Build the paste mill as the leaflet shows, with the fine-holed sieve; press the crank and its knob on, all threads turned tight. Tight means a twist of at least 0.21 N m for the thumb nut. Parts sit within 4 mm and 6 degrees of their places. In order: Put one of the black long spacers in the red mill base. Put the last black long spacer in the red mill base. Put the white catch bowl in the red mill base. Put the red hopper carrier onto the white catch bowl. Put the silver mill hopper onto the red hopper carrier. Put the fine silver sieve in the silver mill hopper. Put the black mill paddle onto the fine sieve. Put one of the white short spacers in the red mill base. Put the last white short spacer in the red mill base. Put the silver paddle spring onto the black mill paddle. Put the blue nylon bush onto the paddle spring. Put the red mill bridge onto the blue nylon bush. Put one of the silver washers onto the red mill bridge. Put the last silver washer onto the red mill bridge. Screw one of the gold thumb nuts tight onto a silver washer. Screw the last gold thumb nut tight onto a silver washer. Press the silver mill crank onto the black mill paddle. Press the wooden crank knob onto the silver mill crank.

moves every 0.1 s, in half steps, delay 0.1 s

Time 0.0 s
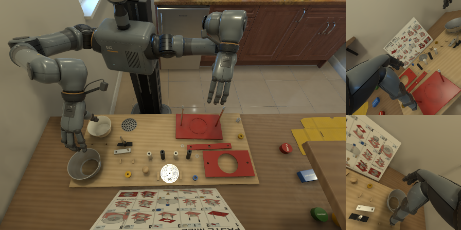C556 R427633318500600500482500402096t517487622i529606624m506607625r482607621e360602394 L541617358500600499519501598096t517513622i529394623m506393625r482393621e568631444

hold
R500498500 L500496500
R500490500e500490500 L500490500e500490500
R500480500e500480500 L500480500e500480500
R501470502e500470500 L498472501e501472502
R499464503e500464500 L499464503e500464500
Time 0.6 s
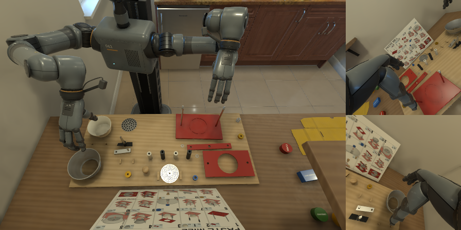C556 R427630318500600500482500402096t517487622i529606624m506607625r482607621e360600394 L541614358500600499519501598096t517513622i529394623m506393625r482393621e568629443

R498456501e500458500 L500456500e499458498
R500448500e503454501 L500448500e500452496
R500450500e503456501 L500450500e500454496
R500460500e500462500 L500460500e500462500
R500462500e500462500 L500464500e501462502
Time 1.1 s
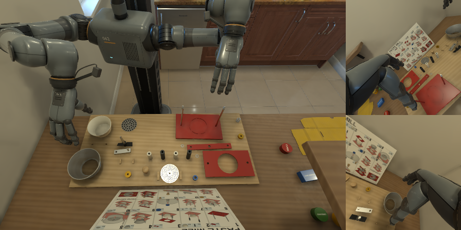C556 R427618318500600500482500402096t517487622i529606624m506607625r482607621e360588394 L541601358500600499519501598096t517513622i529394623m506393625r482393621e568617443

R500464500e500462500 L498464501e501464502
R500462500e500462500 L498460501e500462500
R500462500e500462500 L500460500e500462500
R500462500e500462500 L500462500e500462500
R500462500e500462500 L500464500e500464500
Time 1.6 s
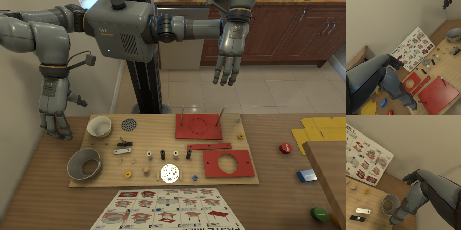C556 R427608318500600500482500402096t517487622i529606624m506607625r482607621e360578394 L541591358500600499519501598096t517513622i529394623m506393625r482393621e568607443

R500462500e500462500 L500464500e501464502
R501462502e498462501 L501462502e501462502
R499460503e500460500 L499458503e500460500
R498460501e500462500 L498460501e500460500
R500462500e500462500 L500462500e500462500
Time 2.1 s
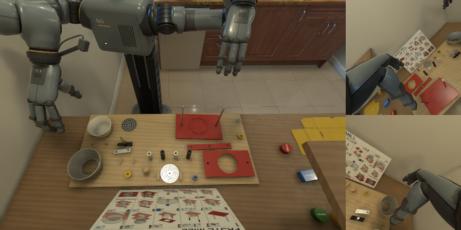C556 R427597318500600500482500402096t517487622i529606624m506607625r482607621e360568394 L541580358500600499519501598096t517513622i529394623m506393625r482393621e568597443

R500464500e500462500 L500464500e500464500
R500462500e500462500 L500462500e500462500
R500462500e500464500 L500462500e500462500
R500462500e500464500 L500462500e500462500
R498462501e500462500 L498462501e500464500
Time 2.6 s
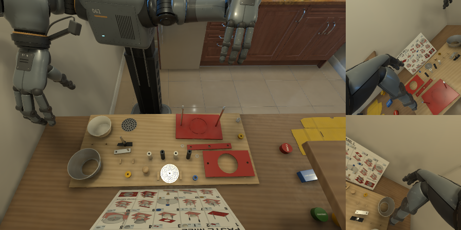C556 R427587318500600500482500402096t517487622i529606624m506607625r482607621e360557394 L541570358500600499519501598096t517513622i529394623m506393625r482393621e568586443

R498462501e500462500 L498464501e500464500
R500466500e500464500 L500466500e501466502
R500464500e500464500 L500464500e500464500
R500464500e500464500 L500464500e500464500
R500464500e499464498 L500464500e500464500
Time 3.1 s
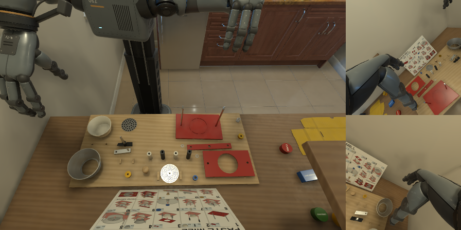C556 R427577318500600500482500402096t517487622i529606624m506607625r482607621e360547394 L541560358500600499519501598096t517513622i529394623m506393625r482393621e568576443

R500470500e497464499 L500468500e500466504
R500476500e497468499 L498476501e501470506
R498486501e497482499 L498486501e500482504
hold
L502498499
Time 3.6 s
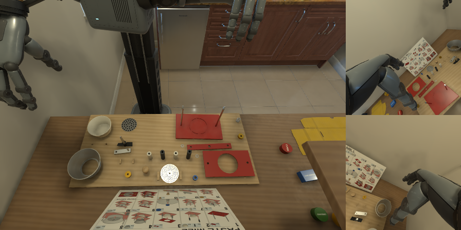C556 R427571318500600500482500402096t517487622i529606624m506607625r482607621e359539394 L541554358500600499519501598096t517513622i529394623m506393625r482393621e568568444

hold
hold
hold
B501500500
B510500500
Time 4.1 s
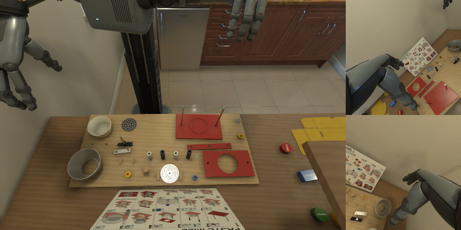C556 R427571318500600500482500402096t517487622i529606624m506607625r482607621e359539394 L541554358500600499519501598096t517513622i529394623m506393625r482393621e568568444

B522500500
B529500500
B524500500
B512500502
B502500512
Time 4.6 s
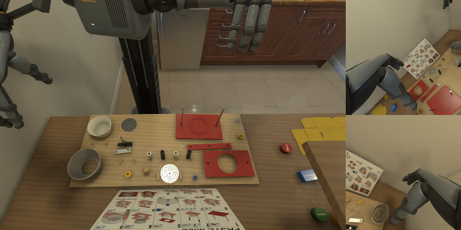C556 R424572305500600501482501402096t517487622i529606623m506607625r482607621e358539384 L539555345500600500519500598096t517513622i529394623m506393625r482393621e566568434

B498500530
R510484533 L507492537 B499500549
L510496524 B499500558
R510500497 L508502498 B500500557
R502510481 B500500546
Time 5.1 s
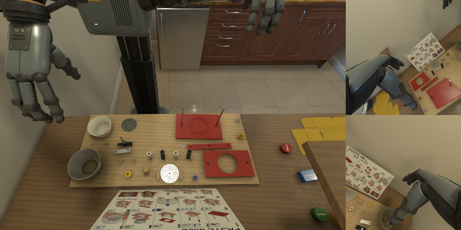C556 R448569310500600499496499400096t517487622i529606623m506607625r482607621e367539374 L555553366500600498504502600096t517513622i529394623m506393625r482393621e569568449

R493508481 B501500529
L490498494
R488494506 L489494505
hold
R498498505
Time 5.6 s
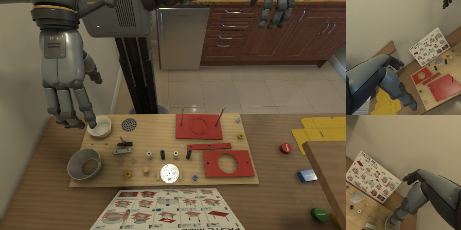C556 R458570307500600500503500400096t517487622i529606623m506607625r482607621e376539367 L561554371500600499497501600096t517513622i529394623m506393625r482393621e569568461

hold
hold
hold
hold
hold
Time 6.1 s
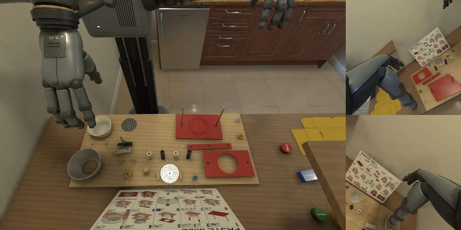C556 R458571307500600500503500400096t517487622i529606623m506607625r482607621e375539367 L561554371500600499497501600096t517513622i529394623m506393625r482393621e569568460

hold
hold
Lr500504501
Lr502523499
Lr505557482
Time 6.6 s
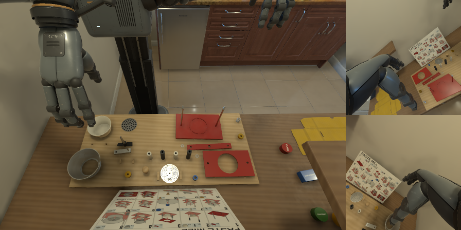C556 R458570308500600500503500400096t517487622i529606623m506607625r482607621e376539367 L561554371500600499497501600096t517513622i529394623m506393625r482396622e569568460

Lr504559457
Lr502538452
hold
Lr500502488
Lr500501494
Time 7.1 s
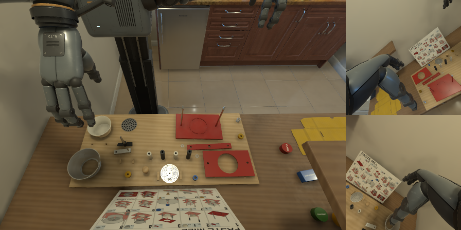C556 R458570308500600500503500400096t517487622i529606623m506607625r482607621e376539367 L561554372500600499497501600096t517513622i529394623m506393625r487460572e569568460

R500494500 L498506496t500496501i500503501m500504500r500499495
R500478500 L493520490501504502500t500491502i499509501m500509500
R501462502 L486538482501508506500t500490501i499511501m500512500
R501458502 L479560472502512508500t500488501i499512500m500512500
R501464502 L473576464503516510500t500488500i499511500m500512500
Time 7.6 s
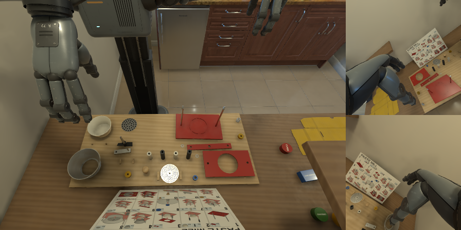C556 R458565308500600500503500400096t517487622i529606623m506607625r482607621e377537368 L559560368497600500501500600082t517503624i528405625m506404625r487459567e569569461

R500482500 L470584459503516510500t500489500i499511500m500512500
L469588457503518510500t500488500i499512500m500512500e499502503
R499500498 L468588456502518513500t500488500i499511500m500512500
L469586457502516513500t500489500i499512500m500512500
L469586457501516511500t500491500i499511500m500512500
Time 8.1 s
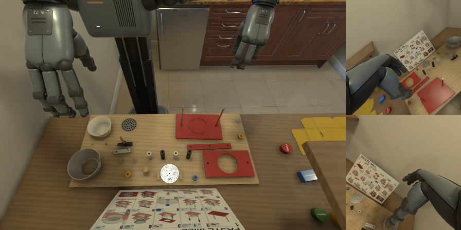C556 R458561308500600500503500400096t517487622i529606623m506607625r482607621e378535368 L550583357487599504518498598046t517485624i526423625m506422625r487459567e569571461

L469588457501518511500t500491500i499506500m500505500
L471588456502518513500t500501500e504474473
L471586456502518513500t501487497i499509498m500508498r500500499
L468588456503516510500t500498500i500502500m500502500r500501500
L469582457503516510500t500489498i500505499m500505499r500500499
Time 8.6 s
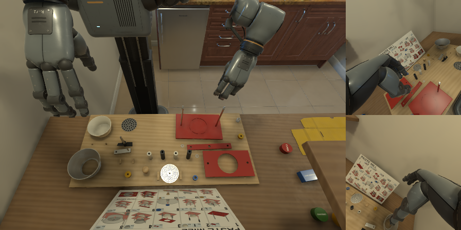C556 R458561308500600500503500400096t517487622i529606623m506607625r482607621e378535368 L542607346478597510534498594022t517473623i525435624m506434624r487459566e570566453

L476562467500512509500t499502501i500497501m500498501r500500501e494440445
L487544475498508505500e493458456
L492538479498506505500e501504466
L489538479498506505500e508556476
L481558472501510506500
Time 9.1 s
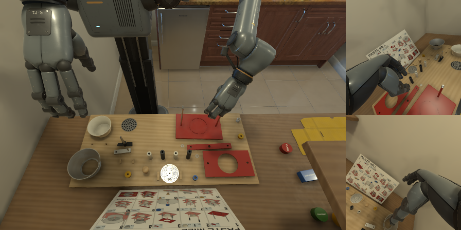C556 R458561308500600500503500400096t517487622i529606623m506607625r482607621e378535368 L536622338473595514543499590024t517473624i525433625m506433625r487460567e570556439

L476580461503516510500
L468588456504518512500
R498502496 L465588453503518510500
L466586455502516508500
L467586456501516511500
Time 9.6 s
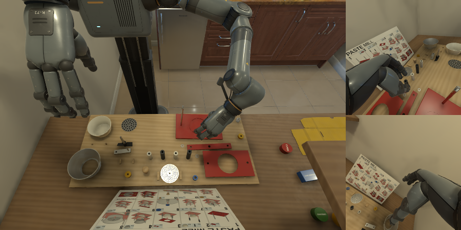C556 R458562308500600500503500400096t517487622i529606623m506607625r482607621e378535368 L529644327467592521556501583024t516474624i525433625m506433625r487460567e567585426

L470584459501516511500
L474580462502516508500
L480564470501512506500
L485544479500508504500
L493522490
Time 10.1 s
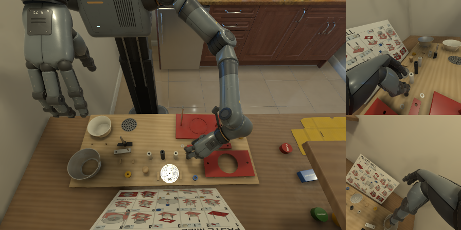C556 R458562308500600500503500400096t517487622i529606623m506607625r482607621e378535368 L521664317462588528567505574024t516474624i525433625m506433625r487460567e553602407

L499504498500500500500
L501498502
hold
hold
L501508497
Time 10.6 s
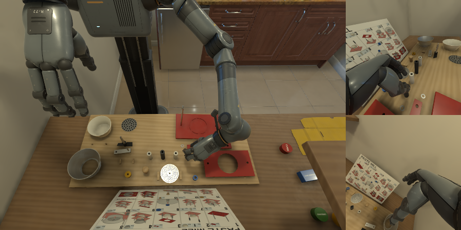C556 R458561308500600500503500400096t517487622i529606623m506607625r482607621e378535368 L521665316462588528568505574024t516474624i525433625m506433625r487460567e550603404

L503518496498500501500
L501528497
L501532497t500497500i500503500m500503500
L499528498t500494500i499506500m500505500
L502522499i499506500m500505500
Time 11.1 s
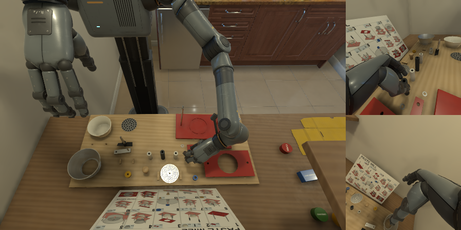C556 R458561308500600500503500400096t517487622i529606623m506607625r482607621e378535368 L521672316462588528568506573021t517472624i525434625m506434625r487460567e548605402

L500512500t500495500i499507500m500505500
Lt500501500i499507500m500506500
Lt500498499i500502499m500501499
Lt501492497i500503498m500502498r500500498
Lt502485496i500503498m500503498r500500497
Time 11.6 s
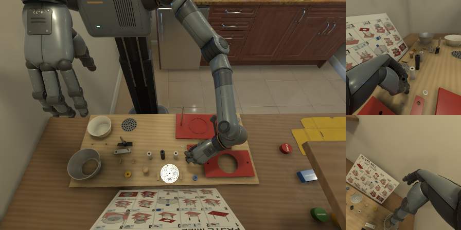C556 R458561308500600500503500400096t517487622i529606623m506607625r482607621e378535368 L521674315462588528567506574013t516470624i525441625m506439625r487460567e546606401

Lt502485496i500506498m500505498
Lt501487497m500506498r500500497
Lr500500497
Lr500500497
L500482500r500500497
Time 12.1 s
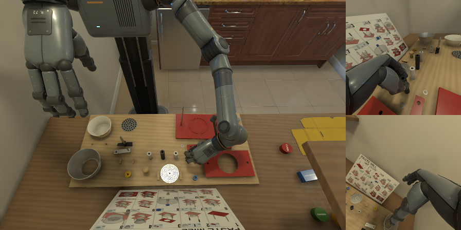C556 R458561308500600500503500400096t517487622i529606623m506607625r482607621e378535368 L521674315462588528567506574011t517467623i525440625m506438625r487459562e546606401

L500462500e522482511
L501434502m500507497r500499497e531472518
L502412504498500501500e537468524
L517408520497500499500e544464538
L534418541497500499500r500499498e550460553
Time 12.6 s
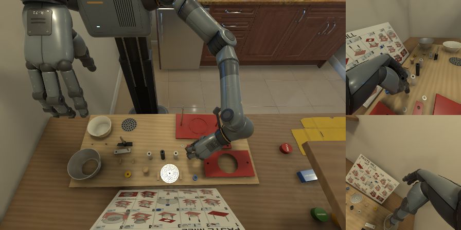C556 R458562308500600500503500400096t517487622i529606623m506607625r482607621e378535368 L522658316462589526567507574011t516467623i525441625m506438625r487459558e552601405

L549430556
L556440561497500499500
L560444564
L560444566498500501500
L560444566498502501500
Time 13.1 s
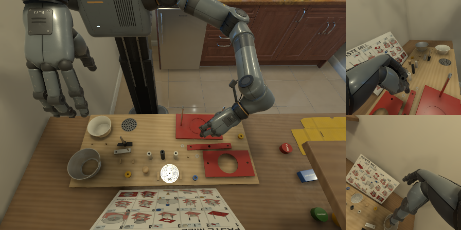C556 R458561308500600500503500400096t517487622i529606623m506607625r482607621e378535368 L536641332463590524567508574011t516467623i525441625m506438625r486458556e565589422

L560446566497502499500
L560446566
L562446565499500498500e512428554
L561448563
L556454561497500499500
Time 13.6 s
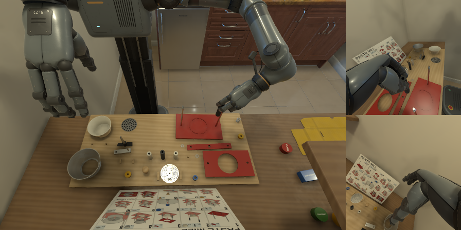C556 R458562308500600500503500400096t517487622i529606623m506607625r482607621e378535368 L552626349465591521568509573011t516467623i525441625m506438625r486458556e571573439

L541482544
L522512525
L511516508
hold
L502502499
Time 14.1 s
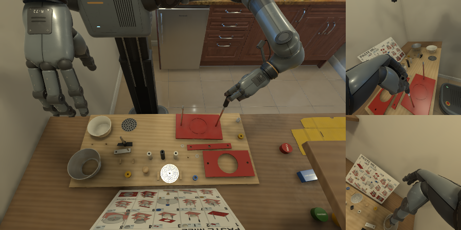C556 R458561308500600500503500400096t517487622i529606623m506607625r482607621e378535368 L560624357465591520568510573011t516467623i525441625m506438625r486458556e571566446

hold
hold
hold
L500502500
L500506500504500500500
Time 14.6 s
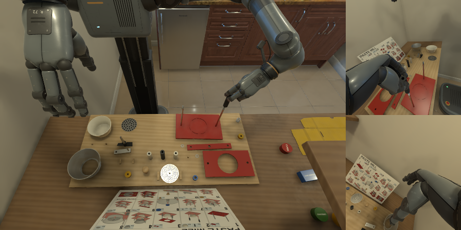C556 R458561308500600500503500400096t517487622i529606623m506607625r482607621e378535368 L560624357465591521568509573011t516467623i525441625m506438625r486458556e571566446

L501508502
L501508502504498498500
L498508501502492499500
L498508501502484499500
L499508503500474500500
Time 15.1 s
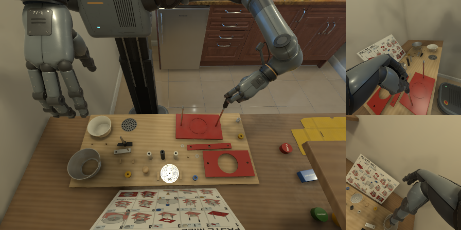C556 R458561308500600500503500400096t517487622i529606623m506607625r482607621e378535368 L560626357464591522565507576011t516467623i525441625m506438625r486458556e571566446

L499508503500468500500e498486535
L499510503500476500500e497490529
L501510502500492500500e498498510
L500510500500506500500e503504487
L501510497500516500500e502502477
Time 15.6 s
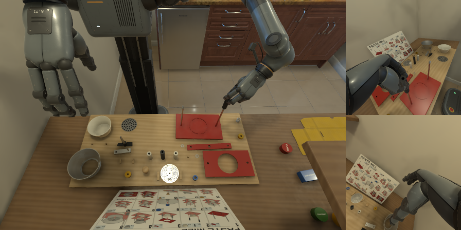C556 R458561308500600500503500400096t517487622i529606623m506607625r482607621e378535368 L560629358461591516551507586011t516467623i525441625m506439624r486458556e570564452

L501510497500520500500
L501510497500520500500
L497508499500520500500
L498508501500516500500
L500506500500512500500
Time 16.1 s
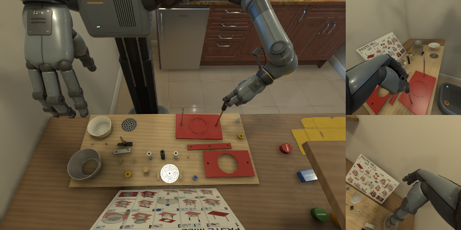C556 R458561308500600500503500400096t517487622i529606623m506607625r482607621e378535368 L560632358465591522565507576011t516467623i525441625m506439624r486458556e571567445

hold
hold
hold
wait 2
L498520501
L498542501
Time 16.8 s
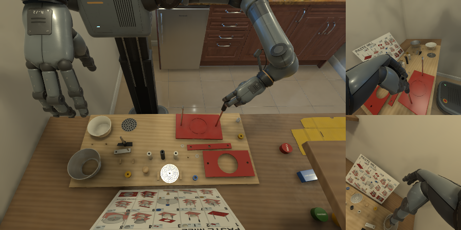C556 R458561308500600500503500400096t517487622i529606623m506607625r482607621e378535368 L560633358465591524568507573011t516467623i525441625m506439624r486458556e571570443

L500564500
L502578499e495548487
L500586500e493550486
R500500500 L500586500e490554485
L498586501e489552483
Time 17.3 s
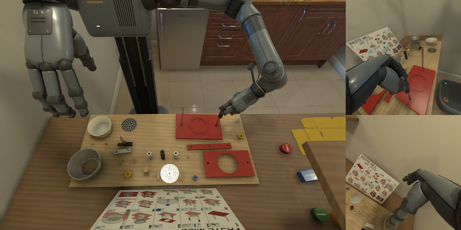C556 R458561308500600500503500400096t517487622i529606623m506607625r482607621e378535368 L560650357465591524568507573011t516467623i525441625m506439624r486458556e570581441

L498582501t502491497i500504498m500505498
L500566500t501497499i500502499m500502499
L500546500t500501500i500499500m500499500
L500524500t500501500i500499500
Lt500501500i500498500m500498500
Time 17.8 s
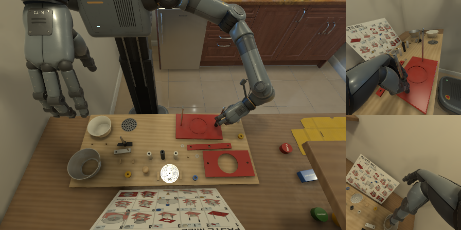C556 R458561308500600500503500400096t517487622i529606623m506607625r482607621e378535368 L560670357465591524568507573013t517469624i525440624m506438625r486458556e566593437

Lt500502500i500498500m500497500
Lt500503500i500497500m500497500
Lt500502500i500497500m500499500r500501502
Lr500501505
L500490500r500502506
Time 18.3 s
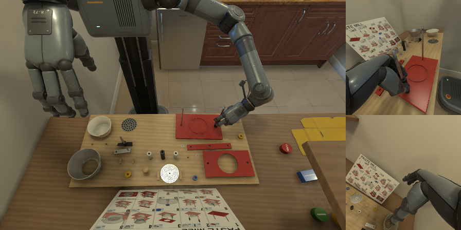C556 R458561308500600500503500400096t517487622i529606623m506607625r482607621e378535368 L560671357465591524568507573019t517472624i525436625m506434625r487458557e566594436

L498472501r500501506
L500446500500502500500r500501505
L500422500500504500500
L500406500501504502500r500500502
L498400501501506502500e513438509
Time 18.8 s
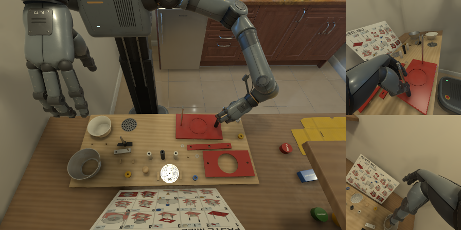C556 R458561308500600500503500400096t517487622i529606623m506607625r482607621e378535368 L560660357466591524569507572020t517472624i525435625m506435625r487460565e568588439

L495398498501506502500
L490398494503506501500
L474412484503508501500t500502500i500497500m500498500
L451434469504510503500
L431468457504508503500m500498500
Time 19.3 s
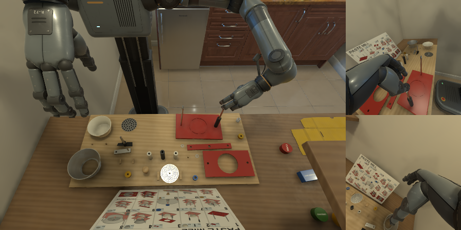C556 R458561308500600500503500400096t517487622i529606623m506607625r482607621e378535368 L557633356467591527573506568021t517472624i525435625m506435625r487460566e571573440

L420504449503508501500
L417530448501508502500e489546452
L420540449501506502500e485544449
L422544452500504500500
L422546452500504500500
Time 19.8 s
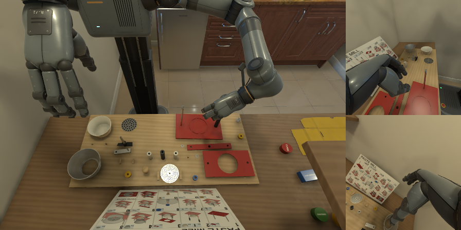C556 R458561308500600500503500400096t517487622i529606623m506607625r482607621e378535368 L536634343468589532578505562024t516473624i525432625m506433625r487460566e568582428

L423546454498506501500
L422546452498506501500
L422546452500504500500
L422546452500504500500
L422546452500506500500
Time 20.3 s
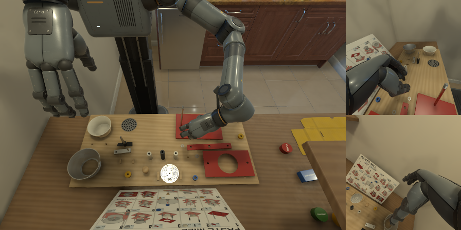C556 R458561308500600500503500400096t517487622i529606623m506607625r482607621e378535368 L515647330469589534581505559024t516474624i525432625m506433625r487460566e560595413

L422544452500506500500
L424546456500504500500
L429548458500504500500
L445546467498504501500
L471542483
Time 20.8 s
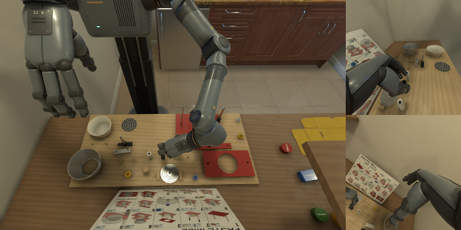C556 R458561308500600500503500400096t517487622i529606623m506607625r482607621e378535368 L495660317471588537584505554024t516474624i525432625m506433625r487460566e544604397

L491532496
L500514500
L503502501500500500500
hold
hold
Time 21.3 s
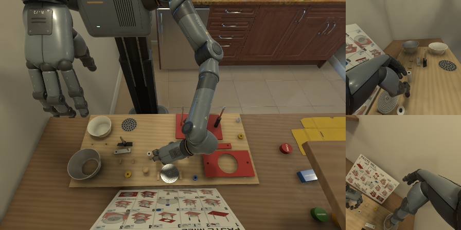C556 R458561308500600500503500400096t517487622i529606623m506607625r482607621e378535368 L491666315471588537584506553024t516474624i525432625m506433625r487460566e539606393

L498514501e499498498
L500530500498498501500t500497500i500502500m500503500
L500536500t500495500i500505500m500505500
L501534502t500495500m500505500
L501520502t500495500i500505500m500505500
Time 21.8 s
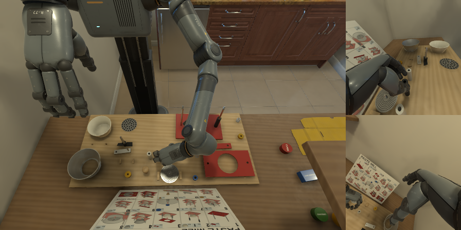C556 R458561308500600500503500400096t517487622i529606623m506607625r482607621e378535368 L491671315470588536584506554020t516471624i525434625m506435625r487460566e537607393

Lt500496500i500505500m500505500
Lt500499500i500501500m500501500
Lt501494498i500502499m500502499
Lt501489496i500504498m500503497r500500497
Lt501486496i500506498m500505497
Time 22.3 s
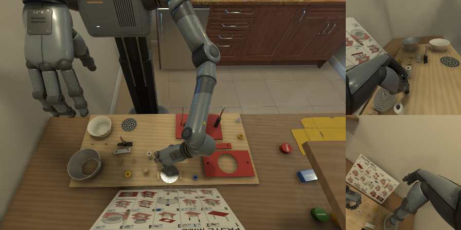C556 R458561308500600500503500400096t517487622i529606623m506607625r482607621e378535368 L491674315470588536584506554014t517469624i525438625m506439625r487460566e536608392

Lt501488496r500500497
Lm500506498r500500497
Lr500500497
Lt501489497i499506498r500500497
hold
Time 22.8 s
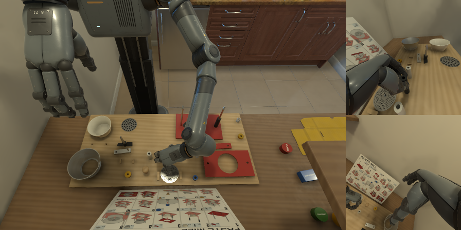C556 R458561308500600500503500400096t517487622i529606623m506607625r482607621e378535368 L491674315470588536584506554011t517467623i525438624m506439624r487460561e536608392

L500498500r500499497
hold
hold
Lr500499499
hold
L498490501
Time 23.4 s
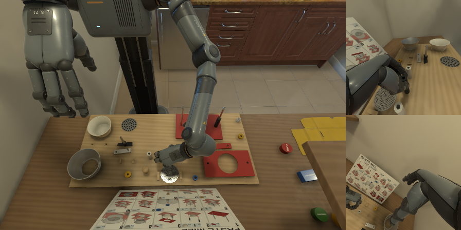C556 R458561308500600500503500400096t517487622i529606623m506607625r482607621e378535368 L491674315470588536584506554011t517467623i525438624m506439624r487458557e536608392

L498474501
L500450500500502500500
L500424500500504500500
L503410505498506501500
L508408516498506501500e540468513
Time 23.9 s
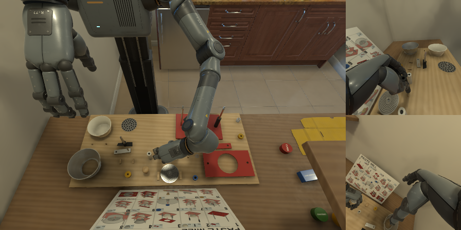C556 R458561308500600500503500400096t517487622i529606623m506607625r482607621e378535368 L491661315471589536585507552011t517467623i525439624m506439624r487458557e540605394

L517414534500508500500
L526424552498512501500
L535436563499512503500
L538442570499512503500
L539444572498512501500
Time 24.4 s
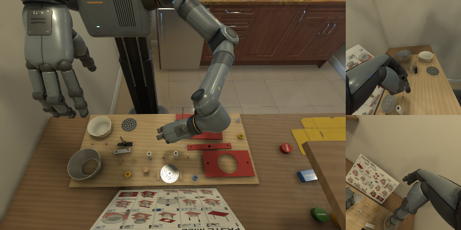C556 R458561308500600500503500400096t517487622i529606623m506607625r482607621e378535368 L497640327474589537589508544011t517467623i525439624m506439624r487458557e553597402

L540448574500512500500
L540448574500510500500e542458560
L540448574499510503500e539448559
L540450574499512503500e534448561
L539454572500512500500
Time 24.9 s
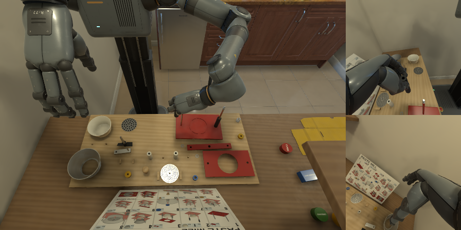C556 R458561308500600500503500400096t517487622i529606623m506607625r482607621e378535368 L508626347478590537593509535011t517467623i525439624m506439624r487458557e565586419

L531472556500508500500
L517504534501506502500
L507518514
L503512501
hold
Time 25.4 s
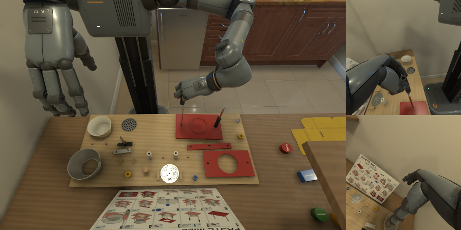C556 R458561308500600500503500400096t517487622i529606623m506607625r482607621e378535368 L514623358480590538595509529011t517467623i525439624m506439624r487458557e569579429

hold
hold
L499502503499500498500
L499506503496500497500
L501510502496500497500
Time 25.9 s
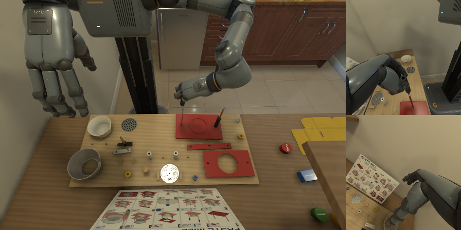C556 R458561308500600500503500400096t517487622i529606623m506607625r482607621e378535368 L514624358480591538595509529011t517467623i525439624m506439624r487458557e569579429

L501510502496500497500
L501510502496498497500
L499508503498496496500
L500506504499490498500
L502506504500480500500t500489497r500499499
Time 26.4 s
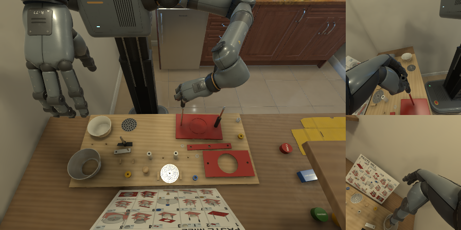C556 R458561308500600500503500400096t517487622i529606623m506607625r482607621e378535368 L514627358482592535595507531011t517467623i525439624m506439624r487458557e569578431

L501508502500474500500
L501510502500470500500
L501510502498478501500
L500508500498496501500
L497508499500510500500
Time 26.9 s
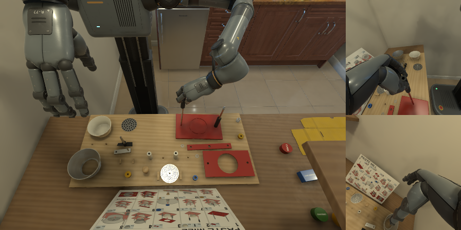C556 R458561308500600500503500400096t517487622i529606623m506607625r482607621e378535368 L514629359475592530586508550011t516467623i525439624m506439624r486457556e571573438

L499510498500516500500
L499512498500520500500
L499512498500520500500
L497510499500518500500
L498508501499516498500
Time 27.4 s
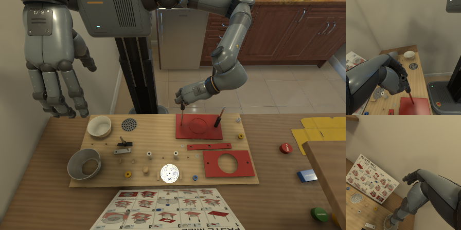C556 R458561308500600500503500400096t517487622i529606623m506607625r482607621e378535368 L514632358479592533593508536011t516467623i525439624m506439624r486457556e570579433

L501498502500496500500
L502492499500490500500
hold
hold
L498500501
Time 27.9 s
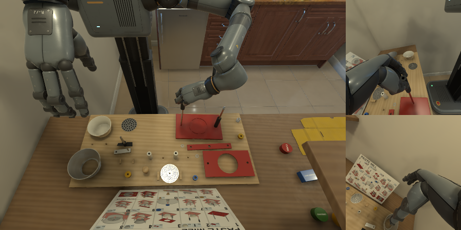C556 R458561308500600500503500400096t517487622i529606623m506607625r482607621e378535368 L514632358480592533593507535011t516467623i525439624m506439624r486457556e569580433

hold
L498500501500502500500
L498502501501504497500
hold
L500504500
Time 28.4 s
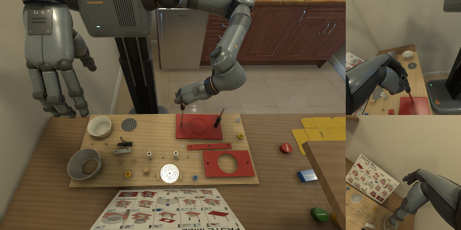C556 R458561308500600500503500400096t517487622i529606623m506607625r482607621e378535368 L514632358482592534594506534011t516467623i525439624m506439624r486457556e569580432

L500506500
hold
hold
hold
L498518501
L498540501
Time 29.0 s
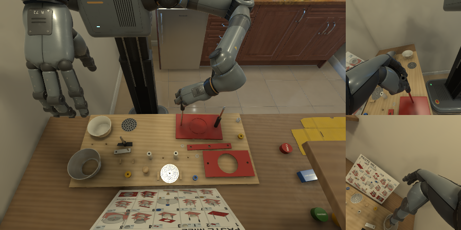C556 R458561308500600500503500400096t517487622i529606623m506607625r482607621e378535368 L514633358482592534594506534011t516467623i525439624m506439624r486457556e569580432

L500564500
L500578500
L498586501
L498588501
L498586501
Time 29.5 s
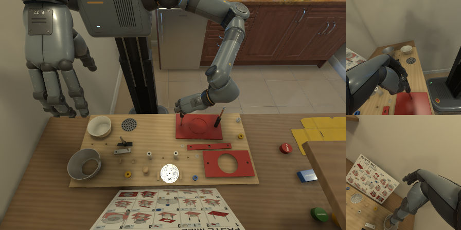C556 R458561308500600500503500400096t517487622i529606623m506607625r482607621e378535368 L514650358482592534594506534011t516467623i525439624m506439624r486457556e567590431

L498582501t501491497i500504499m500504498e485536492
L498566501t500497499i500501499m500502499e487526493
L498548501t500501500i500499500m500499500
L498526501t500501500i500498500m500498500
Lt500501500i500498500m500498500
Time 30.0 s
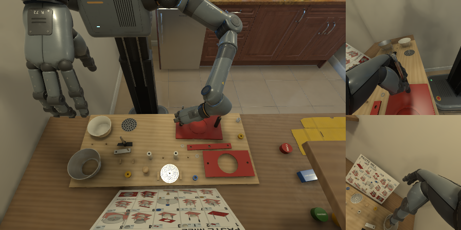C556 R458561308500600500503500400096t517487622i529606623m506607625r482607621e378535368 L514670358482592534594506534013t516468623i525438624m506439624r486457556e563599429

Lt500501500i500498500m500498500
Li500499500
hold
Li500501500
L500496500
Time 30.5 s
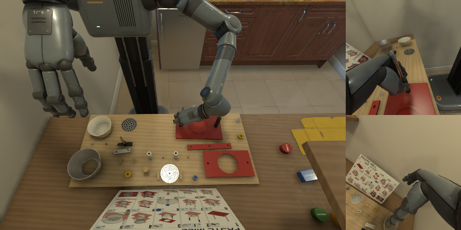C556 R458561308500600500503500400096t517487622i529606623m506607625r482607621e378535368 L514671358482592534594506534017t516470623i525436624m506436624r486457556e563600429

L500480500
L500460500
L500434500
L500412500t500501500r500500501
L500400500t501501500i500499500m500499500r500501505
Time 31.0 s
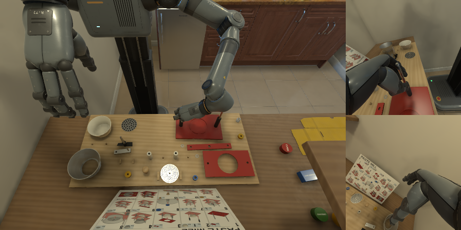C556 R458561308500600500503500400096t517487622i529606623m506607625r482607621e378535368 L514660358482592534594506534017t516470623i525437624m506436624r486457556e565596430

L497398499r500503506
L491400500i500498500r500502507e515446503
L479404502499498503500i500498501r500501506
L457426504493494504500t500495499i500501500m500501500
L434454507489490505500t500499500i500500501
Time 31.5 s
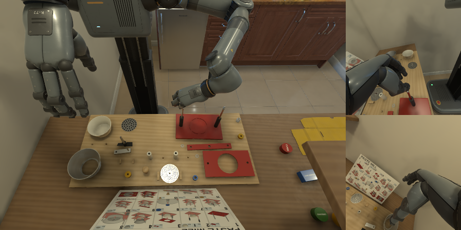C556 R458561308500600500503500400096t517487622i529606623m506607625r482607621e378535368 L510634358481593532593507535019t517471623i525435625m506435624r487460565e569582432

L418490511484484508500t500497500i500501500
L411520510480482510500t500502500
L411540510479482508500
L411550510481482507500t500502500
L412554511482484509500
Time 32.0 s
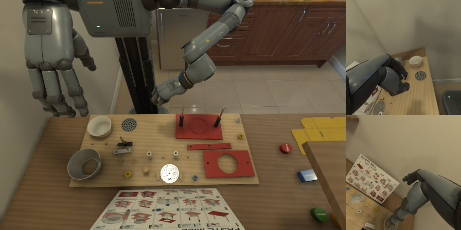C556 R458561308500600500503500400096t517487622i529606623m506607625r482607621e378535368 L488636360472595514587519546017t517470623i525436625m506436624r487460566e570581437

L411552510482484509500
L411552510481484507500
L410550512479484508500
L408550513479484508500
L408552513481484507500
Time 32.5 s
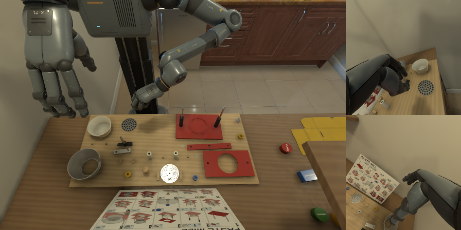C556 R458561308500600500503500400096t517487622i529606623m506607625r482607621e378535368 L464650362464593494578533554018t517471623i525436625m506436624r487460566e565598438

L409554511481484507500
L409554511481484507500
L409554511481484507500
L407554512481484507500
L410552512483484506500
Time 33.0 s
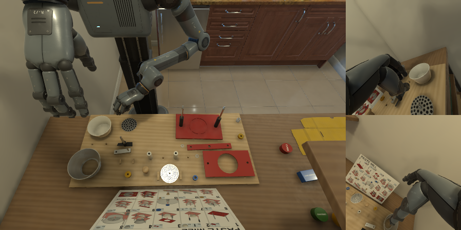C556 R458561308500600500503500400096t517487622i529606623m506607625r482607621e378535368 L439663364460588474566548558018t517471623i525436625m506436624r487460566e538629454

L416546511485486505500
L436536510487490505500
L456526507490494503500
L479514504496496502500
L496504500
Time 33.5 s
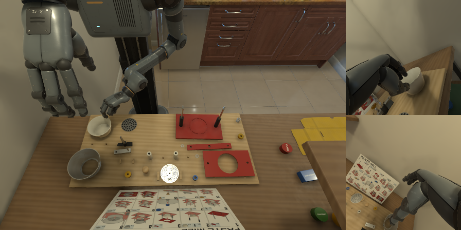C556 R458561308500600500503500400096t517487622i529606623m506607625r482607621e378535368 L422673366459582460559557558018t517471623i525436625m506436624r487460566e509637468

hold
hold
hold
hold
hold
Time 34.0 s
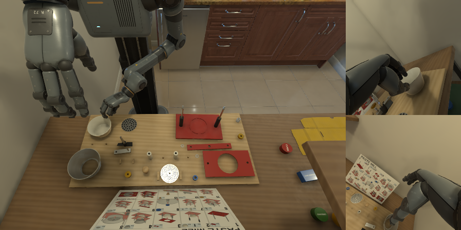C556 R458561308500600500503500400096t517487622i529606623m506607625r482607621e378535368 L422673365459582460558557558018t517471623i525436625m506436624r487460566e508637469

L503502501
hold
hold
hold
hold
L498510496498498501500
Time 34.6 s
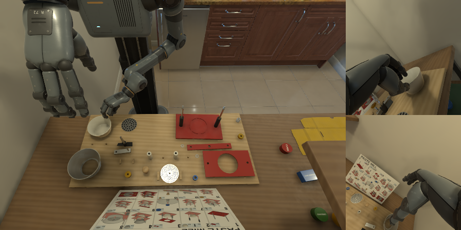C556 R458561308500600500503500400096t517487622i529606623m506607625r482607621e378535368 L422674366459582460558557558018t517471623i525436625m506436624r487460566e508637469

L497522495497498499500
L495532491497498499500
L493536490t500498500i500502500m500502500
L493532490t500496500i500505500m500504500
L495524494
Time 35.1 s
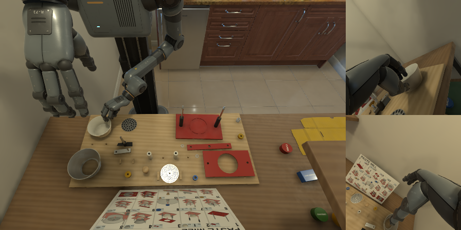C556 R458561308500600500503500400096t517487622i529606623m506607625r482607621e378535368 L421680364460582458557558558017t517470623i525436625m506437624r487460566e505637468

L496512497t500496500i500505500m500504500
Lt500497500i500505500m500504500
Lt500497500i500505500m500504500
Lt500497500i499506500m500504500
Lt500496500i500500499m500505500
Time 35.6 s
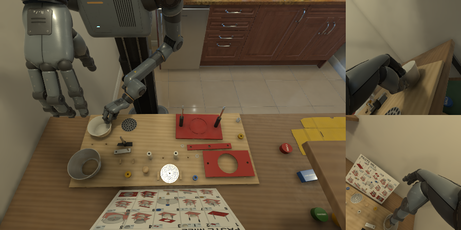C556 R458561308500600500503500400096t517487622i529606623m506607625r482607621e378535368 L420683363460582458557558558005t517465623i524444625m506443624r487460566e504638466

L500502500t500498500i500499499m500505500
Lt501493497i500506498m500503498
Lt503477490i499516495m500510494r500500498
Lt505464480i498523490m500516489r500500497
Lt506461477i498523488m500518488
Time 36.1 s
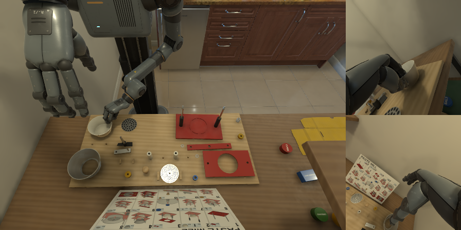C556 R458561308500600500503500400096t517487622i529606623m506607625r482607621e378535368 L420683363460582458557558558000t517462623i524446625m506446624r487460566e504638466

Li498523488r500500497
Lm500518489r500500497
L500496500t507463478
L500480500r500500497
L504460500
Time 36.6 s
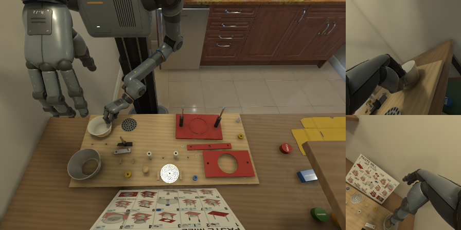C556 R458561308500600500503500400096t517487622i529606623m506607625r482607621e378535368 L420683363460582458557558558000t516460622i524447625m506446624r487460561e504638466

L525442501
L550432501r500499498
L573438503e570480514
L589448504e584472511
L597456505r500499499
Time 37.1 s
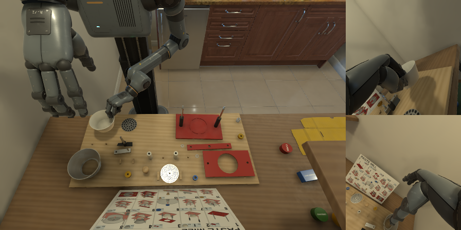C556 R458561308500600500503500400096t517487622i529606623m506607625r482607621e378535368 L430669363460582458557558558000t516460622i524447625m506446624r487459558e514635469

L598456502
L598456502
L596456503
L596456503
L596456503
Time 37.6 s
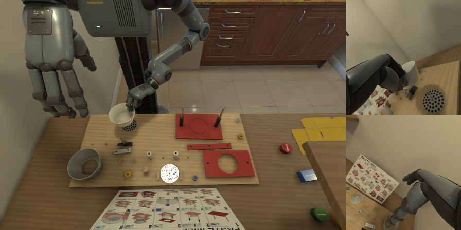C556 R458561308500600500503500400096t517487622i529606623m506607625r482607621e378535368 L457656364460582458557558558000t516460622i524447625m506446624r487458557e541621470

L596456503
L596456503500498500500
L596456503
L596456503
L598456502
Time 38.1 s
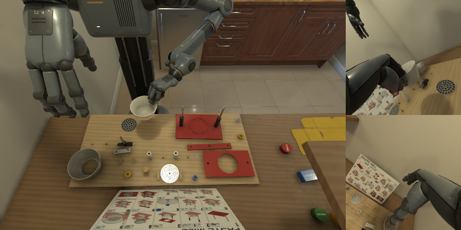C556 R458561308500600500503500400096t517487622i529606623m506607625r482607621e378535368 L483644365460582458557558558000t516460622i524447625m506446624r487458557e562592469

L598456502
L598458502e500404513
L597456500e488452533
L600456503e479498551
L604458505e477522557
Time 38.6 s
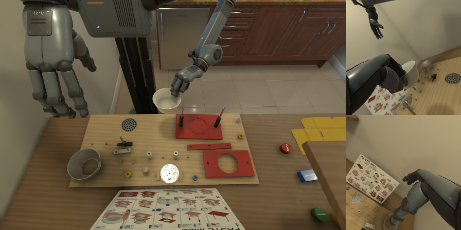C556 R458562308500600500503500400096t517487622i529606623m506607625r482607621e378535368 L508631366460581458557558558000t516460622i524447625m506446624r487458557e566563471

L605464507e482524543
L604470505e489522526
L596490503e493534513
L584514502e497554499
L563538499e495566496
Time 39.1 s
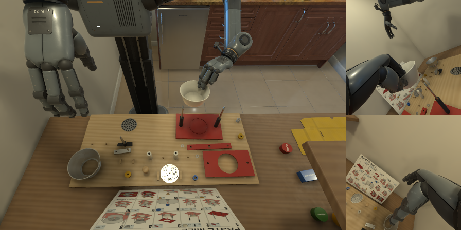C556 R458561308500600500503500400096t517487622i529606623m506607625r482607621e378535368 L535623367460582458557558558000t516460622i524447625m506446624r487458557e562569481

L541556501e495562491
L523566502e496552488
L512570501t508463479i498524488e497544486
L503570501
L500568500
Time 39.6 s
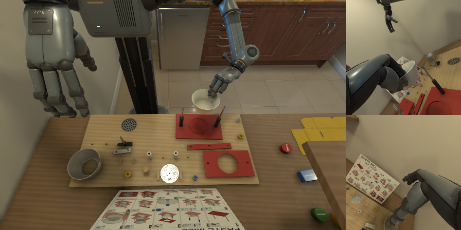C556 R458561308500600500503500400096t517487622i529606623m506607625r482607621e378535368 L546638367460581458557558558000t516460622i524447625m506446624r487458557e561585478

L500568500
L500570500
L501570502
L501570502
L498568501
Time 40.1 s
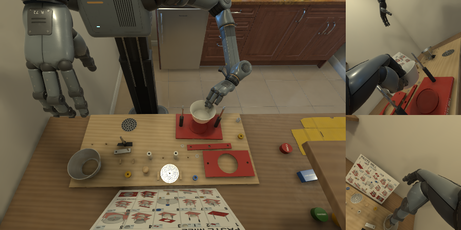C556 R458561308500600500503500400096t517487622i529606623m506607625r482607621e378535368 L546657367460581458557558558000t517461622i524447625m506446624r486458557e559595474

L498566501
L500558500
L500544500
L500524500
hold
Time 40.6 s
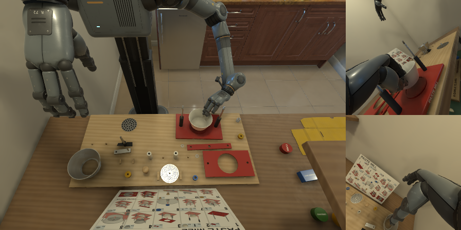C556 R458561308500600500503500400096t517487622i529606623m506607625r482607621e378535368 L546673367460581458557558558000t517461622i524447625m506446624r487458557e556605469

hold
hold
hold
L500500500502500499500
L501502502506500499500
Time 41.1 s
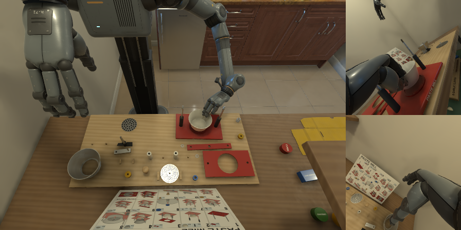C556 R458561308500600500503500400096t517487622i529606623m506607625r482607621e378535368 L546675367460581458557558558000t517461622i524447625m506446624r487458557e556605469

L501506502511500499500
L499506503511500499500
L498506501507500501500
L500508500504500500500
L500510500
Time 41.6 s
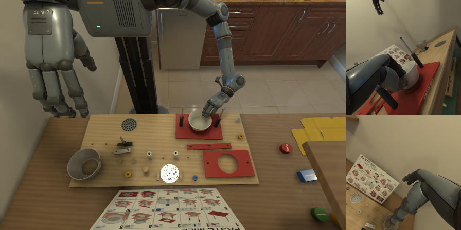C556 R458561308500600500503500400096t517487622i529606623m506607625r482607621e378535368 L546676368461585464557553562000t517461622i524447625m506446624r487458557e558603468

L500510500
L500510500
L500506500
hold
Lt508463479i498525487
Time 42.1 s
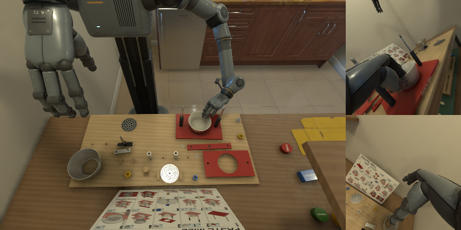C556 R458561308500600500503500400096t517487622i529606623m506607625r482607621e378535368 L546679367461585465557552563000t517461622i524447625m506446624r487458557e557604466

hold
Lt506471486i498519491m500514492
Lt502490497i499507498m500505498
Lt500501500i500499500m500499500
Li500499500m500499500
Lt500501499i500498499m500498499
Lt500501499i500498499m500498499
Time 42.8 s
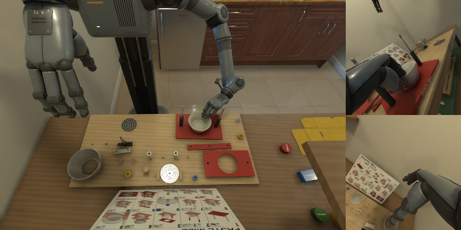C556 R458561308500600500503500400096t517487622i529606623m506607625r482607621e378535368 L546679367461585465557552563002t517463623i524445625m506445624r487458557e557604466

L500496500t500505500i501493500m500494500r500501501
L500482500t500506501i501492500r500501505
L500464500t500504501i500495500r500502506
L498438501t500501501r500501506
L498416501r500501505
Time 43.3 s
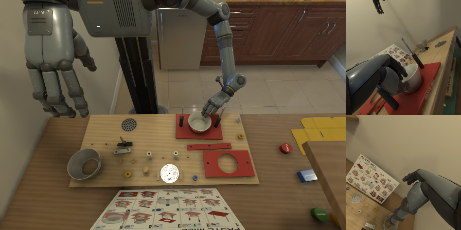C556 R458561308500600500503500400096t517487622i529606623m506607625r482607621e378535368 L546673367461585465557552563014t516469623i525438625m506439624r487460562e558602468

L498406501
L499404498r500500502
L499402498
L499402498e505450522
L499402498
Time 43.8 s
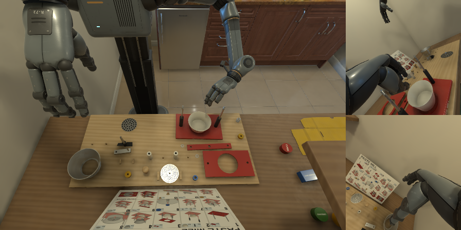C556 R458561308500600500503500400096t517487622i529606623m506607625r482607621e378535368 L546647367461585465558552563014t516469624i525438625m506439624r487460566e562586474

L500402500
L499406498e493480522
L499412498e488512520
L502432499e488524515
L500456500e493516508
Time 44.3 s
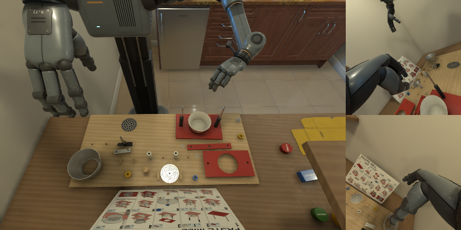C556 R458561308500600500503500400096t517487622i529606623m506607625r482607621e378535368 L545622367461585465558552563014t516469624i525438625m506439624r487460566e561579480

L500478500e496512502
Le498506501
hold
hold
L499500498
L498496492499498503500
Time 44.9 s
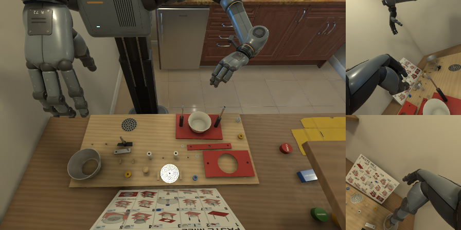C556 R458561308500600500503500400096t517487622i529606623m506607625r482607621e378535368 L545618367461585465557552563014t516469624i525438625m506439624r487460566e560581481

L497492481498494505500
L498486470497488511500
L496480457497482515500e504510487
L494474445497478520500e508508480
L494468436497474524500e509510478
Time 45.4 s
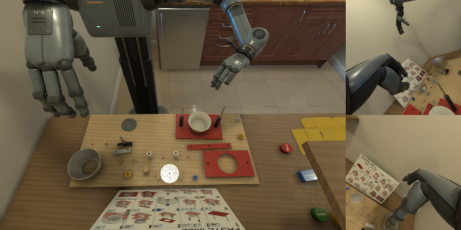C556 R458561308500600500503500400096t517487622i529606623m506607625r482607621e378535368 L545615361458581460548558566014t516469624i525438625m506439624r487460566e561583478

L495462428498470530500e509516473
L498460422500466536500e509518469
L500460417502464539500e509520464
L504462415505460545500e509520460
L506466414509458549500
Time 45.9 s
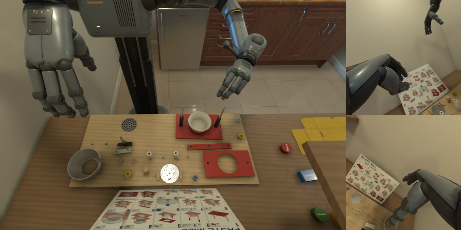C556 R458561308500600500503500400096t517487622i529606623m506607625r482607621e378535368 L544605340448567447509566574014t516469624i525438625m506439624r487460566e564586470

L506472416516458553500
L508480419519456555500
L507492425524456555500
L504506433528456555500e507508443
L501520441534456554500e506504441
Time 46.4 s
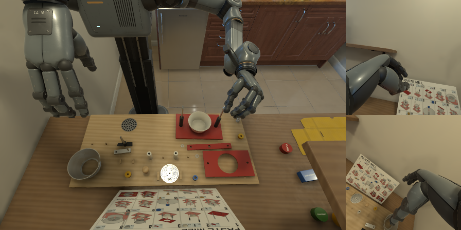C556 R458561308500600500503500400096t517487622i529606623m506607625r482607621e378535368 L546598318442549434451543575014t516469624i525438625m506439624r487460566e567590456

L495532451540456552500e506500441
L491542464543458545500e504494442
L489550479547458539500
L486554494550458533500
L488556511552460523500e504474446
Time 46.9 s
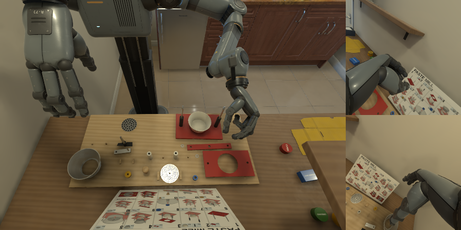C556 R458561308500600500503500400096t517487622i529606623m506607625r482607621e378535368 L545607305447548430417487554014t516469624i525438625m506439624r487460566e568589441

L492552524554462513500e503468449
L503548537553466502500e501468454
L516540545554470491500e501462459
L534530552554474482500e501460462
L547514557553478477500e499456462
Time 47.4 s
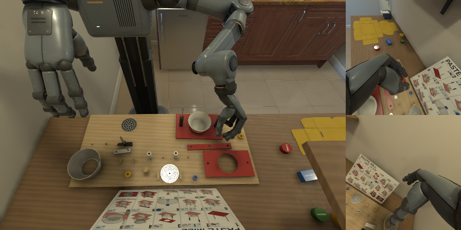C556 R458561308500600500503500400096t517487622i529606623m506607625r482607621e378535368 L545622313464575444408463509014t516469624i525438625m506439624r487460566e568581428

L552502561551482476500e498460470
L552490561546482476500e498462479
L548484559541484479500e498466483
L541480553537486484500e499468485
L533480546531486486500e497474490
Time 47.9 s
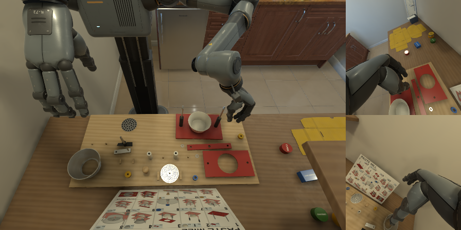C556 R458561308500600500503500400096t517487622i529606623m506607625r482607621e378535368 L558623330489597478403485479014t516469624i525438625m506439624r487460566e568570422

L526478538525488487500e498482492
Re500500500 L522482529520492490500e498486496
L514488520513496495500e498488496
L505494511508498498500e500494500
hold
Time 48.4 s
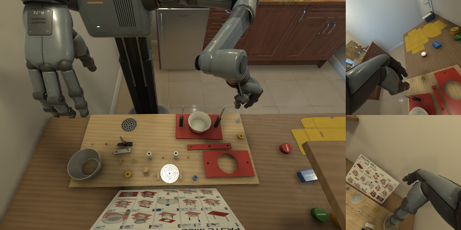C556 R458562308500600500503500400096t517487622i529606623m506607625r482607621e378535368 L565618340500600499405499468014t516469624i525438625m506439624r487460566e568565420

hold
L500498500
hold
L502504499t500504500i500496500m500496501
L504514494t500509500i501491500m500490501
L508526489t500514500i501486500m500485500
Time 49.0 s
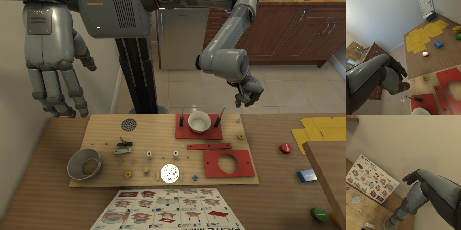C556 R458561308500600500503500400096t517487622i529606623m506607625r482607621e378536368 L566618341500600500405500468015t516469624i525437625m506438624r487460566e568565420

L512536485t500517500i502483500m500483500
L514546479t500518500i502483500m500482500
L515554477t500518500i502483500m500483500
L518558477t500515500i501486500m500486500
L519558477
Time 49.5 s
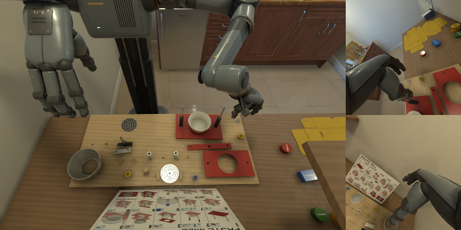C556 R458561308500600500503500400096t517487622i529606623m506607625r482607621e378536368 L569629336500600501405500468064t516493624i527413625m506412625r487460566e567571416

L519560475m500496500
L519562475497500499500
L519562475
L519560475
L519560475
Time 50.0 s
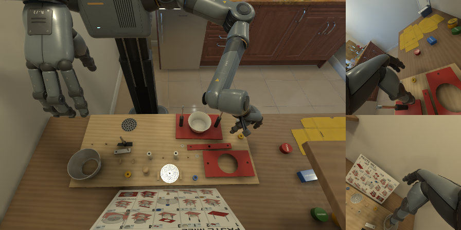C556 R458561308500600500503500400096t517487622i529606623m506607625r482607621e378536368 L574646329500600500405500468082t516503624i528404625m506404625r487460566e563581410

L519560475
L518562473e473528469
L519560472
L520558474
L518558477
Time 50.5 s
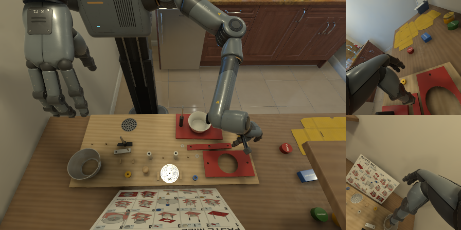C556 R458561308500600500503500400096t517487622i529606623m506607625r482607621e378535368 L579662322500600500405500468082t516503624i528404625m506404625r487460566e556590402

L517554476
L515550477
L514544479
L510534484
L506522490
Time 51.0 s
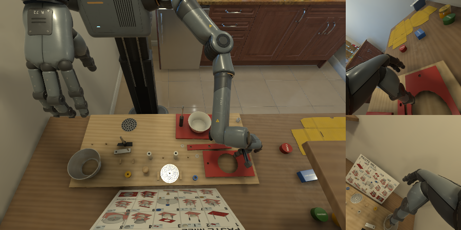C556 R458561308500600500503500400096t517487622i529606623m506607625r482607621e378535368 L584677316500600500405500468082t516503624i528404625m506404625r487460566e545598393

L504510495
hold
hold
hold
L499514503
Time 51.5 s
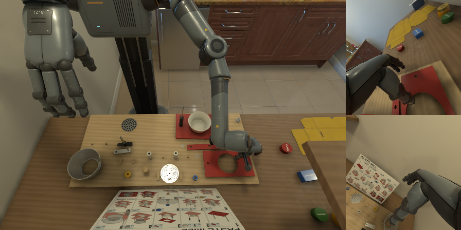C556 R458561308500600500503500400096t517487622i529606623m506607625r482607621e378535368 L585680314500600500405500468082t516503624i528404625m506404625r487460566e541600390

L499530503t500499500i500502500m500502500
L498536501t500496500i500504500m500504500
L500530500i500504500m500504500
L500518500t500497500i500504500m500505500
Lt500497500i500504500m500505500
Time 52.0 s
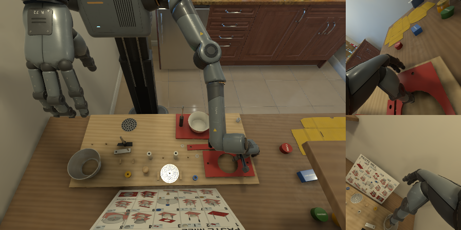C556 R458561308500600500503500400096t517487622i529606623m506607625r482607621e378535368 L585687315500600500405500468075t516499624i528408625m506407625r487460566e535603387

Lt500497500i500504500m500500499
Lt500497500i500504500m500498500
Lt500502500i500504500
Li500505500
Li500505500
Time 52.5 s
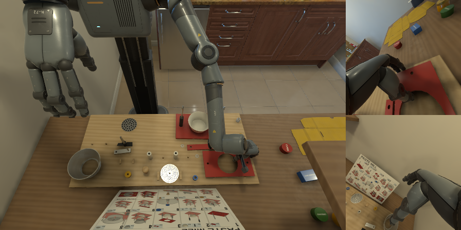C556 R458561308500600500503500400096t517487622i529606623m506607625r482607621e378535368 L585688315500600500405500468070t517497624i527414625m506407625r487460566e533604387

Li500505500
Lt501489501m500505500r500500499
Lt501476499i499510499m500512499r500500497
Lt502466497i499514498m500516498
Li499516498r500500497
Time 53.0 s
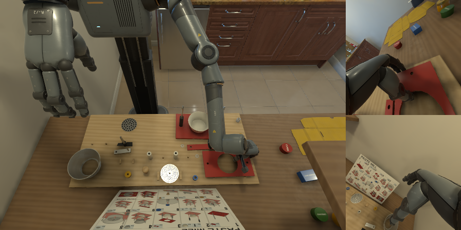C556 R458561308500600500503500400096t517487622i529606623m506607625r482607621e378535368 L585688315500600500405500468064t517495624i527417625m506411625r487460564e533604387

Lt502468495i499519497m500517497r500500497
hold
Lr500500497
Lm500515498
Lr500499497
hold
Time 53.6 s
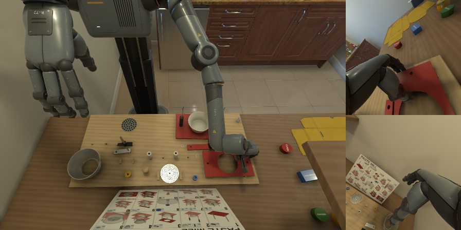C556 R458561308500600500503500400096t517487622i529606623m506607625r482607621e378535368 L585688315500600500405500468063t516495624i527418624m506411624r487460559e533604387

hold
Lr500499499
hold
L498496501
hold
hold
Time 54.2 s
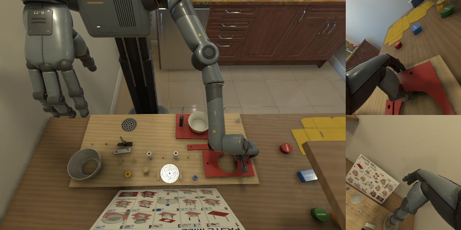C556 R458561308500600500503500400096t517487622i529606623m506607625r482607621e378535368 L585687315500600500405500468063t516495624i527418624m506411624r487458557e534603387

hold
L500490500
L500480500
L501472502
L501470502
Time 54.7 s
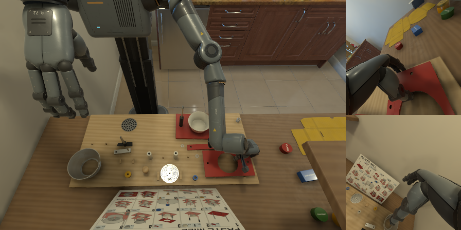C556 R458562308500600500503500400096t517487622i529606623m506607625r482607621e378535368 L585685315501600500405501468063t516495624i527418624m506411624r487458557e536603388

L500468500
L498472501
L498482501
hold
hold
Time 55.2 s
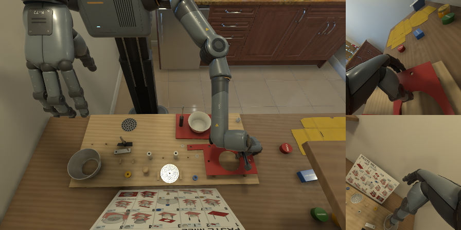C556 R458561308500600500503500400096t517487622i529606623m506607625r482607621e378535368 L585679315501600500405501468063t516495624i527418624m506411624r487458557e542600391

Lt504467496r500499499
L500496500499500503500
hold
L500486500e511488503
L498468501e522478509
L496452500499508503500e539472523
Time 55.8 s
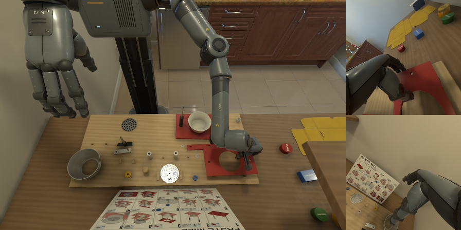C556 R458561308500600500503500400096t517487622i529606623m506607625r482607621e378535368 L585678315500600500405500468063t517495624i527418624m506412624r486457556e543599391

L487444502499522503500e554466540
L479446504499534503500
L474456506499538503500
L471466504499538503500
L465466502499538503500
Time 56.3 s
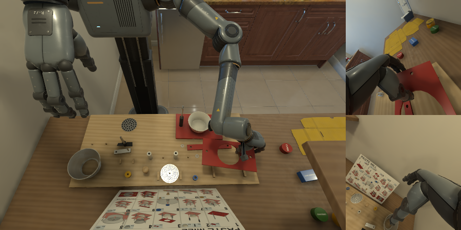C556 R458561308500600500503500400096t517487622i529606623m506607625r482607621e378535368 L581666315500600499401500489063t517495624i527418624m506412624r486457556e555591401

L461464502499538503500t501467496
L459462503501536502500
L462462504501536502500
L462462504500538504500
L460462505500538504500e518462522
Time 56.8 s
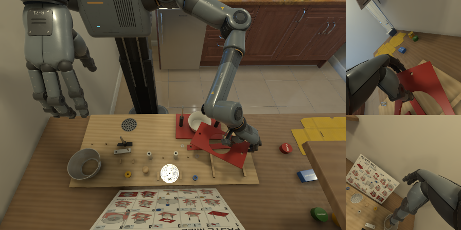C556 R458562308500600500503500400096t517487622i529606623m506607625r482607621e378535368 L571657316500600499403501524063t516495624i527419624m506412624r486457556e562583410

L460462505501538502500
L460462505501536502500
L462462504501536502500
L461462502501538502500
L461462502501538502500
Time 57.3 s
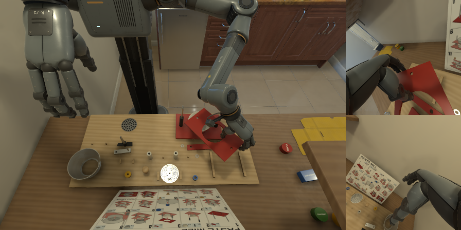C556 R458562308500600500503500400096t517487622i529606623m506607625r482607621e378535368 L560647317500600499418501557063t516495624i527419624m506412624r486457556e566575416

L460462505502536504500
L460460505502538504500
L460460505501538502500
L461460502501538502500
L461462502501536502500
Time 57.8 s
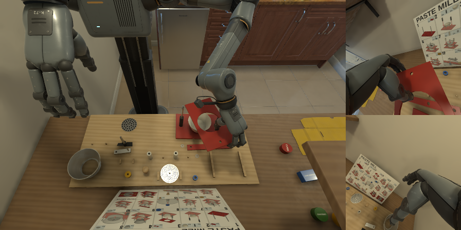C556 R458561308500600500503500400096t517487622i529606623m506607625r482607621e378535368 L550637318500600499443501582063t516495624i527419624m506412624r486457556e568567422

L462462504501536502500
L460462505501538502500
L460462505501538502500
L460462505501536502500
L462460504503536501500t504467496i499517498
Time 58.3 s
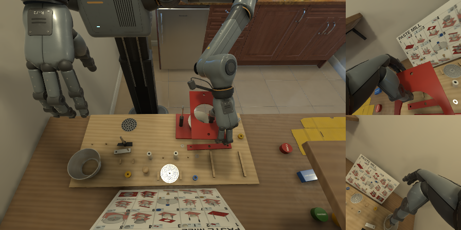C556 R458561308500600500503500400096t517487622i529606623m506607625r482607621e378535368 L539627318500600499475501597063t516495624i527419624m506412624r486457556e569560425

L461462502503538501500
L463466503503538501500
L463472503501538502500
L465476502501538502500
L468480503502536499500
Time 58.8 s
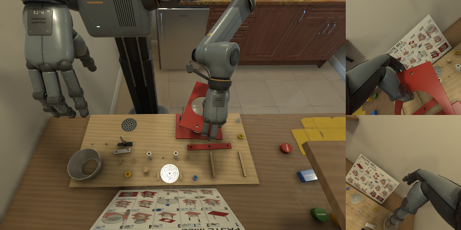C556 R458561308500600500503500400096t517487622i529606623m506607625r482607621e378535368 L529618319499600499511501599063t517495624i527419625m506412624r486457556e568556426

L471486504502536499500
L472492503503538501500
L477498503503538501500e497500486
L479506504502538499500
L481510503500538500500
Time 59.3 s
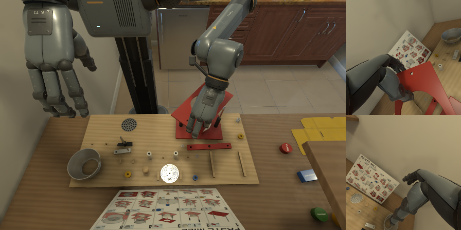C556 R458561308500600500503500400096t517487622i529606623m506607625r482607621e378535368 L521616320499600500544501590063t517495624i527419625m506412624r486457556e568556423

L481516503502538499500
L486524503502538499500
L487530502502538499500
L491536500502536499500
L494542501501538497500
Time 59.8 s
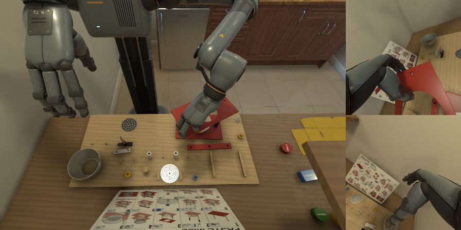C556 R458561308500600500503500400096t517487622i529606623m506607625r482607621e378535368 L517622320499600500573501568063t517495624i527419625m506412624r486457556e567561418

L496548502501538497500
L498552501502536499500t501467496
L498554501502536499500
L499546503501532497500
L501534502501524497500
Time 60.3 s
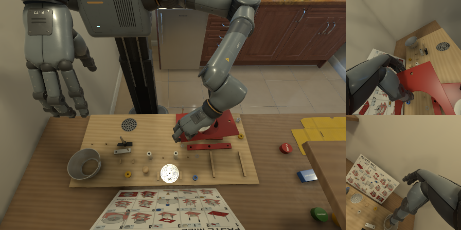C556 R458561308500600500503500400096t517487622i529606623m506607625r482607621e378535368 L516636320499600500592501539063t516495624i527419625m506412624r486457556e564572410

L499518503499514498500
L498506501
hold
L499496503501500497500
hold
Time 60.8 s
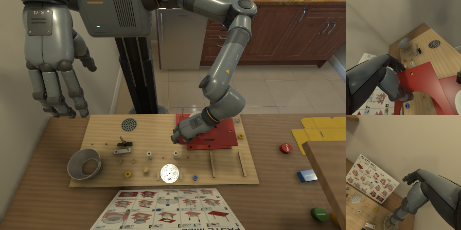C556 R458561308500600500503500400096t517487622i529606623m506607625r482607621e378535368 L516641320499600500596501528063t516495624i527419625m506412624r486457556e563575408

L499496507
L501494520501500497500
L503492541e516474532
L502492562t504467496e522464547
L502496575501500497500e523458553
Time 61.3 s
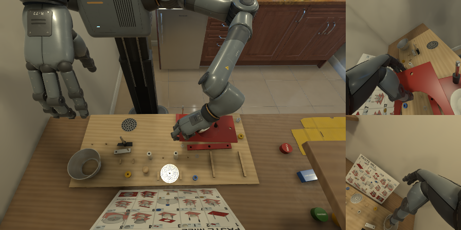C556 R458562307500600500503500400096t517487622i529606623m506607625r482607621e378535368 L516640324500600500596500528063t516495624i527419625m506412624r486457556e565573411

L502498578e517456556
L502498578e513456552
L500498574e508452552
L501498564e503454541
L502498548
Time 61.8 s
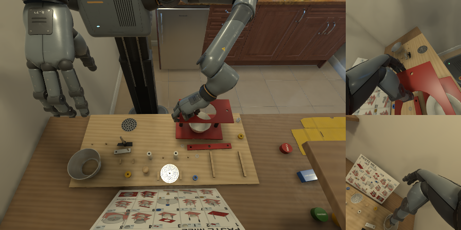C556 R458561308500600500503500400096t517487622i529606623m506607625r482607621e378535368 L517640345501600500596499528063t517495624i527419625m506412624r486457556e569561426

L499498530504500498500
L499498512
L501498502
hold
hold
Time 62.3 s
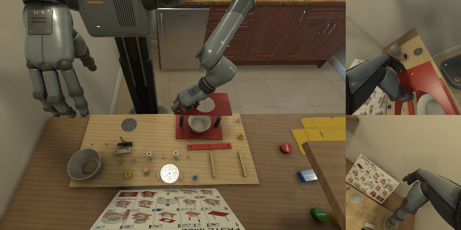C556 R458561308500600500503500400096t517487622i529606623m506607625r482607621e378535368 L517640352501600501596499528063t517495624i527419625m506412624r486457556e569556430

L498500501499502498500
L498504501
L500508500499502498500
L502508499499502498500
L500508500
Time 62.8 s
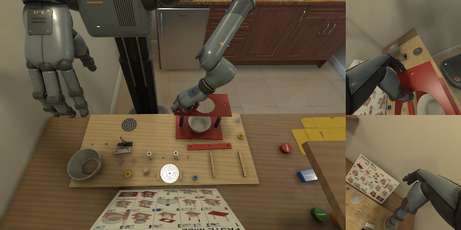C556 R458561308500600500503500400096t517487622i529606623m506607625r482607621e378535368 L517642351501600500596499527063t517495624i527419625m506412624r486457556e569556430

L498508501
L498508501
L500508500499500498500
L500508500
L498508501
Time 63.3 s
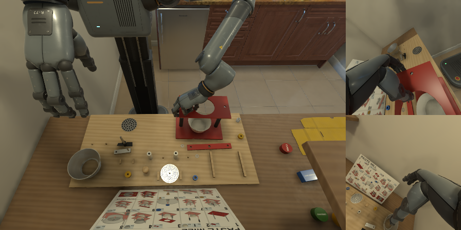C556 R458561308500600500503500400096t517487622i529606623m506607625r482607621e378535368 L517645351501600500596499526063t517495624i527419625m506412624r486457556e569558429

L498504501
Lt501467496
hold
hold
L500500500
L498502501
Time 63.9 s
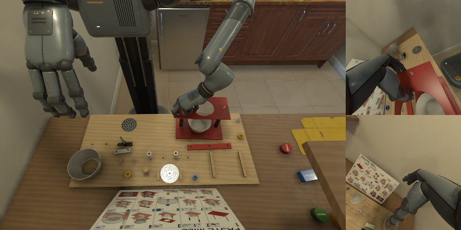C556 R458561308500600500503500400096t517487622i529606623m506607625r482607621e378535368 L517646351501600500596499527063t516495624i527419625m506412624r486457556e569559429

L498506501
L498506501
L500506500
L500506500
L501508502
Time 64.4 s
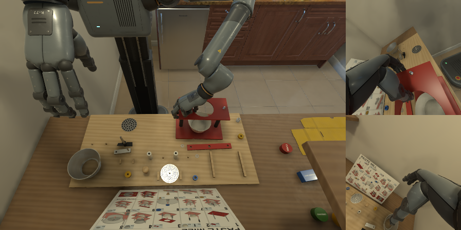C556 R458561308500600500503500400096t517487622i529606623m506607625r482607621e378535368 L516648351501600500596499527063t516495624i527419625m506412624r486457556e569560429

L500508500
L500506500
hold
hold
hold
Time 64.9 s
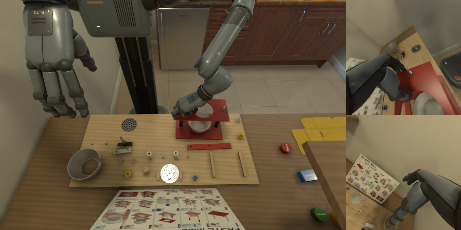C556 R458561308500600500503500400096t517487622i529606623m506607625r482607621e378535368 L517650351501600500596499527063t516495624i527419625m506412624r486457556e569561428

L498514501
L498534501
L500554500
L502564499
L500558500
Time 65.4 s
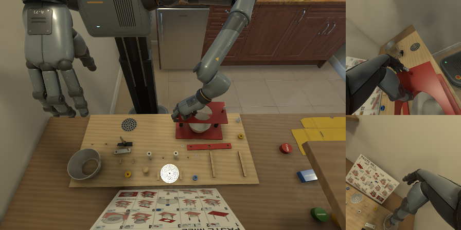C556 R458561308500600500503500400096t517487622i529606623m506607625r482607621e378535368 L516657351501600500596499527063t516495624i527419625m506412624r486457556e569566427

L498540501
L498518501499502498500
L498504501e498498492
L500498500
hold
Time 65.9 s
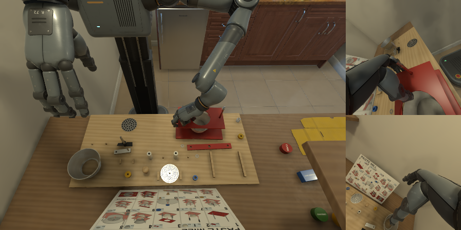C556 R458561308500600500503500400096t517487622i529606623m506607625r482607621e378535368 L516667351501600500597499526063t516495624i527419625m506412624r486457556e569572424

L500498500500500500500t502475498i499513499m500511499
Lt500492500i500504500m500504500
Lt500501500i500499500m500499500
Lt500501500i500499500m500499500
Lt500501500i500498500m500498500
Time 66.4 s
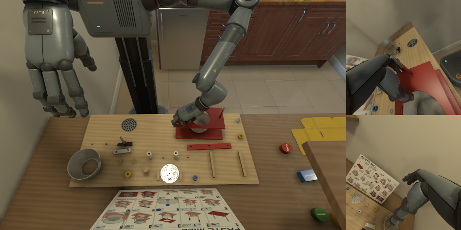C556 R458561308500600500503500400096t517487622i529606623m506607625r482607621e378535368 L517667351500600499596500526065t516497624i527418625m506411625r486457556e569572424

Lt500501500i500498500m500498500
Lt500505500i501493500m500495500r500501502
Lt500505500i501490500r500501505
L500498500t500502500m500498500r500501505
L500482500t500499500r500501505
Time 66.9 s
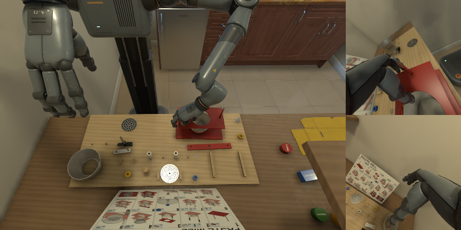C556 R458561308500600500503500400096t517487622i529606623m506607625r482607621e378535368 L516667351501600499597499526077t516502624i528410625m506406625r487458558e569572424

L500458500r500501505
L498430501r500501505
L498410501
L492400497
L485406497
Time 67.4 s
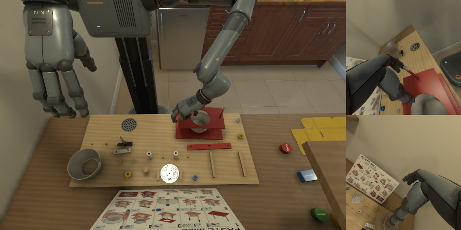C556 R458561308500600500503500400096t517487622i529606623m506607625r482607621e378535368 L516653351501600499597499526078t516501624i528406625m506406625r487460566e569563427

L489442497e496466500
Le495474496
hold
Le496488493
L500500500
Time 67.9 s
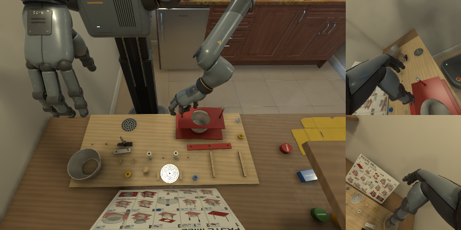C556 R458562308500600500503500400096t517487622i529606623m506607625r482607621e378535368 L514640351501600499597499526078t516501624i528406625m506406625r487460567e568555429

Le496484493
hold
Le495486491
L498500501i500501500m500501500
L481480494499496503500t500494500i499507500m500507500
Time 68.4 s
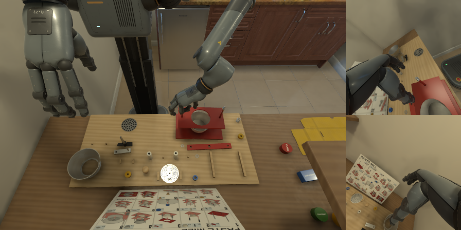C556 R458561308500600500503500400096t517487622i529606623m506607625r482607621e378535368 L514640351501600500597499526078t516501624i528406625m506406625r487460567e568551427

L456462489496490506500t500489500i499512500m500512500
L432464481490484512500t500489500i499512500m500512500
L417488477488478515500t500490500i499511500m500512500e496498484
L416510476488478515500t500490500i499512500m500512500e497510472
L422520475488482513500t500490500i499512500m500512500
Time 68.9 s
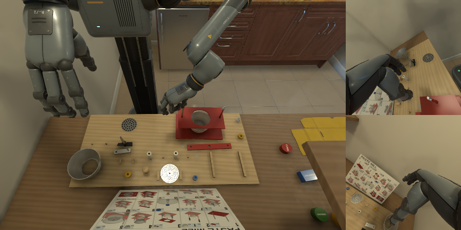C556 R458561308500600500503500400096t517487622i529606623m506607625r482607621e378535368 L501634347494600494593508537052t516489624i527420625m506420625r487460567e567550425

L429528480490484512500t500491500i499512500m500512500
L438526484490486512500t500490500i499506500m500505500
L444522488492488511500i500502500m500502500
L445520490493490508500t501492498i500506498m500505498r500500499
L442524487491488509500t500498500i500502500m500502500r500501500
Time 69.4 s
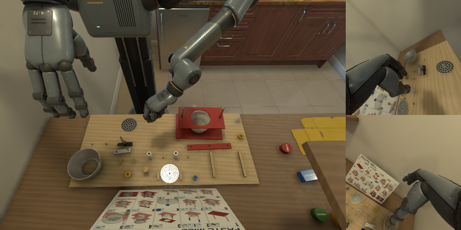C556 R458562308500600500503500400096t517487622i529606623m506607625r482607621e378535368 L482640341485598484585521548024t516475624i525434625m506433625r487460567e566558416

L430530482490484512500t501496499i500503499m500502499r500501500
L420534476489482514500t500502501i500498501m500499501r500500501
L412536473488480515500t500498500i500501500m500501500
L409538472486478516500t501487496i500506498m500506498r500499498
L408538473485476514500t500499500i500499500m500500501r500499500
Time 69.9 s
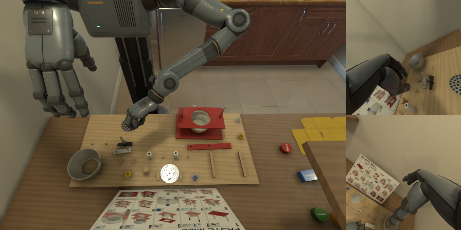C556 R458561308500600500503500400096t517487622i529606623m506607625r482607621e378535368 L462648335477594474575534557019t517472623i525437625m506436624r487460567e561591413

L406538474487476514500m500498501r500500501
L407538476488478515500r500500501
L407540476488478515500
L406540474487478514500
L406540474487478514500
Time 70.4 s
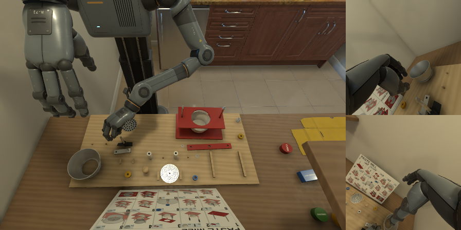C556 R458561308500600500503500400096t517487622i529606623m506607625r482607621e378535368 L437657327471586459556550566017t517470623i525436624m506436625r487459567e534628420

L411542476487478514500
L425544480488482513500e334530562
L453546491495490507500e389508539
L479542498e443500520
L497524499e477500507
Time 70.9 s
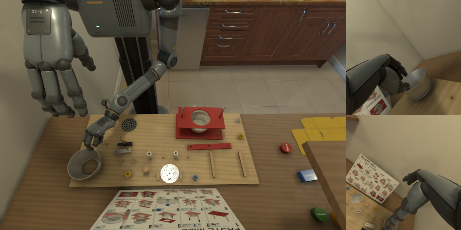C556 R457561308500600500503500400096t517487622i529606623m506607625r482607621e378535368 L416668321470579446539562568018t517470623i525436625m506436625r487459567e494641433

hold
hold
hold
hold
L498500501
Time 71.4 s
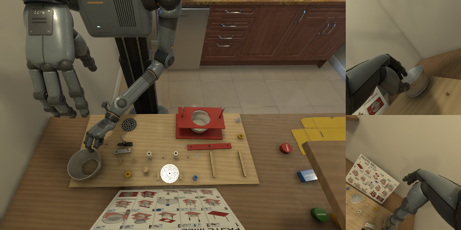C556 R458561308500600500503500400096t517487622i529606623m506607625r482607621e378535368 L416671321470579446539562569018t517470623i525436625m506436625r487459567e492641434

hold
L500502500
hold
hold
hold
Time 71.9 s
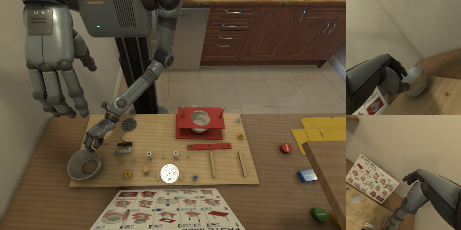C556 R458561308500600500503500400096t517487622i529606623m506607625r482607621e378535368 L416671321470579446539562569018t517470623i525436625m506436625r487459567e491641435

Le519500488
Le543498469
Le558494455
L503500501e566488444
Le566480435
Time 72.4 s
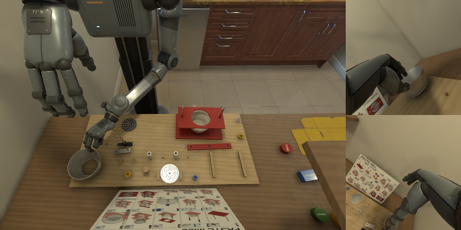C556 R458561308500600500503500400096t517487622i529606623m506607625r482607621e378535368 L415671321470579446539562568018t517470623i525436625m506436625r487459567e498640429

Le562472428
Le556466424
Le548458422
L500502500e539452422
Le530446422
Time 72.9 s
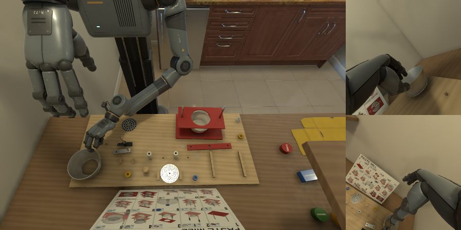C556 R458561308500600500503500400096t517487622i529606623m506607625r482607621e378535368 L416671321470579446539562568018t517470623i525436625m506436625r487459567e514632410

Le522442424
Le512438427
L501500502e505444439
Le501466466
hold
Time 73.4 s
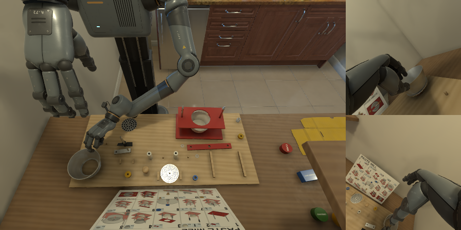C556 R458561308500600500503500400096t517487622i529606623m506607625r482607621e378535368 L416671321470578446539562568018t517470623i525436625m506436625r487459567e519617391

L500500500
hold
hold
L499508498
L497518495
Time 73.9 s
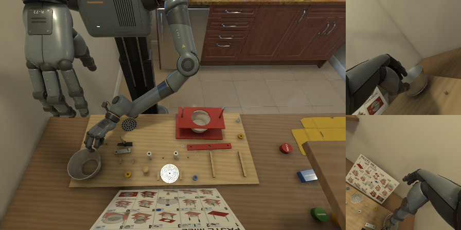C556 R458561308500600500503500400096t517487622i529606623m506607625r482607621e378535368 L416671321470579446539562568018t517470623i525436625m506436625r487459567e519616389

L495528494502498499500
L494534492t500499500m500501500
L494532492500500500500t500495500i500505500m500505500
L496526493
L497516495t500495500i500505500m500506500
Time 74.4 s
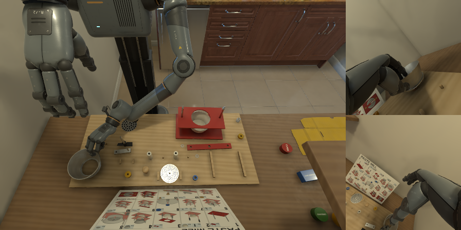C556 R458561308500600500503500400096t517487622i529606623m506607625r482607621e378535368 L415678319470579446538561569015t517469624i525437625m506437625r487459567e514618390

L499506498t500496500i500505500m500506500
Lt500496500i500505500m500506500
Lt500496500i500505500m500501499
Lt500496500i499506500
Lt501491497i500505498m500507497
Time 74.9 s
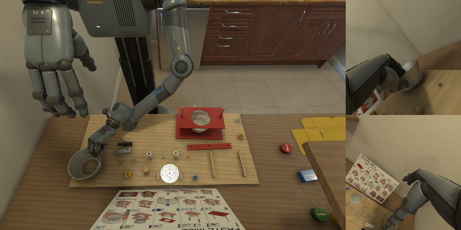C556 R458561308500600500503500400096t517487622i529606623m506607625r482607621e378535368 L414680318470579446539561569002t517463624i524444625m506444625r487459567e513619390

Lt503474488i499514494m500516493r500500497
Lt504468483i499517491m500519491
Lr500500497
L500500500t506466481i499518491m500519489r500500497
Lt507462477i498521489m500521487r500500497
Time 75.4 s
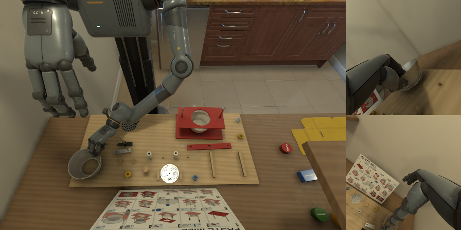C556 R458561308500600500503500400096t517487622i529606623m506607625r482607621e378535368 L414680318470579446539561569000t516460623i524446624m506446625r487459564e513619390

Lt508459473i498523487m500523485r500500497
Lr500500497
hold
Lt508460474r500499497
hold
hold
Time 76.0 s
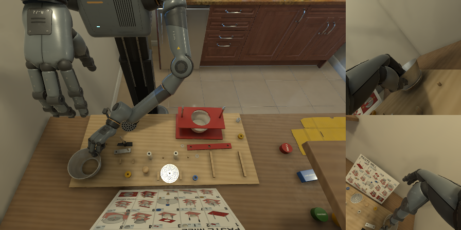C556 R458561308500600500503500400096t517487622i529606623m506607625r482607621e378535368 L414680318470579446539561569000t517459622i524446624m506446625r487458558e513619390

L502500499r500499499
hold
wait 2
Le499508507
Le501522524
Le499534538
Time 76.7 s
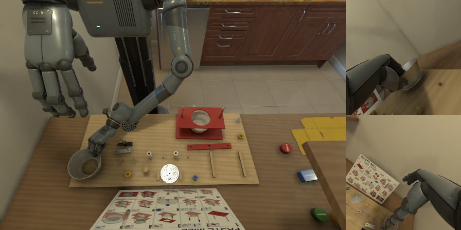C556 R458561308500600500503500400096t517487622i529606623m506607625r482607621e378535368 L414680318470579446539561569000t517459622i524446624m506446625r486457557e513620391

L500500500e496538545
Le491536545
L500498500e491530543
L500492500e494518528
L500486500
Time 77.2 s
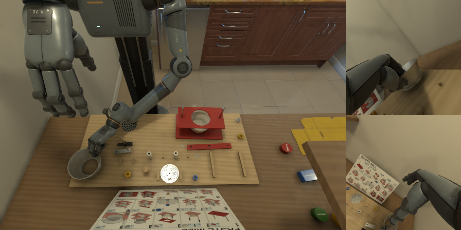C556 R458561308500600500503500400096t517487622i529606623m506607625r482607621e378535368 L415680318470579447539561569000t517459622i524446624m506446625r486457557e512628402

L500482500
L500478500
L498466501
L501450502
L513432507
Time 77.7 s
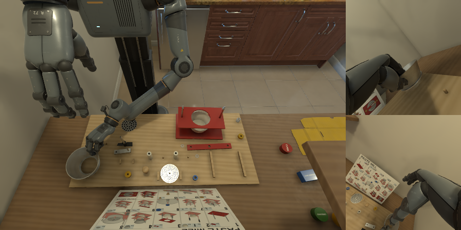C556 R458561308500600500503500400096t517487622i529606623m506607625r482607621e378535368 L414674318470579447539561569000t517459622i524446624m506446625r486457557e513629403

L529420512498502501500e556480496
L558430522498504501500e581472504
L583448530500506500500e594468522
L594462535500506500500e597466536
L597464536498504501500e593460545
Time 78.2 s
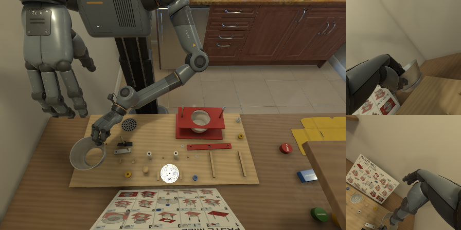C556 R458561308500600500503500400096t517487622i529606623m506607625r482607621e378535368 L429657324469579448541561568000t517459622i524445624m506446625r486457557e530624405

L597466536498504501500e587456552
L595466537500504500500e583450557
L595466537500504500500e577446564
L597466536498504501500e569444573
L599468535498504501500
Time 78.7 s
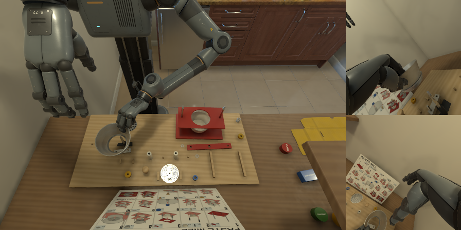C556 R458561308500600500503500400096t517487622i529606623m506607625r482607621e378535368 L455647334467579449544561566000t517459622i524445624m506446625r486457557e553611419

L597468536500504500500
L592468536501506502500
L589468533
L594472535500504500500
L599470535t508461475i498525486
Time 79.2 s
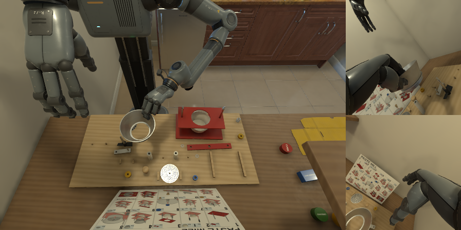C556 R458561308500600500503500400096t517487622i529606623m506607625r482607621e378535368 L479638343464579450546561564000t517458622i524445624m506446625r486457557e563602447

L603470535499502498500
L603470535500504500500
L603472535500504500500
L600472534500502500500
L599470535500502500500e482486548
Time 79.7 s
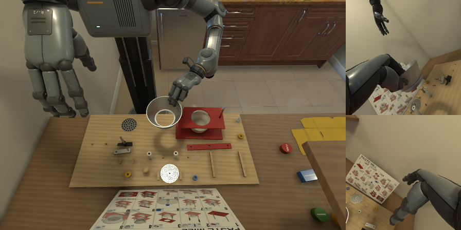C556 R458561308500600500503500400096t517487622i529606623m506607625r482607621e378535368 L506630353463579451549561562000t517459622i524446624m506446625r486457557e555603473

L600470537500504500500e485486537
L602472538503504501500e490486530
L604478537503504501500
L600494534501504502500
L593514533501504502500
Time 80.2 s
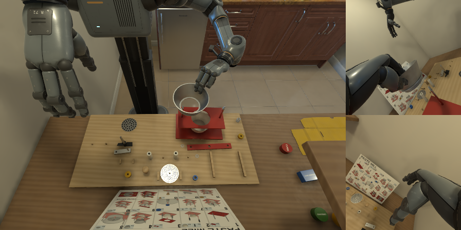C556 R458561308500600500503500400096t517487622i529606623m506607625r482607621e378535368 L532622363461579453552561560000t517459622i524445624m506446625r486457557e552599483

L574538527500504500500
L553554520
L533564512503502501500
L518570509503504501500
L509572504
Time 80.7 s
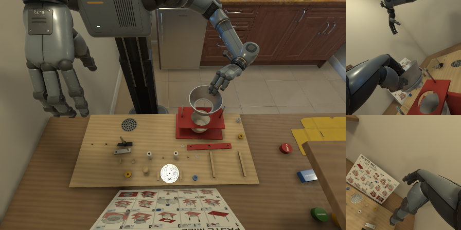C556 R458561308500600500503500400096t517487622i529606623m506607625r482607621e378535368 L547635368458579455554561558000t517459622i524445624m506446625r486457557e551601482

L504570503500502500500
L501560502
L501546502
L501526502
L498508501
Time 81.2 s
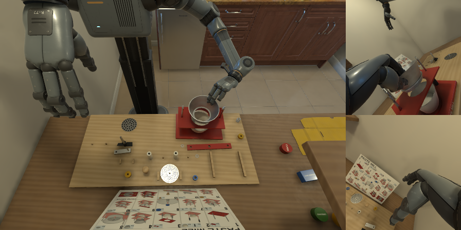C556 R458561308500600500503500400096t517487622i529606623m506607625r482607621e378535368 L548651369458579456555561557000t517459622i524445624m506446625r486457557e549608478

hold
hold
hold
hold
L501500502498502501500
L501504502494502501500
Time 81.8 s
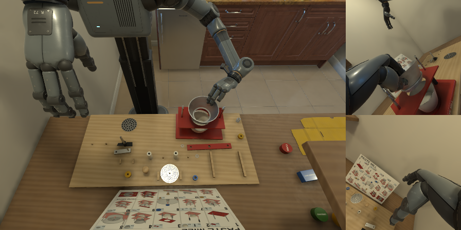C556 R458561308500600500503500400096t517487622i529606623m506607625r482607621e378535368 L547651369458579456555561557000t517459622i524445624m506446625r486457557e549608478

L499508503492500502500
L499510503490500503500
L499510503490500503500
L499508503492500502500
L499508503492500502500
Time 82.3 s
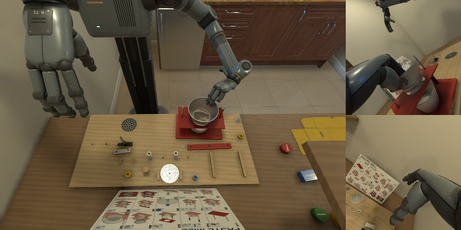C556 R458561308500600500503500400096t517487622i529606623m506607625r482607621e378535368 L547654369456575451554566552000t517459622i524445624m506446625r486457557e547611477

L499508503
L499510503496500502500
L500510500
L500508500
L500508500
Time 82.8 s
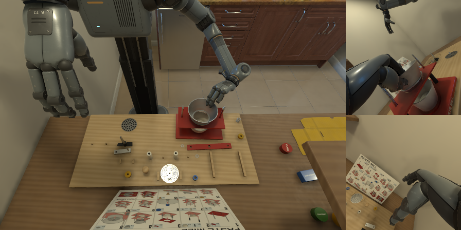C556 R458561308500600500503500400096t517487622i529606623m506607625r482607621e378535368 L547656369456573448554568550000t517459622i524445624m506446625r486457557e545614477

L498508501
L498508501
L501508502
hold
hold
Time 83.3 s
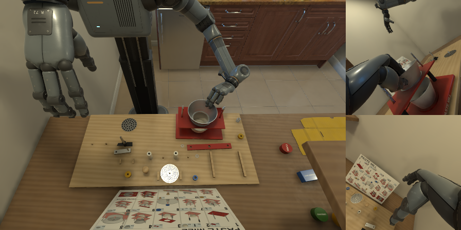C556 R458561308500600500503500400096t517487622i529606623m506607625r482607621e378535368 L548659369456573448554568550000t517459622i524445624m506446625r486457557e545615476

hold
L498498501500498500500t504477489i499515493m500514493
Lt500498499i500502499m500502499
L500500500500500500500t500501500i500499500m500499500
L500500500t500501500i500498500m500498500
Lt500501500i500498500
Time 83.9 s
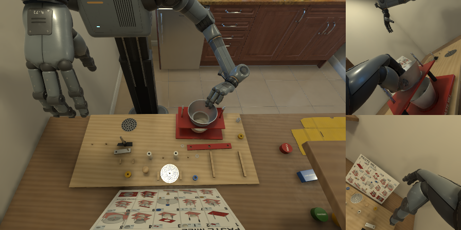C556 R458561308500600500503500400096t517487622i529606623m506607625r482607621e378535368 L547659369456573448554568550000t517461623i524444625m506444625r486457557e545615476

L500496500t500502500i500498500m500498500
L500482500t500506500i500495500m500494499r500501503
L498462501t500507500m500495499r500501505
L498434501t500506501i500498500r500501505e506480517
L500412500r500501506e510474520
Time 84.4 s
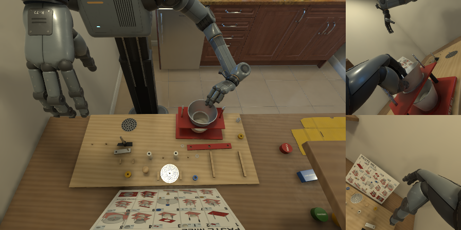C556 R458561308500600500503500400096t517487622i529606623m506607625r482607621e378535368 L547655369456573448554568550012t517467623i525439625m506439624r487458559e545613477

L500402500r500501505e514468520
L497400499t500499500
L497404499t500498500r500500502
L500410500
L500430500
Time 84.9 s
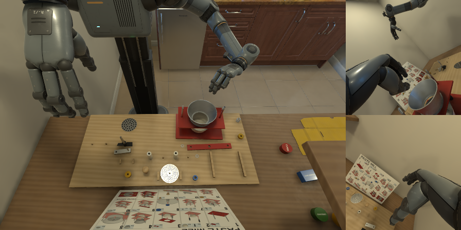C556 R458561308500600500503500400096t517487622i529606623m506607625r482607621e378535368 L547629369456573448554568550014t517469624i525439625m506438624r487460566e549604483

L500452500
L500478500
L500492500
hold
hold
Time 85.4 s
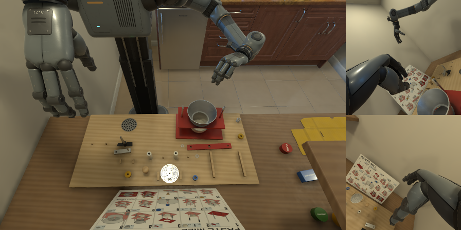C556 R458561308500600500503500400096t517487622i529606623m506607625r482607621e378535368 L547618369456573448554568550013t517468624i525439625m506438624r487459567e551600484

hold
L499498498
L498492492496500502500
L499484485490498503500e503502492
L500474478487498505500e507498492
L499466471485496505500e510496488
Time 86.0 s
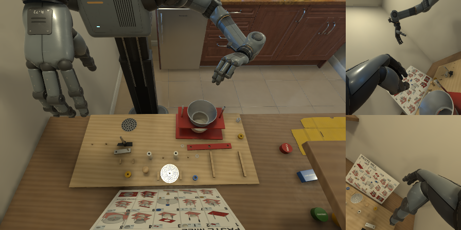C556 R458561308500600500503500400096t517487622i529606623m506607625r482607621e378535368 L547616368455571445553570548013t517468624i525439625m506438624r487459567e551600483

L500458464482494509500e511498486
L503452458479492511500e511498483
L506448454477490512500e513496482
L509444451478486514500e515494481
L511442447479484515500e516494478
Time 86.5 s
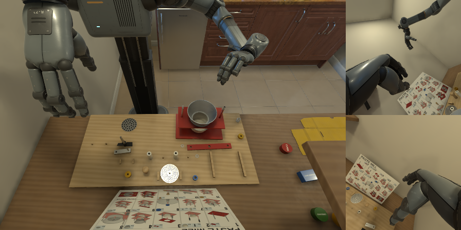C556 R458561308500600500503500400096t517487622i529606623m506607625r482607621e378535368 L548604357453556431544582537013t517468624i525439625m506438624r487459567e555599479

L514444444481482516500e516494474
L517450442484480517500e517492471
L520458438489478519500e519490470
L519468436494478519500e519488470
L519480436500478518500e518486469
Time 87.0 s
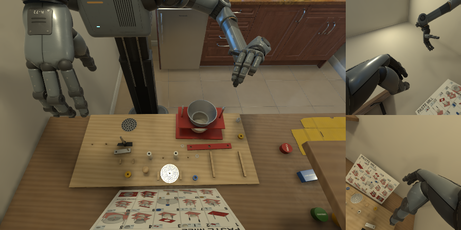C556 R458561308500600500503500400096t517487622i529606623m506607625r482607621e378535368 L552589341459537417524593530013t517468624i525439625m506438624r487459567e560596471

L515496436509478518500e517484467
L508512437515480517500e517482467
L499530440522484513500e517480467
L488546446531488511500e515482468
L478560453538492508500e514480466
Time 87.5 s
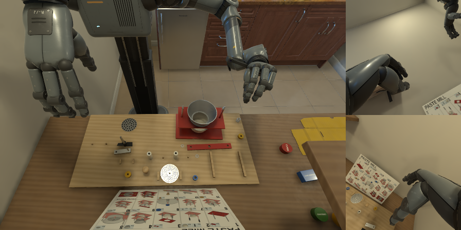C556 R458561308500600500503500400096t517487622i529606623m506607625r482607621e378535368 L556590324467540414503591541013t517468624i525439625m506438624r487459567e565591462

L467572461543496501500e513480464
L459582472548502493500e509490464
L460580482549510482500e504504460
L469564489543516474500e500516460
L476548497536520470500e496524462
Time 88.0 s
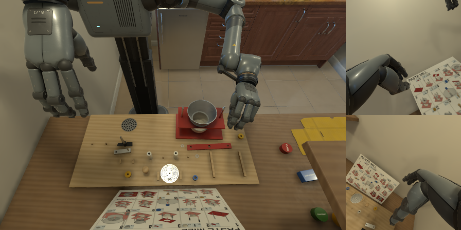C556 R458561308500600500503500400096t517487622i529606623m506607625r482607621e378535368 L547610314470571436505568573013t517468624i525439625m506438624r487459567e568588452

L474540506534526469500e493528461
L468530512531532473500e494522458
L462522517526538476500e494518458
L460514523522544477500e492516459
L458508528520546481500e492514457
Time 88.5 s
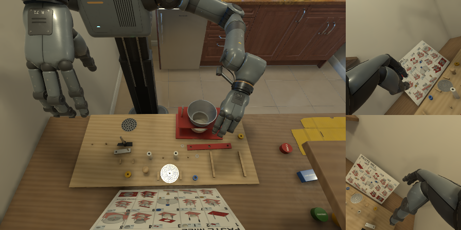C556 R458561308500600500503500400096t517487622i529606623m506607625r482607621e378535368 L539621317479592467541539583013t517468624i525439625m506438624r487459567e566594441

L460500532516548483500e491512460
L464496532514548484500e491510460
L468492530512546487500e492508462
L472490528509542491500e492506466
L476488528507540492500e492504471
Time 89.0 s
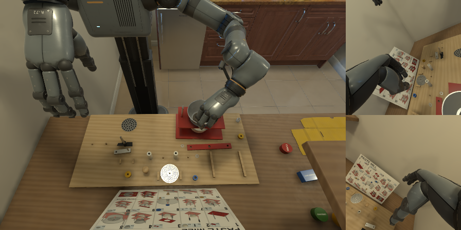C556 R458561308500600500503500400096t517487622i529606623m506607625r482607621e378535368 L529622326485598488578519560013t517468624i525439625m506438624r487459567e564597430

L481488525504536494500e494502474
L486488521502532495500e495500478
L489488517503526496500e494500480
L491492513503518496500e495502485
L495494507501512497500
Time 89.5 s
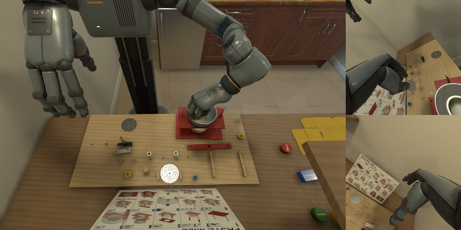C556 R458561308500600500503500400096t517487622i529606623m506607625r482607621e378535368 L524619332489599496594512533013t517468624i525439625m506438624r487459567e562598424

L497496504502508499500
hold
L498500501500500500500
hold
L501500502
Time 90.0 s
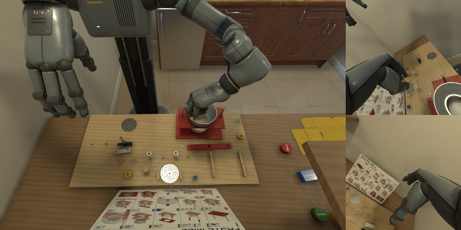C556 R458561308500600500503500400096t517487622i529606623m506607625r482607621e378535368 L523618333490599497596511527013t517468624i525439625m506438624r487459567e562598422

L499504498t500501500i500498500m500499500
L493518490
L485536479
L476560465
L471576456
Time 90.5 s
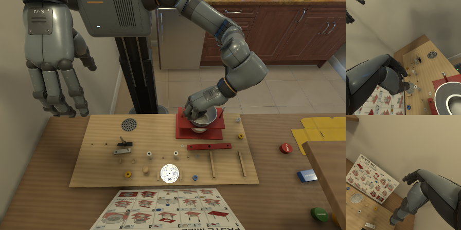C556 R458561308500600500503500400096t517487622i529606623m506607625r482607621e378535368 L522622331490599497596511527015t517469624i525437625m506437624r487459567e561599421

L466582452
L466582452
L466584452
L466584452
L466584452
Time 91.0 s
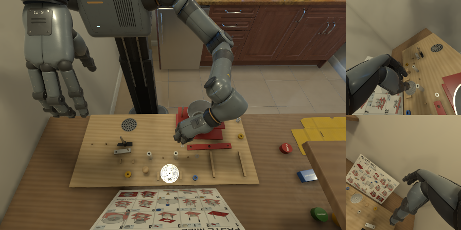C556 R458561308500600500503500400096t517487622i529606623m506607625r482607621e378535368 L513644318489599498596511527016t517469624i525437625m506437624r487459567e552607410

L466584452
L466584452
L466584452
L466582452
L471574456
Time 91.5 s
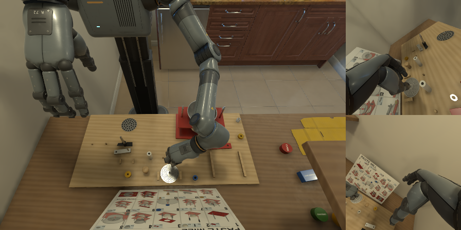C556 R458561308500600500503500400096t517487622i529606623m506607625r482607621e378535368 L504667305489599498596511527016t517469624i525437625m506437624r487459567e537612397

L479554468
L487534480
L495516491
L499504498
hold
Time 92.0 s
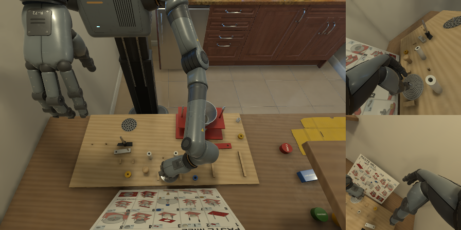C556 R458562308500600500503500400096t517487622i529606623m506607625r482607621e378535368 L499680298490599498596511527016t517469624i525437625m506437624r487459567e525610387

hold
L498514501498500501500
L499528503t500496500i500503500m500502500
L499534503498500501500t500494500i500505500m500504500
L500528500t500494500i499505500m500504500
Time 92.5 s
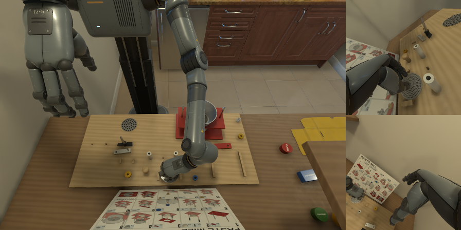C556 R458561308500600500503500400096t517487622i529606623m506607625r482607621e378535368 L499683298489599497596511527014t517469624i525437625m506437624r487459567e523610386

L498518501t500494500i499506500m500505500
Lt500495500i499506500m500505500
Lt500500499i499506499m500505500
Lm500505500
Lt500495498i500502499m500501499
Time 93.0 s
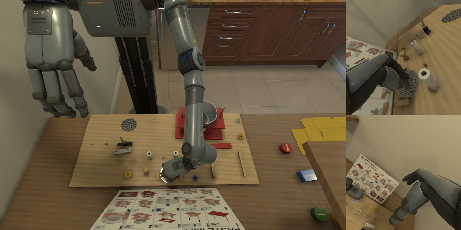C556 R458561308500600500503500400096t517487622i529606623m506607625r482607621e378535368 L499687298489599496596512527000t517462624i524446625m506444625r487459567e520610384

Lt501489497i500502499m500501498r500500498
Lt501487497i500502499m500501498r500500497
Li500503499m500504498
L500498500t501492498r500500497
Lm500506497r500500497
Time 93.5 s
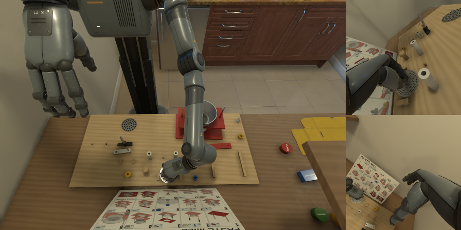C556 R458561308500600500503500400096t517487622i529606623m506607625r482607621e378535368 L499687298489599496596512527000t517458623i524448624m506443624r487459564e521610385

L500488500
L500470500r500500497
L503446501
L502422504
L511410517t500494498r500499498e562500538
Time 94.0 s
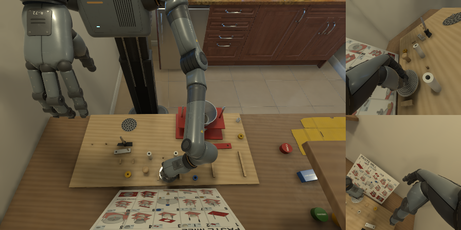C556 R458562308500600500503500400096t517487622i529606623m506607625r482607621e378535368 L499681298489599496596512527000t517458623i524448624m506444624r487459560e525611387

L524414539
L535424561t500493497i500503499m500504498r500499498
L543434570
L547442575501500502500
L547446575
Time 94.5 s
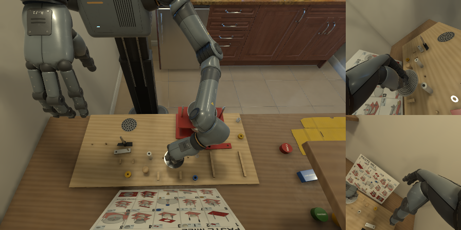C556 R458561308500600500503500400096t517487622i529606623m506607625r482607621e378535368 L506660309490599495596511527000t517458623i524449624m506443624r487458557e543611403

L549448574
L550448576r500499499
L548450577m500502500
L548450577
L550452576
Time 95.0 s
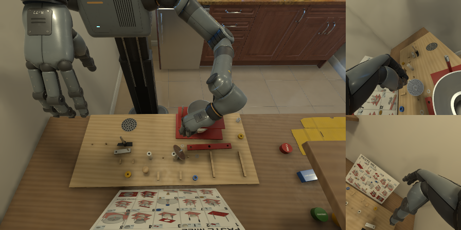C556 R458561308500600500503500400096t517487622i529606623m506607625r482607621e378535368 L519645330489599495596512527000t516456622i524448624m506446623r486457556e557607423

L553452576
L553464576
L550484576t502498500i500502499m500499500
L543510566t502500500i500501499r500500502
L534538548t501500500i500501500r500501503
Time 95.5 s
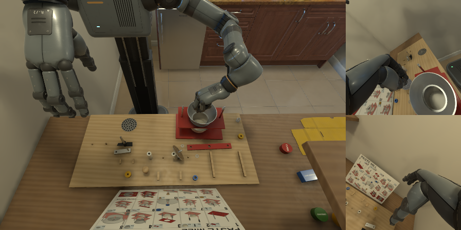C556 R458561308500600500503500400096t517487622i529606623m506607625r482607621e378535368 L532635351489599495596512527000t516457622i524447624m506446623r486457556e563601444

L522556529i500501500r500501503
L512564514r500501503
L505568506
L502570504
L500562500t501499500i500502499
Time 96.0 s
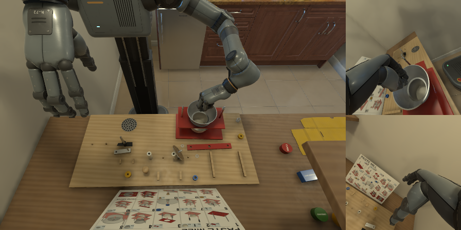C556 R458561308500600500503500400096t517487622i529606623m506607625r482607621e378535368 L538649358489599496596512527000t516458622i524447625m506446623r487458560e561605452

L500550500
L500532500
L498514501
hold
hold
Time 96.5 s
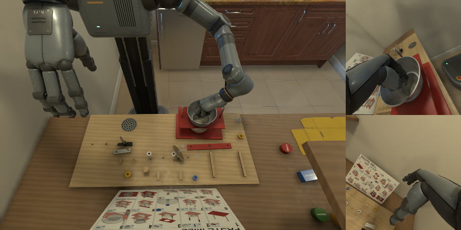C556 R458561308500600500503500400096t517487622i529606623m506607625r482607621e378535368 L538661358489599496596512527000t516458623i524447624m506446623r487458561e559608451

hold
hold
L502488499501502502500
L502478499502504504500
L502486499505508511500
L502502499509516518500
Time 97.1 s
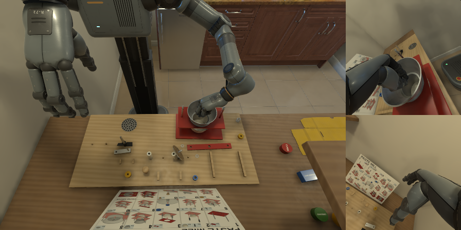C556 R458561308500600500503500400096t517487622i529606623m506607625r482607621e378535368 L538659358488599496596513526000t516458623i524447624m506446623r487458561e559608450

L503510496511520521500
L504512495514520522500
L503512496514520522500
L501510497511518521500
L501508497508514516500
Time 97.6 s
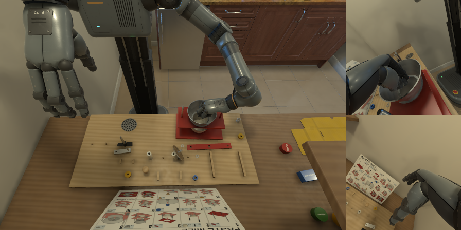C556 R458561308500600500503500400096t517487622i529606623m506607625r482607621e378535368 L538660358469595510595529512000t516458623i524447624m506446623r487458561e558610438

L500504500505510509500
hold
L500500500
L500500500502500499500
hold
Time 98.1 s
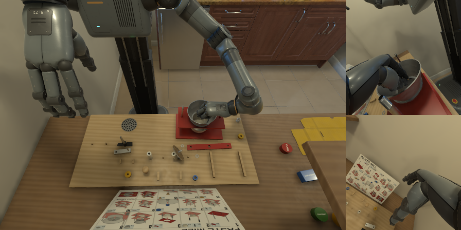C556 R458561308500600500503500400096t517487622i529606623m506607625r482607621e378535368 L538662358463591516593537506000t516458623i524447624m506446623r487458561e556611431

L500498500
L500488500501500502500
L498478501501500506500
L497486499503500514500e500496491
L497500499506500521500e498496479
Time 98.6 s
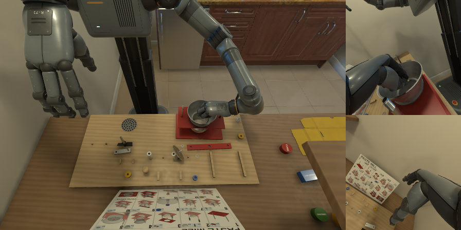C556 R458561308500600500503500400096t517487622i529606623m506607625r482607621e378535368 L538659358461590518592538506000t516458623i524447624m506446623r487458561e557611431

L497506499506500521500
L496506497504500516500e498496483
L497502499502500508500
hold
hold
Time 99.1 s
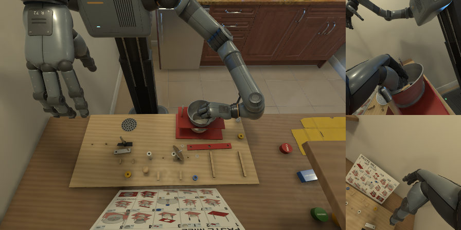C556 R458562308500600500503500400096t517487622i529606623m506607625r482607621e378535368 L536659358448583521585552508000t516458623i524447624m506446623r487458561e556610426

hold
L500494500499500503500
L502490499497502508500
L504498500496504518500
L504506500493504526500e486504469
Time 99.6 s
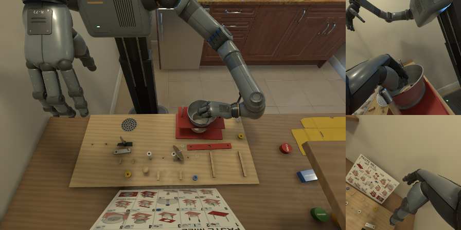C556 R458561308500600500503500400096t517487622i529606623m506607625r482607621e378535368 L537658358446582521584554507000t516458623i524447624m506446623r487458561e556610426

L504512500492506529500e488496459
L500514500492508529500e494478445
L496514500493508526500e500460435
L504510500496504518500e502448438
L512506501498500510500e499456449
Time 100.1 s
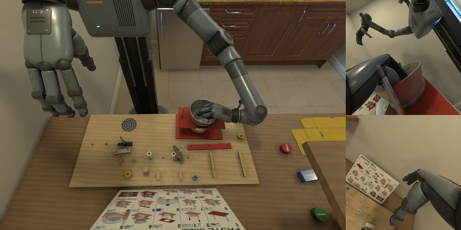C556 R458561308500600500503500400096t517487622i529606623m506607625r482607621e378535368 L536660358428567519568573497000t516457623i524447624m506446624r487458561e554606413

L510502502498498505500e498464461
L507500505e498468465
L511500508499500503500e497480477
hold
R506498504
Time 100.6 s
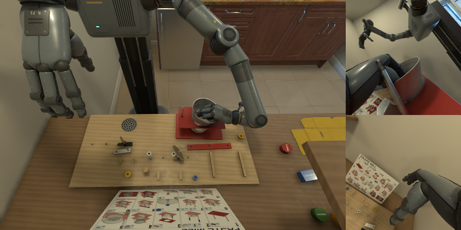C556 R457562307500600500503500400096t517487622i529606623m506607625r482607621e378535368 L536661357426564518565576495000t516457623i524447624m506446624r487458561e554596403

R508498503
hold
hold
L511502508499498503500
L511502508497496504500
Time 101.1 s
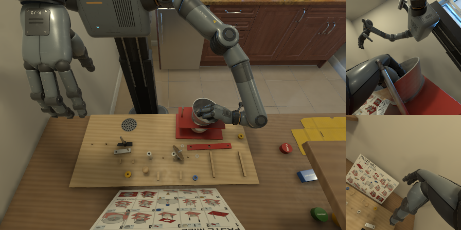C556 R457561307500600500503500400096t517487622i529606623m506607625r482607621e378535368 L536661357426565519565576495000t516457623i524447624m506446624r487458561e554596402

hold
R505500504 L511502508499498503500
hold
hold
L511504508497496504500
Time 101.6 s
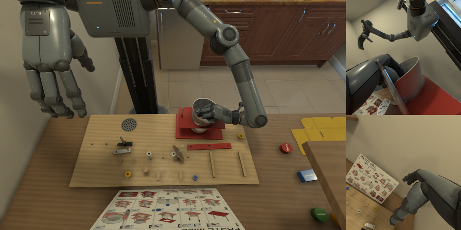C556 R457562308500600500503500400096t517487622i529606623m506607625r482607621e378535368 L536661357426565518565576494000t516457623i524447624m506446624r487458561e554596403

L513506509496496505500
hold
hold
L509504509
hold
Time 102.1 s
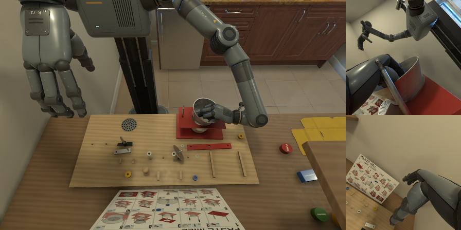C556 R457562308500600500503500400096t517487622i529606623m506607625r482607621e378535368 L537661357426565516565576493000t516457623i524447624m506446624r487458561e554596403

hold
hold
hold
hold
hold
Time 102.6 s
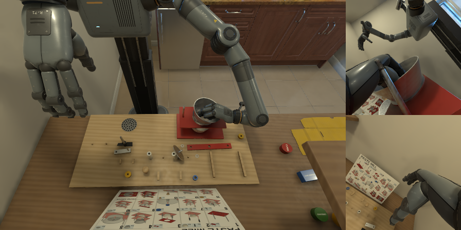C556 R458562308500600500503500400096t517487622i529606623m506607625r482607621e378535368 L537661357426565515565576493000t516457623i524447624m506446624r487458561e554596403

hold
hold
hold
L500506504497500504500
L500508504496500505500
hold
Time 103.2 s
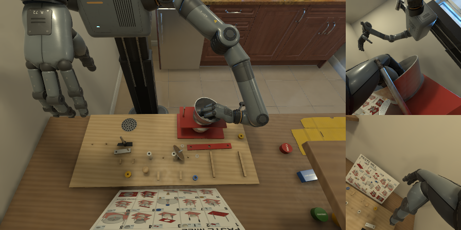C556 R458561308500600500503500400096t517487622i529606623m506607625r482607621e378535368 L538661358425565514564576492000t516457623i524447624m506446624r487458561e554596403

hold
hold
L499512503495498503500
L499520503487498502500
L501528502482500500500
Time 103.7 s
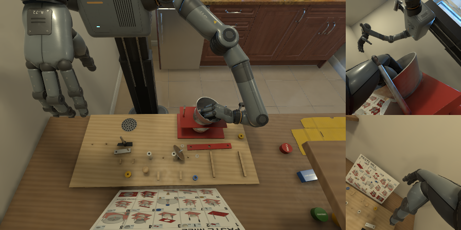C556 R458561308500600500503500400096t517487622i529606623m506607625r482607621e378535368 L538663357425565511564576489000t516458623i524447624m506446624r487458561e554597403

L504532503479500499500e487524502
L505526504486498503500
Lt501500500
hold
hold
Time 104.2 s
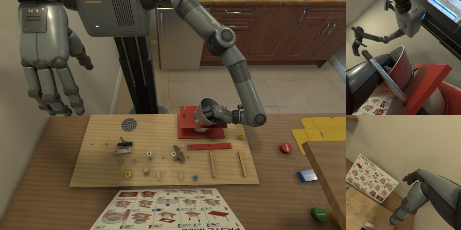C556 R456561308500600500503500400096t517487622i529606623m506607625r482607621e377535368 L537666356427568503566572480000t516456622i524446625m506445624r487458561e552599403

R513500495 L506514508
Lm500501500
R509502495 Lt501501500
R507502496
hold
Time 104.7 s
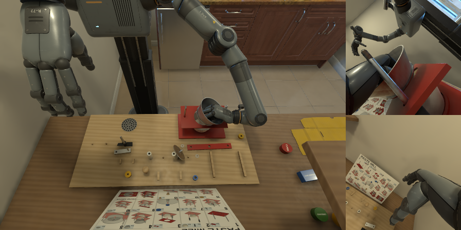C556 R457561308500600500503500400096t517487622i529606623m506607625r482607621e378535368 L538666356427569502567571480000t516455622i524446625m506445624r487458561e553599404

hold
hold
Li500502500
hold
hold
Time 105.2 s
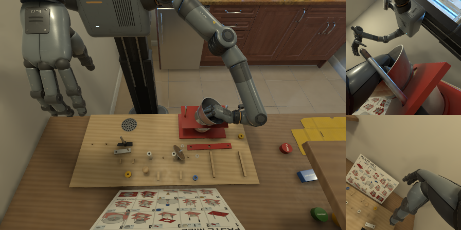C556 R457561308500600500503500400096t517487622i529606623m506607625r482607621e378535368 L538667357427568502567572480000t516456622i524445625m506445624r487458561e553599404

Li500503499
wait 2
Lm500501500
hold
Lt501499499i500503499m500502499r500500501
Lt502495498i500505498m500503499r500500499
L498504505t502494498r500499498
L500490504i500506498
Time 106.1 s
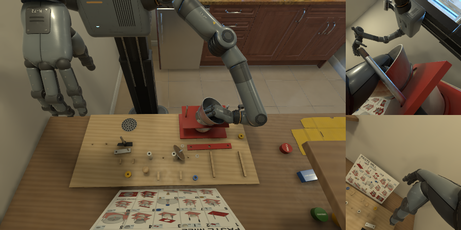C556 R457561308500600500503500400096t517487622i529606623m506607625r482607621e378535368 L539667357426568502566572480000t516456622i524447625m506446624r487459561e553599404

L501482502502500508500m500502499r500499497
L500486500502500508500t502495498i500505498e495492485
L500494500t502498500i500503499m500500499e489494479
Lt501499500i500502499m500499500r500501501e492498488
Lr500501502
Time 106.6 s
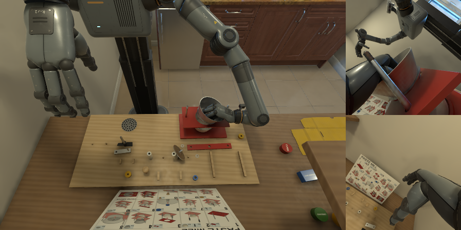C556 R458561308500600500503500400096t517487622i529606623m506607625r482607621e378535368 L539664357424565503563575481000t516457623i524447625m506447624r486457557e553598403

Lr500501503
hold
hold
hold
L501484502498500501500
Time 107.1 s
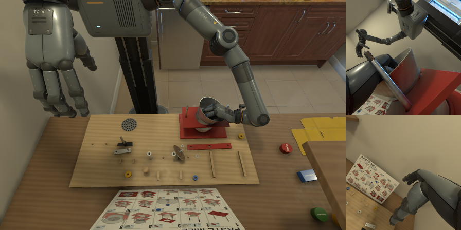C556 R458561308500600500503500400096t517487622i529606623m506607625r482607621e378535368 L539664357424565503563575481000t516457623i524447625m506446624r487458560e553598403

L503470501497502499500
L510478502489506497500t501497499i500503499m500501500e518486522
L515496503480512492500t502496499e508500512
L515504503482512491500t502496499i500504499r500500499e503502505
L512504501488508495500t502495498m500502499e501502502
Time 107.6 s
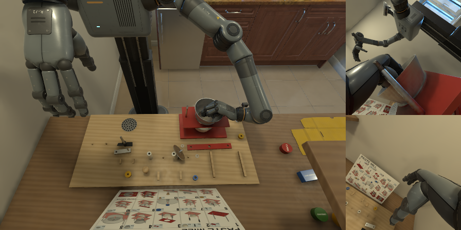C556 R458561308500600500503500400096t517487622i529606623m506607625r482607621e378535368 L541660357426568501565571472000t516457623i524447625m506446624r487458560e557595407

L507504501t502494498i500505498r500499498
L505502502497500499500t502493498i500506498m500503499r500499498
Lt501499500i500503499m500501500
Lm500500499r500500501
Lm500501500r500501502
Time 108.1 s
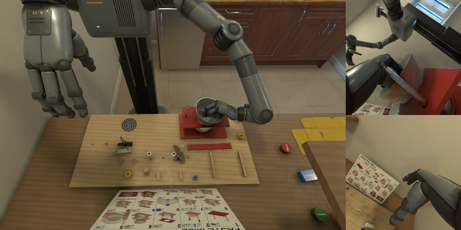C556 R458561308500600500503500400096t517487622i529606623m506607625r482607621e378535368 L542661357429570500566567465000t516457623i524447625m506447624r487458558e557594407

L498498501499498498500t501498499m500501500r500501502
L493494499500498496500m500501500r500501502
L490492498499500494500e512494519
L489492497499500494500e510496520
L491490496500500491500
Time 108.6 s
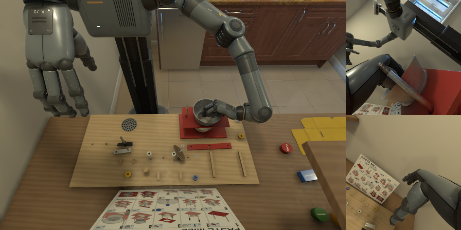C556 R458561308500600500503500400096t517487622i529606623m506607625r482607621e378535368 L541660356432573500569564465000t516457623i524447625m506447624r487459561e559593410

L491486496501500488500
L492480497501500479500
L492472497500500473500t501498499i500502499
L493464499499500467500
L491464500500498464500
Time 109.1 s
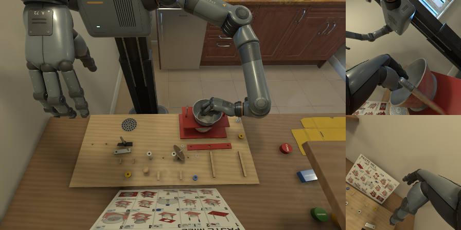C556 R458561308500600500503500400096t517487622i529606623m506607625r482607621e378535368 L539655355447585500579550466000t516458623i524447625m506447624r487459561e564585416

L493466499502492468500t501502500i500499500m500497500r500500502
L495470498503484471500t501509501i501493501m500493501r500501504
L498476496506476477500t500513501i501489501m500490501r500501505
L499480498506472481500i501490500
L499480498504468482500t500506500r500500502
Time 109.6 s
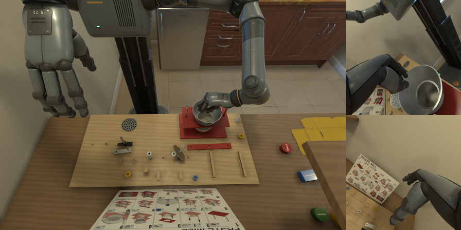C556 R458561308500600500503500400096t517487622i529606623m506607625r482607621e378535368 L539647355472596498594527479011t516467623i525439625m506439625r487460565e569570424

L497480499504468482500i500498499
L498480501507468483500
L499480498507468483500
L499480498504468482500
L499482498504470482500
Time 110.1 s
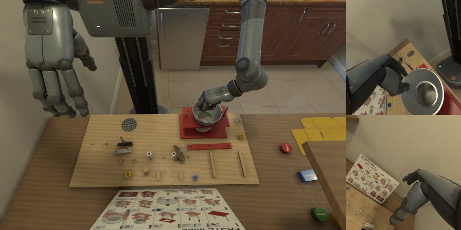C556 R458561308500600500503500400096t517487622i529606623m506607625r482607621e378535368 L539642354490599498599511510018t517471623i525436624m506436625r487460566e569558431

L499486498504476487500
L499490498503484492500
hold
hold
L500500500500500500500
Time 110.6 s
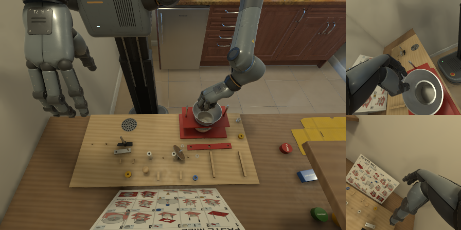C556 R458561308500600500503500400096t517487622i529606623m506607625r482607621e378535368 L539639354499600500597501526018t517471623i525436624m506436625r487460566e568551435

hold
L499500498t500499500i500501500
L498500487500494500500t501497500m500502499
L496502475498484501500t500499500m500501499
L495502460497476504500t500498499m500502499
L492504446496468505500t500501500m500499500
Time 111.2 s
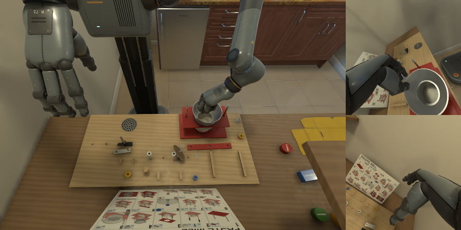C556 R458561308500600500503500400096t517487622i529606623m506607625r482607621e378535368 L539640350498600499594502533015t517469623i525436624m506438624r487460566e569552434

L491504439496464505500
L491504439496464506500
L490504440496464505500
L489506443496464505500e499512480
L489508456496464505500
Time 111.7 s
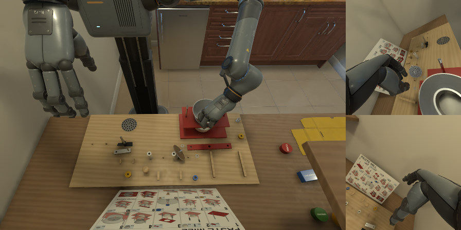C556 R458561308500600500503500400096t517487622i529606623m506607625r482607621e378535368 L536641334494600495578508562016t517469623i525436624m506437624r487460566e569558430

L490506467496462502500
L492506479499462503500
L494504488499462503500
L495504489498464501500
L493504490499464503500
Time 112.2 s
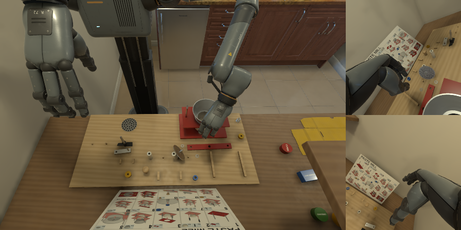C556 R458561308500600500503500400096t517487622i529606623m506607625r482607621e378535368 L534642326493599492552511585016t517469623i525436624m506437624r487460566e569558428

L491504491499462503500
L491506491499462503500
L491506491499464503500
L494506492499462503500
L494504492497462504500
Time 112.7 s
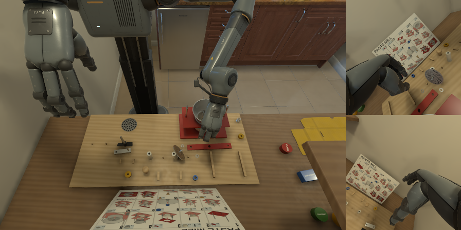C556 R458561308500600500503500400096t517487622i529606623m506607625r482607621e378535368 L532644324494599490520511597016t517469623i525436624m506437624r487460566e570562429

L492504493497462504500
L492504493499462503500
L492506493501464502500
L492506493499464503500e496528484
L492504493499462503500e495528482
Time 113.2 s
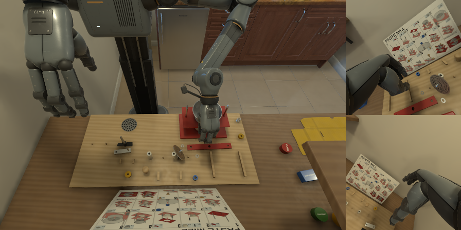C556 R458561308500600500503500400096t517487622i529606623m506607625r482607621e378535368 L530646322495599488485512598016t517469623i525436624m506437624r487460566e570571429

L493504495501462502500e494536483
L491506496502464504500
L492508497500464504500
L494506496500464504500
L494506496503466505500
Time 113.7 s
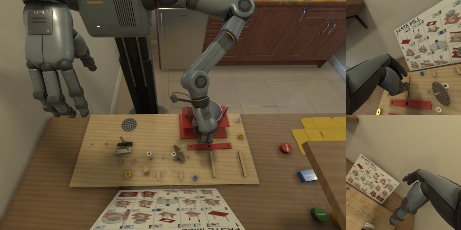C556 R458561308500600500503500400096t517487622i529606623m506607625r482607621e378535368 L528647321496599486452510587016t517469623i525436624m506437624r487460566e568581424

L494506496505466509500
L494508496506466512500
L494506496506466512500
L496506497506466512500
L496506497505466513500e487516480
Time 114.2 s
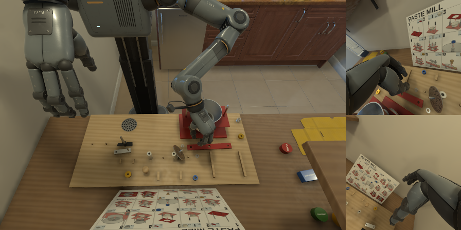C556 R458561308500600500503500400096t517487622i529606623m506607625r482607621e378535368 L527649320489599489426500567016t517469623i525436624m506437624r487460566e564589418

L495506498505466513500
L496508500506466512500
L496508500506466512500
L496506500504466512500
L494506501504466512500
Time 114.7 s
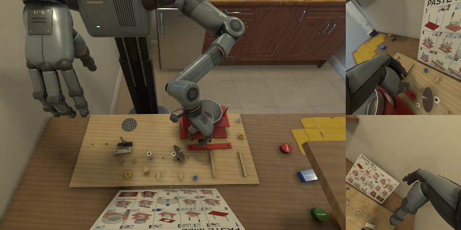C556 R458561308500600500503500400096t517487622i529606623m506607625r482607621e378535368 L525651319480597489409486540016t517469623i525436624m506437624r487460566e560594413

L494508501506466512500
L496506500506466512500
L496508500505466513500
L496508500505468513500e487512488
L496508502506466512500e489508488
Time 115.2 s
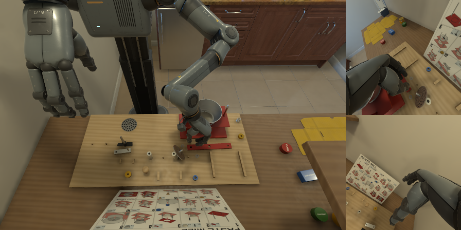C556 R458561308500600500503500400096t517487622i529606623m506607625r482607621e378535368 L524653319472595485404473508016t517469623i525436624m506437624r487460566e556600410

L496506502505466511500
L496508502505466513500
L496510500505468515500
L496512500508470516500
L495512503510472520500
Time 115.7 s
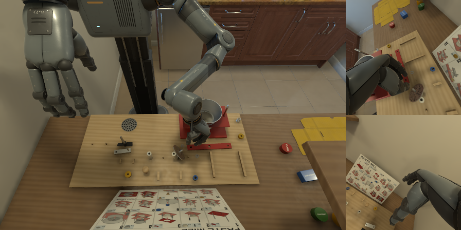C556 R458561308500600500503500400096t517487622i529606623m506607625r482607621e378535368 L522656319465592481411461477016t517469623i525436624m506437624r487460566e552603407

L494514501510476524500
L496516500511476526500
L496516502511476526500
L497518504510476524500
L495518503510476524500
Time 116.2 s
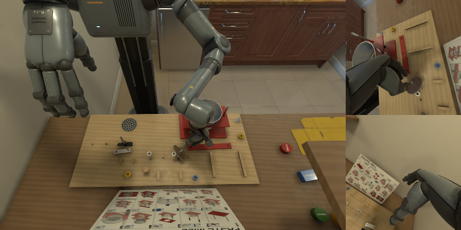C556 R458561308500600500503500400096t517487622i529606623m506607625r482607621e378535368 L520659320450584480430446453016t517469623i525436624m506437624r487460566e549607406

L495518503511476526500
L496518502511476526500
L499518503513476525500
L497518504513476525500
L497522504513476525500
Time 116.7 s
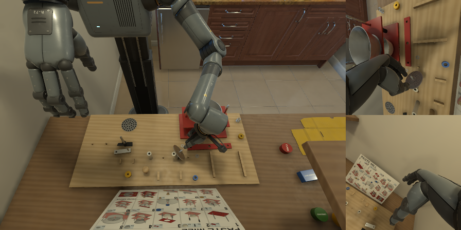C556 R458561308500600500503500400096t517487622i529606623m506607625r482607621e378535368 L519664320436572475457439434016t517470623i525436624m506437624r487460566e546611406

L496526506513476525500
L500534509515478524500
L502542508515482521500
L504536507514486518500
L501524506508490512500
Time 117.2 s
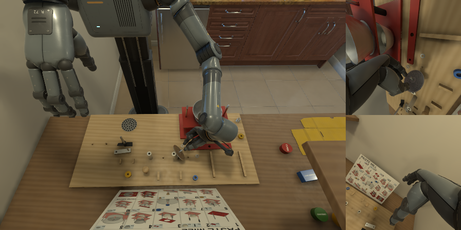C556 R458561308500600500503500400096t517487622i529606623m506607625r482607621e378535368 L518673322426561470485442420016t517470623i525436624m506437624r487460566e542614405

L502512504505496504500
hold
hold
hold
L496510500498500501500
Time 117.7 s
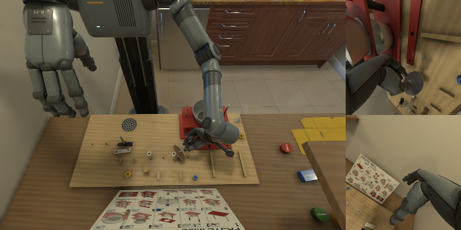C556 R458561308500600500503500400096t517487622i529606623m506607625r482607621e378535368 L519675322425559470489444418016t517470623i525436624m506437624r487460566e540615404

L493518499
L490520498
L489518497
L488516495500498500500
L488512495t500498500i500501500m500502500
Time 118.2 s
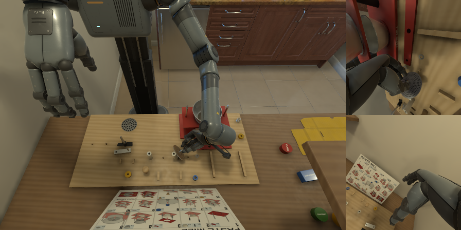C556 R458561308500600500503500400096t517487622i529606623m506607625r482607621e378535368 L516679322425558470490444418016t517470623i525436624m506437624r487460566e539616403

L488508495t500496500i500504500m500504500
L490508494m500504500
L494504496t500496500i500504500m500504500
Lt500497500i500504500m500504500
Lt500497500i500504500m500504500
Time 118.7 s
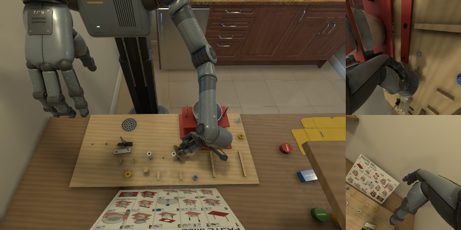C556 R458561308500600500503500400096t517487622i529606623m506607625r482607621e378535368 L514681320425558469490444418007t517465623i525441624m506442624r487460566e536617402

Lt500497500i500504500m500504500
Lt500496500i500504500m500505500
Lt500500501i500504500
Lt500499500i500500499m500500499
Lt501494498i500501499m500501498r500500499
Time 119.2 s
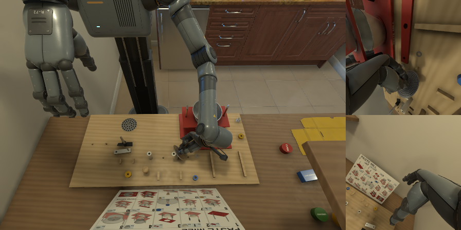C556 R458561308500600500503500400096t517487622i529606623m506607625r482607621e378535368 L514681320425558469490444418001t517464624i524446625m506447625r487460566e537617402

Lt501490496i500502499m500503498r500500497
Lt501492497
Lt501492498i500503499r500500497
L502492499t500496499i500502499m500502499r500500497
L504484498r500500497
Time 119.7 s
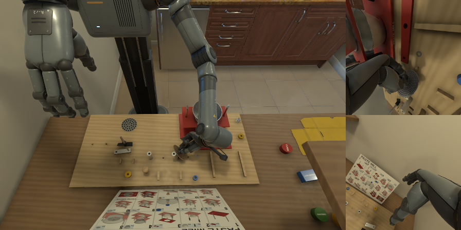C556 R458561308500600500503500400096t517487622i529606623m506607625r482607621e378535368 L514681320425558469490444418000t517461623i524446624m506446624r487460563e536617402

L504478498496502497500m500503499r500500497
L504474500493504495500
L507464496485506488500e527492522
L507456496479510481500t500494498i500503499r500499498
L508456498480514479500t501493497i500504499m500504498
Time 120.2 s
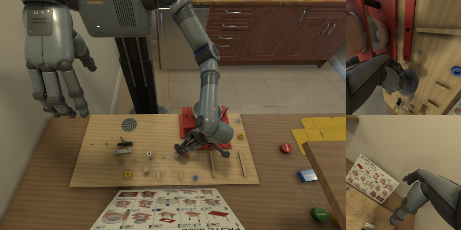C556 R458561308500600500503500400096t517487622i529606623m506607625r482607621e378535368 L516674319428561467483438423000t517461623i524446624m506447624r487460559e540616405

L506458499482516478500
L506464499484518477500r500499499
L505470497487522475500r500499499
L506474499489522474500r500499499
L504474500487522475500
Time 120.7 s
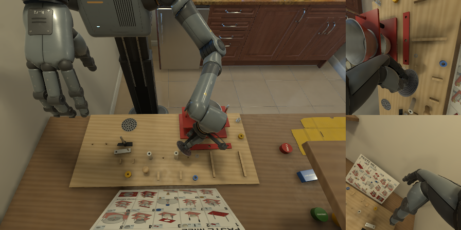C556 R458561308500600500503500400096t517487622i529606623m506607625r482607621e378535368 L518665319437571469456435438000t518460622i524446624m506447624r487458557e546613409

L505474502487522475500
L508474503487522475500
L511472503487522475500
L510474506489522474500
L509478504490524476500
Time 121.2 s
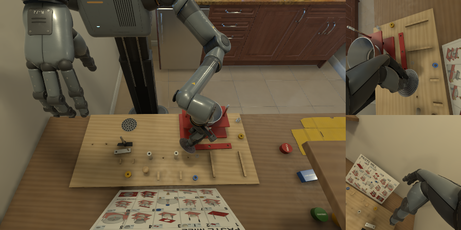C556 R458561308500600500503500400096t517487622i529606623m506607625r482607621e378535368 L521658320450582471430442457000t518460622i524446624m506447624r486458557e550609410

L508484503492528479500
L505486502494530483500
L505488502494530483500
L504490503495530482500
L505490504495530482500
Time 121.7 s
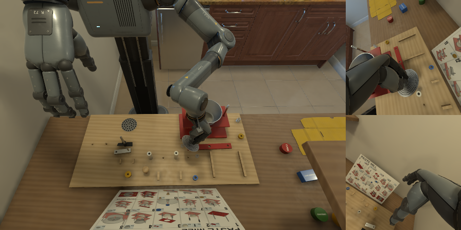C556 R458561308500600500503500400096t517487622i529606623m506607625r482607621e378535368 L523654321459588477412455483000t518460622i524446624m506447624r486458557e554605412

L505490504495532485500
L506490504495532485500e517478507
L506490504495530482500e516478505
L504488503495530482500e513482507
L505490504495530482500e512482510
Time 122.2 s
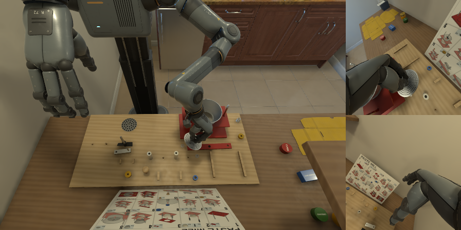C556 R458561308500600500503500400096t517487622i529606623m506607625r482607621e378535368 L525652322469594484405470511000t518460622i524446624m506447624r486458557e558600413

L505490504494532483500e515478512
L505490504495532485500
L505490506496530484500
L507490505495530482500
L506490504494530483500
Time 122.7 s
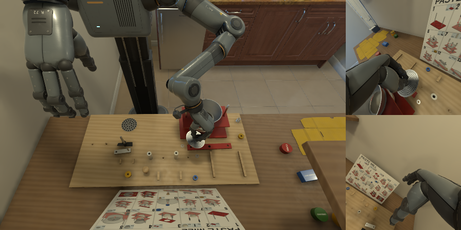C556 R458561308500600500503500400096t517487622i529606623m506607625r482607621e378535368 L526650323480597487409487540000t518460622i524446624m506447624r486458557e561595416

L505490504495530485500
L504492507496528484500
L503492505496522488500
L504494503496516493500
L503496501498508496500
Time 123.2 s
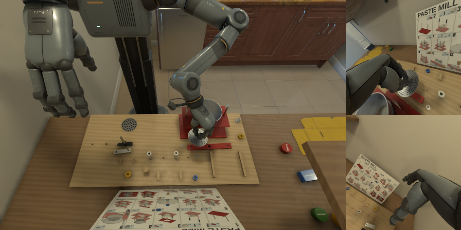C556 R458561308500600500503500400096t517487622i529606623m506607625r482607621e378535368 L528648324490599487421500561000t518460622i524446624m506447624r486458557e565590420

hold
hold
hold
L498500501e492528506
Le483556515
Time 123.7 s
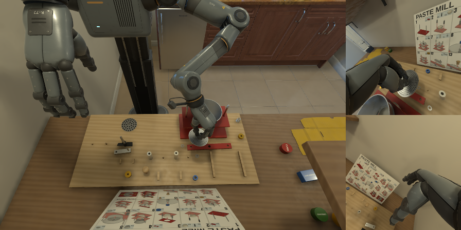C556 R458561308500600500503500400096t517487622i529606623m506607625r482607621e378535368 L528647324491599486422502563000t518460622i524446624m506447624r486458557e565589421

L498498501e476568519
L500498500e472572519
Le464574518
Le457574517
Le452570516
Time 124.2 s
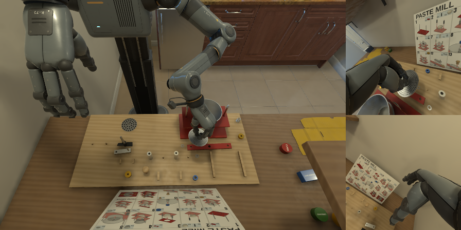C556 R458561308500600500503500400096t517487622i529606623m506607625r482607621e378535368 L528647324491599487422501563000t518460622i524446624m506447624r486458557e558607426

L498498501499500498500e444568513
Le445560510
L500500500
hold
hold
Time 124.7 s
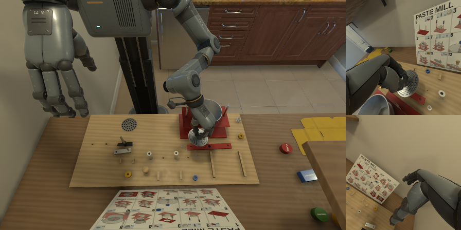C556 R458561308500600500503500400096t517487622i529606623m506607625r482607621e378535368 L528648324491599486422502563000t518460622i524446624m506447624r486458557e546622429

hold
L500480504500502500500
L503464510500506500500
L506466521499516498500
L511478530498530496500
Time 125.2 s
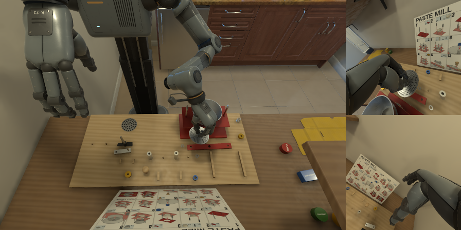C556 R458561308500600500503500400096t517487622i529606623m506607625r482607621e378535368 L529643325491599487424502565000t518460622i524446624m506447624r486458557e547621430

L515482537498536496500
L516484539496538497500
L514486540496538497500
L514486540498538496500
L516486539498536496500
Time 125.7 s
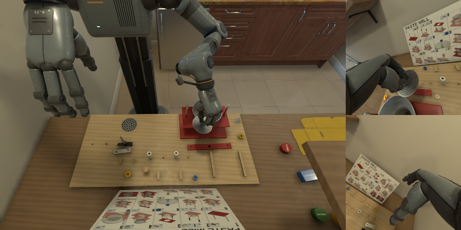C556 R458561308500600500503500400096t517487622i529606623m506607625r482607621e378535368 L533639335490599487451507587000t518460622i524446624m506447624r486458557e555614445

L516486539498536496500
L516488539498538496500
L516490539496538497500
L514494536496538497500
L513498534498536496500
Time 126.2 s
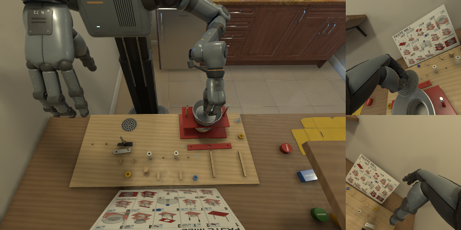C556 R458561308500600500503500400096t517487622i529606623m506607625r482607621e378535368 L537636346489599488484510598000t518460622i524446624m506447624r486458557e559604462

L511502530498536496500
L510508529498538496500
L510512524498538496500
L509516522498538496500
L508518521498538496500
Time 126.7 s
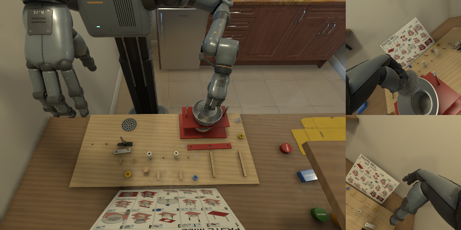C556 R458561308500600500503500400096t517487622i529606623m506607625r482607621e378535368 L540638354489599490519512597000t518460622i524446624m506447624r486458557e561594471

L507522519498538496500
L505526515498538496500
L504528512496538497500
L503532510496538497500
L503536510498538496500
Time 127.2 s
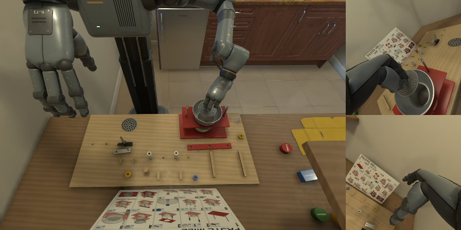C556 R458561308500600500503500400096t517487622i529606623m506607625r482607621e378535368 L541645358489599490552514584000t518460622i524446624m506447624r486458557e562591470

L504538507498538496500
L503542505498538496500
L501544502498536496500
L500544500495534496500
L498534501496528497500
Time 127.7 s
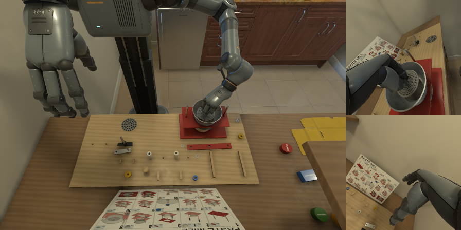C556 R458561308500600500503500400096t517487622i529606623m506607625r482607621e378535368 L542656359490599492578513561000t518460622i524446624m506447624r486458557e563595463

L499524503499520498500
hold
L500502500
hold
hold
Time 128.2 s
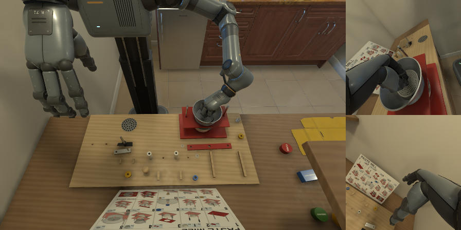C556 R458561308500600500503500400096t517487622i529606623m506607625r482607621e378535368 L542661359490599492585513551000t518460622i524446624m506447624r486458557e563598459

hold
L501502502497500499500
L504506503496500500500
L504508503
L503508501498500501500
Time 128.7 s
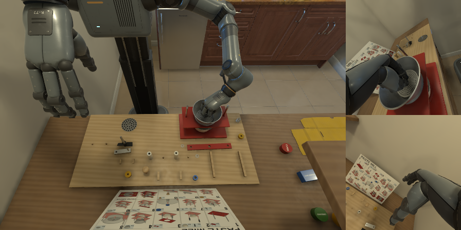C556 R458561308500600500503500400096t517487622i529606623m506607625r482607621e378535368 L543662359490599491585514550000t518460622i524446624m506447624r486458557e563598459

L500510500
L500510500
L498508501
L496504502
L496502502
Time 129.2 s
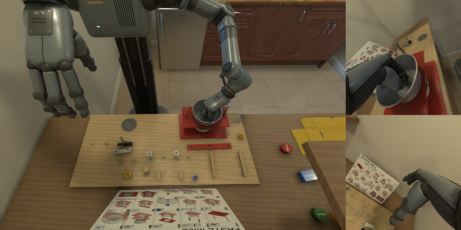C556 R458561308500600500503500400096t517487622i529606623m506607625r482607621e378535368 L543665359490599490585514550000t518460622i524446624m506447624r486458557e562600459

L496500502
L496500502
hold
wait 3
Lt500493498
L498500501500498500500t500497499i500500499m500500499r500500502
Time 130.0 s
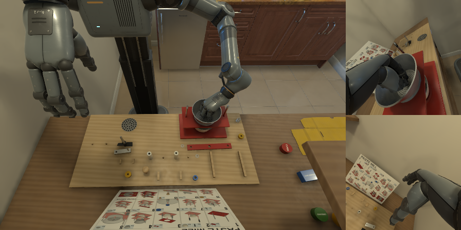C556 R458561308500600500503500400096t517487622i529606623m506607625r482607621e378535368 L542665360490599490585514550000t518460622i524447624m506447624r486458557e562600459

Lt499503500i500496500m500495500r500502506
L500500500500502500500t499507501i501492501m500492501r500502508
Lt499508501i501493501m500492501r500501506
L500496500i500495501m500494501r500500505
L500478500m500498500
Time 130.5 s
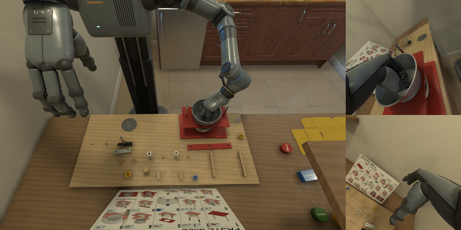C556 R458561308500600500503500400096t517487622i529606623m506607625r482607621e378535368 L542665360489599490585514550010t517466623i525439625m506439624r487459565e562600459

L500456500
L500430500500502500500i500501500
L498408501500504500500e516458505
L496396500502506499500e516458501
L487396496502506499500t500502500i500498499m500499500e512468494
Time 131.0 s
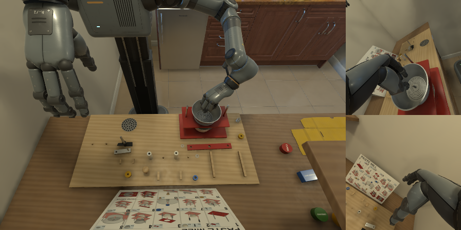C556 R458561308500600500503500400096t517487622i529606623m506607625r482607621e378535368 L542648360490599490586514548013t516468623i525439625m506438624r487459567e564594461

L462416488502508499500e512474480
L432440481502508499500i500498500e513476469
L411476476502508499500m500499500e512482462
L402508471502508499500
L400526472501506502500
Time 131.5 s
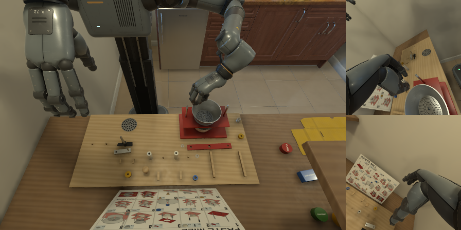C556 R458561308500600500503500400096t517487622i529606623m506607625r482607621e378535368 L526632356491599493590511542017t516470623i525436625m506437624r487459567e568587455

L401534474501506502500
L403536473500506500500
L403538473498504501500
L400538472498504501500
L399538473500506500500
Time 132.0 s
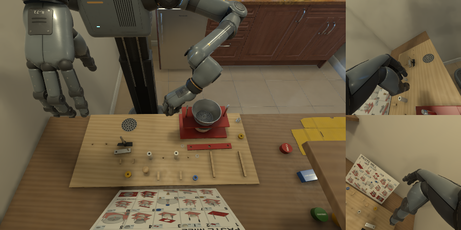C556 R458561308500600500503500400096t517487622i529606623m506607625r482607621e378535368 L500641348490599495592511538017t516470623i525436625m506436625r487459567e567590439

L399538473500506500500
L400538472498506501500
L400538472498506501500
L400538475500506500500
L400538475500506500500
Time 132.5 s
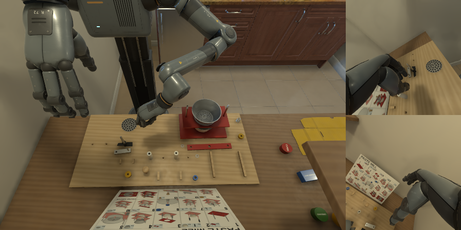C556 R458561308500600500503500400096t517487622i529606623m506607625r482607621e378535368 L473651341491599496594510532017t516470623i525436625m506436625r487459567e557605420

L401538474500506500500
L403538473
L407536476498504501500
L427528481497504499500
L452518489499504498500
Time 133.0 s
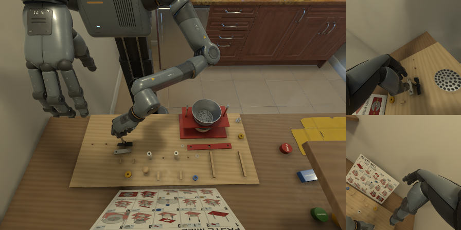C556 R458561308500600500503500400096t517487622i529606623m506607625r482607621e378535368 L448661334491600498596509528017t516470623i525436625m506436625r487459567e540616405

L475508495
L493502499
hold
hold
L500512500499500503500
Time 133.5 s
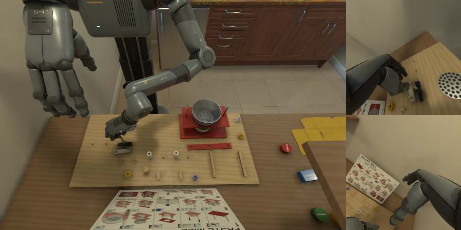C556 R458561308500600500503500400096t517487622i529606623m506607625r482607621e378535368 L443663333491600498596509527017t516470623i525436625m506436625r487459567e534617401

L500526500
L500538500
L500542500t500497500i500503500m500503500
L500538500t500495500i499506500m500505500
L500528500m500505500
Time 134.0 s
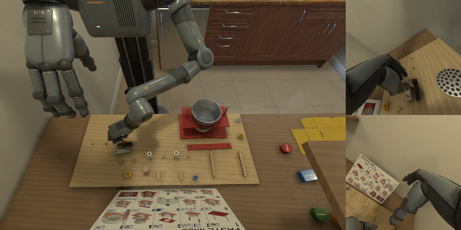C556 R458561308500600500503500400096t517487622i529606623m506607625r482607621e378535368 L443671333490600497596510527014t516469623i525438625m506438625r487459567e533619402

L500514500t500496500i499506500m500505500
Lt500496500i499506500m500505500
Lt500496500i499506500m500505500
Lt500501500i500502499m500505500
Lt501496499i500503498m500501499r500500499
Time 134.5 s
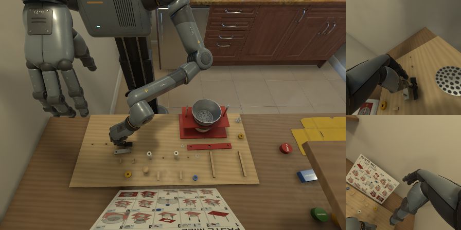C556 R458561308500600500503500400096t517487622i529606623m506607625r482607621e378535368 L443674332490599497596510527002t516465624i524445626m506445625r487459567e532620403

Lt502491497i500504498m500501498r500500497
hold
Li500505499m500502499r500500497
L498496501t501493498m500503499r500500497
L498478501r500500497
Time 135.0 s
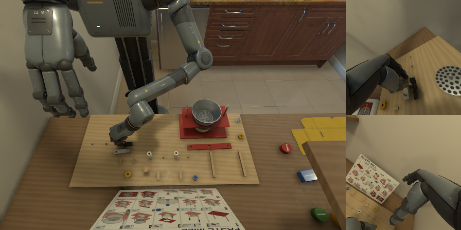C556 R458561308500600500503500400096t517487622i529606623m506607625r482607621e378535368 L443674332490600497596510527001t517463623i524446625m506445624r487459564e532620403

L500456500r500500497
L504428500r500500497
L510408502t501492498
L536410509i500506498r500499497
L565426518t501491497m500504498
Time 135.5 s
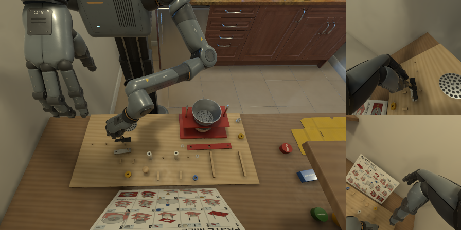C556 R458561308500600500503500400096t517487622i529606623m506607625r482607621e378535368 L445657333490599497596510527001t516463623i524446625m506445624r487459559e536617401

L586442523t501490497
L594450526r500499499
L597454527
L596456525r500499499
L596458525
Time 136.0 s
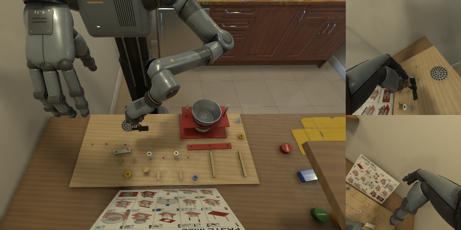C556 R458561308500600500503500400096t517487622i529606623m506607625r482607621e378535368 L469642339490599496596510527000t516463623i524446625m506445624r486458557e553606411

L596458525
L598456524
L599456526
L599456526500502500500e526460561
L596456525e520464557
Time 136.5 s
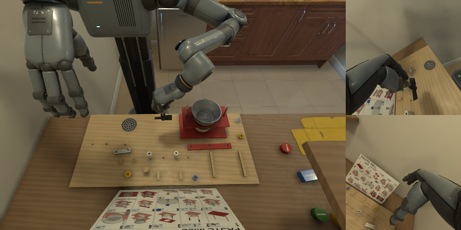C556 R458561308500600500503500400096t517487622i529606623m506607625r482607621e378535368 L495630346490599496596510527000t516463623i524446625m506445624r486457556e565593428

L598456524
L598456524
L599458523
L600462525
L600478525503502501500
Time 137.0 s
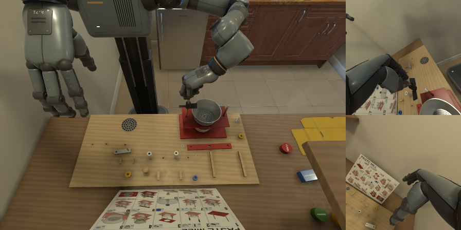C556 R458561308500600500503500400096t517487622i529606623m506607625r482607621e378535368 L521618353490599496596511526000t516463623i524446625m506445624r486457556e569585442

L596498525
L575526520
L554548513
L533564508t502492498m500503499e496512509
L518570504t502493498e496512509
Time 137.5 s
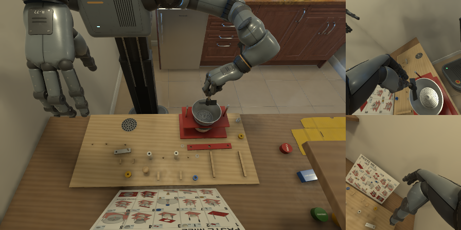C556 R458561308500600500503500400096t517487622i529606623m506607625r482607621e378535368 L541623358489599497596511525000t516463623i524446625m506445624r486457556e568588450

L506572504
L501570502t501492497
L500558500t501491497
L500546500499500498500t501490496m500504498
L500526500t501490497i500506497
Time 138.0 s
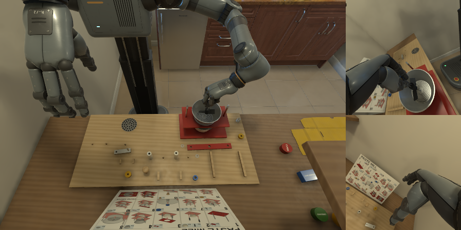C556 R458561308500600500503500400096t517487622i529606623m506607625r482607621e378535368 L542641359490599497596511525000t516463623i524446625m506446624r486457556e566593451

hold
L498498501t501494498i500505498m500502499
Li500504499
hold
Lr500500501
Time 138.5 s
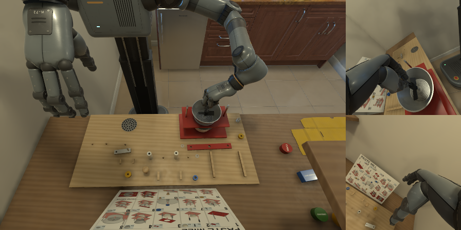C556 R458561308500600500503500400096t517487622i529606623m506607625r482607621e378535368 L542643359490599497596510525001t516463623i524446625m506445624r486457556e566594451

L499502503
L497504504501496502500
L497506504
L497508504500496500500
L499508503
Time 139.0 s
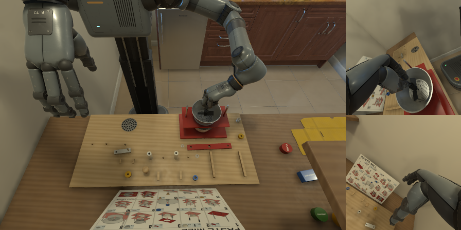C556 R458561308500600500503500400096t517487622i529606623m506607625r482607621e378535368 L542644359490599497596511527001t516463623i524446625m506445624r486457557e566595452

L501508502
L500510500
L500510500
L500498500t502492498i500505498m500503499
hold
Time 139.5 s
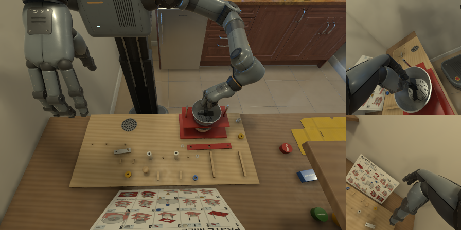C556 R458561308500600500503500400096t517487622i529606623m506607625r482607621e378535368 L542645359490599497595511528000t516463623i524446625m506445624r486457557e565595452

Lr500500499
L500500500
hold
hold
L498500501t501494498
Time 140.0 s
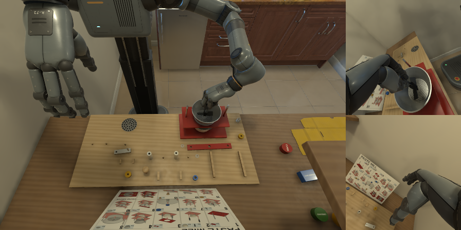C556 R458561308500600500503500400096t517487622i529606623m506607625r482607621e378535368 L542645359490599497595511528000t516463623i524446625m506445625r486457556e565595452

L497500499499500498500
L497502499r500500501
L498506501
L500510500
L503510501
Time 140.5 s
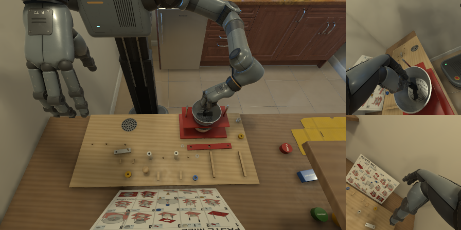C556 R458561308500600500503500400096t517487622i529606623m506607625r482607621e378535368 L541646359491600497596510528000t516463623i524446625m506445625r486457557e565595452

L503508501
L501510502
L500510500
L500510500
L500506500
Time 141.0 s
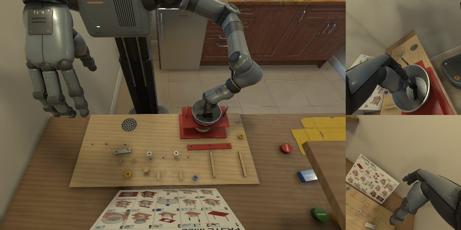C556 R458561308500600500503500400096t517487622i529606623m506607625r482607621e378535368 L542649359491599496596510528000t516463623i524446625m506445624r486457557e565596452

hold
hold
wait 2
R500480500 L500500500500498500500t501496499i500502499m500502499
R500458500 Lt500499500i500501500m500501500
R501434502 Lt500501500i500499500m500499500
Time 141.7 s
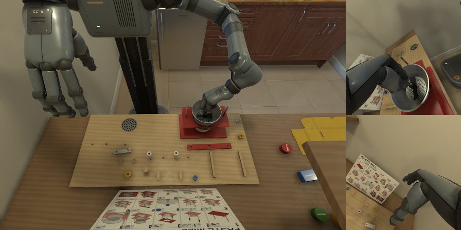C556 R458560308500600500503500400096t517487622i529606623m506607625r482607621e378535368 L542650359491600496595510528001t516463623i524446625m506445625r486457557e565597452

R502422504 Lt500502500i500499500m500498500
R502432504 L499500503500502500500t500502500i500498500m500497500
R501452502 L498496501t500503500i500497500m500497500
R500476500 L500480500t500503500i500496500m500496500
L498462496t500501500i500498500m500499500
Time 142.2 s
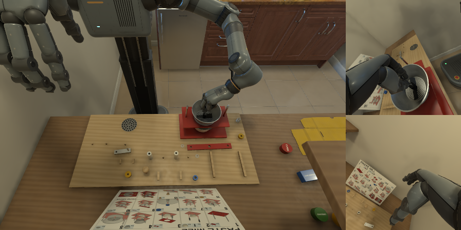C556 R458543308500600500503500400096t517487622i529606623m506607625r482607621e383528371 L542650360491599496595510528006t516466623i524444625m506442625r486457557e565597452

L489444488t500506500i501492500m500493500r500501503
R498500501 L477438472t500506500i501491500m500492500r500502506
L458466449501500497500r500502507
L442502431t501503500r500501505
L436522423r500501504
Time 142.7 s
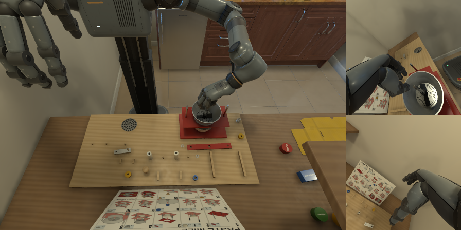C556 R458542308500600500503500400096t517487622i529606623m506607625r482607621e384527371 L537638354492600497596509528022t516473623i525434625m506433625r487459563e566594447

L435528421500500500500
L435528421
L436528423499500498500
L435534425
L439540428
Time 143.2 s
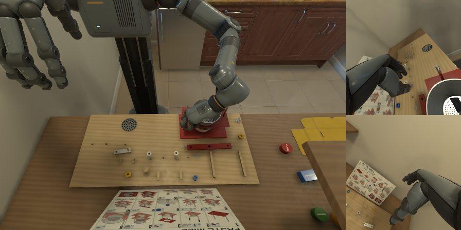C556 R458542308500600500503500400096t517487622i529606623m506607625r482607621e384527371 L520644332492600498596508528025t517474623i525432625m506432625r487460566e561601424

L446554438
L456568448499500498500
R500500500 L471578465
L481578480
L492566493
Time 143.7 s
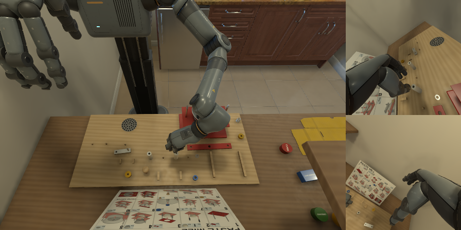C556 R458542308500600500503500400096t517487622i529606623m506607625r482607621e384527371 L507660317493600499596507527025t517474623i525432625m506432625r487460566e549609408

L497548499
L498526501
hold
L500500500
hold
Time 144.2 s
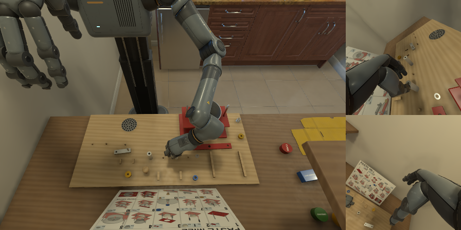C556 R458542308500600500503500400096t517487622i529606623m506607625r482607621e384527371 L506671316494600498596507527025t517474623i525432625m506432625r487460566e546612407

L501502502
L503514501500502500500
L503528501t500497500i500504500m500503500
L501534502t500495500i499506500m500505500
L501532502i499506500m500505500
L500518500t500496500i499507500m500506500
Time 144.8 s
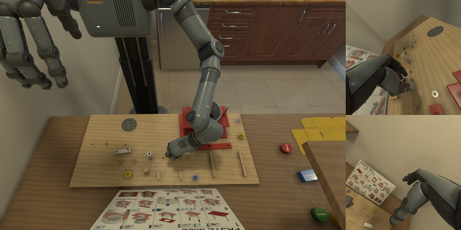C556 R458542308500600500503500400096t517487622i529606623m506607625r482607621e384527371 L506677316493600498596507527018t517471623i525437625m506436625r487460566e544613407

L500504500t500496500i499507499m500506499
L500500500t500501500i499507499m500506499
Lt500497499i500503499m500501499
Lt501490497i500503498m500502498r500499498
Lt501484496i500504498m500503498r500500497
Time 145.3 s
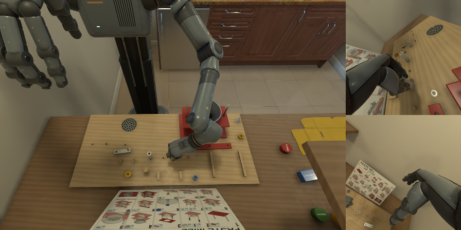C556 R458542308500600500503500400096t517487622i529606623m506607625r482607621e384527371 L506678316494600498596507527012t517471624i524442625m506441624r487460566e543614406

Lt501486496i500506498m500505498r500500497
Lr500500497
Li499508498m500506498r500500497
Lr500500497
L500488500
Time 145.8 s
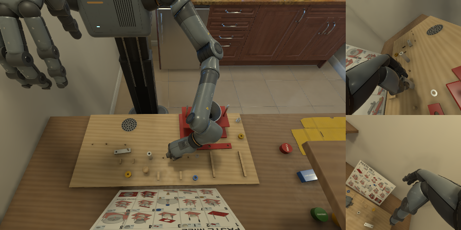C556 R458542308500600500503500400096t517487622i529606623m506607625r482607621e384527371 L506678316494600498596507527010t517467623i525441625m506440624r487460561e543614406

L500470500r500500497
L500446500500496500500e524480508
L500420500500488500500
L501404502500480500500r500499499
L505398504502474499500
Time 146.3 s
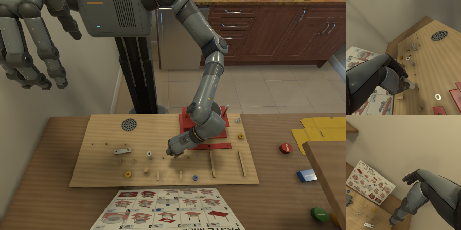C556 R458542308500600500503500400096t517487622i529606623m506607625r482607621e384527371 L506664316494600497594507532010t517468623i525442625m506440625r487460558e548610408

L516404514502470499500
L534416527500470500500r500499499
L551434539500468500500
L561450545500466500500
L568462550501466502500
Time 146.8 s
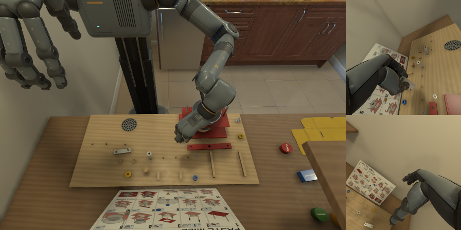C556 R458542308500600500503500400096t517487622i529606623m506607625r482607621e384527371 L515642322495600496581506558010t517468623i525442625m506440625r487458557e559603420

L574468557503468501500
L578470561502468499500
L580472560502468499500
L580474560502470499500
L580474560502470499500
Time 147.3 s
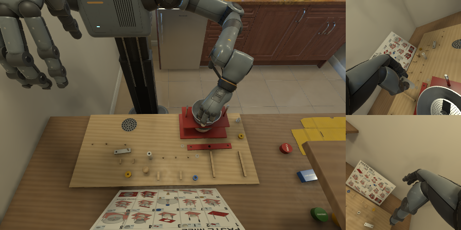C556 R458542308500600500503500400096t517487622i529606623m506607625r482607621e384527371 L536633338496600495560506580010t517468623i525442625m506440625r487458557e567593444

L580474560502470499500
L582474559502470499500
L581476557502468499500
L577482557502470499500
L561496545502476499500
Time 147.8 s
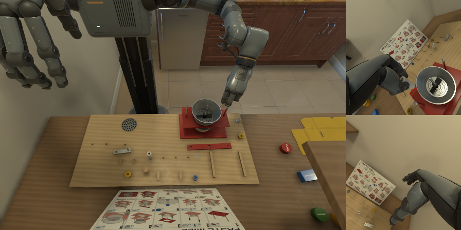C556 R458542308500600500503500400096t517487622i529606623m506607625r482607621e384527371 L557626354498600495534506594010t517468623i525442625m506440625r487458557e564592465

L535518525502484499500
L513524509
L505516502
hold
Lt502488497r500499500
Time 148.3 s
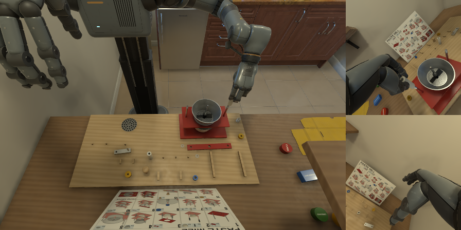C556 R458542308500600500503500400096t517487622i529606623m506607625r482607621e384527371 L564629359499600495525505597010t517468623i525442625m506440625r487458557e560594472

hold
hold
hold
L501502502497500504500
L500506504496498505500
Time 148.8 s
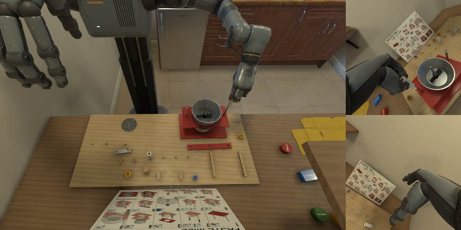C556 R458542308500600500503500400096t517487622i529606623m506607625r482607621e384527371 L564629359498600495525505597010t517468623i525442625m506440624r486457557e560594472

L500508504497494504500
L499506503499490503500
L498506501500480500500
L500508500500472500500
L497508499500472500500
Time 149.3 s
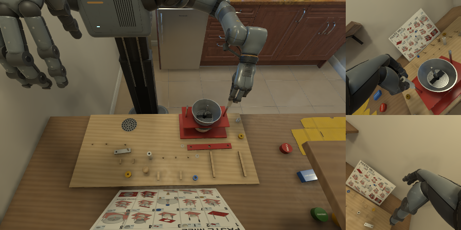C556 R458542308500600500503500400096t517487622i529606623m506607625r482607621e384527371 L564631360497600493514507599010t517468623i525442625m506440624r486457557e558596474

L497508499500478500500
L500508500500494500500
L501510502500510500500
L500512500499518498500
L500510500499518498500
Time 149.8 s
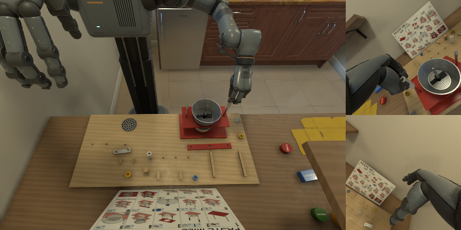C556 R458542308500600500503500400096t517487622i529606623m506607625r482607621e384527371 L564634360497600493507507600010t517468623i525442625m506440624r486457557e557597476

L500510500500518500500
L500508500500518500500
L500508500500516500500
L500506500500514500500
hold
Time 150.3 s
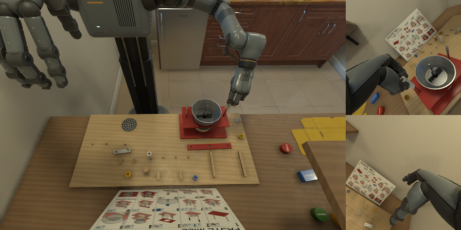C556 R458542308500600500503500400096t517487622i529606623m506607625r482607621e384527371 L564636360497600493523507597010t517468623i525442625m506440624r486457557e558597474

hold
hold
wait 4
L499500503
hold
hold
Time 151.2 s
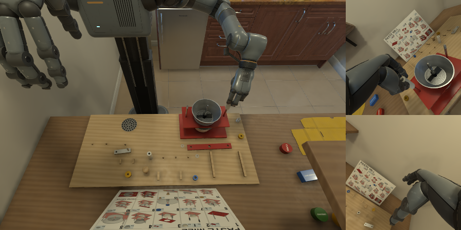C556 R458542308500600500503500400096t517487622i529606623m506607625r482607621e384527371 L564637360496600493525507597010t517468623i525442625m506440624r486457557e558596474

hold
L499516498
L499536498
L500556500
L500566500t501491497i500506498m500503499
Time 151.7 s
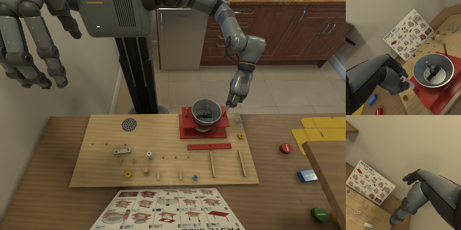C556 R458542308500600500503500400096t517487622i529606623m506607625r482607621e384527371 L564640360496600493525507597010t517468623i525442625m506440624r486457557e558597474

L498558501t500497499i500502499m500501499
L498540501t500501500i500499500m500499500
L498520501t500501500i500498500m500499500
Lt500502500i500498500m500498500
Lt501502500i500498500m500498500
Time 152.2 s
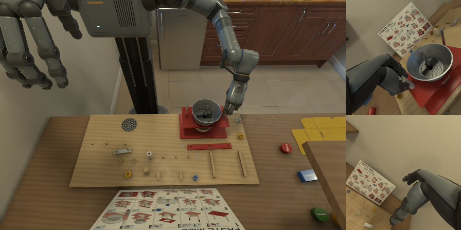C556 R458542308500600500503500400096t517487622i529606623m506607625r482607621e384527371 L564653360496600493525507597013t517470624i525440625m506439625r486457557e556601473

Lt501503500i500497500m500497500
L500500500
Lt500499500i500496500r500501504
L500496500r500501505
L500482500i500499500r500501505
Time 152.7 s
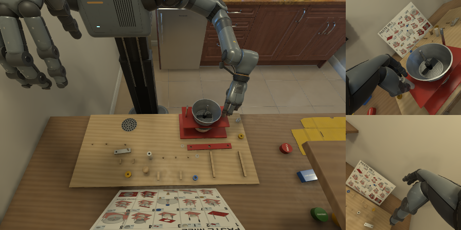C556 R458542308500600500503500400096t517487622i529606623m506607625r482607621e384527371 L564653360496600493525507597020t517473624i525436625m506436625r486457558e556601473

L500464500r500501505
L500442500r500501504e511476503
L500428500r500501504
L498436501
L498456501
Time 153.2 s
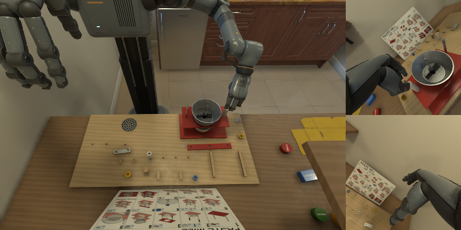C556 R458542308500600500503500400096t517487622i529606623m506607625r482607621e384527371 L564642360497600493525507597019t517471624i525435625m506436625r487459565e558597474

L500478500
hold
hold
hold
hold
B500500507
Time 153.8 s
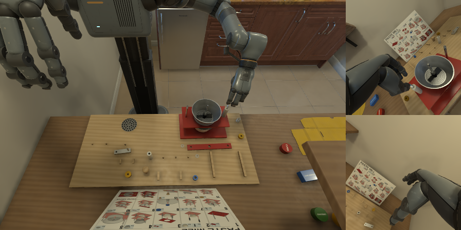C556 R458542308500600500503500400096t517487622i529606623m506607625r482607621e384527371 L564636360496600493525507597019t517471624i525435625m506436625r487460567e559596474

B500500518
B500500532
R505500502 L505500504 B500500545
B500500555
R506498504 L505502504 B500500564
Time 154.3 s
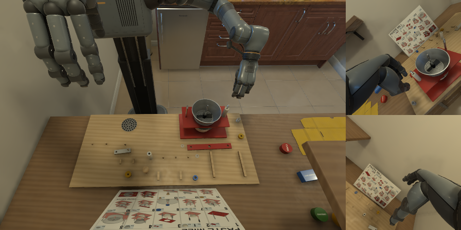C556 R474543310500600500514500401096t517487622i529606623m506607625r482607621e391527367 L573635373497600493515507599019t517471624i525435625m506435625r487460567e557596483

R504498503 B500500569
B500500574
R498500501 B500500577
B500500578
B500500576
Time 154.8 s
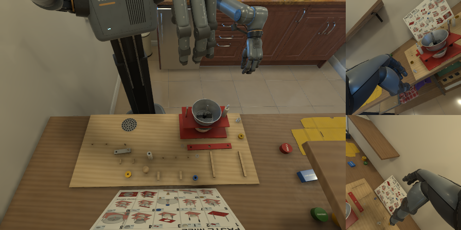C556 R513542324500600500540500408096t517487622i529606623m506607625r482607621e417527357 L592636412499600493488507599019t517471624i525435625m506435625r487460567e547596513

B500500571
B500500564
B500500556
L497498499500500500500 B500500546
L498498496 B500500535
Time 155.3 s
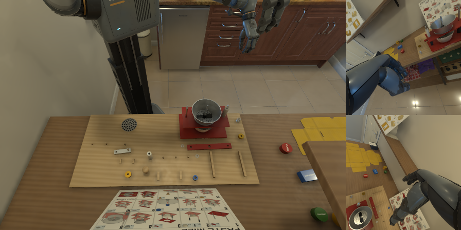C556 R543542346500600500561500421096t517487622i529606623m506607625r482607621e444527354 L599636450501600492464508593019t517471624i525435625m506435625r487460567e529596537

R496500497 B500500522
R495500496
L498500496
hold
L498498496
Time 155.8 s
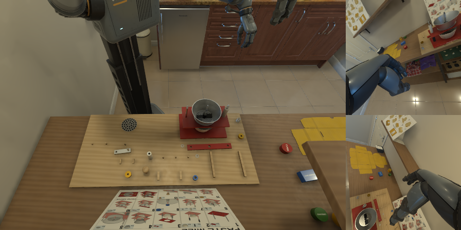C556 R549542352500600500565500424096t517487622i529606623m506607625r482607621e451527354 L599636458501600492459508591019t517471624i525435625m506435625r487460567e523596544

hold
hold
hold
hold
hold
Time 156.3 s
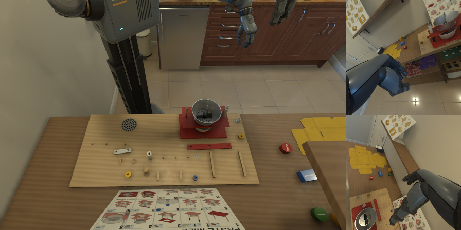C556 R549542351500600500565500424096t517487622i529606623m506607625r482607621e451527354 L599636458501600492459507591019t517471624i525435625m506435625r487460567e524596543

hold
R500508500e500508500 L500508500e500508500
R500522500e500522500 L500522500e500522500
R500538500e499538498 L500538500e500536500
R500550500e498544496 L500550500e500544500
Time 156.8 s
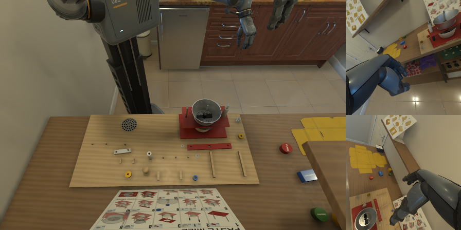C556 R549546351500600500565500424096t517487622i529606623m506607625r482607621e451529354 L599639458501600492459508591019t517471624i525435625m506435625r487460567e524598543

R500550500e498546496 L500550500e499546498
R499544498e499542498 L500544500e500542500
R498540501e500540500 L500540500e500540500
R498538501e500540500 L498538501e500540500
R500534500e501538502 L498534501e500538500
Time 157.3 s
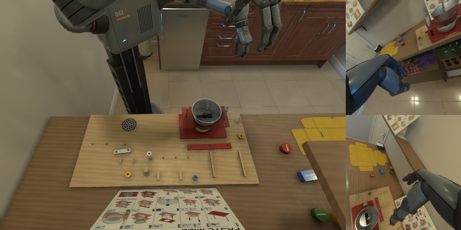C556 R549559351500600500565500424096t517487622i529606623m506607625r482607621e451541353 L599652458501600492459507591019t517471624i525435625m506435625r487460567e524609543

R500522500e503530505 L500522500e503532501
hold
hold
hold
hold
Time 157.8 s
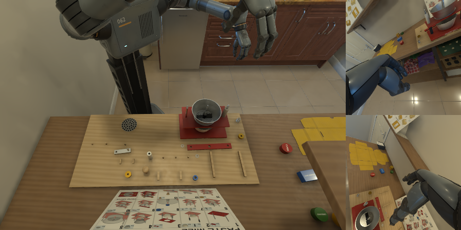C556 R549562351500600500565500424096t517487622i529606623m506607625r482607621e451547354 L599656458501600492459507591019t517471624i525435625m506435625r487460567e524616543

hold
L487498484500502500500t499503500i500497500m500497500
L471494465500506500500
L452488446500508500500
L438484431500510500500t500501500
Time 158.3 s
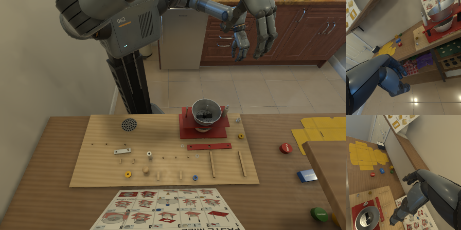C556 R549562351500600500565500424096t517487622i529606623m506607625r482607621e451547354 L595655453501600492462507592024t517473624i525433625m506433625r487460567e524616543

L431482423500512500500
L430482421500512500500
L430484421500512500500
L430484421500514500500
L430482419498514501500
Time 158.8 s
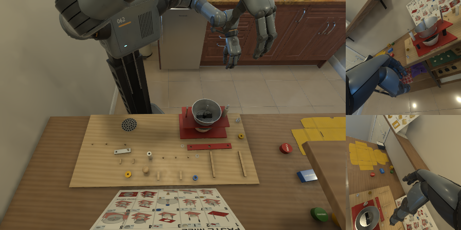C556 R549562351500600500565500424096t517487622i529606623m506607625r482607621e451547354 L576650432500600493472507596024t517474624i525432625m506433625r487460567e531615540

L434484424498512501500
L451488444500508500500e540488473
L469492466500506500500e527490482
L478494475498504501500e518496486
L479496477498504501500
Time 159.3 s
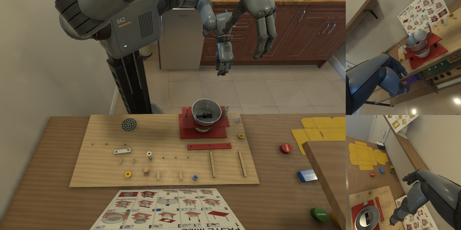C556 R549563351500600500565500424096t517487622i529606623m506607625r482607621e451547354 L563647416500600493480506598024t517474624i525432625m506433625r487460567e543612532

L482496478e511514483
L484496477499502498500e486590460
L476494470499504498500e456662422
L464490460500506500500e453652398
L458488454500508500500e480582413
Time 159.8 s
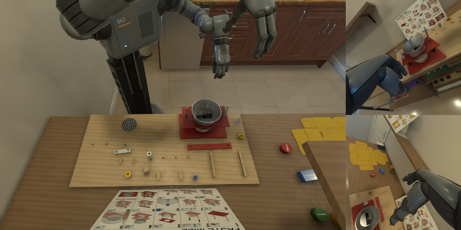C556 R549562351500600500565500424096t517487622i529606623m506607625r482607621e451547354 L557646409500600492483508598024t517474624i525432625m506433625r487460567e541630521

L457490450500508500500e511528438
R499500498 L448488441500510500500e530506440
R501498502 L438484431500512500500e536502425
L433484422500512500500
L431484418500512500500
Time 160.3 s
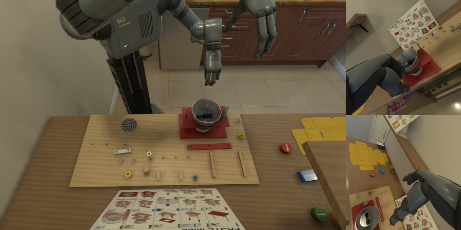C556 R549562351500600500565500424096t517487622i529606623m506607625r482607621e451547354 L543642393500600493493507600024t517474624i525432625m506433625r487460567e543641501

L430482419500512500500
L430482419498512501500
L430482421498512501500
L431482423498512501500
L430482421498512501500
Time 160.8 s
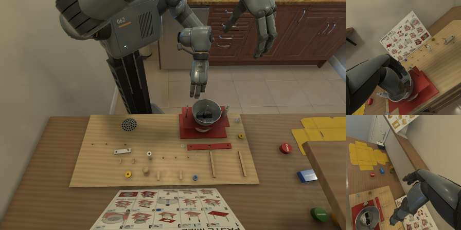C556 R549562351500600500565500424096t517487622i529606623m506607625r482607621e451547354 L524637371499600493504507600024t517474624i525432625m506433625r487460567e549639474

L430484421500512500500
L430484421500514500500
L430484421498514501500
L432482420498512501500
L432482420498512501500
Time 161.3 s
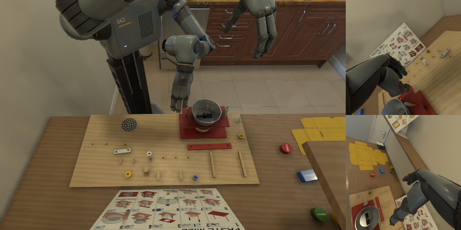C556 R549562351500600500565500424096t517487622i529606623m506607625r482607621e451547354 L505633349499600494516506598024t517474624i525432625m506433625r487460567e545633448

L432482420498512501500
L430486419498512501500e474446428
L430494419498514501500e490422433
L433506422498516501500e492416441
L442528431498516501500e487428453
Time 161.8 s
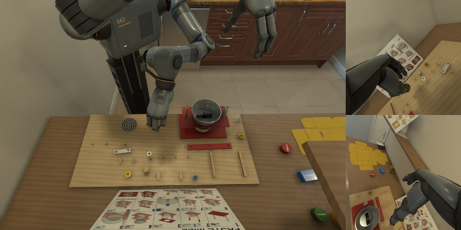C556 R549562351500600500565500424096t517487622i529606623m506607625r482607621e451547354 L485630327499600495529505596024t517474624i525432625m506433625r487460567e538619426

L455550442496514502500e476464467
L468570460497512504500e471502483
L481582476499512503500
L492588488498512501500
L498590496498510501500
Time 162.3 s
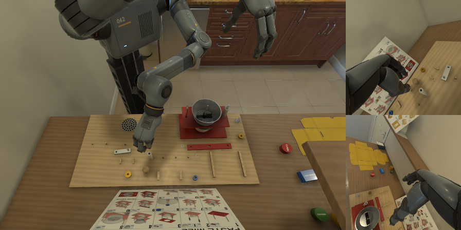C556 R549562351500600500565500424096t517487622i529606623m506607625r482607621e451547354 L476646315498600495541505591024t517474624i525432625m506433625r487460567e531611418

L500590500499510503500
R500500500 L500586500498510501500
L500572500500508500500
L499552503
L500526500498502501500
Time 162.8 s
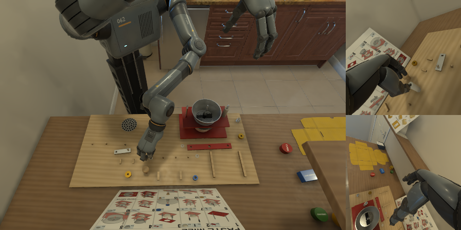C556 R549562351500600500565500424096t517487622i529606623m506607625r482607621e451547354 L475668315497600495548506587024t517474624i525432625m506433625r487460567e527619420

L501510502
hold
hold
L500512500502500499500
L501528502t500497500i500505500m500503500
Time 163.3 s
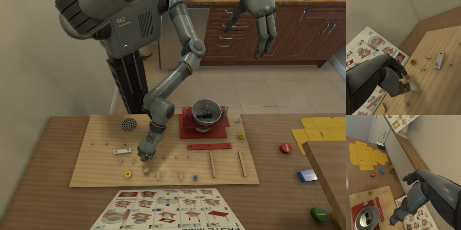C556 R549562351500600500565500424096t517487622i529606623m506607625r482607621e451547354 L476671315497600494549507587024t517474624i525432625m506433625r487460567e527621420

L501534502t500495500i499507500m500505500
L499530503t500495500i499507500m500505500
L499518503t500495500i499507499m500505500
Lt500496500i499507499m500505500
L500500500t500499500i500502500m500501500
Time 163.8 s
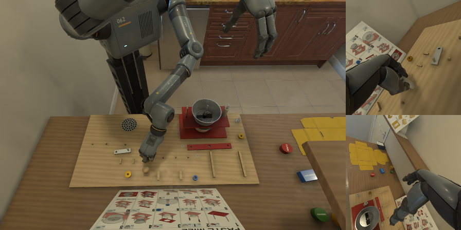C556 R549562351500600500565500424096t517487622i529606623m506607625r482607621e451547354 L476678316497600495549506587013t517469624i525441625m506438625r487460567e525623421

Lt501494498i500503499m500502499r500500499
Lt501489497i500505498m500504498r500500497
Lt502486495i499507497m500506497
Lr500500497
Lt502486496i499508497m500507497r500500497
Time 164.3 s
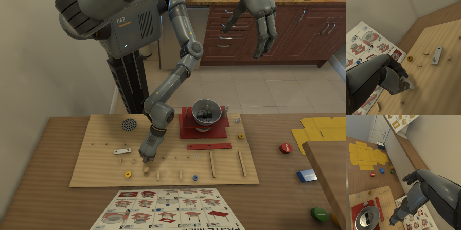C556 R549562351500600500565500424096t517487622i529606623m506607625r482607621e451547354 L476678316497600495549506587010t517468623i525442625m506439625r487460564e525623421

L500496500r500500497
L500478500r500500497
L504456503
L514436515r500499497e539480507
L529424530
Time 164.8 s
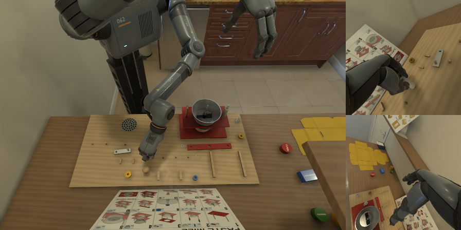C556 R549562351500600500565500424096t517487622i529606623m506607625r482607621e451547354 L476672316497600495549506587010t517468623i525442625m506440624r487460560e526622421

L546422546
L558428556t501487496r500499498
L562430560
L560430561
L560430559
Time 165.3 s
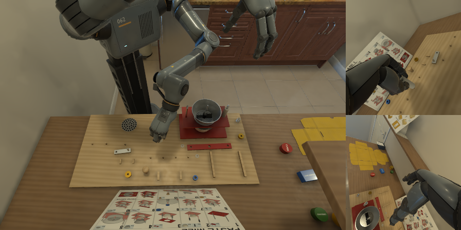C556 R549562351500600500565500424096t517487622i529606623m506607625r482607621e451547354 L490651330497600494549506587010t516468623i525442625m506440624r487458556e544618430

L560430559
L560430559
L560430561
L560430561
L560434559e539466554
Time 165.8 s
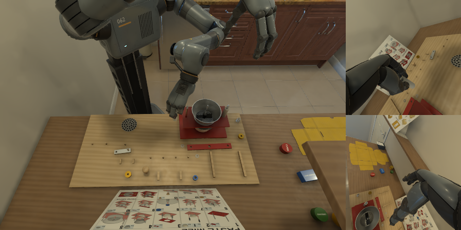C556 R549562351500600500565500424096t517487622i529606623m506607625r482607621e451547354 L506633346497600494549506587010t516468623i525442625m506440624r486458556e558613445

L558452556
L551476551
L532508533
L514528513t502489497i499507498m500505498r500499500
L504524503t502490497i500506498
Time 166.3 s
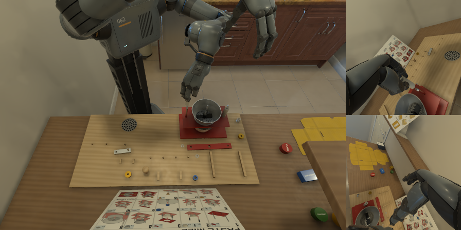C556 R549562351500600500565500424096t517487622i529606623m506607625r482607621e451547354 L518626358497600494549506587010t516468623i525442625m506440624r486458556e565608459

Lt502491498
Lm500504498
hold
L498500501
L499504503502500499500
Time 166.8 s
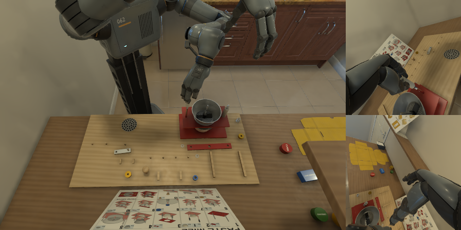C556 R549562351500600500565500424096t517487622i529606623m506607625r482607621e451547354 L518628358497600495549506587011t517468624i524442625m506440624r486457556e565609460

L499508503
L499508503502496499500
L499506503502492499500
L499506503499484498500
L498506501500476500500
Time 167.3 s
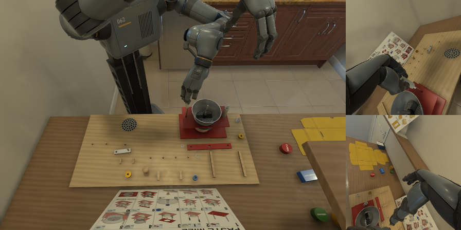C556 R549562351500600500565500424096t517487622i529606623m506607625r482607621e451547354 L518630359498600496545504589011t517468624i524442625m506440624r486457556e565610461

L500508500500472500500
L500508500500472500500
L500510500500488500500
L497510499500506500500
L500510500500516500500t501489497i500505499m500504499
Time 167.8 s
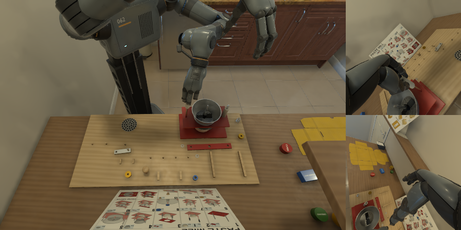C556 R549562351500600500565500424096t517487622i529606623m506607625r482607621e451547354 L518633359499600496528504596011t517468624i524442625m506440624r486457556e564612462

L501510502500520500500
L501510502500520500500
L500510500500518500500
L500510500500516500500
L500508500500514500500
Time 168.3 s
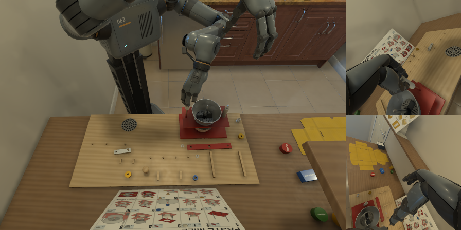C556 R549562351500600500565500424096t517487622i529606623m506607625r482607621e451547354 L518635359498600496544504590011t517468624i525442625m506439625r486457556e564612462

L500500500500498500500t502488496i499507497m500506497
Lt501487496
hold
Lm500505498
hold
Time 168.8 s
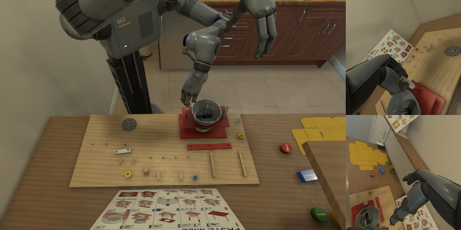C556 R549562351500600500565500424096t517487622i529606623m506607625r482607621e451547354 L518636359498600496545504589010t516468623i524442625m506440624r486457556e564612462

hold
Lt502490498i500505499m500504499
L500502500
L500506500
Lm500505498
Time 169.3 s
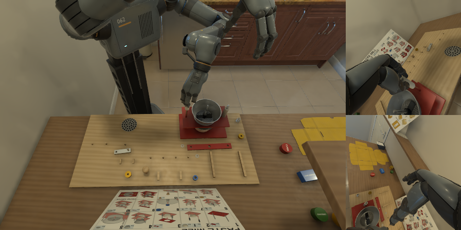C556 R549562351500600500565500424096t517487622i529606623m506607625r482607621e451547354 L518636359498600496545504589011t517467624i525441625m506439625r486457556e564612462

hold
hold
L498516501
L500536500
L500556500
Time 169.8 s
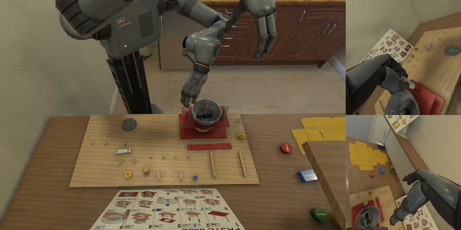C556 R549562351500600500565500424096t517487622i529606623m506607625r482607621e451547354 L518639359498600496545504589011t517467624i525441625m506439625r486457556e564613462

L500566500t501493498i500505499m500504499
L498558501t500498499i500502499m500501499
L498542501t500501500i500499500m500499500
L500522500t500501500i500498500m500498500
Lt500501500i500497500m500498500
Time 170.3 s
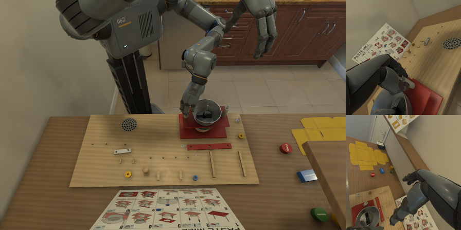C556 R549562351500600500565500424096t517487622i529606623m506607625r482607621e451547354 L518653359498600496545504589013t516469624i525441625m506438625r486457556e562619465

Lt500502500i500497500m500497500
Lt500504500i500496500m500496500
Lt500502500i500496500m500498500r500501502
L498496501m500500499r500501505
L498480501t500499500m500501500r500501505
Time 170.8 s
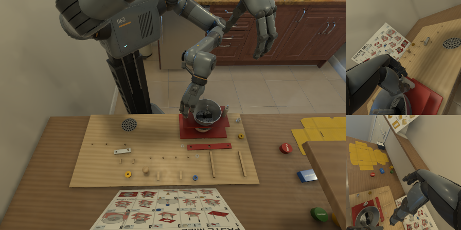C556 R549562351500600500565500424096t517487622i529606623m506607625r482607621e451547354 L518653359498600496545504589021t516472624i525435625m506434625r486458557e562619465

L500458500m500501500r500501505
L504432500i500501499r500501505
L513418500t500501500i500499500m500499500r500501504
L545430504i500499500r500501503
L578454507
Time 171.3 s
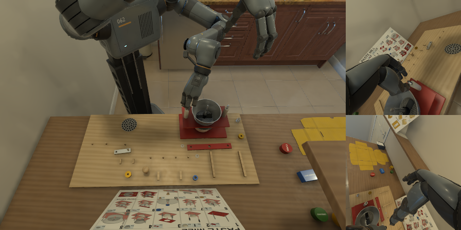C556 R549562351500600500565500424096t517487622i529606623m506607625r482607621e451547354 L520638359498600496545505589021t516472624i525435625m506435625r487459565e564614463

L598476511
L603492513498502501500
L605500512
L602502511
L602502511
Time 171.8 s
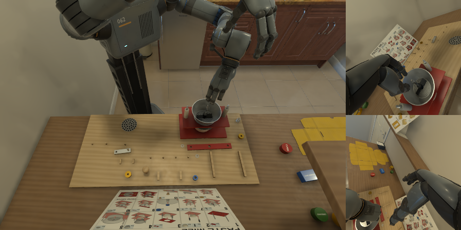C556 R549562351500600500565500424096t517487622i529606623m506607625r482607621e451547354 L547633362498600495546506589022t516473624i525434625m506434625r487460566e567608471

L602502511500502500500
L602506511
L602510511
L598522511
L589536511
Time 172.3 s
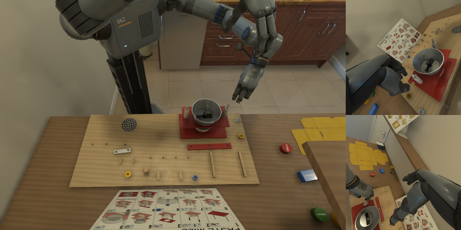C556 R549562351500600500565500424096t517487622i529606623m506607625r482607621e451547354 L575635365497600495547506588022t516473624i525434625m506434625r487460566e568606472

L572554508500502500500
L555568506
L536578504
L521582502e492520493
L510582502
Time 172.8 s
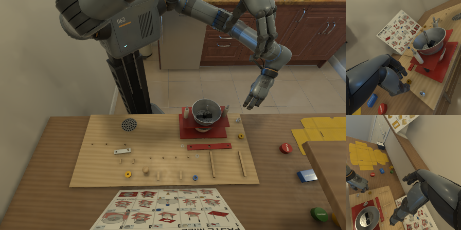C556 R549562351500600500565500424096t517487622i529606623m506607625r482607621e451547354 L590653367497600495547506588022t516473624i525434625m506434625r487460566e566610468

L503582501499502498500
L499584503
L498582501
L500566500
L500546500
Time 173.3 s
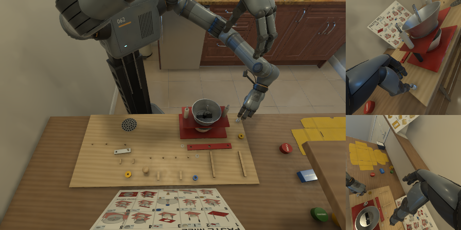C556 R549562351500600500565500424096t517487622i529606623m506607625r482607621e451547354 L591675367497600495548506587022t516473624i525434625m506434625r487460566e563617465

L500522500
L498506501
hold
hold
L503514501498502501500
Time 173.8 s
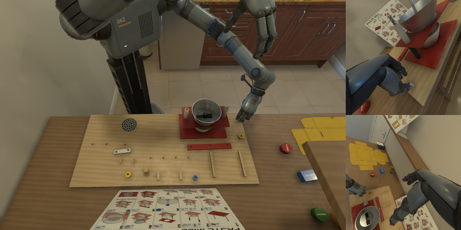C556 R549562351500600500565500424096t517487622i529606623m506607625r482607621e451547354 L591679367497600494548506587022t516473624i525434625m506434625r487460566e561620464

L504530500t501495500i500504500m500503500
L504534498t501493500i499506500m500505500
L502530499i499506500m500505500
L500518500t500494500i499507500m500506500
L498506501500500500500t500499500i500502500m500506500
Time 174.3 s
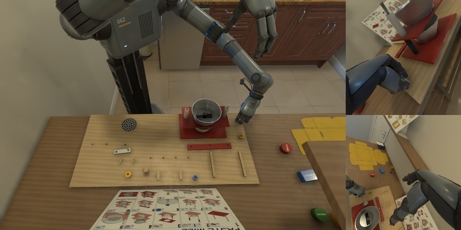C556 R549562351500600500565500424096t517487622i529606623m506607625r482607621e451547354 L592686367497600494549507587011t517467624i525439625m506439625r487460566e560622461

Lt500497499i500503499m500501499
L500500500t501492497i500504498m500502498r500500499
Lt501490497r500500497
Lt501492498
Li500505499r500500497
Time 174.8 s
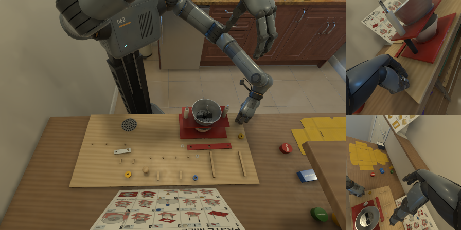C556 R549562351500600500565500424096t517487622i529606623m506607625r482607621e451547354 L592687367496600494549507587009t517466624i525441625m506440625r487460564e559622460

Lt500493498m500503499r500500497
L498496501r500500497
L500480500r500500497
L501458502r500500497
L501430502t501492497r500499498e519474520
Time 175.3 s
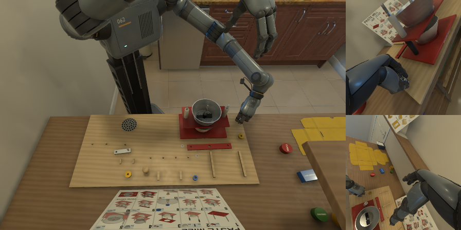C556 R549562351500600500565500424096t517487622i529606623m506607625r482607621e451547354 L592684367497600493549507587009t517466624i525441625m506440625r487460560e560621461

L500410500501500502500i500505498m500504498r500499498e521466519
L500398500e522462516
L498396501r500499499
L497394499501500502500t501491498r500499499
L492396497r500499499
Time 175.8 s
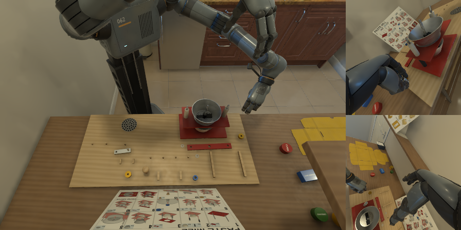C556 R549562351500600500565500424096t517487622i529606623m506607625r482607621e451547354 L592658367496600494549507587008t517466623i525441625m506440624r487458557e565613466

L475400495503500501500r500499499
L455410491
L434428489501500502500t502490497
L415450487e505486515
L403472487501500502500
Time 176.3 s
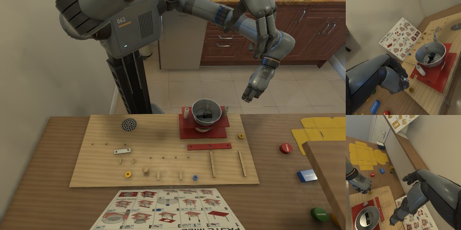C556 R549562351500600500565500424096t517487622i529606623m506607625r482607621e451547354 L580635365495600495549507587008t517466623i525441625m506440624r486457556e568606469

L396486486
L395496484501500502500
L395502484
L400506484501500502500
L408510486
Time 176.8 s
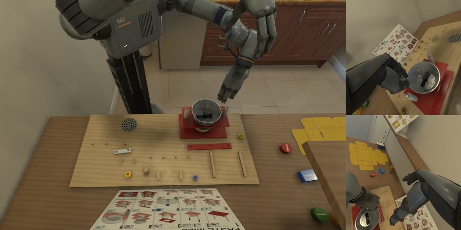C556 R549562351500600500565500424096t517487622i529606623m506607625r482607621e451547354 L552632361495600496549506587008t518465623i525441625m506440624r486457556e567606470

L439520491501500502500
L471530497t500491498i500506498
L491522500
hold
hold
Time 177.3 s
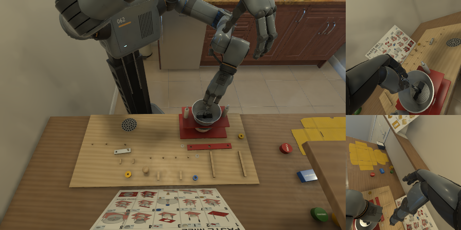C556 R549562351500600500565500424096t517487622i529606623m506607625r482607621e451547354 L541638359494600497548506587008t517466624i525441625m506440624r486457556e566610468

hold
hold
L498504501
L497508504499500498500
L497510504
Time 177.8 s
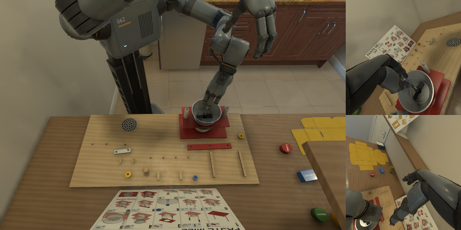C556 R549562351500600500565500424096t517487622i529606623m506607625r482607621e451547354 L541638359494600497548506587008t517466624i525441625m506440624r486457556e566610468

L499508503
L500508500
L500510500
L500510500
L500510500
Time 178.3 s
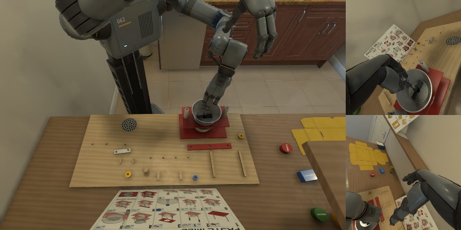C556 R549562351500600500565500424096t517487622i529606623m506607625r482607621e451547354 L541641360494600496549506587008t517466624i525441625m506440624r486457556e566611469

L500510500
L500510500
L498510501
L498510501
L500510500
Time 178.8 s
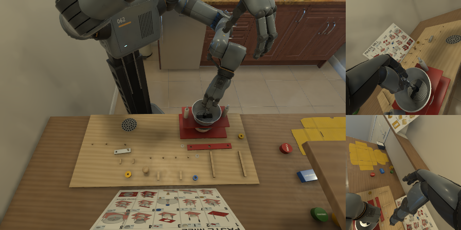C556 R549562351500600500565500424096t517487622i529606623m506607625r482607621e451547354 L541644360494600496548506587008t517466624i525441625m506440624r486457556e565613469

L500508500
hold
L498502501
hold
hold
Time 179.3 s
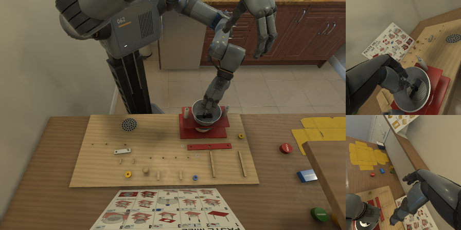C556 R549562351500600500565500424096t517487622i529606623m506607625r482607621e451547354 L541645360494600496549506587008t517466624i525441625m506440624r486457556e565613469

L500510500
L500522500
L500536500
L499544498t501493498i500504499m500503499
L499540498t500498500i500501500m500501500
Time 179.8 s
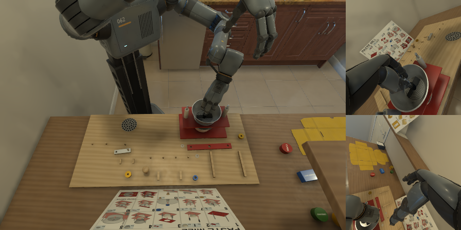C556 R549562351500600500565500424096t517487622i529606623m506607625r482607621e451547354 L541651360494600497548506587008t517466624i525441625m506440624r486457556e564615470

L500528500t500501500i500499500m500499500
Lt500501500i500499500m500499500
L498502501t500502500i500498500m500498500
Lt500502500i500498500m500497500
L500500500t500504500i500496500m500496500
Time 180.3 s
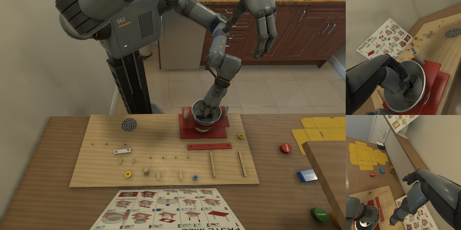C556 R549562351500600500565500424096t517487622i529606623m506607625r482607621e451547354 L541656360495600496548506587013t517468624i525439625m506438625r486457556e563618470

Lr500501502
Lm500499500r500501505
Lr500501505
Rr500499500 Lt500500499r500501505
Rr502480501 Lr500501505
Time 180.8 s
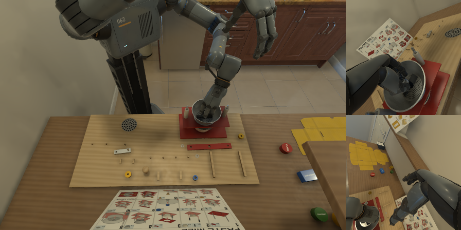C556 R549562351500600500565500424096t517487622i529606623m506607625r482607621e451547354 L541656359494600496548506587020t517472624i525435625m506435625r487458561e563618470

Rr504449488 Lr500501505
Rr505438458
Rr503458448
Rr500485461
hold
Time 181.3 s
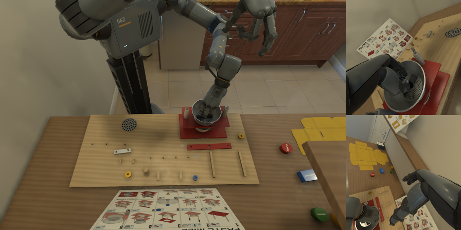C556 R549562351500600500565500424096t517487622i529606623m506607625r487540576e451547354 L541656359494600496548506587019t517472623i525435625m506435625r487460567e563618470

Rr500500495
hold
R501500502
R506502504503500496500
R515504508507498492500
R522506513510498488500
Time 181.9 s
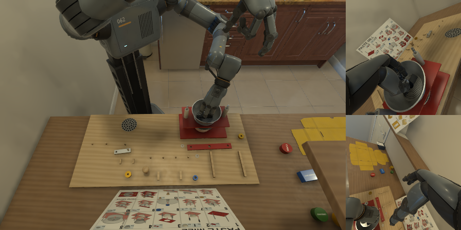C556 R549562351501600501565500424096t517487622i529606623m506607625r487540567e451547354 L541656360495600496548506587019t517472623i525435625m506435625r487460567e563618470

R529506517513498482500e499508494
R534506523518496477500e495510491
R539506527523496475500e497516490
R543504532527496470500e501520488
R548498536533498468500e500522487
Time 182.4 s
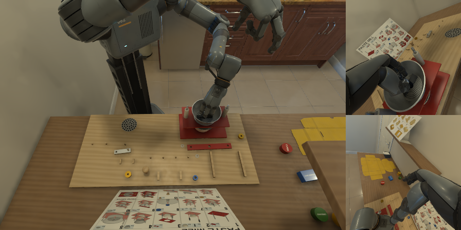C556 R558564357517597516567500426096t517487622i529606623m506607625r487540567e451551352 L541656360495600496548506587019t517472623i525435625m506435625r487460567e563618470

R550492542538498465500e500524487
R550486544544500462500e500528487
R547478543552502460500e499532485
R543466541560502458500e496534484
R540456534565504456500e498536483
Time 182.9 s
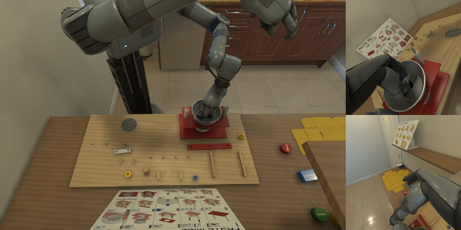C556 R573560370546574549568505427096t517487622i529606623m506607625r487540567e452557349 L541656360494600496548506587019t517472623i525435625m506435625r487460567e563618470

R533446521569506456500e495540482
R525438510577508456500e496540484
R517432494584508457500e495542485
R508428471590510456500e490544485
R498430447594512456500e493546486 Le503494501
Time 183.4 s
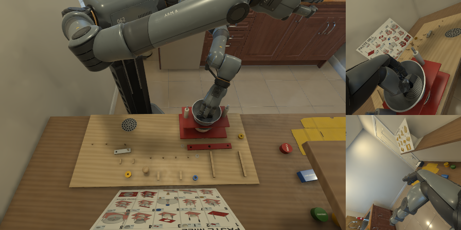C556 R582543375568507573570526433096t517487622i529606623m506607625r487540567e451567345 L541656360495600496548506587019t517472623i525435625m506435625r487460567e563618470

R486438424602512457500e491548487
R472444415615506461500
R464460420623494473500
R464476433621484481500
R467498436617480487500e489546492
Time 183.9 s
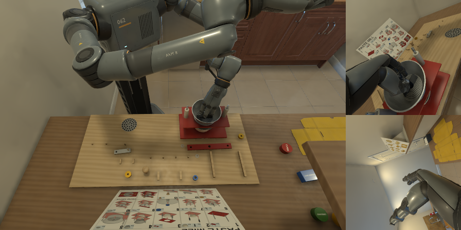C556 R577524355560426530580553471096t517487622i529606623m506607625r487540567e448579342 L541656359494600496548506587019t517472623i525435625m506435625r487460567e564617470

R473518433615480493500e488550495
R481542431614480498500e487548496
R486560438613482501500e487544497
R491580446610482504500e487542497
R494590462607482508500e486538498
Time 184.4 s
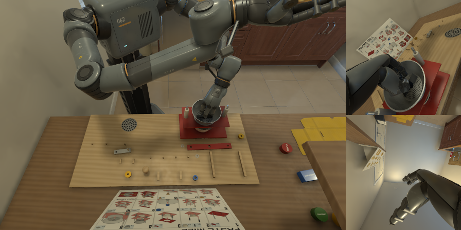C556 R570531334557432455581540542096t517487622i529606623m506607625r487540567e444591340 L541656360494600496548506587019t517472623i525435625m506435625r487460567e564617470

R497602477605484512500e487538500
R501610493601488518500e489530501
R506620499602494524500e493512499
R508626503603502530500e496494497
R505626509600508537500e501484497
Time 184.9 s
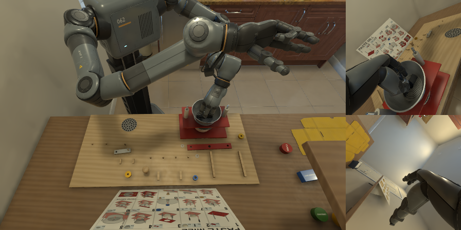C556 R570563328569504428572491568096t517487622i529606623m506607625r487540567e441599340 L541656359495600496548506587019t517472623i525435625m506435625r487460567e564617470

R497620515595512537500e504484498
R484612517589518538500e502490499
R463602503581526540500e495498498 L498500501
R442586478568528537500e485512497
R428570460555526533500e478522496
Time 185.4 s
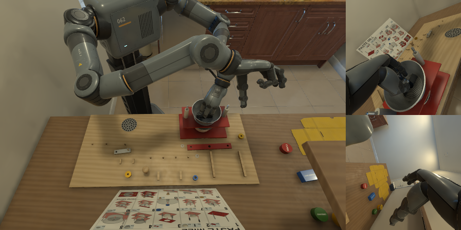C556 R566597331544579457588470536096t517487622i529606623m506607625r487540567e441597339 L541656360494600496548506587019t517472623i525435625m506435625r487460567e564617470

R425558459544522529500e476526497
R431546466535518525500e477524498
R440538475529514521500e479520499
R449532483525512519500e482518500
R458524488522508516500e487512500
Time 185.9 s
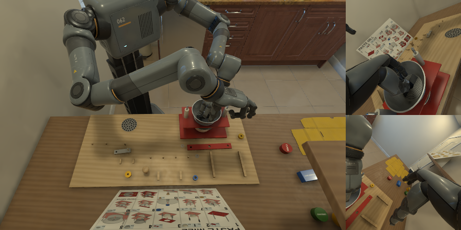C556 R546613323516598487599485508096t517487622i529606623m506607625r487540567e434604339 L541656359495600496548506587019t517472623i525435625m506435625r487460567e564617470

R467518492517506511500e491510500
R477512494511504508500e494508501
R487506497505502504500
hold
hold
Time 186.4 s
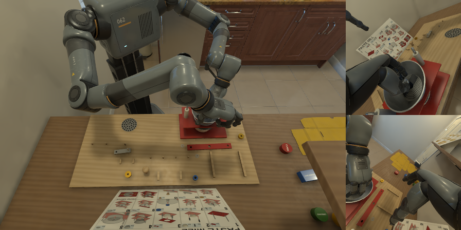C556 R538618322506600500600494502096t517487622i529606623m506607625r487540567e431607339 L541656359495600496548506587019t517472623i525435625m506435625r487460567e564617470

hold
R500500500
R499504498t500503501i500497501m500497500
R497512495t500509502i499492501m500491500
R495522491t500512502i499489501m500488500 L500496500
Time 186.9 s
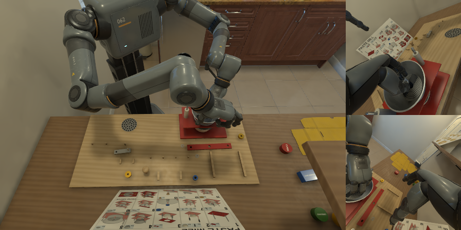C556 R538619322506600500600494502096t517488622i529604624m506605625r487540567e431607339 L541656360495600496548506587019t517472623i525435625m506435625r487460567e564617470

R495534485t500511501i499488500m500488500 L500478500
R492544479t500511500i499489500m500488500 L500456500500498500500
R491550478t500509500i499489500m500488500 L500430500502490499500
R493552477t500510500i499488500m500488500 L503412501501482497500
R492556475t500510500i499489500m500488500 L513406509501476497500
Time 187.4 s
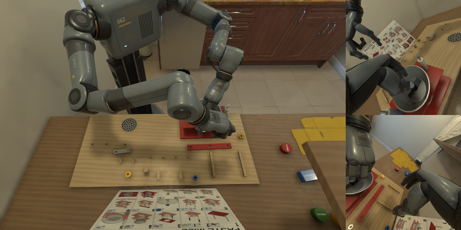C556 R536630317506600500600494502062t517506624i527585625m506585625r487540567e429611339 L541644360495600497544505590019t517472623i525435625m506435625r487460567e565614470

R489558474t500509500i499488500m500488500 L531412520502474499500
R492558475t500509500i499489500m500489500 L552436536504472498500
R492558475t500509500i499494500m500495500 L569458548504470498500
R491558473t500502500i500499500m500499500 L580478556502470499500
R491558473t501512497i499492498m500492498r500500498 L583490557502474499500
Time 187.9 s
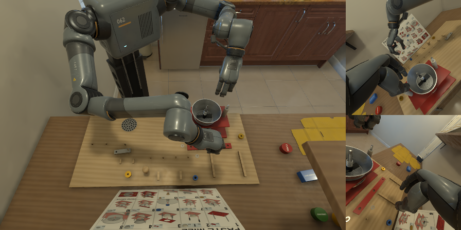C556 R534645309506600500600494502033t517520624i526570625m506571625r487540567e427616341 L553627368498600497519503598019t517472623i525435625m506435625r487460567e568605477

R491560473t500502500i500499500m500498500r500500499 L584498558504476498500e499474564
R491560473t500508498i500496499m500497499 L584500558504476498500e496470563
R489560474t501520495i499492498m500492497r500501498 L584500558502476499500
R488560472t499500500i500502500m500502500r500500501 L585500556502476499500
R491558473 L582504555504476498500
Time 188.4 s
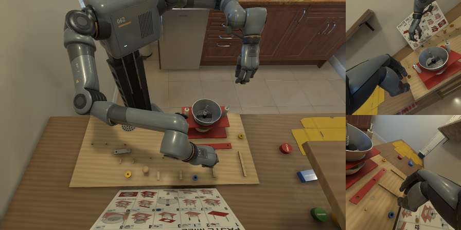C556 R531662302506600500600494502010t518536621i525562623m506563622r487540565e427620343 L576626384499600498496502600019t517472623i525435625m506435625r487460567e568598495

R492556475m500506502 L573510550504478498500
R492554475500502500500t500495501 L546524533502486499500
R492552475 L521530514499494498500
R493548477 L504520503
R492542479
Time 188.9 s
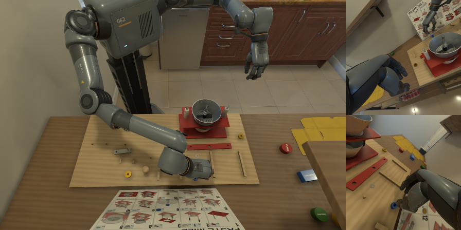C556 R529677296506600500600494501027t517525623i525568624m506569624r487540567e431622345 L590631393500600499483501598019t517472623i525435625m506435625r487460567e565595504

R494532483 L499500498502500499500
R495524489
R498512496
hold
L498498501
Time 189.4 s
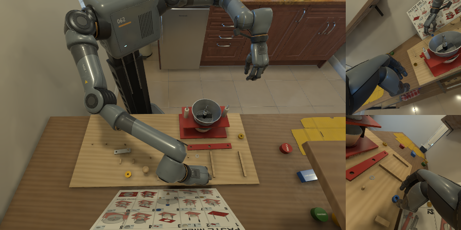C556 R528684292506600500600494501027t517525623i525568624m506569624r487540567e435623347 L590631393500600500482500598019t517472623i525435625m506435625r487460567e565595504

hold
hold
R500502500
R499514503
R496526506498498501500t500503500i500499500m500498500
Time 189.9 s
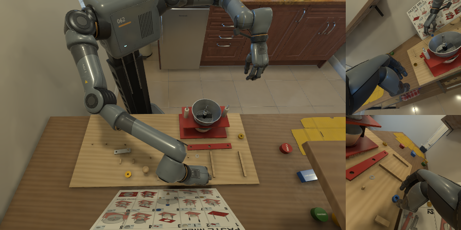C556 R528684292506600500600494501027t517525623i525568624m506569624r487540567e435623347 L590631393500600500483500598019t517472623i525435625m506435625r487460567e565595504

R496534505t500505500i500497500m500496500
R499530503t500505500i500496500m500496500
R501518502t500504500m500495500
Rt500503500i500496500m500495500
Rt500504500i500496500m500495500
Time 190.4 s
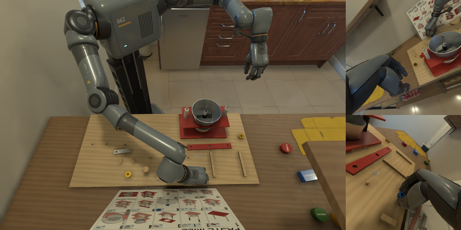C556 R527690293505600499600495502018t517530624i525565624m506563624r487540567e436624348 L590631393500600500483500598019t517472623i525435625m506435625r487460567e565595504

Rt500499500m500501500
Rt500503499i500501500m500499499
Rt501507498i500499499m500497499r500501498
Rt501511497i500497499m500495498r500500497
Rt501511497i500496499r500500497
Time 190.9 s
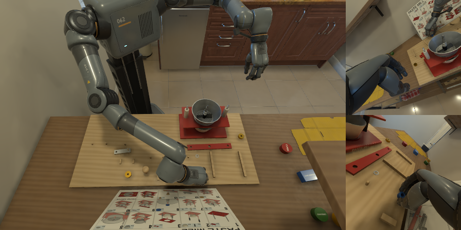C556 R527690293505600499600495502015t517530623i525563624m506561624r487540566e436624348 L590631393500600500483500598019t517472623i525435625m506435625r487460567e565595504

R502500499r500500497
R502484499r500500497
R500462500t500508498m500497499r500500497
R498434501t500506499i500497499m500498499r500500497
R500414509502500499500r500500497e467482479
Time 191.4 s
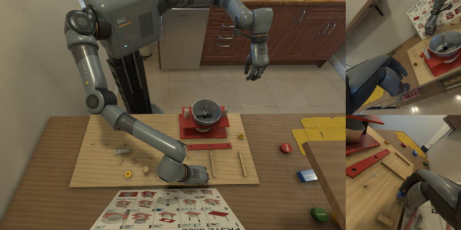C556 R527685293505600499600495502014t517531623i525563624m506561624r487540561e435624347 L590631393500600500483500598019t517472623i525435625m506435625r487460567e565595504

R505412531
R511422557m500497499r500501498
R516436575t501508498
R519446582t501509498i500496499m500496499r500501499
R520450587r500501499
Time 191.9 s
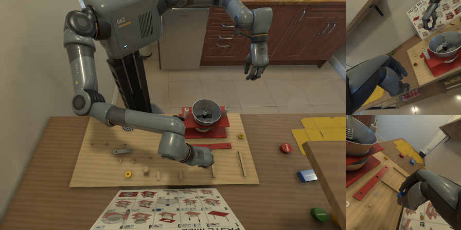C556 R530664306506600500600494502014t517531623i525563624m506561624r487541558e425622344 L590631393500600500483500598019t517472623i525435625m506435625r487460567e565596504

R519452589t501509498i500495499m500495499r500501499
R519454589501500497500t501509497m500495498r500501499
R519454589
R519454589
R520454588
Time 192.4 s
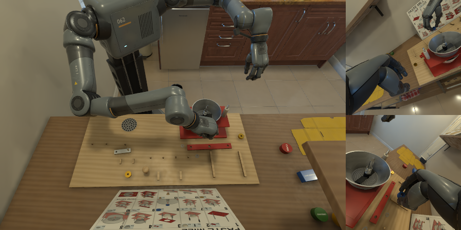C556 R535651330507600500600493501014t517532623i525563624m506561624r486543556e422624345 L590631393500600500483500598019t517472623i525435625m506435625r487460567e565596504

R520454588
R520454588
R520456587
R516464579
R510492555
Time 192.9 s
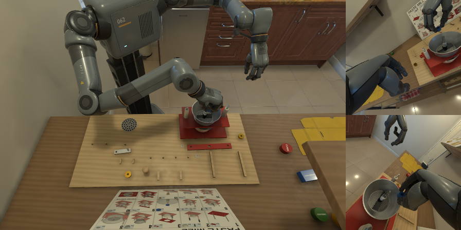C556 R540639354507600500600493501014t517532623i525563624m506561624r486543556e428624346 L590631393500600500483500598019t517472623i525435625m506435625r487460567e565596504

R507516528
R503520510502500499500t500508498m500497499
Rt500506499i500496499
hold
Ri500497499
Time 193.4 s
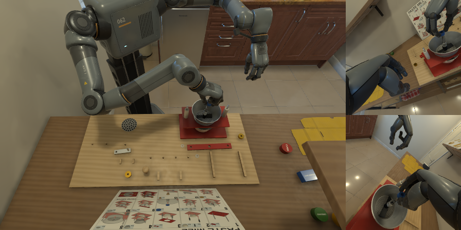C556 R542641360507600500600493501014t516531623i525563624m506561624r486543556e431626347 L590631393500600500483500598019t517472623i525435625m506435625r487460567e565596504

hold
R497504499
R495508498499500503500 L500500500
R495508498
R496508500499500503500
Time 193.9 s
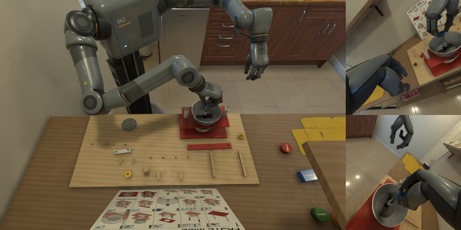C556 R541642359506600500600494501014t516531624i525563624m506561624r486543556e430626347 L590631393500600500483500598019t517472623i525435625m506435625r487460567e565596504

R498510501
R498512501
R500512500
R500512500
R500510500
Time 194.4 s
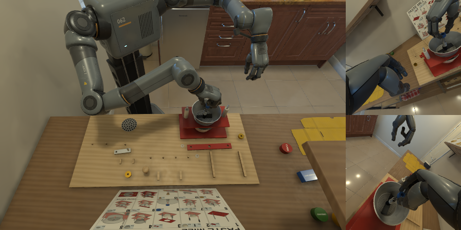C556 R541644359505600499600495501014t516531624i525563624m506561624r486543556e430627348 L590631393500600500483500598019t517472623i525435625m506435625r487460567e565596504

R498510501
R500510500
R500510500
R500510500
R500510500
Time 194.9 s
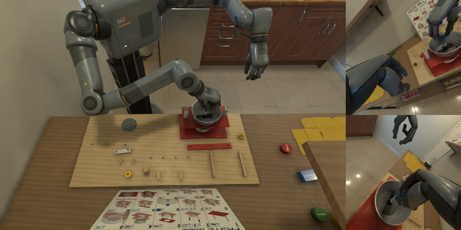C556 R541647359505600500600495501014t516531624i525563624m506561624r486543556e429628348 L590631393500600500483500598019t517472623i525435625m506435625r487460567e565596504

hold
hold
hold
R498508501
R498518501t501505498i500498499m500498499
R500522500t500502500i500499500m500499500
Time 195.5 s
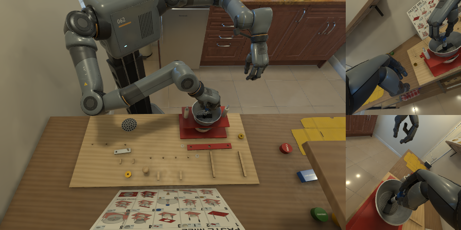C556 R541649359505600500600495501014t516531624i525563624m506561624r486543556e428629349 L590631393500600500483500598019t517472623i525435625m506435625r487460567e565596504

R500518500t500499500i500501500m500501500
R500510500t500499500i500501500m500501500
R500504500t500498500i500502500m500502500
Rt500498500i500502500m500502500
Rm500502500
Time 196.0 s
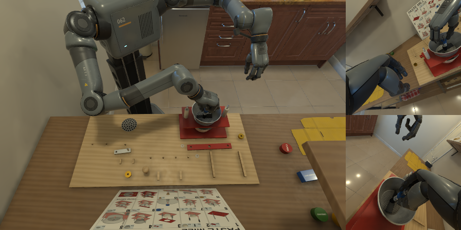C556 R541653360505600500600495501018t517529624i525565624m506563625r486543556e428630349 L590631393500600500483500598019t517472623i525435625m506435625r487460567e565596504

R500496500m500503500r500499504
R500480500m500502500r500498506
R500456500501498502500r500498508
R499428498505492504500
R496412493511484508500r500500504
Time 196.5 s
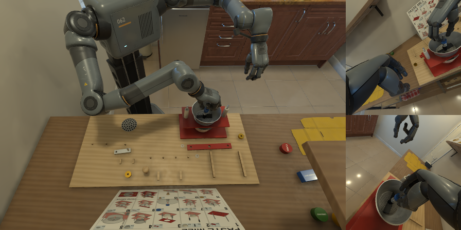C556 R541647359504600500600496502021t516528624i525566624m506566625r487540563e429628348 L590631393500600500483500598019t517472623i525435625m506435625r487460567e565596504

R482432469514480511500r500500502
R466466443515476512500
R455504424518476513500r500500501
R449532418517478511500
R451556422514480511500
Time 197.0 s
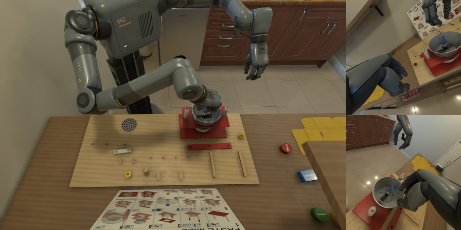C556 R533637347493599514597504522022t516528624i525566624m506566625r487540566e430619343 L590631393500600500483500598019t517472623i525435625m506435625r487460567e565596504

R456566428514480511500
R465576439514480511500
R474582453512482510500
R480586465511484508500
R485584474509484509500
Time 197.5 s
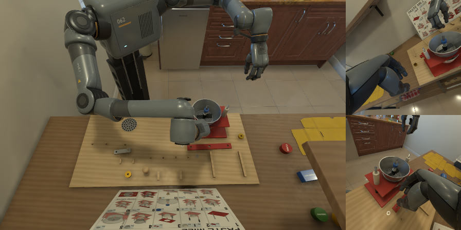C556 R522657331480595525591508540022t516528624i525566624m506566625r487540567e430619343 L590631393500600500483500598019t517472623i525435625m506435625r487460567e565596504

R493586486508486507500
R498584492508486507500
R500570496505488506500
R501550497505494504500
R499526498501498502500
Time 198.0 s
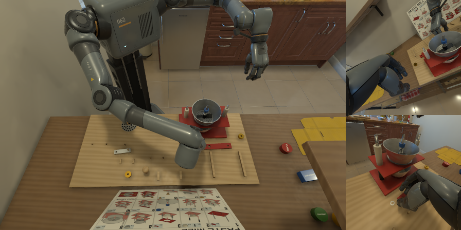C556 R520677328471591529585510552022t516528624i525566624m506566625r487540567e442619348 L590631393500600500483500598019t517472623i525435625m506435625r487460567e565595504

hold
hold
R500498500500500500500
hold
hold
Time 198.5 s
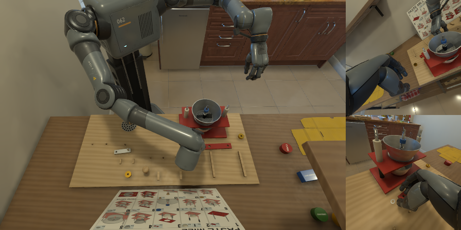C556 R520679328471591529584510553022t516528624i525566624m506566625r487540567e445619349 L590631393500600500483500598019t517472623i525435625m506435625r487460567e565596504

R501510502
R500520504
R500530504
R500534500
R500528500
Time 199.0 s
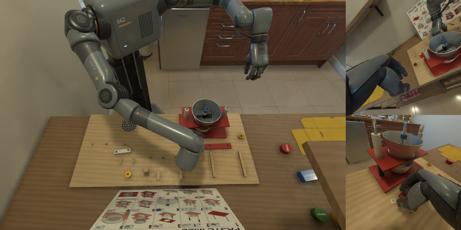C556 R520684329471591530584510553022t516528624i525566624m506566625r487540567e447620350 L590631393500600500483500598019t517472623i525435625m506435625r487460567e565596504

R500520500
R500512500500500500500
hold
Rm500502501
R497506499501500502500m500503501
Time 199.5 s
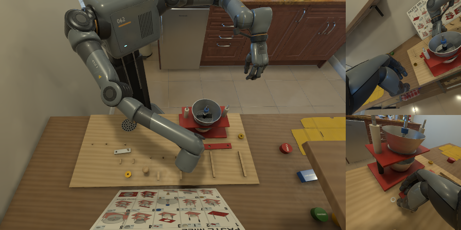C556 R521687329471591530584510553021t516528624i525566624m506564624r487540567e450619352 L590631393500600500483500598019t517472623i525435625m506435625r487460567e565595504

Rm500504502
hold
Rm500504502
R497504499
Rm500505502
R493504499
R488504499m500505502
R480504501m500504502
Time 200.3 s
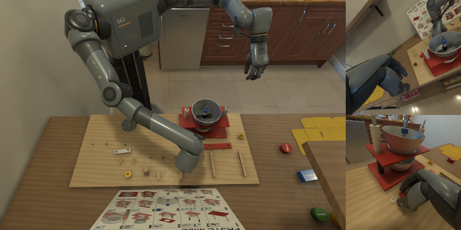C556 R520687329471591530584510553021t516528624i525566624m506566624r487540567e449619352 L590631393500600500483500598019t517472623i525435625m506435625r487460567e565596504

R470504499
R456506498
R441506499m500499501
R431506497m500497500
R428508496m500495500
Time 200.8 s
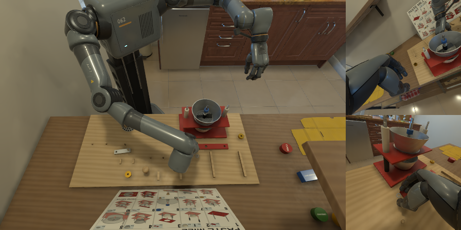C556 R513687328471591530584509553025t516528624i525566624m506572626r487540567e437625349 L590631394500600500482500598019t517472623i525435625m506435625r487460567e565596504

R428508496m500493499
R431506497m500494499
R431506497m500493499
R429506498
R429504498m500495499
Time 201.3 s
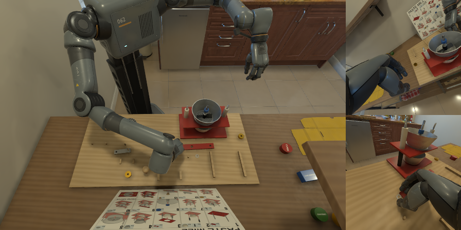C556 R496687328471591530584509553022t516528624i525566624m506567625r487540567e419629347 L590631393500600500483500598019t517472623i525435625m506435625r487460567e565596504

R429506498
R434504498m500497499
R438504498
R450504499m500499499
R461506498
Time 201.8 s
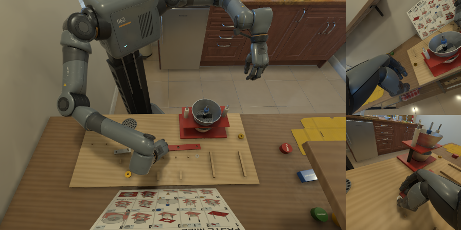C556 R480687327471591530584509553022t516528624i525566624m506566625r487540567e404630349 L590631393500600500483500598019t517472623i525435625m506435625r487460567e565596504

R479504499m500501500
Rm500502501
Rm500502501
Rm500502501
R500498500
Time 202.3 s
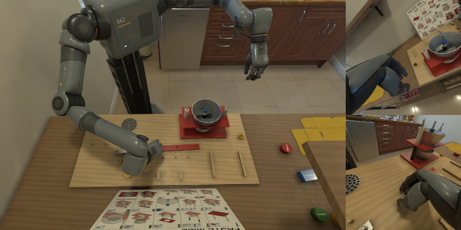C556 R474688327470591530584510553021t516528624i525566624m506565624r487540567e400630349 L590631393500600500483500598019t517472623i525435625m506435625r487460567e565596504

R498490501
R498480501
R500476500
R500478500
R500488500
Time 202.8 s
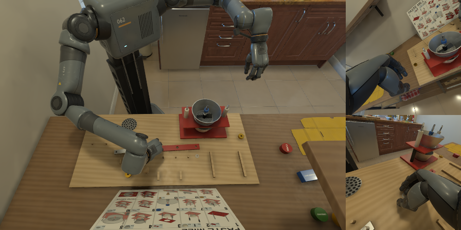C556 R474684327470591530584510553022t516528624i525566624m506566625r487540567e400629349 L590631393500600500483500598019t517472623i525435625m506435625r487460567e565596504

R500496500
hold
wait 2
Rt500496501i500506502m500497498
Rt500484502i502519503m500485486
Rt500470501i503531501m500479469
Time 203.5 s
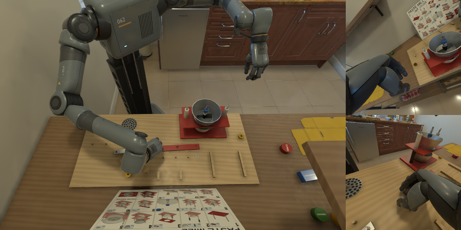C556 R475682327470591530584510553023t516527624i525567625m506565624r487540567e399629348 L590631393500600500483500598019t517472623i525435625m506435625r487460567e565596504

Rt501466497i503531497m500483458
Rt501475496i502520496
Rm500499486
Rm500500495
Rm500501496
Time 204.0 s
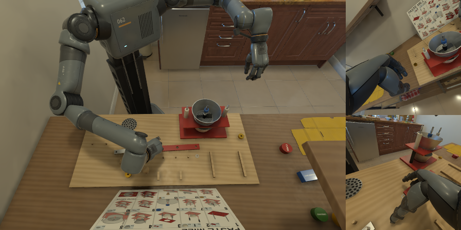C556 R475682327470591530584510553068t517489622i529605624m506543579r487540567e399629348 L590631393500600500483500598019t517472623i525435625m506435625r487460567e565596504

hold
Rt499502501i499493502
R505498502499494498500t500508501i499487501
R514496502497490495500t500512502i499485500
R523496502496484493500t500513501i499490496
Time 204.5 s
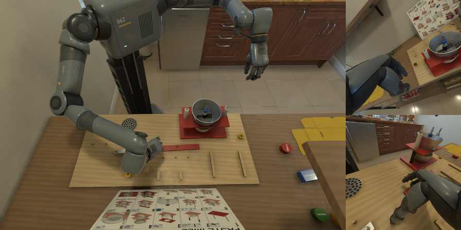C556 R475682327470591529583510554065t517489622i528598625m506544575r487540567e400629348 L590631393500600500483500598019t517472623i525435625m506435625r487460567e565596504

R529494503497478490500i499490489
R533492503496474488500i499488485
R533492503495474487500t500503496i499489489
R534492505495474487500t500507490i500497494
R534492505494474488500t500511485i500497499
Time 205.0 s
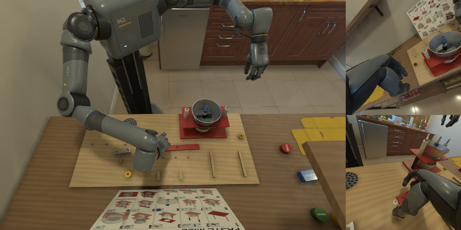C556 R483681327474594521571504570040t517504623i527577610m506544575r487540567e408629347 L590631393500600500483500598019t517472623i525435625m506435625r487460567e565596504

R536492504494472488500t500510487
R533492503495472487500t500505496i500499500
R534492505495474487500t500500502i500496499m500500498r500500499
R533496503495474487500t500500499i500499500m500500499r500499500
R529500503495472487500t500502497r500499500
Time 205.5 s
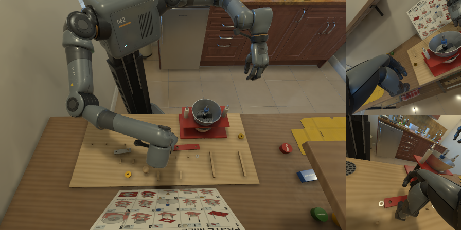C556 R492679328482598511552500586027t517516611i526574609m506544575r487540567e417627346 L590631393500600500483500598019t517472623i525435625m506435625r487460567e565596504

R526502502495472487500m500500501r500500501
R524508503495474487500t500502499
R520514503494474488500t500502500r500501500
R514524502494476488500t500501500
R512528501496478488500
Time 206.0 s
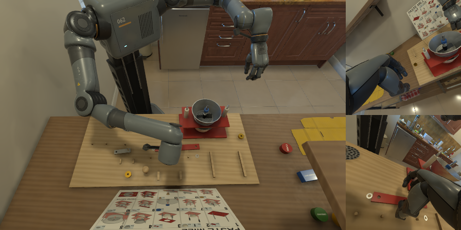C556 R500681329493600503528499596024t517518608i526573609m506544575r487540567e425626346 L590631393500600500483500598019t517472623i525435625m506435625r487460567e565596504

R507528501498482492500
R503522501497488495500
R498514501498494496500
hold
hold
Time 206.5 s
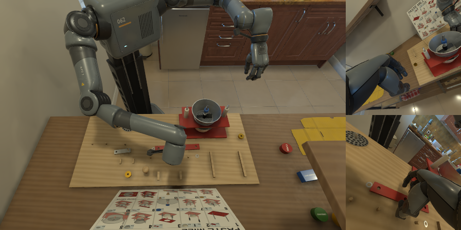C556 R502687329500600500514500599023t517519608i526573609m506544575r487541567e428627348 L590631393500600500483500598019t517472623i525435625m506435625r487460567e565596504

hold
R498514501
R496530502500498500500t500503500i500497500
R496536502t500505500i500495500
R497532499i500495500
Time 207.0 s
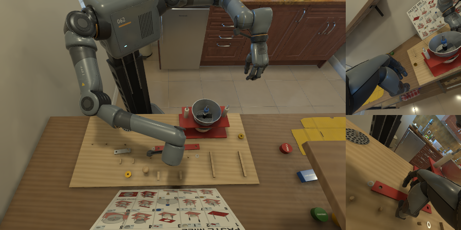C556 R501690329500600500513500599022t517519608i526573609m506544575r487541567e428628348 L590631393500600500483500598019t517472623i525435625m506435625r487460567e565596504

R497518499t500503500i500495500
Rt500502500i500495500
R500502500t500502500i500495500
Rt500498500i500495500
Rt500501499i500498499
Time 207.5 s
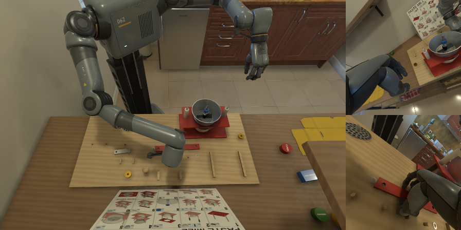C556 R501694329500600500513500599014t517524608i526565609m506544575r487541567e429629349 L590631393500600500483500598019t517472623i525435625m506435625r487460567e565596504

Rt501506498i500495497m500500497r500500497
Rt501511496i499492495
Rt501510497i499491496m500500497r500500497
R499500503t501510497i499489496m500500497r500500497
R498500510500504500500m500500497r500500497
R497500515500508500500i499489495m500500497r500500497
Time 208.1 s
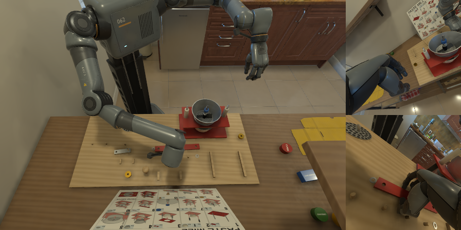C556 R501695329500600500513500599012t517526607i526564609m506544571r487541563e429629349 L590631393500600500483500598019t517472623i525435625m506435625r487460567e565596504

R490502521500508500500m500500497r500500497
R484502522500508500500
R474500515500506500500m500500497r500501497
R468500507
R469502500m500500497
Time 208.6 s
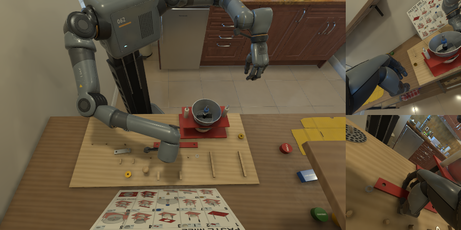C556 R498694333500600500520500598012t517526608i526564609m506544567r487541559e421632350 L590631393500600500483500598019t517472623i525435625m506435625r487460567e565596504

R475502499t501507497i499491496r500501499
R484502499t501502499i500497499m500500501r500500501
R493502499500498500500t500499500i500501500
Rt500498500i500501500
R500502500500500500500t500497500i500502500
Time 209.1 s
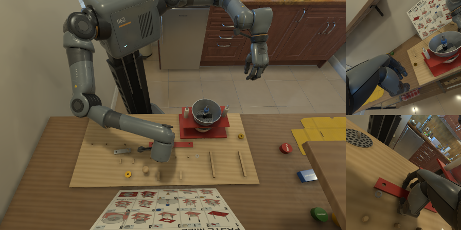C556 R493694333500600500520500598012t517526608i526565609m506544566r487542558e416633350 L590631393500600500483500598019t517472623i525435625m506435625r487460567e565596504

Rt500497500i500502500
R502500499t500494500i500508500m500500502r500499501
R515500499t501494500i501508500m500499505r500499504
R531500500t501496500i501507500m500500506r500499506
R538500501t501500500i500504500m500500505r500499506
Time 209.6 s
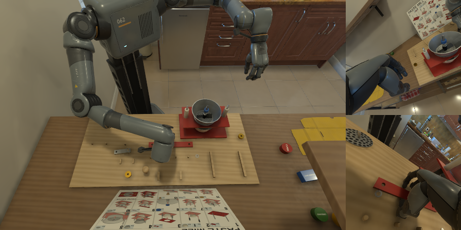C556 R494694333500600500520500598022t517519608i526571609m506544568r487541560e417633350 L589631393500600500483500598019t517472623i525435625m506435625r487460567e565596504

R536500500t500502500i500501500m500500504r500500505
R522502500t500504499i500496499m500500502r500500502
Rt500507499i499492498m500500498r500501498
Rt501510498i499489497r500500497
Rt501509498i500491497m500500497r500500497
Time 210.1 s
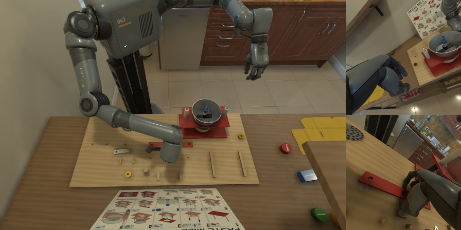C556 R501695333500600500520500598019t517522607i526570608m506544573r487540565e424632350 L590631393500600500483500598019t517472623i525435625m506435625r487460567e565596504

Rt501507499i500494499m500500497r500500497
Rt500507499i499493499m500500497r500500497
Rt500508498m500500497r500500497
Rt501509497i499491497m500500497r500500497
Rt501510497i499490497m500500497
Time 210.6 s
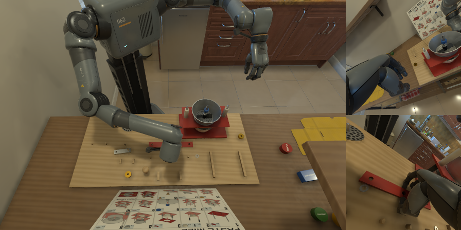C556 R501694333500600500520500598011t517527607i526566608m506544568r487540560e424632350 L590631393500600500483500598019t517472623i525435625m506435625r487460567e565595504

Rm500500497r500501498
Ri499490496m500500497
hold
Rm500501499r500501499
hold
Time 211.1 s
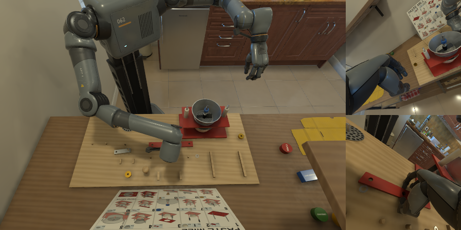C556 R501694333500600500520500598011t517527607i526566608m506544564r487541558e424632350 L590631393500600500483500598019t517472623i525435625m506435625r487460567e565596504

hold
R500482500e492490493
R500460500
R500428500
R498406501
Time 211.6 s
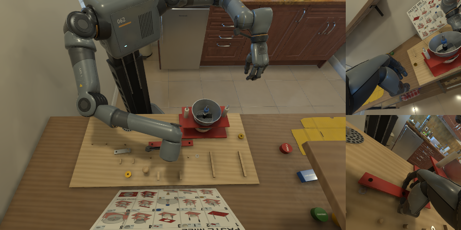C556 R501690333500600500520500598011t516527608i526566608m506545563r486542557e423630349 L590631393500600500483500598019t517472623i525435625m506435625r487460567e565595504

R499394503
R499394503
R503394501e495456473
R509396504e501446470
R522400516e510442472
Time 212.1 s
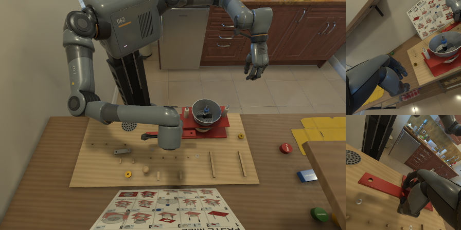C556 R501663333500600500520500598011t516527608i526566608m506545563r486542557e420622343 L590631393500600500483500598019t517472623i525435625m506435625r487460567e565596504

R537408528e525444478
R554426540e545460491
R571448551e562476502
R581472557
R585486557
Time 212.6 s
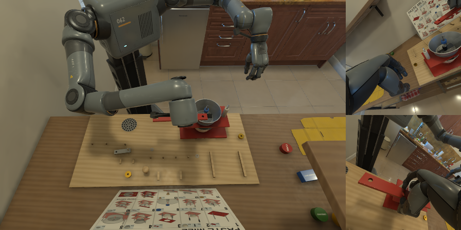C556 R512642342500600500520500598011t516527608i526566608m506545563r486542557e429610339 L590631393500600500483500598019t517472623i525435625m506435625r487460567e565595504

R586496559t503510496
R585500560502502499500
R582504559
R575508554
R549520535
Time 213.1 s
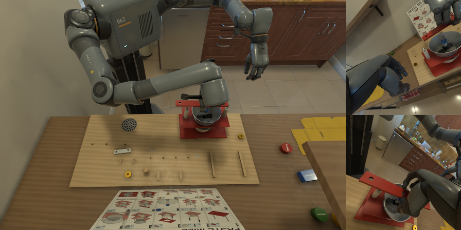C556 R536640358499600501520499598011t517527608i526566609m506545563r486542557e449608346 L590631393500600500483500598019t517472623i525435625m506435625r487460567e565595504

R523530515
R505522502
hold
hold
hold
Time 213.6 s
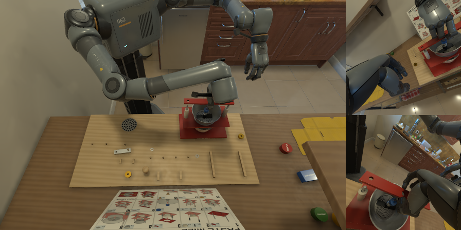C556 R543645363500600501520499598011t517527608i526566609m506545563r486542557e455608350 L590631393500600500483500598019t517472623i525435625m506435625r487460567e565595504

hold
R500500496500498500500
R499502489502496499500
R498500487
R497500490502498499500
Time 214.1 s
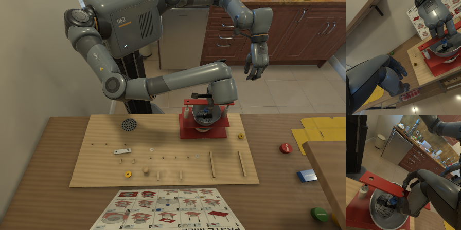C556 R543645362500600501519499598011t517527608i526566609m506545563r486542557e456608351 L590631393500600500483500598019t517472623i525435625m506435625r487460567e565595504

R498504492502498499500
R499506494
R499508498500498500500
R499510498
R498510501
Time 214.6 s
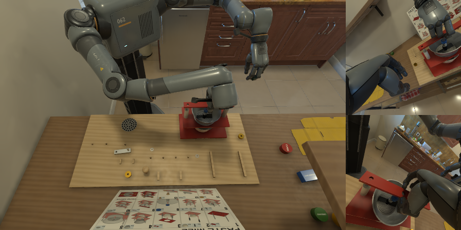C556 R542647360501600502517497598011t517527608i526566609m506545563r486542557e456608351 L590631393500600500483500598019t517472623i525435625m506435625r487460567e565595504

R498510501
R498508501t502509497i499489495
R497508499
R497506499
R500506500
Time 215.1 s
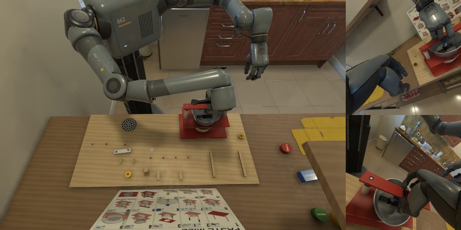C556 R542650360501600502517498598011t518527608i526565609m506545563r486542557e456609351 L590631393500600500483500598019t517472623i525435625m506435625r487460567e565595504

R500506500
R500506500
R500506500
R500508500
R500510500
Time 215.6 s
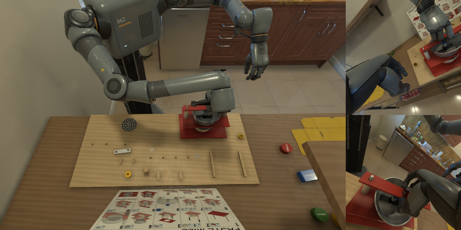C556 R542652360501600502517498598011t518527608i526565609m506545563r486542557e456610352 L590631393500600500483500598019t517472623i525435625m506435625r487460567e565595504

R500510500
hold
hold
hold
R500500500t501505498i500494497
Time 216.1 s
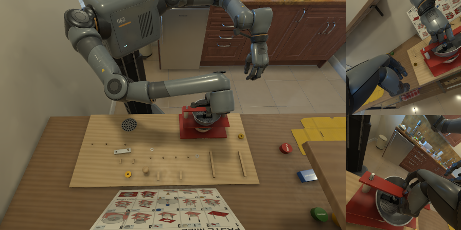C556 R542654360500600502517498598011t518527608i526565609m506545563r486542557e456611352 L590631393500600500483500598019t517472623i525435625m506435625r487460567e565595504

R500500500500498500500t500499500i500499500
Ri500501500
R500500500500502500500t500498500i500502500
Rt500498500i500502500
R500498500t500497500i500503500
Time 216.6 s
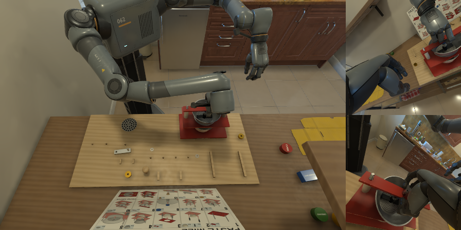C556 R542654360500600502517498598014t518525608i526567609m506545563r486542557e456611352 L590631393500600500483500598019t517472623i525435625m506435625r487460567e565595504

R500482500t500496500i500504500
R499462498t500497500m500499504r500499504e497480490
R495442487500510500500m500500506r500499505
R492436471500520500500t500503500i500497500m500499511r500498509
R486458446500528500500t500502500i500498500m500500508
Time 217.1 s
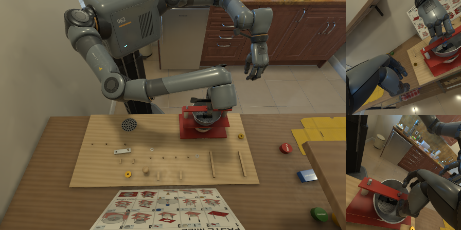C556 R542644358501600502522498597020t517521608i526571609m506544568r487541561e455608350 L590631393500600500483500598019t517472623i525435625m506435625r487460567e565595504

R481492424500532500500t500505499i499496499m500500503r500500503
R478514408501530502500t500504500i500497500m500500501r500500501
R478522404500528500500t500502499i500497499
R478532408498528501500t500499500i500499500r500500501
R480544416498530501500t500499500i500499500
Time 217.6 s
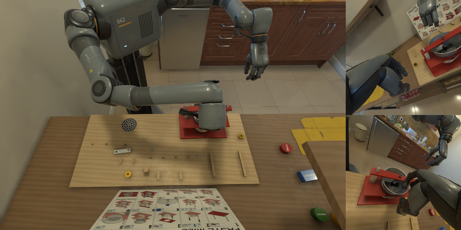C556 R537645336501600502548498588012t518526607i526566608m506544575r487540566e448606345 L590631393500600500483500598019t517472623i525435625m506435625r487460567e565595504

R483554428498530501500t500504499i499495499m500500498r500500498
R486566442498528501500t500501500i500499500m500500501r500500501
R490576458498528501500i500501501m500500501r500500501
R494578471497526499500i500503501r500500501e481528503
R497580486497522499500e484528504
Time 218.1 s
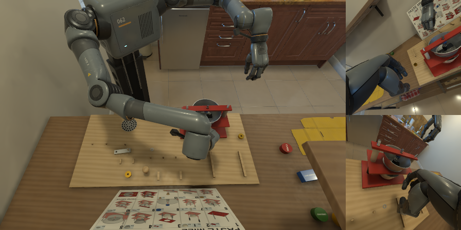C556 R533662319500600501570499571011t517527607i526565609m506544575r487540567e444611345 L590631393500600500483500598019t517472623i525435625m506435625r487460567e565595504

R496582493498522501500
R499584498500520500500
R500580500499520498500
R500564500497516499500
R500544500498510501500
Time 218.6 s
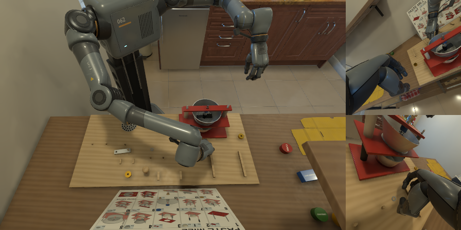C556 R533684318500600500582500557012t517526607i526566609m506544575r487540567e441619347 L590631393500600500483500598019t517472623i525435625m506435625r487460567e565596504

R500522500500506500500
hold
hold
hold
R500514500500498500500
R500530500t500502500i500497500
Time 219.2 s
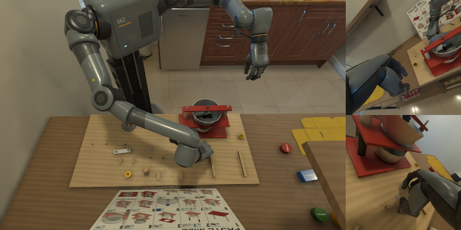C556 R533688318500600500585500553012t517526607i526566609m506544575r487540567e441622349 L590631393500600500483500598019t517472623i525435625m506435625r487460567e565596504

R500534500t500504500i500495500
R500530500t500504500
R500518500t500503500i500495500
Rt500502500i500495500
hold
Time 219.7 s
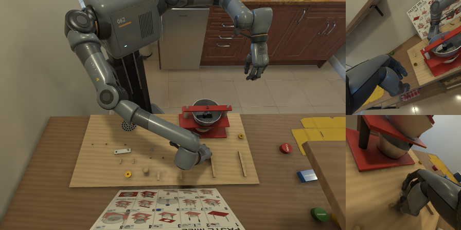C556 R533695318500600500584500554006t517530607i525561609m506544575r487540567e445622351 L590631393500600500483500598019t517472623i525435625m506435625r487460567e565595504

Rt500502500i500495500
Rt500503500i500495500
Rt500503500i500495500
Rt500500499i500499499
Rt500503498i500497497m500500497r500500498
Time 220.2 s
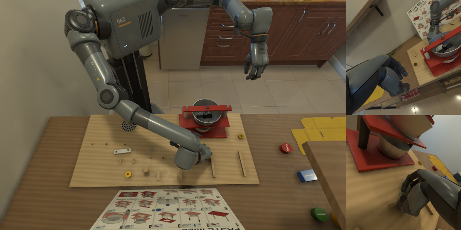C556 R533695318500600500584500554002t517532608i525557610m506544575r487540567e446622351 L590631393500600500482500598019t517472623i525435625m506435625r487460567e565596504

Rr500500497
Rt500504499i499496498m500500497r500500497
R497502499m500500497r500500497
R497486499m500500497r500500497
R497464499m500500497r500500497
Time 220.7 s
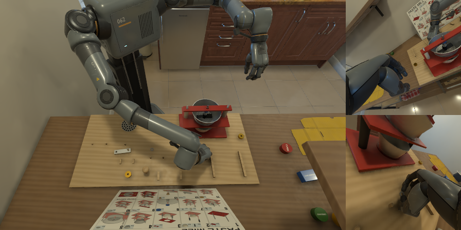C556 R533695318500600500584500554002t517532607i525557609m506544571r487540563e445622351 L590631393500600500483500598019t517472623i525435625m506435625r487460567e565596504

R499432498
R500412500m500500497r500501498
R502400504e473472473
R505400511e478470475
R516406523m500501498r500501498e492472484
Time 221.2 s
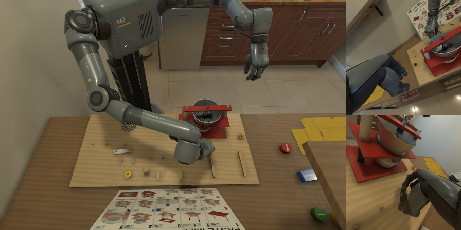C556 R533677318500600500584500554002t517532608i525557609m506544567r487541560e438619346 L590631393500600500483500598019t517472623i525435625m506435625r487460567e565595504

R531414538e504476491
R540424552
R547434561
R552444568
R554450571
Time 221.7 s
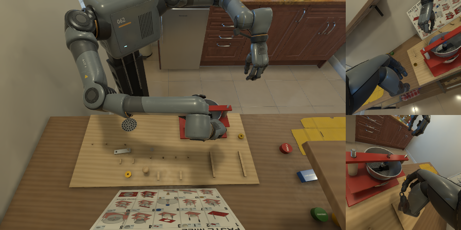C556 R541654329500600500584500554002t517532608i525557608m506545565r487542558e440613344 L590631393500600500483500598019t517472623i525435625m506435625r487460567e565596504

R557454572
R557456572
R555456573
R554460571
R549482565
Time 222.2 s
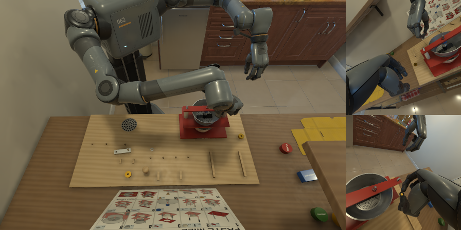C556 R556642348499600500584501554002t517532608i525557608m506545565r487542558e452608348 L590631393500600500483500598019t517472623i525435625m506435625r487460567e565596504

R540508552499500498500
R523528528
R509532509
R500524500
hold
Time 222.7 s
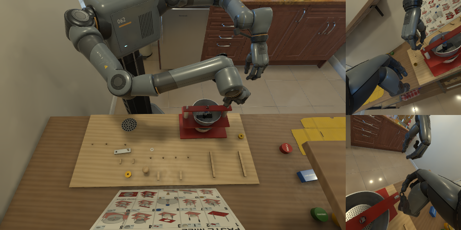C556 R565644360500600499584501554002t517532608i525557608m506545565r487542558e459608353 L590631393500600500483500598019t517472623i525435625m506435625r487460567e565596504

hold
hold
hold
R500504500502500504500
R500508500502500508500
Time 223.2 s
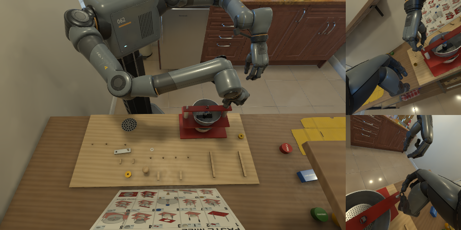C556 R565645360500600499584500554002t517532608i525557608m506545565r487542558e459609353 L590631393500600500483500598019t517472623i525435625m506435625r487460567e565596504

R501508502501500506500
R501508502500500504500
R498508501
R498508501
R499510498
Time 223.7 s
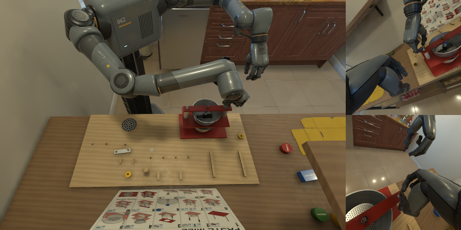C556 R565647360495600500584504554002t517532608i525557608m506545565r487542558e461608355 L590631393500600500483500598019t517472623i525435625m506435625r487460567e565596504

R500510500
R500512500
R498514501t502505498i500497500
R500498500
Rt501503499i500497500
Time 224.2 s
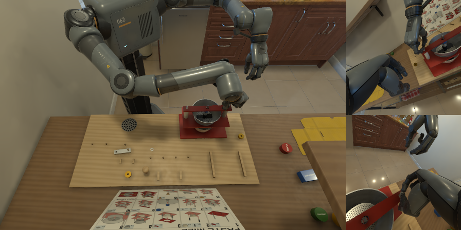C556 R565650360495600500584504554000t517533607i525555607m506545565r487542558e461609355 L590631393500600500483500598019t517472623i525435625m506435625r487460567e565596504

Ri500497499
Rt500502500i500497499
hold
Ri500496499
R497496499t500503499
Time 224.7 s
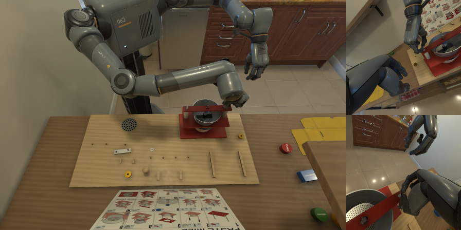C556 R565648360495600500584504554000t518535607i525554608m506545565r487542558e461608355 L590631393500600500483500598019t517472623i525435625m506435625r487460567e565596504

R497488499i500496498
R496482500t500503499
R493484504t500502500i500498499
R493490504
R496496500501500502500i500498499
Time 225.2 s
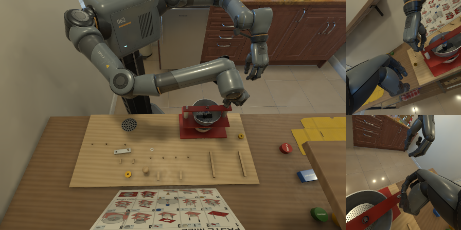C556 R565645360495600500584504554000t517538606i524551608m506545565r487542558e461608354 L590631393500600500483500598019t517472623i525435625m506435625r487460567e565596504

Ri500497499
hold
Rt501502500
R495490498t501503499
R488474490500502500500
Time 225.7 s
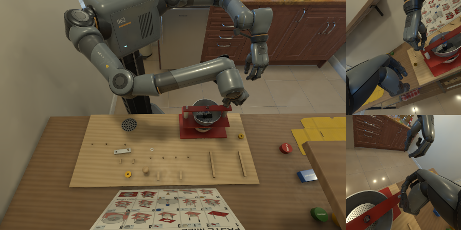C556 R564645360494600501584504554000t517538607i524550608m506545565r487542558e460608354 L590631393500600500483500598019t517472623i525435625m506435625r487460567e565596504

R472476472498508501500i500497498
R448496446498514501500
R431512427498516501500
R424518422499518503500
R424524422499518503500
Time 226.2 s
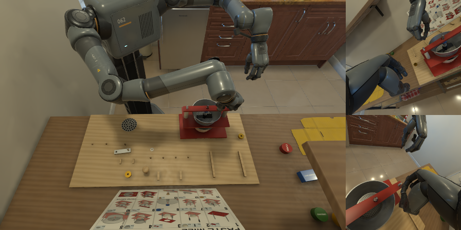C556 R554642350494600500588505546000t518538607i524550608m506545565r487542558e450610348 L590631393500600500483500598019t517472623i525435625m506435625r487460567e565596504

R428532425499520503500
R438540435499520503500
R450548447499518503500e448516491
R464550460498514501500
R475550472498512501500
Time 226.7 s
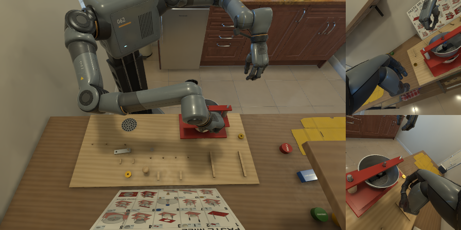C556 R536652331492600500595507530000t518538607i524550608m506545565r487542558e432616342 L590631393500600500483500598019t517472623i525435625m506435625r487460567e565596504

R482550482498510501500
R486550487498510501500
R491552491499510503500
R495552494498510501500
R497554495498510501500
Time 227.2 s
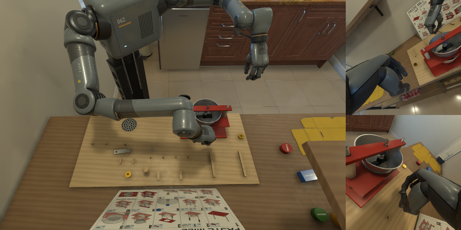C556 R531666326491600500598509520000t518538607i524550608m506545565r487542558e427621343 L590631393500600500483500598019t517472623i525435625m506435625r487460567e565596504

R499554498498508501500
R500554500500508500500
R500554500500508500500
R498556501498508501500
R500554500498508501500
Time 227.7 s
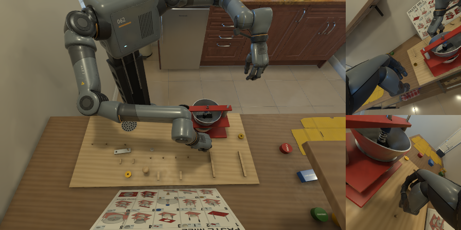C556 R531681325490600500599510512000t518538607i524550608m506545565r487542558e427626347 L590631393500600500483500598019t517472623i525435625m506435625r487460567e565596504

R500550500498508501500
R500544500500508500500
R500530500
R500514500
hold
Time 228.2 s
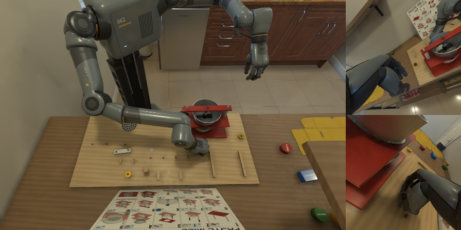C556 R531693325490599500599510505000t518538607i524550608m506545565r487542558e428631350 L590631393500600500483500598019t517472623i525435625m506435625r487460567e565596504

hold
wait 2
R500502500
R500504500
R500506500
hold
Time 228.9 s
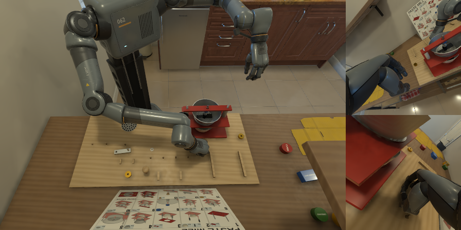C556 R531694325490599500599510505000t518538607i524550608m506545565r487542558e429631350 L590631393500600500483500598019t517472623i525435625m506435625r487460567e565596504

hold
hold
Rt500502499i500498499
Rt500501500i500499500
Rt500499500i500501500
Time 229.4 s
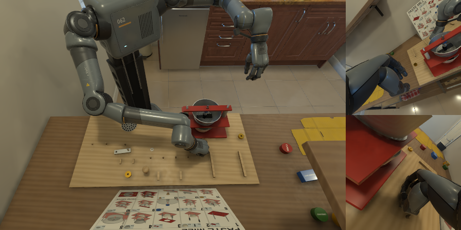C556 R531694325490599500599510505000t517538607i524550609m506545565r487542558e429631350 L590631393500600500483500598019t517472623i525435625m506435625r487460567e565596504

Rt500498500i500502500
Rt500497500i500503500
Rt500495500i501507500m500500502r500499502
Rt500490500i501512500m500499505r500499505
Rt500490501i501512500m500499507r500499505
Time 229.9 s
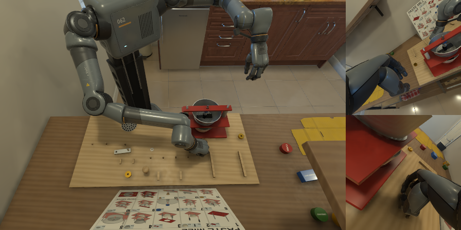C556 R531694325490599500599510505000t517534607i525556609m506545566r487541559e429631350 L590631393500600500483500598019t517472623i525435625m506435625r487460567e565596504

Rt500495500m500499506r500499506
Rm500500505
Ri500502501r500500503
Ri500502501
Rr500500501
R501500502t500499501
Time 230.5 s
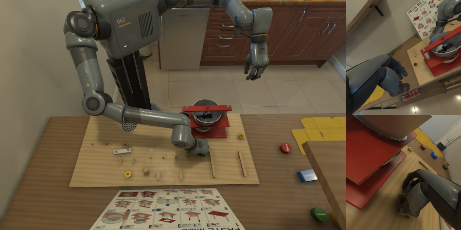C556 R531694325490599500599510505011t517527607i526566609m506544575r487540566e429631350 L590631393500600500483500598019t517472623i525435625m506435625r487460567e565596504

R504498503
R506498504
R506494504498502496500
R503488501498502492500i500499500
R498482501500500487500
R498482501500500487500
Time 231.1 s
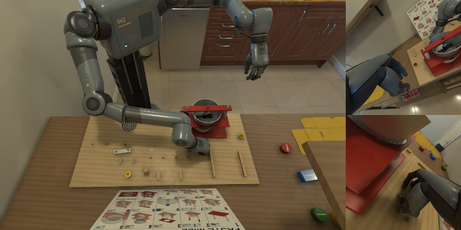C556 R532693326492600499600508504012t517526608i526567609m506544575r487540567e428631350 L590631393500600500483500598019t517472623i525435625m506435625r487460567e565596504

R498486501499500489500
hold
hold
hold
hold
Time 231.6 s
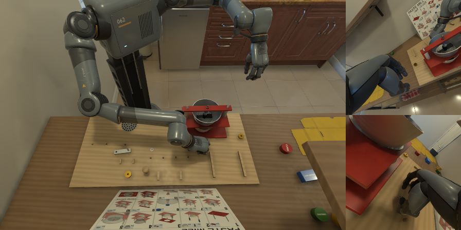C556 R532690326500600499600500504012t517526608i526566609m506544575r487540567e424633350 L590631393500600500483500598019t517472623i525435625m506435625r487460567e565596504

R503508496
R504514494
R506516495
R507512496
R506506499
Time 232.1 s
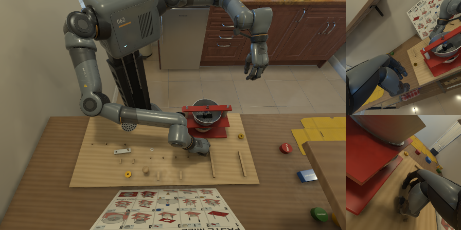C556 R533693325500600499600500504012t517526608i526566609m506544575r487540567e426633351 L590631393500600500483500598019t517472623i525435625m506435625r487460567e565596504

R506502504
R507500505
R506500504
R500496500
R495492498
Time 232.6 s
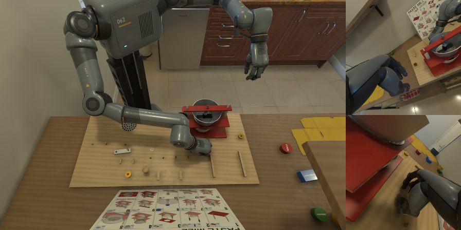C556 R535693326500600499600500504012t517526608i526566609m506544575r487540567e428633352 L590631393500600500483500598019t517472623i525435625m506435625r487460567e565596504

R489490501
R488488506
R491492505
hold
hold
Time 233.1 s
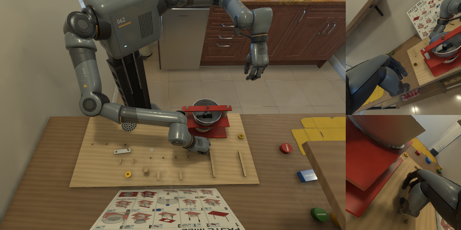C556 R533691326500600499600500504012t517526608i526566609m506544575r487540567e425633351 L590631393500600500483500598019t517472623i525435625m506435625r487460567e565596504

hold
R502508499503500501500
R501516497505500502500t500503500i500497500
R500520500t500505500i500495500
R500518500i500495500
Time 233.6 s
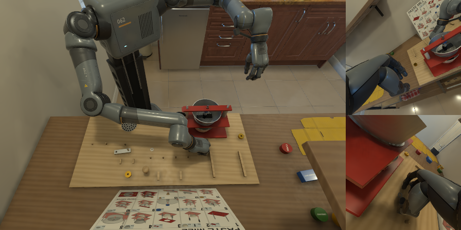C556 R533693326499600501600501504011t517527608i526566609m506544575r487540567e426633351 L590631393500600500483500598019t517472623i525435625m506435625r487460567e565596504

R500512500i500495500
Ri500495500
Rt500502500i500495500
R500506500t500503500i500495500
Rt500504500i500495500
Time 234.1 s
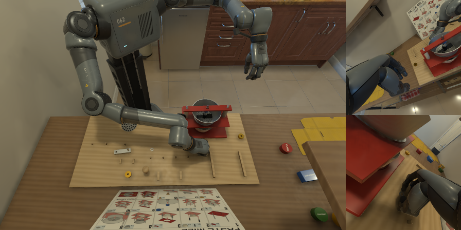C556 R533695326500600501600500504004t517530608i525558609m506544575r487540567e427633352 L589631393500600500483500598019t517472623i525435625m506435625r487460567e565596504

Rt500500499i500499499
Rt500502499i500497498m500500499r500500499
Rt501503498i500496497m500500497r500500497
R497502499t501505499
R497486499m500500497r500500497e494490492
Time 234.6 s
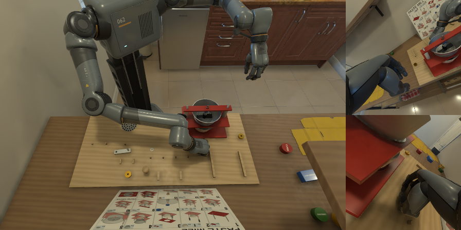C556 R533695326500600501600500504003t517530607i525556609m506544573r487540565e427633352 L590631393500600500483500598019t517472623i525435625m506435625r487460567e565596504

R498462501m500500497r500500497
R501430502
R498408501t500504498i500496498m500500497r500500497
R500396500
R501394502m500500497r500501498
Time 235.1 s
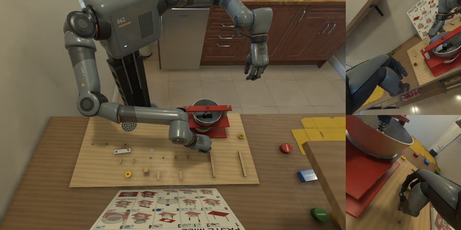C556 R533681326500600501600500504002t518531608i525556609m506544569r487540561e424629348 L590631393500600500483500598019t517472623i525435625m506435625r487460567e565595504

R509398509
R520402521500500500500
R534412536m500501499r500501499
R549424551
R559442562
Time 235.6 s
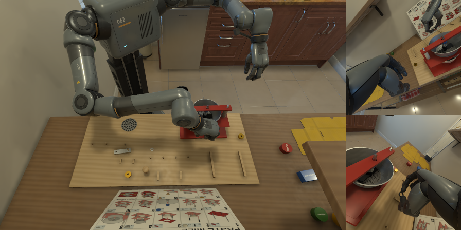C556 R537655330500600501600500504002t517531608i525556609m506544566r487541559e427621344 L590631393500600500483500598019t517472623i525435625m506435625r487460567e565595504

R565458570
R569470573
R571474574499500498500
R569478573
R563484567
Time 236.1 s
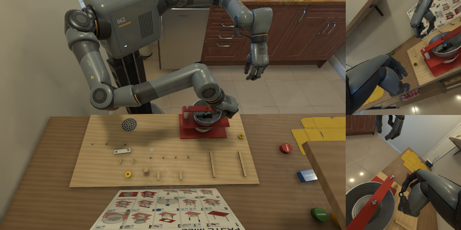C556 R555643349500600501600500504003t517531608i525556609m506545565r487542558e444617347 L590631393500600500483500598019t517472623i525435625m506435625r487460567e565595504

R543506545e536490518
R520524521
R505520504
hold
R497502499
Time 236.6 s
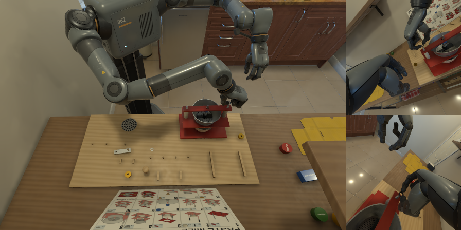C556 R565644359500600501600500504003t517531608i525556609m506545565r487542558e453615352 L590631393500600500483500598019t517472623i525435625m506435625r487460567e565596504

hold
hold
R503504501
R504510498
R502512499
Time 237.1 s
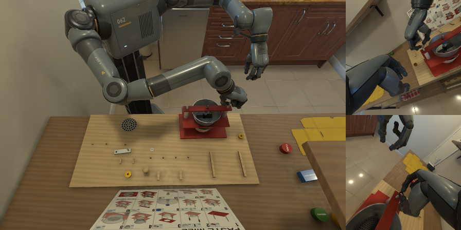C556 R565645359500600501600500504003t517531608i525556609m506545565r487542558e453615352 L590631393500600500483500598019t517472623i525435625m506435625r487460567e565596504

R500510500
hold
hold
hold
R500500500
R501500497
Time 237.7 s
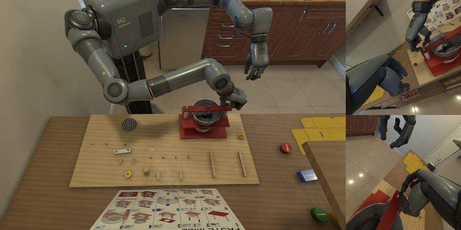C556 R565647359500600501600500504003t517531608i525556609m506545565r487542558e453616352 L590631393500600500483500598019t517472623i525435625m506435625r487460567e565596504

R501502497
R500504500
R500506500
R500504500
R500506500
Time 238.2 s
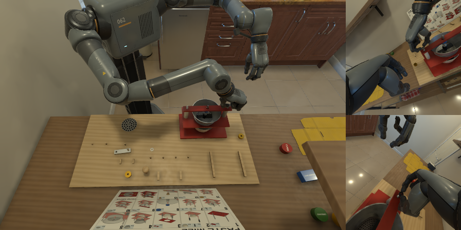C556 R566648359500600501600500504003t517531608i525556609m506545565r487542558e453616353 L590631393500600500483500598019t517472623i525435625m506435625r487460567e565596504

R498508501
R498510501
R500510500
R500510500
R500510500
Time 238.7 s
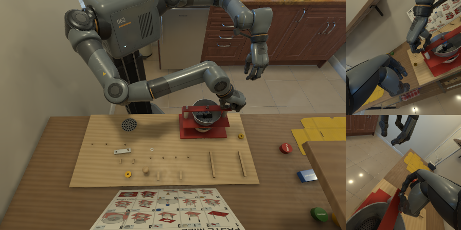C556 R566650359500600501600500504003t517531608i525556609m506545565r487542558e453617353 L590631393500600500483500598019t517472623i525435625m506435625r487460567e565596504

R500508500
Rt502505498i500496499
hold
hold
hold
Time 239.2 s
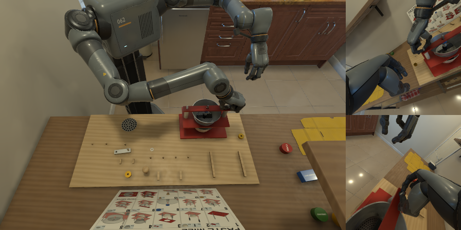C556 R566652359500600501600500504002t518531608i525556610m506545565r487542558e453618353 L590631393500600500483500598019t517472623i525435625m506435625r487460567e565596504

R498500501500498500500t500502499i500498499
Rt499500500i500500499
R500500500t500499500i500501500
Rt500498500i500502500
R500500500500502500500t500497500i500504500m500500501r500500501
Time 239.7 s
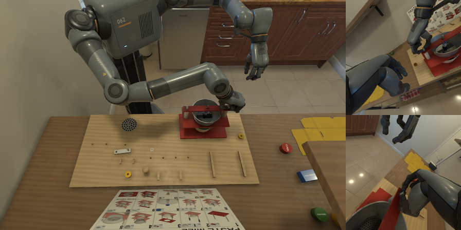C556 R566652359500600501600500505003t518531608i525556609m506545565r487542558e453618353 L590631393500600500483500598019t517472623i525435625m506435625r487460567e565596504

R500496500i501506500m500499505r500499504
R498480501t499500500m500500506r500499505
R497460499i501504500m500500506r500499505
R484444495500498500500t500498500i500504500m500500505r500499504
R467440488500494500500r500499503
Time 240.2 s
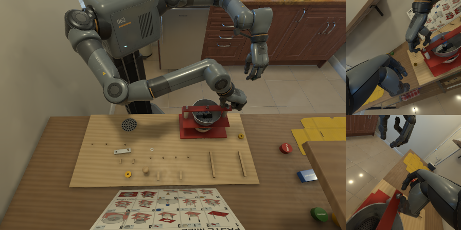C556 R565646359500600501600500504008t517529608i525563609m506544572r487541564e453616352 L590631393500600500483500598019t517472623i525435625m506435625r487460567e565596504

R440466479500492500500
R417500469500492500500r500500501
R406520465500494500500
R403526464500494500500
R404530466501494502500
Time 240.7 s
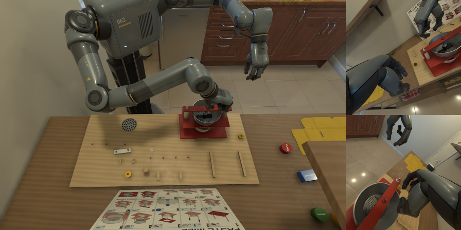C556 R546642351501600500599499510011t517527608i526566610m506544574r487540566e438618345 L590631393500600500483500598019t517472623i525435625m506435625r487460567e565596504

R407530467499494503500
R407530467501494502500
R406530465501492502500
R406530465501492502500
R407528467501494502500
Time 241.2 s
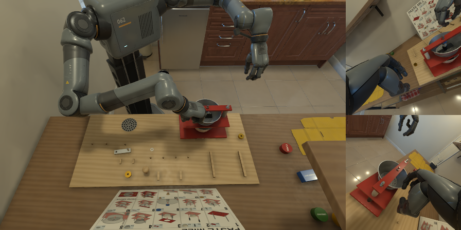C556 R520650342501600500599499517011t517527608i526566610m506544575r487540566e413623343 L590631393500600500483500598019t517472623i525435625m506435625r487460567e565596504

R407528467501494502500
R408528466500494500500e412482513
R409530468500494500500
R409534468499494503500
R415546469499494503500
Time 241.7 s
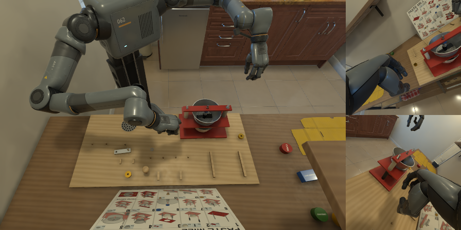C556 R495658333501600500598499522011t517527608i526566610m506544575r487540566e388620347 L590631393500600500483500598019t517472623i525435625m506435625r487460567e565596504

R426558473501494502500
R442568478501494502500
R458572483500494500500
R474578489500494500500
R483580493
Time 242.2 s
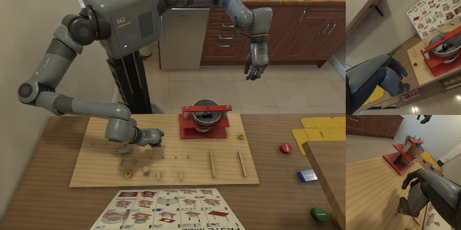C556 R479675327500600500596500528011t517527608i526566610m506544575r487540566e375619353 L590631393500600500483500598019t517472623i525435625m506435625r487460567e565596504

R492564497498496501500
R497546499
R500524500
R500506500500500500500
hold
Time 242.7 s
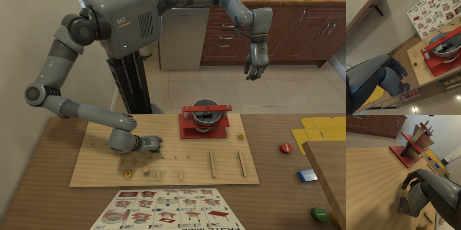C556 R477688326500600500595500530011t517527608i526566610m506544575r487540566e377624355 L590631393500600500483500598019t517472623i525435625m506435625r487460567e565596504

hold
R502514499
R502528499501500502500t500503500i500496500
R502534499t500505500i500494500
R501530497
R500518500i500494499
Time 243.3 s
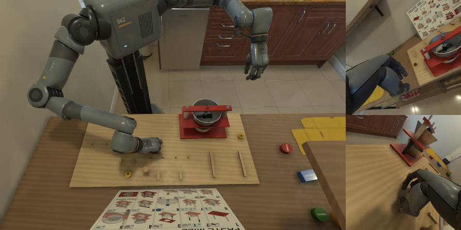C556 R477693326499600500595501530007t517529608i525563610m506544575r487540566e378626355 L590631393500600500483500598019t517472623i525435625m506435625r487460567e565596504

Ri500494500
Rt500501500
Rt500498500i500499500
Rt500501499i500498498m500500499r500500499
Rt501503498i500497497m500500497r500500497
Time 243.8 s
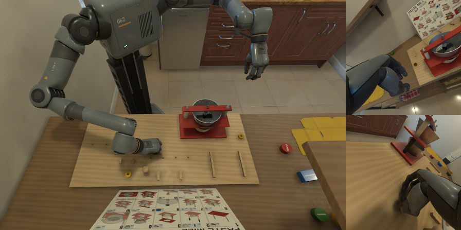C556 R478694326500600500595500530003t517531608i525557610m506544575r487540566e379627356 L590631393500600500483500598019t517472623i525435625m506435625r487460567e565596504

Ri500497498
Rt501504499i500496499m500500497r500500497
R497500499t500504499m500500497r500500497
R497484499m500500497r500500497
R497460499
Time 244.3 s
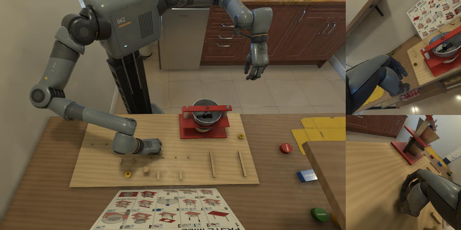C556 R478695326499600500595500530003t517531607i525557609m506544570r487540562e379627356 L590631393500600500483500598019t517472623i525435625m506435625r487460567e565596504

R501430502500506500500t501504499i500495498m500500497r500501498
R506410508500514500500
R524406521500518500500
R542414535502518499500m500500498r500501498
R557422541502520499500
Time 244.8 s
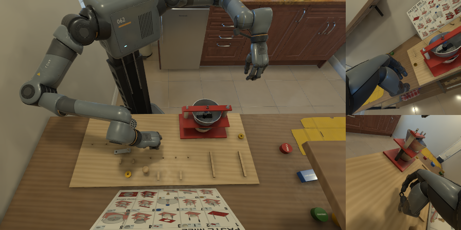C556 R480676328499600500598501522003t517531608i525556609m506544567r487541559e375621354 L589631393500600500483500598019t517472623i525435625m506435625r487460567e565596504

R564430546500520500500
R567434551500520500500
R568436553500520500500
R567436551500518500500
R567436551500518500500
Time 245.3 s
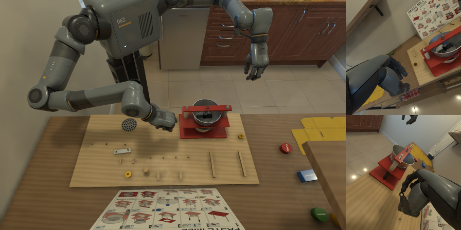C556 R497657341499600500600501503003t517531608i525556610m506544565r487542558e385622349 L590631393500600500483500598019t517472623i525435625m506435625r487460567e565596504

R568436550501518497500
R566440550501520497500
R562460547500520500500
R553486542500518500500
R533514526500514500500
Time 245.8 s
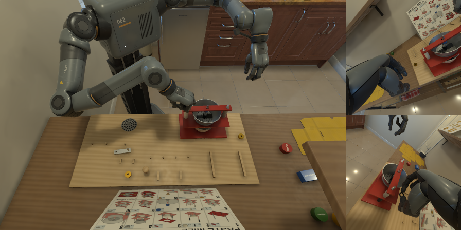C556 R515641354500600500599500485003t517531608i525556610m506544565r487542558e407624344 L590631393500600500483500598019t517472623i525435625m506435625r487460567e565596504

R512530510499508498500
R501524502499504498500
hold
hold
hold
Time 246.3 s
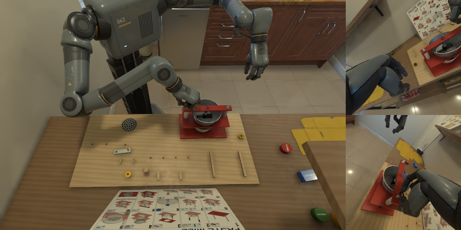C556 R519645357500600500598500478003t517531608i525556610m506544565r487542558e412627346 L590631393500600500483500598019t517472623i525435625m506435625r487460567e565596504

R500506500
R500510500
hold
R498502501
hold
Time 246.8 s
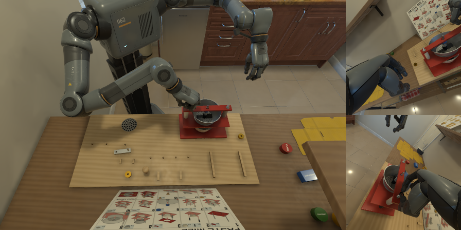C556 R519647357500600500598500478003t517531608i525556610m506544565r487542558e411628346 L590631393500600500483500598019t517472623i525435625m506435625r487460567e565596504

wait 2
R500500500
R501502502
R501504502
R500504500
R500506500
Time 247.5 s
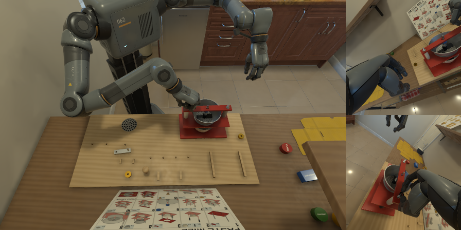C556 R519647358500600500598500478003t517531608i525556609m506544565r487542558e411628346 L590631393500600500483500598019t517472623i525435625m506435625r487460567e565596504

R500506500
R500506500
R500508500
R500510500
R500510500
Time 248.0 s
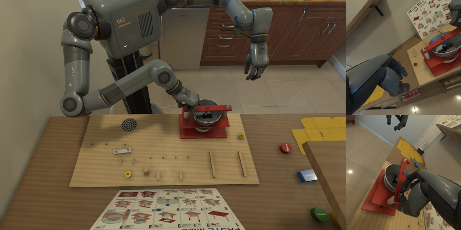C556 R519649358500600500598500478003t517531608i525556609m506544565r487542558e411628347 L590631393500600500483500598019t517472623i525435625m506435625r487460567e565596504

R500510500
R500510500
hold
hold
hold
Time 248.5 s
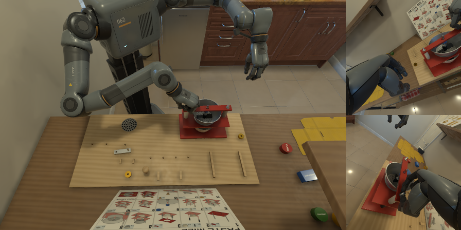C556 R519652358500600500598500478003t517531608i525556609m506544565r487542558e410629347 L590631393500600500483500598019t517472623i525435625m506435625r487460567e565596504

Rt501502499i500498499 L500512487500504500500t500505500i501494499m500494500
R498500501501498502500t501500500i500499500 L500526473500506500500t500508500i501492499m500492500
Rt500499500i500501500 L500546455498510501500i501493500
R502500499500502500500t500498500i500502500 L501558441497514499500m500497500
R502500499t499497500i500503500 L499566433497516499500t500501500
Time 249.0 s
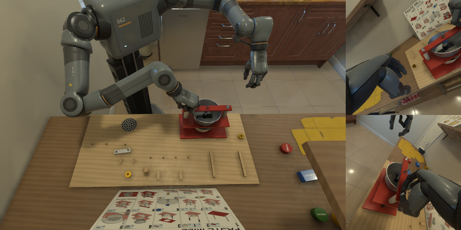C556 R519652358499600500598501479003t517530608i525556610m506544565r487542558e410629347 L590638386500600499488500599034t517479623i526428625m506428625r487460567e566600498

R500498500t500498500i501506500m500499504r500499504 L500568430497518499500
R498480501t500501500m500500506r500499505 L499568431497518499500
R493462499m500500506r500499506 L499568431497516499500
R470454493m500500506r500499505 L501568432497516499500
R442458487 L501568432497518499500
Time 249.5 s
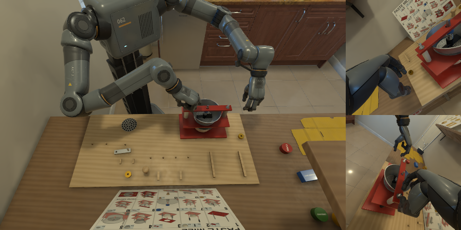C556 R518646358500600500598500478007t517529608i525563610m506544571r487541563e411628346 L590657367499600498504502600035t517479623i526427625m506427625r487460567e566612479

R415476483r500500502 L499568431497518499500
R401498478 L498568429497516499500
R407522480r500500501 L499564433497514499500
R425540485 L502558438497514499500
R458546492 L503546453497512499500
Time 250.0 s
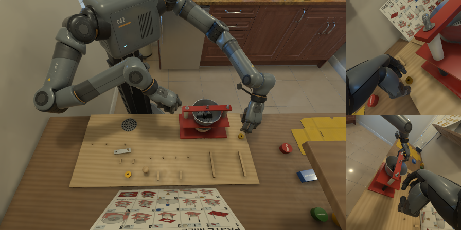C556 R495645353500600500597500478007t517530608i525563610m506543574r487540566e388624349 L590675348499600497520503598035t517479623i526427625m506427625r487460567e560618455

R485542497 L502532470497508499500
R497526499 L503516485
hold
hold
hold
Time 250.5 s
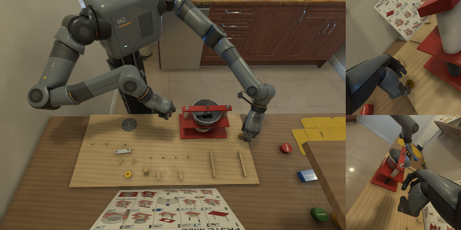C556 R492652352500600500597500478007t517530608i525563610m506543574r487540567e380625353 L590681342499600496525505597035t517479623i526427625m506427625r487460567e554616441

hold
L500502500
hold
L500502500
hold
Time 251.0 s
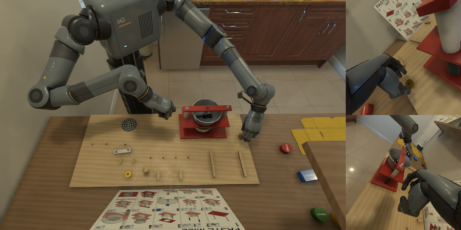C556 R492652352500600500597500478007t517530608i525563610m506543574r487540567e380625353 L590681343499600496525505597035t517479623i526427625m506427625r487460567e554617441

hold
L500514500
L500530500498500501500t500498500i500503500m500503500
L500536500t500495500i499506500m500505500
L500532500m500505500
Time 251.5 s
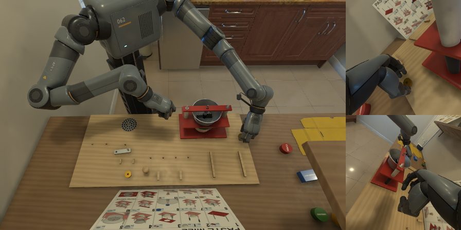C556 R492652352500600500597500478007t517530608i525563610m506543574r487540567e380625353 L590686342498600495525505597033t517478623i526429625m506429625r487460567e552617440

L500518500t500496500i499506500m500505500
Lt500501500i499506500m500505500
Li499506500m500505500
L500504500i500501500m500505500
Lt501500500i500502499m500501500
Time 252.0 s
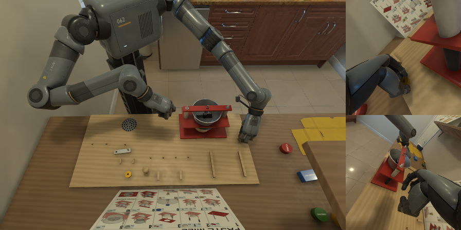C556 R492652352500600500597500478007t517530608i525563610m506543574r487540567e380625353 L590688342499600495525506597023t516476623i525437625m506436625r487460567e550617436

Lt501492499i500505499m500502499r500500499
Lt501485497i499508498m500505497r500500497
Lt502481495i499510497m500508496
L500500500m500507497r500500497
L500484500t502481495i499510497m500508497r500500497
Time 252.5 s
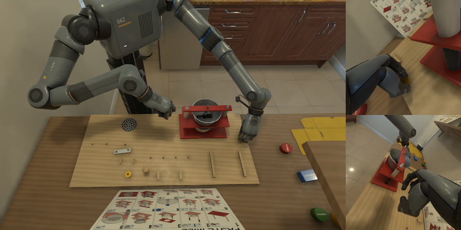C556 R492652352500600500597500478007t517530608i525563610m506543574r487540567e380625353 L590688343499600495525505597020t516475623i525439625m506438624r487460564e550617437

L499460498r500500497
L500430500r500500497
R499500503 L499408503r500500497e536478540
L497396504
L491394505r500499498
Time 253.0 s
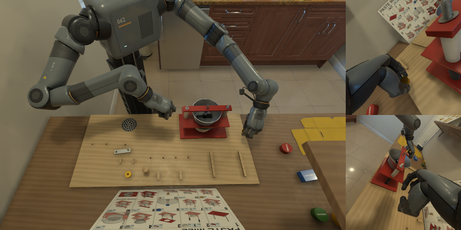C556 R492652352500600500597500478007t517530608i525563610m506543574r487540567e380625353 L590672343499600495525505597019t516474623i525438625m506438624r487459559e556615444

L480400513500500500500
L466406522
L453414531r500499499
L442418536e525480557
L435428540500500500500
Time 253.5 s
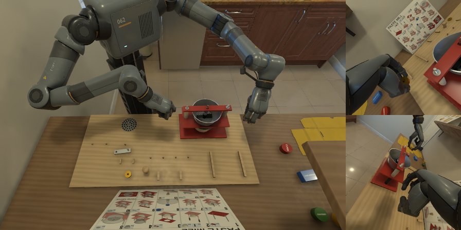C556 R492652352500600500597500478007t517530608i525563610m506543574r487540567e380625353 L581646348499600494525506597019t516474623i525438625m506438624r487458557e564610457

L433436541
L434458538
L441484534
L464512523
L487528509
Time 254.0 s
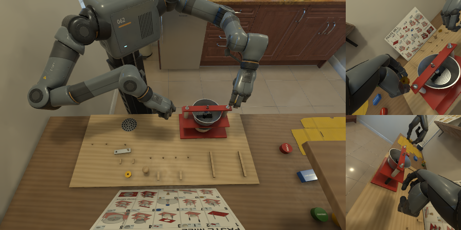C556 R492652352500600500597500478007t517530608i525563610m506543574r487540567e380625353 L565635358500600494525506597019t516474623i525438625m506438624r487458557e567607470

L498526501
hold
hold
hold
hold
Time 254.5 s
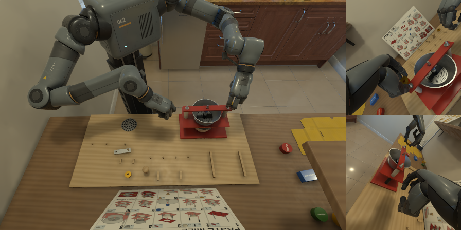C556 R492652352500600500597500478007t517530608i525563610m506543574r487540567e380625353 L564639358499600494525505597019t516474623i525438625m506438624r487458557e567609472

hold
hold
L502498499
hold
hold
L499498503
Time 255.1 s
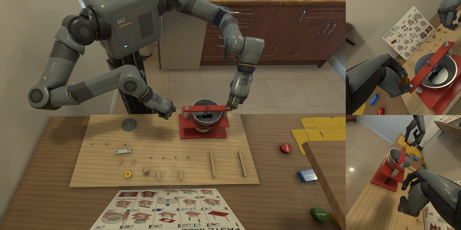C556 R492652352500600500597500478007t517530608i525563610m506543574r487540567e380625353 L564639358499600494525506597019t516474623i525438625m506438624r487458557e567609472

hold
L501500502499500503500
L499504503500500504500
L500506504501498506500
L500508504500494504500
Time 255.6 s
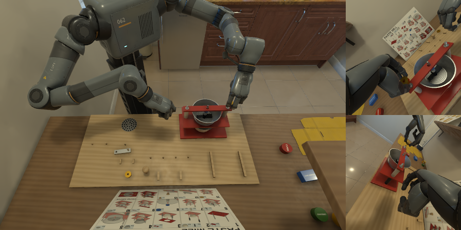C556 R492652352500600500597500478007t517530608i525563610m506543574r487540567e380625353 L564639359497600494525506597019t516474623i525438625m506438624r487458557e567609472

L499508503499486503500
L499508503501478502500
L500506500500474500500
L500506500500474500500
L497506499500480500500
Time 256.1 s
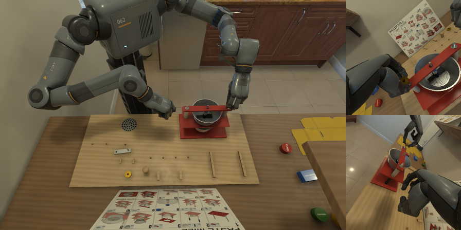C556 R492652352500600500597500478007t517530608i525563610m506543574r487540567e380625353 L564642359496600494507507600019t516474623i525438625m506438624r487458557e567611475

L498508501500488500500
L498508501500494500500
L500508500
L498508501
hold
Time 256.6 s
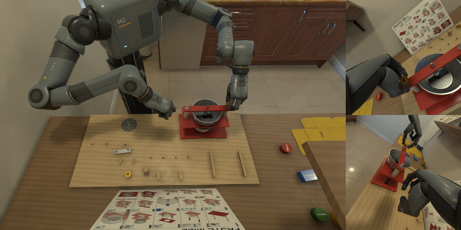C556 R492652352500600500597500478007t517530608i525563610m506543574r487540567e380625353 L564644359496600494499506600019t516474623i525438625m506438624r487458557e566612476

L498500501
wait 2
L498498501499500498500t501491498i500506498m500504498
L496498502500500496500t500501500i500501500m500501500
L496500502500500496500i500499500m500499500
L495500503500500496500t500501500i500499500m500499500
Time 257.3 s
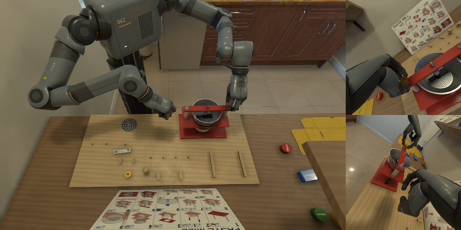C556 R492652352500600500597500478007t517530608i525563610m506543574r487540567e380625353 L564644359498600493499507600021t516474623i525437625m506436625r487458557e566613476

L477500512t500502500i500498500m500498500
L461500516t500503500i500497500m500498500
L470500499502500499500t500502500i500497500m500500499
L494500480t501500500m500502498
L541500475t500499500i500498500m500500499
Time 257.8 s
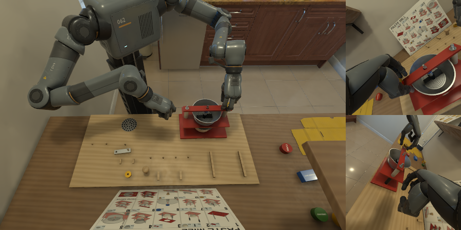C556 R492652352500600500597500478007t517530608i525563610m506543574r487540567e380625353 L559644360500600494499506600028t516478623i525434625m506431625r487458557e566614476

L576500486t501499500i500496499m500498500r500501505
L558500513t500498500
L519500533r500501505e505488536
L463502528r500501504
L423498508r500501504
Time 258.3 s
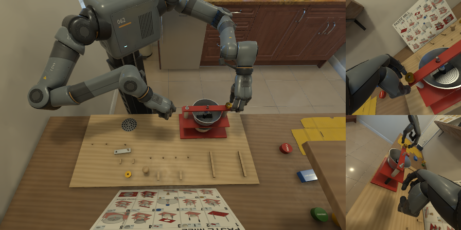C556 R492652352500600500597500478007t517530608i525563610m506543574r487540567e380625353 L569644361500600494499506600030t516477623i526430624m506430624r487459562e566611477

L435500486i500505500
L476500474r500500501
L538498474m500502499
L577500488m500501500r500500501
L561502514
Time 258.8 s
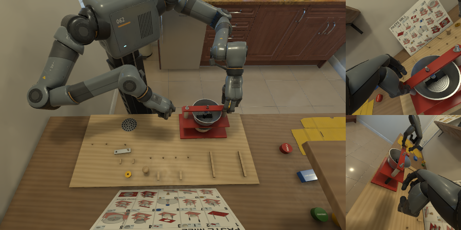C556 R491652352500600500597500478007t517530608i525563610m506543574r487540567e380625353 L562644357500600494499506600029t517476623i526430625m506430624r487460566e566613474

L521502532
L462502526
L422498506
L433500487
L477500476
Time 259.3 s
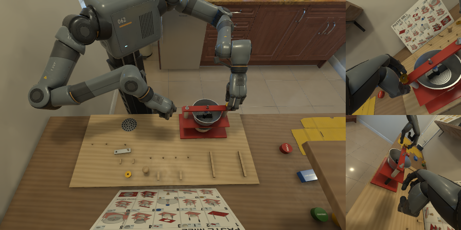C556 R492652352499600500597501478007t517530608i525563610m506543574r487540567e380625353 L563644361500600494498506600031t516476623i526429625m506427626r487460566e566612478

L539498476
L576500486
L560502512
L520502530
L460502527
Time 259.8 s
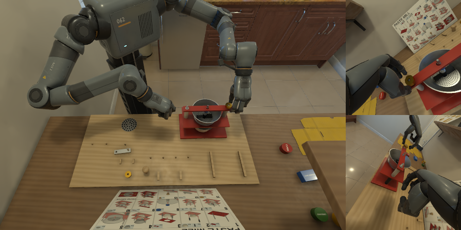C556 R492652352500600500597500478007t517530608i525563610m506543574r487540567e380625353 L569644359500600494499506600031t517478624i526430625m506430625r487460567e566612474

L421498509
L435500486
L476500474
L539500476
L577500488
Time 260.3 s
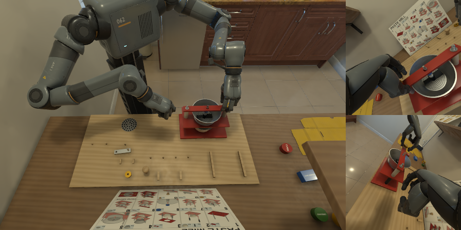C556 R491652352500600500597500478007t517530608i525563610m506543574r487540567e380625353 L559644359501600494499506600029t516476623i526430625m506430625r487460567e565614475

L561500514e507484514
L521502532e507488535
L459502525
L422498506
L433500487
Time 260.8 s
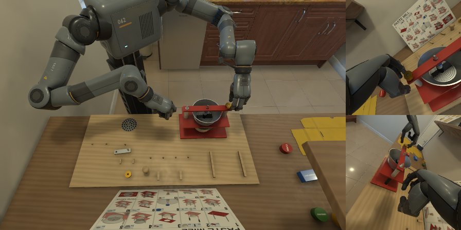C556 R492652352499600500597501478007t517530608i525563610m506543574r487540567e380625353 L567645362500600494498506600031t516476623i526426626m506430625r487460567e567611478

L477500476
L539498476
L577502488
L561502514
L520502530
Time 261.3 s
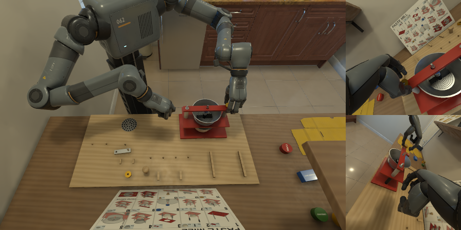C556 R491652352500600500597500478007t517530608i525563610m506543574r487540567e380625353 L566644358500600494499506600034t519481624i526430625m506430625r487460567e566612473

L461502524
L423498508
L433498487
L476500474
L539498476
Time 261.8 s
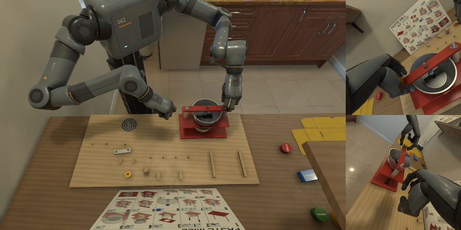C556 R492652352500600500597500478007t517530608i525563610m506543574r487540567e380625353 L559645360500600494499506600030t516476623i526430625m506429625r487460567e566613477

L577502488
L561502514
L521502532
L461502524
L422498506
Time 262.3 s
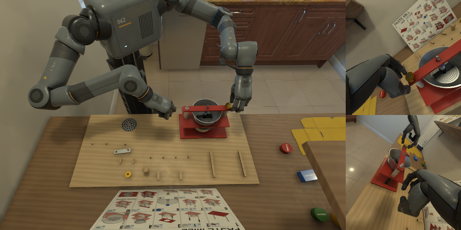C556 R492652352500600500597500478007t517530608i525563610m506543574r487540567e380625353 L570645361500600494499506600029t516477623i526430625m506430625r487460567e566612477

L433498487
L477500476
L539498476
L577500488
L561502514e505484515
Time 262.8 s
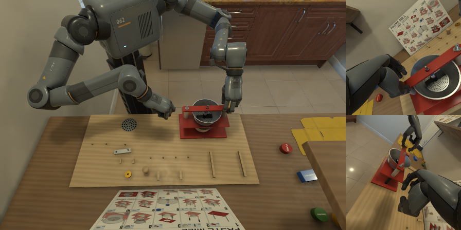C556 R491652352500600500597500478007t517530608i525563610m506543574r487540567e380625353 L562645358500600494499506600029t517477623i526430625m506430625r487460567e566613474

L520502530e505488536
L459502525
L423498508
L435500486
L476500474
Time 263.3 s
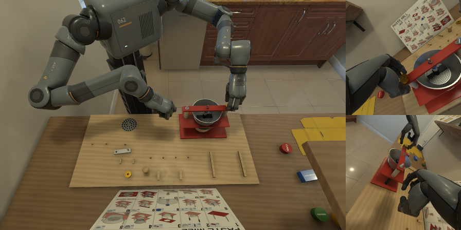C556 R492652352499600500597501478007t517530608i525563610m506543574r487540567e380625353 L563645361500600494498506600032t516476623i526429625m506427626r487460567e566612478

L539498476
L577502488
L561502514
L524502530
L482500518
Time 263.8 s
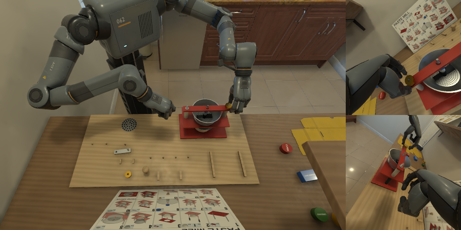C556 R492652352500600500597500478007t517530608i525563610m506543574r487540567e380625353 L569645359500600494499506600031t517478624i526430625m506430625r487460567e566611475

L459498494
L462498488
hold
hold
hold
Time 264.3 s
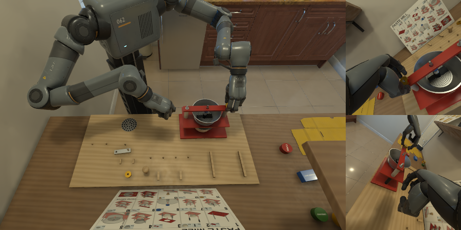C556 R491652352500600500597500478007t517530608i525563610m506543574r487540567e380625353 L564645359500600494499506600029t516476623i526430625m506430625r487460567e566612476

hold
hold
L477500507500494500500
L461500511500488500500
L471500497500486500500
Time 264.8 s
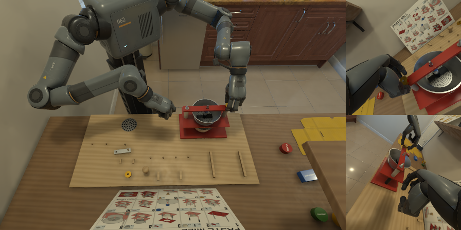C556 R492652352500600500597500478007t517530608i525563610m506543574r487540567e380625353 L562645360500600494497506600029t516476623i526430625m506430625r487460567e566612476

L500500478500486500500
L545500477500488500500
L576502495500488500500
L557500523500486500500t499499500
L514502536500486500500t498494500
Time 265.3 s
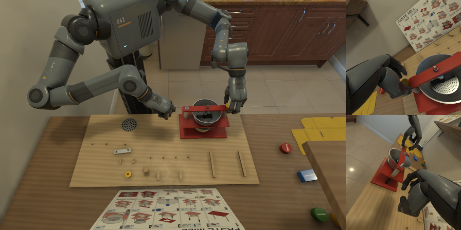C556 R491652352500600500597500478007t517530608i525563610m506543574r487540567e380625353 L567645358501600494485506599034t519481624i526430625m506430625r487460567e566613474

L457500517500486500500
L426498491499486498500t500499500
L438500471500488500500
L481500467500488500500e497502463
L543498487500486500500
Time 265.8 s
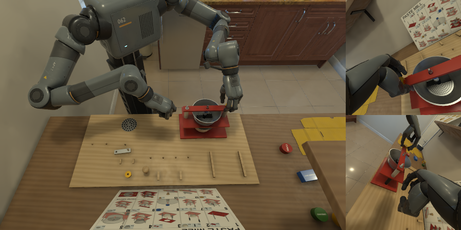C556 R492652352500600500597500478007t517530608i525563610m506543574r487540567e380625353 L560645359501600494472506596030t517476624i526430625m506429625r487460567e564616474

L577500515500486500500
L554502535500488500500
L510502537500488500500
L454500508500488500500
L426498473500486500500
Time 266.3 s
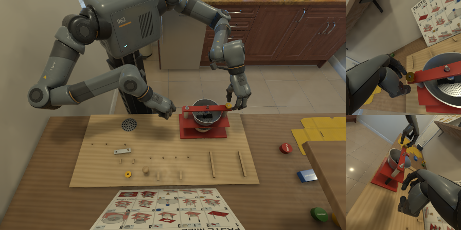C556 R492652352500600500597500478007t517530608i525563610m506543574r487540567e380625353 L569645363502600494460506591029t517476624i526430625m506430625r487460567e565615477

L442498458500488500500
L489498465500488500500
L545498500500486500500
L574502530500486500500
L545502544500486500500
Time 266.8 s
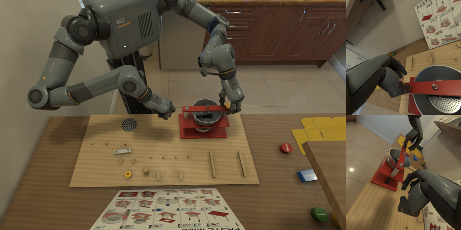C556 R491652351500600500597500478007t517530608i525563610m506543574r487540567e380625353 L563645356503600495449506586029t517476624i526430625m506430625r487460567e563618469

L501502538500486500500
L453500497500488500500e495508485
L433498458500488500500e489510443
L453500448500488500500e488506437
L495500464500488500500
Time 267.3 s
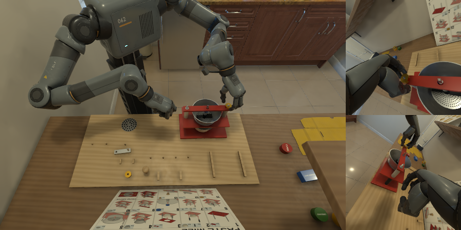C556 R492652352499600500598501478007t517530608i525563610m506543574r487540567e381625353 L563645360503600495438506578031t517476624i526428625m506428625r487460567e563619469

L544498507500486500500
L566500545500486500500
L534500554500486500500
L498502539500486500500
R502500499 L477500498500488500500
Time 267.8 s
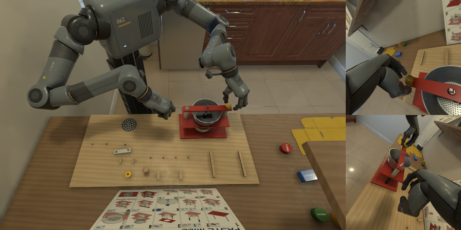C556 R492652352500600500597500478007t517530608i525563610m506543574r487540567e380625353 L568645362504600495428506569031t517478624i526430625m506430625r487460567e563619470

L476500465500488500500
L483498466
L491500487
hold
hold
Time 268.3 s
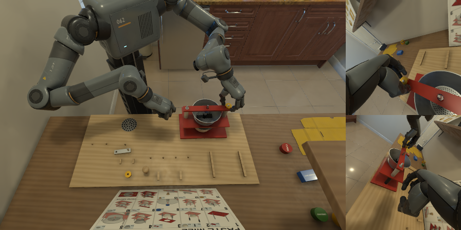C556 R492652351500600500597500478007t517530608i525563610m506543574r487540567e381625353 L564645359504600496423506563029t517476624i526430625m506430625r487460567e561620465

hold
hold
L500500496
hold
hold
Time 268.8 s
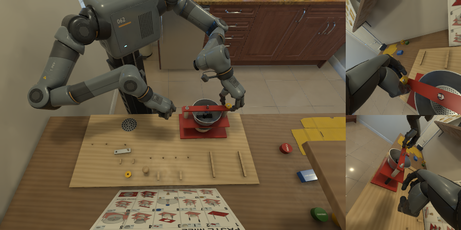C556 R492652352500600500597500478007t517530608i525563610m506543574r487540567e381625353 L564645359504600495423506563029t517476624i526430625m506430625r487460567e561620465

hold
Lt500495500i499506500m500505500
L500500500
L500500500502500499500t500499500i499506500m500505500
Lt500501500i499507500m500501500
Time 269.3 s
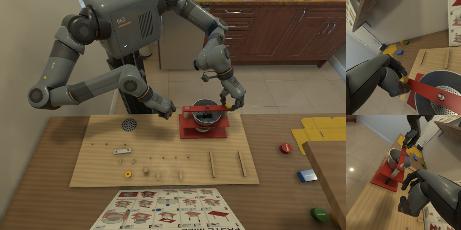C556 R492652352500600500597500478007t517530608i525563610m506543574r487540567e380625353 L564645359504600495423506563023t516474624i525435625m506434625r487460567e561620465

R500500500 L500500500500508500500t502481495i499510497m500509497r500500499
L499500503500522500500t504464486i499517493m500516492r500500497
L499500503500532500500t505459482i499518492m500518491
L501500502500536500500t504465485i499516493m500515492r500500497e512484528
L501500502500536500500t505462482i499519492m500517491r500500497
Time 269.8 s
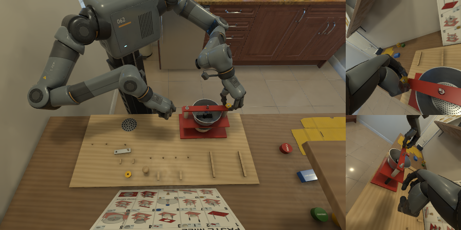C556 R492652352500600500597500478007t517530608i525563610m506543574r487540567e380625353 L564645359504600496433506574018t517472623i525438625m506436624r487460564e562619468

L500500500500536500500t505459479i498521491m500520490r500500497
L502498499500536500500t506456476i498524490m500522489r500500497
L502498499498536501500r500500497
L502500499498536501500
L502500499500536500500r500499498
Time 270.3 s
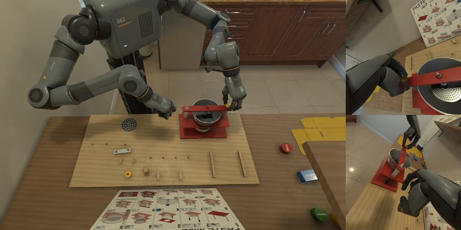C556 R492652352500600500597500478007t517530608i525563610m506543574r487540567e380625353 L564645360502600495461506592017t517471623i525437625m506436624r487460560e564616474

L502498499500536500500
L502500499500536500500
L502500499500538500500i498524489r500499499
L502500499500538500500
L502500499500536500500
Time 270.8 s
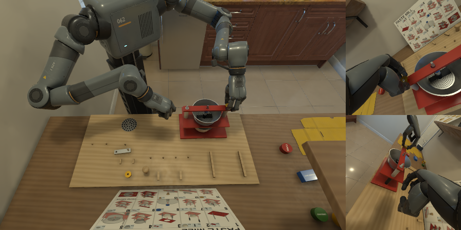C556 R492652352500600500597500478007t517530608i525563610m506543574r487540567e380625353 L564645360500600494494506600017t517470623i525437625m506436624r487459557e566612476

L502500499500536500500
L502500499500536500500
L502500499500536500500
L501500497500530500500
Lt503457477i498525489r500499499
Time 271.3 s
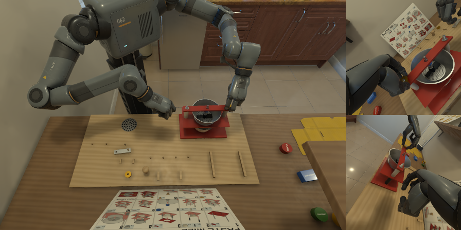C556 R492652352500600500597500478007t517530608i525563610m506543574r487540567e380625353 L564645360499600494527506596017t519470623i525437625m506436624r487458557e567610474

hold
hold
L499500498500506500500
L499500498500514500500
L501500497500518500500
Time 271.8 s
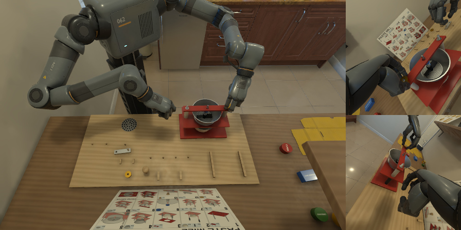C556 R492652352500600500597500478007t517530608i525563610m506543574r487540567e380625353 L564645360498600494534506594017t518470623i525437625m506436624r486457556e567609473

L501500497500520500500
L499500498500520500500
L499500498500520500500
L499500498500522500500
L501500497500522500500
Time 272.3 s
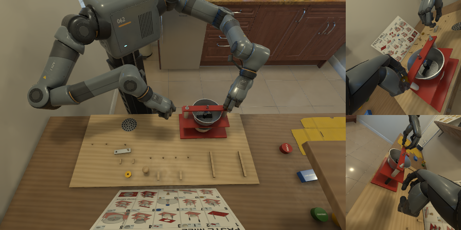C556 R492652352500600500597500478007t517530608i525563610m506543574r487540567e380625353 L565645360498600494550506587017t518470623i525437625m506436624r486457556e567609470

L499500498502520499500
L499500498502520499500t502457477
L501500497500522500500
L501500497500522500500
L499500498500520500500
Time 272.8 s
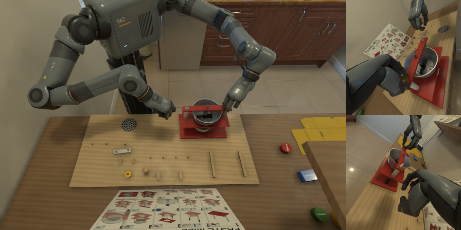C556 R492652352500600500597500478007t517530608i525563610m506543574r487540567e380625353 L565645360497600495565505576017t519470623i525437625m506436624r486457556e566609465

L501500497500520500500
L501500497500522500500
L502500499500522500500t500457477
L501498497500518500500
L501498497500512500500
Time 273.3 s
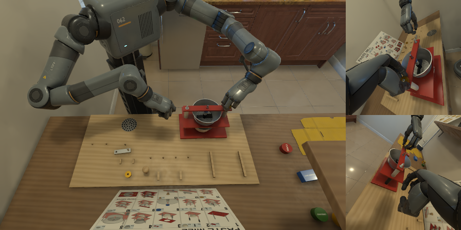C556 R492652352500600500597500478007t517530608i525563610m506543574r487540567e380625353 L565645360496600496578506563017t519470623i525437624m506436624r486457556e565608460

L503500496500510500500
L503500496500508500500
L503498496500508500500
L504498495500508500500
L504500494500508500500
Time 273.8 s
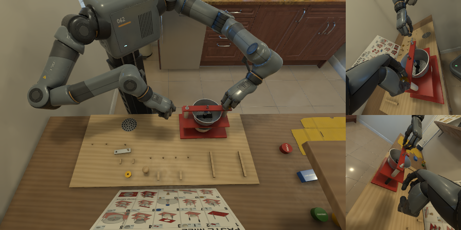C556 R492652352500600500597500478007t517530608i525563610m506543574r487540567e380625353 L564645361496600496583506556016t519470623i525438624m506436624r486457556e565608457

L504498494499508498500
L504498495499508498500
L501502497500498500500
Lt499458477i498522490
hold
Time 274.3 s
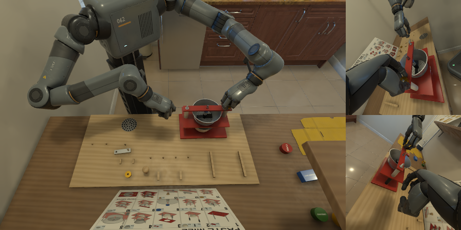C556 R492652352500600500597500478007t517530608i525563610m506543574r487540567e380625353 L564645361496600496584506553016t519470623i525439624m506436624r486457556e564608456

hold
hold
L503502496500504500500
L503500496500510500500
L503500496500516500500
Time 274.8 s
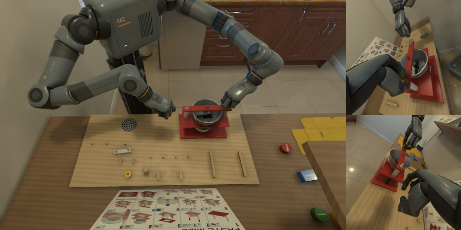C556 R492652352500600500597500478007t517530608i525563610m506543574r487540567e380625353 L564645361495600496585506553016t517469623i525439624m506435624r486457556e564608457

L503500496500520500500
L503500496500518500500t502459478i498520491m500525487
hold
L501500497502504499500
hold
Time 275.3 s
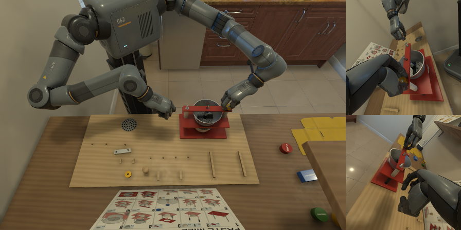C556 R492652352500600500597500478007t517530608i525563610m506543574r487540567e380625353 L564645361495600496590506543015t512469622i525440623m506433625r486457556e563607453

Lt506459479m500527487
hold
Lt504470487i499513495m500520491
Lt501491498i500504499m500506498
L502500499t500501500i500499500m500499500
Li500499500m500499500
Lt499501500i500498500m500498500
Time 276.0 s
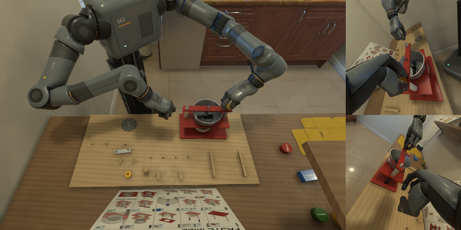C556 R492652352500600500597500478007t517530608i525563610m506543574r487540567e380625353 L564645360495600497591506542018t513471623i525439624m506432625r486457556e563607452

Lt499501500i500498500m500498500
Lt500507500i501493500m500495500r500501502
Lt503507500i501491500m500495499r500502506
Lt504505500i501493500m500498499r500503507
Lt503501501i500497501m500501500r500502506
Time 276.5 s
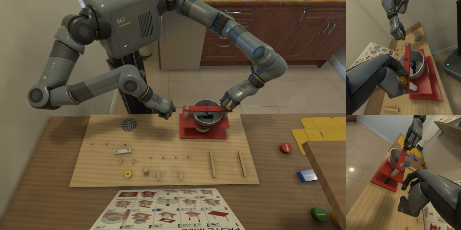C556 R492652352500600500597500478007t517530608i525563610m506543574r487540567e380625353 L565646360495600497591506542030t513476623i525432624m506426625r487458558e563606452

Lm500503500r500500505
hold
Lt501500500
Lt501500500r500500501
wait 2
L499500503
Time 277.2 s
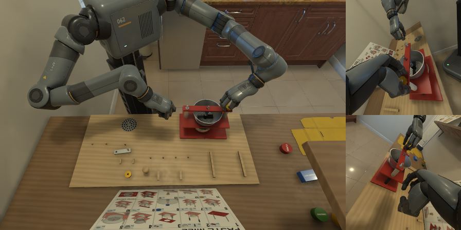C556 R492652352500600500597500478007t517530608i525563610m506543574r487540567e380625353 L565646360495600497591506542032t517478624i526429625m506429625r487460566e563606452

hold
hold
hold
R500496500 L500496500
R500484500e500484500 L500484500e500482500
R500470500e500468500 L500468500e500466500
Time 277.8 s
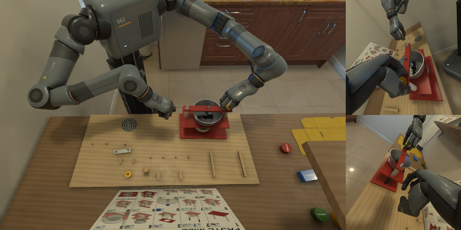C556 R492652352500600500597500478007t517530608i525563610m506543574r487540567e380625353 L565645360495600497591506542032t517478624i526429625m506429625r487460566e563606452

R498458501e500458500 L500456500e500458500
R498448501e501456497 L498448501e500456500
R500448500e503456496 L498448501e500454500
R500456500e502458499 L500456500e500456500
R500458500e500458500 L500458500e500458500
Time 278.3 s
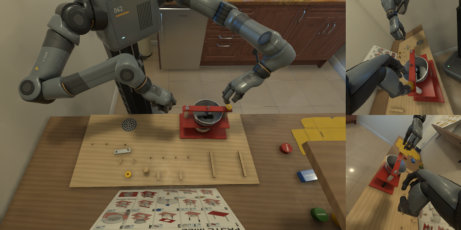C556 R492639352500600500597500478007t517530608i525563610m506543574r487540567e381614353 L564632361495600497591506542032t517478624i526429625m506429625r487460566e563596452

R500460500e500458500 L500458500e500458500
R500458500e500458500 L500458500e500458500
R500460500e500458500 L500460500e500460500
R500460500e500460500 L500460500e500460500
R500462500e500462500 L501462502e500462500
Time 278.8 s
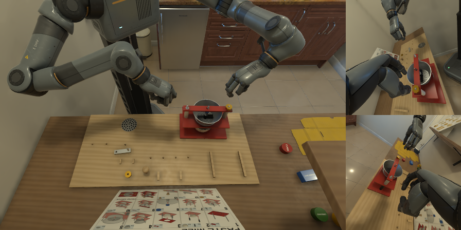C556 R492628352500600500597500478007t517530608i525563610m506543574r487540567e381602353 L565621360495600497591506542032t517478624i526429625m506429625r487460566e563584452

R500468500e499464503 L500468500e500464500
R500480500e498470505 L500480500e498472501
hold
hold
hold
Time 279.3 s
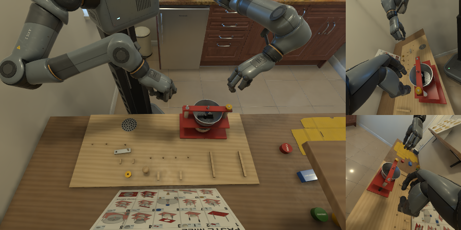C556 R492622352499600500597501478007t517530608i525563610m506543574r487540567e380594353 L565616361495600497591506542032t517478624i526429625m506429625r487460566e563576452

hold
hold
R499498503i500501501m500500501
Rt500494507i501509509m500501510
Rt499479515i502524516m500513532
Rt500465514i503534513m500541546
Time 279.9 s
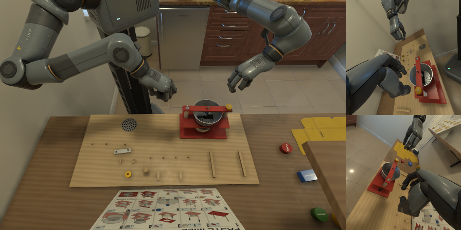C556 R492622352500600500597500478009t517529610i526565613m506543577r487540567e380595353 L565615360495600497591506542032t517478624i526429625m506429625r487460566e563576452

Rt501466506i503529504m500555536
Rt501478500i502518498m500549517
Rt500490498m500528502
Rt500496499
hold
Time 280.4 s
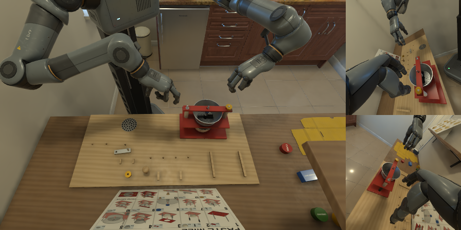C556 R492622352500600500597500478096t517488622i529603625m506603625r487540567e380595353 L565616360495600497591506542032t517478624i526429625m506429625r487460566e563576452

Ri500503499
hold
R497504495t500505502i500495501m500494501 L505496504
R488514486500498500500t500510502i499489501m500488500 L513484512
R479526472500496500500t500511501i499489500m500488500 L522470520
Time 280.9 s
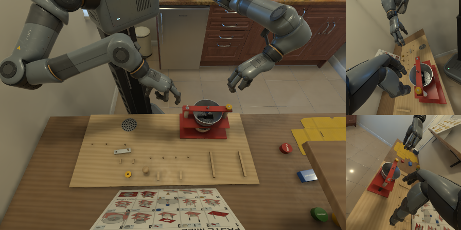C556 R492623352500600500597500478096t517488622i529604624m506605624r487540567e380595353 L565615361495600497591506542032t517478624i526429625m506429625r487460566e563576452

R471538461499496498500t500511501i499489500m500488500 L533458530
R465548453499494498500t500511500i499489500m500488500 L536456531
R461552450499494498500t500512500i499487500m500488500 L529464526
R461554446499494498500t500511500i499489500m500488500 L517478516
R460556444499494498500t500511500i499489500m500488500 L509490504
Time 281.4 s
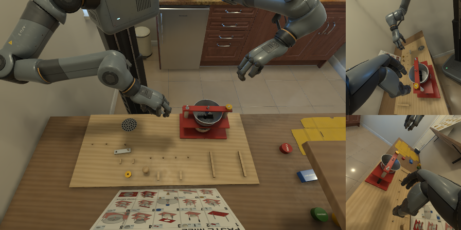C556 R484633341501600500598499482062t517506624i527584625m506585625r487540567e371591358 L573606368495600497591506542032t517478624i526429625m506429625r487460566e566572456

R460556444500494500500t500510500i500495500m500495500
R460556444500492500500t500508500i500495500m500495500
R458556445499492498500t500501500 L498500501
R458554445499494498500t500499500i500498500m500499500
R458554445499494498500t500501500i500499500m500499500
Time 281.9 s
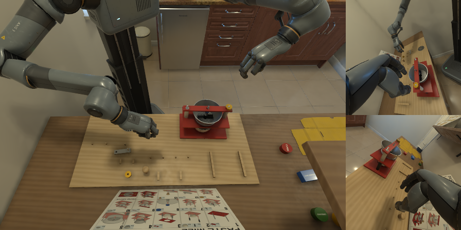C556 R473649326502600500599498489038t517519624i526573625m506573625r487540567e366588360 L574605368495600497591506542032t517478624i526429625m506429625r487460566e566572456

R460556444499494498500t500506499i500497499m500498499r500500499
R460556444499494498500t500502500i500499500m500499500r500500501
R460556444500494500500t500501500i500501500r500500501
R461556446500494500500
R460556448499492498500
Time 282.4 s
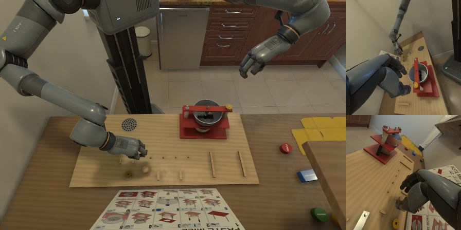C556 R462664311503600500600497495034t517521624i526572625m506572624r487540567e368589359 L574604368495600497591506542032t517478624i526429625m506429625r487460566e566572457

R463554449499492498500
R466552455500494500500r500500499
R476548465498496501500
R486542480
R494530492
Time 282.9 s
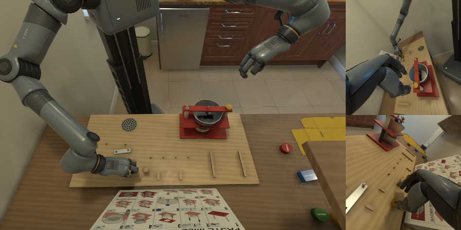C556 R453679298505600500600495501035t517521624i526573625m506572625r487540567e375596358 L574604368495600497591506542032t517478624i526429625m506429625r487460566e566572457

R499512498500500500500
hold
hold
hold
R500516500
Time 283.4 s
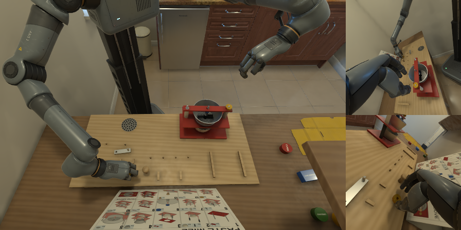C556 R452683297505600500600495501035t517521624i526573625m506572625r487540566e378598358 L574604368495600497591506542032t517478624i526429625m506429625r487460566e566572457

R500532500498500501500t500503500i500497500m500497500
R500538500t500505500i500495500m500495500
R500532500t500505500m500495500
R501520502t500505500i500495500m500495500
Rt500505500i500495500m500495500
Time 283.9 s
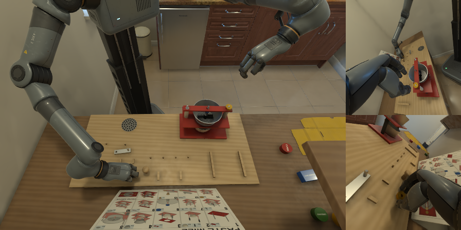C556 R452690297504600500600496501027t517525624i525569625m506568625r487540566e381602358 L574605368495600497591506542032t517478624i526429625m506429625r487460566e566572457

Ri500495500m500495500
R500506500t500501500i500497500m500499500
Rt501508498i500497499m500497499
Rt501515496i500495498m500494497r500500497
Rt502521493i499492497m500492496
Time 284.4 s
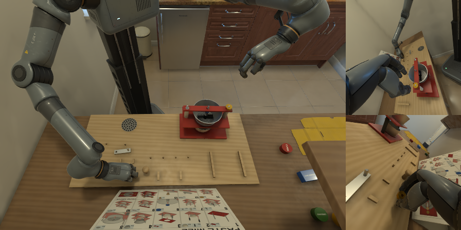C556 R452690297504600499600496501022t517525624i525564625m506564625r487540566e381602358 L574604369495600497591506542032t517478624i526429625m506429625r487460566e566572457

Rt501520494r500500497
R503502501i499492498m500492497r500500497
R503486501r500500497
R504462503r500500497
R508434507499496498500r500500497
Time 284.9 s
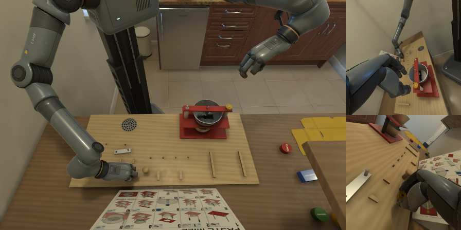C556 R452689297504600500600496501020t516528623i525564624m506564624r487540561e381601358 L574604368495600497591506542032t517478624i526429625m506429625r487460566e566572457

R515418517500490500500
R534422536500486500500r500501498
R554436553502484499500
R566448563502486499500
R569452564500486500500t503519495r500501499e501486488
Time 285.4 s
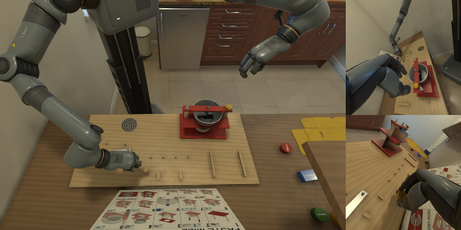C556 R459671305504600500599496511019t516528623i525564624m506564624r487541558e374594357 L573604368495600497591506542032t517478624i526429625m506429625r487460566e566572457

R567456565500486500500e507488487
R569454564500486500500
R567454565499486498500
R567454565501486497500
R567454565502486499500
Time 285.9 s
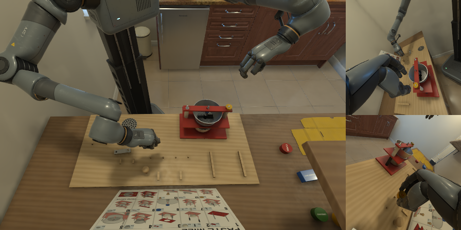C556 R478658322504600500597496523019t517528623i525564625m506564624r487542557e376592354 L574604368495600497591506542032t517478624i526429625m506429625r487460566e566572457

R569454564500488500500
R569454564500488500500
R567454565500486500500
R567452565499486498500
R567452565501486497500
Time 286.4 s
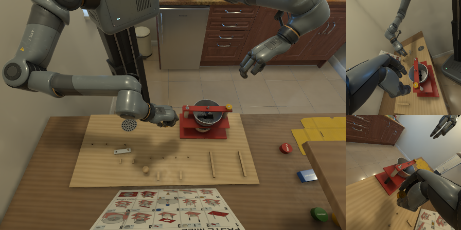C556 R496646339504600500594496535019t517528623i525564625m506564624r487542557e386594350 L574605368495600497591506542032t517478624i526429625m506429625r487460566e566572457

R567454565502486499500
R566460563500486500500
R560480555500488500500
R548504545500488500500
R528524528499490498500 L500500500
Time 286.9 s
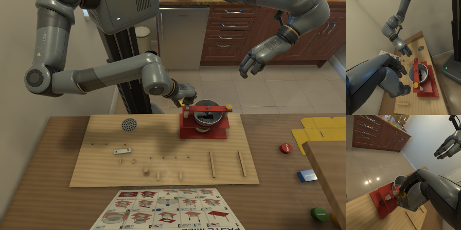C556 R514636356505600501588495547019t517528623i525564625m506564624r487542557e403597347 L574604368495600497591506542032t517478624i526429625m506429625r487460566e566572457

R510532511499494498500
R501524502
hold
hold
hold
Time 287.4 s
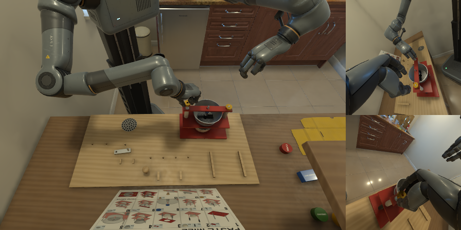C556 R518641360505600501586495551019t517528623i525564625m506564624r487542557e408599348 L574605368495600497591506542032t517478624i526429625m506429625r487460566e566572457

hold
R502502499503500501500
R503506496505500502500
R503506496504494503500
R501506497501488502500
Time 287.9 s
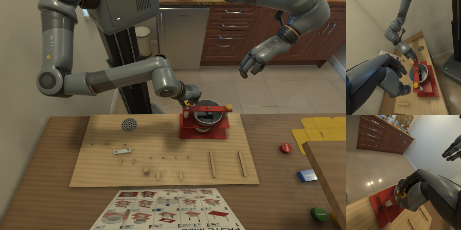C556 R518642360504600503586495551019t517528623i525564625m506564624r487542557e408600348 L574605368495600497591506542032t517478624i526429625m506429625r487460566e566572456

R500506500500480500500
R500506500500474500500
R501506502500474500500
R500506500500478500500
R499506498500486500500
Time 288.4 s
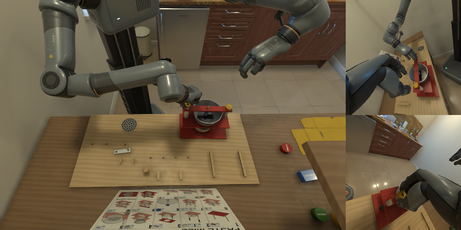C556 R518644359503600504575495566019t517528623i525564625m506564624r487542557e413598347 L574605368495600497591506542032t517478624i526429625m506429625r487460566e566572457

R499506498500492500500
R500508500t501518495i499490497r500501499
R500508500
hold
hold
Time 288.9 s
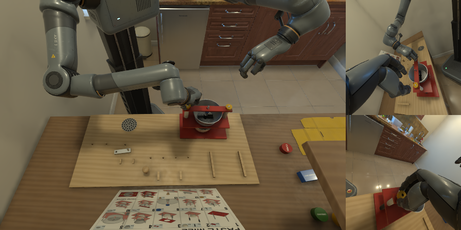C556 R518646359503600504569495572019t516528624i525564625m506564624r486543556e414598347 L574605368495600497591506542032t517478624i526429625m506429625r487460566e566572457

R499500498
hold
Rt502513497i499493498m500493498
Rt501504499i500497499m500498499
R500502500t500499500i500501500m500501500
Rt500499500i500501500m500501500
R501502497t500498500i500502500m500502500
R510502479t500498500i500502500m500502500
R518500466t500497500i500503500m500503500
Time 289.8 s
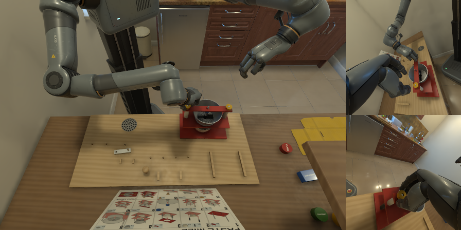C556 R519646359503600504570495572025t517526624i525568625m506567625r486543556e414598347 L574604368495600497591506542032t517478624i526429625m506429625r487460566e566572457

R523500479
R519502511i500499499
R488500547r500499502
R454498564r500498506
R446498534t501501500r500497506
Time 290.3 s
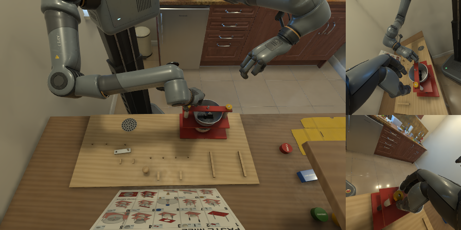C556 R520646361503600504570495572033t514520624i526570624m506569625r487542557e417599347 L574605368495600497591506542032t517478624i526429625m506429625r487460566e566572457

R463498494t503505500r500499505
R509500455500500500500r500500504
R550502441t500501500r500500503
R558502459
R536502500i500496500m500497499
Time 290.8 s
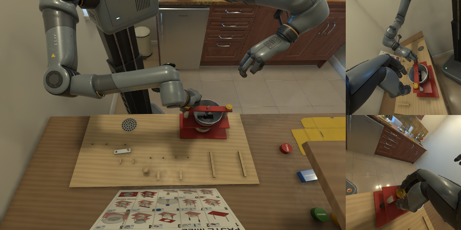C556 R520646356503600504569495572031t517524624i526573625m506571625r487540565e415598347 L573604369495600497591506542032t517478624i526429625m506429625r487460566e566572457

R489500544r500500501
R450498564i500499500m500500499
R442498536m500501500r500500501e445500499
R462498497t504505499m500501500
R512500453t501502499
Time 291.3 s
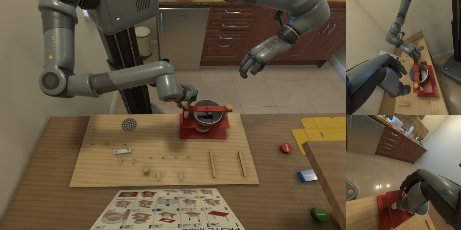C556 R514646363503600503570495572030t516523624i526569624m506570624r487540566e411599347 L573604368495600497591506542032t517478624i526429625m506429625r487460566e566572456

R554504439t500501500
R558502459m500496499
R534502501m500497500
R487500545
R450496564
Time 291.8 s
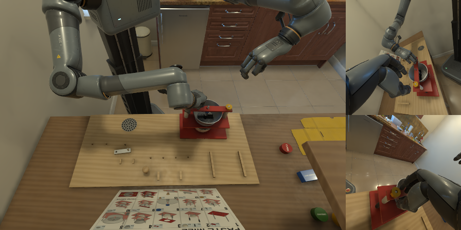C556 R523647358502600504570495572029t517524624i526570624m506570625r487540566e419598346 L575605368495600497591506542032t517478624i526429625m506429625r487460566e566572457

R444496535
R463498494t504505499
R512500453
R554504439t501500500
R558504459t500499500
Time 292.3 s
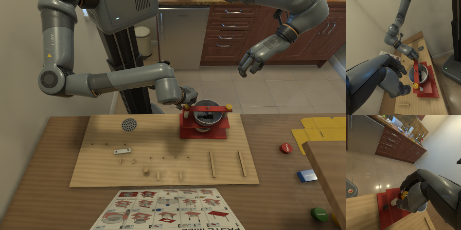C556 R517646359503600504569495572030t517525623i526570625m506574626r487540566e411598347 L573604369495600497591506542032t517478624i526429625m506429625r487460566e566572456

R534502501
R487498545
R450496564
R444496535t501501500
R463498494t502505500
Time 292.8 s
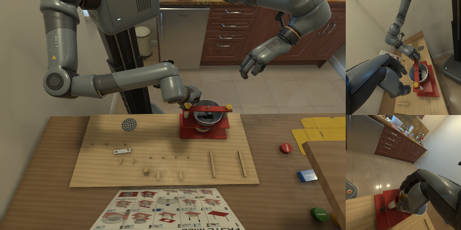C556 R517647364503600504570495572032t516521624i526570624m506569625r487540566e414599347 L574605368495600497591506542032t517478624i526429625m506429625r487460566e566572456

R512500453
R554504439t500501500
R558504459m500496499
R534502501
R487500545
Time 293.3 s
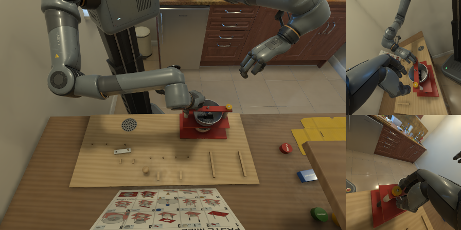C556 R523647356503600504570495572029t517524624i526570625m506570625r487540566e418598346 L574605368495600497591506542032t517478624i526429625m506429625r487460566e566572457

R450496564
R444496535e447498498
R463498494t503505500
R512500453t501501500
R554504439
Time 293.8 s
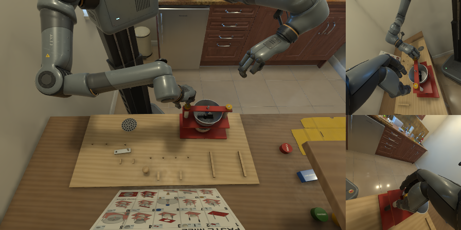C556 R513646362503600504570495572029t517524624i526570624m506571625r487540566e409598347 L573604369495600497591506542032t517478624i526429625m506429625r487460566e566572456

R558502459
R534502501
R489500544
R451496563
R444496535
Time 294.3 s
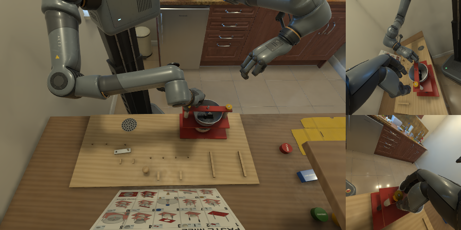C556 R520647360503600504570496572033t514520624i526570624m506570625r487540566e417598346 L575605368495600497591506542032t517478624i526429625m506429625r487460566e566572457

R463498494t503505500
R512500453
R552504440t500501500
R556504460
R534502501
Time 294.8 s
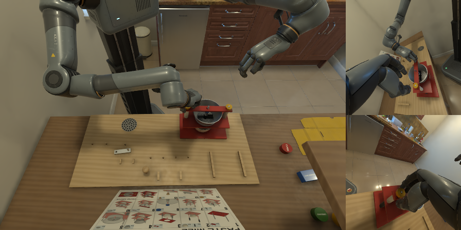C556 R520647356503600504569495572031t517524624i526572625m506570625r487540566e415598346 L574604369495600497591506542032t517478624i526429625m506429625r487460566e566572457

R489500544
R450496564
R442496536
R463498494
R512500453
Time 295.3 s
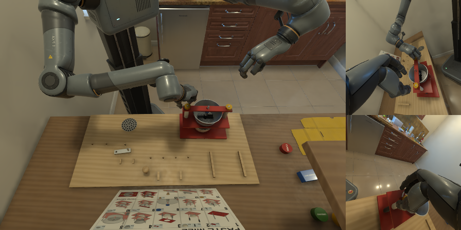C556 R514646363503600503570495572030t516523624i526570624m506570625r487540566e411599347 L573604368495600497591506542032t517478624i526429625m506429625r487460566e566572456

R552504440
R558504459
R534502501
R487500545
R450498564
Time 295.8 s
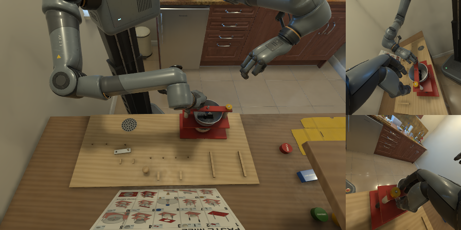C556 R523647358503600504570495572029t517524624i526570624m506570625r487540566e419598346 L575605368495600497591506542032t517478624i526429625m506429625r487460566e566572457

R444496535e447498498
R463498499
R503500476
R536502475
R533500481
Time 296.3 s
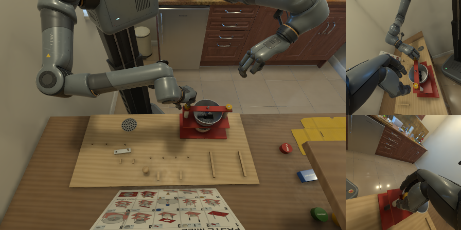C556 R515647361503600504570495572030t517524624i526570624m506571625r487540566e410598346 L573604369495600497591506542032t517478624i526429625m506429625r487460566e566572456

R514500493
hold
R495498503
hold
hold
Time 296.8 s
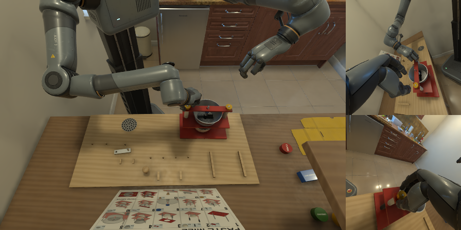C556 R518647360503600504570495572029t517524624i526569624m506570625r487540566e414598346 L573604368495600497591506542032t517478624i526429625m506429625r487460566e566572456

R511500478500498500500
R520500465498496501500
R523500484498494501500
R516500514500494500500
R486500548
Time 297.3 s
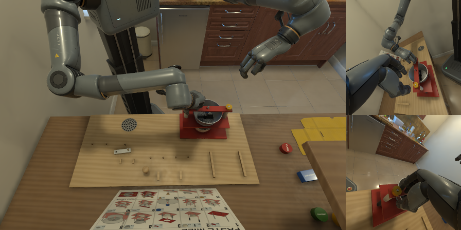C556 R522647356502600503567496574029t517524624i526570625m506569625r487540566e419597346 L574605368495600497591506542032t517478624i526429625m506429625r487460566e566572457

R452498560500496500500
R445500533500494500500
R464498491500494500500t503506499
R513500455500496500500t501502500
R555502445502496499500
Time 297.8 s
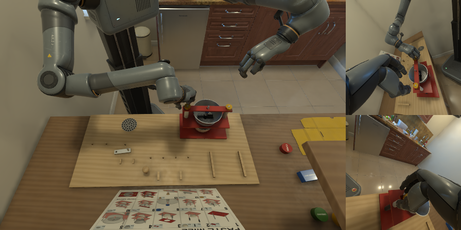C556 R514647361503600503564496577029t517524624i526570624m506571625r487540566e411598346 L573604369495600497591506542032t517478624i526429625m506429625r487460566e566572456

R560502467500496500500
R534500505498496501500
R483500542500496500500
R444498558500494500500
R437498530500494500500
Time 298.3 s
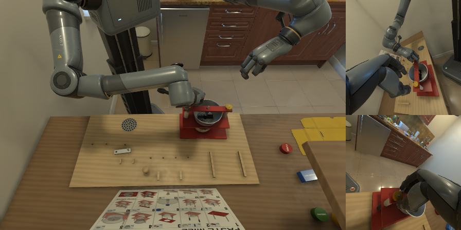C556 R520647361502600503561496579032t514520624i526570624m506570625r487540566e420597346 L575605368495600497591506542032t517478624i526429625m506429625r487460566e566572457

R462498492
R518500457500496500500
R563502448501494502500
R563502470501496502500
R532502506500496500500
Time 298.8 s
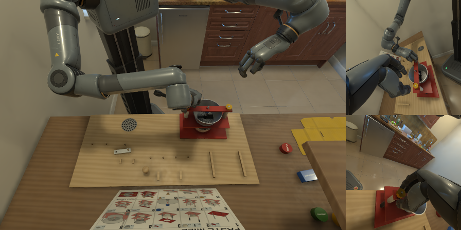C556 R521647357502600504556495582030t517524624i526572625m506570625r487540566e420597346 L573604369495600497591506542032t517478624i526429625m506429625r487460566e566572457

R479500542499496498500e479502499
R438496554499496498500
R437496526500496500500
R465498489500494500500t503505499
R523500457500494500500
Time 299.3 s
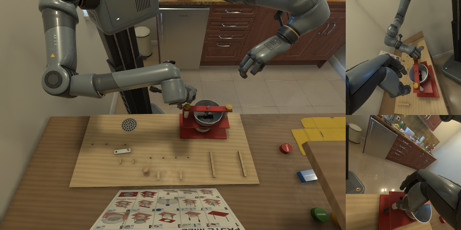C556 R513647363502600504553496585029t517523624i526570624m506570625r487540566e415597346 L573604368495600497591506542032t517478624i526429625m506429625r487460566e566572456

R568502452501496502500
R566502475500496500500
R531502509500496500500
R475500540500496500500
R433496550499496498500
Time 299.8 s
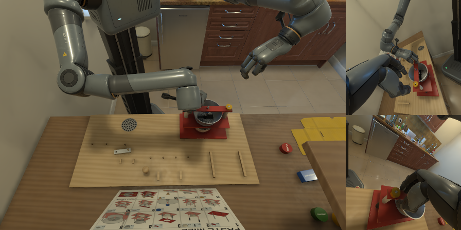C556 R524647359501600505549495587028t517525623i526570624m506570625r487540566e426595346 L575605368495600497591506542032t517478624i526429625m506429625r487460566e566572457

R435496522500496500500
R468498485500494500500
R526500460
R570502457501496502500
R568502479500496500500
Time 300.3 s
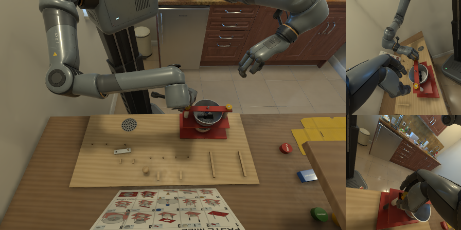C556 R517647359502600504545495589031t517524623i526570625m506573626r487540566e419596345 L573604369495600497591505542032t517478624i526429625m506429625r487460566e566572456

R533502508500496500500
R488500520500496500500
R459496516499496498500
R463496507
R486498503500498500500
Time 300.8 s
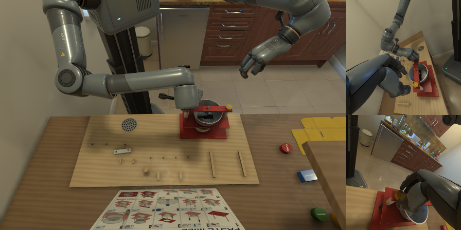C556 R519647360502600504541495591029t517524623i526570624m506570625r487540566e425596346 L574604368495600497591506542032t517478624i526429625m506429625r487460566e566572457

hold
hold
hold
hold
hold
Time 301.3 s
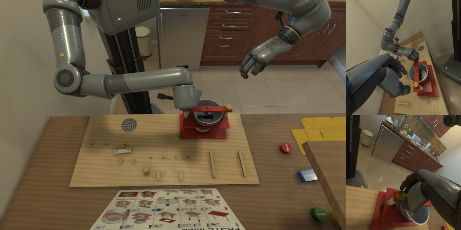C556 R519647360501600505541495591029t517524623i526570624m506570625r487540566e424596346 L574605368495600497591506542032t517478624i526429625m506429625r487460566e566572456

R496498500
hold
hold
hold
hold
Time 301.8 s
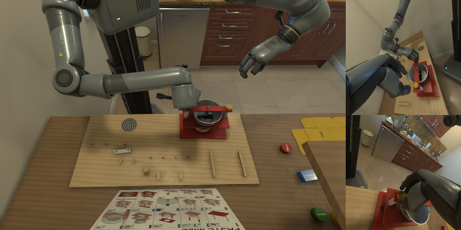C556 R518647360501600505541495591029t517524623i526570624m506570625r487540566e424596346 L574605368495600497591506542032t517478624i526429625m506429625r487460566e566572457

R499500503t500504500i500496500m500495500
R499500503499500498500
R501500502t500504500i500496500m500495500e498494496
Rt500499500i500496500m500495500
R501500502500508500500i500496500m500500499
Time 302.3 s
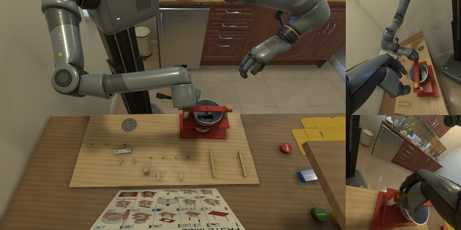C556 R518647360502600504541495591023t517526624i525566625m506565625r487540566e423595345 L574604368495600497591506542032t517478624i526429625m506429625r487460566e566572456

R501500502500522500500t500509498i500497499m500496498
R500500500500534500500t503529490i499489496m500488494r500500498
R500498500500536500500t504537485i499485494m500484493r500500497
R501498502502536499500t506537485i499484494m500484493
R501498502502536499500t507538483i499482493m500483492r500500497
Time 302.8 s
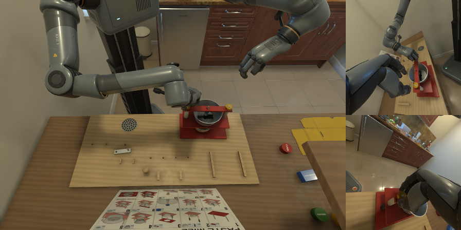C556 R518647360503600504562496579018t515528623i525564624m506563624r487540564e418596346 L574605368495600497591506542032t517478624i526429625m506429625r487460566e566572456

R501498502500536500500t508540481i498481492m500482491r500500497
R502500504500536500500t508541480i498480492m500481490
R500498504499536498500t509543478i498479491m500480489r500500497
R500498504499536498500t509545476i498478491m500479489
R502500504500536500500r500501497
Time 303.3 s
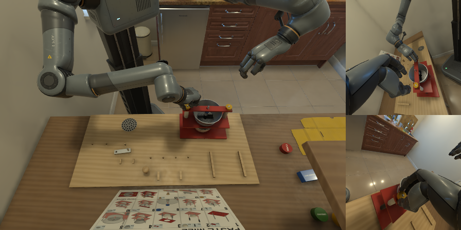C556 R518647360504600502584495553018t514528623i525563624m506563624r487540560e409599347 L574605368495600497591506542032t517478624i526429625m506429625r487460566e566572456

R502498504500536500500t511544477
R502498504500536500500
R502498504500536500500r500501499
R502498504500536500500
R502498504499536498500
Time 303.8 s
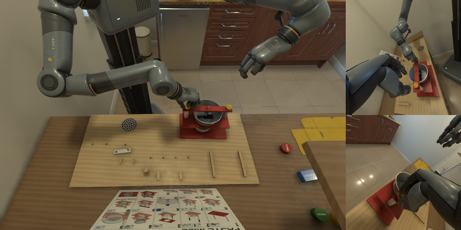C556 R518647360504600501597496522018t514528623i525563624m506563624r487542557e405604351 L574605368495600497591506542032t517478624i526429625m506429625r487460566e566572456

R502498504499536498500
R502498504500536500500
R502498504500528500500t512544476r500501499
R502498504500514500500
hold
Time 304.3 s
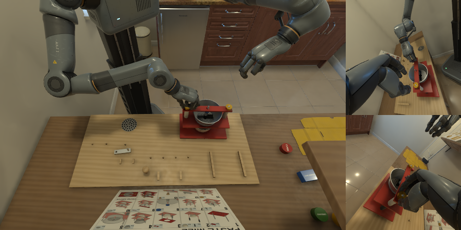C556 R519647360505600500600495494018t513529623i525563624m506563624r486543556e403610357 L574605368495600497591506542032t517478624i526429625m506429625r487460566e566572456

R502498504500502500500
Rt514544476m500478488
hold
R502498504500504500500
R502498504500512500500
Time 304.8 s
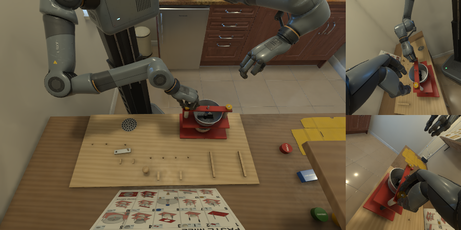C556 R519647360505600500600495492018t515528623i525563624m506562624r486543556e403611358 L574605368495600497591506542032t517478624i526429625m506429625r487460566e566572456

R503498505500518500500
R503498505500518500500
R503498505500518500500
R503498505500520500500
R503498505500516500500
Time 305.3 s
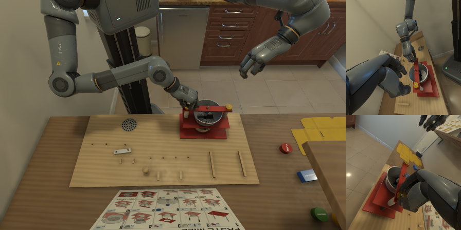C556 R519647360505600499597495477018t515529623i525564624m506562624r486543556e404614361 L574605368495600497591506542032t517478624i526429625m506429625r487460566e566572456

R503498505498512501500
R503498505498508501500
R501500502500498500500
hold
hold
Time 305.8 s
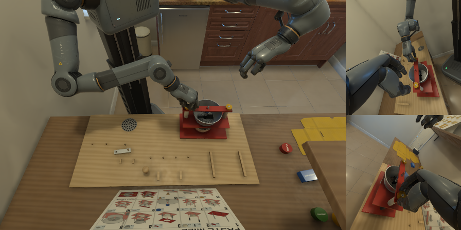C556 R518647360505600499596495473018t515529623i525564624m506562624r486543556e404615363 L574605368495600497591506542032t517478624i526429625m506429625r487460566e566572456

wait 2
R501498502500502500500
R501498502500508500500
R502498504500514500500t513544476i498477490
R502498504500518500500
R502498504500518500500
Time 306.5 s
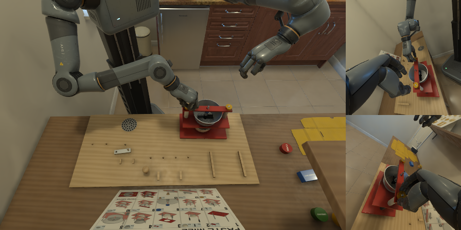C556 R518647360505600499594495467018t516529623i525564624m506562624r486543556e404616364 L574605368495600497591506542032t517478624i526429625m506429625r487460566e566572457

R502500504500518500500
R502498504500516500500
hold
hold
R501500502500500500500
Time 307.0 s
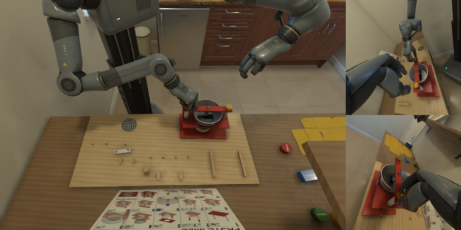C556 R518647360505600498590495457018t516529623i525564624m506562624r486543556e406618367 L574605368495600497591506542032t517478624i526429625m506429625r487460566e566572456

hold
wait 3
Rt507525491i499488496m500489495
R500500504t500499500i500499500m500499500
Ri500501500m500501500
Rt501499500i500501500m500501500
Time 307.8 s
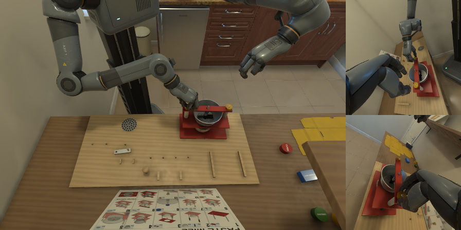C556 R519647360505600498590495457021t515527623i525565625m506564624r486543556e406618367 L574605368495600497591506542032t517478624i526429625m506429625r487460566e566572457

R499500503t501499500i500502500m500501500
R499500503500502500500t501499500i500503500m500502500
Rt501494500i501507500m500507500r500499504
R500500500t501496500i500505500m500507500r500497506
R500490500t500498500i500502500r500498507
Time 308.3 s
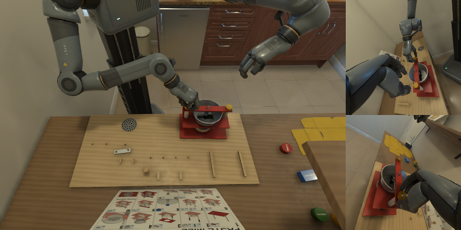C556 R519647360505600498590495456031t517522623i526571625m506569624r487542558e406619367 L574605368495600497591506542032t517478624i526429625m506429625r487460566e566572457

R500480500m500501500r500499506
R500476500m500499500r500500504
R500478500t500501500r500500503
hold
R500496500
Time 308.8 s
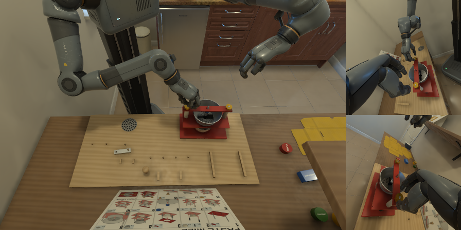C556 R519642360505600498590495456033t517522623i526571625m506571624r487540566e407618366 L574605368495600497591506542032t517478624i526429625m506429625r487460566e566572457

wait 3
R498500501
Rt500499501i500502501m500499500
Rt500492502i501510502m500492496
Rt500480502i502522502m500477478
Rt501471499i503528499m500476463
Rt500473497i502523497m500485463
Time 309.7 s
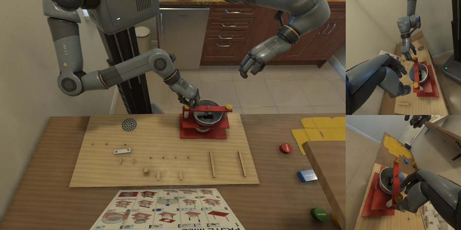C556 R519642360505600498590495456041t516514625i527583627m506560617r487540566e407618366 L574605368495600497591506542032t517478624i526429625m506429625r487460566e566572456

Rm500495477
Rt500493498m500498490
Rm500499494
Rm500500495
R496492497t500505501i499490501
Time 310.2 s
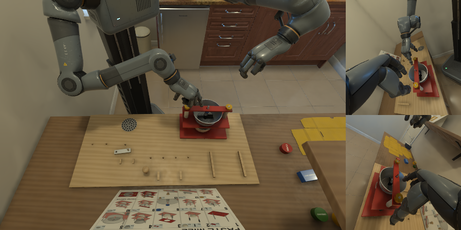C556 R519642360505600498590495456070t517488622i529605624m506544578r487540566e407618366 L574605368495600497591506542032t517478624i526429625m506429625r487460566e566572456

R489478497500504500500t500510502i498484501
R469484487501512502500t500510501i499486498
R442510474501524502500t500511499i499488491
R422530466501530502500t500511494i499487485
R411540462501534502500t500512488i499489488
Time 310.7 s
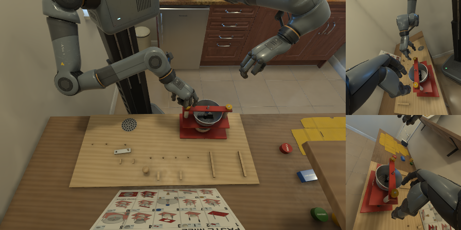C556 R512640357504600498585496448049t517499623i527586621m506544575r487540566e402618368 L574605368495600497591506542032t517478624i526429625m506429625r487460566e566572457

R408544461501534502500t500512486i499490493
R410542461500534500500t500511489i500495498e426492536
R413542461500534500500t500510495i500496500
R413544461501534502500t500501500i500497499
R413544461501534502500t501510498i499486495m500500498r500500498
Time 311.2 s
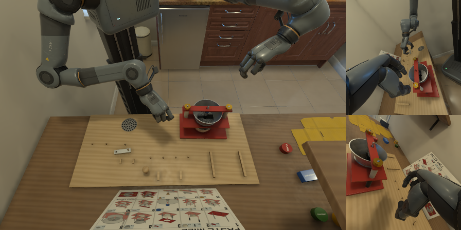C556 R488652346503600498564496424023t517518608i526572609m506544575r487540566e381617378 L574605368495600497591506542032t517478624i526429625m506429625r487460566e566572456

R410542461501536502500t500503500i500499500m500499500r500500501
R410542461501536502500t500503498i500498500r500500501e455486539
R410542461501534502500t500499500i501506502m500500501r500500501e459484534
R412542460501534502500e466488535
R412544460501534502500e473490536
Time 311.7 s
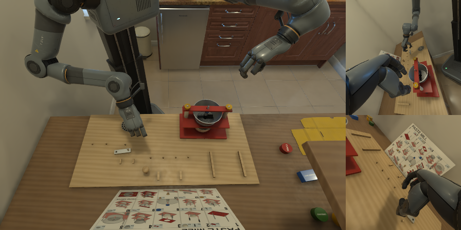C556 R463663336502600499536498407015t518523607i526567608m506543575r487540567e368614389 L574604368495600497591506542032t517478624i526429625m506429625r487460566e566572457

R413544461501534502500e479492533
R411544462501536502500e484494531
R420550467501534502500
R439560473501530502500
R460562482501524502500
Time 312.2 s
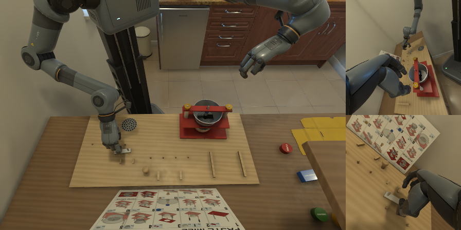C556 R440676325501600500505500400017t518523607i526570609m506544575r487540567e363612398 L574604368495600497591506542032t517478624i526429625m506429625r487460566e566572457

R482552491500516500500
R495536496498510501500
R500516500
hold
hold
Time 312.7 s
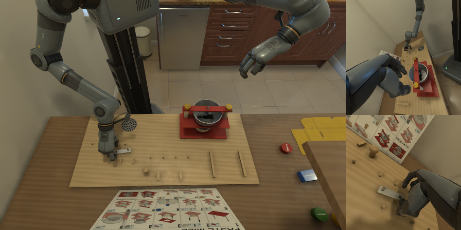C556 R434687323500600500491500400017t518523607i526570609m506544575r487540567e367616400 L574605368495600497591506542032t517478624i526429625m506429625r487460566e566572457

R496514502
R495528503503498501500t500503500i500498500
R496532502t500505500i500496500e504502494
R500528500i500496500e504504494
R499516498i500496500
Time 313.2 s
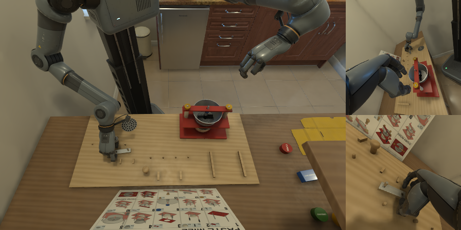C556 R433692323499600501492501400014t518525607i526568609m506544575r487540567e367617400 L574605368495600497591506542032t517478624i526429625m506429625r487460566e566572457

Ri500496500
Rt500501500i500496500
R499500503t500502500i500496500
Rt500503500i500498500
Rt500504498i500496498
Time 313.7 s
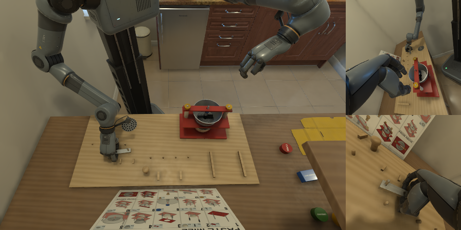C556 R433694323499600501492501400008t518529608i525562609m506544575r487540567e368617400 L574604368495600497591506542032t517478624i526429625m506429625r487460566e566572456

R500500500t502514493i499486492m500500497r500500497
Rt503524487i498478485
Rt504525486i498476483m500500497r500500497
Rt504527485i498475482m500500497r500500497
Rt505527485m500500497r500500497
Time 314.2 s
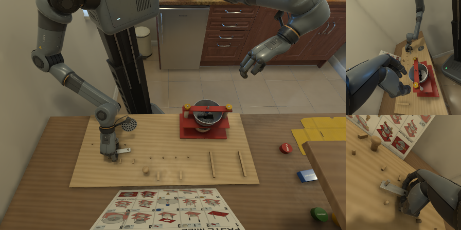C556 R433694323500600501492501400005t517531607i525561609m506544572r487540564e368617400 L574605368495600497591506542032t517478624i526429625m506429625r487460566e566572456

Ri498474481m500500497r500500497
Rt505527484m500500497r500500497
hold
R503492501i498474480m500500497r500501497
R505474502
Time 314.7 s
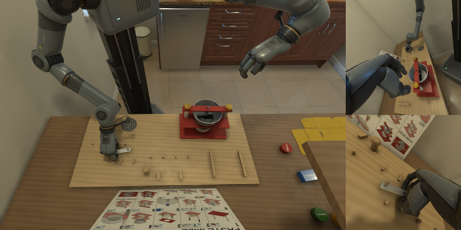C556 R433694323500600501492501400005t517531608i525561609m506544567r487540559e368617400 L574605368495600497591506542032t517478624i526429625m506429625r487460566e566572456

R516462505500490500500m500500497
R531460511500476500500m500501498r500501499
R541464515501468497500
R548468516501464497500
R552468518501462497500e488480468
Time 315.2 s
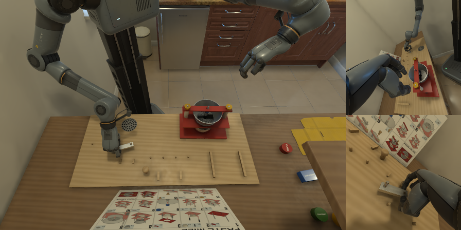C556 R439685326500600501506501400005t516531608i525561610m506545564r487542557e365614398 L574605368495600497591506542032t517478624i526429625m506429625r487460566e566572456

R554468517501464497500e491480464
R552470518502464499500
R551468517500464500500
R552468518501462497500
R552468518501462497500
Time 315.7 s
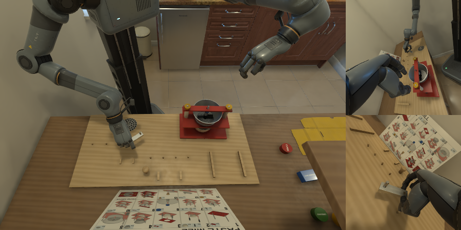C556 R453677330500600502540502408005t516531608i525561610m506545564r486542557e363610389 L574605368495600497591506542032t517478624i526429625m506429625r487460566e566572457

R551468517501464497500
R552468518501464497500
R552468518502464499500
R551468517502464499500
R551468517501464497500
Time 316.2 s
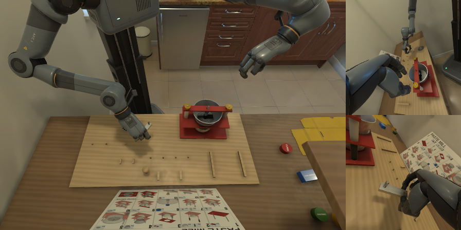C556 R468669335501600503569501428005t516531608i525561610m506545564r486542557e365606377 L574605368495600497591506542032t517478624i526429625m506429625r487460566e566572457

R552468518501462497500
R551468517502462499500
R551468517502464499500
R552468518501464497500
R552468518501464497500
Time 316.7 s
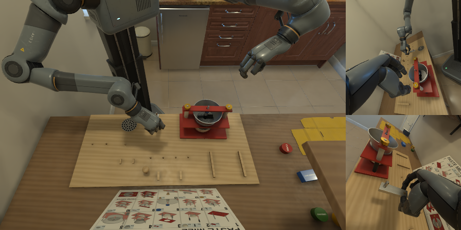C556 R482660340501600504590501456005t516531608i525561610m506545564r486542557e372600364 L574605368495600497591506542032t517478624i526429625m506429625r487460566e566572457

R551468517501464497500
R551468517502464499500
R552468518502464499500
R552468518501462497500
R552468518501462497500
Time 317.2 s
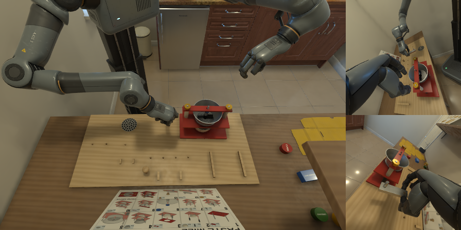C556 R496652345501600505599500489005t516531608i525561610m506545564r486542557e383596353 L574605368495600497591506542032t517478624i526429625m506429625r487460566e566572457

R551468517502464499500t507527483i498474479r500501500
R552468518502464499500
R554468517501464497500
R551468517501464497500
R551468517502464499500
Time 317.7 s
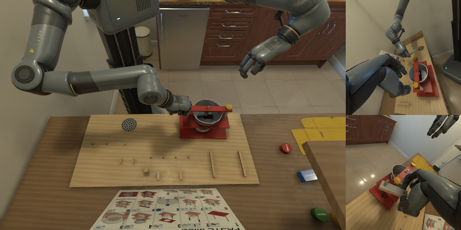C556 R511644350501600506597498524005t518531608i525561610m506545564r486543557e398592345 L574605368495600497591506542032t517478624i526429625m506429625r487460566e566572457

R552468518502464499500
R552468518501464497500
R551468517499464498500
R551470517499464498500
R548476516502464499500
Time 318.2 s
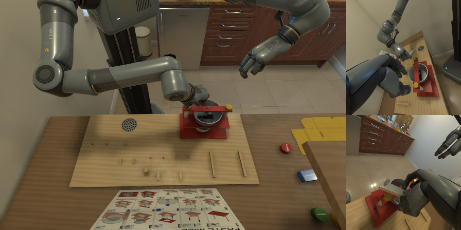C556 R525635354500600507583496555005t518531608i525561610m506545564r486543557e417589341 L574605368495600497591506542032t517478624i526429625m506429625r487460566e566572457

R544482516502464499500
R539490514499464498500
R535500511499464498500
R530512510499464498500
R527522509501464497500
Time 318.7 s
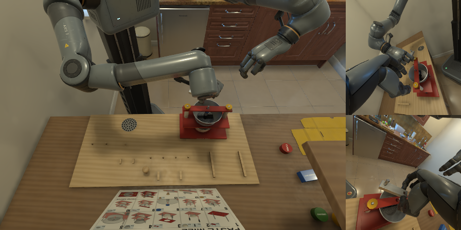C556 R536632358499600507559495580005t518531608i525561610m506545564r486543557e437586344 L574605368495600497591506542032t517478624i526429625m506429625r487460566e566572457

R522536507502464499500
R514548506500464500500
R509548504499470498500
R503540501499478498500
R499526498499486498500
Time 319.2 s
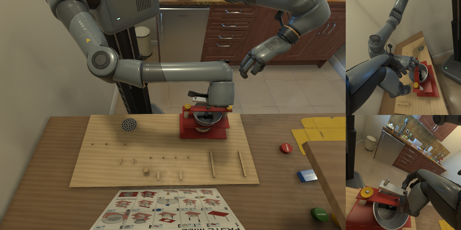C556 R541642360498600508530493595005t518531608i525561610m506545564r486543557e454585352 L574605368495600497591506542032t517478624i526429625m506429625r487460566e566572457

hold
R498500501
hold
hold
R502500499501498502500
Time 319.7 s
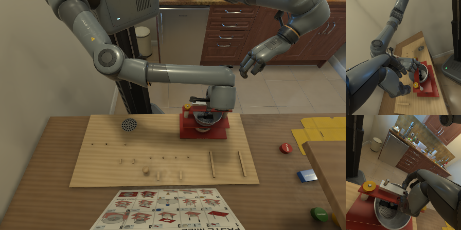C556 R541645360498600507524493597005t518531608i525561610m506545564r486543557e456585354 L574605368495600497591506542032t517478624i526429625m506429625r487460566e566572457

R504504495502496504500
R507504496504496503500
R505506497503496501500
R504508498501496502500t505526484
R500508500
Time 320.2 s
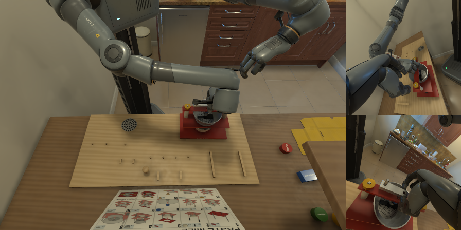C556 R542646359496599509521492597005t518531608i525561610m506545564r486543557e461583358 L574605368495600497591506542032t517478624i526429625m506429625r487460566e566572457

R499508498
R497510499
R500510500
R500510500
R500506500
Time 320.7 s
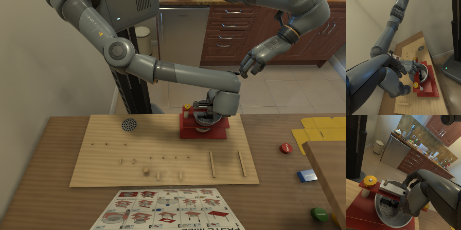C556 R542649359495599509521492598005t518531608i525561610m506545564r486543557e463583360 L574605368495600497591506542032t517478624i526429625m506429625r487460566e566572457

hold
hold
hold
R498510501
R498518501
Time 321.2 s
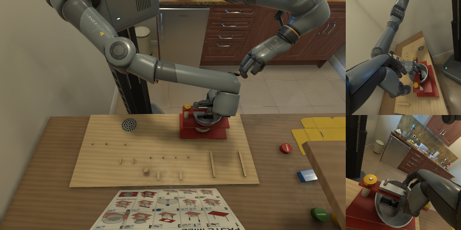C556 R542650359495599509521492598005t518531608i525561610m506545564r486543557e464583360 L574605368495600497591506542032t517478624i526429625m506429625r487460566e566572457

R498526501
R499532498500500500500
R499532498t504527485i498474481
hold
hold
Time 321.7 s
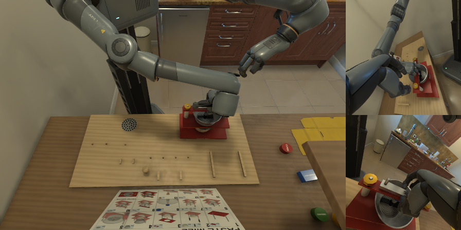C556 R542651360496600508520492598006t518530606i525561608m506545564r486543557e466582362 L573604369495600497591506542032t517478624i526429625m506429625r487460566e566572457

hold
R498518496
R498508496
R499498498
R499490498
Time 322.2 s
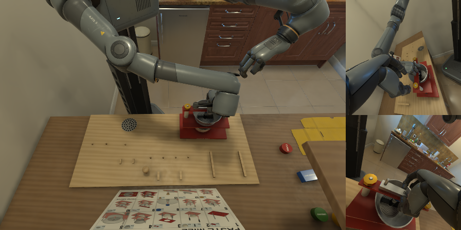C556 R542650359495600508521493598006t518530607i525561609m506545564r486543557e464583361 L574605369495600497591506542032t517478624i526429625m506429625r487460566e566572457

R498490501
hold
hold
R501494502
R501496502t504521488i498479485
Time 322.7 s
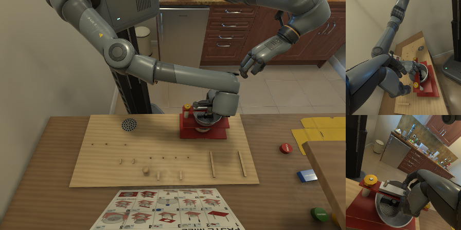C556 R542650359496600509521492598005t516531608i525561610m506545564r486543557e463584360 L574604368495600497591506542032t517478624i526429625m506429625r487460566e566572457

R500500500t501508497i499492496
R500504500500498500500t500499500i500501500
Rt500498500
R501502502500500500500t500498500i500502500
Rt500498500i500502500
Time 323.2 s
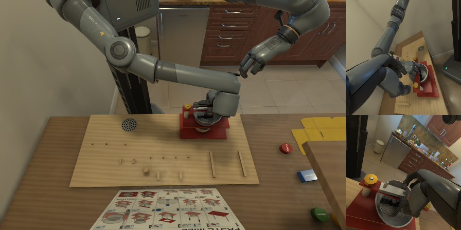C556 R542650359495600509520492598008t516529608i525562610m506545564r486543557e464583361 L574604368495600497591506542032t517478624i526429625m506429625r487460566e566572457

Rt501494500i501506499m500500502r500499501
Rt501495500m500499505r500499505
R497498499t501498500m500498507
R498486501i500501500m500499507r500499505e494492488
R500476500m500500506r500499505
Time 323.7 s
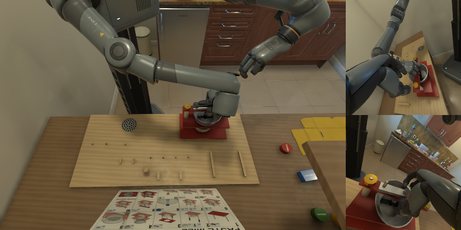C556 R542650359496599509520492598015t517524608i526568609m506543570r487542561e464583360 L574605368495600497591506542032t517478624i526429625m506429625r487460566e566572457

R500480500r500499504
Rr500499503
Rm500500501
hold
R500500500
hold
Rt500500501i500501502m500500501
Rt500494508i501508510m500501512
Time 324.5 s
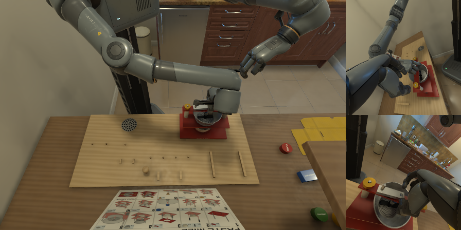C556 R542646359496599509520492598014t517525608i526568609m506544575r487540566e462582358 L574605368495600497591506542032t517478624i526429625m506429625r487460566e566572457

Rt499481515i502523515m500513532
Rt500471513i503530511m500542545
Rt500470505i502525503m500555536
Rt501481500m500544517
Ri501506499m500528502
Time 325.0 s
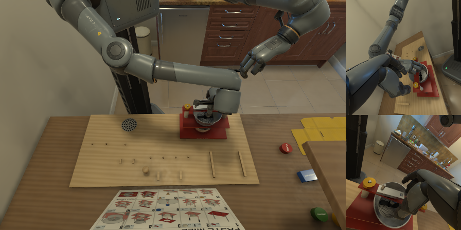C556 R542646359496600509520492598076t517497623i528600625m506580623r487540566e462582358 L574605368495600497591506542032t517478624i526429625m506429625r487460566e566572457

Rt500497499
Rm500506499
Rt500499500
hold
hold
hold
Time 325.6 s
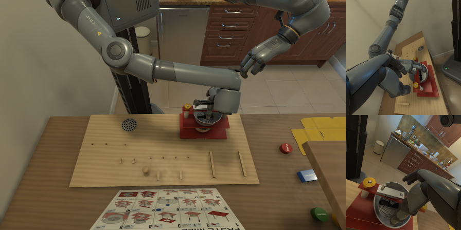C556 R542646359496600509520492598096t517487622i529606624m506607625r487540566e462582358 L574605368495600497591506542032t517478624i526429625m506429625r487460566e566572457

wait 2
R500482500
R500458500500502500500
R500432500500506500500
R495416498500510500500t500502501i500498501m500497500
R472426481499514498500t500508502i499492501m500492500
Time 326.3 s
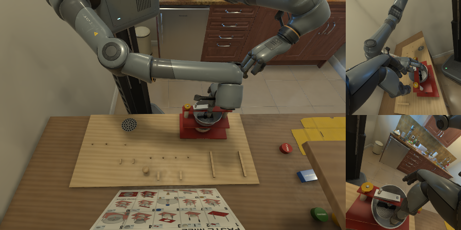C556 R543638359496600509522492597096t517487622i529606624m506607625r487540566e459580355 L574605368495600497591506542032t517478624i526429625m506429625r487460566e566572457

R448452459499516498500t500511502i499489501m500488500e424498449
R432490445500518500500t500513501i499488500m500488500e416506455
R426518439500518500500i499489500m500488500
R423534438500514500500i499489500m500488500
R427540441499512498500i499488500m500488500
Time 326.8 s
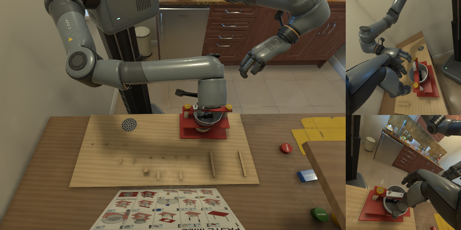C556 R529629348498600508537493593073t517501625i528590625m506592625r487540566e440581343 L574604368495600497591506542032t517478624i526429625m506429625r487460566e566572457

R428542442497512499500t500503498i499489500m500488500
R427540441498514501500t500508499i499490500m500489500
R429540440500514500500t500511500i500495500m500495500e438504493
R429542440500512500500t500512500i500497500m500497500
R427540441497512499500t500504500i500497499m500497499
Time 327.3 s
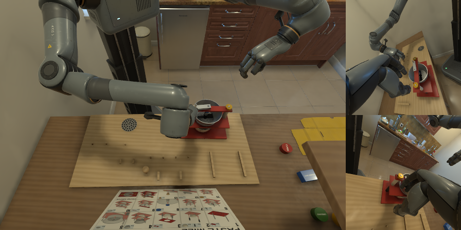C556 R510640332500600507548494588048t517510624i526574625m506574625r487540566e421585340 L574605368495600497591506542032t517478624i526429625m506429625r487460566e566572457

R427540441497512499500t501517497i499489498m500490497r500500498
R427540441498512501500t500502500i500499500m500499500r500500501
R430540442498512501500t500505499i500499500m500499500r500500501
R429542440497512499500t499497501i500506501m500505502
R430544442499514498500m500503501
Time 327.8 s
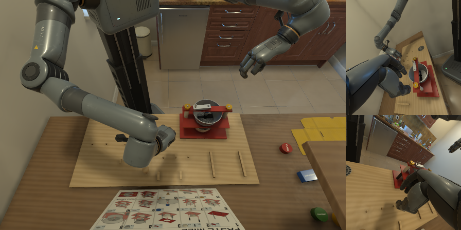C556 R490651316501600505558495582032t517522623i526570624m506570624r487540566e408587341 L574605368495600497591506542032t517478624i526429625m506429625r487460566e566572457

R433550444497514499500e481502503
R442560453497514499500
R458568465498512501500
R474572480498510501500
R488562490
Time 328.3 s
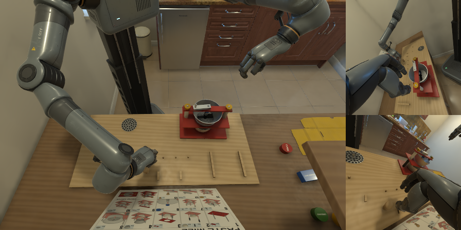C556 R473666302503600504567495574036t517520623i526573625m506573625r487540567e405590342 L574604368495600497591506542032t517478624i526429625m506429625r487460566e566572457

R496544497498504501500
R500522500
hold
hold
hold
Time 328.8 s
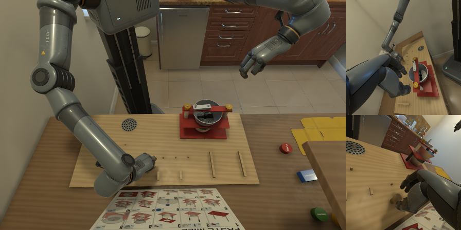C556 R472677301502600503570496571036t517520623i526573625m506573625r487540567e409593344 L574605368495600497591506542032t517478624i526429625m506429625r487460566e566572457

R503516501501500497500
R503530501t500503500i500497500m500497500
R503534501t500505500i500495500m500495500
R500530500t500505500i500495500m500495500
R500518500t500504500i500495500m500495500
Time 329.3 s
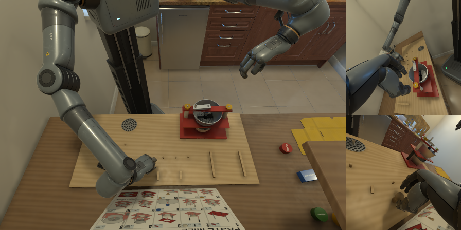C556 R472682301503600504570495571031t517523623i526571625m506570625r487540567e414595345 L574605368495600497591506542032t517478624i526429625m506429625r487460566e566572457

Rt500504500i500495500m500495500
Rt500504500i500495500m500495500
R498500501t500501500i500499500m500499500
Rt501507498i500497499m500497498r500500499
Rt501515496i500494498m500494497r500500497
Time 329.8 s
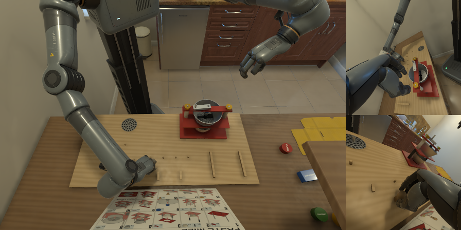C556 R472684301503600503570495571023t517525624i525565625m506565625r487540567e416596345 L574604368495600497591506542032t517478624i526429625m506429625r487460566e566572457

Rt502519494i499491497m500491496
Rt501517495r500500497
Rt502518495i499491497m500490496r500500497
Rr500500497
R502500499m500491497r500500497
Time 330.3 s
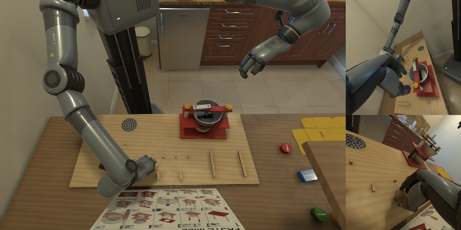C556 R472684301503600503570495571021t517527623i525565624m506565624r487540562e416596345 L574605368495600497591506542032t517478624i526429625m506429625r487460566e566572457

hold
Rr500501497
R500500500
hold
Rr500501498
R501490502
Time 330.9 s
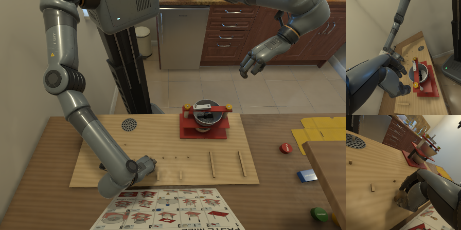C556 R472684301503600503570495571021t517527623i525565624m506565625r487541558e417596345 L574605368495600497591506542032t517478624i526429625m506429625r487460566e566572457

R505472504
R515454517
R533442537e446484492
R546438555
R554436562
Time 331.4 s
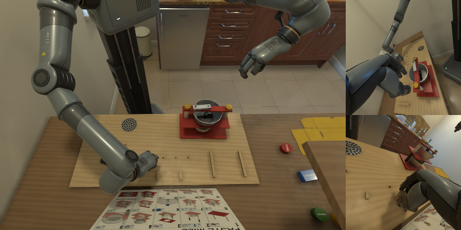C556 R476675304503600503570496571021t517527623i525565624m506565625r487542556e408594344 L574605368495600497591506542032t517478624i526429625m506429625r487460566e566572456

R557438563
R559438562
R559438562
R558438560e503484492
R556438561e508482489
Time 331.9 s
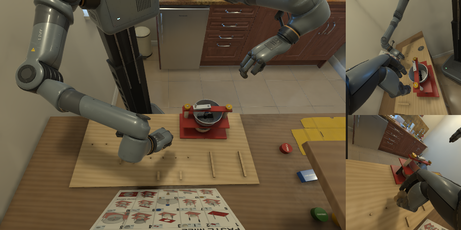C556 R492658321503600503570496571021t517527623i525565624m506565625r487542556e402590343 L574605368495600497591506542032t517478624i526429625m506429625r487460566e566572456

R556438561
R556438561
R556438561
R559438562
R558438560499500498500
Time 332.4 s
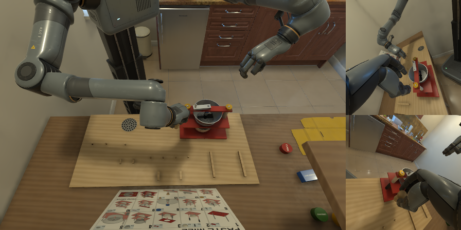C556 R507641338503600503570496571021t517527623i525565624m506565625r487542556e406587341 L574605368495600497591506542032t517478624i526429625m506429625r487460566e566572456

R556438561
R556438561
R555452559
R550476553e545492500
R536502540
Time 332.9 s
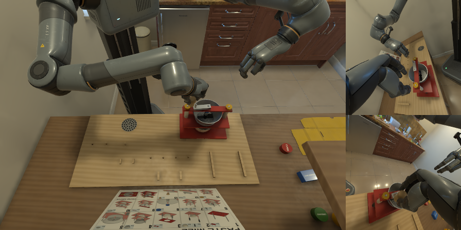C556 R522626354504600502570496571021t517527623i525565624m506565625r487542556e418584339 L574604368495600497591506542032t517478624i526429625m506429625r487460566e566572456

R518524518
R505528504
R497516499
R498504501
hold
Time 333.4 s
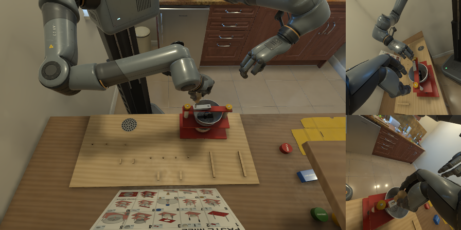C556 R527629359504600503570496571021t517527623i525565624m506565625r487542556e422586340 L574605368495600497591506542032t517478624i526429625m506429625r487460566e566572457

hold
R499500498
R497504495498500501500
R498506492
R498508492
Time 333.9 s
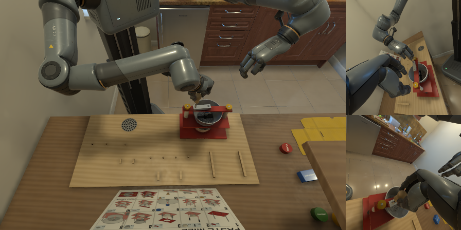C556 R527630359504600502570496571021t517527623i525565624m506565625r487542556e422586340 L574605368495600497591506542032t517478624i526429625m506429625r487460566e566572456

R497508495
R499510498
R500510500
R501512502
R500512500
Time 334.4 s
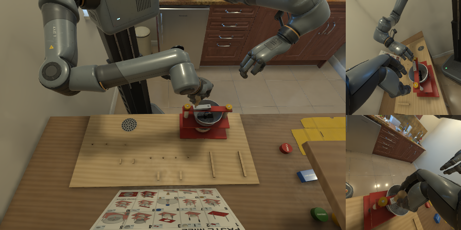C556 R527632358503600502570496571021t517527623i525565624m506565625r487542556e422586341 L574605368495600497591506542032t517478624i526429625m506429625r487460566e566572456

R499510498
R500510500
R498512501
R498512501
R500510500
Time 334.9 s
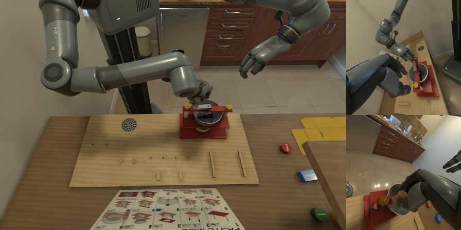C556 R527635358504600502570496571021t517527623i525565624m506565625r487542556e422588341 L574605368495600497591506542032t517478624i526429625m506429625r487460566e566572457

R500508500
hold
hold
R500510500t502523493i499489497m500489496
R500518500t504537484i499482494m500482492r500500501
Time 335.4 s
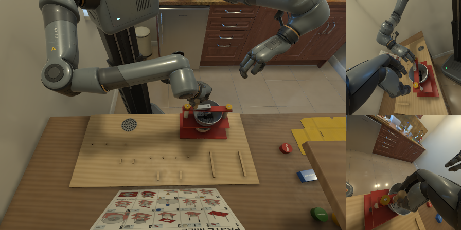C556 R527637358504600502570496571021t517527623i525565624m506565625r487542556e422588341 L574604368495600497591506542032t517478624i526429625m506429625r487460566e566572457

R500524500t506545477i498477491m500477489
R502530499t506545476
R503530501t507545476i498477490m500477488r500501500
hold
hold
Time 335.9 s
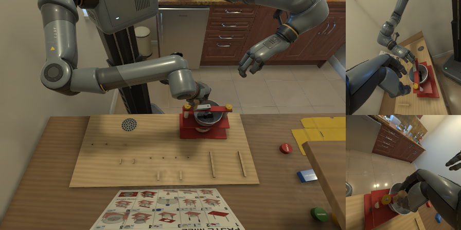C556 R526638358505600501570496571019t517528623i525564624m506564624r486542557e422589342 L573604369495600497591505542032t517478624i526429625m506429625r487460566e566572456

hold
R504518498
R504508498
R504498500
R503492501
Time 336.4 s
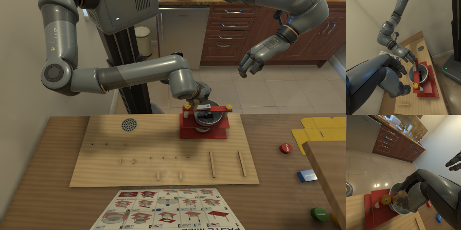C556 R526638358504600501570496571019t517528623i525563624m506563624r486543557e422589342 L573604369495600497591506542032t517478624i526429625m506429625r487460566e566572456

R500492500
R498492501
R498494501
hold
hold
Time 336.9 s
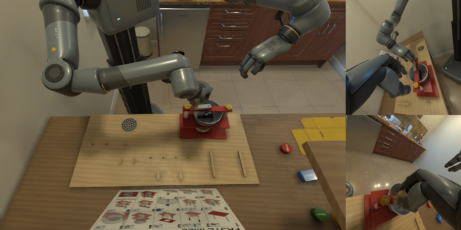C556 R527636358503600502570497571019t517528623i525564624m506564624r486543557e422588341 L574604368495600497591506542032t517478624i526429625m506429625r487460566e566572457

R499500503500506500500
R499502507500514500500
R498504510500516500500
R498504510500514500500
R498502505500508500500
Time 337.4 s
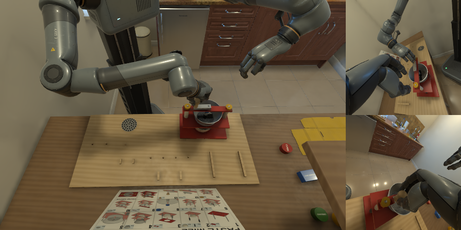C556 R527637359503600501575497566019t517528623i525564624m506564624r486543557e420589342 L574605368495600497591506542032t517478624i526429625m506429625r487460566e566572457

hold
hold
Rt505536485i499482494m500482492
Rt501513497i499494499m500494498
Rt500499500i500501500m500501500
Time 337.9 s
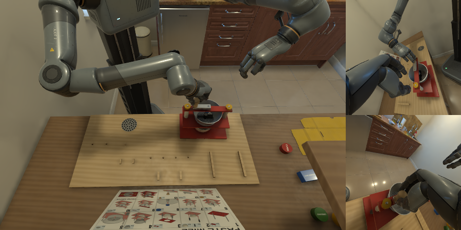C556 R527637360503600501578497563019t517528623i525564624m506564624r486543557e419589342 L574605368495600497591506542032t517478624i526429625m506429625r487460566e566572456

Rt500499500
Rt500499500i500502500m500502500
Rt500499500i500502500m500502500
Rt500495500i501506500m500505500r500499501
R501498502t500496500i501506500m500505500r500499505
R501484502t500498500m500503500r500497507
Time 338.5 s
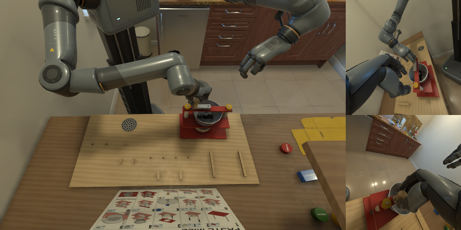C556 R527637360503600501578497563028t516523623i525568624m506568624r486543557e420590342 L574605368495600497591506542032t517478624i526429625m506429625r487460566e566572456

R498464501i500501500r500498507
R488442504t500501500i500499500
R476430510r500500503
R452436520e457470486
R430454531
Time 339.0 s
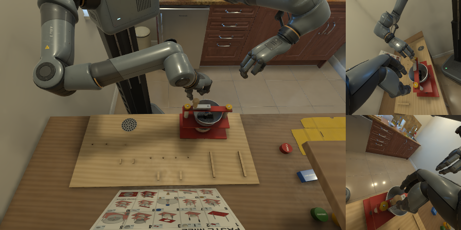C556 R525626361503600501578497563033t516522623i526571624m506571624r487540566e417586340 L574605368495600497591506542032t517478624i526429625m506429625r487460566e566572457

R421464534
R424470532
R443478525
R463486516
R484492508
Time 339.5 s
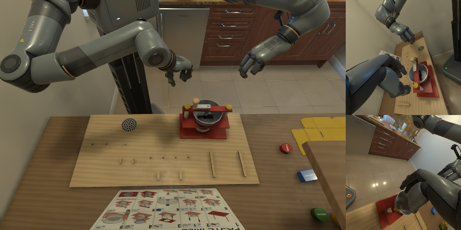C556 R506616368504600501578497563032t516522623i526571624m506571624r487540567e400580339 L573604368495600497591506542032t517478624i526429625m506429625r487460566e566572456

hold
hold
hold
R498500501
hold
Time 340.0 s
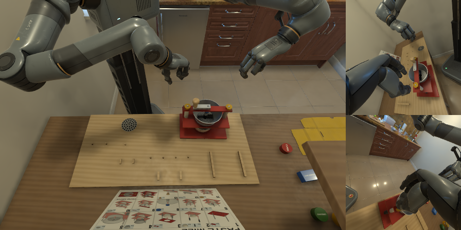C556 R504615369503600501578497563032t516522623i526571624m506571624r487540567e398579339 L574605368495600497591506542032t517478624i526429625m506429625r487460566e566572456

hold
hold
hold
hold
hold
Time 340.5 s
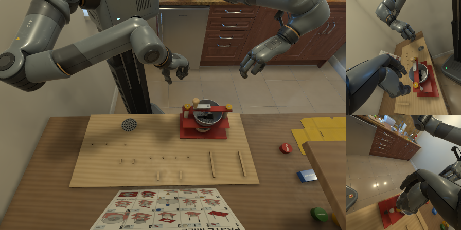C556 R504615369503600501578497563032t516522623i526571624m506571624r487540567e398579339 L574605368495600497591506542032t517478624i526429625m506429625r487460566e566572457

hold
hold
hold
hold
hold
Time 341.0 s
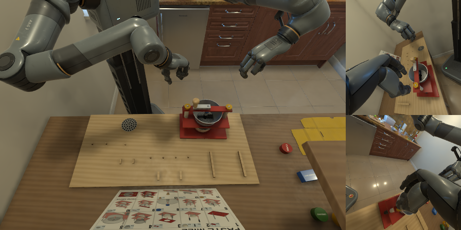C556 R504615369503600501578497563032t516522623i526571624m506571624r487540567e398579339 L574605368495600497591506542032t517478624i526429625m506429625r487460566e566572457

done
